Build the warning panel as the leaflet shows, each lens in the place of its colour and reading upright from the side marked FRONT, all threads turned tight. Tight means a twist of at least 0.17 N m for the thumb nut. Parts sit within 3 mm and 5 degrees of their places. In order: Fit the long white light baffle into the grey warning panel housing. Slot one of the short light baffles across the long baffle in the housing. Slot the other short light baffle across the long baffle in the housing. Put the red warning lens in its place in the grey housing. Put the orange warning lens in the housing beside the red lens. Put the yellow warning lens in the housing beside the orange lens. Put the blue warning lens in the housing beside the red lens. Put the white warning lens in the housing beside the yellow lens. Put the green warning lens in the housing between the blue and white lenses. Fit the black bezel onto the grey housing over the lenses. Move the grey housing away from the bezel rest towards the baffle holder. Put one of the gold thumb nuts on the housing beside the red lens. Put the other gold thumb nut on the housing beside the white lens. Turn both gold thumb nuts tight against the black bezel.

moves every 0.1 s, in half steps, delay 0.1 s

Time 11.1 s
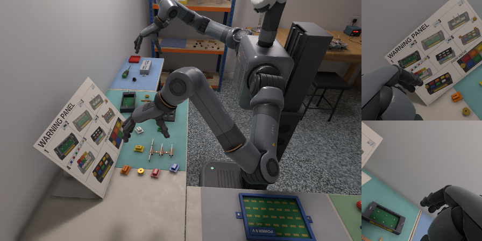C539 R463608517501600499400501507096t517487622i529606624m506607625r482607621e537592582 L478617374500600500600500493096t517513622i529394623m506393625r482393621e564631353

hold
R500494500 L500494500
R500482500e500482500 L500482500e500482500
R500464500e500464500 L500464500e500464500
R502452501e500454500 L502452501e498454499
R502450501e498456499 L502450501e496454498
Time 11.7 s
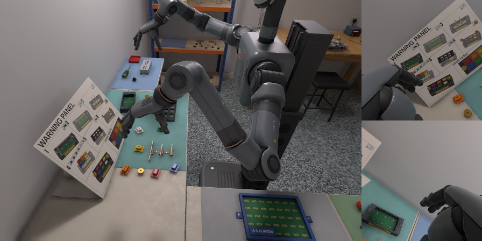C539 R463602516501600499400501507096t517487622i529606624m506607625r482607621e537588582 L478611374500600500600500493096t517513622i529394623m506393625r482393621e564627353

R500456500e498458499 L500456500e498458499
R500460500e500460500 L500460500e500462500
R500464500e502462501 L500464500e502464501
R500472500e502466501 L500472500e505466503
R500486500e502480501 L500486500e508482502
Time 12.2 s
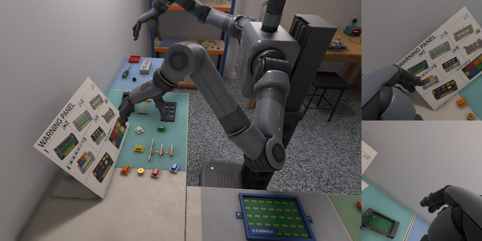C539 R463590517501600500400501507096t517487622i529606624m506607625r482607621e537577582 L478599374500600500600500493096t517513622i529394623m506393625r482393621e563615353

hold
hold
hold
hold
hold
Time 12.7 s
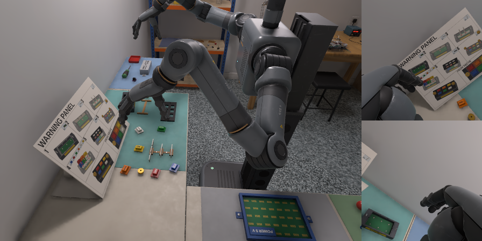C539 R463590516501600500400501507096t517487622i529606624m506607625r482607621e537575582 L478599374500600500600500493096t517513622i529394623m506393625r482393621e564613353

B500500506
B500500518
B500500533
R500500496 L503500495 B500500545
R501498494 B500500554
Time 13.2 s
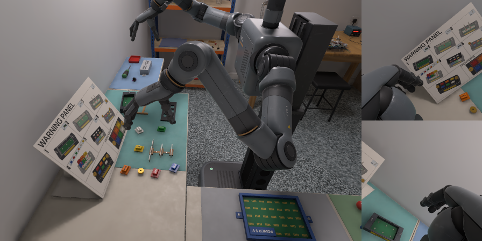C539 R460590508501600499400501501096t517487622i529606623m506607625r482607621e532575579 L484598366500600500600500500096t517513622i529394623m506393625r482393621e570613352

B500500562
R501500498 L503500499 B500500568
B500500574
B500500577
R501498498 B500500578
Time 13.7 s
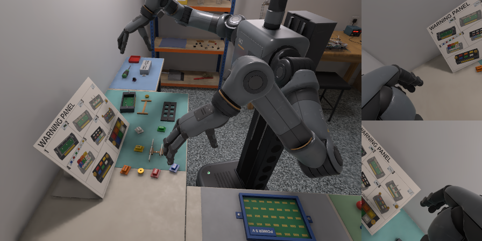C539 R456590471501600500403501476096t517487622i529606623m506607625r482607621e508575559 L514599340500600500597500524096t517513622i529394623m506393625r482393621e599613347

B500500575
B500500570
B500500564
R500500504 L499498502 B500500556
B500500546
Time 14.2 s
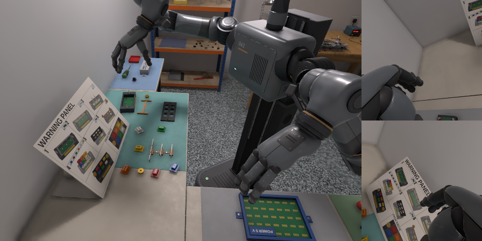C539 R461590432501600500413501451096t517487622i529606623m506607625r482607621e488574529 L552599321500600500587500549096t517513622i529394623m506393625r482393621e633613351

B500500535
R498500504 L496500503 B500500523
B500500510
R497500505 L496498503
hold
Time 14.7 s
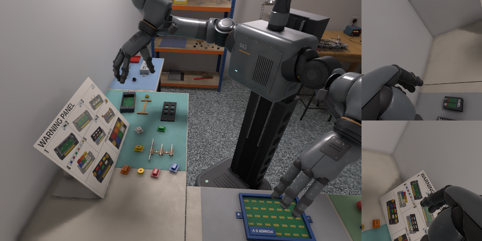C539 R466590418501600500418501443096t517487622i529606623m506607625r482607621e481574516 L567599317500600500582500557096t517513622i529394623m506393625r482393621e647613356

hold
hold
hold
hold
Rr500495501
Rr502473499
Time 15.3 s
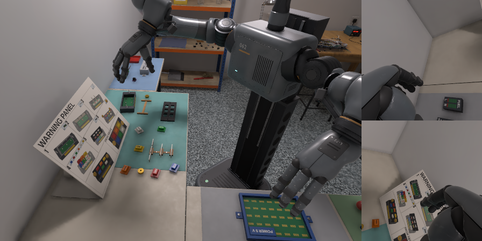C539 R465590419501600500418501443096t517487622i529606624m506607625r482607621e482574516 L566599317500600500582500557096t517513622i529394623m506393625r482393621e646613355

Rr505441478
Rr504443453
Rr502467449
hold
Rr500499490
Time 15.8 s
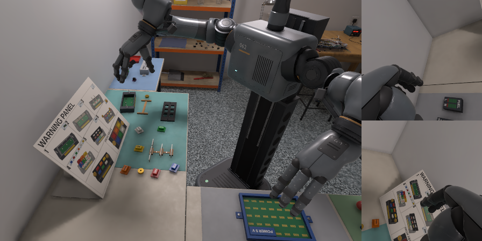C539 R465590419501600500418501443096t517487622i529606623m506607625r487540578e482574516 L566599317500600500582500557096t517513622i529394623m506393625r482393621e646613355

Rr500500497
hold
R504502497499500497500
R508504493496498495500
R514506487493496492500e500502500
R521508482491494486500e500500500
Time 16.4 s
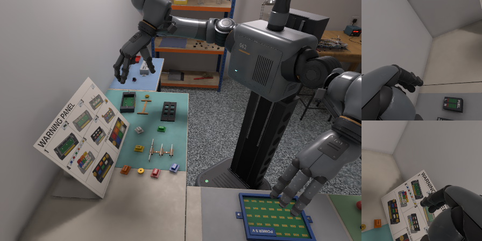C539 R466590418503600499418502443096t517487622i529606623m506607625r487540567e482575516 L566599317500600500582500557096t517513622i529394623m506393625r482393621e646613355

R528510476487494482500e500502500
R535512471485492476500e501504503
R543510466482492470500e499506497
R547504462477494466500e500508500 Le501498498
R551500459476496460500e499512502
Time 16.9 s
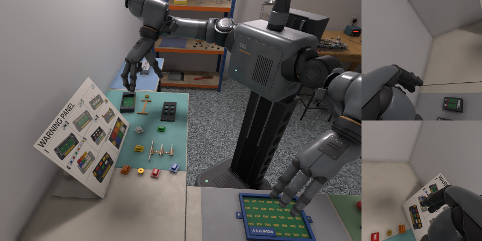C539 R475592411522597487423509437096t517487622i529606623m506607625r487540567e482576516 L566599317500600500582500557096t517513622i529394623m506393625r482393621e646613356

R552492457472498454500e499510502
R550484456469502448500e500510504
R546474456467506442500e501512507
R537464456467510438500e500514500
R521454455466516432500e501516503
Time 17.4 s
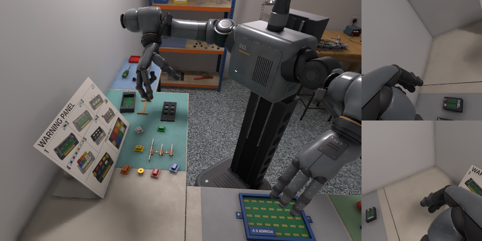C539 R490588398560571464430525433096t517487622i529606623m506607625r487540567e482578517 L566599317500600500582500557096t517513622i529394623m506393625r482393621e646613355

R504446454465522425500e501514503
R477444458468528420500e501514503
R448446461469536416500e502516505
R418454466471542413500e503522504
R394470474473548409500e503522504
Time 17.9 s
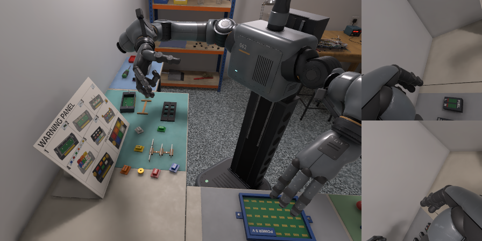C539 R488572385575505435442550436096t517487622i529606623m506607625r487540567e482582517 L566599317500600500582500557096t517513622i529394623m506393625r482393621e647613355

R385492483479550407500e503520506
R392516491484548406500e502516505
R417538495488546406500e502514505
R448568495497542406500
R478596500506538406500e503516506
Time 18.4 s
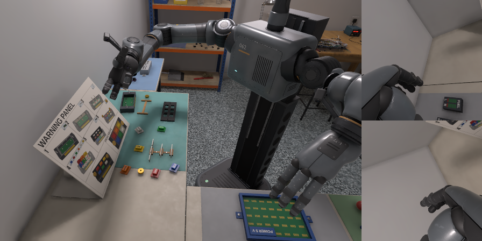C539 R458570380517447417473579445096t517487622i529606623m506607625r487540567e482587518 L566599317500600500582500557096t517513622i529394623m506393625r482393621e647613355

R499620506514538408500e504520505
R503640515524538411500e503512504
R491640525529542418500e500506496
R466628534535546426500e498504490
R448612543537548434500e497504480
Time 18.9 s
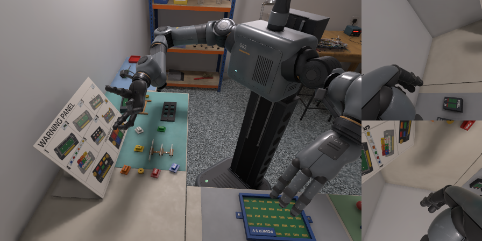C539 R452604383448476418526587458096t517487622i529606623m506607625r487540567e483591519 L566599317500600500582500557096t517513622i529394623m506393625r482393621e647613355

R444596550537548438500e496500478
R456584554536546440500e496502473
R477574556536540440500e496500473
R503566554536532440500e496498473
R524556549536524440500e497500471
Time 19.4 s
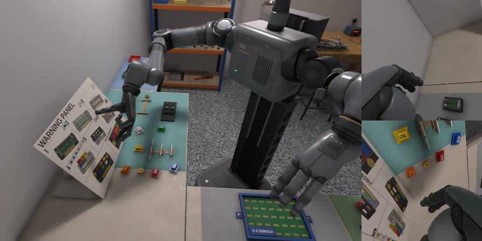C539 R440632398423540450559573467096t517487622i529606623m506607625r487540567e483592514 L566599317500600500582500557096t517513622i529394623m506393625r482393621e647613355

R542544545533518441500e497500471
R556530540532512442500e498500474
R563516535529506445500
R566502530525500448500
R565494527522496450500
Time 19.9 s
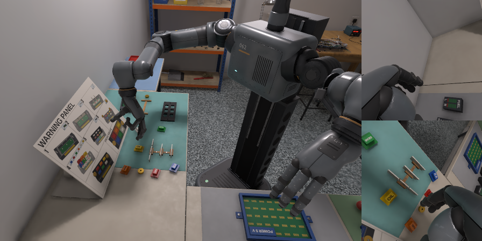C539 R454644411453586479587542475096t517487622i529606623m506607625r487540567e482592507 L566599317500600500582500557096t517513622i529394623m506393625r482393621e647613355

R562484524520494454500
R557478521517492459500
R552474518513490462500
R546476515510490467500
R538476513508490472500
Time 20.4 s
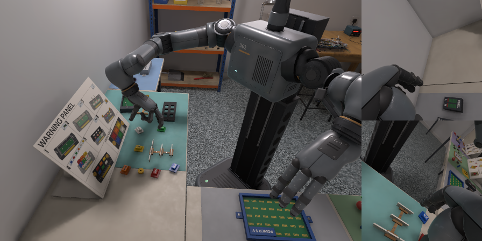C539 R471640418492599493599506485096t517487622i529606623m506607625r487540567e482592503 L566599317500600500582500557096t517513622i529394623m506393625r482393621e647613355

R529476513506492476500
R522478509506492480500e500494491
R517486507505494487500e499492493
R512490504503496490500
R505494503
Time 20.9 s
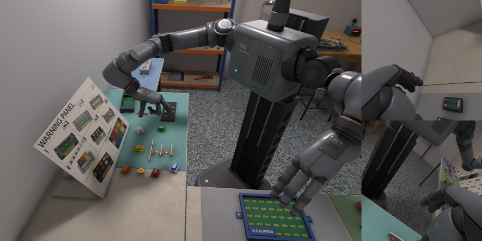C539 R480634421513599499599487493096t517487622i529606623m506607625r487540567e482592500 L566599317500600500582500557096t517513622i529394623m506393625r482393621e647613355

hold
hold
R493518492t500504501i500497501m500496500
R482538482500498500500t500509502i499491501m500491500
R473560470t500510501i499489501m500488500
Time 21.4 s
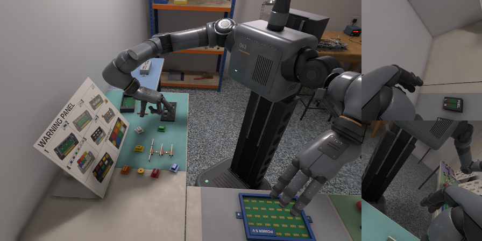C539 R480635421515599499599485494096t517488622i529605624m506606625r487540567e482592499 L566599317500600500582500557096t517513622i529394623m506393625r482393621e647613355

R466574462t500512501i499488500m500488500
R465582459500500500500t500512500i499489500m500488500
R465578459t500511500i499489500m500488500
R471568465t500511500i499489500m500488500
R476556469t500512500i499489500m500488500
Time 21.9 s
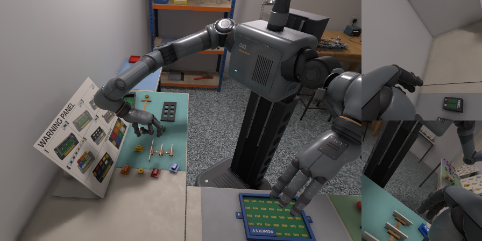C539 R472654411517599500598483495064t517506624i527586625m506587625r487540567e487598481 L566599317500600500582500557096t517513622i529394623m506393625r482393621e647613355

R480540478t500510500i499488500m500488500
R490524488499500502500t500509500i499488500m500488500
R496510495t500509500i499488500m500488500
Rt500510500i499494500m500495500
Rt500504500
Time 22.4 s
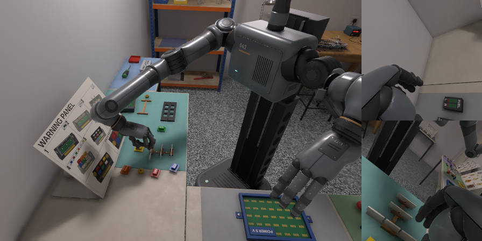C539 R468664406516599499599484495030t517521624i525568625m506568625r487540567e497596461 L566599317500600500582500557096t517513622i529394623m506393625r482393621e647613355

Rt500509498i499493498m500494498r500500499
Rt500502500i500498500m500497500r500501500
Rt500505499i500497499m500498499
R501502503499500502500t500498501i500502501m500501501r500500501
R510512516t500501500e458512566
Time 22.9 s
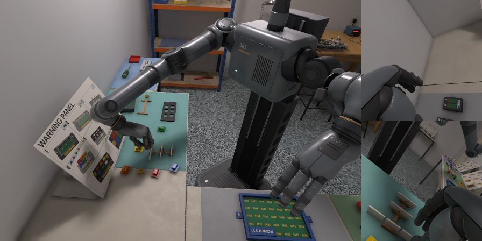C539 R468663406516599499599484495015t517530623i525562624m506562624r487541566e497595461 L566599317500600500582500557096t517513622i529394623m506393625r482393621e647613355

R522526532e453512581
R528538542501498498500t500501500e466518577
R528542537e480522560
R517540523
R507534508
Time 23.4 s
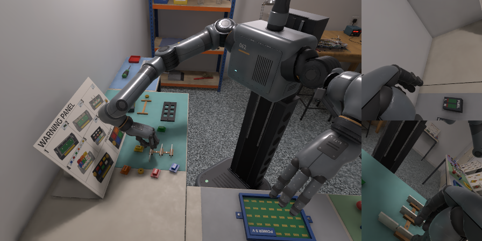C539 R473671414515599499599485496016t517531624i525563625m506563625r487540567e488600479 L566599317500600500582500557096t517513622i529394623m506393625r482393621e646613355

R504528502
R500520500
R500510500
hold
hold
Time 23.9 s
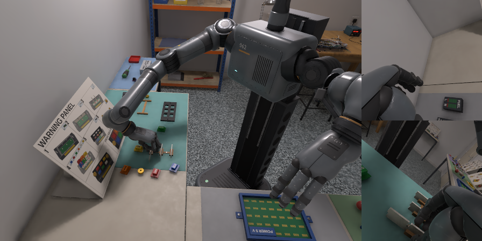C539 R474678415516599499599484496016t517531624i525563625m506563625r487540567e490603478 L566599317500600500582500557096t517513622i529394623m506393625r482393621e647613355

Rt500501500i500497500m500498500
Rt500505500i499494500m500495500
Ri499493500m500494500
Rt500505500i499493500m500494500
Rt500504500i499493499m500494500
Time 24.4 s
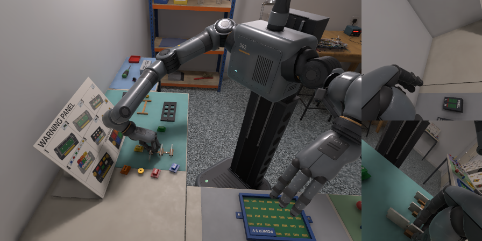C539 R474678415515599499599485496006t517535624i524557625m506558625r487540567e490603478 L566599317500600500582500557096t517513622i529394623m506393625r482393621e647613355

Rt500505500m500494500
Rt500503500i500498500
Rt500505498i500497499m500498498r500500499
Rt501511496i499493498m500496497r500500497
Rt502516494i499491496m500494496
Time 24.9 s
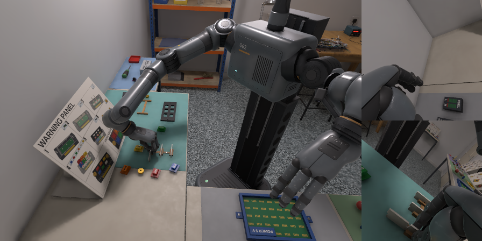C539 R474677415515599499599485496000t517537624i524553625m506553625r487540566e489603478 L566599317500600500582500557096t517513622i529394623m506393625r482393621e647613355

Rr500500497
R500494500t502516494i499490496m500493496r500500497
R500486500r500500497
R500468500m500493497r500500497
R500448500
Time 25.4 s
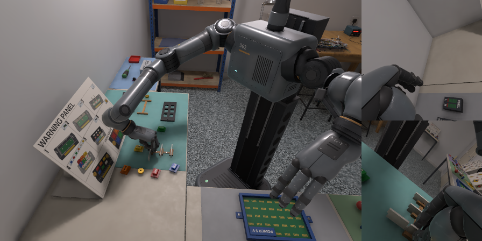C539 R474675415515599499599485496000t517538623i524552625m506553624r487540561e489602479 L566599317500600500582500557096t517513622i529394623m506393625r482393621e647613355

R496436507500520500500r500500497
R495436518500548500500e468472600
R490454528500574500500e472474630
R490480533498588499500r500501499
R490496533496594498500
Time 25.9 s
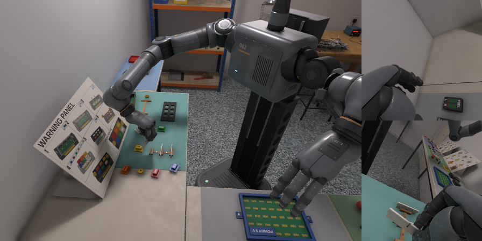C539 R472661418513599494589486457000t517538623i524552625m506552624r487540558e483596499 L566599317500600500582500557096t517513622i529394623m506393625r482393621e647613355

R490500533496598498500
R487502534498596499500r500501499e522456618
R484502539498594499500e525438599
R485500537498582499500e523434573
R490500533496562500500
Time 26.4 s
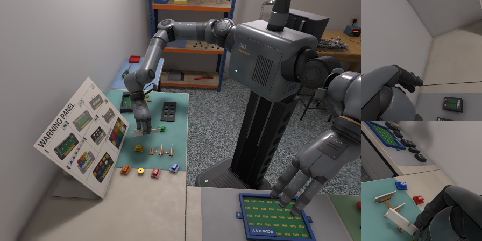C539 R468662428503599486523486404000t517538623i524552625m506552624r487542557e487587532 L566599317500600500582500557096t517513622i529394623m506393625r482393621e646613355

R491500527497548501500
R491500525498544499500e523508542 Le499500502
R491500529498546499500e533538549
R485502542498554499500
R479502548500562500500
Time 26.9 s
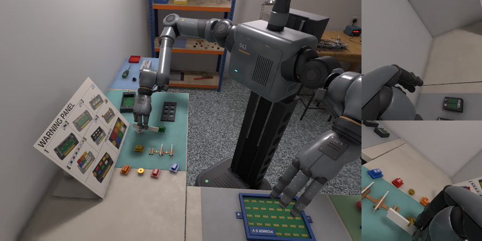C539 R465662436497599485478485404000t517538623i524552625m506552624r487542557e494584545 L566599317500600500582500557096t517513622i529394623m506393625r482393621e646613355

R475500557499568502500
R464502578499578502500
R453502598499584502500
R448502608499578502500
R449502611499566502500
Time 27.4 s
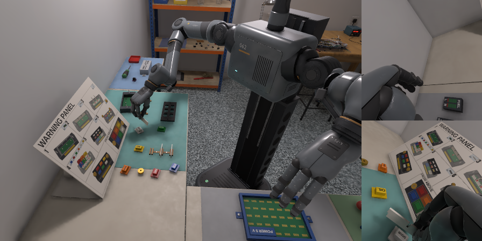C539 R456662456488599490421484440000t517538623i524552625m506552624r487542557e505591558 L566599317500600500582500557096t517513622i529394623m506393625r482393621e646613355

R449504611500554500500
R448504613500544500500
R448502613502534501500
R450502609502526501500
R450502609501520498500
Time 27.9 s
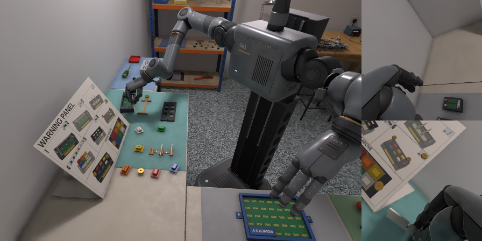C539 R442663487484599496404484478000t517538623i524552625m506552624r487542557e512579564 L566599317500600500582500557096t517513622i529394623m506393625r482393621e646613355

R453504602501516498500
R463510584502514501500
R472518562502510501500
R484524535
R493524512500502500500
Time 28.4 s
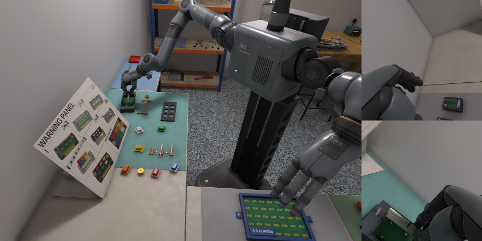C539 R432665510484599499402484490000t517538623i524552625m506552624r487542557e514567564 L566599317500600500582500557096t517513622i529394623m506393625r482393621e646613355

R499514502
hold
hold
R494500495502502492500
R488500489504502484500
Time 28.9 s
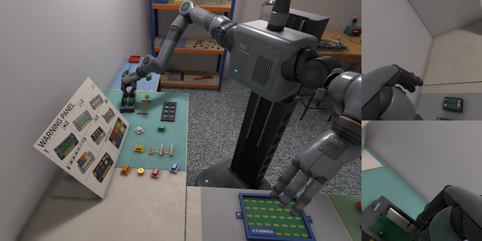C539 R432668510485599499402485491000t517538623i524552625m506552624r487542557e515571565 L566599317500600500582500557096t517513622i529394623m506393625r482393621e646613355

R491502491500500487500
R502506496495498493500
R504508502
R502508501497500501500
R500508500
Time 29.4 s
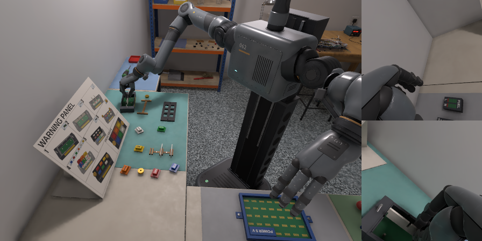C539 R431670509493600497401493491000t517538623i524552625m506552624r487542557e513573565 L566599317500600500582500557096t517513622i529394623m506393625r482393621e646613355

R499506502502500501500
R499510502504500500500
R499512497504500500500
R499510497
R500510500502500501500
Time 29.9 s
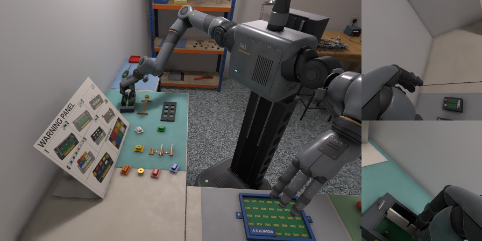C539 R431672508493600500401493491000t517538623i524552625m506552624r487542557e513577565 L566599317500600500582500557096t517513622i529394623m506393625r482393621e646613355

R500508500502500501500i499489496m500495498r500501500
R497504501
R497502501500502500500
R497504501
R500506500500500500500
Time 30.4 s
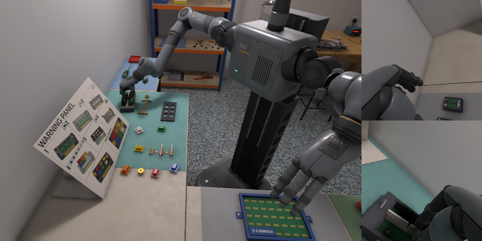C539 R431673509492600501401493491000t517538623i524552625m506552625r486543557e513579565 L566599317500600500582500557096t517513622i529394623m506393625r482393621e646613355

R502506501500498500500
R502508501
R500506500
hold
hold
R502492505488504498500
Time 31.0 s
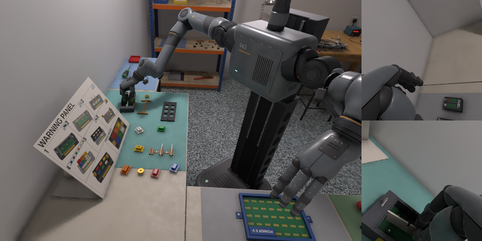C539 R431674508492600501401492491000t517538623i524552625m506553625r486543557e513580565 L566599317500600500582500557096t517513622i529394623m506393625r482393621e646613355

R506484510479506498500
R506488505485502499500
R504496500494500499500
R501500498
R501502498
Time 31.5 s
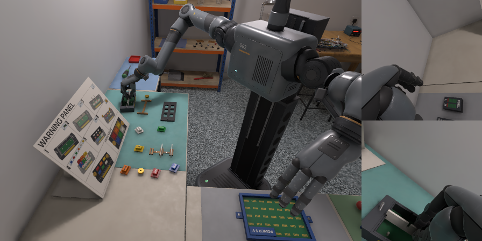C539 R432672509493599491400493494000t517538623i524552625m506553625r486543557e515575566 L566599317500600500582500557096t517513622i529394623m506393625r482393621e646613355

R498502499
R496502500
R496502500
R497502501500502500500
R500502500500500500500t503515495m500493496
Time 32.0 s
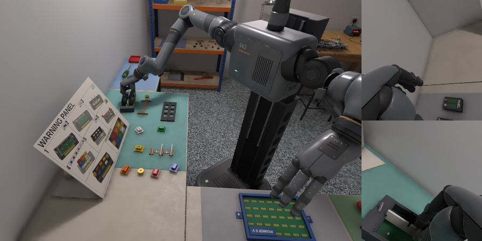C539 R431673509493599490400493494000t517538623i524552625m506553625r486543557e514577566 L566599317500600500582500557096t517513622i529394623m506393625r482393621e646613355

R502502501
R502502501
R502502501
hold
hold
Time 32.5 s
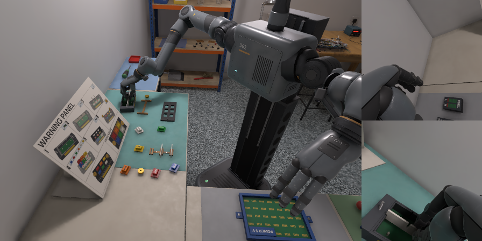C539 R431673509493599490400493494000t517538623i524552625m506553625r486543557e515577566 L566599317500600500582500557096t517513622i529394623m506393625r482393621e646613355

hold
R500496500504500505500
R499492497507500508500
R499492497
R498498499501500503500
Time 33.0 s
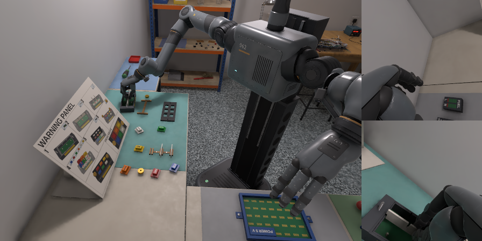C539 R431672509490599493401489494000t517538623i524552625m506553625r486543557e515577566 L566599317500600500582500557096t517513622i529394623m506393625r482393621e646613355

hold
R499504502
R502502501
R504502502i499489495m500494497
R506502501500502500500
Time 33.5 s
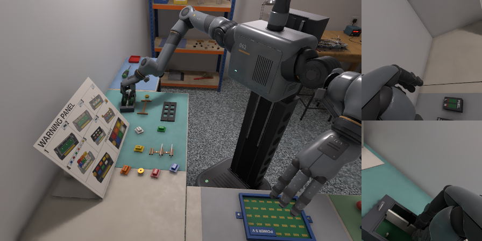C539 R431673509489599494401489494000t517538623i524552625m506553625r486543557e515578566 L566599317500600500582500557096t517513622i529394623m506393625r482393621e646613355

Re498494499
R500502500
R496500498500498500500
R498504499
hold
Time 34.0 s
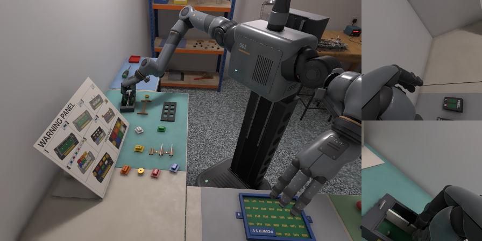C539 R431673509489599494401489494000t517538623i524552625m506553625r486543557e515578566 L566599317500600500582500557096t517513622i529394623m506393625r482393621e646613355

hold
R500500500
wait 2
R500508500
R501514498
R501510498
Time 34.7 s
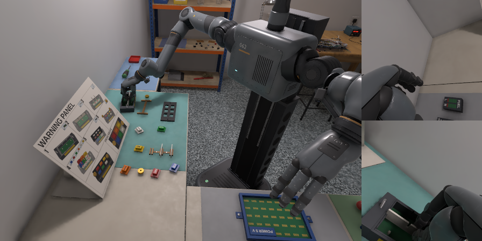C539 R431674509489599494401489494000t517538623i524552625m506553625r486543557e515579566 L566599317500600500582500557096t517513622i529394623m506393625r482393621e646613355

R502510501
hold
hold
R498502499500500500500
hold
hold
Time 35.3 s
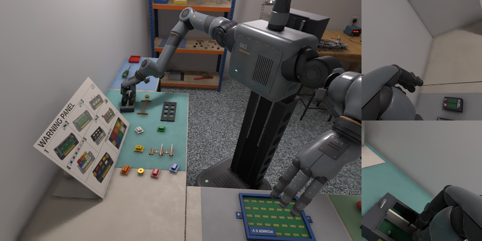C539 R431674509489599494401488494000t517538623i524552625m506553625r486543557e515580566 L566599317500600500582500557096t517513622i529394623m506393625r482393621e646613355

R500502500
hold
R500500500
hold
hold
hold
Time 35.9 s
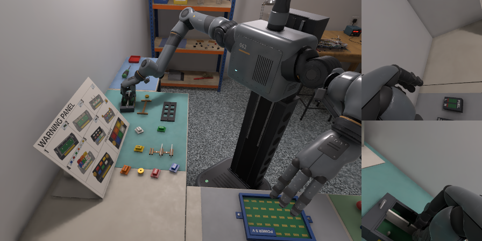C539 R431674509489599494401488494000t517538623i524552625m506553625r486543557e515580566 L566599317500600500582500557096t517513622i529394623m506393625r482393621e646613355

Rt502512496i499492497m500496498
Rt501504499i500497499m500498499
Rt500499500i500501500m500501500
Rt500499500i500501500m500501500
Rt500498500i500502500m500502500
Rt500498500i500502500m500502500
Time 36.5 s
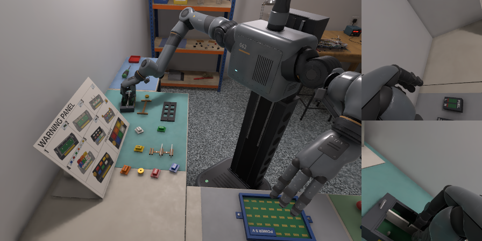C539 R431674509489599494401488494001t517536624i524554625m506555625r486543557e515580566 L566599317500600500582500557096t517513622i529394623m506393625r482393621e646613355

Rt500494500i501507500m500507500r500499501
Ri501508500r500499505
Rt500498500r500497507
Rr500498507
Rr500499505
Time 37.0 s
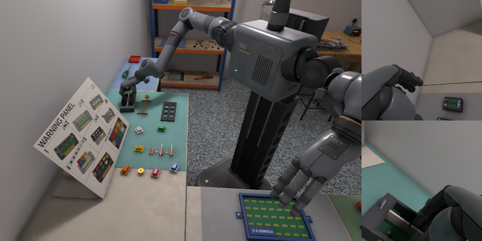C539 R431674509489599494401488494014t517531624i525562625m506561625r487540562e515580566 L566599317500600500582500557096t517513622i529394623m506393625r482393621e646613355

R500504500502500501500
R503506499505500503500
R503504499504498505500r500500501
R500500500504498505500
R499496502504500505500
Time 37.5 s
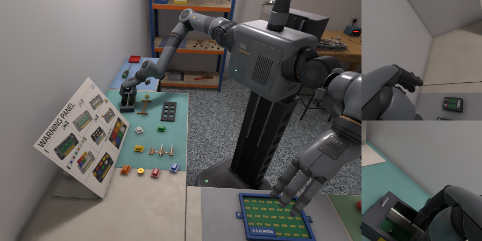C539 R431675509487599496401486492014t517532624i525563625m506562625r487540566e515581567 L566599317500600500582500557096t517513622i529394623m506393625r482393621e646613355

R498496499504498505500
hold
R500500500
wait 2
Rt500503500i500495500m500496500
Rt500505500i499493500m500494500
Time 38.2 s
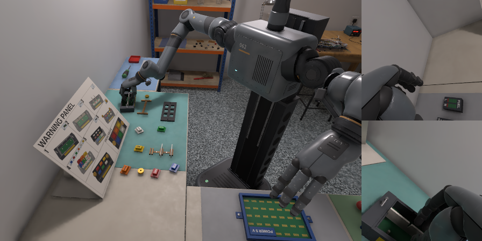C539 R431674509484599499402484491014t517532624i525563625m506562625r487540567e515582567 L566599317500600500582500557096t517513622i529394623m506393625r482393621e646613355

Rt500505500i499493499m500494499
Rt500505500i499493499m500493499
Rt500505500
Rt500501500i500499500m500499500
Rt501507497i500498498m500498498r500500499
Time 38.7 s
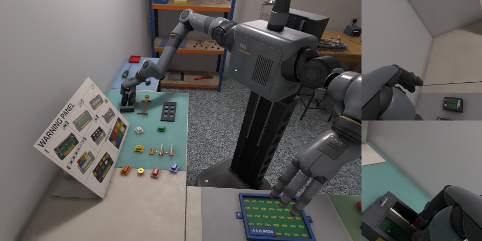C539 R431674509484599499402484491000t517537624i524554625m506554625r487540567e515582567 L566599317500600500582500557096t517513622i529394623m506393625r482393621e646613355

Rt502513495i500495498m500495497r500500497
Rt502516494i499493497m500493496
Rt502514495r500500497
Ri499492497r500500497
Rt502514495r500500497
Rr500500497
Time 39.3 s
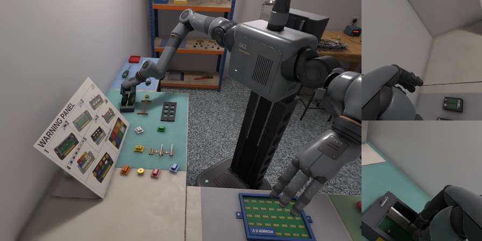C539 R431674509484599499402484491000t517539623i524554624m506554624r487540563e515582567 L566599317500600500582500557096t517513622i529394623m506393625r482393621e646613355

hold
Rr500501497
R500496500
R500486500
R500476500r500501499
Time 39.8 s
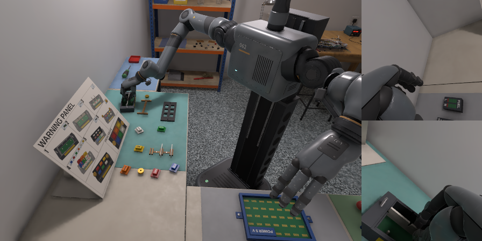C539 R431674509484599499402484491000t517539623i524554624m506554624r487541558e515582567 L566599317500600500582500557096t517513622i529394623m506393625r482393621e646613355

R501472498
R503474499
R500484500
hold
hold
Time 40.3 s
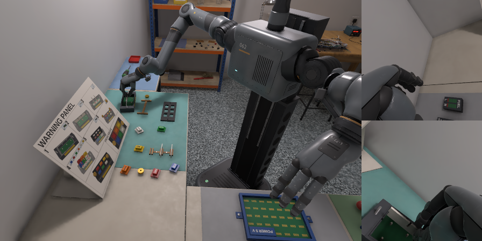C539 R431668509484599499402484491000t517539623i524554624m506553624r487542557e515574566 L566599317500600500582500557096t517513622i529394623m506393625r482393621e646613355

hold
R497500501507498488500
R496502500509496478500
R496502498502496483500
R502506501495500493500
R504508502
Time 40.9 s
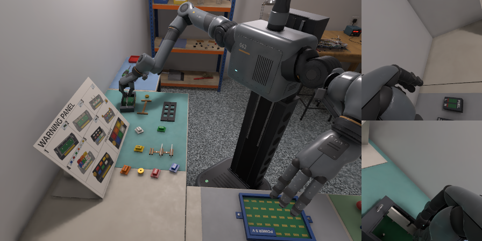C539 R431669509495600501401495489000t517539623i524554624m506553624r487542557e513573564 L566599317500600500582500557096t517513622i529394623m506393625r482393621e646613355

R502508501
R499508502
R499508502
R500510500504500502500
R500512500506500501500
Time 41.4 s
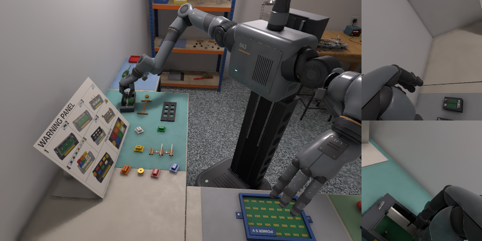C539 R431671509496600499401496489000t517539623i524554624m506553624r487542557e513575565 L566599317500600500582500557096t517513622i529394623m506393625r482393621e646613355

R500510500
R500510500
R498506499502500501500
R496504498
R496502498
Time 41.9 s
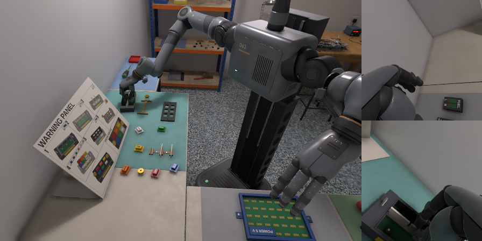C539 R431674509495600503401496489000t517539623i524554624m506553624r487542557e513579565 L566599317500600500582500557096t517513622i529394623m506393625r482393621e646613355

hold
R500502500
R502504501500498500500
R502504501
R500502500500500500500
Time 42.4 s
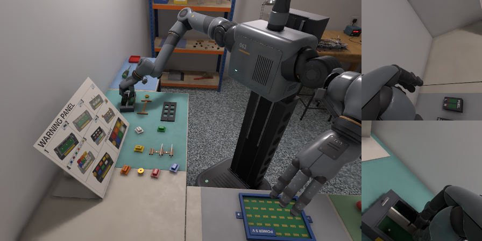C539 R431674509495600503401495489000t517539623i524554624m506553624r487542557e512580565 L566599317500600500582500557096t517513622i529394623m506393625r482393621e646613355

R500502500500502500500
hold
hold
hold
R500506500
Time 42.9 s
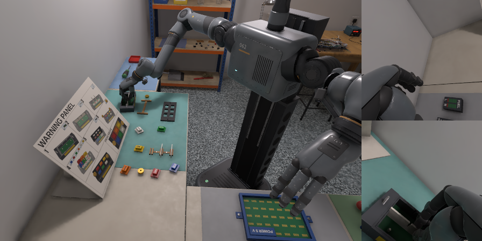C539 R431675509495600503401496489000t517539623i524554624m506553624r487542557e512580565 L566599317500600500582500557096t517513622i529394623m506393625r482393621e646613355

R500512500
hold
R500502500
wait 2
Rt501507498i500496499m500497499
Rt500501500i500499500m500499500
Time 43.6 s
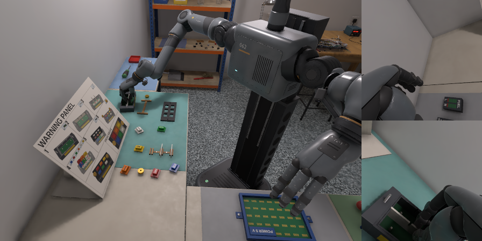C539 R431676509495600503401495489000t517539623i524554624m506553624r487542557e513582565 L566599317500600500582500557096t517513622i529394623m506393625r482393621e646613355

Rt500499500i500501500m500501500
Rt500499500i500502500m500502500
Rt500498500i500502500m500503500
Rt500497500i500503500m500503500
Rt500495500i501506500m500506500r500499503
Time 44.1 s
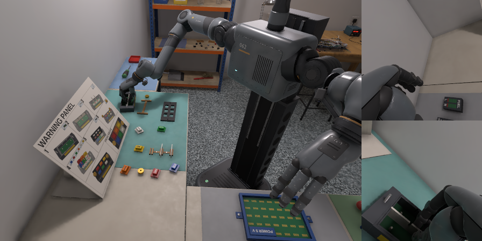C539 R431676509495600503401496489003t516536624i524556625m506556624r487542557e513582565 L566599317500600500582500557096t517513622i529394623m506393625r482393621e646613355

Rr500499505
Rr500499505
Rm500503501r500499506
Rm500503501
Rr500500503
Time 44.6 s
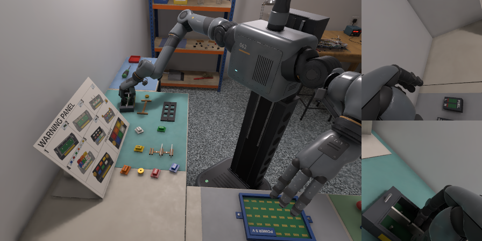C539 R431676509495600503401495489013t516532624i525562625m506561624r487540564e513582565 L566599317500600500582500557096t517513622i529394623m506393625r482393621e646613355

R500490500m500503501
R500472500r500500501
R503452499m500500499
R506438497m500499500
R518440491
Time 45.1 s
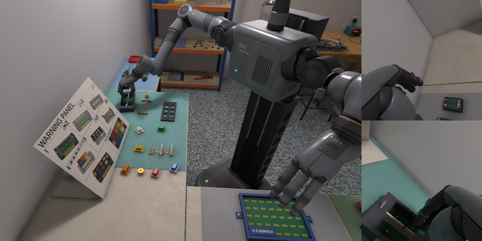C539 R431669509495600503401495489014t516532624i525562625m506563624r487540567e513576564 L566599317500600500582500557096t517513622i529394623m506393625r482393621e646613355

R531460484m500499500
R533482484
R525494486
R515498492
R508500497
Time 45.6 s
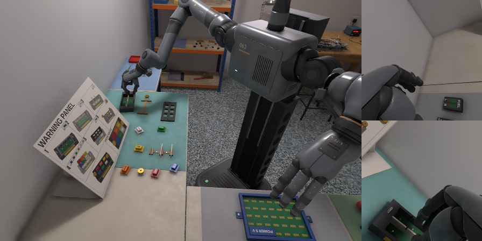C539 R438661505495600503401495489014t516532624i525562625m506562625r487540567e513561561 L566599317500600500582500557096t517513622i529394623m506393625r482393621e646613355

hold
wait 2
Rt500499500i500503500m500499500
Rt500489502i501513503m500493494
Rt500474502i503528502m500482477
Rt500463499i503535499m500483462
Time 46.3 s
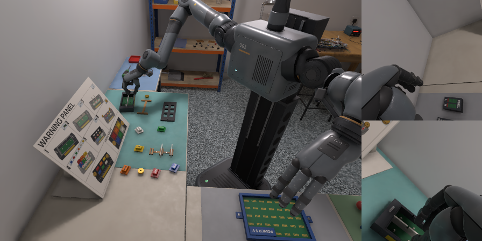C539 R438661505495600503401495489018t516529624i525567626m506560623r487540567e513560561 L566599317500600500582500557096t517513622i529394623m506393625r482393621e646613355

Rt501467496i503529496m500491464
Rm500500476
Rm500501489
Rm500500495
hold
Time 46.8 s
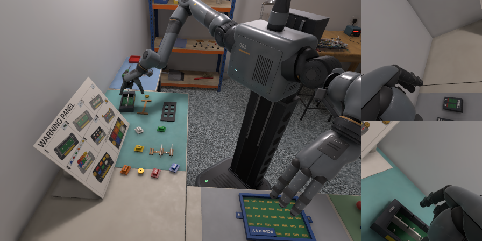C539 R438661505495600503401495489070t517488622i529605624m506544577r487540567e513560561 L566599317500600500582500557096t517513622i529394623m506393625r482393621e646613355

R499500497500498500500t499509502i499494502
R501500476500482500500t500515502i499488501
R502500449500464500500t500517501i499485501
R506500420500444500500t500513500i499490499
R509500396500426500500t500512500i499490500
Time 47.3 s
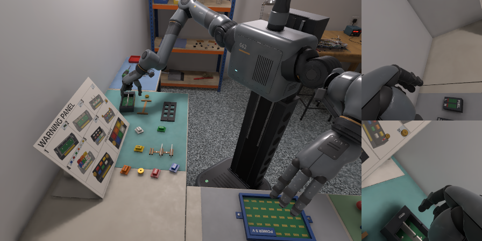C539 R438661498495600502404496471047t517504624i528591625m506544575r487540567e513564562 L566599317500600500582500557096t517513622i529394623m506393625r482393621e646613355

R517500385500418500500t500513500i499488500
R525500384500418500500t500515500i499488500
R537500386500422500500i499488500
R548500387502422501500t500507500i499488500
R556500389503422499500t500506500i499488500
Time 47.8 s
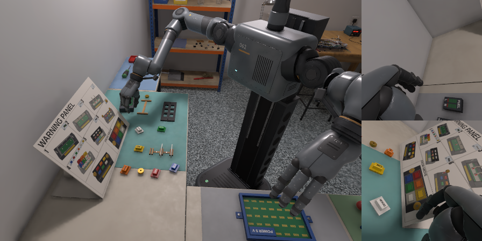C539 R445662466496600498449496414020t517522624i526573625m506544575r487540567e505578559 L566599317500600500582500557096t517513622i529394623m506393625r482393621e646613355

R561500392503422499500t500507500i500494500
R566500395501424498500t500503500i500496500
R571500395501422498500i500499500
R574500399503424499500t500502499i499494499m500500499r500500499
R579500401503424499500t500501500i500499500m500501500r500501500
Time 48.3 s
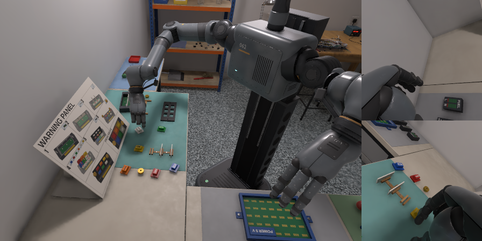C539 R463662437499600497520498402010t517528624i525564625m506544575r487540567e493591542 L566599317500600500582500557096t517513622i529394623m506393625r482393621e646613355

R581500407503426499500t500502499i500497499m500501500r500501500e467536395
R581500409503428499500t500501500i500502500m500500501r500500501e474528387
R573500421502436501500e482520391
R563502436502446501500
R547500454502462501500
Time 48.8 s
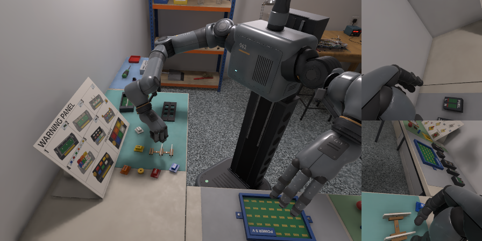C539 R484662413500600499576500435007t517530623i525563625m506544575r487540567e485601514 L566599317500600500582500557096t517513622i529394623m506393625r482393621e646613355

R531500471500476500500
R515500485500488500500
hold
hold
hold
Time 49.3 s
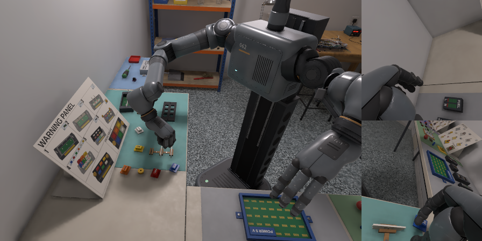C539 R490662407500600500585500448007t517530623i525563625m506544575r487540567e485602502 L566599317500600500582500557096t517513622i529394623m506393625r482393621e646613355

hold
hold
R512514504
R523530508
R529542509
R528546508
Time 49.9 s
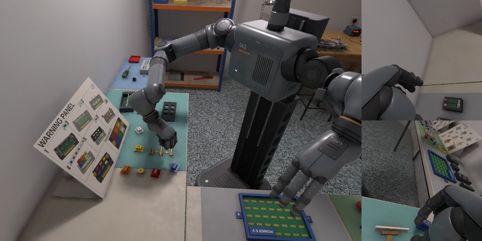C539 R492665408500600500585500448007t517530623i525563625m506544575r487540567e485604504 L566599317500600500582500557096t517513622i529394623m506393625r482393621e646613355

R520546504
R509536500
R502528501
R499522502
hold
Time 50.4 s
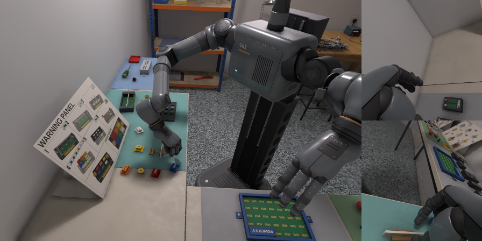C539 R496676409500600500585500448007t517530623i525563625m506544575r487540567e487609504 L566599317500600500582500557096t517513622i529394623m506393625r482393621e646613355

R500502500
hold
hold
Rt500504500i500496500
hold
Ri500496500
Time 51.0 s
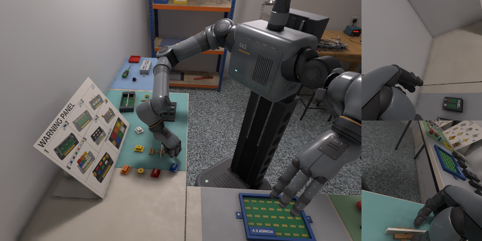C539 R496678409500600500585500448004t517532623i525561625m506544575r487540567e488610504 L566599317500600500582500557096t517513622i529394623m506393625r482393621e646613355

Rt500503500i500495500
Rt500503500
Rt500503500i500495500
Rt500503500i500495500
Rt500503500i500495500
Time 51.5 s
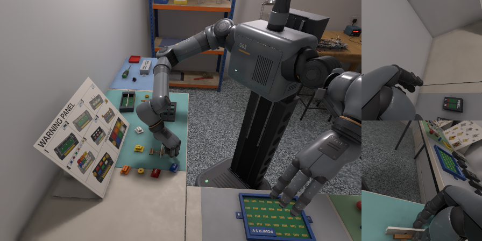C539 R496678409500600500585500448000t517536623i524555625m506544575r487540567e488610504 L566599317500600500582500557096t517513622i529394623m506393625r482393621e646613355

Rt500503501
Rt500501499i500496498m500500499r500500499
Rt500505498i499493497m500500497r500500497
R500502500t501506497
R500496500t501507498m500500497r500500497
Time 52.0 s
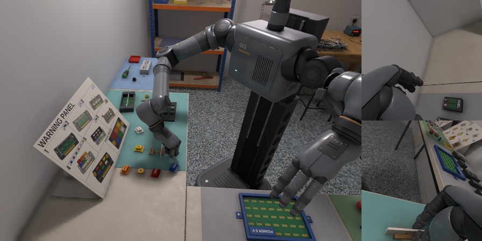C539 R496678409500600500585500448000t517537623i524551625m506544573r487540565e488610504 L566599317500600500582500557096t517513622i529394623m506393625r482393621e646613355

R500486500m500500497r500500497
R500468500i499494498m500500497r500500497
R502446501m500500497r500500497
R488436519500506500500e487466529
R463440548500520500500m500500497r500501498e489460564
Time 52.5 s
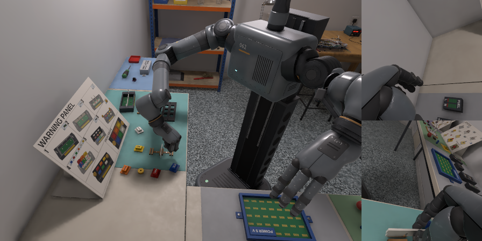C539 R496669409500600500585500447000t516538623i524551625m506544569r487541561e486607505 L566599317500600500582500557096t517513622i529394623m506393625r482393621e646613355

R442456576500534500500e498462594
R432482595500540500500e510464607
R426498603501544498500m500500498r500501499
R425502601501544498500
R423502600500544500500
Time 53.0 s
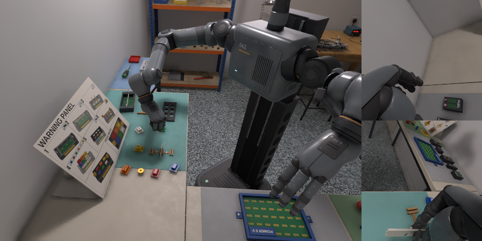C539 R479662432500600500562500421000t516538623i524551625m506544566r487542559e488597529 L566599317500600500582500557096t517513622i529394623m506393625r482393621e646613355

R424502602500544500500
R424502602500544500500
R424502602500546500500e535448559
R425502601500544500500e530446545
R423502600500544500500
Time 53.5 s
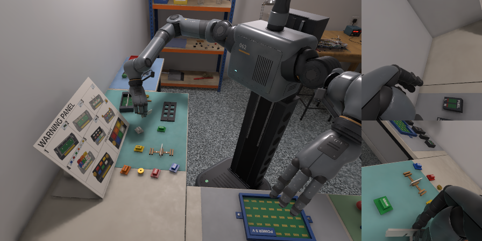C539 R459662460500600500524500403000t516538623i524551625m506544565r487542558e497585550 L566599317500600500582500557096t517513622i529394623m506393625r482393621e646613355

R422502601500544500500
R424504602500544500500
R424502602500544500500
R425502601500544500500
R432502591502540501500
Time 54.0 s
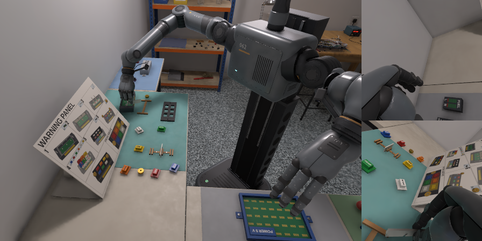C539 R438663488500600499482499402000t516538623i524551625m506544565r487542558e504575557 L566599317500600500582500557096t517513622i529394623m506393625r482393621e646613355

R442506576502534501500
R459514553500524500500
R478522529500514500500t503506498
R492520511
R499510502
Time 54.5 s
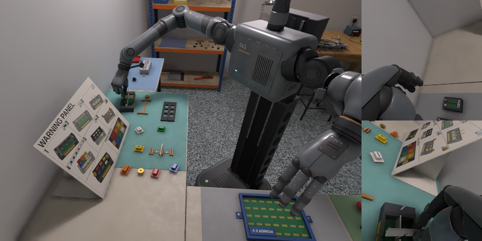C539 R426667503500600500459500409000t517538623i524551625m506544565r487542558e505576558 L566599317500600500582500557096t517513622i529394623m506393625r482393621e646613355

hold
hold
hold
R496504503488498498500
R493510505475496496500e496528495
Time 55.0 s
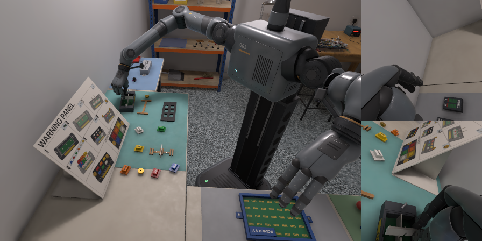C539 R426667503500600499459499409000t517538623i524552625m506544565r487542558e505576558 L566599317500600500582500557096t517513622i529394623m506393625r482393621e646613355

R493512505481498490500
R495510502494498486500
R497510501501500489500
R500508500
R500506500500500500500
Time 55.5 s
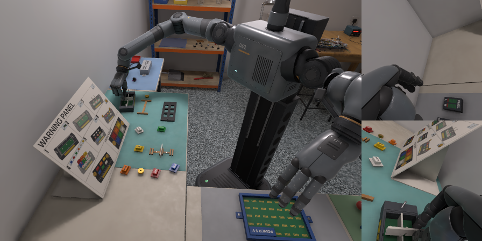C539 R425670504509599489460493409000t517538623i524551625m506544565r487542558e502583556 L566599317500600500582500557096t517513622i529394623m506393625r482393621e646613355

R500506500498500504500
R500508500499500506500
R502510501500500509500
R504510500501500507500
R503508499500500504500
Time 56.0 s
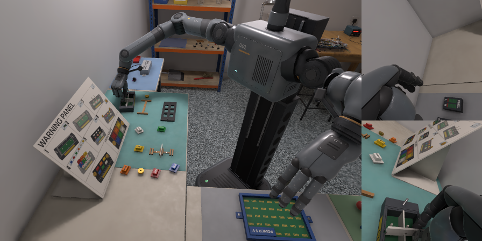C539 R425673504504599488460491409000t517538623i524552625m506544565r487542558e503584556 L566599317500600500582500557096t517513622i529394623m506393625r482393621e646613355

hold
R501504498499500502500
R501504498
R501502498
R500502500
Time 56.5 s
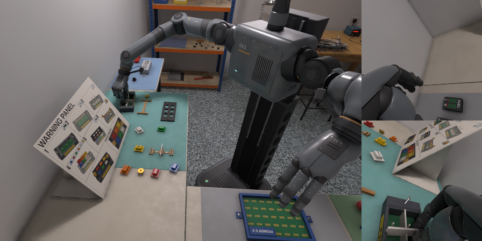C539 R425674503502599488461489409000t517538623i524552625m506544565r487542558e503584557 L566599317500600500582500557096t517513622i529394623m506393625r482393621e646613355

R500502500500498500500
R500504500
R500504500500500500500
R500502500500502500500
hold
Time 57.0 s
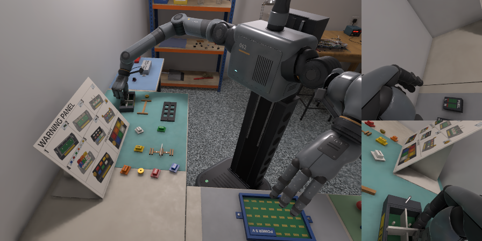C539 R425675503502599488461489408000t517538623i524552625m506544565r487542558e503585557 L566599317500600500582500557096t517513622i529394623m506393625r482393621e646613355

hold
R502506501
R502514501
R500512500
hold
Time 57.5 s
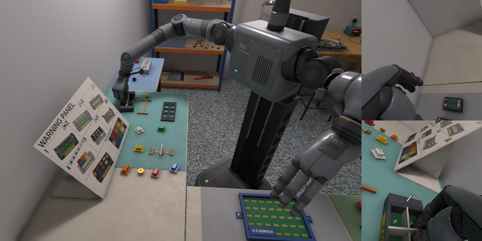C539 R426677503502599488461489409000t517538623i524552625m506544565r487542558e503586556 L566599317500600500582500557096t517513622i529394623m506393625r482393621e646613355

hold
hold
Rt501503500i500497499
Rt500501500i500499500
Rt500499500i500501500
Rt500498500i500501500
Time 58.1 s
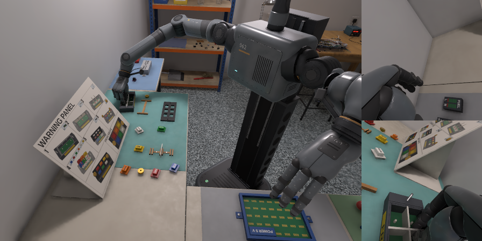C539 R425677503502599488461490409000t517537623i524552625m506544565r487542558e503586556 L566599317500600500582500557096t517513622i529394623m506393625r482393621e646613355

Rt500498500i500503500
Rt501498499i501505500
Rt500494499i501514500m500500504r500499503
Rt500494500i501517499m500500506r500499505
Rt500497500i501508498m500499507r500499505
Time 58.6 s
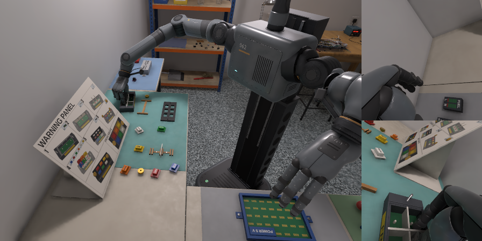C539 R425677503502599488461490409000t517533623i524555626m506544566r487542559e503586556 L566599317500600500582500557096t517513622i529394623m506393625r482393621e646613355

Rt500501501i500500499m500500505r500499505
Rm500500504
hold
R500486500r500500501
R500462500i500499501
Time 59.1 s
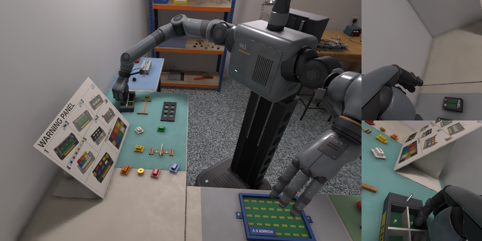C539 R425677503502599488461490409005t517531624i525562624m506543574r487540566e503586556 L566599317500600500582500557096t517513622i529394623m506393625r482393621e646613355

R507440490500496500500
R521426468500486500500
R533440441500474500500
R546470413500464500500
R556496398500458500500e480516483
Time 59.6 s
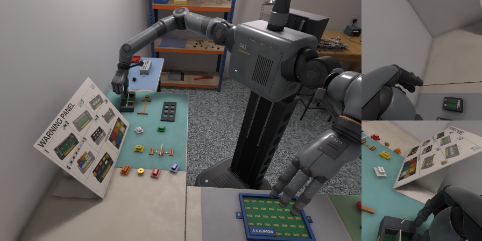C539 R429662496503599488471489405004t517532624i525561625m506544575r487540566e504578558 L566599317500600500582500557096t517513622i529394623m506393625r482393621e646613355

R558502393502454501500e474522473
R558502395504454502500
R560502394504454502500
R560502394504454502500
R558500395503456504500
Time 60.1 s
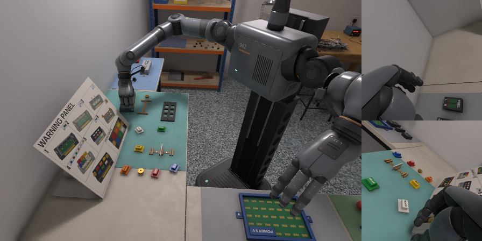C539 R445662468506600492513492401004t517532624i525561625m506544575r487540566e498585550 L566599317500600500582500557096t517513622i529394623m506393625r482393621e646613356

R558502393503456504500
R558502393503456504500e466532428
R559502396503456504500
R559500396502456505500
R559500396502456505500
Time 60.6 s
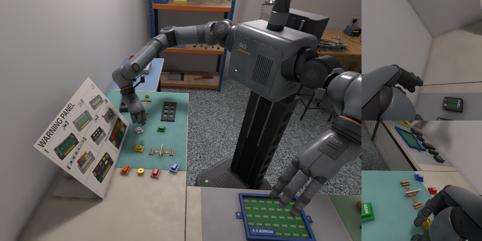C539 R461662439505600498552495415004t517532624i525561625m506544575r487540566e488595532 L566599317500600500582500557096t517513622i529394623m506393625r482393621e646613355

R555500400502458505500
R554500406502460505500e487512400
R545502422500466504500e494506413
R532500442498476504500e499504436
R522500462499484502500
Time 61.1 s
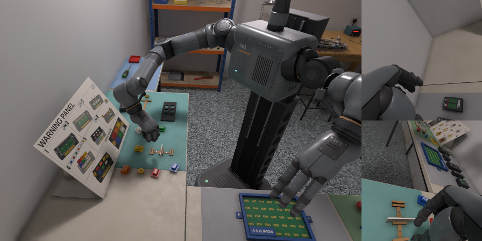C539 R475663413501600500581499441004t517532624i525561625m506544575r487540566e484601506 L566599317500600500582500557096t517513622i529394623m506393625r482393621e646613355

R513500480499490502500
hold
R500500500500500500500
hold
hold
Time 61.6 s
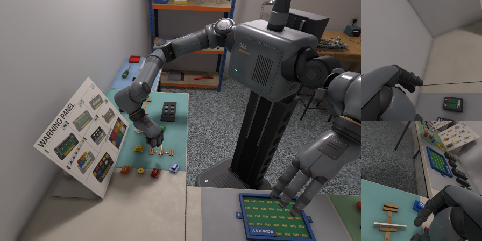C539 R478663407500600500586500448004t517532624i525561625m506544575r487540566e484601499 L566599317500600500582500557096t517513622i529394623m506393625r482393621e646613355

R512514502t500498500i500503500
R524528506
R531542510
R529544509
R518542505
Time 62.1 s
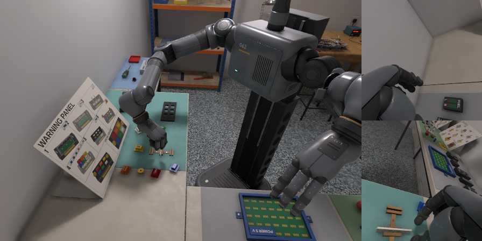C539 R482668409500600500585500448007t517530624i525563625m506544575r487540566e485604501 L566599317500600500582500557096t517513622i529394623m506393625r482393621e646613355

R508536502
R502530501
R500522500
R500510500
hold
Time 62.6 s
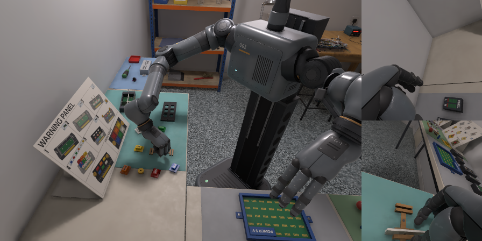C539 R485677409500600500585500448007t517530624i525564625m506544575r487540566e487608501 L566599317500600500582500557096t517513622i529394623m506393625r482393621e646613355

hold
R500500500t500506500i499493500
hold
Rt500506500i499493500
Rt500506499i499492499
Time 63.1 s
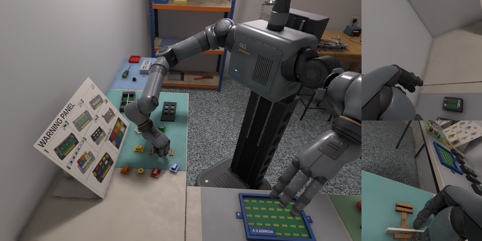C539 R485678409500600500585500448000t517534624i524558626m506544575r487540566e487608501 L566599317500600500582500557096t517513622i529394623m506393625r482393621e646613355

Rt500505499
Rt500505500
R500496500t501502499i500496498
R500488500t501505498i499493497m500500498r500500498
R500472500m500500497r500500497
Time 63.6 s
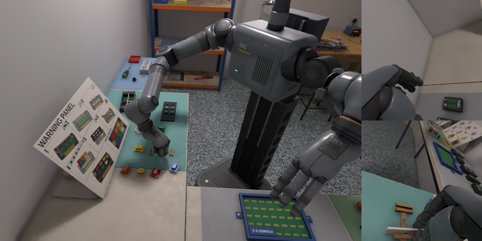C539 R485677409500600500585500448000t517538624i524552625m506544575r487540566e487608501 L566599317500600500582500557096t517513622i529394623m506393625r482393621e646613355

R501454503t501506498m500500497r500500497e488474510
R493440514500506500500m500500497r500500497
R478434538500516500500m500500497r500500497
R463448566500526500500m500500497r500500497
R448476590500534500500
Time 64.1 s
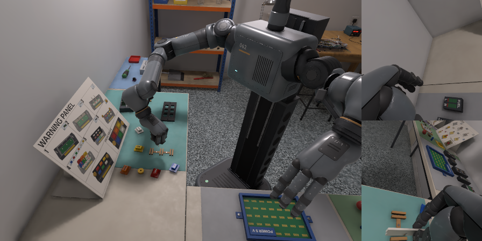C539 R482663414499600500581501441000t516538623i524552625m506544570r487540561e485602508 L566599317500600500582500557096t517513622i529394623m506393625r482393621e646613355

R440496602499538497500m500500497r500501498
R438504605499540497500e522470600
R439504603500540500500e526460593
R440502602500542500500m500501498r500501499e531458584
R440500602501542498500e533458574
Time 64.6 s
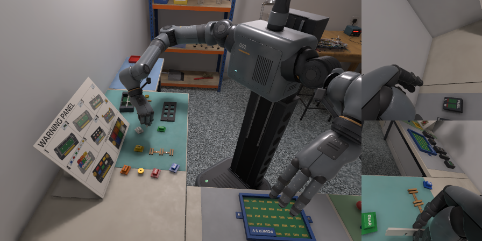C539 R466662442500600499554500416000t516538623i524552625m506544566r487541559e489594535 L566599317500600500582500557096t517513622i529394623m506393625r482393621e646613355

R442502603501540498500e533458562
R440504602500540500500e531456552
R438502601502540501500e532458546
R439502603502540501500e530460538
R439502603500540500500
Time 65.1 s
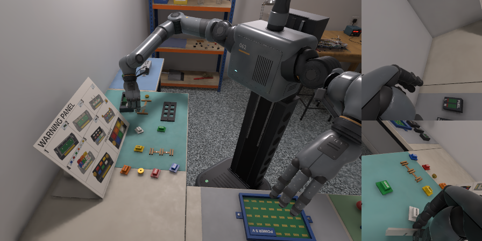C539 R450662470500600500518500402000t516538623i524552625m506545565r487542558e498582551 L566599317500600500582500557096t517513622i529394623m506393625r482393621e646613355

R440502602500540500500
R440502602500540500500
R440502602500540500500
R441502600500538500500
R446502589502534501500
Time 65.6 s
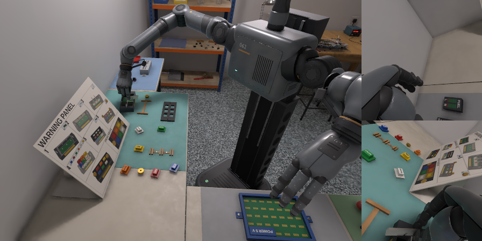C539 R433663498500600500480500402000t516538623i524552625m506545565r487542558e505574558 L566599317500600500582500557096t517513622i529394623m506393625r482393621e646613355

R457506574502530501500
R471514550500520500500
R484522526500510500500
R495520509
R498510504502502501500
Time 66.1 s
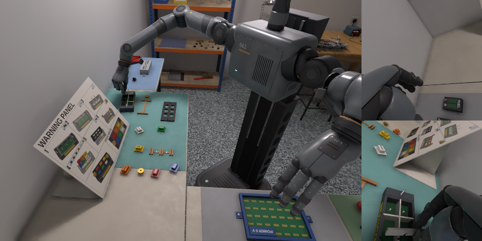C539 R425667513500600500461500408000t516538623i524552625m506545565r487542558e506575559 L566599317500600500582500557096t517513622i529394623m506393625r482393621e646613355

hold
hold
hold
hold
R501504503489504499500
R501508507482508495500
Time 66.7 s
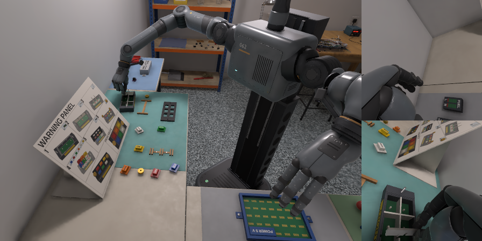C539 R425667513500600501461500408000t516538623i524552625m506545565r487542558e505576559 L566599317500600500582500557096t517513622i529394623m506393625r482393621e646613355

R499510506488506489500
R495510504497502485500
R497512501
R500510500e494504495
R500506500e497502496
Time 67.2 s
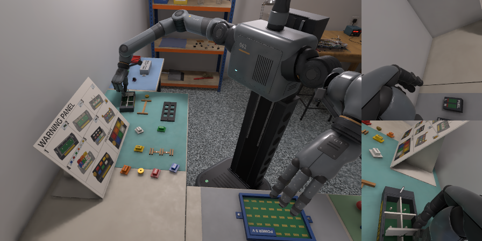C539 R424670514508599492457496410000t516538623i524552625m506545565r487542558e504581558 L566599317500600500582500557096t517513622i529394623m506393625r482393621e646613355

R499504502501500503500e498498499
R502508501499500506500
R503510499498500508500
R504512500499500506500
R503508499500500504500
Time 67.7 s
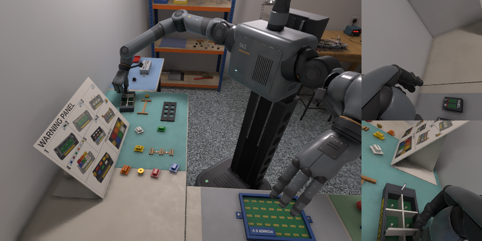C539 R425672514504600492457495410000t516539623i524552625m506545565r487542558e504581558 L566599317500600500582500557096t517513622i529394623m506393625r482393621e646613355

R501504498
R501504498499500502500
R502504496
hold
R500502500
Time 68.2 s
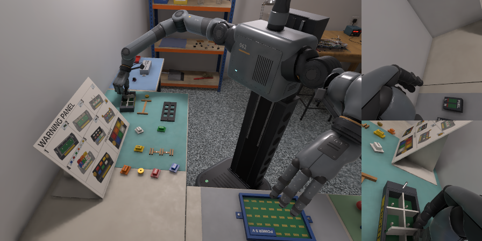C539 R425674514502600491457493410000t516539623i524552625m506545565r487542558e505581558 L566599317500600500582500557096t517513622i529394623m506393625r482393621e646613355

R499504502500498500500
hold
R502506501502500501500t502506498
hold
hold
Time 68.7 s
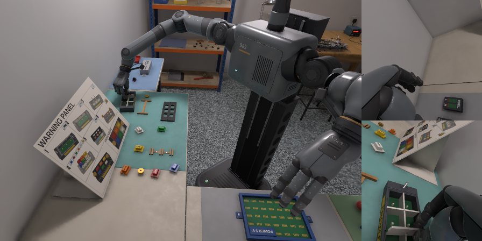C539 R425674514502600492458493410000t516539623i524552625m506545565r487542558e504582558 L566599317500600500582500557096t517513622i529394623m506393625r482393621e646613355

hold
R499492502
R499480502
R500476500
R503480499
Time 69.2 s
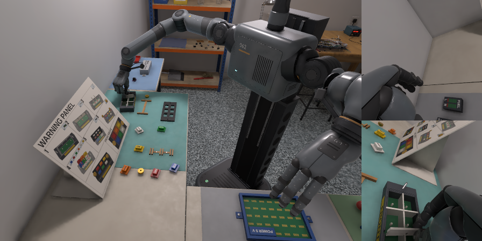C539 R425672514502600492458494410000t516539623i524552625m506545565r487542558e505580558 L566599317500600500582500557096t517513622i529394623m506393625r482393621e646613355

hold
R500498500
hold
hold
R501502503496506500500
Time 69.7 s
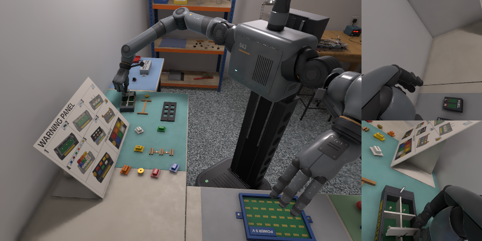C539 R425670514502600492457494410000t516539623i524552625m506545565r487542558e505578559 L566599317500600500582500557096t517513622i529394623m506393625r482393621e646613355

R502504505495510502500
R503506504496506503500
R502506501
R498508499
R498506499499500502500
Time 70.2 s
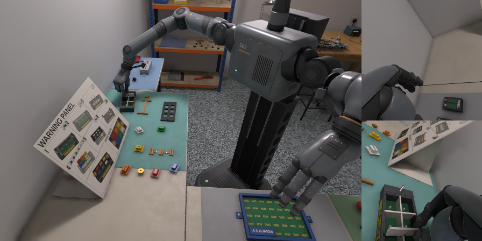C539 R425671514500599489454491412000t516539623i524552625m506545565r487542558e506578559 L566599317500600500582500557096t517513622i529394623m506393625r482393621e646613355

R501508498499500506500
R504510500500500509500t503506499
R504510502499500506500
R502508501500500504500
R501506498500500504500
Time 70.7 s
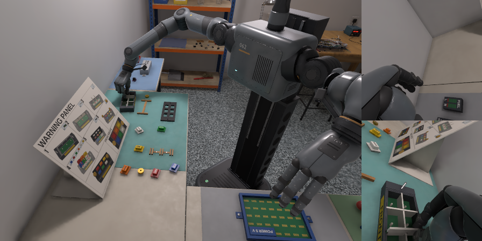C539 R425673514495599489454488412000t517539623i524552625m506545565r487542558e507579560 L566599317500600500582500557096t517513622i529394623m506393625r482393621e646613355

R501504498
R501502498
R501502498500502500500
R501502498500500500500
R500504500500498500500
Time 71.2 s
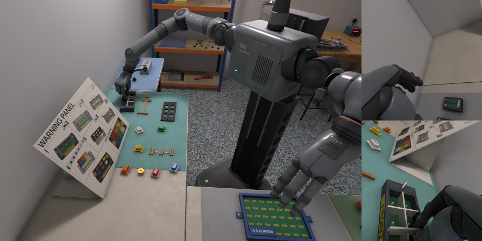C539 R425675514493599489454487412000t517539623i524552625m506545565r487542558e507579560 L566599317500600500582500557096t517513622i529394623m506393625r482393621e646613355

hold
R500502500
hold
hold
R503496499502500505500
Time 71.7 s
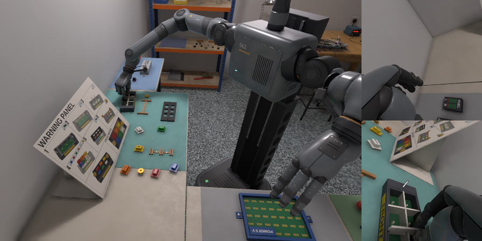C539 R425675514493599489455487412000t517539623i524552625m506545565r487542558e507580560 L566599317500600500582500557096t517513622i529394623m506393625r482393621e646613355

R504492497503498511500
R502492496
R501498498501498503500
R498502499
R498504499
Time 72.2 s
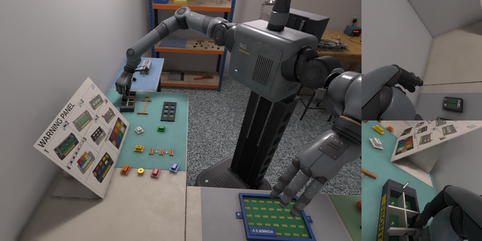C539 R426674513488599490457486411000t517539623i524552625m506545565r487542558e508578561 L566599317500600500582500557096t517513622i529394623m506393625r482393621e646613355

R499502502
R500504504
R500504504500502500500
R501502503
R500500500500500500500
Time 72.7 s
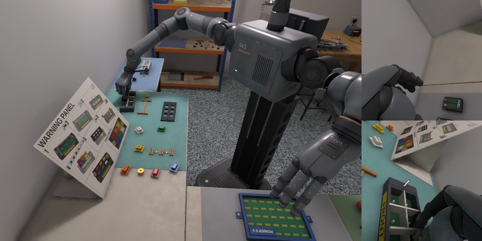C539 R425675514488599490456486411000t517539623i524552625m506545565r487542558e508579561 L566599317500600500582500557096t517513622i529394623m506393625r482393621e646613355

R501502498500496500500
R501502498500498500500
R500502500
R502502501
hold
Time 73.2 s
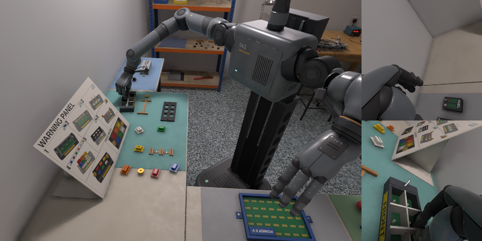C539 R425675514488599490457486411000t517539623i524552625m506545565r487542558e508579561 L566599317500600500582500557096t517513622i529394623m506393625r482393621e646613355

hold
hold
R500506500
R500512500
hold
R500502500
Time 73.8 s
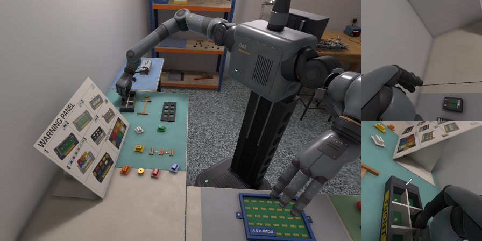C539 R426677514489599490457486411000t517539623i524552625m506545565r487542558e508581561 L566599317500600500582500557096t517513622i529394623m506393625r482393621e646613355

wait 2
Rt501503499i500497499
Rt500501500i500500501
Rt500499500i500501500
Rt500498500i500501499
Rt500497500i500502499
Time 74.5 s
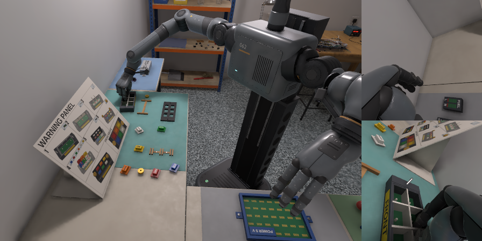C539 R426677514488599490457486411000t516539623i524554626m506545565r487542558e508581561 L566599317500600500582500557096t517513622i529394623m506393625r482393621e646613355

Rt500497500i500503500
Rt501494500i501506500m500499504r500499503
Rt501496500m500499507r500499505
Rm500499507r500499505
Rt500499500m500500505r500499505
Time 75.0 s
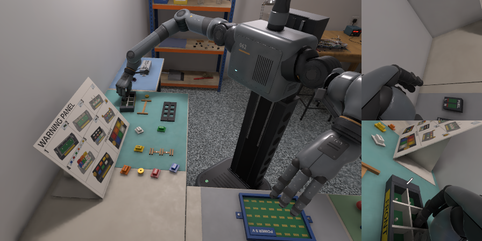C539 R426677514488599490457486411002t517533623i525559625m506544569r487541561e507581561 L566599317500600500582500557096t517513622i529394623m506393625r482393621e646613355

Rm500500503
hold
R500486500m500500501r500500501
R500462500t500498500
R507438488500496500500t500499500m500500501
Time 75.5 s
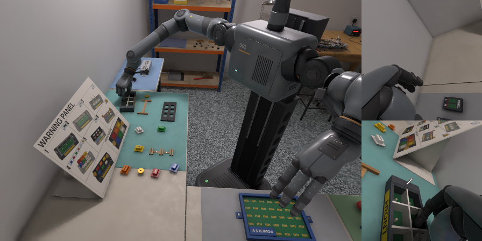C539 R425676514489599490457486411003t517532623i525560625m506543574r487540566e508580561 L566599317500600500582500557096t517513622i529394623m506393625r482393621e646613355

R516424465500490500500
R525438436500480500500
R533470407500468500500
R539494387501462498500
R541502384501462498500
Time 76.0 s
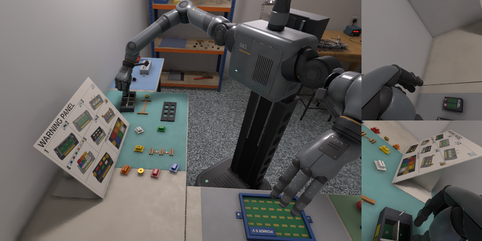C539 R430661501490599489470486405004t517531623i525560625m506543575r487540566e508571561 L567599317500600500582500557096t517513622i529394623m506393625r482393621e646613355

R540500385501462498500
R542500385501462498500
R542500385503462499500
R541500384504462500500e461548450
R541500384504462500500e459546440
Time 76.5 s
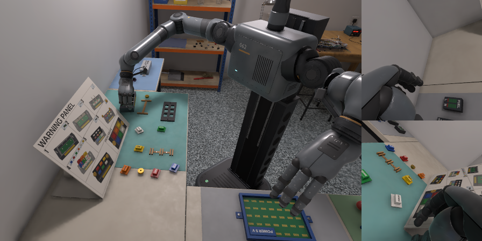C539 R442662469496599488506488401004t517531623i525560625m506543575r487540566e500585554 L566599317500600500582500557096t517513622i529394623m506393625r482393621e646613355

R541500384504462500500e457544428
R542500386505462498500e460542418
R542498385504462500500e462538408
R542500382504462500500e466534396
R541502384504462500500e473528389
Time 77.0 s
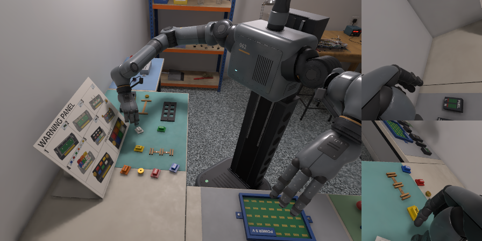C539 R453662437500600492542492409004t517531623i525560625m506543575r487540566e489596533 L566599317500600500582500557096t517513622i529394623m506393625r482393621e646613355

R541500384504462502500e481520382
R543500383505462503500e489512370
R542500386505464503500e500502367
R542498386504464502500
R540498394504466502500
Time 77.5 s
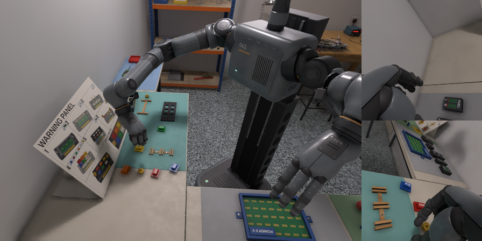C539 R464662406501600497571497430004t517531623i525560625m506543575r487540566e484601499 L566599317500600500582500557096t517513622i529394623m506393625r482393621e646613355

R533500411504472502500
R525502436503478504500
R518500457501486503500
R510500476499492502500
hold
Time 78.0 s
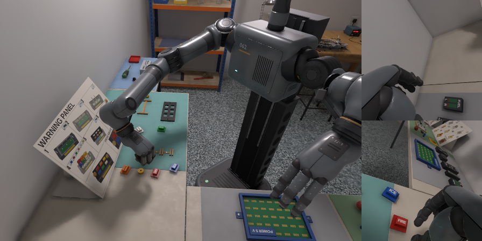C539 R472662384500600500586500449004t517531623i525560625m506543575r487540566e493598468 L566599317500600500582500557096t517513622i529394623m506393625r482393621e646613355

R498500499500500500500
hold
hold
hold
R513514505t500494500i501507500
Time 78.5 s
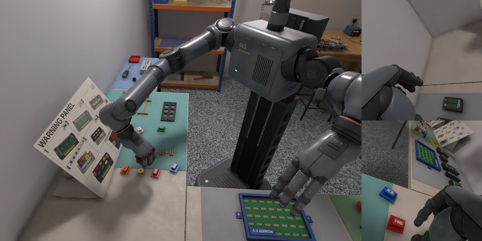C539 R472662383500600500587500451004t517531623i525560625m506543575r487540566e494597465 L566599317500600500582500557096t517513622i529394623m506393625r482393621e646613355

R528532508
R534544509t500495500
R532548508
R522546505500498500500
R508538502
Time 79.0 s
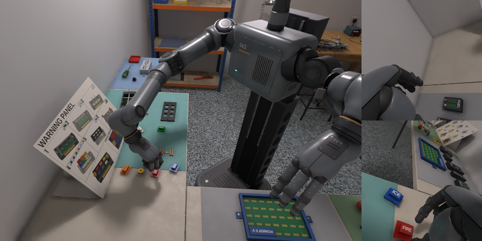C539 R479670384500600500587500450013t517526623i525567625m506543575r487540566e494603470 L566599317500600500582500557096t517513622i529394623m506393625r482393621e646613355

R502530501
R502522501
R500512500
hold
hold
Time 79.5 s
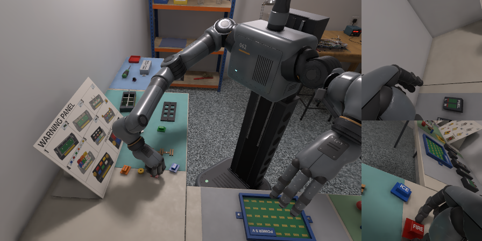C539 R480678385500600500587500451013t517525623i525567625m506543575r487540566e496606469 L566599317500600500582500557096t517513622i529394623m506393625r482393621e646613355

hold
Rt500503500i500498500
Rt500505500i499496500
hold
Rt500504500i499496500
Rt500503500i499496500
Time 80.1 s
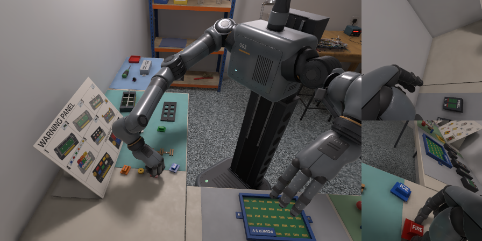C539 R480678385500600500587500451007t517530623i525564625m506543575r487540566e496606468 L566599317500600500582500557096t517513622i529394623m506393625r482393621e646613355

Rt500503500i499496500
Rt500499500i500499500
Rt501503499i500497499m500500499r500500499
Rm500500497r500500497
R500492500t501504499i500496499e495490506
R500480500m500500497r500500497
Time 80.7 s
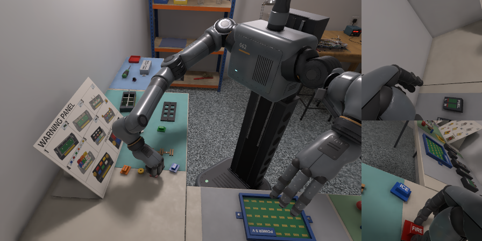C539 R480678385500600500587500451004t517532623i525561625m506543574r487540565e496606468 L566599317500600500582500557096t517513622i529394623m506393625r482393621e646613355

R499460502m500500497r500501498
R499442506500504500500r500501498
R486434531500522500500
R472438562500542500500
R459464591499562497500e459492652
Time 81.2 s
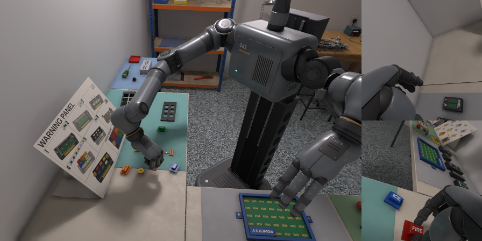C539 R479666387499600500584501445004t517532623i525561625m506543570r487541562e490602478 L566599317500600500582500557096t517513622i529394623m506393625r482393621e646613355

R450488609499574497500e476490666
R451502614499578497500e496488663
R453502611498578499500e511476648
R451502610500578500500
R450502612501578498500
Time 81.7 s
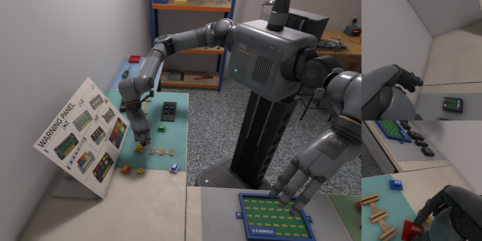C539 R466662415499600500531500405004t517532623i525561625m506543570r487541561e485598520 L566599317500600500582500557096t517513622i529394623m506393625r482393621e646613355

R450502612499578497500
R450502612498578499500
R451502610498580499500
R450504612500580500500
R450502609500578500500
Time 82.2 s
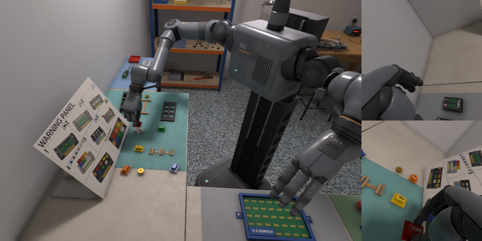C539 R452662446500600500458500409004t517532623i525561625m506543570r487541561e496589548 L566599317500600500582500557096t517513622i529394623m506393625r482393621e646613355

R448502608500580500500
R447504610500580500500
R446504612500580500500
R447502610500578500500
R449502606500576500500e509482509
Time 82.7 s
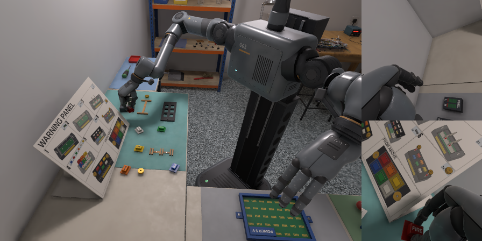C539 R439663476500600500408500461004t517532623i525561625m506543570r487541561e506583559 L566599317500600500582500557096t517513622i529394623m506393625r482393621e646613355

R456504592500566500500
R465506574500554500500
R477512549500536500500
R487516525500520500500
R497512510
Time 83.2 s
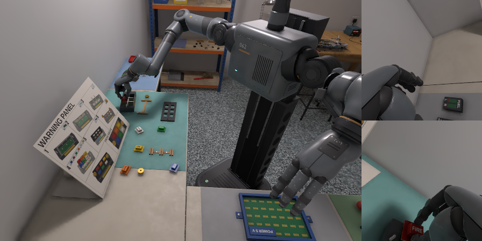C539 R428664498500600499401500514004t517532623i525561625m506543570r487541561e507581560 L566599317500600500582500557096t517513622i529394623m506393625r482393621e646613355

hold
R500500500
hold
R500500500500502500500
R499510502503506499500
R497520501503508499500
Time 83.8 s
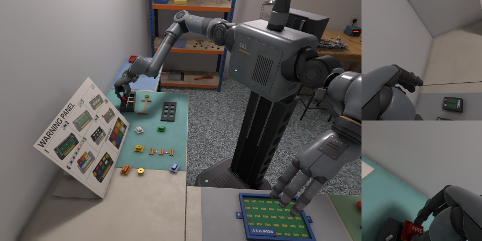C539 R428666500500600500402500518004t517532623i525561625m506543570r487541561e507583560 L566599317500600500582500557096t517513622i529394623m506393625r482393621e646613355

R498522499
R500520500502502501500
R502516501
R502512501
R500508500
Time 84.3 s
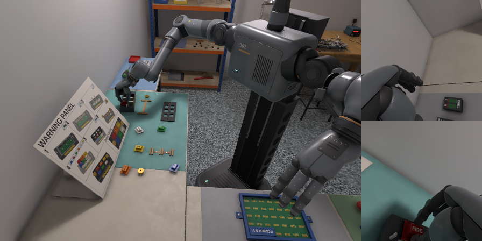C539 R428671500500600502402500522004t517532623i525561625m506543570r487541561e506588559 L566599317500600500582500557096t517513622i529394623m506393625r482393621e646613355

R500504500
hold
hold
Rt500503499i500497499
Rt500501500i500499500
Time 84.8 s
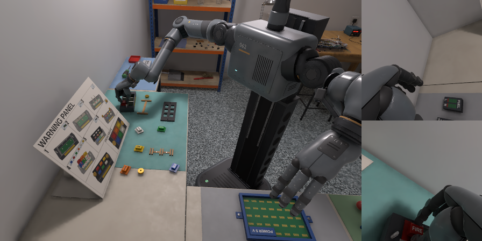C539 R428672500500600501402500522004t517532623i525561625m506543570r487541561e506589559 L566599317500600500582500557096t517513622i529394623m506393625r482393621e646613355

Rt500499500i500501500
Rt500498500i500501500
Rt500498500i500502500
Rt500498500i500502500
Ri500503500m500500501r500500501
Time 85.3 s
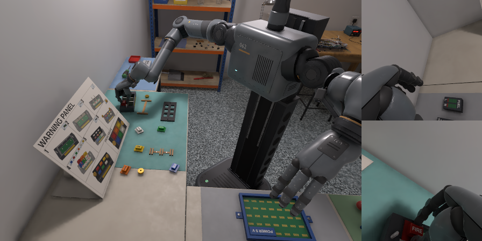C539 R428672500500600501402500522007t516529623i525563625m506543570r487541561e506589559 L566599317500600500582500557096t517513622i529394623m506393625r482393621e646613355

Rm500500503r500499503
R500496500m500500504r500499504
R501474498t500499500
R508454493m500500502r500500502
R532450469500502500500
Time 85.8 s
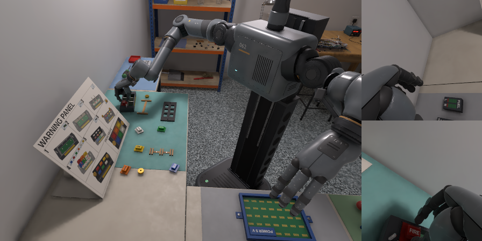C539 R428669499500600501402499522009t516528623i525565625m506543573r487540565e506588559 L566599317500600500582500557096t517513622i529394623m506393625r482393621e646613355

R555460443500504500500r500500501
R563476418500506500500e484526483
R561494401499506497500e473556465
R550500391498508499500m500501501e467578447
R543500387500508500500e463584429
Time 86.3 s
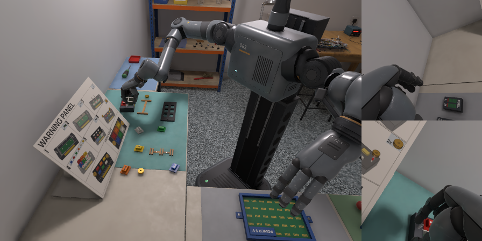C539 R442661480500600501404500527010t516528623i525565625m506543574r487540566e503590556 L566599317500600500582500557096t517513622i529394623m506393625r482393621e646613355

R538502384500508500500e462580412
R532502383498510499500e464568400
R528500382498510499500
R526500382500510500500
R522502381500510500500
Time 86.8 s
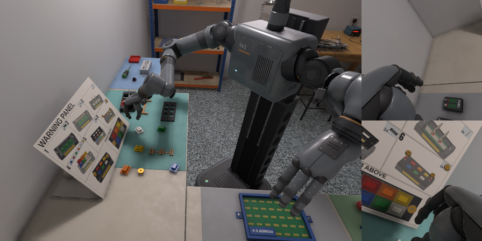C539 R451662448500600501406500535010t516528623i525565625m506544575r487540566e494610531 L566599317500600500582500557096t517513622i529394623m506393625r482393621e646613355

R518500379498510499500e488524376
R517500382498510499500e496510378
R517500382499510502500e506502377
R515502381499508502500e513494376
R514500388498508499500
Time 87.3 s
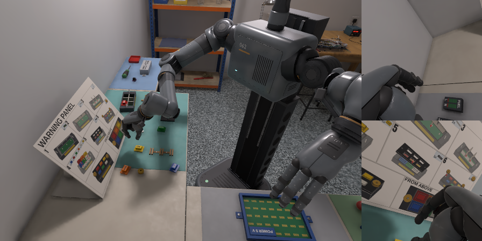C539 R456662415500600501410500544010t516528623i525565625m506544575r487540566e491616497 L566599317500600500582500557096t517513622i529394623m506393625r482393621e646613355

R510500404498508499500
R509500423497506501500
R506500445497504501500
R502500465
R501500485499502502500
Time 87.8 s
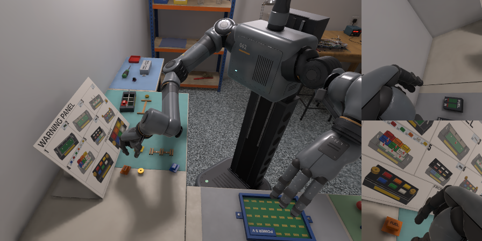C539 R458662393500600500413500549010t516528623i525565625m506544575r487540566e498612471 L566599317500600500582500557096t517513622i529394623m506393625r482393621e646613355

R499500497
hold
hold
R488516498t500497500i500503500
R474532493
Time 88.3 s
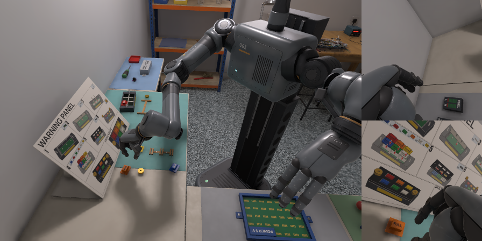C539 R458662392499600500413500550010t516528623i525565625m506544575r487540566e499612468 L566599317500600500582500557096t517513622i529394623m506393625r482393621e646613355

R469544490500498500500i500502500
R471550491t501499500
R480548494
R492538498
R498528499
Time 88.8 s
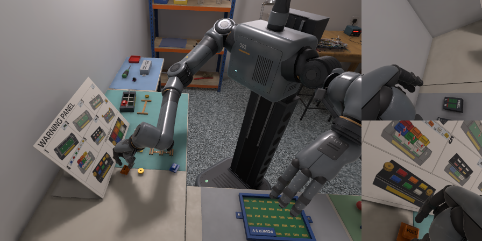C539 R451674390500600500413500549014t517525623i525568625m506544575r487540566e503612463 L566599317500600500582500557096t517513622i529394623m506393625r482393621e646613355

R499522502
R500514500
hold
hold
hold
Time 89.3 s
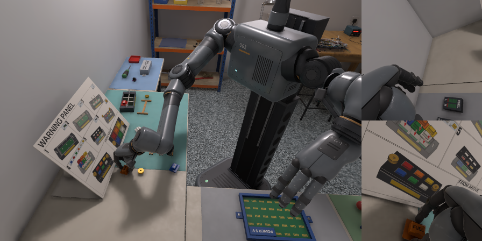C539 R451678389500600500413500549014t517525623i525568625m506544575r487540566e506613461 L566599317500600500582500557096t517513622i529394623m506393625r482393621e646613355

Rt500504501i500495500
hold
Rt500505500i500494500
Rt500506500i500494500
Rt500506500i500494500
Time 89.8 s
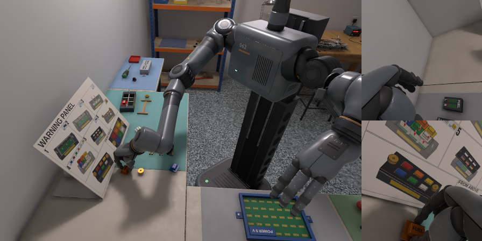C539 R451678390499600500413500549008t517529624i525563625m506544575r487540566e505613461 L566599317500600500582500557096t517513622i529394623m506393625r482393621e646613355

Rt500505500i500493500
Rt500503499i500496499
Rt500505498i499494497m500500497r500500498
R502498501r500500497
R502490501m500500497
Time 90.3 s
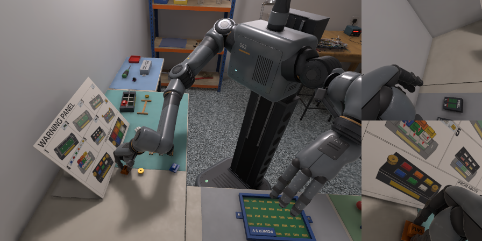C539 R451678390499600500413499549005t516531624i525561625m506544573r487540565e505613461 L566599317500600500582500557096t517513622i529394623m506393625r482393621e646613355

R500472500t501505499m500500497r500500497e484488510
R500450500
R500436518501498498500
R501430546501494498500
R501446580500490500500
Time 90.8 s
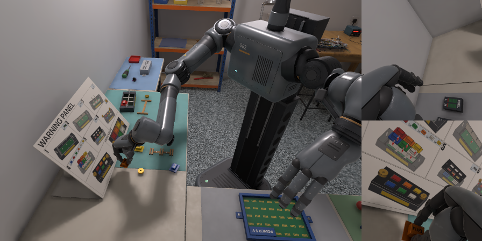C539 R451667392500600500412500548004t516531624i525560625m506544570r487540562e500611466 L566599317500600500582500557096t517513622i529394623m506393625r482393621e646613355

R502476607500486500500
R501496623500484500500e467518641
R499504626501484498500e478508640
R498504625501486498500e492500636
R494504623501488498500e501490632
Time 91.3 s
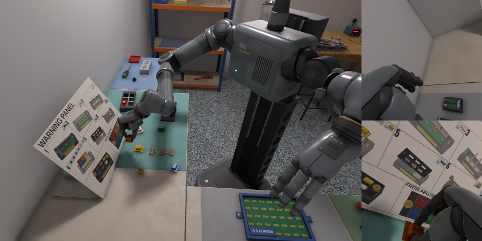C539 R451662422500600499407500536004t516531624i525560625m506544570r487540562e490615500 L566599317500600500582500557096t517513622i529394623m506393625r482393621e646613355

R487502624503488499500e509478629
R484502620502488501500e517468622
R479502622500490500500e524458619
R476504619501492498500e528446610
R471502616501492498500
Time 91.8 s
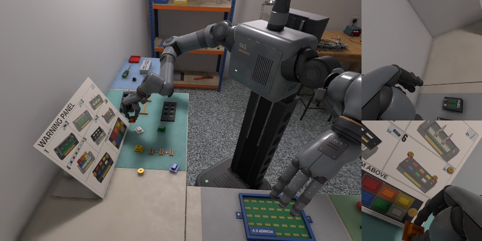C539 R447663455500600499403500526004t516531624i525560625m506544570r487540562e494608534 L566599317500600500582500557096t517513622i529394623m506393625r482393621e646613355

R466502616500492500500
R464502616502494501500
R459502616502496501500
R456500610500496500500
R453502606t502505499i499496499m500500499r500501499e525418529
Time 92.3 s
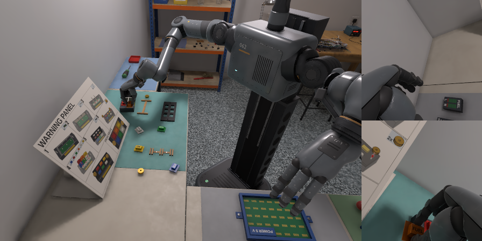C539 R438663487500600500402500520004t516531624i525560625m506544570r487540562e504589557 L566599317500600500582500557096t517513622i529394623m506393625r482393621e646613355

R453502598500498500500
R462504582
R472508558500498500500
R482512534
R493514517
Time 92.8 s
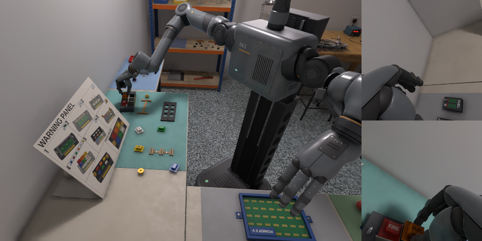C539 R428665509500600500402500518004t517531624i525560625m506544569r487541561e509573562 L566599317500600500582500557096t517513622i529394623m506393625r482393621e646613356

hold
hold
hold
hold
R497508501496498503500
R497516501493496505500
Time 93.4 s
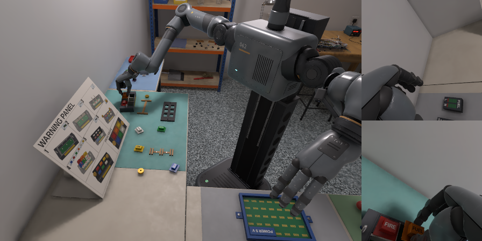C539 R427666510500600500402500518004t517531624i525560625m506544569r487541561e509574562 L566599317500600500582500557096t517513622i529394623m506393625r482393621e646613356

R499522502493498505500
R499524502
R499522502497500501500
R500518500
hold
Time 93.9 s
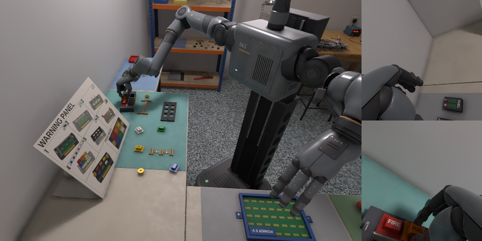C539 R427671510497600495401498516004t517531624i525560625m506544569r487541561e510578563 L566599317500600500582500557096t517513622i529394623m506393625r482393621e646613356

hold
hold
hold
Rt501504499i499497499
Rt500501500i500499500
Rt500499500i500501500
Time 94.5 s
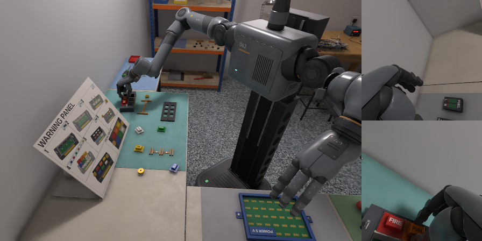C539 R427673510497600495401498517004t517531624i525560625m506544569r487541561e510579563 L566599317500600500582500557096t517513622i529394623m506393625r482393621e646613356

Rt500498500i500501500
Rt500498500i500502500
Rt500497500i500503500
Rt500497500i500504500
Rt500498500m500500503r500499503
Rm500500504r500499504
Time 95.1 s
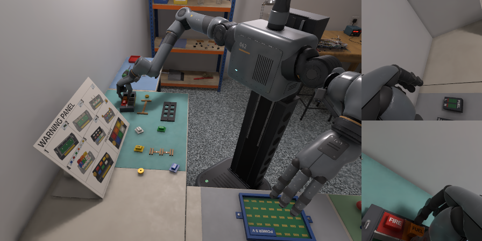C539 R427673510497600495401498517010t517527624i525564625m506544569r487541561e510579563 L566599317500600500582500557096t517513622i529394623m506393625r482393621e646613356

Rt500501500m500500504r500499504
R500496500m500500503r500500503
R500478500
R503456495
R517448468500506500500
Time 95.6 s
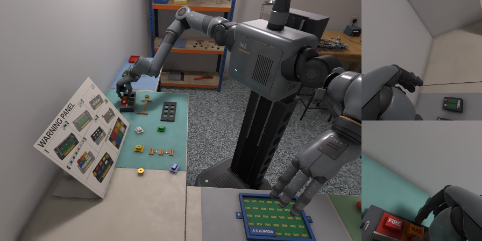C539 R427671510497600495401498517011t517527624i525566625m506544574r487540566e510577563 L566599317500600500582500557096t517513622i529394623m506393625r482393621e646613356

R532454435500512500500
R540474410503516499500
R545490397503514499500
R547500394501510498500e467586464
R548502392502508496500e462584451
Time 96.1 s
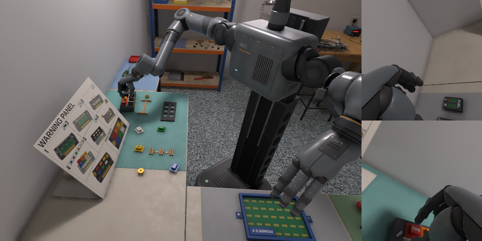C539 R435661492496600496404498526011t517528624i525566625m506544574r487540566e507582560 L566599317500600500582500557096t517513622i529394623m506393625r482393621e646613356

R549500393502508496500e464584440
R549500393503506499500e465578430
R549500393503504499500e467570422
R547500394501504498500e470562414
R547502394e474554407
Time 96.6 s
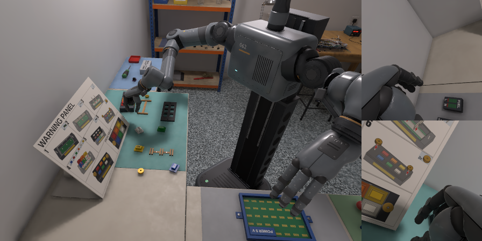C539 R448661462498600498405499532011t517528624i525566625m506544574r487540566e497604543 L566599317500600500582500557096t517513622i529394623m506393625r482393621e646613355

R547502394501502498500e480546401
R548500396e485538400
R545500402501500498500e490528402
R540500415501500498500
R531500433
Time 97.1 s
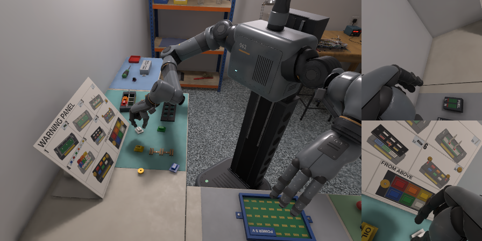C539 R461662434499600500406500534011t517528624i525566625m506544574r487540566e492615517 L566599317500600500582500557096t517513622i529394623m506393625r482393621e646613355

R521500452
R513500471
R507500488
hold
hold
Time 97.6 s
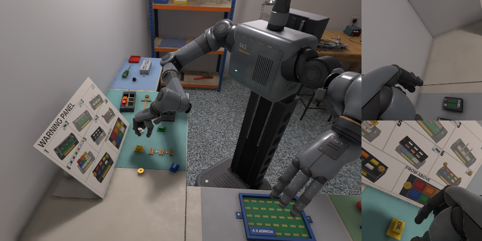C539 R466662422500600500406500534011t517528624i525566625m506544574r487540566e492618505 L566599317500600500582500557096t517513622i529394623m506393625r482393621e646613355

hold
hold
R489516494t500496500i500504500
R479534489t500493500i500507500
R475546487
R479550489e502504488
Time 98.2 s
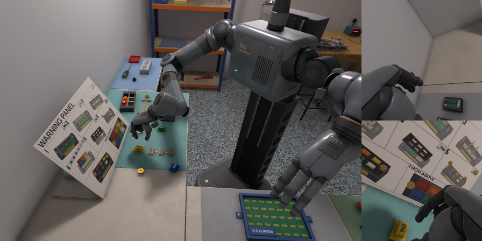C539 R463666420500600500406500534018t517523624i526571625m506544574r487540566e493619503 L566599317500600500582500557096t517513622i529394623m506393625r482393621e646613355

R488546493500500500500
R495536497
R500528500
R499522502
hold
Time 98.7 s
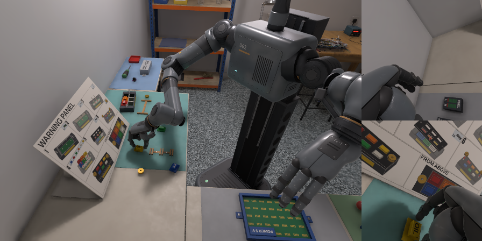C539 R461677419500600500406500534021t516521624i526572625m506544574r487540566e494621501 L566599317500600500582500557096t517513622i529394623m506393625r482393621e646613355

R500504500
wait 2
Rt500505500i499496500
Rt500507500i499494500
Rt500507500i499493500
Rt500506500i499493500
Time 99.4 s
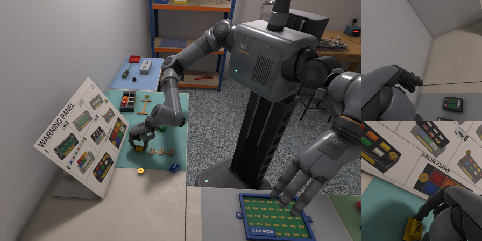C539 R461678419500600500406500534015t517525624i526569625m506544574r487540566e494621501 L566599317500600500582500557096t517513622i529394623m506393625r482393621e646613355

Rt500506499i499493499
Rt501504499i500495499
Rt501505498m500500498r500500498
R500494500m500500497r500500497
R500482500i500495498m500500497
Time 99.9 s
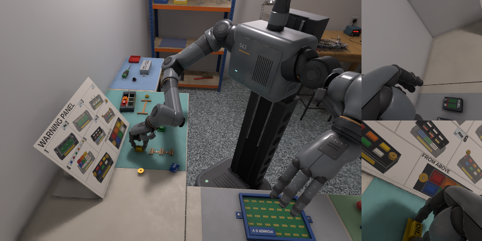C539 R461678419500600500406500534011t516527624i525565626m506544574r487540566e494621501 L566599317500600500582500557096t517513622i529394623m506393625r482393621e646613355

R500462500t501504499m500500497r500500497
R499446506500496500500
R491434527500476500500e478466550
R481436553500452500500e477448596
R469460581500430500500e489436641
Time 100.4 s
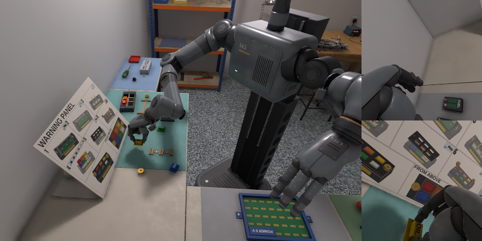C539 R460667421500600500404500527011t516527623i525566625m506544570r487540562e491617506 L566599317500600500582500557096t517513622i529394623m506393625r482393621e646613355

R465488601502414501500e509422663
R462502611502408501500e529402664
R462502611501410498500
R463502609501416498500
R463502609500424500500
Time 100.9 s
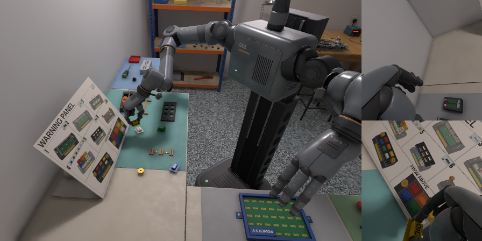C539 R451662448500600501412500453011t516527623i525566625m506544570r487540562e495594545 L566598317500600500582500557096t517513622i529394623m506393625r482393621e646613355

R464500594498440499500
R469500576498458499500
R471502568500466500500
R472502571502468501500
R473502574500468500500
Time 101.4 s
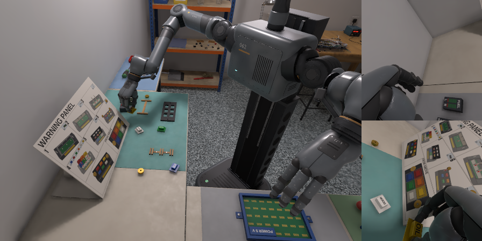C539 R442663472500600500447500415011t516527623i525566625m506544570r487540562e503573556 L566599317500600500582500557096t517513622i529394623m506393625r482393621e646613355

R475502573501470498500
R472502580501470498500
R468502596501468498500
R463502605500470500500
R462502607500476500500
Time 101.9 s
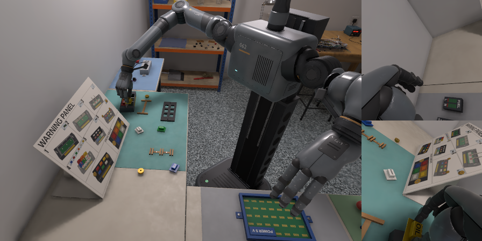C539 R434663494500600500473500404011t516527623i525566625m506544570r487540562e504570557 L566599317500600500582500557096t517513622i529394623m506393625r482393621e646613355

R466504600501482498500
R472504583501488498500
R480510560502492501500
R488514532502496501500
R494514515
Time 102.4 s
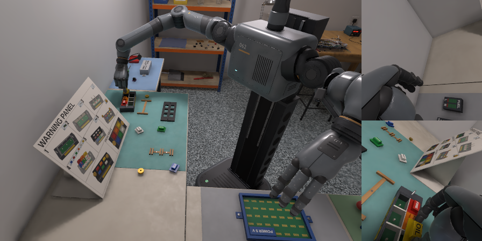C539 R426664518500600499488499401011t516527623i525566625m506544570r487540562e502576556 L566599317500600500582500557096t517513622i529394623m506393625r482393621e646613355

hold
hold
hold
R499510497498500499500
R497522494499502497500
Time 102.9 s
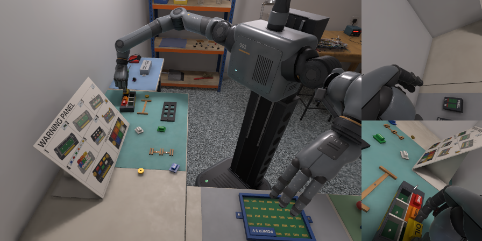C539 R425666520500600500489500401011t516527623i525566625m506544570r487540562e502578555 L566599317500600500582500557096t517513622i529394623m506393625r482393621e646613355

R497526494499502497500
R497522496
R501518498
R502512501
R500506500
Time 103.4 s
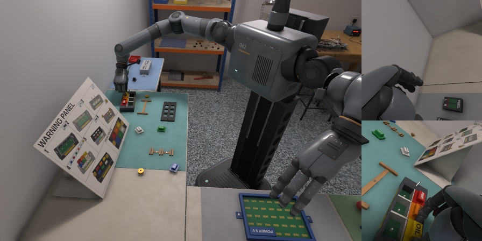C539 R425672519502600499488499401011t516527623i525566625m506544570r487540562e500583554 L566599317500600500582500557096t517513622i529394623m506393625r482393621e646613355

R500504500
hold
hold
Rt501502500i500498500
Rt500499500i500500499
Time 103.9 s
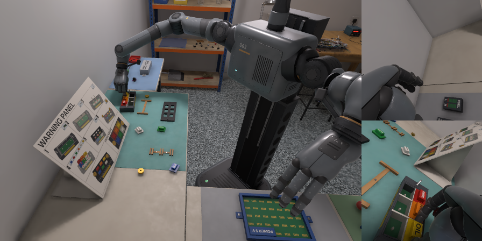C539 R425672519501600499488499401011t516527623i525566625m506544570r487540562e500583553 L566599317500600500582500557096t517513622i529394623m506393625r482393621e646613355

Ri500501500
Rt500498500i500502500
Rt500498500i500503500
Rt500497500i500504500
Rt500496500
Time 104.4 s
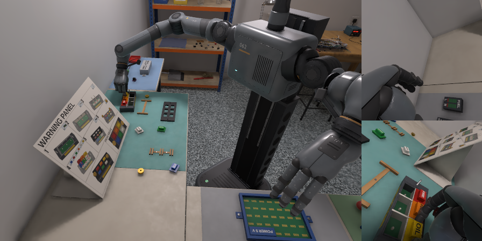C539 R425672519501600499488499401013t516526623i525566625m506544570r487540562e500583553 L566599317500600500582500557096t517513622i529394623m506393625r482393621e646613355

Ri500505500
R501490498
R502464496t500498500i500504501
R512448477500494500500t501500500
R531448444500486500500t500501500i500499500m500500502r500500502
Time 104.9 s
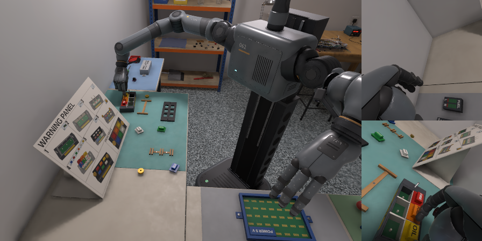C539 R425668518501600499488499401019t516522623i526572625m506544570r487540562e501581554 L566599317500600500582500557096t517513622i529394623m506393625r482393621e646613355

R546464416500482500500t500501500m500500504r500500504
R553484399500478500500
R557498392500474500500i500499500m500500503r500500503
R558502390500474500500
R559500388500476500500
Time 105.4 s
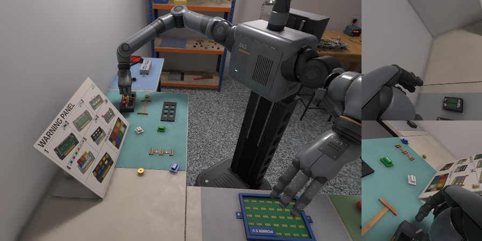C539 R438662493501600500509500400018t516523623i526570625m506544574r487540566e502575555 L566599317500600500582500557096t517513622i529394623m506393625r482393621e646613355

R559498388500476500500e478516477
R559500391498474499500e475520471
R559502391498474499500
R558502393500476500500
R558500390499476502500
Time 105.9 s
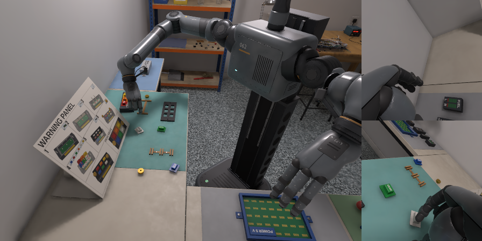C539 R454662463502600500532499405017t516523623i526570625m506544575r487540567e496581549 L566599317500600500582500557096t517513622i529394623m506393625r482393621e646613356

R559500388499474502500
R558500390500474500500e468534436
R558500390500476500500e468528427
R557500392499476502500
R558500393499476502500
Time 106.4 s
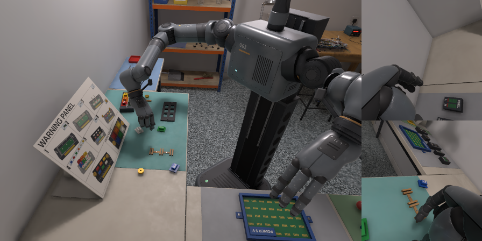C539 R470662433501600501553500415017t516523623i526570625m506544575r487540567e488590532 L566599317500600500582500557096t517513622i529394623m506393625r482393621e646613355

R559498391497474501500
R557500392498476499500e488522399
R556500394500476500500
R553500404499478502500
R545500418499482502500
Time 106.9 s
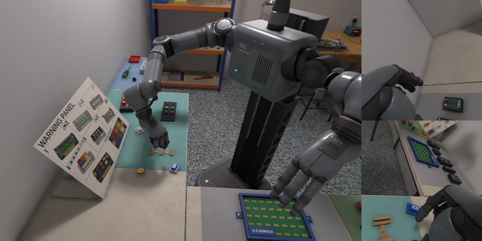C539 R485662403501600500572500430017t516523623i526570625m506544575r487540567e483598506 L566599317500600500582500557096t517513622i529394623m506393625r482393621e646613355

R533500441499486502500
R521498459497490501500
R512500477498494499500
hold
hold
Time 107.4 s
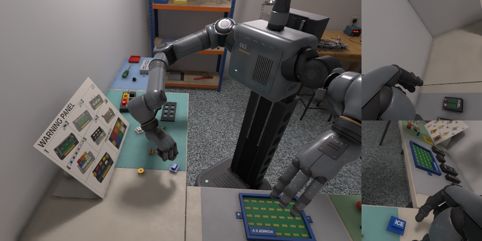C539 R492662391500600500579500438017t516523623i526570625m506544575r487540567e485600489 L566599317500600500582500557096t517513622i529394623m506393625r482393621e646613355

hold
hold
R512514502t501502500i500498500
R528530503t501503499i500496499m500500499r500500499
R534542504500502500500t500501500i500498500m500500501r500500501e503514506
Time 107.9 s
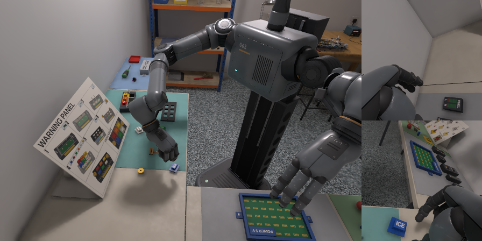C539 R494664391500600500578500438016t517524623i525569625m506544575r487540567e486601490 L566599317500600500582500557096t517513622i529394623m506393625r482393621e646613355

R531548505t500502500i500497500m500499500r500500499
R518544505t500502500i500497500m500500498r500500498
R508536502t500500501i500501500m500500499r500500501
R500528500t500499500m500500501r500500501
R500524500
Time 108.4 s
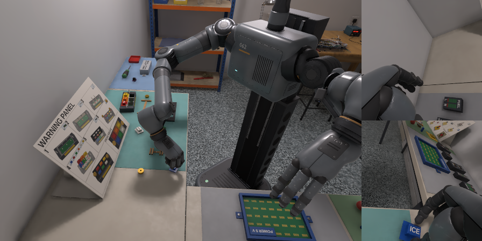C539 R499675392501600500578500437013t517526624i525566625m506544574r487540566e487606490 L566599317500600500582500557096t517513622i529394623m506393625r482393621e646613355

hold
R500502500
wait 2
Rt500504500i500495500
hold
Rt500504500i500495500
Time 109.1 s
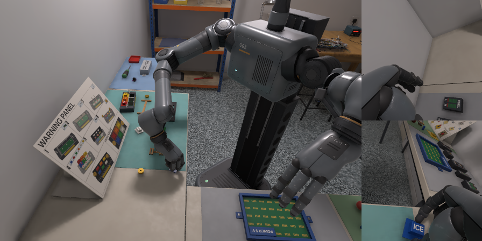C539 R499678392500600500578500437013t517526623i525567625m506544575r487540567e488607490 L566599317500600500582500557096t517513622i529394623m506393625r482393621e646613355

Rt500503500i500495500
Rt500503500i500495500
Rt500503500i500495500
Rt500501500i500497499
Rt500502499i500496498m500500497r500500498
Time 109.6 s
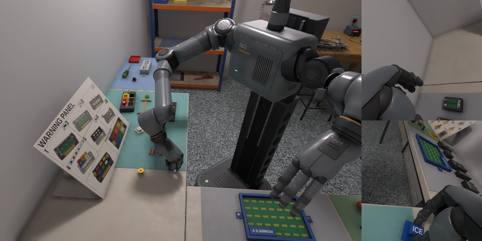C539 R499677392500600500578499437005t517530624i525560626m506544575r487540567e488607490 L566599317500600500582500557096t517513622i529394623m506393625r482393621e646613355

R500496500t500505499i499494498r500500497
R500488500m500500497r500500497
R500472500t501505499i500496499m500500497r500500497
R502452501
R492438516500510500500
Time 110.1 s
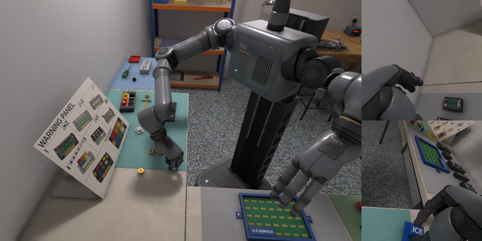C539 R499673392500600500578500437004t516530623i525559625m506544571r487540563e487606490 L566599317500600500582500557096t517513622i529394623m506393625r482393621e646613355

R475434543500530500500e476460571
R459450573500550500500e479458609
R446478594500564500500e494466632
R441498604501572498500e510470636
R440502606499574497500
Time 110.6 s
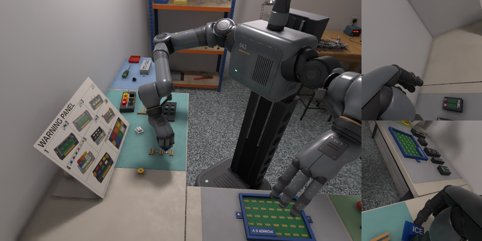C539 R489662409499600500546500411004t516531623i525559625m506544570r487540562e483597512 L566599317500600500582500557096t517513622i529394623m506393625r482393621e646613355

R440504606498574499500
R440504606500574500500
R440502606500576500500
R439502603500574500500
R438502605500574500500
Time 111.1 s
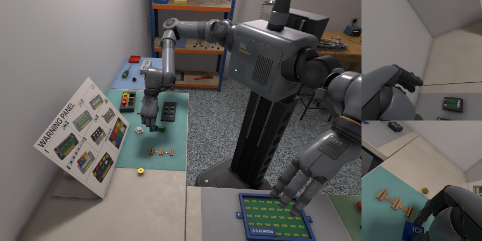C539 R472662438500600500477500403004t516531623i525559625m506544570r487540562e493588544 L566599317500600500582500557096t517513622i529394623m506393625r482393621e646613355

R439502603500574500500
R439504603500574500500
R437504603500574500500
R436502604498576499500
R436502604498576499500
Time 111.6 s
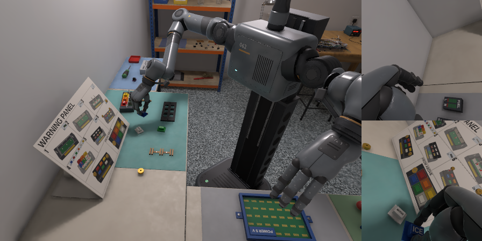C539 R456663466500600500420500440004t516531623i525559625m506544570r487540562e505580558 L566599317500600500582500557096t517513622i529394623m506393625r482393621e646613355

R439502603500574500500e513464509
R440502602500572500500
R443500592500566500500
R452504579501558498500
R467508555500542500500
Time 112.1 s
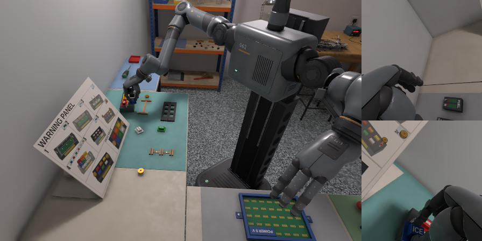C539 R440663494500600499400500501004t516531623i525559625m506544570r487540562e509572561 L566599317500600500582500557096t517513622i529394623m506393625r482393621e646613355

R482514531502524501500
R492514516502512501500
hold
hold
hold
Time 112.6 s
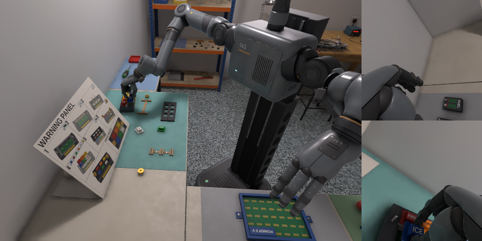C539 R436666500500600500402500518004t516531623i525559625m506544570r487540562e508574561 L566599317500600500582500557096t517513622i529394623m506393625r482393621e646613355

R498512499502502501500
R495524497504504502500
R496526498
R498522499502502501500
R499518502
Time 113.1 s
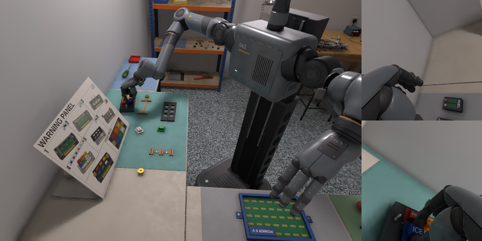C539 R436670500499600502402499520004t516531623i525559625m506544570r487540562e507579560 L566599317500600500582500557096t517513622i529394623m506393625r482393621e646613355

R500512500
R502508501
hold
hold
hold
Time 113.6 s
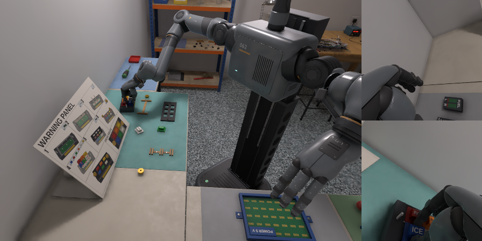C539 R435672500498600502402498520004t517530623i525559625m506544570r487540562e507582560 L567599317500600500582500557096t517513622i529394623m506393625r482393621e646613355

R501506503
R501498503
R501488503
R499484502
R500484500
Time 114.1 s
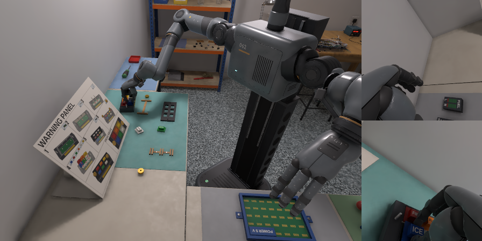C539 R435670500499600502402498521004t517530623i525559625m506544570r487540562e507581560 L566599317500600500582500557096t517513622i529394623m506393625r482393621e646613355

R501490498
hold
Rt502504499m500500499r500501499
hold
hold
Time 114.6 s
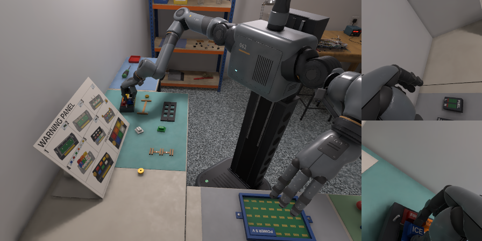C539 R435669500499600502402498520004t517530623i525559625m506544569r487541561e507579560 L566599317500600500582500557096t517513622i529394623m506393625r482393621e646613355

R500500500496500498500
R500504500493502496500
R499510502
R500516500498500499500
R502516501
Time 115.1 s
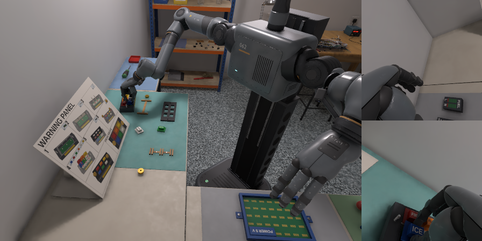C539 R435670500500600499402501521005t517530623i525559625m506544569r487541561e507579561 L566599317500600500582500557096t517513622i529394623m506393625r482393621e646613355

R500512500
R500508500
hold
hold
hold
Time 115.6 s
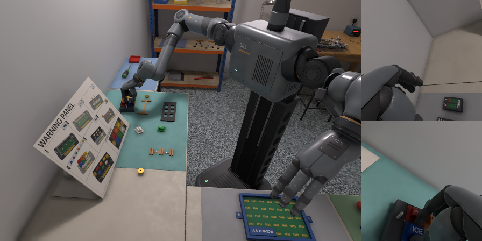C539 R435672500500600499402501521005t517530623i525559625m506544569r487541561e507581560 L566599317500600500582500557096t517513622i529394623m506393625r482393621e646613355

Ri500497499
Rt500501500i500499500
Rt500499500i500501500
Rt500498500i500501500
Rt500498500i500502500
Rt500498500i500503500
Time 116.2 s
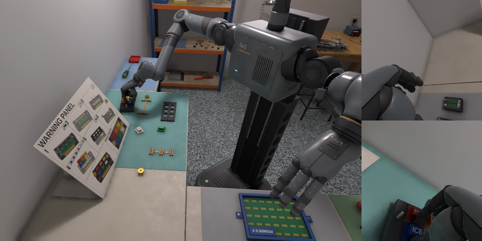C539 R435672500500600499402501521007t517528623i525560625m506544569r487541561e507581560 L566599317500600500582500557096t517513622i529394623m506393625r482393621e646613355

Ri500504500
Rt501500500
R500496500t500501500i500504501
R500478500
R503460495t500501500i500503501
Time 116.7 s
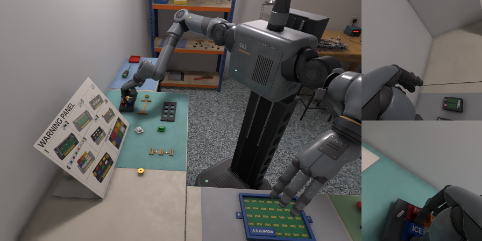C539 R436672500501600499402501521009t517528623i525563625m506544569r487541561e507581560 L566599317500600500582500557096t517513622i529394623m506393625r482393621e646613355

R518450471500502500500i500502500m500500502r500499502
R533454445500504500500m500500504r500499504
R545472422500506500500t500499500i500500499m500500504r500499504
R552492410500508500500m500500503r500500503e475564475
R555502404500508500500m500500502r500500502e467576460
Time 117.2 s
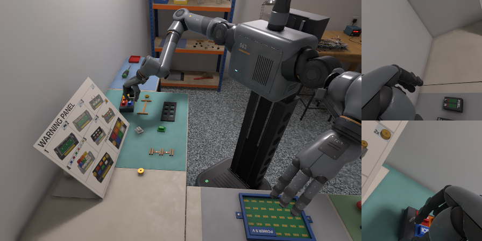C539 R443662486500600499403500525010t517528623i525565625m506544573r487540565e506580559 L566599317500600500582500557096t517513622i529394623m506393625r482393621e646613355

R556504405500506500500e466578448
R555504407502506501500
R553502412502506501500
R544502424500506500500
R535502442501506498500
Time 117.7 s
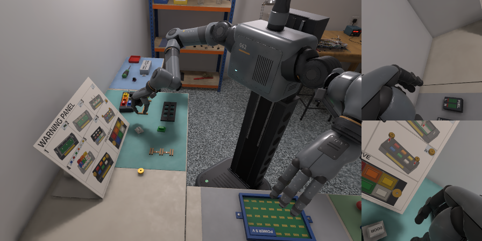C539 R458662461499600500405500531010t517527623i525565624m506543574r487540566e497601545 L566599317500600500582500557096t517513622i529394623m506393625r482393621e646613355

R523502460
R517502473
hold
R504500497
hold
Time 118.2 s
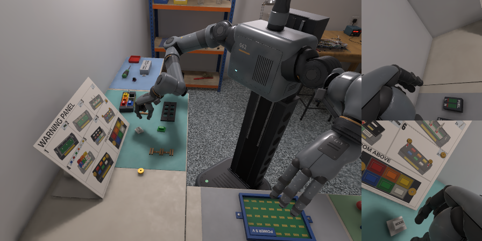C539 R463663453500600500405500533010t517527623i525565624m506543574r487540566e495609536 L566599317500600500582500557096t517513622i529394623m506393625r482393621e646613355

R500500500
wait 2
R496496500500482500500t500493500i501507500e499480515
R491492500500460500500
R485492499500434500500
R483498498500416500500e514432559
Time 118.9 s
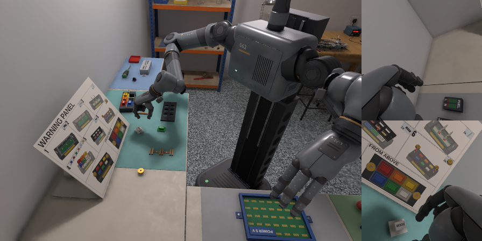C539 R461662453500600500401500513019t517522623i526571624m506543574r487540566e495605539 L566599317500600500582500557096t517513622i529394623m506393625r482393621e646613355

R480500499499404502500e518424557
R481500497500400500500e518428548
R480500496500402500500e510434528
R480498496498406499500e500438509
R480498499498420499500e493448496
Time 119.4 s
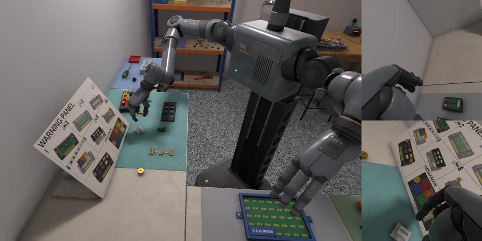C539 R456662452500600501428501431021t517521623i526572625m506543574r487540566e499587551 L566599317500600500582500557096t517513622i529394623m506393625r482393621e646613355

R482498500497434501500
R485498499499440502500
R485500499500442500500
R485500499500442500500
R488500498502440501500
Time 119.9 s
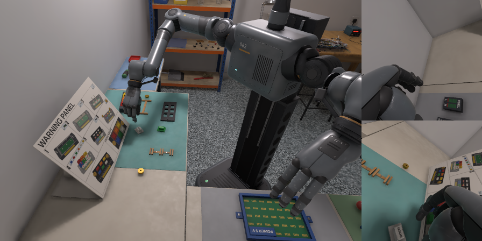C539 R452662452500600500481500402021t517521623i526572625m506543574r487540566e495577548 L566599317500600500582500557096t517513622i529394623m506393625r482393621e646613356

R488500496502438501500e482544470
R488500496501438498500e484558469
R491500500501442498500e483544464
R492500498500458500500e484520467
R495500497500474500500e490514477
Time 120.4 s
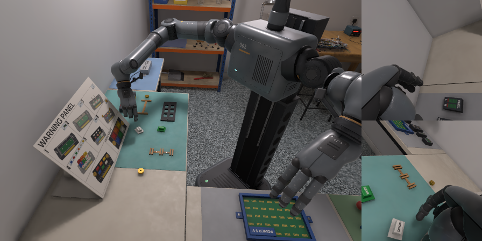C539 R449662451500600500535500406021t517521623i526572625m506543574r487540566e490587539 L566599317500600500582500557096t517513622i529394623m506393625r482393621e646613355

hold
hold
hold
hold
R511516497
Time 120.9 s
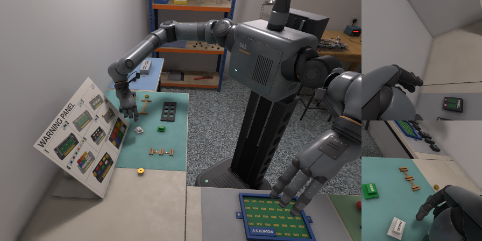C539 R448662451500600500542500409021t517521623i526572625m506543574r487540566e489588536 L566599317500600500582500557096t517513622i529394623m506393625r482393621e646613355

R522532493
R527544492
R524546492
R516544495
R508536497
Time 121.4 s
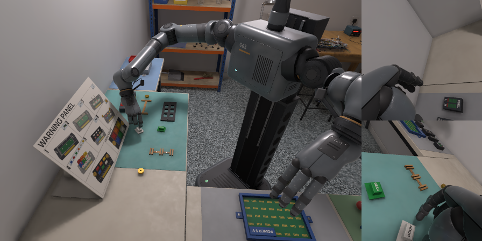C539 R454672449500600500542500409021t517521623i526572625m506543574r487540566e490592536 L566599317500600500582500557096t517513622i529394623m506393625r482393621e646613355

R501528498
R499522502
R499512502
hold
hold
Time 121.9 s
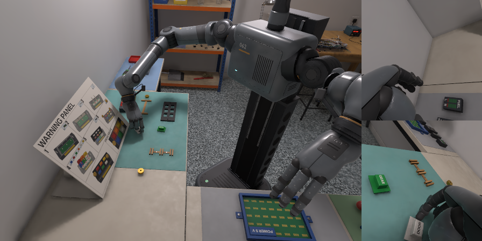C539 R454678449500600500542500409021t517521623i526572625m506543574r487540566e490596535 L566599317500600500582500557096t517513622i529394623m506393625r482393621e646613355

Rt500503500i500499500
Rt500505500i500497500
Ri500497500
Rt500504500i500496500
Rt500503500i500497500
Rt500503500i500496500
Rt500503500i500497500
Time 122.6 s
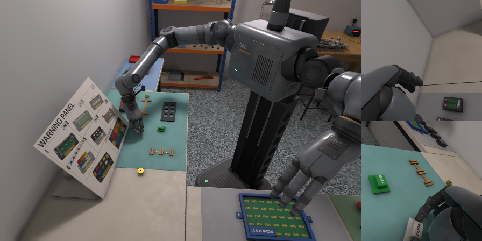C539 R454678449500600500542500409013t517526623i525568625m506543574r487540566e490596535 L566599317500600500582500557096t517513622i529394623m506393625r482393621e646613355

Rt500499500i500501500
Rt500502499i500498499m500500499r500500499
Rm500500497r500500497
Rt500503500i500497500
R500492500i500497500m500500497r500500497
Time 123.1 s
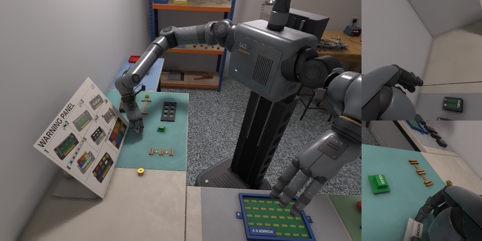C539 R454678449500600500542500409011t517527623i525567624m506544572r487540564e490596535 L566599317500600500582500557096t517513622i529394623m506393625r482393621e646613355

R501478498m500500497r500501498
R501456498t501504499i500496499r500501498e499470511
R500438504500504500500
R494434524500534500500
R490446545500564500500
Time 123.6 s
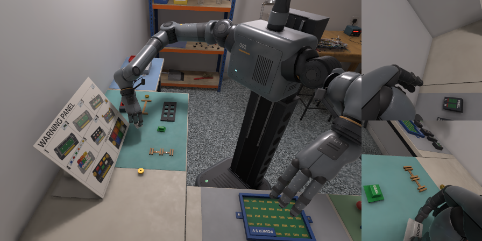C539 R454667450500600500537500407010t517528623i525566625m506544569r487541561e490590537 L566599317500600500582500557096t517513622i529394623m506393625r482393621e646613355

R487470554500576500500
R486490552498576499500
R487500547498574499500
R489502542498568499500
R491502538498564499500
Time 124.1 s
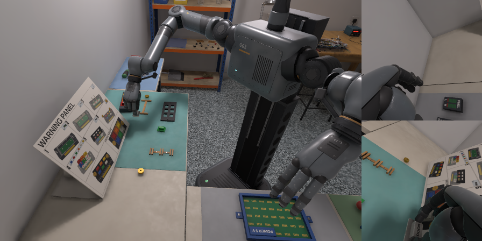C539 R450662464500600501470500405010t517528623i525566625m506544569r487541561e500575553 L566599317500600500582500557096t517513622i529394623m506393625r482393621e646613355

R492502541498564499500
R488500544499568502500
R487500547499572502500
R486502549497578501500
R482502556498588499500
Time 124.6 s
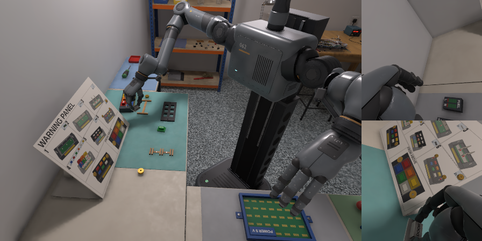C539 R447662476500600500419500442010t517528623i525566625m506544569r487541561e506572559 L566599317500600500582500557096t517513622i529394623m506393625r482393621e646613355

R481500562498598499500
R480500564500602500500
R479502566500602500500
R481502567500602500500
R481502567500602500500
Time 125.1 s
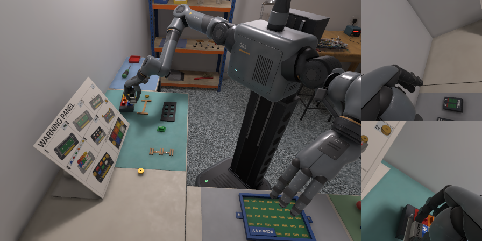C539 R442662493500600499404500530010t517528623i525566625m506544569r487541561e506575560 L566599317500600500582500557096t517513622i529394623m506393625r482393621e646613355

R482502565500602500500
R482504565501602498500e475542474
R482504565499600497500
R484502561499596497500
R486504552499582497500
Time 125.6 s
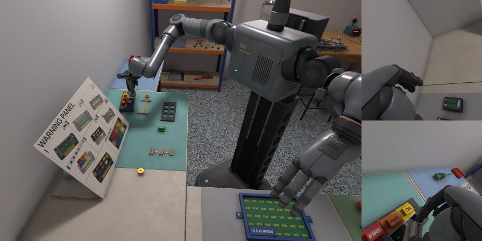C539 R437663511499600500468500595010t517528623i525566625m506544569r487541561e502585555 L566599317500600500582500557096t517513622i529394623m506393625r482393621e646613355

R489506539499564497500
R494514524501540498500
R498514512500522500500
R500508504
hold
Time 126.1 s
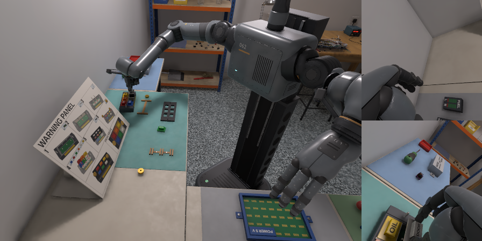C539 R435666519500600500511500599010t517528623i525566625m506544569r487541561e499592551 L566599317500600500582500557096t517513622i529394623m506393625r482393621e646613355

R501500498
hold
R498504499501502498500
R498516499503504499500
R498524499503506499500
R500524500
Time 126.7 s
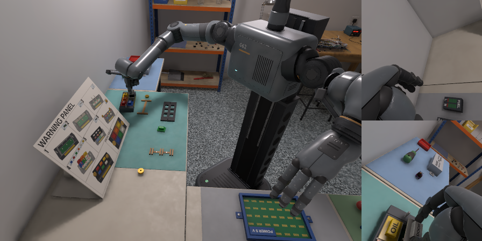C539 R435667519500600501512499599010t517528623i525566625m506544569r487541561e498594549 L566599317500600500582500557096t517513622i529394623m506393625r482393621e646613355

R500520500
R500516500
R500512500500502500500
hold
hold
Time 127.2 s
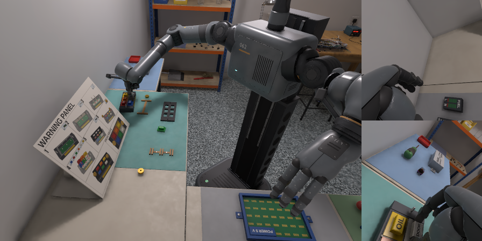C539 R435672519501600501515499599010t517527623i525566625m506544569r487541561e498597547 L566599317500600500582500557096t517513622i529394623m506393625r482393621e646613355

hold
hold
Rt500502500i500498500
Rt500501500i500499500
Rt500499500i500501500
Rt500499500i500502500
Rt500498500i500502500
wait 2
Rt500499500i500501500m500500502r500500502
R500490500t500499500m500500504r500499503
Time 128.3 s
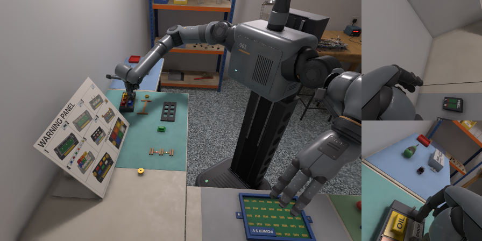C539 R435673519501600501515499599014t516525624i525568625m506544569r487541561e498597547 L566599317500600500582500557096t517513622i529394623m506393625r482393621e646613355

R501466498500498500500i500501500m500500504r500499504
R500448482500484500500t500499500m500500503
R500450448500454500500m500500502r500500502e495470504
R499462416500428500500e494478499
R500482401503412499500r500500501e494490495
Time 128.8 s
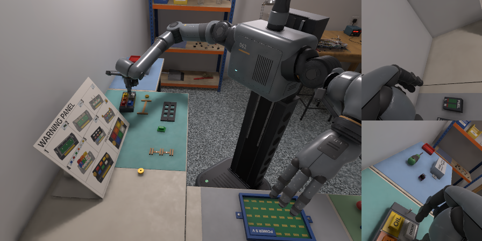C539 R435664514500600501498499600016t516524624i526569625m506543574r487540566e498592549 L566599317500600500582500557096t517513622i529394623m506393625r482393621e646613355

R505496396502404501500e498494499
R514502401500402500500e502488505
R525502409500400500500
R536502415500400500500
R545502422498402499500
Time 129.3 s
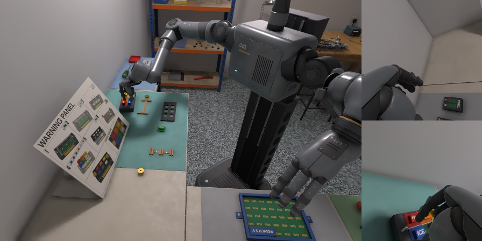C539 R437661487499600502421498562016t516524624i526569625m506543574r487540567e497589549 L566599317500600500582500557096t517513622i529394623m506393625r482393621e646613355

R554502431498402499500
R566504440498400499500
R575504447498402499500
R585502454498402499500
R592502462499404497500
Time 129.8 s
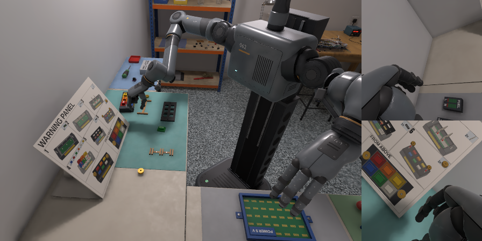C539 R453662468499600501404499474016t516524624i526569625m506543574r487540567e503581556 L566599317500600500582500557096t517513622i529394623m506393625r482393621e646613355

R591504469499410497500
R580504477499424497500
R565502484499440497500
R546500490501456498500
R528500494500474500500
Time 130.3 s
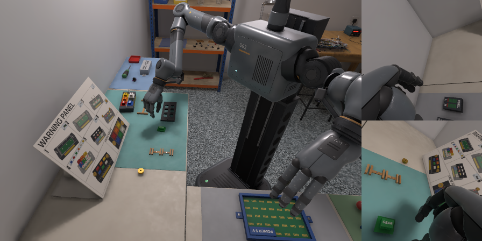C539 R475662460499600500449500414016t516524624i526569625m506543574r487540567e506573559 L566599317500600500582500557096t517513622i529394623m506393625r482393621e646613355

R513502498
R503502499499498497500
hold
hold
R504514488t501501500i500499500
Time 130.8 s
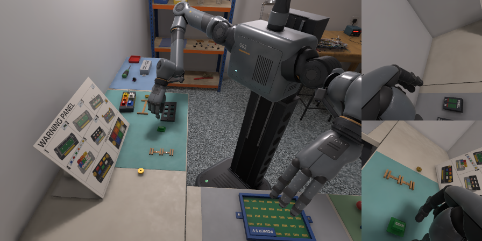C539 R479662459500600500459500409016t516524624i526569625m506543574r487540567e506572559 L566599317500600500582500557096t517513622i529394623m506393625r482393621e646613355

R509530478t501504499i500496499m500500499r500500498e482540486
R509542473t500501500i500499500m500500501r500500501
R509546473t500503500i500498500m500501500r500500499
R507544483i500498500m500500498r500500498
R503536495t500499500i500501500m500500501r500500501
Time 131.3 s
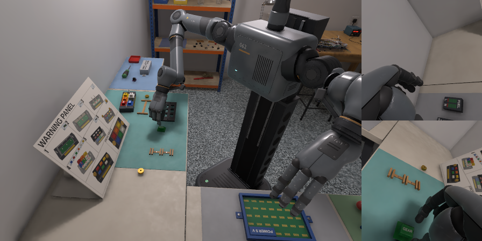C539 R481671454500600500459500409013t517526623i525567625m506544575r487540566e503582556 L566599317500600500582500557096t517513622i529394623m506393625r482393621e646613355

R500528500m500500501r500500501
R502522501
R500512500
R500504500
hold
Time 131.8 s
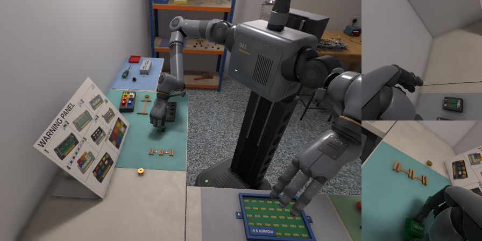C539 R481678453500600500459500409014t517525623i525568625m506544575r487540566e502589555 L566599317500600500582500557096t517513622i529394623m506393625r482393621e646613355

hold
Rt500502500i500498500
Rt500505500i500496500
hold
Rt500504500i500496500
Rt500503500i500496500
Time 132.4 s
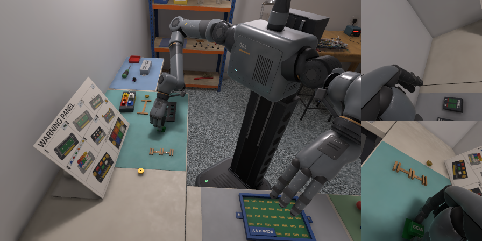C539 R481678453500600500459500409009t517529623i525565625m506544575r487540566e502589555 L566599317500600500582500557096t517513622i529394623m506393625r482393621e646613355

Rt500503500i500496500
Rt500503500i500496500
R500500500t500501500i500498500
Rt501502499i500496498m500500498r500500498
R500492500m500500497r500500497
R500480500t500505499i499495499m500500497r500500497
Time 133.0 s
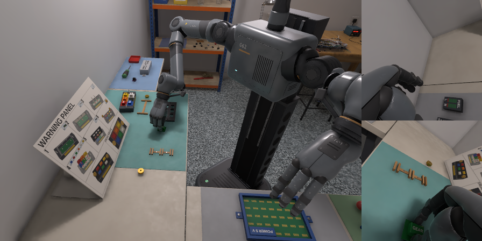C539 R481678453500600500459500409005t517531624i525562625m506544574r487540566e502589555 L566599317500600500582500557096t517513622i529394623m506393625r482393621e646613355

R500456500m500500497r500500497
R495438504500504500500m500500497r500501498
R470434523500522500500
R439444543500544500500
R416468562500562500500
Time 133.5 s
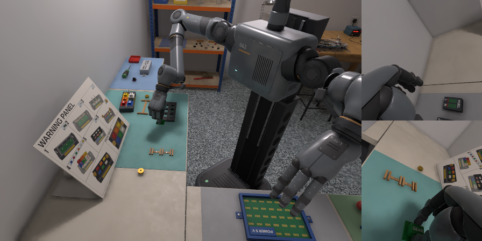C539 R478666455500600500453500412004t516532623i525561625m506544570r487541562e504579557 L566599317500600500582500557096t517513622i529394623m506393625r482393621e646613355

R401492572500570500500
R398504578500572500500
R401504581500574500500
R407502587500572500500
R414502590500568500500
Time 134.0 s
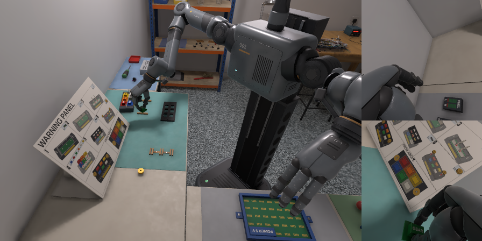C539 R453662475500600500409500458004t516532623i525561625m506544569r487541562e507572560 L566599317500600500582500557096t517513622i529394623m506393625r482393621e646613355

R426504599501564503500
R441504604502558501500
R465504597500542500500
R484504582500526500500
R498512555502514501500
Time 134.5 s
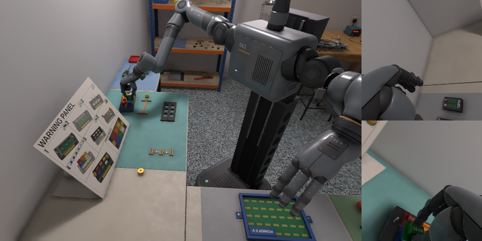C539 R435663501500600499401500511004t516532623i525561625m506544569r487541562e509568561 L566599317500600500582500557096t517513622i529394623m506393625r482393621e646613355

R502516530502508501500
R501512512t502504499
hold
hold
R502500501
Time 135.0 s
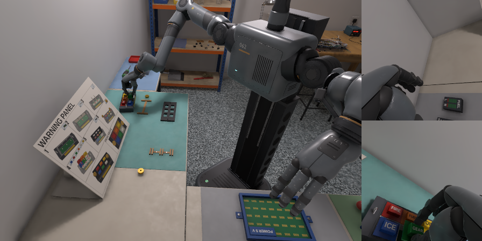C539 R435666510500600500402500519004t517532623i525561625m506544569r487541562e510566561 L566599317500600500582500557096t517513622i529394623m506393625r482393621e646613355

R502502501
R499512502500502504500
R496522503499504506500
R496524503500502504500
R496522503e493514496
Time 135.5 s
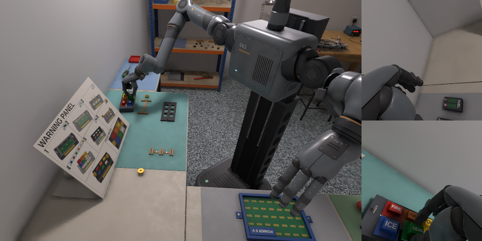C539 R435668510497600500402497520004t517532623i525561625m506544569r487541562e510569561 L566599317500600500582500557096t517513622i529394623m506393625r482393621e646613355

R500518500499500502500
R501512498
R502508501
hold
hold
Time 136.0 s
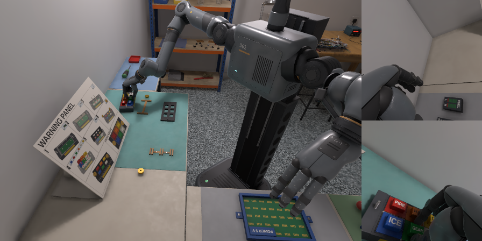C539 R435672510496600500402496520004t517532623i525561625m506544569r487541562e509571561 L566599317500600500582500557096t517513622i529394623m506393625r482393621e646613355

hold
Rt501502499i500497499
Rt500501500i500499500
Rt500499500i500501500
Rt500499500i500502500
Rt500498500i500503500
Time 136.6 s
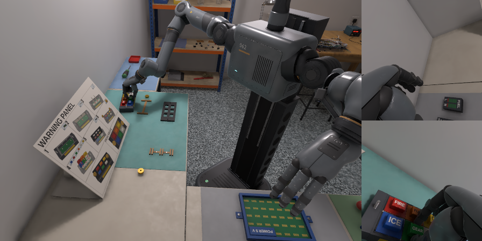C539 R435672510496600500402496520006t517531624i525561625m506544569r487541562e509571561 L566599317500600500582500557096t517513622i529394623m506393625r482393621e646613355

Rt500497500i500503500
Ri500504500
Rt500499500
Ri500504501
Ri500504501
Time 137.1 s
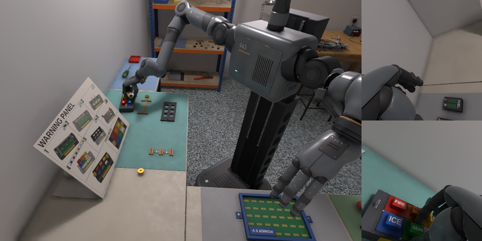C539 R435672510496600500402496520010t517528623i525564625m506544569r487541562e509571561 L566599317500600500582500557096t517513622i529394623m506393625r482393621e646613355

R497492501
R500472500
R506454497i500502500
R520448488i500500499m500500501r500500501
R529458484i500498499m500500503r500499503
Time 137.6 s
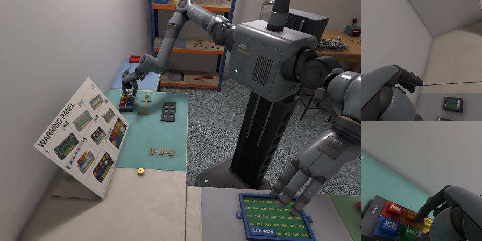C539 R435665510496600500402496521011t517528623i525567625m506544569r487541562e510567561 L566599317500600500582500557096t517513622i529394623m506393625r482393621e646613355

R528478485i500498500m500500504r500499504
R519496490m500500504
R510502494r500500502
hold
R500500500
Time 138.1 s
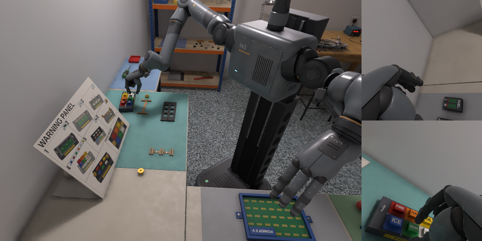C539 R441661507496600500402496521010t517528623i525565625m506544574r487540566e512561561 L566599317500600500582500557096t517513622i529394623m506393625r482393621e646613355

hold
Rt500499500i500501500m500500501
Rt500492502i501509502m500500509
Rt500479502i502521502m500507527
Rt500468500i503532499m500533544
Rt500468496i503530496m500557538
Ri502519496m500547521
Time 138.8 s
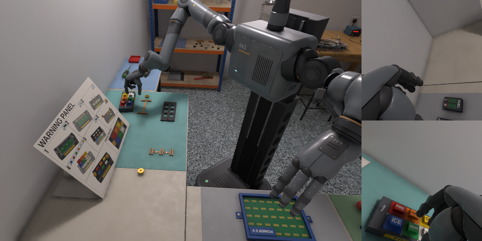C539 R441661507496600500402496521045t516508626i527587627m506552605r487540566e512561561 L566599317500600500582500557096t517513622i529394623m506393625r482393621e646613355

Rm500529503
Rm500514499
hold
Rt501503502i500499501m500499500
R497500489500488500500t500508503i499495502m500498500
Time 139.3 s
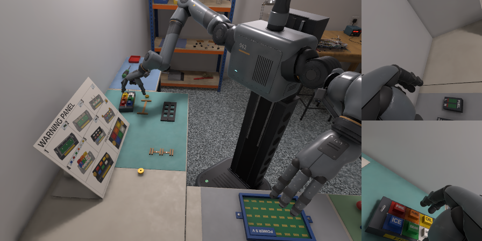C539 R441661507496600500402496521096t516487621i529606623m506606625r487540566e512561561 L566599317500600500582500557096t517513622i529394623m506393625r482393621e646613355

R491500470502470501500t500510503i499493502m500497500r500500499
R484500449502446501500t500503501i500495501m500498500r500500501
R478500430500424500500t500502500i500499500m500499500r500500501
R483500425500416500500t500503500i500501500m500498500r500500498
R490498434500420500500
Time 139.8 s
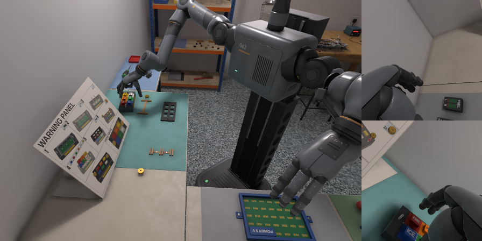C539 R437662496496600499402496482089t517495624i528599625m506602625r487540567e510565561 L566599317500600500582500557096t517513622i529394623m506393625r482393621e646613355

R494498443500428500500t500497500m500498500r500500501
R500498453499438502500r500500502
R505500464499446502500
R508500472502452501500i500500499
R510500476502454501500
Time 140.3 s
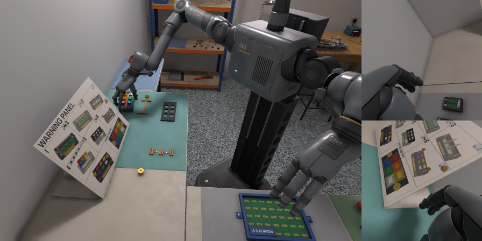C539 R437662482498600497432496427090t517493624i528600625m506600624r487540567e506569558 L566599317500600500582500557096t517513622i529394623m506393625r482393621e646613355

R517502477502452501500
R524502481503450499500
R525500482501450498500
R530500482501446498500
R544502485503428499500
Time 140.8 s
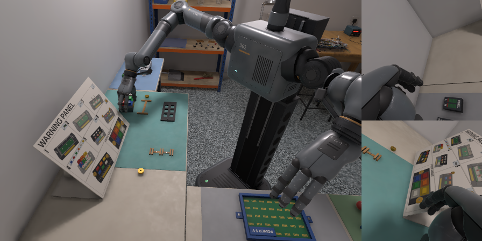C539 R441662475499600497471497404090t517493624i528600624m506600625r487540567e502570555 L566599317500600500582500557096t517513622i529394623m506393625r482393621e646613355

R561502491502410501500
R575502503502404501500
R584504517503404499500
R594506531503402499500
R602504542503402499500
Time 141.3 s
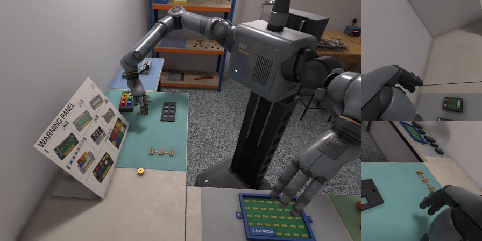C539 R458662474501600498548498412090t517493624i528600624m506600625r487540567e499576552 L566599317500600500582500557096t517513622i529394623m506393625r482393621e646613355

R602504551503410499500
R600504555503416499500
R587504550504430500500
R569502541504446502500
R550504530503460499500
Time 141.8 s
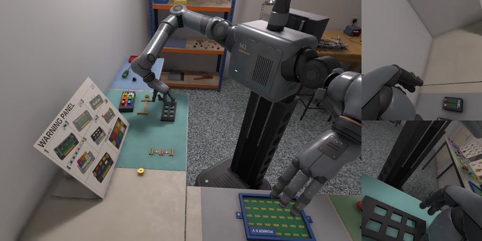C539 R484663486502600499596498473090t517493624i528600624m506600625r487540567e501574554 L566599317500600500582500557096t517513622i529394623m506393625r482393621e646613355

R529502518501474498500
R514502507
hold
hold
R499502502
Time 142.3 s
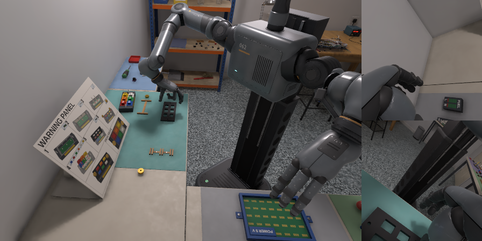C539 R492663491502600499600498494090t517493624i528600624m506600625r487540567e503572556 L566599317500600500582500557096t517513622i529394623m506393625r482393621e646613355

R497518501
R496536500500498500500
R493548501
R493554501
R496548500
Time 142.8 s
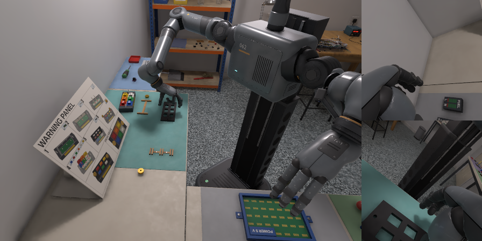C539 R491671491502600500600498495090t517493624i528600624m506600625r487540567e501577554 L566599317500600500582500557096t517513622i529394623m506393625r482393621e646613355

R500536500
R500526500
R500520500e495508493
R500512500
hold
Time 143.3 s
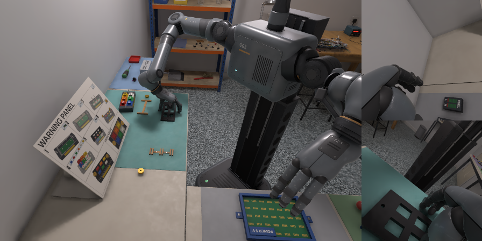C539 R491680491502600500600498495090t517493624i528600624m506601624r487540567e499583553 L566598317500600500582500557096t517513622i529394623m506393625r482393621e646613355

hold
hold
Rt500505500i499493501m500493501
Rt500511500i499488501m500488501
Rt500512500i499488500m500487501
Rt500512500i499490499m500488500
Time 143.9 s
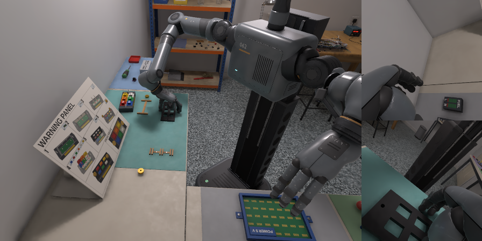C539 R491679491502600499600497495080t517498624i528591625m506597625r487540567e499583552 L566599317500600500582500557096t517513622i529394623m506393625r482393621e646613356

Ri500502500m500488500
Rt501500500m500488500
Rt500504500i500497500m500500501
Rt501511501i499492500m500498500r500500498
Rt501518501i499490500m500495500r500500497
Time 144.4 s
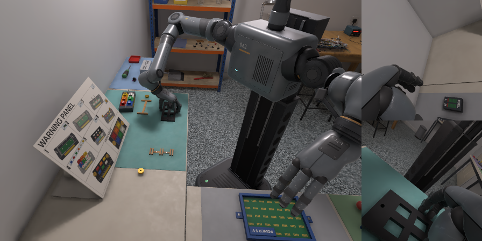C539 R491679491502600499600498495072t516501623i527589625m506590625r487540567e499583553 L567599317500600500582500557096t517513622i529394623m506393625r482393621e646613356

Rt501520500m500493499r500500497
R500502500i499491500r500500497
R500498500r500500497
R500490500i499490500m500494500r500500497
R502478501
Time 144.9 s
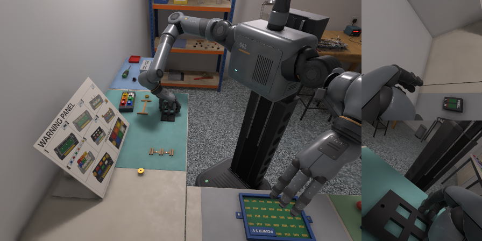C539 R490679491502600500600498495070t516503623i527589625m506589624r487540562e499583553 L566599317500600500582500557096t517513622i529394623m506393625r482393621e646613356

R502458501r500500497
R500432500
R483426493501520498500
R453438482501554498500r500501498
R429462472498580499500
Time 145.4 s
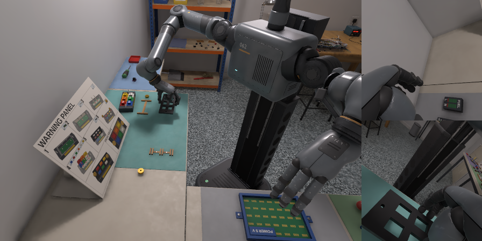C539 R488665490502600500599498483070t516503623i527589625m506590624r487540558e502575555 L566599317500600500582500557096t517513622i529394623m506393625r482393621e646613356

R419486469498590499500
R416500472498594499500t502517500r500502499
R416502470497596501500
R417502472499596502500
R421502479499594502500
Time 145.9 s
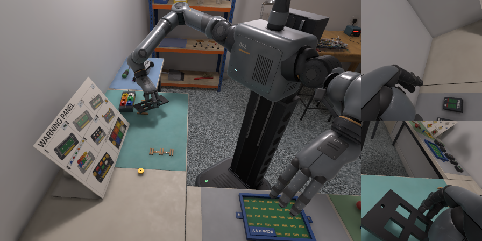C539 R466662482501600498551498414070t516503623i527589625m506590624r486543556e503571556 L566599317500600500582500557096t517513622i529394623m506393625r482393621e646613356

R424502485499592502500
R430502491499586502500
R436502493499580502500
R446500499499568502500
R458500503499556502500
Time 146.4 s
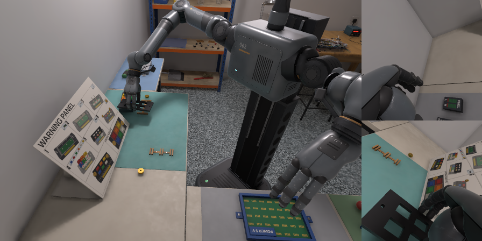C539 R446662479500600499474499404070t516503623i527589625m506590624r486543556e505569557 L566599317500600500582500557096t517513622i529394623m506393625r482393621e646613356

R464500504499552502500
R463502506499552502500
R464502513497556501500
R462502521499560502500e510534515
R460502538499564502500e512534515
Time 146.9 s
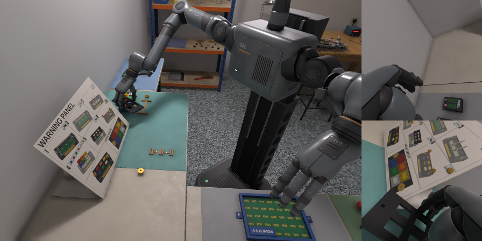C539 R435662482499600499430499429070t516503623i527589625m506590624r486543556e505570558 L566599317500600500582500557096t517513622i529394623m506393625r482393621e646613356

R459504569499576502500
R465500592499574502500
R485502607499558502500
R500500604500538500500
R508502592500526500500
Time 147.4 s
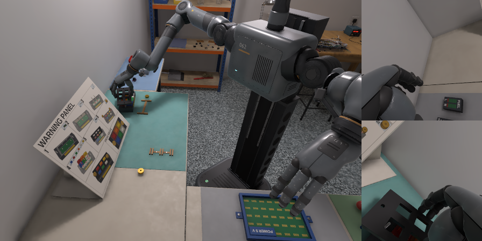C539 R428663504498600500402498481070t516503623i527589625m506590624r486543556e510571562 L566599317500600500582500557096t517513622i529394623m506393625r482393621e646613355

R508502570498516499500
R507506547499510497500
R504506527
R502504510502502501500
hold
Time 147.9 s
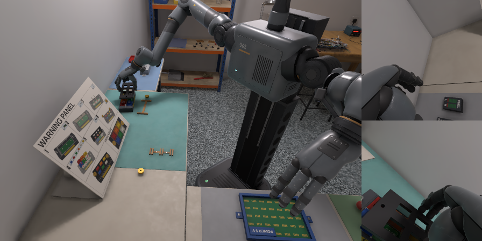C539 R429664518498600500400498493070t516503623i527589625m506590624r486543556e513560561 L566599317500600500582500557096t517513622i529394623m506393625r482393621e646613355

R501500498500500500500
hold
hold
R499500484
R500500466502502501500
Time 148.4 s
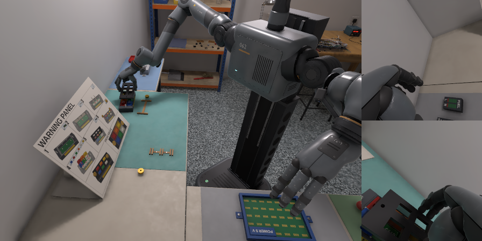C539 R429664518498600500400498493070t516503623i527589625m506590624r486543556e513561561 L566599317500600500582500557096t517513622i529394623m506393625r482393621e646613355

R500502457
R501504460503502499500
R501508473
R500512487
hold
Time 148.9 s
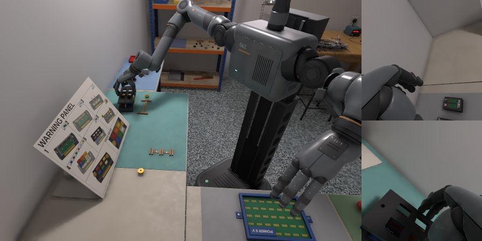C539 R429666509498600502400499494070t516503623i527589625m506590624r486543556e511569562 L566599317500600500582500557096t517513622i529394623m506393625r482393621e646613355

R500502500
hold
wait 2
R500502500
R500502500499500502500
R500504500
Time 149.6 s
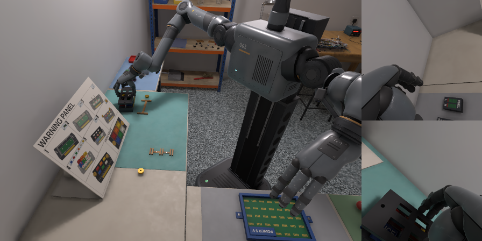C539 R429667509498600502400498494070t516503623i527589625m506590624r486543556e511571562 L566599317500600500582500557096t517513622i529394623m506393625r482393621e646613355

R502506501t503517500
R502510501
R500510500
R500510500
R500510500
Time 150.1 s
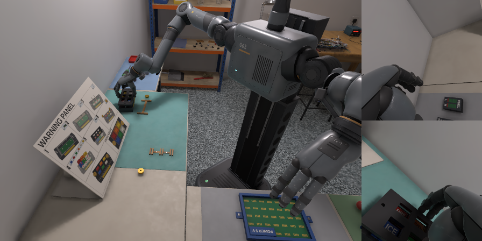C539 R429669509498600501400498494070t517503624i527589625m506589624r486543556e511573563 L566599317500600500582500557096t517513622i529394623m506393625r482393621e646613355

R500510500
R500508500
R500506500
R500506500
R500506500
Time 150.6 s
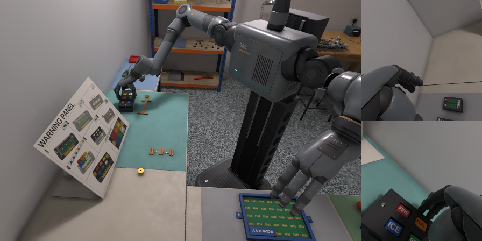C539 R429672509498600501400498494070t517503624i527589625m506589624r486543556e510576563 L566599317500600500582500557096t517513622i529394623m506393625r482393621e646613355

R500504500t501518500
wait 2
Rt500509500i500495500m500497500
Rt501500500i500499500m500499500
Rt500499500i500501500m500501500
Rt500499500i500502500m500502500
Rt500499500i500502500m500503500
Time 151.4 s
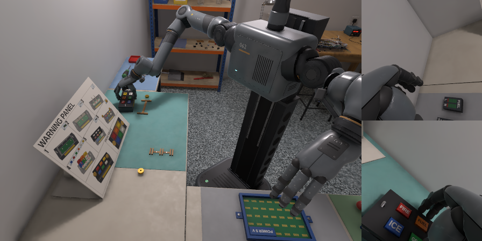C539 R429673509498600501400498494073t517501623i527590625m506590625r486543556e510577563 L566599317500600500582500557096t517513622i529394623m506393625r482393621e646613355

Rt500498500i500503500m500503500
Rt500494500i501506500m500507500r500498504
Rt500496500r500497506
Ri500504500r500498507
Rm500501500r500499506
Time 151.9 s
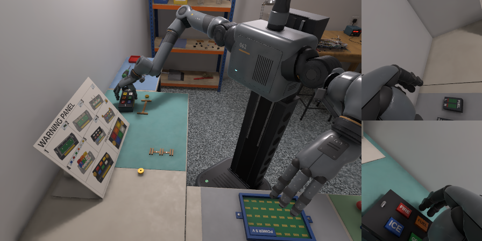C539 R429673509498600501400498494085t517496623i528596625m506597625r487541560e510577563 L566599317500600500582500557096t517513622i529394623m506393625r482393621e646613355

Rr500500504
Rr500500503
hold
hold
R500504500498500499500
R502514501
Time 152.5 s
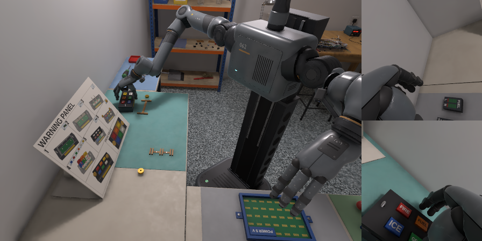C539 R429673509498600501400498494086t517496623i528598625m506598625r487540567e510577563 L566599317500600500582500557096t517513622i529394623m506393625r482393621e646613355

R504520500497498501500
R502520501
R500512500
hold
R500500500
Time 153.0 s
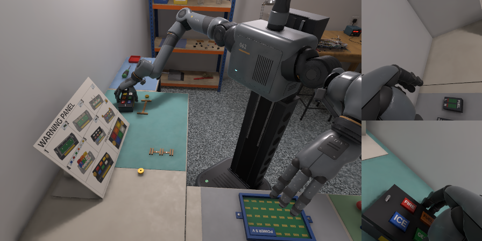C539 R430677509498600500400498493086t517496623i528598625m506598625r487540567e511580563 L566599317500600500582500557096t517513622i529394623m506393625r482393621e646613355

hold
hold
Rt500507500i499494500m500495500
Rt500513500i499489500m500489500
Rt500513500i499489500m500488500
Rt500507500i500501500m500488500
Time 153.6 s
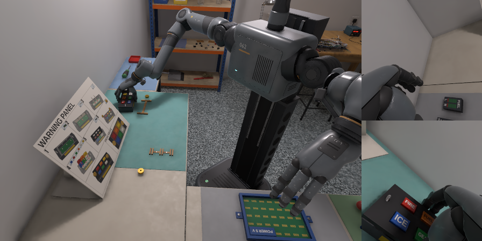C539 R430677509497600500400497493072t517503623i528591625m506592625r487540567e511580563 L566599317500600500582500557096t517513622i529394623m506393625r482393621e646613355

Rt500508501i500498501m500498500r500500499
Rt501516500i500494500m500496499r500500497
Rt501523499i499490500m500492499
R500500500m500490499r500500497
R500488500t501522499i499489500m500489499r500500497
R500468500r500500497
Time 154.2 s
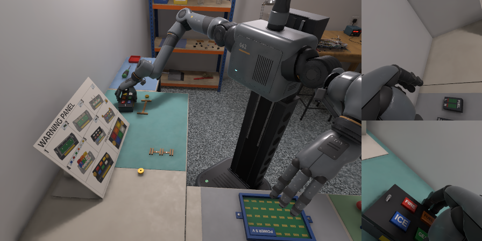C539 R430677509498600500400498493070t517505624i528591625m506591625r487540563e511580563 L566599317500600500582500557096t517513622i529394623m506393625r482393621e646613355

R511454488r500500497
R534456470
R555468456r500501497
R565484446
R570494440
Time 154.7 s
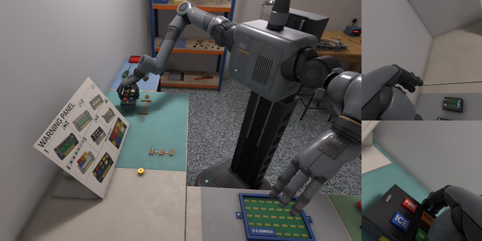C539 R436669503497600500400497493069t516505624i528591625m506591625r487541559e511571563 L566599317500600500582500557096t517513622i529394623m506393625r482393621e646613355

R570498440t502522499r500501499
R570498440
R572496441
R571496442e493540496
R570498440e492552494
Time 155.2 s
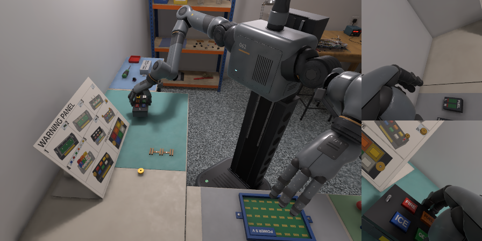C539 R455668487497600500400497494069t516505624i528591625m506591625r487542557e511578564 L566599317500600500582500557096t517513622i529394623m506393625r482393621e646613355

R570498440e492564489
R570498440e493576483
R570496440e492578476
R570498440e492578469
R557506451e494568468
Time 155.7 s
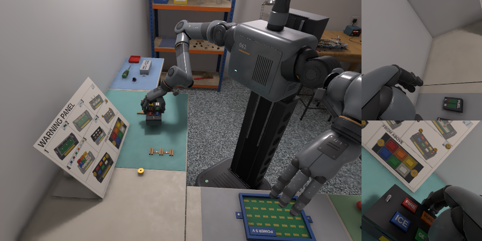C539 R474668470497600500400497493069t517505624i528591625m506591625r487542557e509597560 L566599317500600500582500557096t517513622i529394623m506393625r482393621e646613355

R537524468e501556473
R521534482e503540481
R508530493e504520493
R502522501e504510497
R501516503e504506500
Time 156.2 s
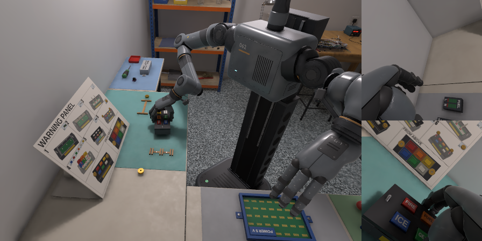C539 R483674462497600500400497493069t517505624i528591625m506591625r487542557e509610553 L566599317500600500582500557096t517513622i529394623m506393625r482393621e646613355

R501510503e503504499
R500502500
hold
hold
R500502500t501511500i500495500m500495499
Rt500501500i500500501m500500501
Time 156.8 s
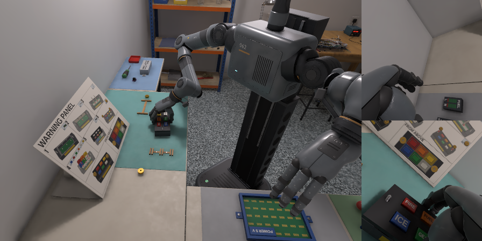C539 R483677462498600500400498493070t517504624i528591625m506591624r487542557e509611553 L566599317500600500582500557096t517513622i529394623m506393625r482393621e646613355

Rt500499500i500501500m500501500
Rt500499500i500501500m500501500
Rt500498500i500502500m500502500
Rt500498500i500503500m500503500
Rt500493500i500505500m500506500r500499503
Ri500503500m500503500r500499505
Rr500499505
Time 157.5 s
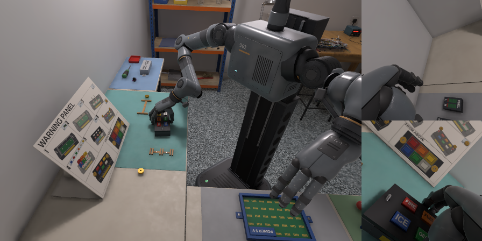C539 R483677462498600500400498493080t516500624i528596625m506596625r487542558e509611553 L566599317500600500582500557096t517513622i529394623m506393625r482393621e646613355

Rt501499500r500499506
R500488500
R500468500r500500503
R502448501
R502438501r500500501e488470505
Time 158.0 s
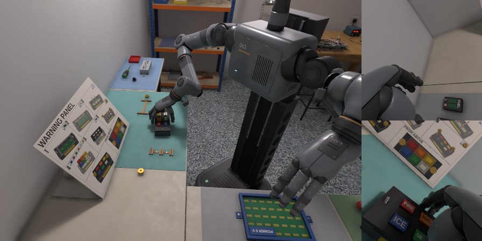C539 R483674462497600500400497493085t517495623i528597625m506597625r487540566e509610554 L566599317500600500582500557096t517513622i529394623m506393625r482393621e646613355

R500444500e491476504
R500460500e503496504
R500478500e507506504
R500492500
hold
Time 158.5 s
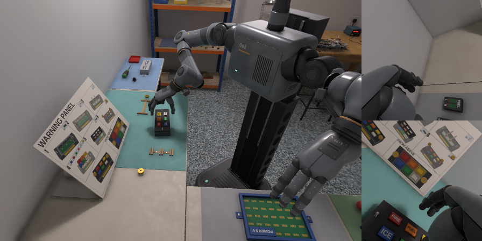C539 R483662462498600500400498493085t517495623i528597625m506597625r487540567e509606555 L566599317500600500582500557096t517513622i529394623m506393625r482393621e646613355

R500500500
hold
B500500495
B500500482
Re510514503 B500500463
R498500504 L496500503 B500500446
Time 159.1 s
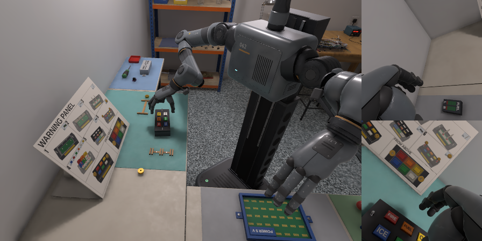C539 R483661466497600500400497496085t517495623i528597625m506597625r487540567e510607557 L562599318500600500584500555096t517513622i529394623m506393625r482393621e644613355

L494498503 B500500438
B500500439
R502500501 B500500448
B500500463
B500500482
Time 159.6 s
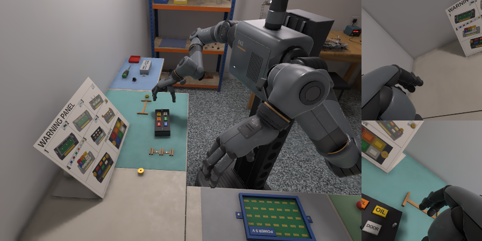C539 R485661492498600500402498517085t517495623i528597625m506597625r487540567e531608574 L530599331500600500593500536096t517513622i529394623m506393625r482393621e619613348

R499500497 L504500497
R500500496e489492499 L504500497
Re489490499
hold
R499500502
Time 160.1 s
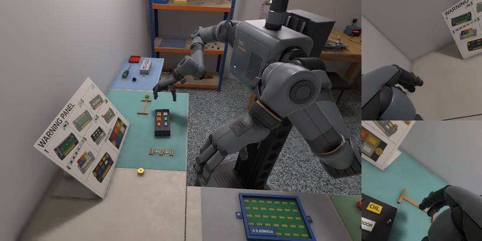C539 R485661493498600501402498519085t517495623i528597625m506597625r487540567e533607576 L528599331500600500594500534096t517513622i529394623m506393625r482393621e615613348

hold
hold
R474500502t500502500i500499500
R443500506t500507500i499493500m500494500
R411502514t500512500i499488500m500489500
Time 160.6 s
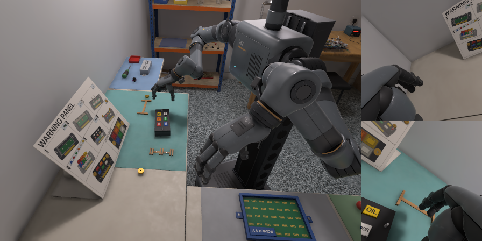C539 R481661493498600501402498519083t517497624i528597625m506597625r487540567e533607576 L528598331500600500594500534096t517513622i529394623m506393625r482393621e615613348

R393504527500498500500t500512500i499489500m500488500
R396502552500494500500t500512500i499489500m500488500e492460511
R415502580498492499500t500511500i499488500m500488500e510436528
R456502606498492499500t499511500i499490500m500489500e536410544
R495504617500490500500t500503500i500499500m500498500e551386545
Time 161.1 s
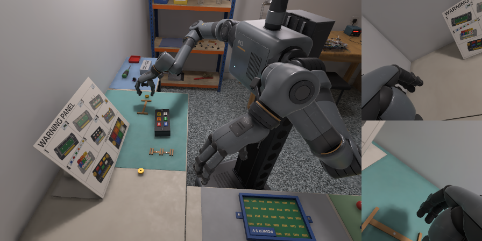C539 R456663507499600500401499515046t517515624i526577625m506578625r487540567e530599578 L528599331500600500594500534096t517513622i529394623m506393625r482393621e615613348

R520504603500490500500t500498500i500498500m500498500e545372530 Le500500500
R530502581501492498500t500502500i500498500m500498500
R525506551501494498500t500506499i500495499m500495499r500500499 L501502498
R512504529500496500500t500502500i500498500m500498500r500500501
R506506514t500503500i500498500m500498500r500500501
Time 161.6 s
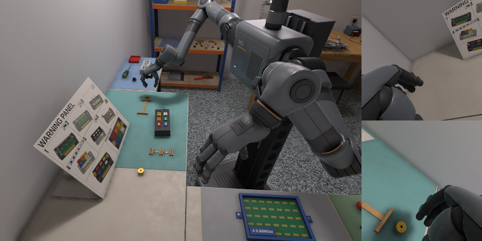C539 R462664530500600500400500508035t517520623i526572624m506572624r487540566e540568583 L528599331500600500594500534096t517513622i529394623m506393625r482393621e615613348

R502502505t500500501i500501500m500501500
hold
Rt500499500r500500499
R500502500 L498500499
R489512494
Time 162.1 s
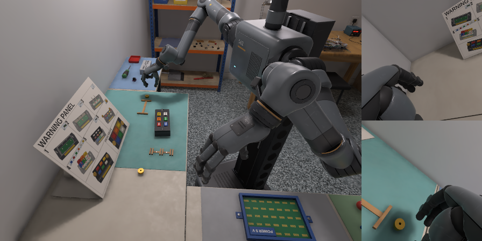C539 R462664531500600500400500507036t517520624i526573624m506573624r487540567e540565583 L528599331500600500594500534096t517513622i529394623m506393625r482393621e615613348

R479526484
R474540477
R474546477
R482544482500502500500
R493536492
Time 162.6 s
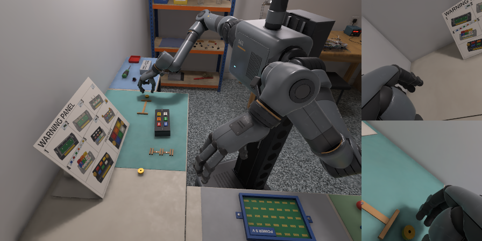C539 R456673526500600500400500507036t517520624i526573624m506573624r487540566e539586584 L528598332500600500594500534096t517513622i529394623m506393625r482393621e615613348

R499528497500500500500
R500522500
hold
hold
R502500501
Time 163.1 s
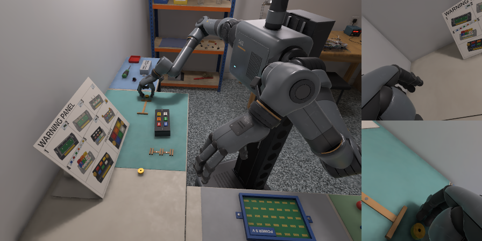C539 R456679525500600500400500508036t517520624i526573624m506573624r487540566e539594583 L528598332500600500594500534096t517513622i529394623m506393625r482393621e615613348

R502500501
hold
R499502502
R498504499 L500500500
hold
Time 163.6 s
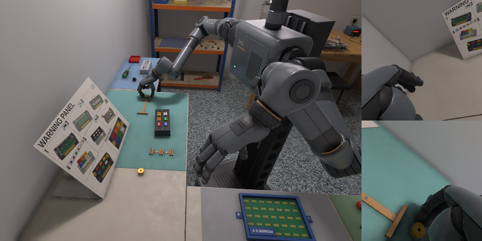C539 R456680526500600500400500508037t517520624i526573624m506573624r487540566e539594583 L528598331500600500594500534096t517513622i529394623m506393625r482393621e615613348

R500502500t500501500
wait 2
Rt500506500i500496500m500495500
hold
Ri500496500m500495500
Rt500506500i500496500m500495500
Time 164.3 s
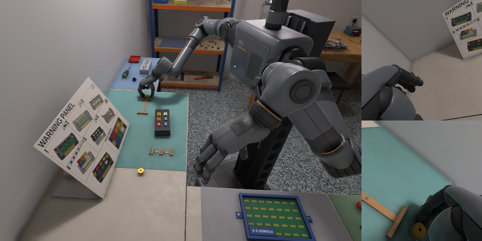C539 R456680525501600500400501508031t517522624i526570624m506569625r487540566e539594583 L528599331500600500594500534096t517513622i529394623m506393625r482393621e615613348

Rt500506499i500496500m500495500
Rt500507499i500496500m500495500
Rt500506499i500496500m500495500
Ri500496500m500495500
Rt500502500i500501500m500495500
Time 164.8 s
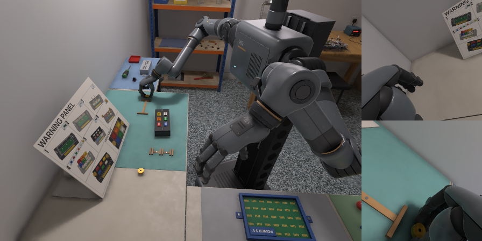C539 R456680526501600500400501508019t516527624i525565625m506562625r487540566e539594583 L528599331500600500594500534096t517513622i529394623m506393625r482393621e615613348

Rt501500500i500501500m500495500
Rt501503499i500498499m500499499
Rt501508498i500495499m500498498r500500498
Rt501510498r500500497
Rr500500497
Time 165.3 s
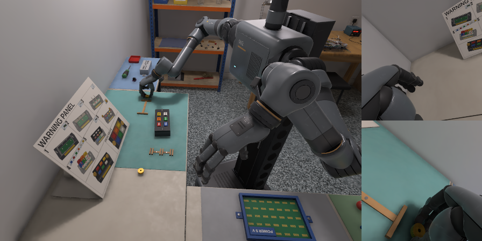C539 R456680526501600500400501508017t517528623i525564624m506558624r487540566e539594583 L528598331500600500594500534096t517513622i529394623m506393625r482393621e615613348

R500496500t501508498r500500497
R500488500r500500497
R500472500i500495499m500497499r500500497
R500450500
R506432485500496500500r500501497
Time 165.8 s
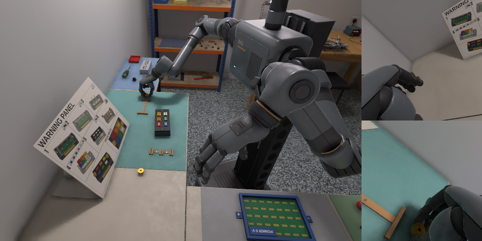C539 R456677526500600500400500508015t517530623i525564625m506559624r487540561e539592583 L528599331500600500594500534096t517513622i529394623m506393625r482393621e615613348

R513422462500492500500
R524438433500486500500
R533470407501478498500r500501498
R540494390501470498500e476558485
R541502384500460500500e471562478
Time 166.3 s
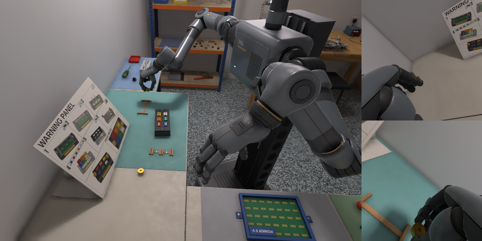C539 R461661512501600500400501497015t517530623i525564625m506559624r487542557e537585583 L528599331500600500594500534096t517513622i529394623m506393625r482393621e615613348

R541502384500446500500e470552475
R541502384500430500500e467536473
R539502392500418500500e462516473
R533502402500408500500
R528500416498404499500
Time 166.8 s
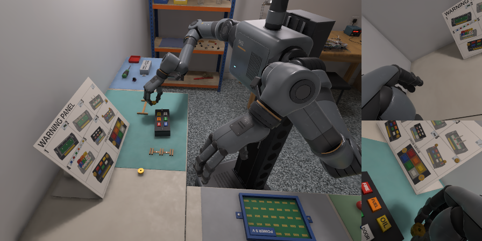C539 R471662481500600501417501444015t517530623i525564625m506559624r487542556e527597576 L528598331500600500594500534096t517513622i529394623m506393625r482393621e615613348

R523500431498404499500
R519500442498404499500
R514500451498406499500
R513500455498406499500
R513500457501404498500
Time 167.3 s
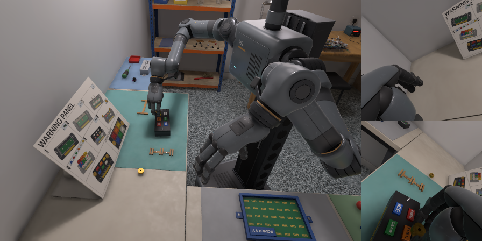C539 R478662462500600501493501400015t517530623i525564625m506559624r487542556e513593565 L528598331500600500594500534096t517513622i529394623m506393625r482393621e615613348

R513498462501402498500
R510498467499404497500
R509498471499402497500
R507500474500402500500t500506498m500498499r500501500
R507500479502402501500
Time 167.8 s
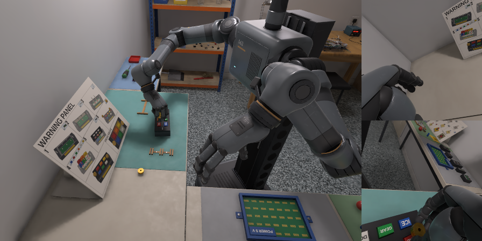C539 R481662452500600500575500434015t517530623i525564625m506558624r487542556e499599543 L528598331500600500594500534096t517513622i529394623m506393625r482393621e615613348

R506500480502402501500
R506500480502404501500
R506500480502406501500e489486409
R507500483502414501500e488464419
R505500487502424501500e490450434
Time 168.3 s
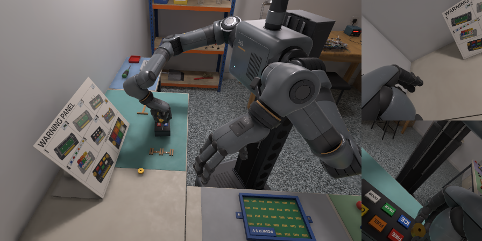C539 R483662446500600500598500519015t516529623i525564625m506559624r486543556e494599517 L528599331500600500594500534096t517513622i529394623m506393625r482393621e615613348

R503500490500442500500e494458452
R501500494500460500500e497466467
R502500496500478500500
hold
Re498494495
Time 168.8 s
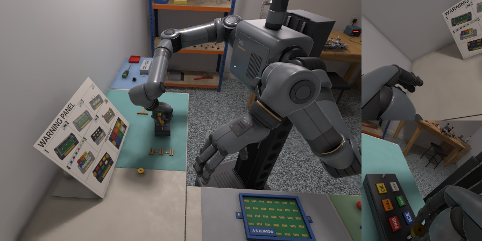C539 R484662443501600500578500563015t516529623i525564625m506559624r486543556e492590505 L528599331500600500594500534096t517513622i529394623m506393625r482393621e615613348

hold
hold
R502508501
R503518499
R503520499
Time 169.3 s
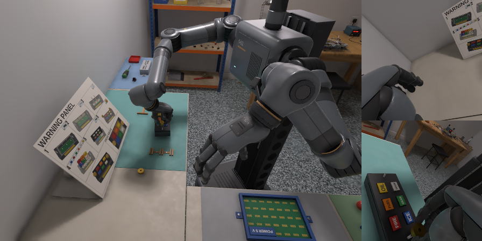C539 R484663443500600500578500563015t516529623i525564625m506559624r486543556e492589504 L528599331500600500594500534096t517513622i529394623m506393625r482393621e615613348

R501516498t502507499i500495498
R500512500
R500508500
R502504501 L502500501
R502504501
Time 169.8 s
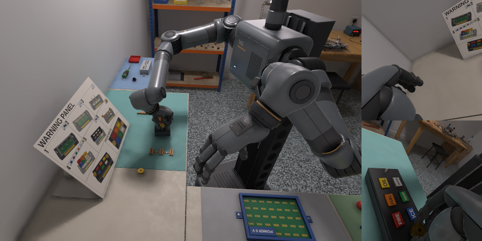C539 R484667443501600500578500563015t516529623i525563624m506559624r486543556e493591503 L528599331500600500594500534096t517513622i529394623m506393625r482393621e615613348

R502506501
R502506501
hold
R500502500
hold
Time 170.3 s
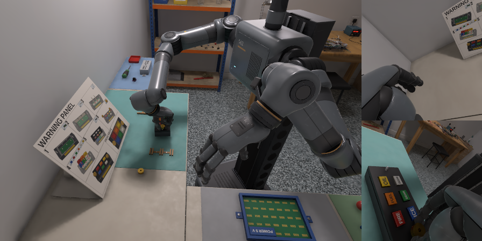C539 R485668443500600500578500563015t516529623i525563624m506558624r486543556e493592503 L528599331500600500594500534096t517513622i529394623m506393625r482393621e615613348

hold
Rt501509498i500494498
R500502500t502513497i499492498m500496499
R499504502502506501500m500495498
R499506502502518501500t502513497
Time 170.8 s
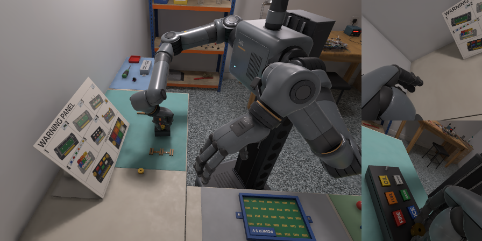C539 R485669443500600500578500563015t516530623i525563624m506558624r486543556e493592503 L528599331500600500594500534096t517513622i529394623m506393625r482393621e615613348

R500504500500540500500
R500502500497562501500e495502536
R499502502497586501500
R499502502498606499500
R497502501498614499500e501498593
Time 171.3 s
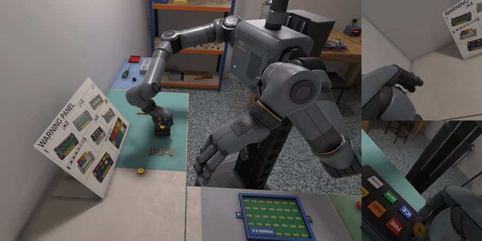C539 R485670443499600500599501512014t515530623i525563624m506558624r486543556e492593511 L528599331500600500594500534096t517513622i529394623m506393625r482393621e615613348

R497502501498616499500 L499498502
R499502502498618499500
R499502502498612499500e520480596
R499502502498600499500
R500502504497586501500
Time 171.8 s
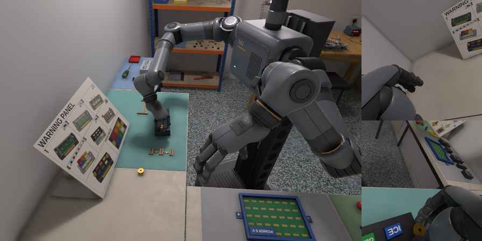C539 R484670443500600501559501419014t515530623i525563624m506558624r486543556e495591536 L528598332500600500594500534096t517513622i529394623m506393625r482393621e615613348

R501502503497578501500
R501502503498576499500e523512546
R504502502496574498500t504513496e532548546
R504502502497576501500e541576542
R504502502499584502500
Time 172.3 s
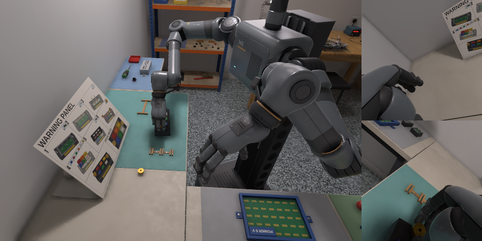C539 R484670443501600501491501400014t515530623i525563624m506558624r486543556e501592550 L528599331500600500594500534096t517513622i529394623m506393625r482393621e615613348

R502502501499596502500
R502502501499604502500
R502502501499610502500
R501502498499600502500 L501502498
R501502498499580502500
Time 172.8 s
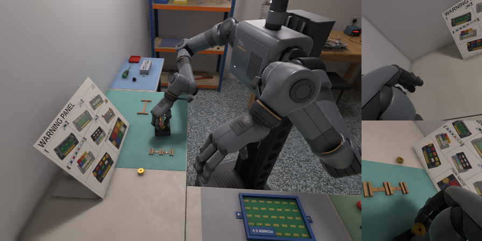C539 R484670444501600500415501448014t516530623i525563624m506558624r486543556e511616549 L528598332500600500594500534096t517513622i529394623m506393625r482393621e615613348

R501500498499550502500
hold
R500502500502504501500
Rt503511497m500497499
Rt503512497
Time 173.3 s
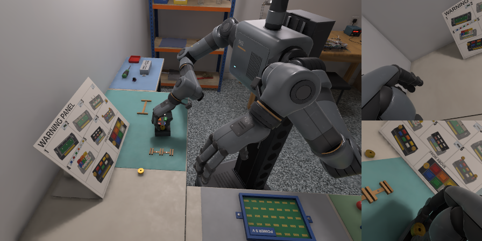C539 R484670444500600500403500475014t516530623i525563624m506558624r486543556e513625541 L528599331500600500594500534096t517513622i529394623m506393625r482393621e615613348

R500502500500500500500t501506499i500496499m500498500
Rt499500500i500501500m500500499 L497498501
Rt500499500m500501500
Rt500499500i500502500m500502500
R500500500t501498500i500502500m500502500
Rt500497500i500503500m500504500
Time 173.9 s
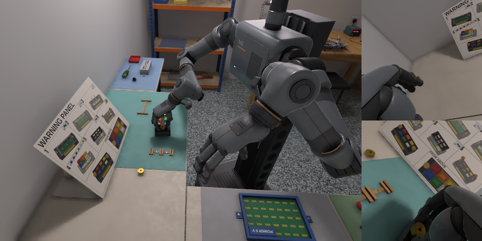C539 R484670444500600500403500475018t516528623i525565624m506560624r486543556e513625541 L528598331500600500594500534096t517513622i529394623m506393625r482393621e615613348

Rt501495500i500504500m500509500r500498504
Rt501497500r500499505
Rr500499505
Rr500499505
R499484497r500499505e492490498
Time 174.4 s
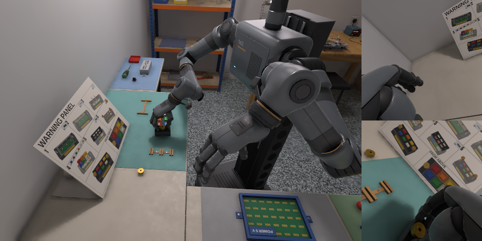C539 R484670444500600500403500475029t517524623i526569625m506569624r487541562e513625541 L528598331500600500594500534096t517513622i529394623m506393625r482393621e615613348

R498460495r500499504e486486493
R489456465e478492464
R477470423e471500422
R469486391500498500500e471500392 L501502498
R467498379e477494384
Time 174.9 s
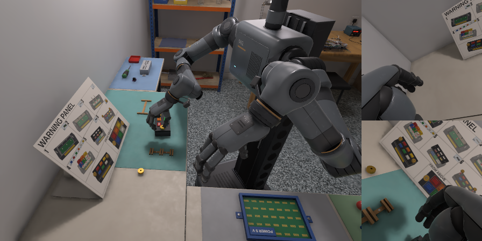C539 R481662432500600500403500475029t517524623i526569625m506569624r487540566e509623533 L528598332500600500594500534096t517513622i529394623m506393625r482393621e615613348

R467504379500498500500e484488383
R467504381e492482385
R470504394497498501500
R474504412
R481506438
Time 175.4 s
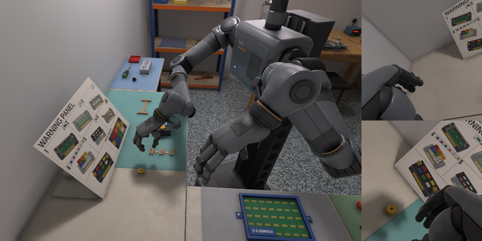C539 R472663401501600501404501473029t517524623i526569625m506569624r487540566e505619501 L528599331500600500594500534096t517513622i529394623m506393625r482393621e615613348

R487510459499498502500
R494510481
hold
hold
hold
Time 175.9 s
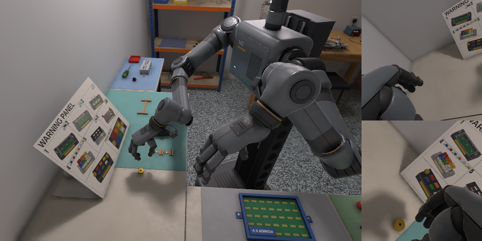C539 R470665394500600500404500473029t517524623i526569625m506569624r487540566e507617491 L528599331500600500594500534096t517513622i529394623m506393625r482393621e615613348

R498504499t500499500i500501500m500502500
R493514487t500497500i500504500m500504500
R488528476
R487540468i500502500
R486546470
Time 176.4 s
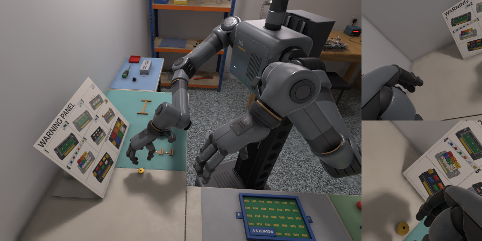C539 R468669390500600500404500473035t517521623i526573625m506573624r487540566e508617488 L528599331500600500594500534096t517513622i529394623m506393625r482393621e615613348

R490542481
R496536491
R499528497
R499520502
R501510503
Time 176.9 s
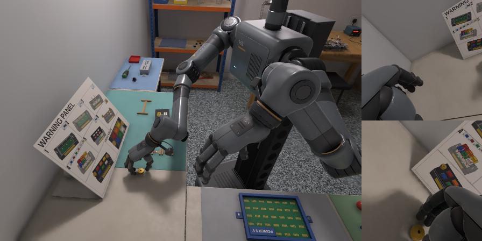C539 R466679387500600500404500473036t517521623i526573625m506573624r487540566e512618481 L528599331500600500594500534096t517513622i529394623m506393625r482393621e615613348

hold
R500500500
hold
R500500500
R500502500
R500504500
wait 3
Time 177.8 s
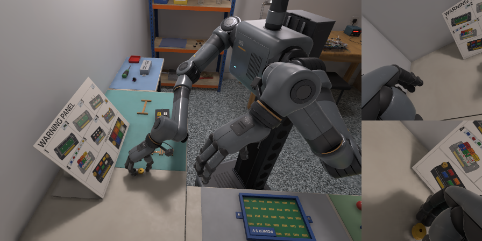C539 R466680387500600500404500473036t517521623i526573625m506573624r487540566e513618481 L528599331500600500594500534096t517513622i529394623m506393625r482393621e615613348

Rt500505500i500495500m500496500
hold
Ri500495500m500496500
Rt500505500i500495500m500496500
Ri500495500m500496500
Rt501506500i500495500m500496500
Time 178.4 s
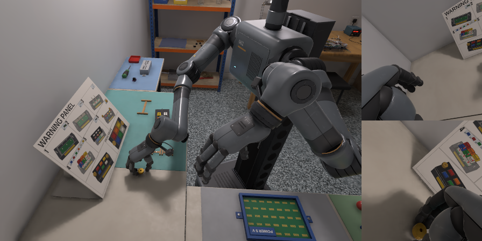C539 R466680387500600500404500472027t516523624i525566625m506567624r487540566e513618481 L528598331500600500594500534096t517513622i529394623m506393625r482393621e615613348

Rt501507500i500495500m500496500
Ri500495500m500496500
Rt501508499i500495500m500496500
Rt501509499i499495500m500495500
Rt501504499i500499500m500495500
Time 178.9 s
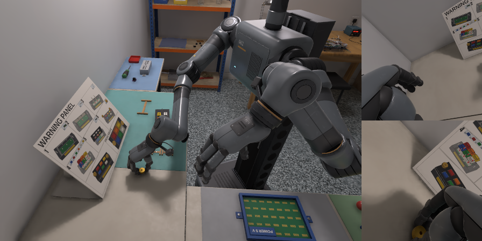C539 R467680387500600500404500472018t516526624i525559625m506561624r487540566e513618481 L528598331500600500594500534096t517513622i529394623m506393625r482393621e615613348

Rt501506499i500498499m500500499
Rt501510498i500496499m500499499r500500499
Rt501513497i500495498m500498498r500500497
R497502501
R497494501m500496499r500500497e494492503
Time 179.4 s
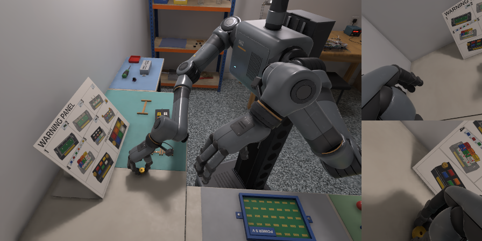C539 R466680387500600500404500472016t516527624i524558625m506560624r487540564e513618481 L528598331500600500594500534096t517513622i529394623m506393625r482393621e615613348

R499476502r500500497
R500452500i500494499r500500497
R502432513500498500500r500500497
R506416532500492500500
R508430563500482500500m500495498r500501497e458496584
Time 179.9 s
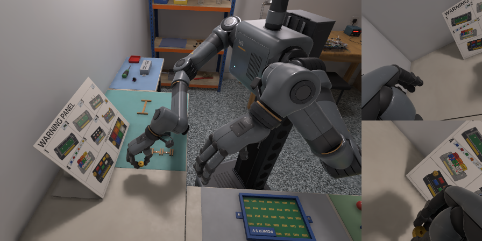C539 R467668388500600500404500471015t516528624i525559625m506561625r487540560e509616484 L528599331500600500594500534096t517513622i529394623m506393625r482393621e615613348

R513464595500470500500e463508623
R517492618501464498500e474514644
R519502623501462498500r500501499e488508647
R519502623503460499500e502496648
R521502619503462499500e512482642
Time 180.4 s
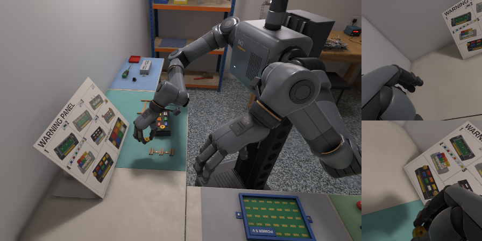C539 R471661416500600499417499445015t516528624i525558625m506561625r487542557e502618517 L528599332500600500594500534096t517513622i529394623m506393625r482393621e615613348

R521502619501462498500e520468639
R522504622501460498500e530454637
R519502623501460498500e537438628
R520502621501462498500e542424617
R521502619501464498500e547410604
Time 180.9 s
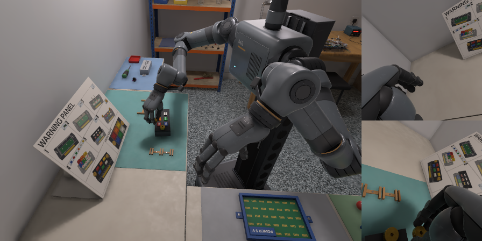C539 R476661448500600500442500419015t516528624i525558625m506561625r487542557e509608553 L528598331500600500594500534096t517513622i529394623m506393625r482393621e615613348

R518502616500464500500
R516502608502466501500
R513502591501472498500
R511502569501478498500
R506500548501484498500
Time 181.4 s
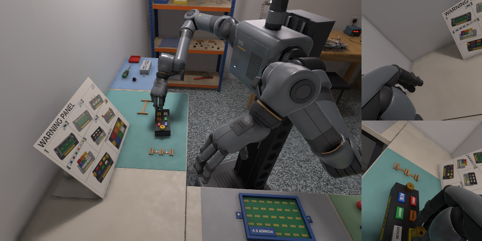C539 R481662476500600500468499405015t516528624i525558625m506561625r487542557e522583575 L528598332500600500594500534096t517513622i529394623m506393625r482393621e615613348

R502500526501492498500
hold
R500502504
hold
hold
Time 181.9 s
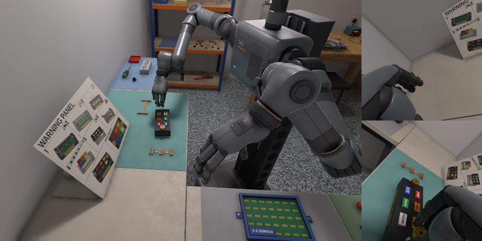C539 R481662481500600500473500404015t516528624i525558625m506561625r487542557e524577577 L528599331500600500594500534096t517513622i529394623m506393625r482393621e615613348

R503512499
R504524497
R502524496
R500518500
R499512502
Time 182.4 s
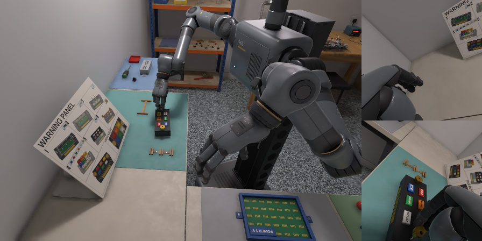C539 R482666480500600500473500404015t516528624i525558625m506561625r487542557e524580576 L528599331500600500594500534096t517513622i529394623m506393625r482393621e615613348

R500506500 L500500500
R501506498
R501508498
R498508499
R497506501
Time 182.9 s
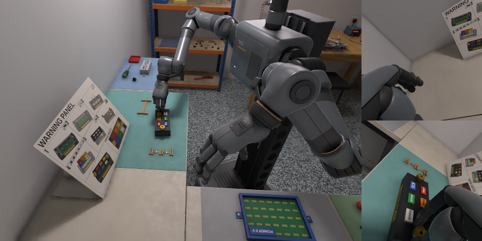C539 R482668480500600500473500404015t516528624i524558625m506561625r487542557e524582576 L528599331500600500594500534096t517513622i529394623m506393625r482393621e615613348

hold
hold
hold
R500502500t502511497i499493497m500494497r500501500
Rt502516496i499491496m500492496
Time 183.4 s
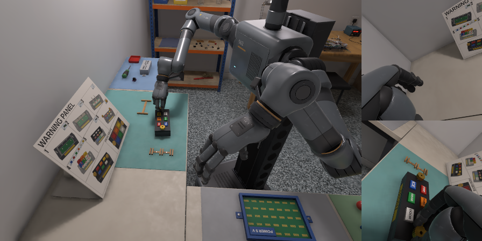C539 R482669480500600500473500404015t516528624i524558625m506561625r487542557e523582576 L528599331500600500594500534096t517513622i529394623m506393625r482393621e615613348

R500504500500506500500
R500506500500516500500t502517496m500493497
R500506500500536500500
R500506500500556500500
R500506500500578500500
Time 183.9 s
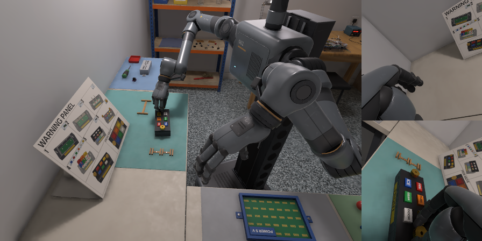C539 R482670480500600500455500411014t516527624i524557624m506560624r486543557e525585577 L528599331500600500594500534096t517513622i529394623m506393625r482393621e615613348

R497506501500596500500
R496506503497606501500
R496504503497606501500e510610460
R496504503500608500500
R495506504500604500500e491606423
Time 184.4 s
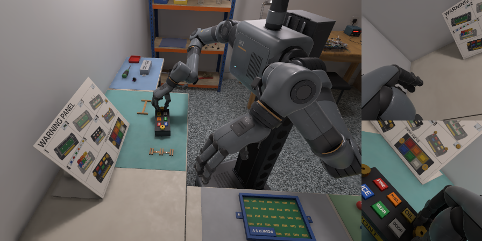C539 R481670480500600499402500480014t516528624i524557624m506560624r486543557e531608574 L528599331500600500594500534096t517513622i529394623m506393625r482393621e615613348

R496506503500584500500
R498504504502562501500
R499504502502534501500
hold
hold
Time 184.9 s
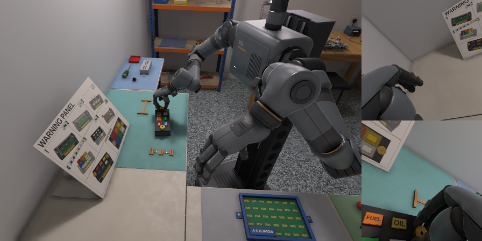C539 R480670480500600500407500537014t516527624i524557624m506560624r486543557e530628559 L528599331500600500594500534096t517513622i529394623m506393625r482393621e615613348

hold
Lr500502500
Lr502520501
Lr504551488
Lr505561459
Rt504518496r500500499 Lr503542450
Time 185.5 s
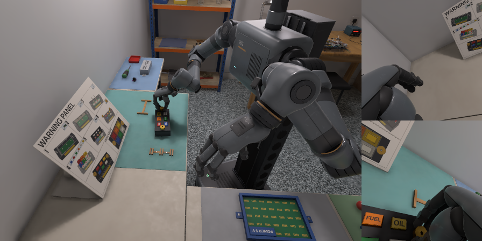C539 R480670480499600500407499537014t516527624i524557624m506560624r486543557e529628558 L528599331500600500594500534096t517513622i529394623m506393625r486433616e615613348

hold
hold
Lr500500494
R499504502t502513496i500494498m500495498 L496502503t500497501i500502501m500503500r500499495
R501500503501498498500t501505499i500498499m500498499 L482512518500502500500t500492502i499508501m500508500r500499497
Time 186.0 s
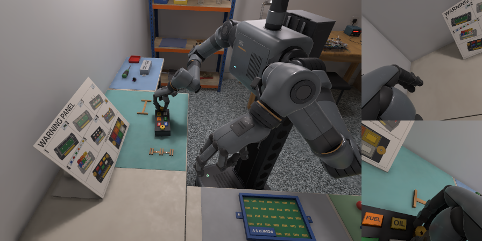C539 R480670480499600500407499537014t516527624i524557624m506560624r486543556e529628558 L528599331500600500594500534096t517513622i529394624m506393625r487461569e615613348

R503494504501492498500t500499500i500501500m500501500 L463524537500504500500t500488502i499511501m500512500
R503490504500474500500t500499500i500501500m500501500e499468531 L443538556500504500500t500490501i499512500m500512500
R501488503499452502500t500498500i500501500m500502500 L431548572500506500500t500489500i499511500m500512500
R502490501500422500500t500498500i500502500m500503500 L428554582500508500500t500491500i499512500m500512500
R503494499501398498500t500496499i501507499m500506500r500499502 L428556586502508501500t500490500i499512500m500512500
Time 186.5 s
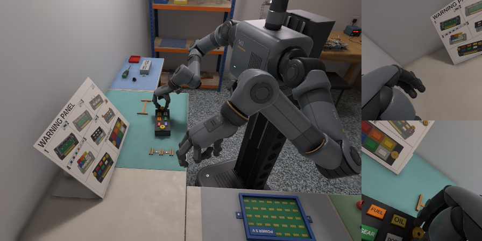C539 R481668481500600500401500511020t517524624i525560625m506562624r486543556e530622565 L515608345501600500595499530070t517497624i527412625m506411625r487460567e611613348

R503498499500386500500i501510499m500506500r500499505e507374569 L428558589501506503500t500490500i499511500m500512500
R503498499500386500500t500500499i501509500r500499506 L435558590501506503500t500491500i499512500m500512500
R502498496498396499500i500504501m500503501r500499505 L447554583502506501500t500491500i500505500m500507500
R502498496498406499500t500502500r500499505 L456548576502504501500t500491500i499506500m500505500
R498496499498418499500r500499504 L462542568500504500500t500500499i500503500m500502500
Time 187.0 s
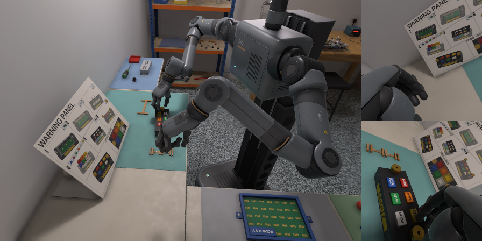C539 R482668481500600501437501422031t517523623i526570625m506569624r487541563e530593579 L497623368501600500597499525039t517483624i526427625m506427625r487460567e599616349

R497496501498426499500t500501500 L468538565t501490498i499509499m500508498r500500498
R496498503500432500500 L474536563501504503500t500496500i500501500m500502500r500499500
R499498502500432500500r500500501 L476536562t500491499i500504499m500503499r500500499
R502498501500426500500 L476538567502502501500t499500500i500497500m500498501r500500501
R503498499500418500500 L476542576500504500500
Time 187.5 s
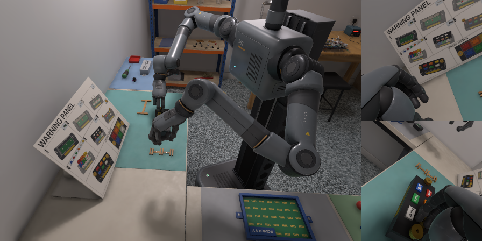C539 R481668481500600501500501400030t517523623i526570625m506570625r487540566e521580575 L489634386500600500598500522024t517474623i525434624m506432624r487460566e589621353

R501498498501410498500 L478546585500504500500t500503501
R500498500501400498500 L481552596m500499500
R500498500501390498500 L483558606502502501500
R500500500503386499500 L488556609
R500500500503392499500e450526427 L496556611500502500500
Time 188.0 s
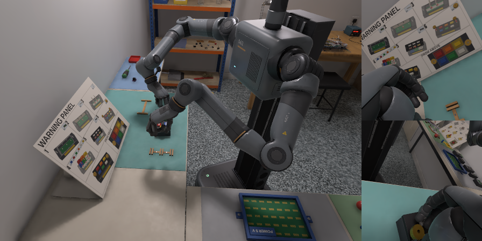C539 R482667481499600499580500440030t517523623i526570625m506570625r487540567e510590563 L484648412500600500598500520030t517476624i526431624m506431624r487460567e578628363

R500498500503414499500 L501554609500502500500
R500498500503440499500 L503552606
R500498500502468501500 L505546593502502501500e476518546
L504538570
L502532544
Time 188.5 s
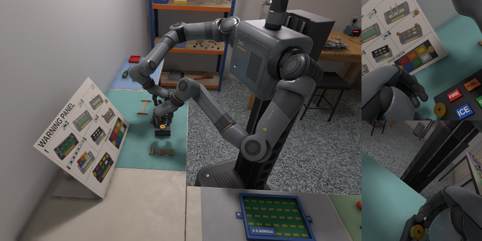C539 R481667481500600500600500494030t517524623i526570625m506570625r487540567e502594550 L484662439500600500598500518030t517476624i526431624m506430624r487460567e569636378

L502524522
L502514505
hold
hold
L500498500
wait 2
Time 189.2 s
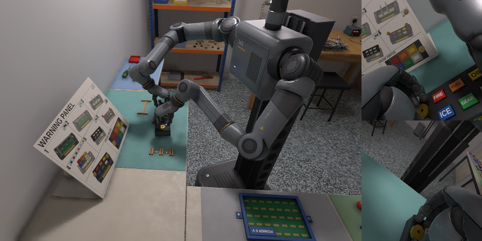C539 R481667481500600500600500494030t517524623i526570625m506570625r487540567e501594550 L484666444500600500598500518030t517476624i526431624m506430624r487460567e569637382

hold
L500498500
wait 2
R505496498 L497496494
R508494497 L494492490
L492496489
R501498498 L493502492
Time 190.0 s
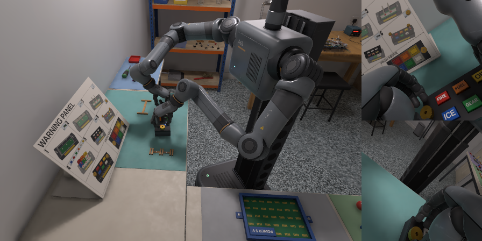C539 R482666481500600500600500494030t517524623i526570625m506570625r487540567e502594550 L483665442500600500598500518030t517476624i526431624m506430624r487460567e568637381

hold
hold
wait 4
L500502500
hold
hold
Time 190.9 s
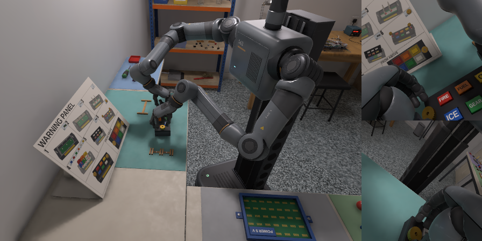C539 R482666481500600500600500494030t517524623i526570625m506570625r487540567e501594550 L482665442500600500598500518030t517476624i526431624m506430624r487460567e568637381

hold
R500512500t500505500i499495500m500494500 L502510501t500494500i500504500m500505500
R500522500 L502518501
R500518500i499494500m500494500 L503514499t500494500i500504500m500505500
R500506500500502500500t500499500i499494500m500494500 L500504500500502500500t500500499i500504500m500505500
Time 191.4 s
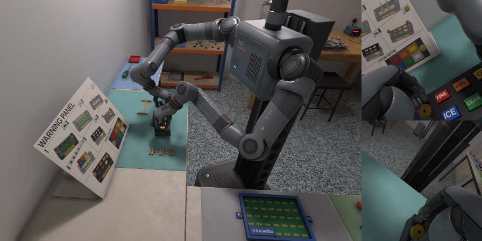C539 R482669481500600500600500494022t516526624i525565625m506564625r487540567e502595550 L483668442500600500598500518022t517472624i525434624m506435624r487460567e569637381

R502500501500504500500i499494500m500494500 L500500500500504500500i500504500m500505500
R502500501500508500500i499494500m500494500 L500500500500508500500i500504500m500505500
R500500500500516500500i500499500m500494500 L500500500500514500500t500499500i500500499m500500499
R500500500500526500500t501505499i500497499m500498499 L502500501500524500500t500493499i500502499m500501499r500500499
R500500500500544500500t502512498i500495498m500497497r500500498 L502500501500544500500t501487497i500504499m500503498r500500497
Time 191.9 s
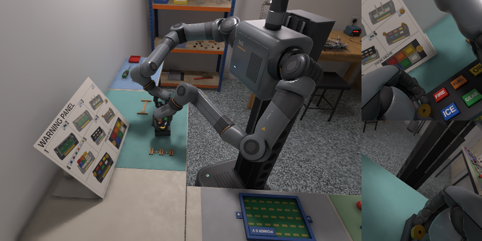C539 R483669481500600500599500484018t516524624i525560625m506558626r487540567e502595551 L483668442500600500600500509019t517473623i525437624m506439624r487460567e569637380

R500500500500566500500t502517496i499492497m500495496r500500497e525484543 L502500501500564500500t501486496i499506498m500506497e503464447
R500500500498588499500m500494497r500500497 L502500501502582501500r500500497
R500500500497604501500t502516496i499491497m500493497r500500497 L503500499502598501500t500488497i499507498m500507498r500500497
R501498498497610501500r500500497e552458568 L504500500502604501500r500500497
R500498500498608499500r500500497 L503500499502602501500r500500497
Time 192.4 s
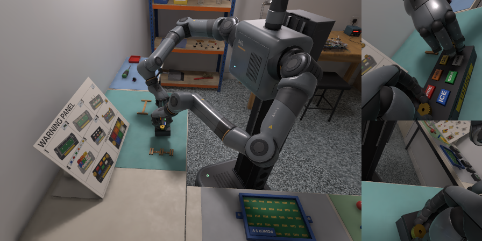C539 R482670480500600501561501420015t516527623i525560625m506558624r487541563e510591564 L483668442500600499581500441016t517470623i525437624m506439624r487460562e568626366

R500500500498594499500r500500497 L502500496501588498500
R500500500497578501500 L502500496501574498500r500499497
R501500498497572501500r500501497 L502500496500568500500
R504498497499570502500e540518528 L502500496500566500500e480488512
R504498497499568502500e545548526 L502500496501566498500m500507497r500499498
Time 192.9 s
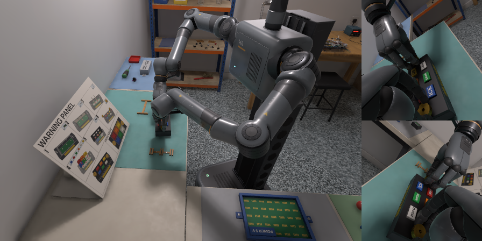C539 R482670480501600501485501401015t516527623i525560625m506558624r487541558e521582574 L483668442499600500518500402016t517470623i525437624m506439625r487459558e556611363

R503498499497570501500t503515496r500501499 L501500498501568498500
R500500500497582501500 L498502499500578500500
R498500499499598502500 L499502497499592502500
R496498500499608502500 L498502499499602502500
R496498500499614502500 L498502499498606499500
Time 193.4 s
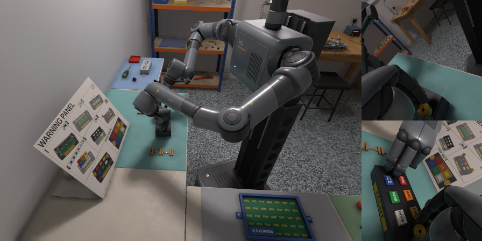C539 R482670480501600500420501440015t516527623i525560625m506557624r486542557e532600578 L484668441499600500446500416016t517470623i525437624m506439624r487458556e544608376

R497498501499600502500 L499502497498594499500
R497498501501574503500 L499502497500570500500e469474558
R499498497502546501500 L499502497499542502500
R501498498502520501500 L500502496499518502500
R501498498t502510498i499493498m500496499
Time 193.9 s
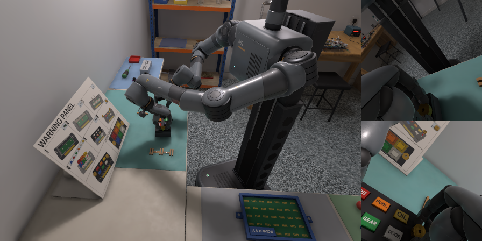C539 R482670480500600499400500506015t516527623i525560625m506557624r486542557e536625566 L484668442500600500406500466016t517470623i525437624m506439624r487458556e533602394

hold
L500502500498498499500
Rm500496498
R500498500t501508498i500495498m500497498 L501500498t501492498i500504499m500505498r500499500
R500496500500496500500t500502500i500498500m500499500 L500498500500498500500t500498500i500501500m500501500r500499500
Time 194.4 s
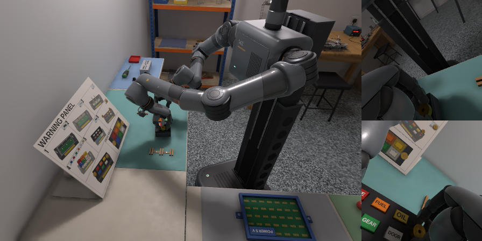C539 R482670480500600500400500507015t517527624i525560625m506557625r486542557e535625565 L484668441501600500406500467016t517470623i525438624m506439624r487458556e533602395

R500492500500490500500t500499500i500501500m500501500 L500496500500492500500t500501500i500499500m500499500r500501500
R502488501500472500500t500499500i500501500m500501500 L500492500500478500500t500501500i500499500m500499500r500501500e508494477
R503488499500450500500t500498500i500502500m500502500 L500488500500460500500t500502500i500498500m500498500
R503492499501422498500t500498500i500503500m500503500e495410556 L501490503500436500500t500502500i500498500m500498500
R503496499501400498500t500494500i501508499m500508500r500499502e486382556 L502496501500418500500t500504500i500496500m500494500r500500502
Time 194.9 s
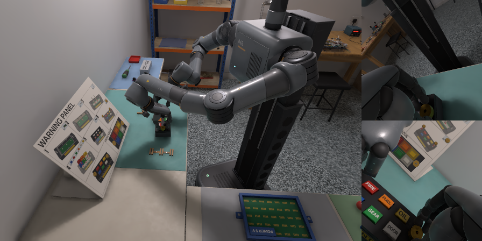C539 R482668480500600500403500478020t516524624i525563626m506559625r486542557e536619571 L483666441500600499416500446020t516472623i525435625m506436625r487458556e534601391

R504498497500390500500t500496500i501509499m500510500r500499505 L502498501500412500500r500501505
R504498497500392500500t500499500i501505500r500499505 L502498501502414501500i500497500r500501505
R500498500498406499500t500503500i500501500r500499506 L502498501502424501500r500501506
R496498503498422499500r500499505 L502500501503436499500r500501505e539506451
R497500505500428500500 L499500502501442498500r500500504
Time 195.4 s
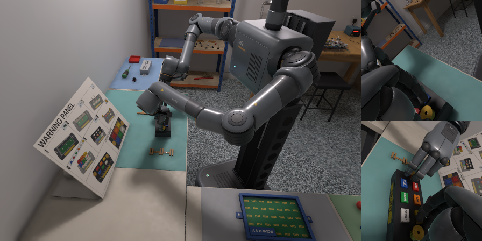C539 R482667480500600500460500408031t516522624i526571625m506570625r487540564e529590579 L484666442500600499476499403029t516476623i526431625m506431625r487460563e546606372

R498500504500428500500i500499500r500500502 L499500502500442500500
R500500500501426498500 L501500503500440500500
R503500499501424498500 L502500501500438500500r500500501
R503498499501410498500 L502502501500428500500
R502500501501396498500 L500500500500418500500
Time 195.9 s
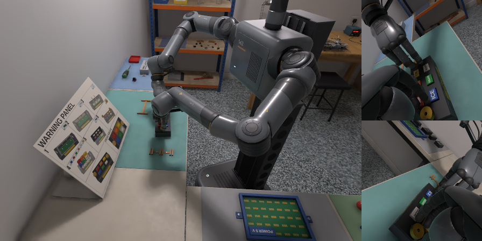C539 R482668481499600500529500404030t516523624i526570625m506570625r487540566e519586573 L483666442500600499533499406029t516476623i526431625m506431625r487459566e555606362

R501500498501388498500 L500500500501412498500
R501500498503386499500 L499500502500410500500
R500500500504386500500 L499500502500408500500
R499500502504390500500 L497500501500410500500
R501500503504406500500e464508436 L497500501498424499500
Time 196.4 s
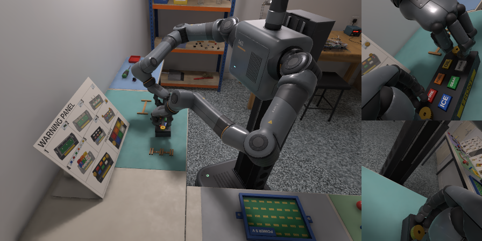C539 R482667481499600499597500476030t516524624i526570625m506570625r487540566e506597556 L483666442501600501592500461029t516476623i526431625m506431625r487460567e565618362

R501500503503432499500 L497500501497446501500
R500500500503462499500 L500500500497468501500
R500500500502486501500
hold
hold
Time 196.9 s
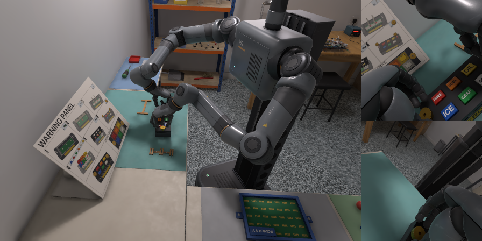C539 R482667481500600499598500519030t516524624i526570625m506570625r487540566e501598546 L483666442500600500600500495029t516476623i526431625m506431625r487460567e565627370

R505508496t500503500i500497500m500496500 L500510496t501498500i500502500m500503500
R506516492t500506500i499494500m500494500 L500518491t501495500i500505500m500506500
R505512494i499494500m500494500
R502504496500502500500t501500500i499494500m500494500 L501502498500502500500t500499500i500505500m500506500
R500500500500504500500t500499500i499494500m500494500 L500500500500504500500t500502500i500505500m500506500
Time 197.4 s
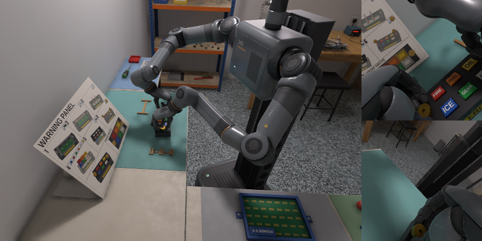C539 R483669480500600500598500519020t517527624i525564625m506564625r487540566e501599545 L483668441500600500600500494021t517473624i525435625m506436625r487460567e566627369

R500500500500508500500i500499499m500494499 L500500500500508500500i500505500m500506500
R498500499500516500500m500493499 L500500500500514500500i500500499m500506500
R498500499500526500500t500502499i500498499m500499499 L500500500500524500500t500494499i500502499m500502498r500500499
R500500500500544500500t501508498i499494499m500498498 L503500499500544500500t501488497i500505498m500503497r500500497
R500500500500562500500t501511498i499493499m500497498r500500497 L502500501500564500500t501484496i499507498m500504497
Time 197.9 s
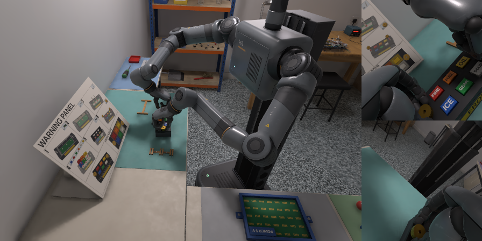C539 R483670480500600500600500502017t516526624i525561624m506558625r487540566e501599547 L483668441500600500598500478017t517474623i525438624m506443624r487459566e566625367

R500498500500582500500t502512498m500496499e528488553 L502500501502584501500t501487497i499508498m500505498r500500497
R500500500498596499500t502513497i499494498m500495498r500500497 L502500501503596499500r500500497
R500500500497598501500t503514496i499493497m500494497r500500497 L501500498501596498500r500500497
R500500500497594501500t503516496i499492497m500494497r500500497e545470564 L499500497500592500500t500488497m500506497r500500497
R502500501498592499500t503515496r500500497 L499500497502592501500
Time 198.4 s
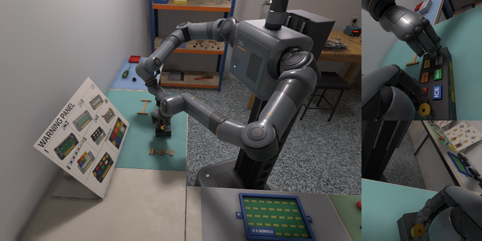C539 R483670479500600500571501430014t516528623i525561624m506558624r487540562e510596561 L483668441500600499551499414015t518471623i525438625m506442624r487459561e560608359

R499500502498598499500r500500497 L499500497502596501500i499509497r500499497
R497500501499594502500 L500500496500594500500
R500500500499586502500i499491497r500501498 L502500496500588500500
R502500501498578499500e541498530 L501500498501580498500t500489497i499510497r500499498
R503500499498578499500e552540530 L499500497500580500500
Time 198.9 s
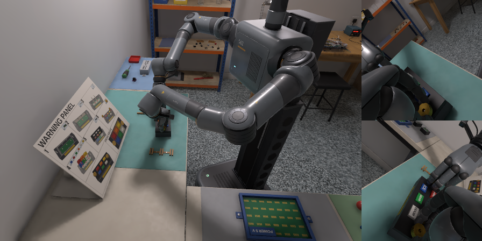C539 R482670479500600501494501400014t516529623i525561625m506558624r487541558e521587574 L483668441499600500470500405015t517471623i525438625m506442624r487458558e546603370

R504500497499582502500i499490497r500501499e563582522 L499500497500582500500
R500498500499584502500e566598512 L501500498498584499500
R498498504499594502500 L502500501497592501500t500490497i499508497m500505498
R496500503499606502500 L501502498499604502500t500491498i499507498m500504499r500499500
R498498504500610504500 L501502498500608500500t500492498m500503499e470468584
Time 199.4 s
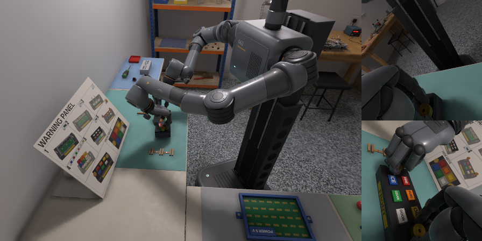C539 R483670479502600500423501436014t516528623i525561625m506557624r487542557e536607578 L484668441500600500409500458015t517472623i525438624m506442624r486458556e535600389

R498498504501606503500 L501502498500604500500t501490498m500504499e476464567
R496498503501590503500 L499502497500586500500t501491498m500503499e487468543
R499498502502566501500 L499502497500564500500t501489497e491474525
R500498500502536501500 L499502497500536500500t501488497i499507498m500504498
Lt501487497
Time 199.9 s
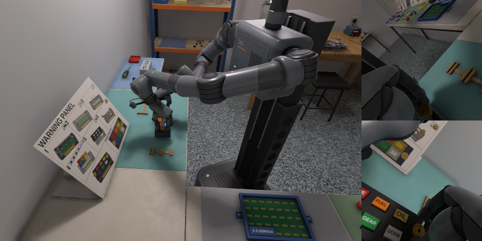C539 R482670480500600500401500510014t517528623i525561625m506557624r487542557e542633562 L484668441501600500406500534015t516472623i525439624m506442624r486457556e529593405

L501502498i499508498m500505498
R500498500500500500500 Lt502487497
hold
Rt501511497i499492498m500497499 Lt502489498i500506498m500503499
R500496500500496500500t500504499i500497499m500499499 L501500498t501496499i500502499m500501499
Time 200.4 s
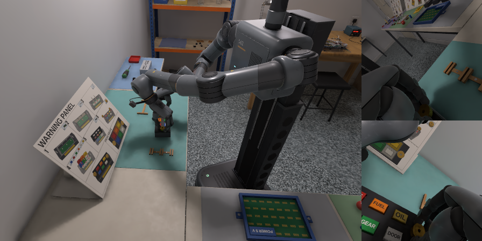C539 R482670480500600500401500513014t517528623i525561625m506557624r487542557e542634560 L484668441501600500407501536015t516472623i525439625m506443624r486457556e529592405

R500494500500492500500t500499500i500501500m500501500 L501496498499492502500t500501500i500499500m500499500
R500490500500476500500t500499500 L500492500500476500500i500499500m500499500
R501488498501454498500t500499500i500502500m500502500 L500490500500458500500t500501500i500498500m500498500
R501492498501424498500t500498500i500502500m500503500e492428566 L500490500500434500500t500502500i500498500m500498500
R504496497500400500500t500495500i501506500m500507500r500500501e486396578 L501494503500412500500t500505500i501494500m500494500r500501501e509502453
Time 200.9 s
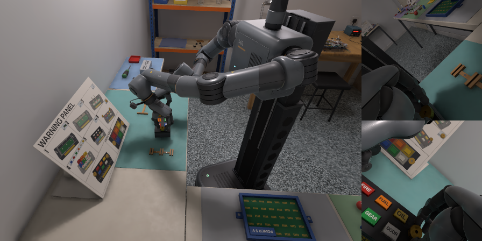C539 R482668480500600500401500487018t517526624i525564625m506559624r487542557e542630565 L484666441500600499401500514020t516475624i525437625m506440625r486457556e529592403

R504498497500386500500t500496500i501507499m500510500r500499505 L499498502500400500500i501494500m500491500r500501505
R504498497500388500500t500499500r500498506 L500500500500402500500t501501500m500492500r500503506e523504422
R502498496498398499500i500502500r500498506 L501498498503410499500t501498500r500502507
R498498499498410499500r500499505 L502498501503420499500r500501505
R497500501500418500500t500501500i500499500e450440487 L502500501500426500500r500500504e532498431
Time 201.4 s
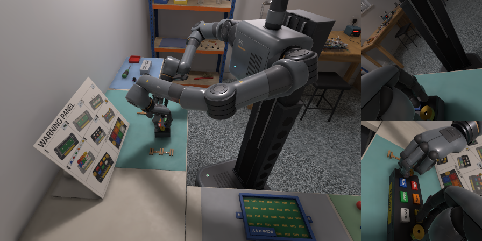C539 R483668479500600501457501410030t517523624i526571625m506569624r487540564e533600579 L483666441500600500425500434030t517477624i526431625m506431625r487460564e534593386

R498500504501420498500 L501500503500428500500
R501500503501418498500 L501500503503426499500
R503498499501410498500 L500500500502422501500e540482437
R503498499501398498500 L501500498500412500500
R503498499501396498500 L501500498500410500500
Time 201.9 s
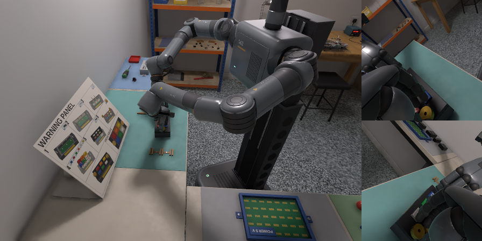C539 R483668480499600501535501406029t517524624i526570624m506569624r487540566e521593573 L483666441500600499487499401029t517476624i526431625m506430625r487460566e543591369

R504500497501408498500 L501500498500420500500
R503500499501418498500 L502498501500430500500e524474472
R501500503503422499500 L503500504500434500500e525508477
R501500503503424499500 L503500504500434500500e534544477
R502500501503422499500 L503500504502434501500e542580484
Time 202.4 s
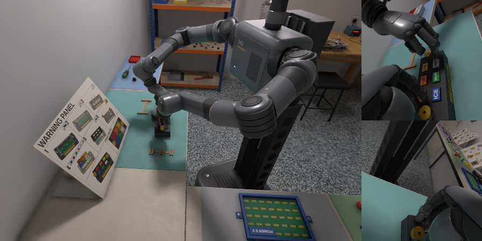C539 R483667480500600499592500462029t517524624i526570624m506569624r487540566e509601558 L483666441501600499555499417029t517476624i526431625m506430625r487460566e551586359

R500502500503412499500 L500500500500424500500
R500502500504398502500e460480438 L498500499498410499500
R500500500504402502500e454444442 L497500501499412502500
R499498502502422501500e464444456 L497498501499430502500
R501500503500450500500e482468475 L498500499497454501500
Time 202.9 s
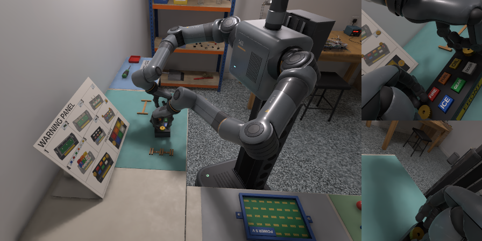C539 R483667480500600500590500544029t517524624i526570624m506569624r487540566e499597543 L483666441500600501597500476029t517476624i526431625m506430625r487460566e558606359

R502500501500478500500 L498500499497480501500
hold
hold
hold
R500508496t500505500i500496500m500496500 L499508497t500495500i500505500m500505500
R501516494 L496516495
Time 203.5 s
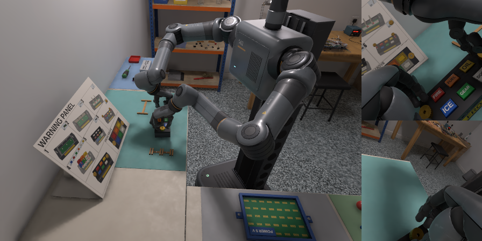C539 R483667480500600500582500557029t517524624i526570624m506569624r487540566e497593540 L483666441500600500599500490029t517476624i526431625m506430625r487460566e558610362

Rt500500499i500496500m500496500 L496514495t500495500i500505500m500505500
R500504500502502501500t500499499i500496500m500496500 L498504499500502500500t500501500i499505500m500505500
R500500500502506501500t500499500i500496500m500496500 L499498502500504500500i499505500m500505500
R500500500500508500500t500499500i500496500m500496500 L499498502500506500500i500501500m500506500
R500500500498516499500i500495500m500496500 L500500500500514500500m500506500
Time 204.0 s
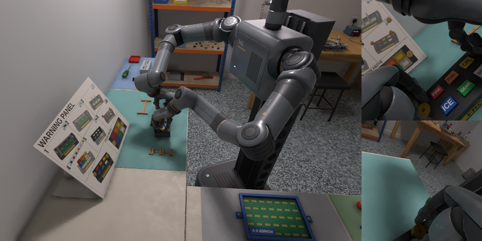C539 R483670479500600501583500556022t516525623i525563625m506563624r487540566e496594539 L482668440500600500599500488020t517474624i525437625m506438625r487460566e558611362

R500500500500528500500i500495500m500496500 L503500499500526500500t500498500i500502500m500501500
R500498500500548500500i500501500m500496500e506494519 L502500501502544501500t500494499i500505499m500502498
R500500500500568500500t501501500i500499499m500500499 L502500501503562499500t501490498i499507498m500503498r500500497
R499500497498582499500t501507499i500496499m500498499 L502500501503576499500t501490498m500504498
R498500499498590499500t501512498i499493498m500496498r500500497 L502500501502584501500t501489497i499507498m500504498r500500497
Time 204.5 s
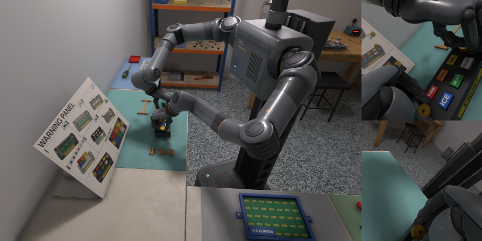C539 R483670479500600501597500523019t516524623i525561625m506559624r487540566e498594543 L482668440500600500590500456016t517473624i525438625m506442624r487460566e558604358

R498500499497590501500t501514497i499492498m500495498e527486557 L500500500502582501500t501488497i499508498m500505498r500500497
R500500500499580502500i499491497m500495498r500500497 L499500497500572500500t501487496i499509497r500500497
R500498500498576499500t503513497i499490497m500494498r500500497 L498500499500568500500m500505498r500500497
R499500502498578499500r500500497 L498500499500572500500r500500497e478514525
R499500502500588500500r500500497 L500500500500584500500e480552534
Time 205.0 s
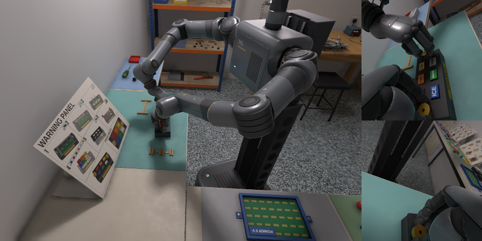C539 R483670479500600500584500446015t515527623i525560625m506558624r487540562e505591557 L482668440500600499539500408015t517471623i525438625m506442624r487460561e549586360

R499500502499596502500r500500497 L504498502500592500500r500499498
R499500502499592502500 L504498502501586498500
R498500504499582502500 L502498501501576498500
R500500504499576502500r500501499 L501498498500570500500t500488497i499510497r500499499
R501500503497572501500 L501500498499568502500t500492498i499508497m500504498e464498560
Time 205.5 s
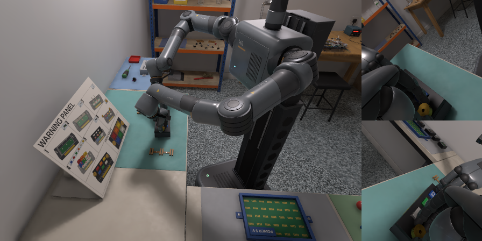C539 R482670479500600501517501402015t516527623i525560625m506557624r487540558e516583570 L483668441500600500464500407015t517471623i525438625m506442624r487459558e541596373

R504500500497568501500 L501500498499564502500r500499499
R504500500499568502500r500501499 L501498498500564500500
R503500499500574500500e548572525 L502500496500568500500i499507498e471490564
R502500501500584500500 L502500496499578502500
R500500504501594503500 L501500498499586502500e474486575
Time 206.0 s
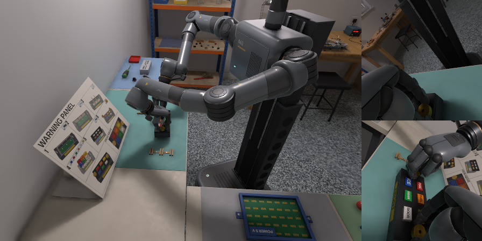C539 R482670478501600500452501412015t516527623i525560625m506557624r487542557e526589577 L483668441500600501416501446015t517472623i525438625m506442624r486457557e533595389

R497500505500606504500 L501500498499596502500
R498500504501612503500 L501500498499600502500
R498498504501594503500 L502500496500584500500
R499498502501566503500e497566453 L502500496500562500500t501489498i499507498e495490518
R500498500502536501500 L501500498500532500500t501490498m500503499
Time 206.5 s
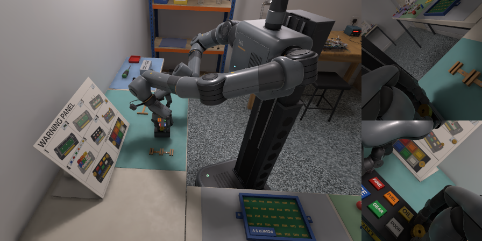C539 R482670479500600500401500486014t517527623i525560625m506556624r487542557e533617570 L483668440500600500404500528016t516472623i525439625m506442624r486457557e529593404

Rt502511497i499491497m500497498r500501499 L501500498500510500500t501488497
Rt502509498i499492497m500498499 Lt501487497i499507498m500504499
L501500498t502485496i499508497m500505498
Rt501508498i499493498 Lt501489497i500506498m500504498
R500496500500496500500t500503500i500498500m500499500 L501498498500496500500t501496499i500502499m500501499
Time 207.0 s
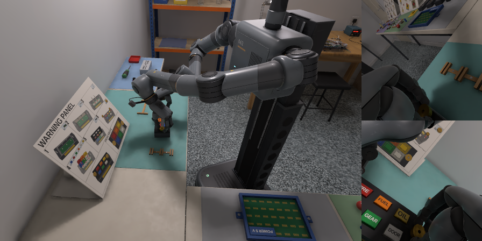C539 R482670479500600500400500502015t517527623i525560625m506557624r486543556e532621566 L483668440501600500409500542015t516472623i525439625m506442624r486457557e529592405

R500492500500490500500t500499500i500501500m500501500 L501494498499490502500t500501500i500499500m500499500
R503488499500474500500t500499500i500501500 L500490500500474500500t500501500i500499500m500498500
R503488499500452500500t500499500i500502500m500503500 L502486501500456500500t500502500i500498500m500498500
R503492499501424498500t500498500i500502500m500503500e498414551 L501490503500432500500t500502500i500498500m500498500
R502496496501400498500t500495500i501506499m500508500r500499502e490388549 L500496504500410500500t500505500i501493500m500493500r500501502e508502459
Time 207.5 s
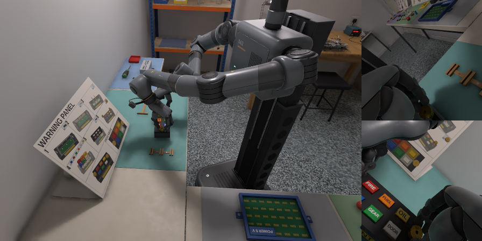C539 R482668479500600500402500482019t517525624i525563626m506558624r486543556e532615571 L483666440500600500403500525020t516475623i525438625m506440625r486457557e529592403

R502498496500392500500t500497500i501508499m500510501r500499505 L499498502500402500500t501503500m500491500r500501505
R502498496498394499500t499500500i501506500r500500506 L500498500501406498500t501500500r500501505
R501498498498408499500t500502500i500502500r500499505 L500500500501418498500r500501506e523504431
R498498499498420499500t500502500r500499505 L500500500500428500500r500501505
R499500502500428500500i500499500m500501500r500499504 L499500502500434500500r500501504
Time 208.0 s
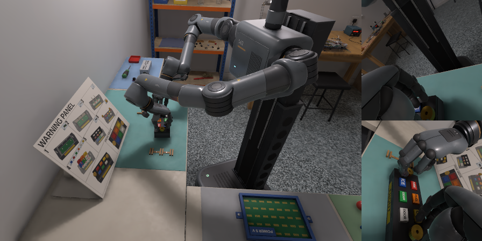C539 R482668479500600501455501411030t517523624i526571625m506569625r487542562e527588578 L483666440500600499416500445030t517477623i526431625m506431625r487459562e533593388

R499498502500428500500r500499503 L499500502503434499500
R500498500501426498500 L500500500502434501500e533490438
R502498496501424498500 L500500500500432500500
R504498497501414498500 L500498500500424500500
R504500500501400498500 L500500500500412500500
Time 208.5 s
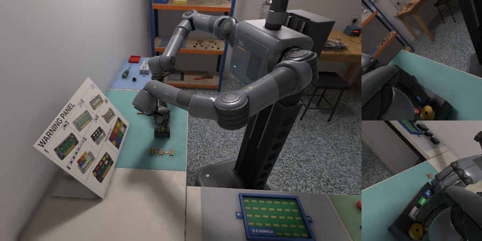C539 R482668479499600501522501403029t517524624i526570625m506570625r487540566e517584571 L482666441500600499465499406030t517476623i526431625m506430625r487460566e540592372

R503500499501400498500 L501500498500412500500e533458450
R502500496501414498500 L502500496500424500500e519442467
R500500500503424499500 L501500498500432500500
R501500503503428499500 L504500502501436498500e524496476
R502500501503428499500 L503500504501438498500e537548472
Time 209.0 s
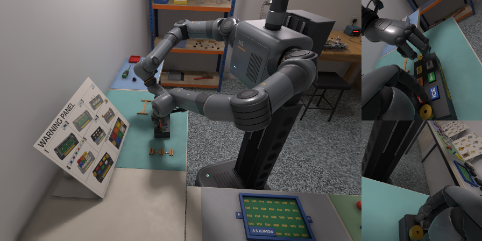C539 R483667479500600499587500451029t517524624i526570625m506570625r487540566e506593558 L482666440500600499538499408030t517476623i526431625m506430625r487460566e548581361

R503500499502426501500 L502500501500436500500
R500500500502420501500 L498500499499428502500
R501500503502406501500 L498500499499414502500
R501500503502402501500e475490449 L497500501499410502500
R500500500502418501500e475466457 L497498501499424502500
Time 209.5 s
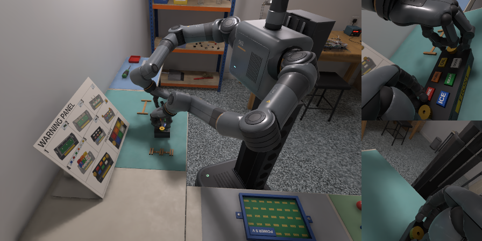C539 R483667479501600499597500525029t517524624i526570625m506570625r487540566e499597544 L482666440501600500587499451030t517476623i526431625m506430625r487460566e556598357

R500500500502444501500e480460469 L498498499499448502500
R500500500502474501500 L498500499500476500500
L498500499498494499500
R500500500500500500500
hold
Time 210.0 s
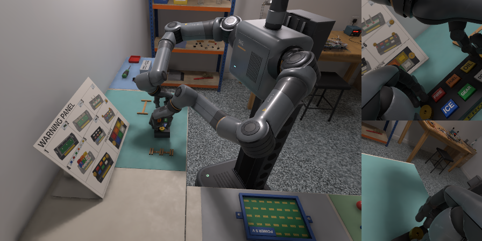C539 R483667479500600500577500564029t517524624i526570625m506570625r487540566e495591538 L482666440500600500599500489030t517476623i526431625m506430625r487460566e557606361

R500502500t500505500i499495500m500495500 L500504500500500500500t500496500i500505500m500504500
R501510498i499494500 L499512497t500495500m500505500
R502514496t500505500i499494500m500495500 L497514496i500505500m500505500
Rt500499500i499494500m500494500 L498508499t500496500i500505500m500505500
R502504501500502500500i499494500m500495500 L500502500500502500500t500501500i500505500m500505500
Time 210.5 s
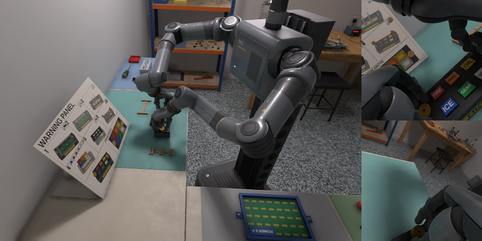C539 R483669479500600500577500564021t517527624i525564625m506565625r487540566e495592537 L482668439500600500599500489022t517473624i525435625m506435625r487460566e557607361

R502502501499506502500i500498500m500494500 L500500500500506500500m500505500
R500500500499510502500m500494500 L500500500500510500500i500500499m500505500
R498500499500518500500i500500499m500494500 L500502500500516500500t501494499i500503499m500501499
R498500499500534500500t501506499i500495499m500498499e502494510 L502500501502530501500t501488497i500506498m500502498r500500498
R499500497500554500500t501512497i499492498m500496497r500501498 L502500501502550501500t501487497m500502498r500500497
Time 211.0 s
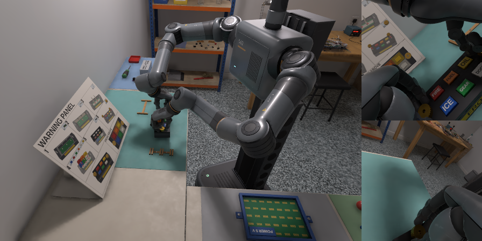C539 R483670479500600500582500557018t517525624i525561625m506558626r487540566e496592538 L482668440500600500598500482018t517474624i525438625m506441625r487460566e557606360

R499500497498572499500t501517496i499491498m500494496r500500497 L502500501500566500500t501490498m500503499r500500497e491444482
R500500500498584499500i499491497r500500497 L501500503500576500500t501490498i499507498r500500497
R499500502498586499500t501511498i499493498m500496498r500500497 L501500503503578499500t501489497i499508498m500504498r500500497
R500500500498582499500t502510498r500500497e523488551 L500500500503574499500t501487497i499509498m500505498r500500497
R498498499498572499500t503512497r500500497 L498500499500566500500r500500497
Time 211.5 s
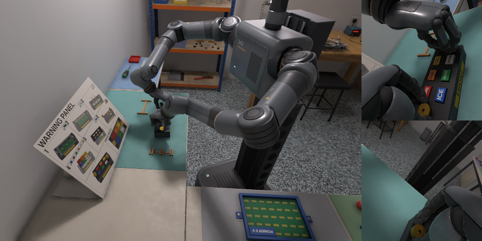C539 R483670478500600500600500493015t515527623i525560625m506557625r487540563e499591547 L482668440500600500570499428016t517471623i525438625m506440624r487460562e553590357

R497500501500566500500t503514496i499492497m500495497r500500497 L498500499499560502500t501486496i499509497e472476524
R499500502499566502500t503515496i499491497m500494497 L500500500499562502500r500499498
R500500500499578502500r500501498 L502502501500574500500
R500500500498590499500r500501498e542470558 L504500502501586498500
R499498502497592501500 L505500503501588498500r500499499
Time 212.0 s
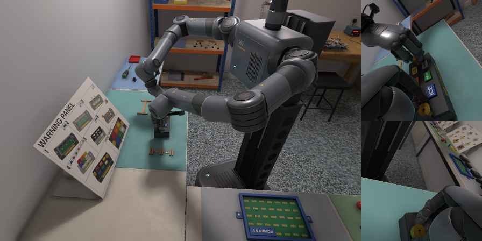C539 R483670478500600501573501432015t516528623i525560625m506558624r487541559e507587560 L481668440499600499514499401015t517470623i525438625m506441624r487459558e546586364

R498500504499588502500 L504500502501582498500
R499500502499584502500r500501499 L504500502500576500500
R501500503497576501500 L504500500500570500500e466508561
R502500501497568501500 L503500499500566500500t501489497i499508497m500504498r500499499
R503500499499564502500 L501500498498562499500t501492498i499507498m500503499
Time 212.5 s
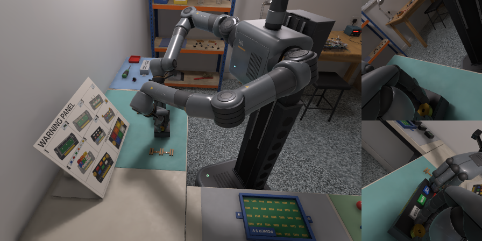C539 R482670479500600501500501400015t516528623i525560625m506557624r487542557e517579571 L482668441500600501443500418015t516471623i525438625m506440624r487458557e537593379

R504498497499564502500 L502500496497560501500
R505498498499570502500e545568526 L502500496499566502500t501491498
R503500499499578502500 L502500496500572500500
R499500502499588502500 L503500499500578500500e482492565
R496500503499600502500 L501502498499590502500
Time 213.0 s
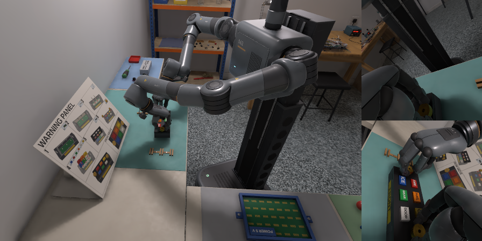C539 R482670478501600500439501421015t516528623i525560625m506557624r486542557e527591577 L483668440500600500406500466016t516471623i525438625m506440624r486457556e531594395

R498498504499606502500 L501502498500596500500
R501498503499590502500e501590460 L501502498500582500500e493490530
R500498500502562501500i499489497m500495498 L501502498500556500500t501488497i499507498m500503498
R500498500502530501500 L501500498500528500500
Rt502511498i499491497m500497499r500501500 L501500498
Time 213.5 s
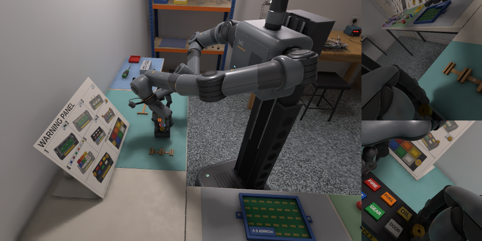C539 R482670479500600500400500490014t517528623i525560625m506557624r486542557e529614570 L483668440500600500408500539016t516472623i525439625m506441624r486457556e529592406

Rt502510498m500498499 Lt502487497i499508498m500504499
Rt501511497m500497498 Lt502486496m500504498
Rt501508498i500494498m500498499 Lt501491498i500505499m500503499
R500496500500498500500t500502500i500499500m500499500 L501498498500496500500t500498500i500501500m500501500
R500492500500490500500t500499500i500501500m500501500 L500494500500488500500t500501500i500499500m500499500
R500488500500470500500t500499500i500501500m500502500 L500490500500472500500t500501500i500498500m500498500
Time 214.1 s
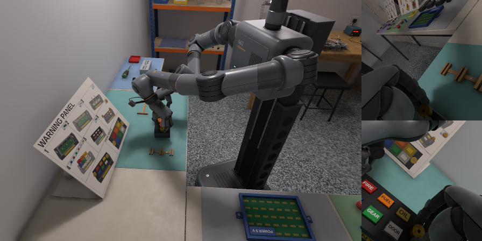C539 R482670479500600500400500493016t517526624i525561626m506557625r486543556e529615569 L483668440501600500409501542017t516472624i525438625m506440624r486457556e529591406

R501488498500446500500t500498500i500502500m500503500 L500488500500452500500t500501499i500498499m500498499
R502494496501420498500t500498500i500502500m500503500 L499492502499426502500t500502500i500497500m500497500
R502498496501402498500t500494500i501508499m500509500r500499502e492396532 L499496502500408500500t501504500i501493500m500493500r500501502e508502455
R502498496500400500500t500496500i501508499m500510500r500498506 L499498502500408500500t501502500r500502506
R501498498500408500500t500499500i501506499m500507500r500497507 L499498502500416500500m500495500r500503507
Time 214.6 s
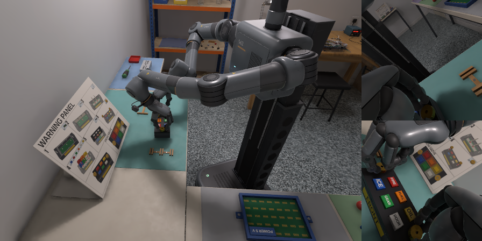C539 R482668479500600501420501440024t517523624i525565625m506562624r486543557e529597577 L483666440500600499401500489025t516475623i525434625m506436624r486457557e530592399

R500498500500418500500t500503500i500501500m500503500r500498506 L500500500501424498500r500501506e524502433
R500498500498426499500r500499504 L500498500503432499500r500500504
R500500500498432499500r500500503 L500500500502438501500r500500503
R500500500501432498500 L500500500500438500500e526496441
R501500498503428499500 L500500500500434500500
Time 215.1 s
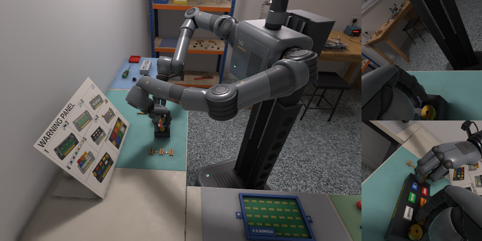C539 R482668479499600500484500401030t517524624i526570625m506569624r487540566e521581575 L483666440500600500431500428030t516476623i526430625m506431624r487460566e535593383

R502500496501424498500 L498500499500430500500
R504498497501416498500 L498500499500422500500e536486440
R505498498501402498500e454532451 L500500500500412500500
R503500499501402498500 L501500498500412500500e534456448
R503500499503416499500 L502500496502426501500e523444465
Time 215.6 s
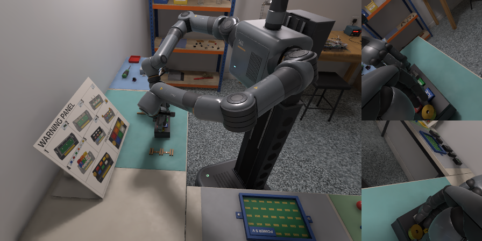C539 R483667478499600500556500417029t517524624i526570625m506569624r487540567e511585565 L482666440500600499495499400030t516476623i526430625m506431624r487460566e544589367

R502500501503432499500 L499500497502440501500
R501502503503438499500e483512473 L502500501500442500500e512468486
R502502501502436501500 L504500502501442498500e522518480
R501500498502436501500 L504498502501442498500
R501500498503436499500 L501500498500440500500
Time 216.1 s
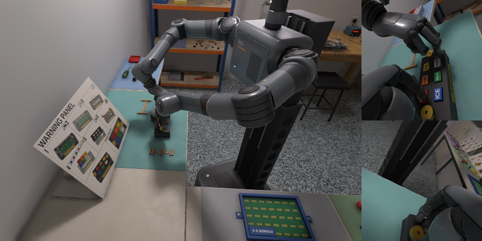C539 R483668479500600499596500471029t517524624i526570625m506569624r487540567e502591553 L482666440501600499553499415030t516476623i526430625m506431624r487460566e549581360

R502500501502424501500e474496450 L498500499499430502500
R501500503502404501500 L498502499497412501500
R501500503502408501500 L497498501499414502500
R502500501502426501500 L498498499499430502500
R502500501502456501500e492494480 L498500499500456500500
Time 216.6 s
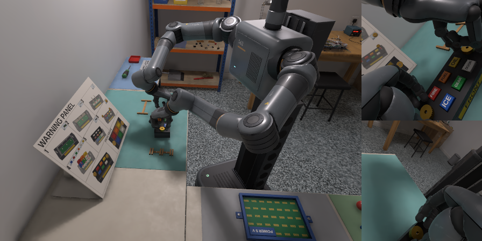C539 R483668479500600500589500545029t517524624i526570625m506569624r487540567e496592540 L482666439500600500595500470030t516476623i526430625m506431624r487460566e556600358

R502500501500482500500
R500500500500496500500
L500500500
hold
hold
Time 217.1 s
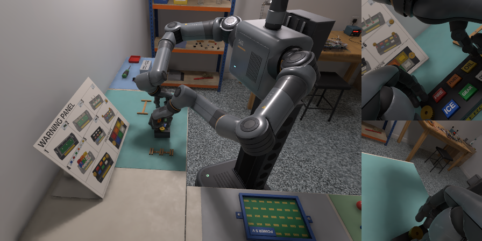C539 R483668479500600500578500563029t517524624i526570625m506569624r487540567e495591538 L482666439500600500599500489030t516476623i526430625m506431624r487460566e556604360

R500508500t500504500i500496500m500497500 L502508501t501497500i500505499m500503500
R500516500t500506500i499494500m500495500 L503514499t501496500i499506499m500504500
R501512498500502500500i499494500m500495500 L503512499t500496500m500504500
Rt500499500i499494500m500495500 L500504500t500497500i500504500m500504500
R502500501500504500500i499494500m500495500 L500500500499504502500t500502500m500504500
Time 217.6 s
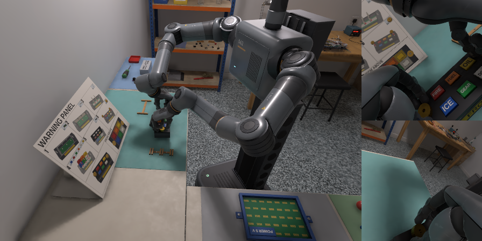C539 R483670479500600500578500562020t517527624i525564625m506564625r487540567e495592537 L482668439500600500599500488022t517473623i525436624m506435624r487460566e556605361

R502500501500506500500i500498499m500495500 L500500500499506502500i500503500m500504500
R500500500500514500500m500495500 L500500500500512500500i500499500m500504500
R498500499500526500500m500495500 L500500500501522498500m500505500
R498500499500544500500t500505499i500498500m500499499 L502500501500540500500t500496500i500501500m500501500e498468486
R499500497500564500500t500510498i500496499m500498498r500500498 L502500501500558500500t501491498i500505499m500502498r500500498
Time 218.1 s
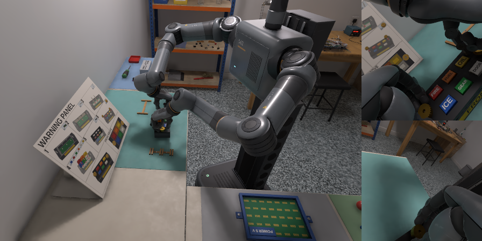C539 R483670479500600500587500549019t517525624i525562624m506558625r487540567e496592538 L482668439500600500597500474021t517475623i525436624m506440625r487460566e556603359

R499500497497582501500t501514497i499493498m500496497r500500497 L502500501501574498500t501487497i499507498m500504497r500500497
R500500500497594501500t501510498m500496498r500500497e520490551 L501500503503584499500t501488497m500505497r500500497
R499498502498586499500t502510498i499492498m500496499r500500497 L501498503502578501500i499507498r500500497
R499498502498570499500t503512497m500496499r500500497 L500498500502562501500t501488497r500500497
R500498500498564499500t503513496i499491497m500495498r500500497 L498498499502556501500i499507498r500500497
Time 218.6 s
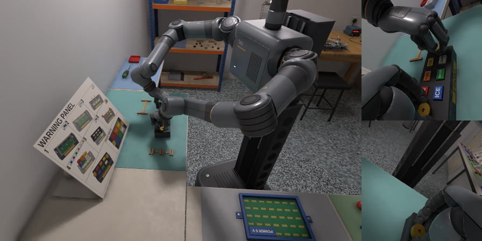C539 R483670478500600500597500476015t515528624i525561625m506558624r487540562e500591549 L482668440500600499559499419016t517471623i525437624m506441623r487460562e551585359

R500500500500564500500t504514496r500500497 L497498501499558502500t500489497i499508498m500505499r500500497e484512517
R500500500500572500500 L501498503500566500500e496570512
R500498500497580501500r500501497 L504498500501574498500r500499498
R500500500497592501500e543464556 L504498500500584500500
R498500504499600502500 L503498504500592500500
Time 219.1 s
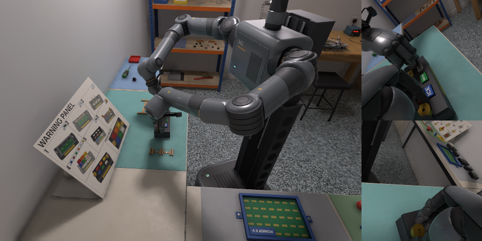C539 R483670478500600500559500420014t516528623i525561625m506557624r487541558e508587562 L482668440500600500502500400015t517471623i525437625m506441624r487459558e546588364

R498500504499592502500r500501499 L503498504502586501500r500499499
R501500503497576501500 L502498501502572501500
R503498499497570501500 L501498498500564500500
R504498497500566500500e539522529 L502498496497560501500t500491498i499507498m500504498r500499499e468496558
R504498497500564500500e545554530 L501498498499560502500t500492498i500506498m500503498
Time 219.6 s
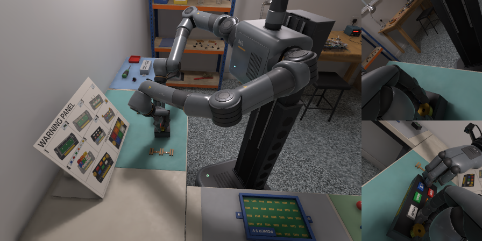C539 R482670478501600501485501401014t517528623i525561625m506557624r487542557e518580572 L483668440501600501436501423015t517471623i525438625m506441624r487458557e537595380

R502500501499568502500 L502498501499560502500t500493498
R502500501499576502500e544570519 L502498501499568502500e474490563
R502498501499590502500 L501500498499582502500t501491498
R499498502499604502500 L501498498500592500500e484490569
R498498504498610504500 L503498499500598500500t501490497i500506498
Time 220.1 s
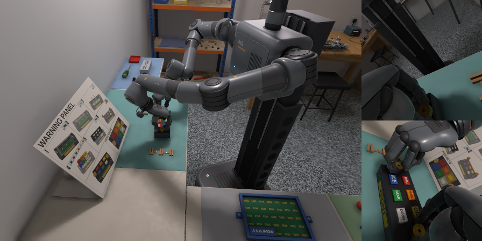C539 R482670479501600500423501436014t517528623i525561625m506557624r487542557e529597578 L483668440500600501402500480016t517472623i525438624m506441624r486457556e530593396

R499498502499600502500 L502500496499588502500t500488497i499507498m500504499
R502498501502578501500i499490497m500497499r500501500 L502500496499568502500e494488520
R503498499502550501500 L500498496497544501500t500490498m500503499
R501498498502524501500t502511497m500498499 L502500496498520499500t501492498i500505498m500502499
Rt502509498i499491497m500499500 L501500498500504500500
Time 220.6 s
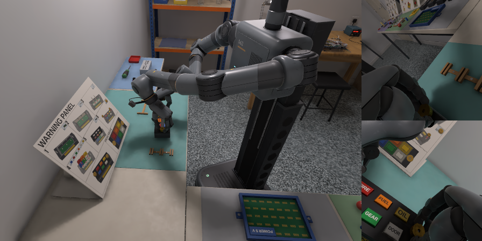C539 R482670479500600499400500502014t517528623i525561625m506557624r486543557e533621567 L483668440500600500409500542016t516472623i525438624m506441624r486457556e528591406

Lt501491498
R502498501t502511497 Lt501489498i500506499m500503499
R502498501500498500500t501506499i500495499 L500498500t501494498i500503499m500502499
R502496501500496500500t500501500i500499500m500500499 L500496500500496500500t500499500i500501500m500501500
R500492500500484500500t500499500i500501500m500501500 L502492501500486500500t500501500i500499500m500499500
R500488500500466500500t500499500i500501500m500502500e496456529 L502488501500470500500t500502500i500498500m500498500
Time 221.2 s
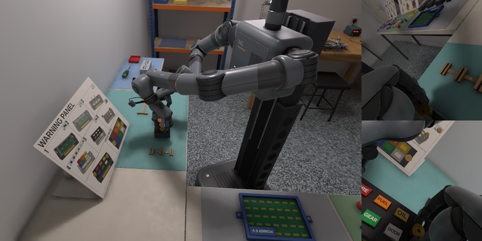C539 R482670479500600500400500502016t517527624i525562625m506557624r486543557e533622566 L483668440500600500409500541017t516472623i525438624m506440624r486457556e528591406

R501488498500440500500t500498499i500502499m500503500 L500488500500448500500t500502500i500498500m500497500
R502492496503412499500t500498500i500502500m500503500 L499492502500422500500t500502500i500497500m500497500
R502498496503394499500t500496500i501507500m500510500r500499503 L499496502500406500500t500502500i500495500m500493500r500501504e507504452
R502498496500390500500t500498500i501506500r500498506 L497500501500404500500m500493500r500501505
R501498498498398499500t499500500r500497507 L499500502500410500500t501501500i500497500r500501505
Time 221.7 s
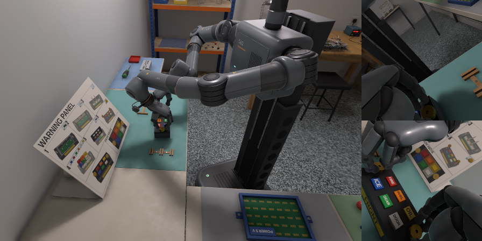C539 R482668479500600501419501442024t517524623i525566625m506563624r486543557e531602577 L483666440500600500401500486025t516475623i525434624m506436624r487458557e530591398

R499498497498414499500t500501500i500501500r500499506 L501500498501422498500r500501505e522500432
R498498499498424499500r500500504 L501498498501430498500r500501505
R499500502501430498500 L499500502500436500500r500501504
R500500500501428498500 L499500502502436501500
R503500499501426498500 L500500500502434501500e533486438
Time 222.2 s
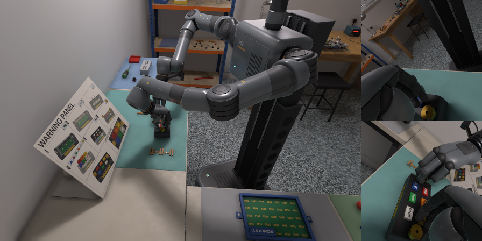C539 R482668478499600501485501401029t517524623i526570625m506569624r487541566e522583575 L482666440500600499436499423029t517476623i526431624m506430624r487460566e535592381

R504498497500422500500 L501500498500430500500
R504498497501408498500r500500501 L501498498500418500500
R504498497501396498500 L501500498500410500500e540466442
R504500497501408498500 L499500497500422500500e524450463
R503500499503428499500 L501500498501438498500e509438482
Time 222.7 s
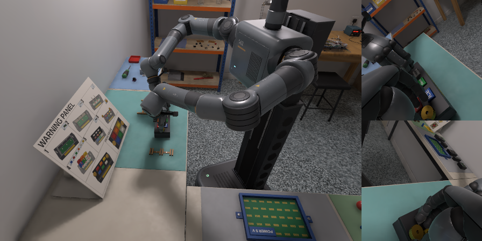C539 R483668478499600499562500421029t517524623i526570625m506569624r487541567e511590565 L482666440500600499503499400029t517476623i526431624m506430624r487460567e545586365

R504500502503440499500 L500500500500446500500
R501500503503442499500 L500500500500448500500e505458494
R502500501503444499500 L502498501500450500500e516496483
R503500499502444501500 L504500502501450498500
R501500498502444501500 L502500501502450501500
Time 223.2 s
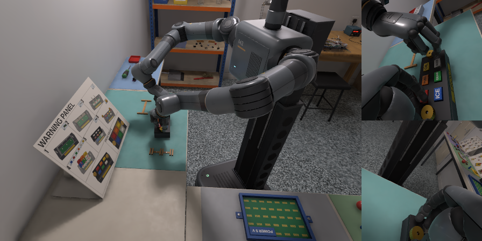C539 R483668478500600500596500471029t517524623i526570625m506569624r487541567e503595553 L482666440500600499553499415029t517476623i526431624m506430624r487460567e547575362

R500500500502440501500 L500500500500444500500
R502502501502418501500e479500450 L499500497500426500500e533600488
R501500503502404501500 L498498499499412502500
R500498500502414501500e478478457 L498498499499420502500
R502500501502440501500e480464469 L497500501499444502500
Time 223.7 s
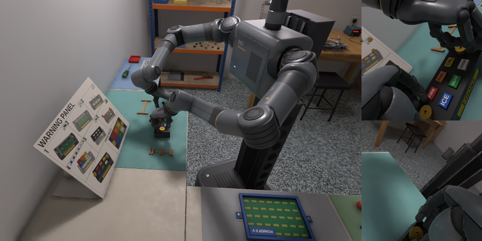C539 R483668479500600500592500539029t517524623i526570625m506569624r487541567e498596542 L482666439501600500593499463029t517476623i526431624m506430624r487460567e555596357

R501500503500468500500 L497500501499472502500
hold
R500500500 L502500501498498499500
hold
hold
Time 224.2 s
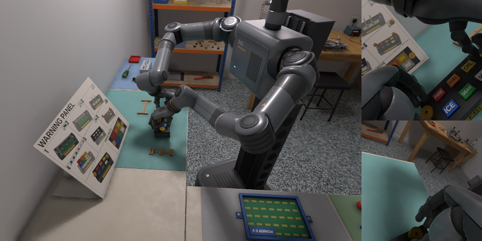C539 R483668479500600500577500564029t517524623i526570625m506569624r487541567e495591538 L482666439500600500599500489029t517476623i526431624m506430624r487460567e554601360

R500508500t500503500i500496499m500498500 L500508500500502500500t500497500i500503500m500503500
R498516499t500505500i499494499m500496500 L500516500t500495500i500504500m500505500
R498512499i500495500 Li500504500
R500504500500502500500t500499500i500497500m500496500 L500504500500502500500t500496500i500504500m500505500
R502500501500504500500i500496500m500496500 L500500500500504500500t500501500i500504500m500505500
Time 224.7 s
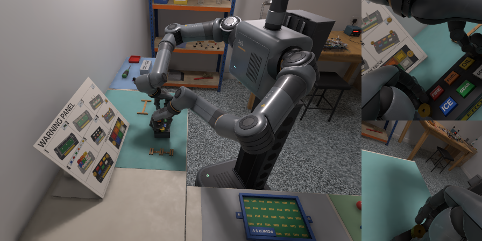C539 R483670478500600500577500564022t517527624i525565624m506566624r487541567e495593537 L482668439500600500599500488022t517473623i525434624m506435624r487460567e555602360

R502500501500508500500i500496500m500496500 L500500500500506500500i500504500m500505500
R500500500500514500500i500496500m500496500 L500500500500512500500m500502500
R498500499500524500500i500496500m500496500 L500500500500522500500t500493499i500501499m500501499
R499500497500544500500i500501500m500496500 L502500501502540501500t501487497i500503498m500503498r500500497
R499500497500564500500i500501500m500496500 L502500501502556501500t501484496i500506498m500505497e499454484
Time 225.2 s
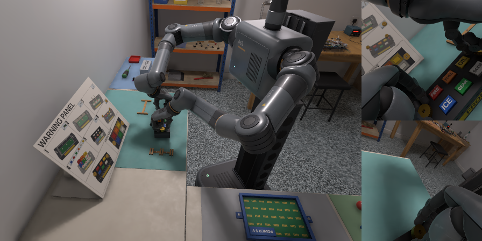C539 R483670479500600500584500554019t517524624i525561625m506560624r487541567e496593538 L482668439500600499597500478019t517473624i525438625m506439625r487460567e555601359

R499500497500580500500t501506499i500497499m500499499r500500499 L500500500502572501500t500491497i500504499m500504498r500500497
R497500501498590499500t501511498i499493498m500497498r500500497e520490551 L499500502501582498500t500491498i500505499r500500497
R497500501497582501500t501515496i499491497m500496497 L499498502501574498500t500490497i500506498m500505498r500500497
R497500501498566499500m500495498r500500497 L498498499502558501500t501488497m500506498r500500497
R500498500498554499500t503513497i499491498m500495498r500500497e509498521 L498498499501548503500t501487497r500500497e473454526
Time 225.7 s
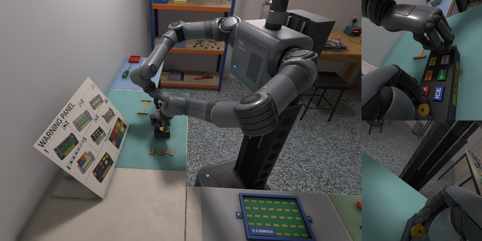C539 R483670478500600501599500485015t516528623i525561625m506558624r487541565e500592549 L482668440501600499564499423017t517471623i525438624m506438624r487460562e549581359

R500498500500554500500r500500497 L498498499499548502500t500489497m500505498
R500498500499562502500r500500497 L500500500500556500500r500499498
R500500500497570501500r500500497 L504500502500564500500r500499498
R499500502497576501500 L504498505501572498500t500488497i499507499m500506498
R499500502499588502500i499491497r500501497e540464553 L503498504500582500500r500499499e474550541
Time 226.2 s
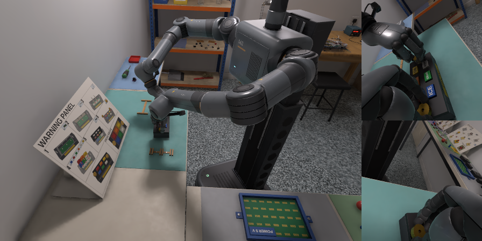C539 R483670478500600501574500433015t516528623i525561625m506557624r487541560e507589560 L482668440499600499518500402016t517470623i525437624m506438624r487459558e545582364

R499500502499598502500 L503498504500590500500
R499500502497590501500t503512497m500497499 L504500502500582500500i500506498r500499499e459522565
R499500502497576501500t503514497m500496499r500501499 L502500501500570500500
R502500501497570501500 L500498500500564500500
R503500499498566499500m500496498 L500498500500560500500
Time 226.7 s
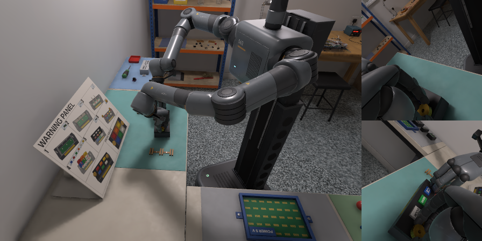C539 R482670478500600501503501400015t516528623i525561625m506557624r487542557e517580571 L482668440500600500448500415016t517471623i525438625m506439624r486458556e537591378

R503500499500566500500 L503500499499560502500
R503500499499566502500e545568526 L503500499499562502500e477496556
R503500499499578502500 L501498498499570502500
R501500503499596502500 L500500500499586502500
R498500504499606502500 L500500500499594502500e486494570
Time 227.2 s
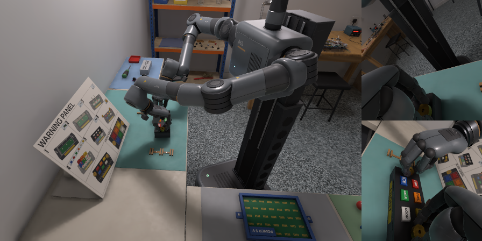C539 R482670478501600501442501419015t516527624i525560625m506557624r486543556e527592577 L483668440500600501409501459016t517471623i525438625m506439625r486458556e531592393

R496500503499610502500 L501500498498598504500
R499498502501598503500 L502500496496586503500
R502498501501574503500 L502500496497566501500
R500500500502544501500 L499500497499540502500e494490511
R500500500502520501500e493518483 Lt501492498i500504499m500504498
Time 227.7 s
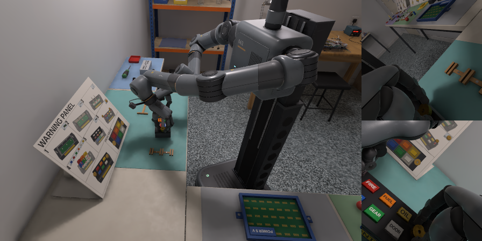C539 R482670479500600499400500493015t516528624i525560625m506557624r486543556e531617569 L483668440501600500407500536016t517471623i525438624m506439625r486458556e529591405

Rt504514496i499491497m500497499 L499500497
Rt504510498i499493498m500499500 L501500498498500499500
hold
Rt503509498
R500498500501498498500t501505499i500496499m500499500 L501498498t500496499i500502499m500502499
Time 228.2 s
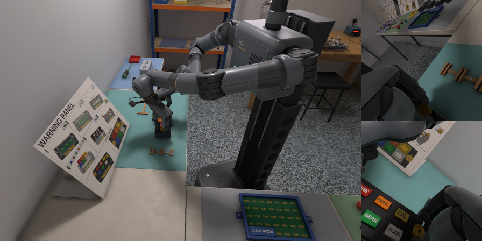C539 R482670479500600500400500502015t517527624i525561625m506557624r486543556e531619567 L483668440500600500410501543017t517471623i525438625m506439624r486458556e528590406

R500494500501496498500t499500500i500499500m500500499 L501494498500496500500t500501500i500499500m500499500
R500490500500482500500t499499500i500501500m500501500 L501490498500482500500
R501486498500462500500t500499500i500501500m500502500 L500488500500466500500t500501500i500498500m500498500
R501490498502434501500t500499499i500502499m500503500 L499490502500442500500t500502500i500497500m500498500
R501496498502408501500t500497500i500503500m500504500 L498494504500418500500t500504500i500496500m500497500e505502469
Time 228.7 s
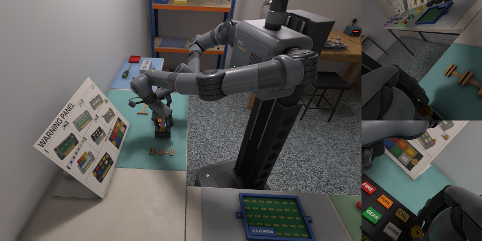C539 R482668479500600500401500486018t517525624i525563626m506558624r486543556e530615570 L483666440500600500405501530020t517473623i525437624m506437624r486458556e528590404

R501498498500394500500t500495500i501508500m500510501r500499504 L498498504500406500500t500503500i500495500m500495500r500501505
R501498498499396497500t500498500i501506500r500499505 L497498501500408500500m500495500r500503506
R499498497499404497500t500501500m500506500r500499505 L500498500500414500500r500502507e519500429
R498496499498418499500r500499505 L500498500500426500500r500501506
R498498499500428500500r500499505 L500500500502434501500
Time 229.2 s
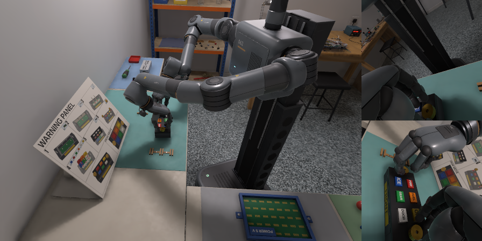C539 R482668478500600501449501414030t517522624i526570625m506569625r487541561e527589577 L483665440500600499412500452029t517476623i526431624m506431625r487460562e531591391

R499500502500432500500 L500500500502438501500e524494441
R500500500500428500500r500500502 L500500500501436498500
R501500498501426498500 L500500500500434500500
R504500497501420498500 L500502500500430500500r500500501e533484441
R504498497501408498500 L501500498500420500500
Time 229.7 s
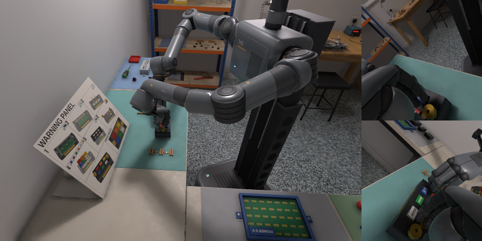C539 R482668479499600500514500401029t517524624i526570625m506569624r487540566e517583572 L482666440500600499457499410029t517476623i526431624m506430625r487460566e538589375

R504498497503398499500 L499500497500410500500e536456444
R504500497503412499500 L499498497502422501500
R503500499501432498500 L501500498502440501500e512444481
R502502501501444498500 L502500501500450500500
R501500503502446501500 L500500500500452500500
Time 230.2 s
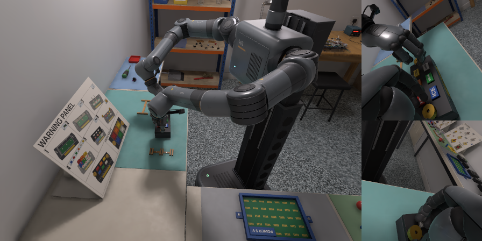C539 R483667478500600499581500441029t517524624i526570625m506569624r487540566e507591559 L482666440500600500526500403029t517476623i526431624m506430625r487460567e545578364

R501502503502448501500 L501500498500454500500e501462503
R500500500502452501500 L504500502501458498500e517514480
R501500498502454501500 L504500502501460498500
R501498498502454501500 L501500498500458500500
R503500499503448499500e481500463 L499498497499454502500
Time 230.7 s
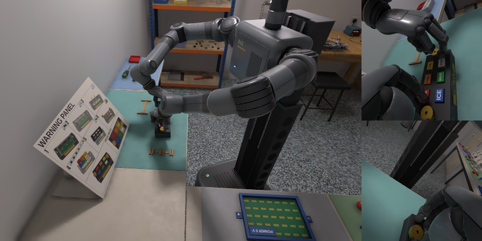C539 R483668478500600499599500485029t517524624i526570625m506569624r487540566e502594550 L482666440501600499562499422029t517476623i526431624m506430625r487460567e548575361

R502500501502426501500 L498500499497432501500
R501500503502404501500 L498500499500414500500
R502500501502414501500e481488458 L498498499501420503500
R502500501502436501500e484474471 L500498500499440502500
R501500503500466500500 L499500502498468499500
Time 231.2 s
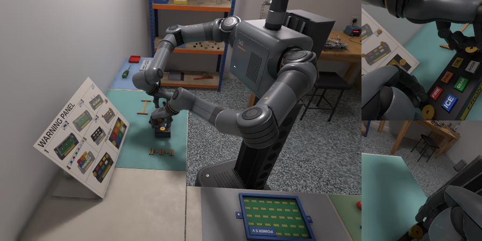C539 R483668478500600500585500552029t517524624i526570625m506569624r487540566e496594539 L482666439500600500597500474029t517476623i526431624m506430625r487460567e554595358

R501500503500488500500
L499500502
hold
R501500498
hold
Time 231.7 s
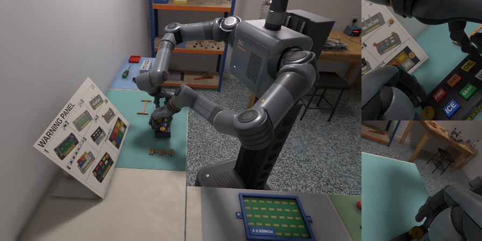C539 R483668479500600500576500565029t517524624i526570625m506569624r487540566e495592537 L482666439500600500599500488029t517476623i526431624m506430625r487460567e553597360

hold
R501500498
R501500498
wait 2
R500508500t500506500i499493499m500496500 L502508501t500495500i500504500m500505500
R501516503 L504516502
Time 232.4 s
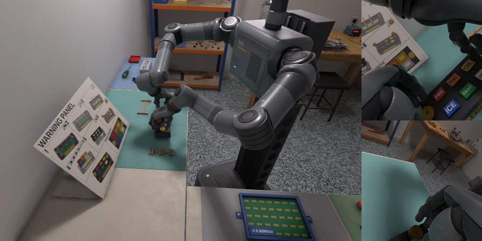C539 R483668478500600500576500565029t517524624i526570625m506569624r487540566e495592537 L482666439500600500599500488029t517476623i526431624m506430625r487460567e553597360

Rt500505500m500496500 L504512502i500504500m500505500
R500502500500502500500t500500499i500496500m500495500 L502504501500502500500t500501500i500504500m500505500
R500500500500504500500i500496500 L500500500499504502500i500504500m500505500
R500500500500506500500i500501500m500495500 L500500500499506502500i500505500m500505500
R500500500500514500500m500495500 L500500500500514500500i500499500m500505500e501486494
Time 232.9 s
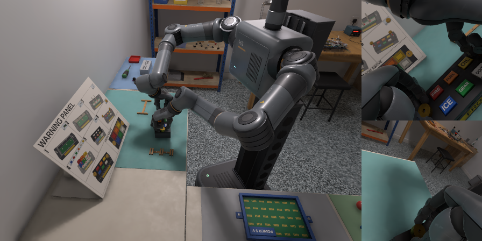C539 R483670478500600500577500564019t516527623i525563625m506562624r487540566e495593537 L482668439500600500599500487020t517473624i525437625m506438625r487460567e553599360

R500500500500526500500t500500501m500495500 L501500498503522499500t500497499i500501499m500501499
R500500500500546500500m500498500 L503500499502540501500t501491498i500504499m500503498r500499498
R498500499498564499500t501504500i500498500m500499499 L502500501500558500500t501489498m500503498r500500497
R498500499498582499500t501509498i500496499m500497498r500500498e514494539 L501500503500574500500t500491498i500505499m500504498r500500497e484430496
R498500499500592500500t502514496i500494498m500495497r500500497 L501500503503582499500t500490498i500506498m500505498r500500497
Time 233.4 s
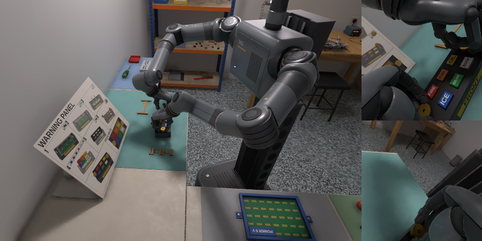C539 R483670478500600500594500534019t516526624i525564624m506559625r487540566e497594541 L483668439500600499590500457017t517472623i525438625m506440624r487460565e554593358

R499500502500578500500t502514496i499493498m500495498 L500498500503568499500t500489497i499507498m500506498r500500497
R499498502498554499500t502514496i499492498m500494498r500500497 L500498500502548501500t501487497r500500497
R500498500498540499500r500500497 L499500497500536500500r500500497
R501498498497538501500i499491498 L497500496499532502500t501490497i500506498r500500497e472452537
R500498500499536502500t502509498i499494499m500496499r500500497 L498500499499530502500t500492498m500505498e495502506
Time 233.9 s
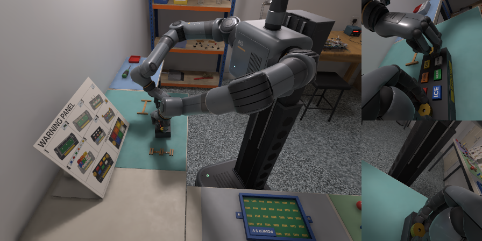C539 R483670478501600501596500473014t516529623i525563625m506557624r487541562e502592551 L483668440500600500553500415015t517471623i525438625m506440625r487460560e544569365

R500500500500540500500t502510498i499493498m500496498 L502500501498536499500i500506498r500499498e508556484
R498500499500558500500t503512497i499492498m500495498r500501497e523482539 L502500501498554499500t500492498m500504498e515594481
R498500499500574500500t503514496i499492497m500494497 L503498499500568500500
R499500502499586502500m500495498r500501498 L502498501502580501500t500491498r500499499
R499500502497598501500t502514496r500501499 L501498503502590501500t500489497m500505497
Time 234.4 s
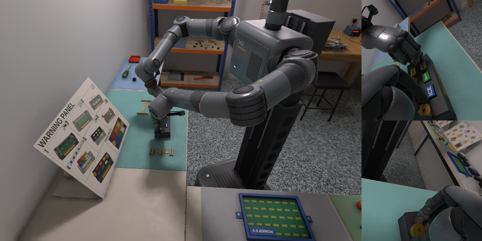C539 R483670478500600501572500430015t516529623i525563625m506557624r487541558e507588560 L482668440500600499513499401016t517471623i525438624m506440624r487459558e545583364

R498500504497596501500r500501499 L503498504500588500500t500488497i499507498m500506497r500499499
R499500502499582502500 L501498503500576500500t501487497e463514562
R502498501499572502500 L499498502499566502500
R503498499497566501500 L500498500499562502500
R504498497498566499500t502512497m500496498 L500498500499562502500
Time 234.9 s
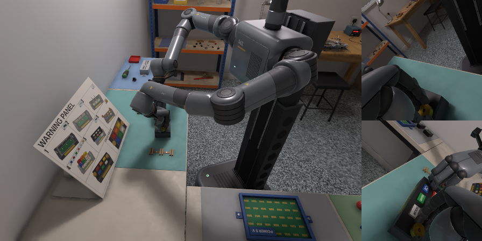C539 R482670478500600501499501400014t516529623i525563624m506557624r486543556e518581572 L483668440500600501443501418016t517471623i525438625m506441624r486458556e537592379

R504498497498566499500t502514496e541554526 L500498500497560501500e476496559
R501500498497572501500 L500498500497564501500
R499500502499584502500t503515496 L502498501498576504500e476488567
R497498501499598502500t504514496 L500500500498590504500
R496498503499606502500 L499500497499596502500t498487496i499508497m500504498e486490565
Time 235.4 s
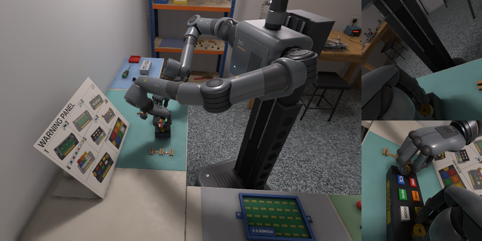C539 R483670478501600501437501423014t515529623i525562624m506557624r486543556e528594577 L484668440500600501406501466016t518471624i525438625m506442624r486457556e531592394

R495498504501606503500 L500500496499594502500
R499498502501588503500 L500500496497578501500i499510497m500500501
R500498500502564501500 L500498496497556501500
R500500500502534501500t505512497m500498499 L499500497498530504500
R500500500502512501500 L499500497
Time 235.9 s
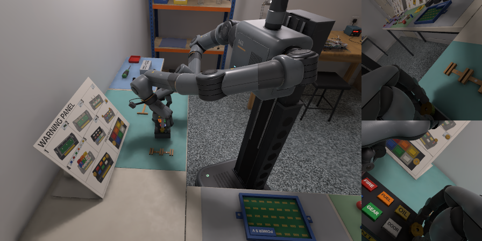C539 R482670479500600499400500494011t514530623i525562624m506553622r486543556e531618569 L484668440501600500408501539014t518470623i525437625m506444623r486457556e528590405

hold
R499498502 L500500500
Rt505509498i499494499 Lt499491498i499508498
R499496502t501503499i500498499m500501500 L500498500500500500500t500497499i500503499
R499494502501494498500t499500500i500500499 L500494500500494500500t500501500i500499500m500499500
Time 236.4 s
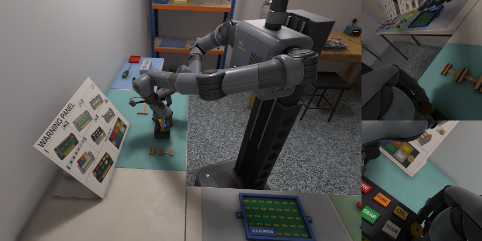C539 R482670479500600500400500499011t515530623i525563625m506552622r486543556e531620567 L484668440500600500409500542014t518471623i525437625m506444624r486457556e528590405

R498490499501476498500t499499500i500501500m500502501 L500490500500476500500t500501500i500499500m500498500e496492498
R499488497500456500500t500498500i500502500m500502500 L500488500500454500500t500502500i500498500m500497500
R502490496500430500500t500498500i500502500m500503500e498420546 L499490502500428500500t500502500i500498500m500497500
R503496499500406500500t501495500i501506500m500508501r500499502e496394547 L499496502500404500500t500505500i500495500m500491501r500501503
R501500498501396498500t501497500i500504500m500513502r500499505 L498500499500394500500t500503500m500490501r500502506
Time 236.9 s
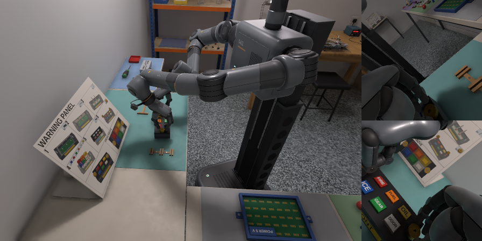C539 R482668479500600501409500459017t514527623i525565624m506555622r486543557e531609574 L483666440500600500400500501021t518474623i525434625m506440624r486458557e529589402

R502500496501398498500t502498500m500512502r500499505 L500500500501394498500r500502506e519500420
R500498496498412499500r500499506 L501498498501408498500t499500500r500501506
R498498499498424499500r500499505 L501498498500420500500r500500504
R499498502500430500500r500499504 L502500501502426501500r500500503e530492430
R501500503500432500500m500501500 L499500502502428501500
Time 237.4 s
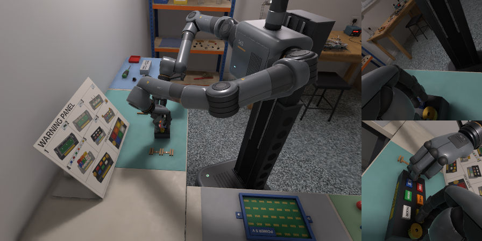C539 R482668478500600501470501405028t516524623i526569624m506569624r487540565e524586576 L483666440500600499435499424029t517476623i526430625m506431625r487460565e534589383

R502500501501432498500r500500501 L500500500501430498500r500500501
R501500498501430498500i500501500 L501500498501428498500e533476445
R502500496501422498500 L501500498500420500500
R504500497501414498500 L499500497499412502500
R505498498501428498500e475524475 L500500500500428500500e517442475
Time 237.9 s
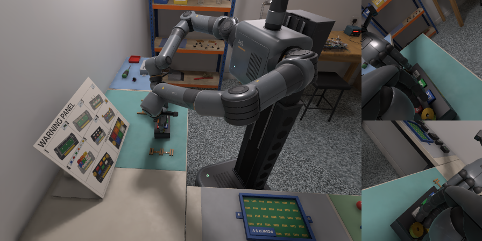C539 R482668478499600500538500407029t516524623i526570624m506569624r487540566e515584570 L482666440500600499502499400029t517476623i526430625m506431625r487460566e542583367

R503498499501454498500 L502498501502454501500
R500502500501468498500 L502500501500468500500e496448507
R499502502503472499500 L501502498500472500500
R502500501502474501500 L498500499500472500500
R503500499500474500500 L499500497500474500500
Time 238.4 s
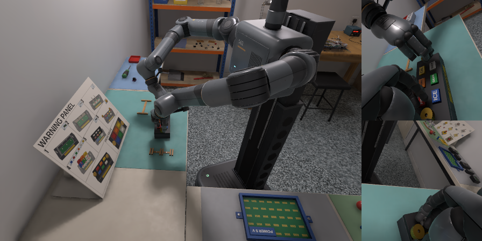C539 R483668478500600500571500430029t516524623i526570624m506569624r487540566e509590562 L482666440500600500542500409029t517476623i526430625m506431625r487460566e544569366

R502500501500474500500 L503500499500474500500e500482504
R500500500502474501500 L505500503501474498500
R499500497502462501500 L505502503501460498500
R502500496501444498500 L501500498500442500500
R503500499501434498500 L498498495499432502500
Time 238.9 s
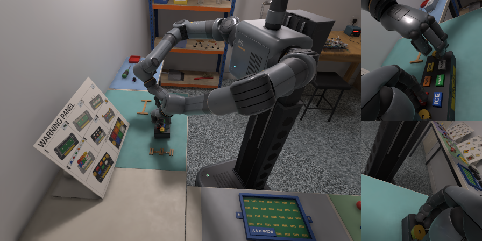C539 R483668478500600500589500455029t516524623i526570624m506569624r487540566e506592557 L483666440501600500568499427029t517476623i526430625m506431625r487460566e547572362

R502500501502422501500e472506449 L497498496499418502500
R501500503502408501500 L497500501498404499500
R501500503502416501500 L498498504497410501500
R502500501502434501500 L499500502499430502500
R502500501502460501500 L502500501499458502500
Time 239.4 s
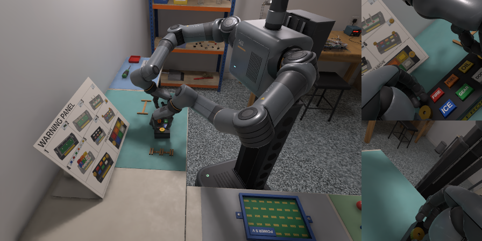C539 R483668478500600500596500527029t516524623i526570624m506569624r487540566e499595544 L483666439500600500600500495029t517476623i526430625m506431625r487460566e552595360

R500498500500484500500
R500500500 L501500503498498499500
hold
hold
hold
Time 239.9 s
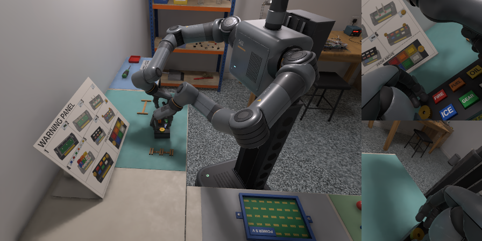C539 R483668478500600500592500539029t516524623i526570624m506569624r487540566e498596541 L483666439500600500600500508029t517476623i526430625m506431625r487460566e551599362

hold
L500500500e509520500
Le521548502
L500500500e527558505
Le525554509
Le519538508
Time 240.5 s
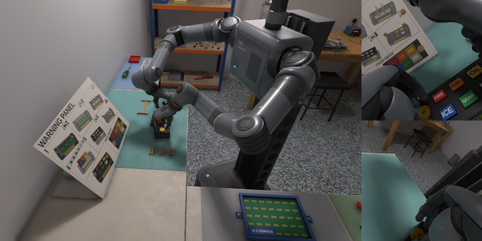C539 R483668478500600500592500539029t516524623i526570624m506569624r487540566e498596541 L483666439500600500600500508029t517476623i526430625m506431625r487460566e554607363

hold
hold
L499502502
R500506496 L496508498502500501500
R502514492 L494514495
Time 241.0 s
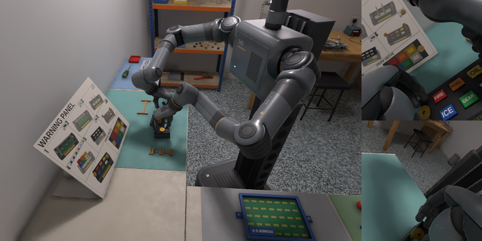C539 R483668478500600500592500539029t516524623i526570624m506569624r487540566e498596541 L483666439500600500600500508029t517476623i526430625m506431625r487460566e557611364

R501514494 L497514494
R501510498 L499510497
hold
Ri500501500
R500504500t501505500i500499500m500498500r500500499
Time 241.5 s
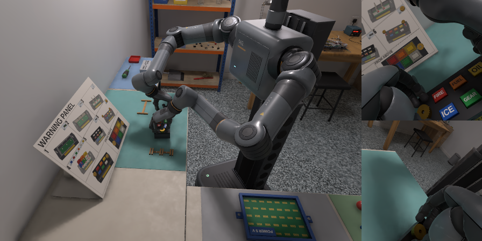C539 R483670477500600500592500539029t516524623i526570624m506569624r487540566e498597540 L482669438500600500600500508029t517476623i526430625m506431625r487460566e557612364

Rt501510498i500496499m500496499r500500497
R500502500t502513497i500494499m500495498 Li500500499
R498498499t500497501i500501501m500502501r500500502 L502498501
R497492501r500500503 L504496500
Rt500492502 L504496500
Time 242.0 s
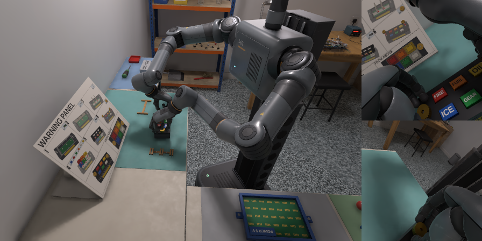C539 R483670477500600500592500539020t517530622i525567624m506566623r487540564e497597540 L482669438500600500600500508029t517476623i526431624m506431625r487460566e557613364

Rt500497500i500501500 Li500500501
hold
Rt500501500
R502500501
R504498502
hold
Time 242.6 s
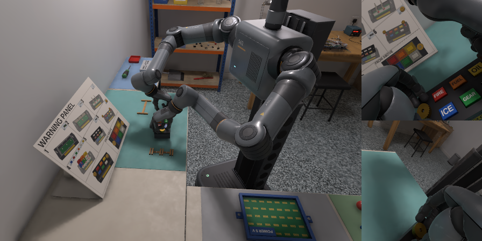C539 R483669477500600500592500539029t517524624i526570625m506569625r487540567e497597540 L482668438500600500600500508029t517476623i526430625m506431625r487460566e558612364

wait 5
R499498502
hold
hold
R502500501t500502500i500499500m500498500 Li500503500m500501500
R503500499t500506500i500495500m500495500 Lt500495500i499506500m500505500
Rm500495500 Li499506500
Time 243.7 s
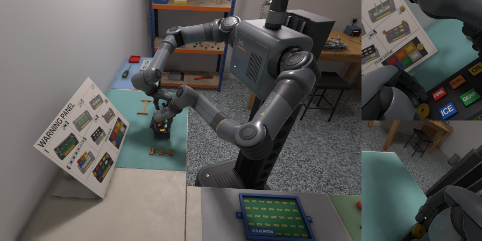C539 R483669478500600500592500539028t517524624i526569625m506569625r487540567e498596540 L482668438500600500600500508029t517476623i526431625m506431625r487460566e558612364

Rt500505500i499495500m500494500 Li499507499m500505500
Rt500500499i499494500m500494500 Lt500497500i499507499m500505500
R500500500500502500500m500494500 L500500500498502499500t500501500i500501500m500505500
R500500500500504500500t500508498i500497499m500497498 L500500500500504500500t501493499i500504499m500503499
R500500500500506500500t502524493i499492496m500492495r500500497 L502500501500506500500t502479493i499510496m500508495r500500498
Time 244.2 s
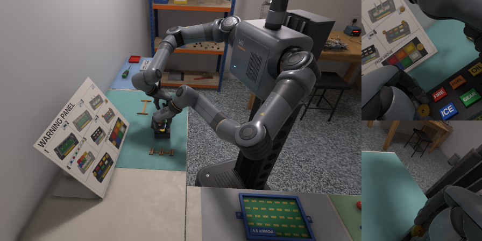C539 R483669478500600500592500538018t517528623i525562625m506561626r487540567e498596540 L482668438500600500600500507018t517472624i525438625m506438625r487460566e557612364

R500500500500508500500t504536486i499486494m500486492 L501500498500508500500t503473490i499513495m500510494r500500497
R500500500499508502500t505536483i499483493m500483491r500500497 L501498498500508500500r500500497
R500500500499512502500t506535484r500500497 L500498500500512500500i499514495m500512495r500500497
R499498502500518500500i499482493m500482491r500500497 L500498500500518500500t502473489i499516494m500514494r500500497
R499498502500524500500r500500497 L500498500500524500500t503470487i499518493m500516493r500500497
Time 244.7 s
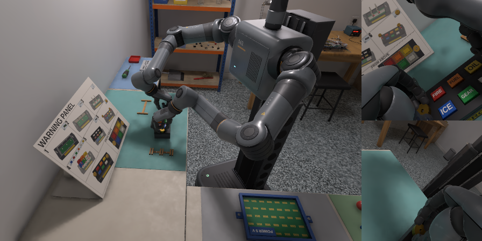C539 R483669477500600500595500531013t515532623i525562624m506562624r487540563e498597542 L483668438500600500600500499014t518469623i525439624m506438624r487460563e558611362

R500500500500528500500r500500497 L500498500500528500500t503467485i498520492m500517492r500500497
R500500500500530500500 L500498500502530501500
R498498499500530500500t508534484r500501497 L502498501502530501500r500499497
R498500499500524500500 L502498501500524500500
R500500500500518500500 L502498501500518500500
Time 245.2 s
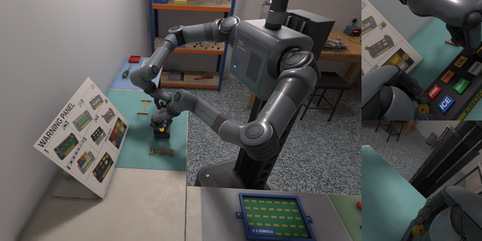C539 R483669477500600500600500506013t515532623i525562624m506562624r487541558e500597545 L482668438500600500597500475014t519469623i525439625m506439624r487459559e559607359

Rr500501499 Lt500467485r500499499
L502498501500504500500
hold
hold
R500498500500504500500
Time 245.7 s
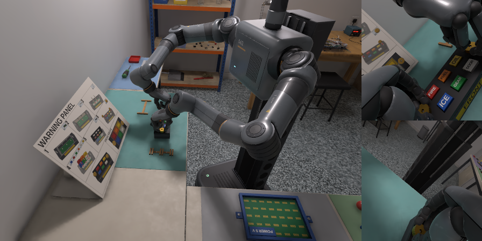C539 R483669478500600500600500499013t515532623i525562624m506562624r487542557e500597547 L482668438500600500594500467014t520469623i525439625m506439624r487458557e559606358

R500498500500506500500
R500500500500510500500
R500500500499514502500 Lt498467485m500515493r500499500
R500498500499520502500
R500498500500524500500t509534484r500501500
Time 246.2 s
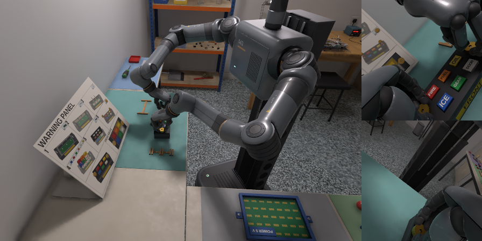C539 R483669477500600500600500492013t515533623i525562624m506562624r487542557e501597548 L482668438500600500594500467014t518469623i525439625m506439624r486458557e559606358

R500500500498526499500
R500500500498528499500e507490517
R499498502500528500500
R499498502500526500500
R500500500500522500500
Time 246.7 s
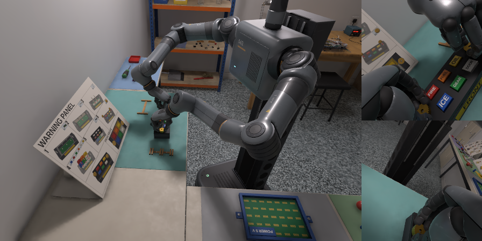C539 R483669478500600500595500469013t516533623i525562624m506562624r486543557e503595553 L482668438500600500594500467014t517469623i525439625m506438624r486457557e559606358

R498500499500516500500
R500498500500494500500 L500500500500500500500
hold
hold
hold
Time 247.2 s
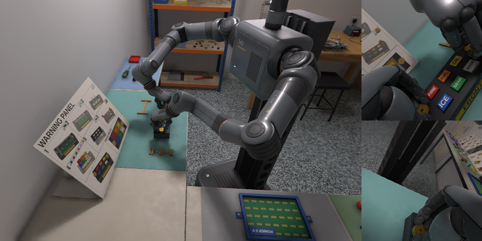C539 R483669478500600500593500464013t515533623i525562624m506563625r486543557e504595554 L482668438500600500595500468014t517469623i525439625m506438625r486457557e559606358

hold
R500500500500506500500 L503498499500508500500
R500500500499514502500 L503498499501514498500
R500498500499516502500t510534484m500481490 L502498501501514498500
R499498502500514500500 L502498501500514500500t500468485m500517491
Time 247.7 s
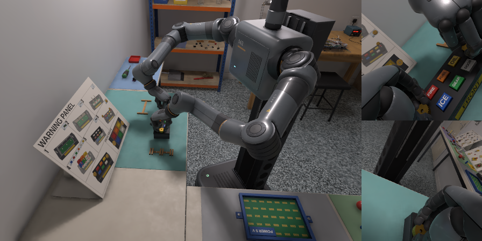C539 R483669478500600500591500459013t514533623i525562624m506563625r486543557e505595555 L482668438500600500593500462014t517468623i525439625m506438625r486457557e559605358

hold
L499498497500504500500i499515494m500520490
hold
Rt512534484m500480490
hold
L501498498500508500500
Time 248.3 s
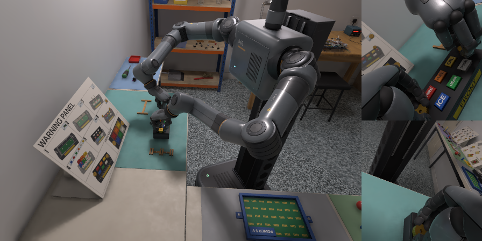C539 R483669477500600500589500455013t514533623i525562624m506563625r486543557e505594556 L482668439500600500591500458012t515467622i524442624m506436625r486457557e559604357

R497500501 L501498498500514500500
L501498498500514500500
L501498498498512499500
L503498499498510499500t502470486m500522489
Rt513534484
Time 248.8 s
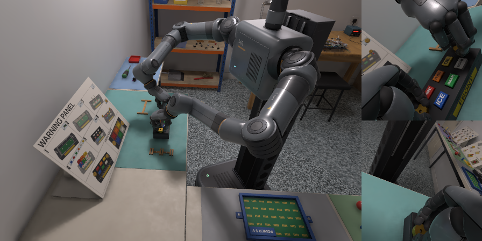C539 R483669477500600500589500455013t515533623i525562624m506563625r486543557e505594556 L482668439499600500587500450012t516467622i525442624m506436625r486457557e559602357

R499500502 L503498499501502498500
hold
hold
L500500500500500500500
Rt503529486m500479489
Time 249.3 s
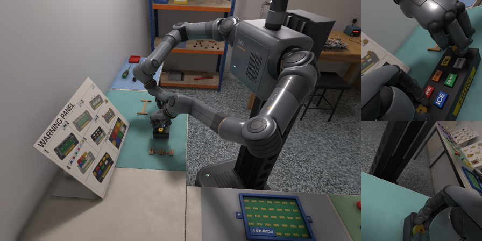C539 R483669478500600500589500455009t523536623i525560624m506563625r486543557e505594556 L482668438500600500586500449012t517467622i524442624m506436625r486457557e559601357

Rt494520489i499487495m500485493
hold
Rm500495498 Lt498470486
R498500504500498500500t498514493i499486495m500497499 L502498496498500499500t498479492i499510496m500514494
R498502504500488500500t497495503i500499500m500511504r500499503 L502498496498492499500t499495499i500502499m500504499
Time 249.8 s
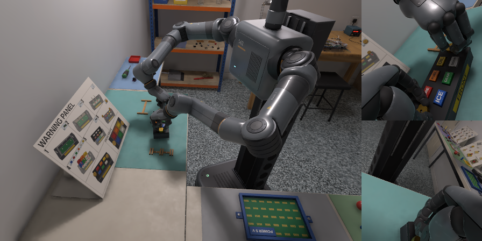C539 R483669477500600500589500454000t521551617i525559624m506549619r486543557e505594556 L482668439500600500586500450012t519467622i525441624m506437625r486457557e559602357

R499500502500480500500t496468507i502521502m500527506r500497507 L500496496500484500500t500501500i500499500m500499500
R500500500500480500500t496450506i503535501m500540505r500499507 L500496496500482500500t500501500m500499500
R500496500502484501500t498453504m500530502r500500506 L499494497500484500500t500501500i500499500m500498500
R500492500500490500500t499467499m500520499r500499504 L498490499t500502499i500499499m500499499
R500484500t500487499 L500480500t499506500i501491500m500494499r500501502
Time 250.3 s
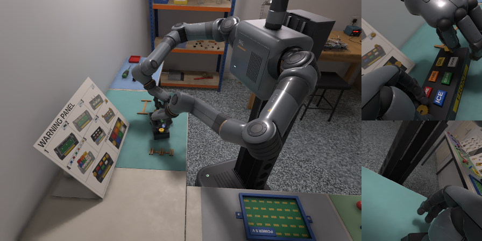C539 R483668478500600500595500467062t517509624i528591626m506586625r487541564e504595553 L482668438500600500592500461018t519470623i525439625m506434626r486457557e560605357

R502470501t500497500i500501499 L503462499498500499500t499512500i501486500m500489499r500501505
R508452506m500502500 L507442490t499516501i502483501m500486500r500501505
R526438518t500502500 L524424472t499517500i502483500m500484500r500501505
R544432532 L538418457t499518500i502483500m500483500r500501505e539438455
R557434539 L540424453t499515500i501485500m500486500r500501504
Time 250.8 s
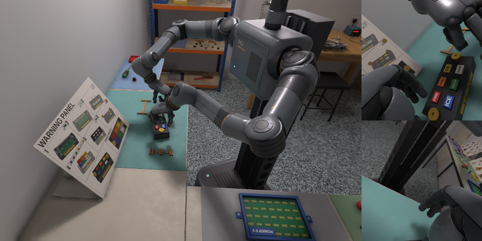C539 R485658479500600499595500469080t517498623i528595625m506595625r487540567e505590557 L484655436500600500593500462051t518487623i527420625m506418625r487458562e561598353

R557442541 L535440460i501491500m500492500
R547454536 L524460472
R537464528501500498500e526458527 L514476482r500500501
R526476518e518466516 L505490491
R515484510
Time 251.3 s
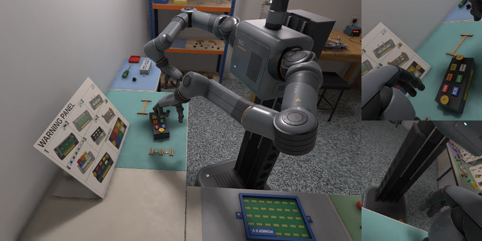C539 R499644489499600499595501469080t517499623i528595625m506595625r487540567e514577569 L492641426500600500592500462080t516502623i528405625m506405625r487459566e571586345

R506492505
hold
hold
hold
hold
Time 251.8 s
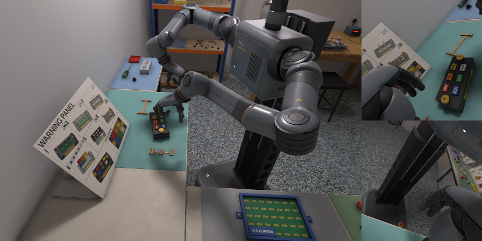C539 R501642490500600499595500469080t517499623i528595625m506595625r487540567e516574570 L492641426500600500592500462081t516502623i528405625m506405625r487459567e571586345

hold
hold
hold
hold
hold
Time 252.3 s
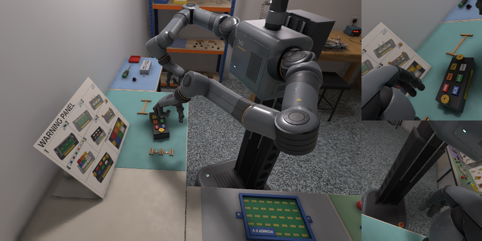C539 R501642490500600500595500469080t517499623i528595625m506595625r487540567e516575570 L492641426500600500592500462081t516502623i528405625m506405625r487459567e571586345

done
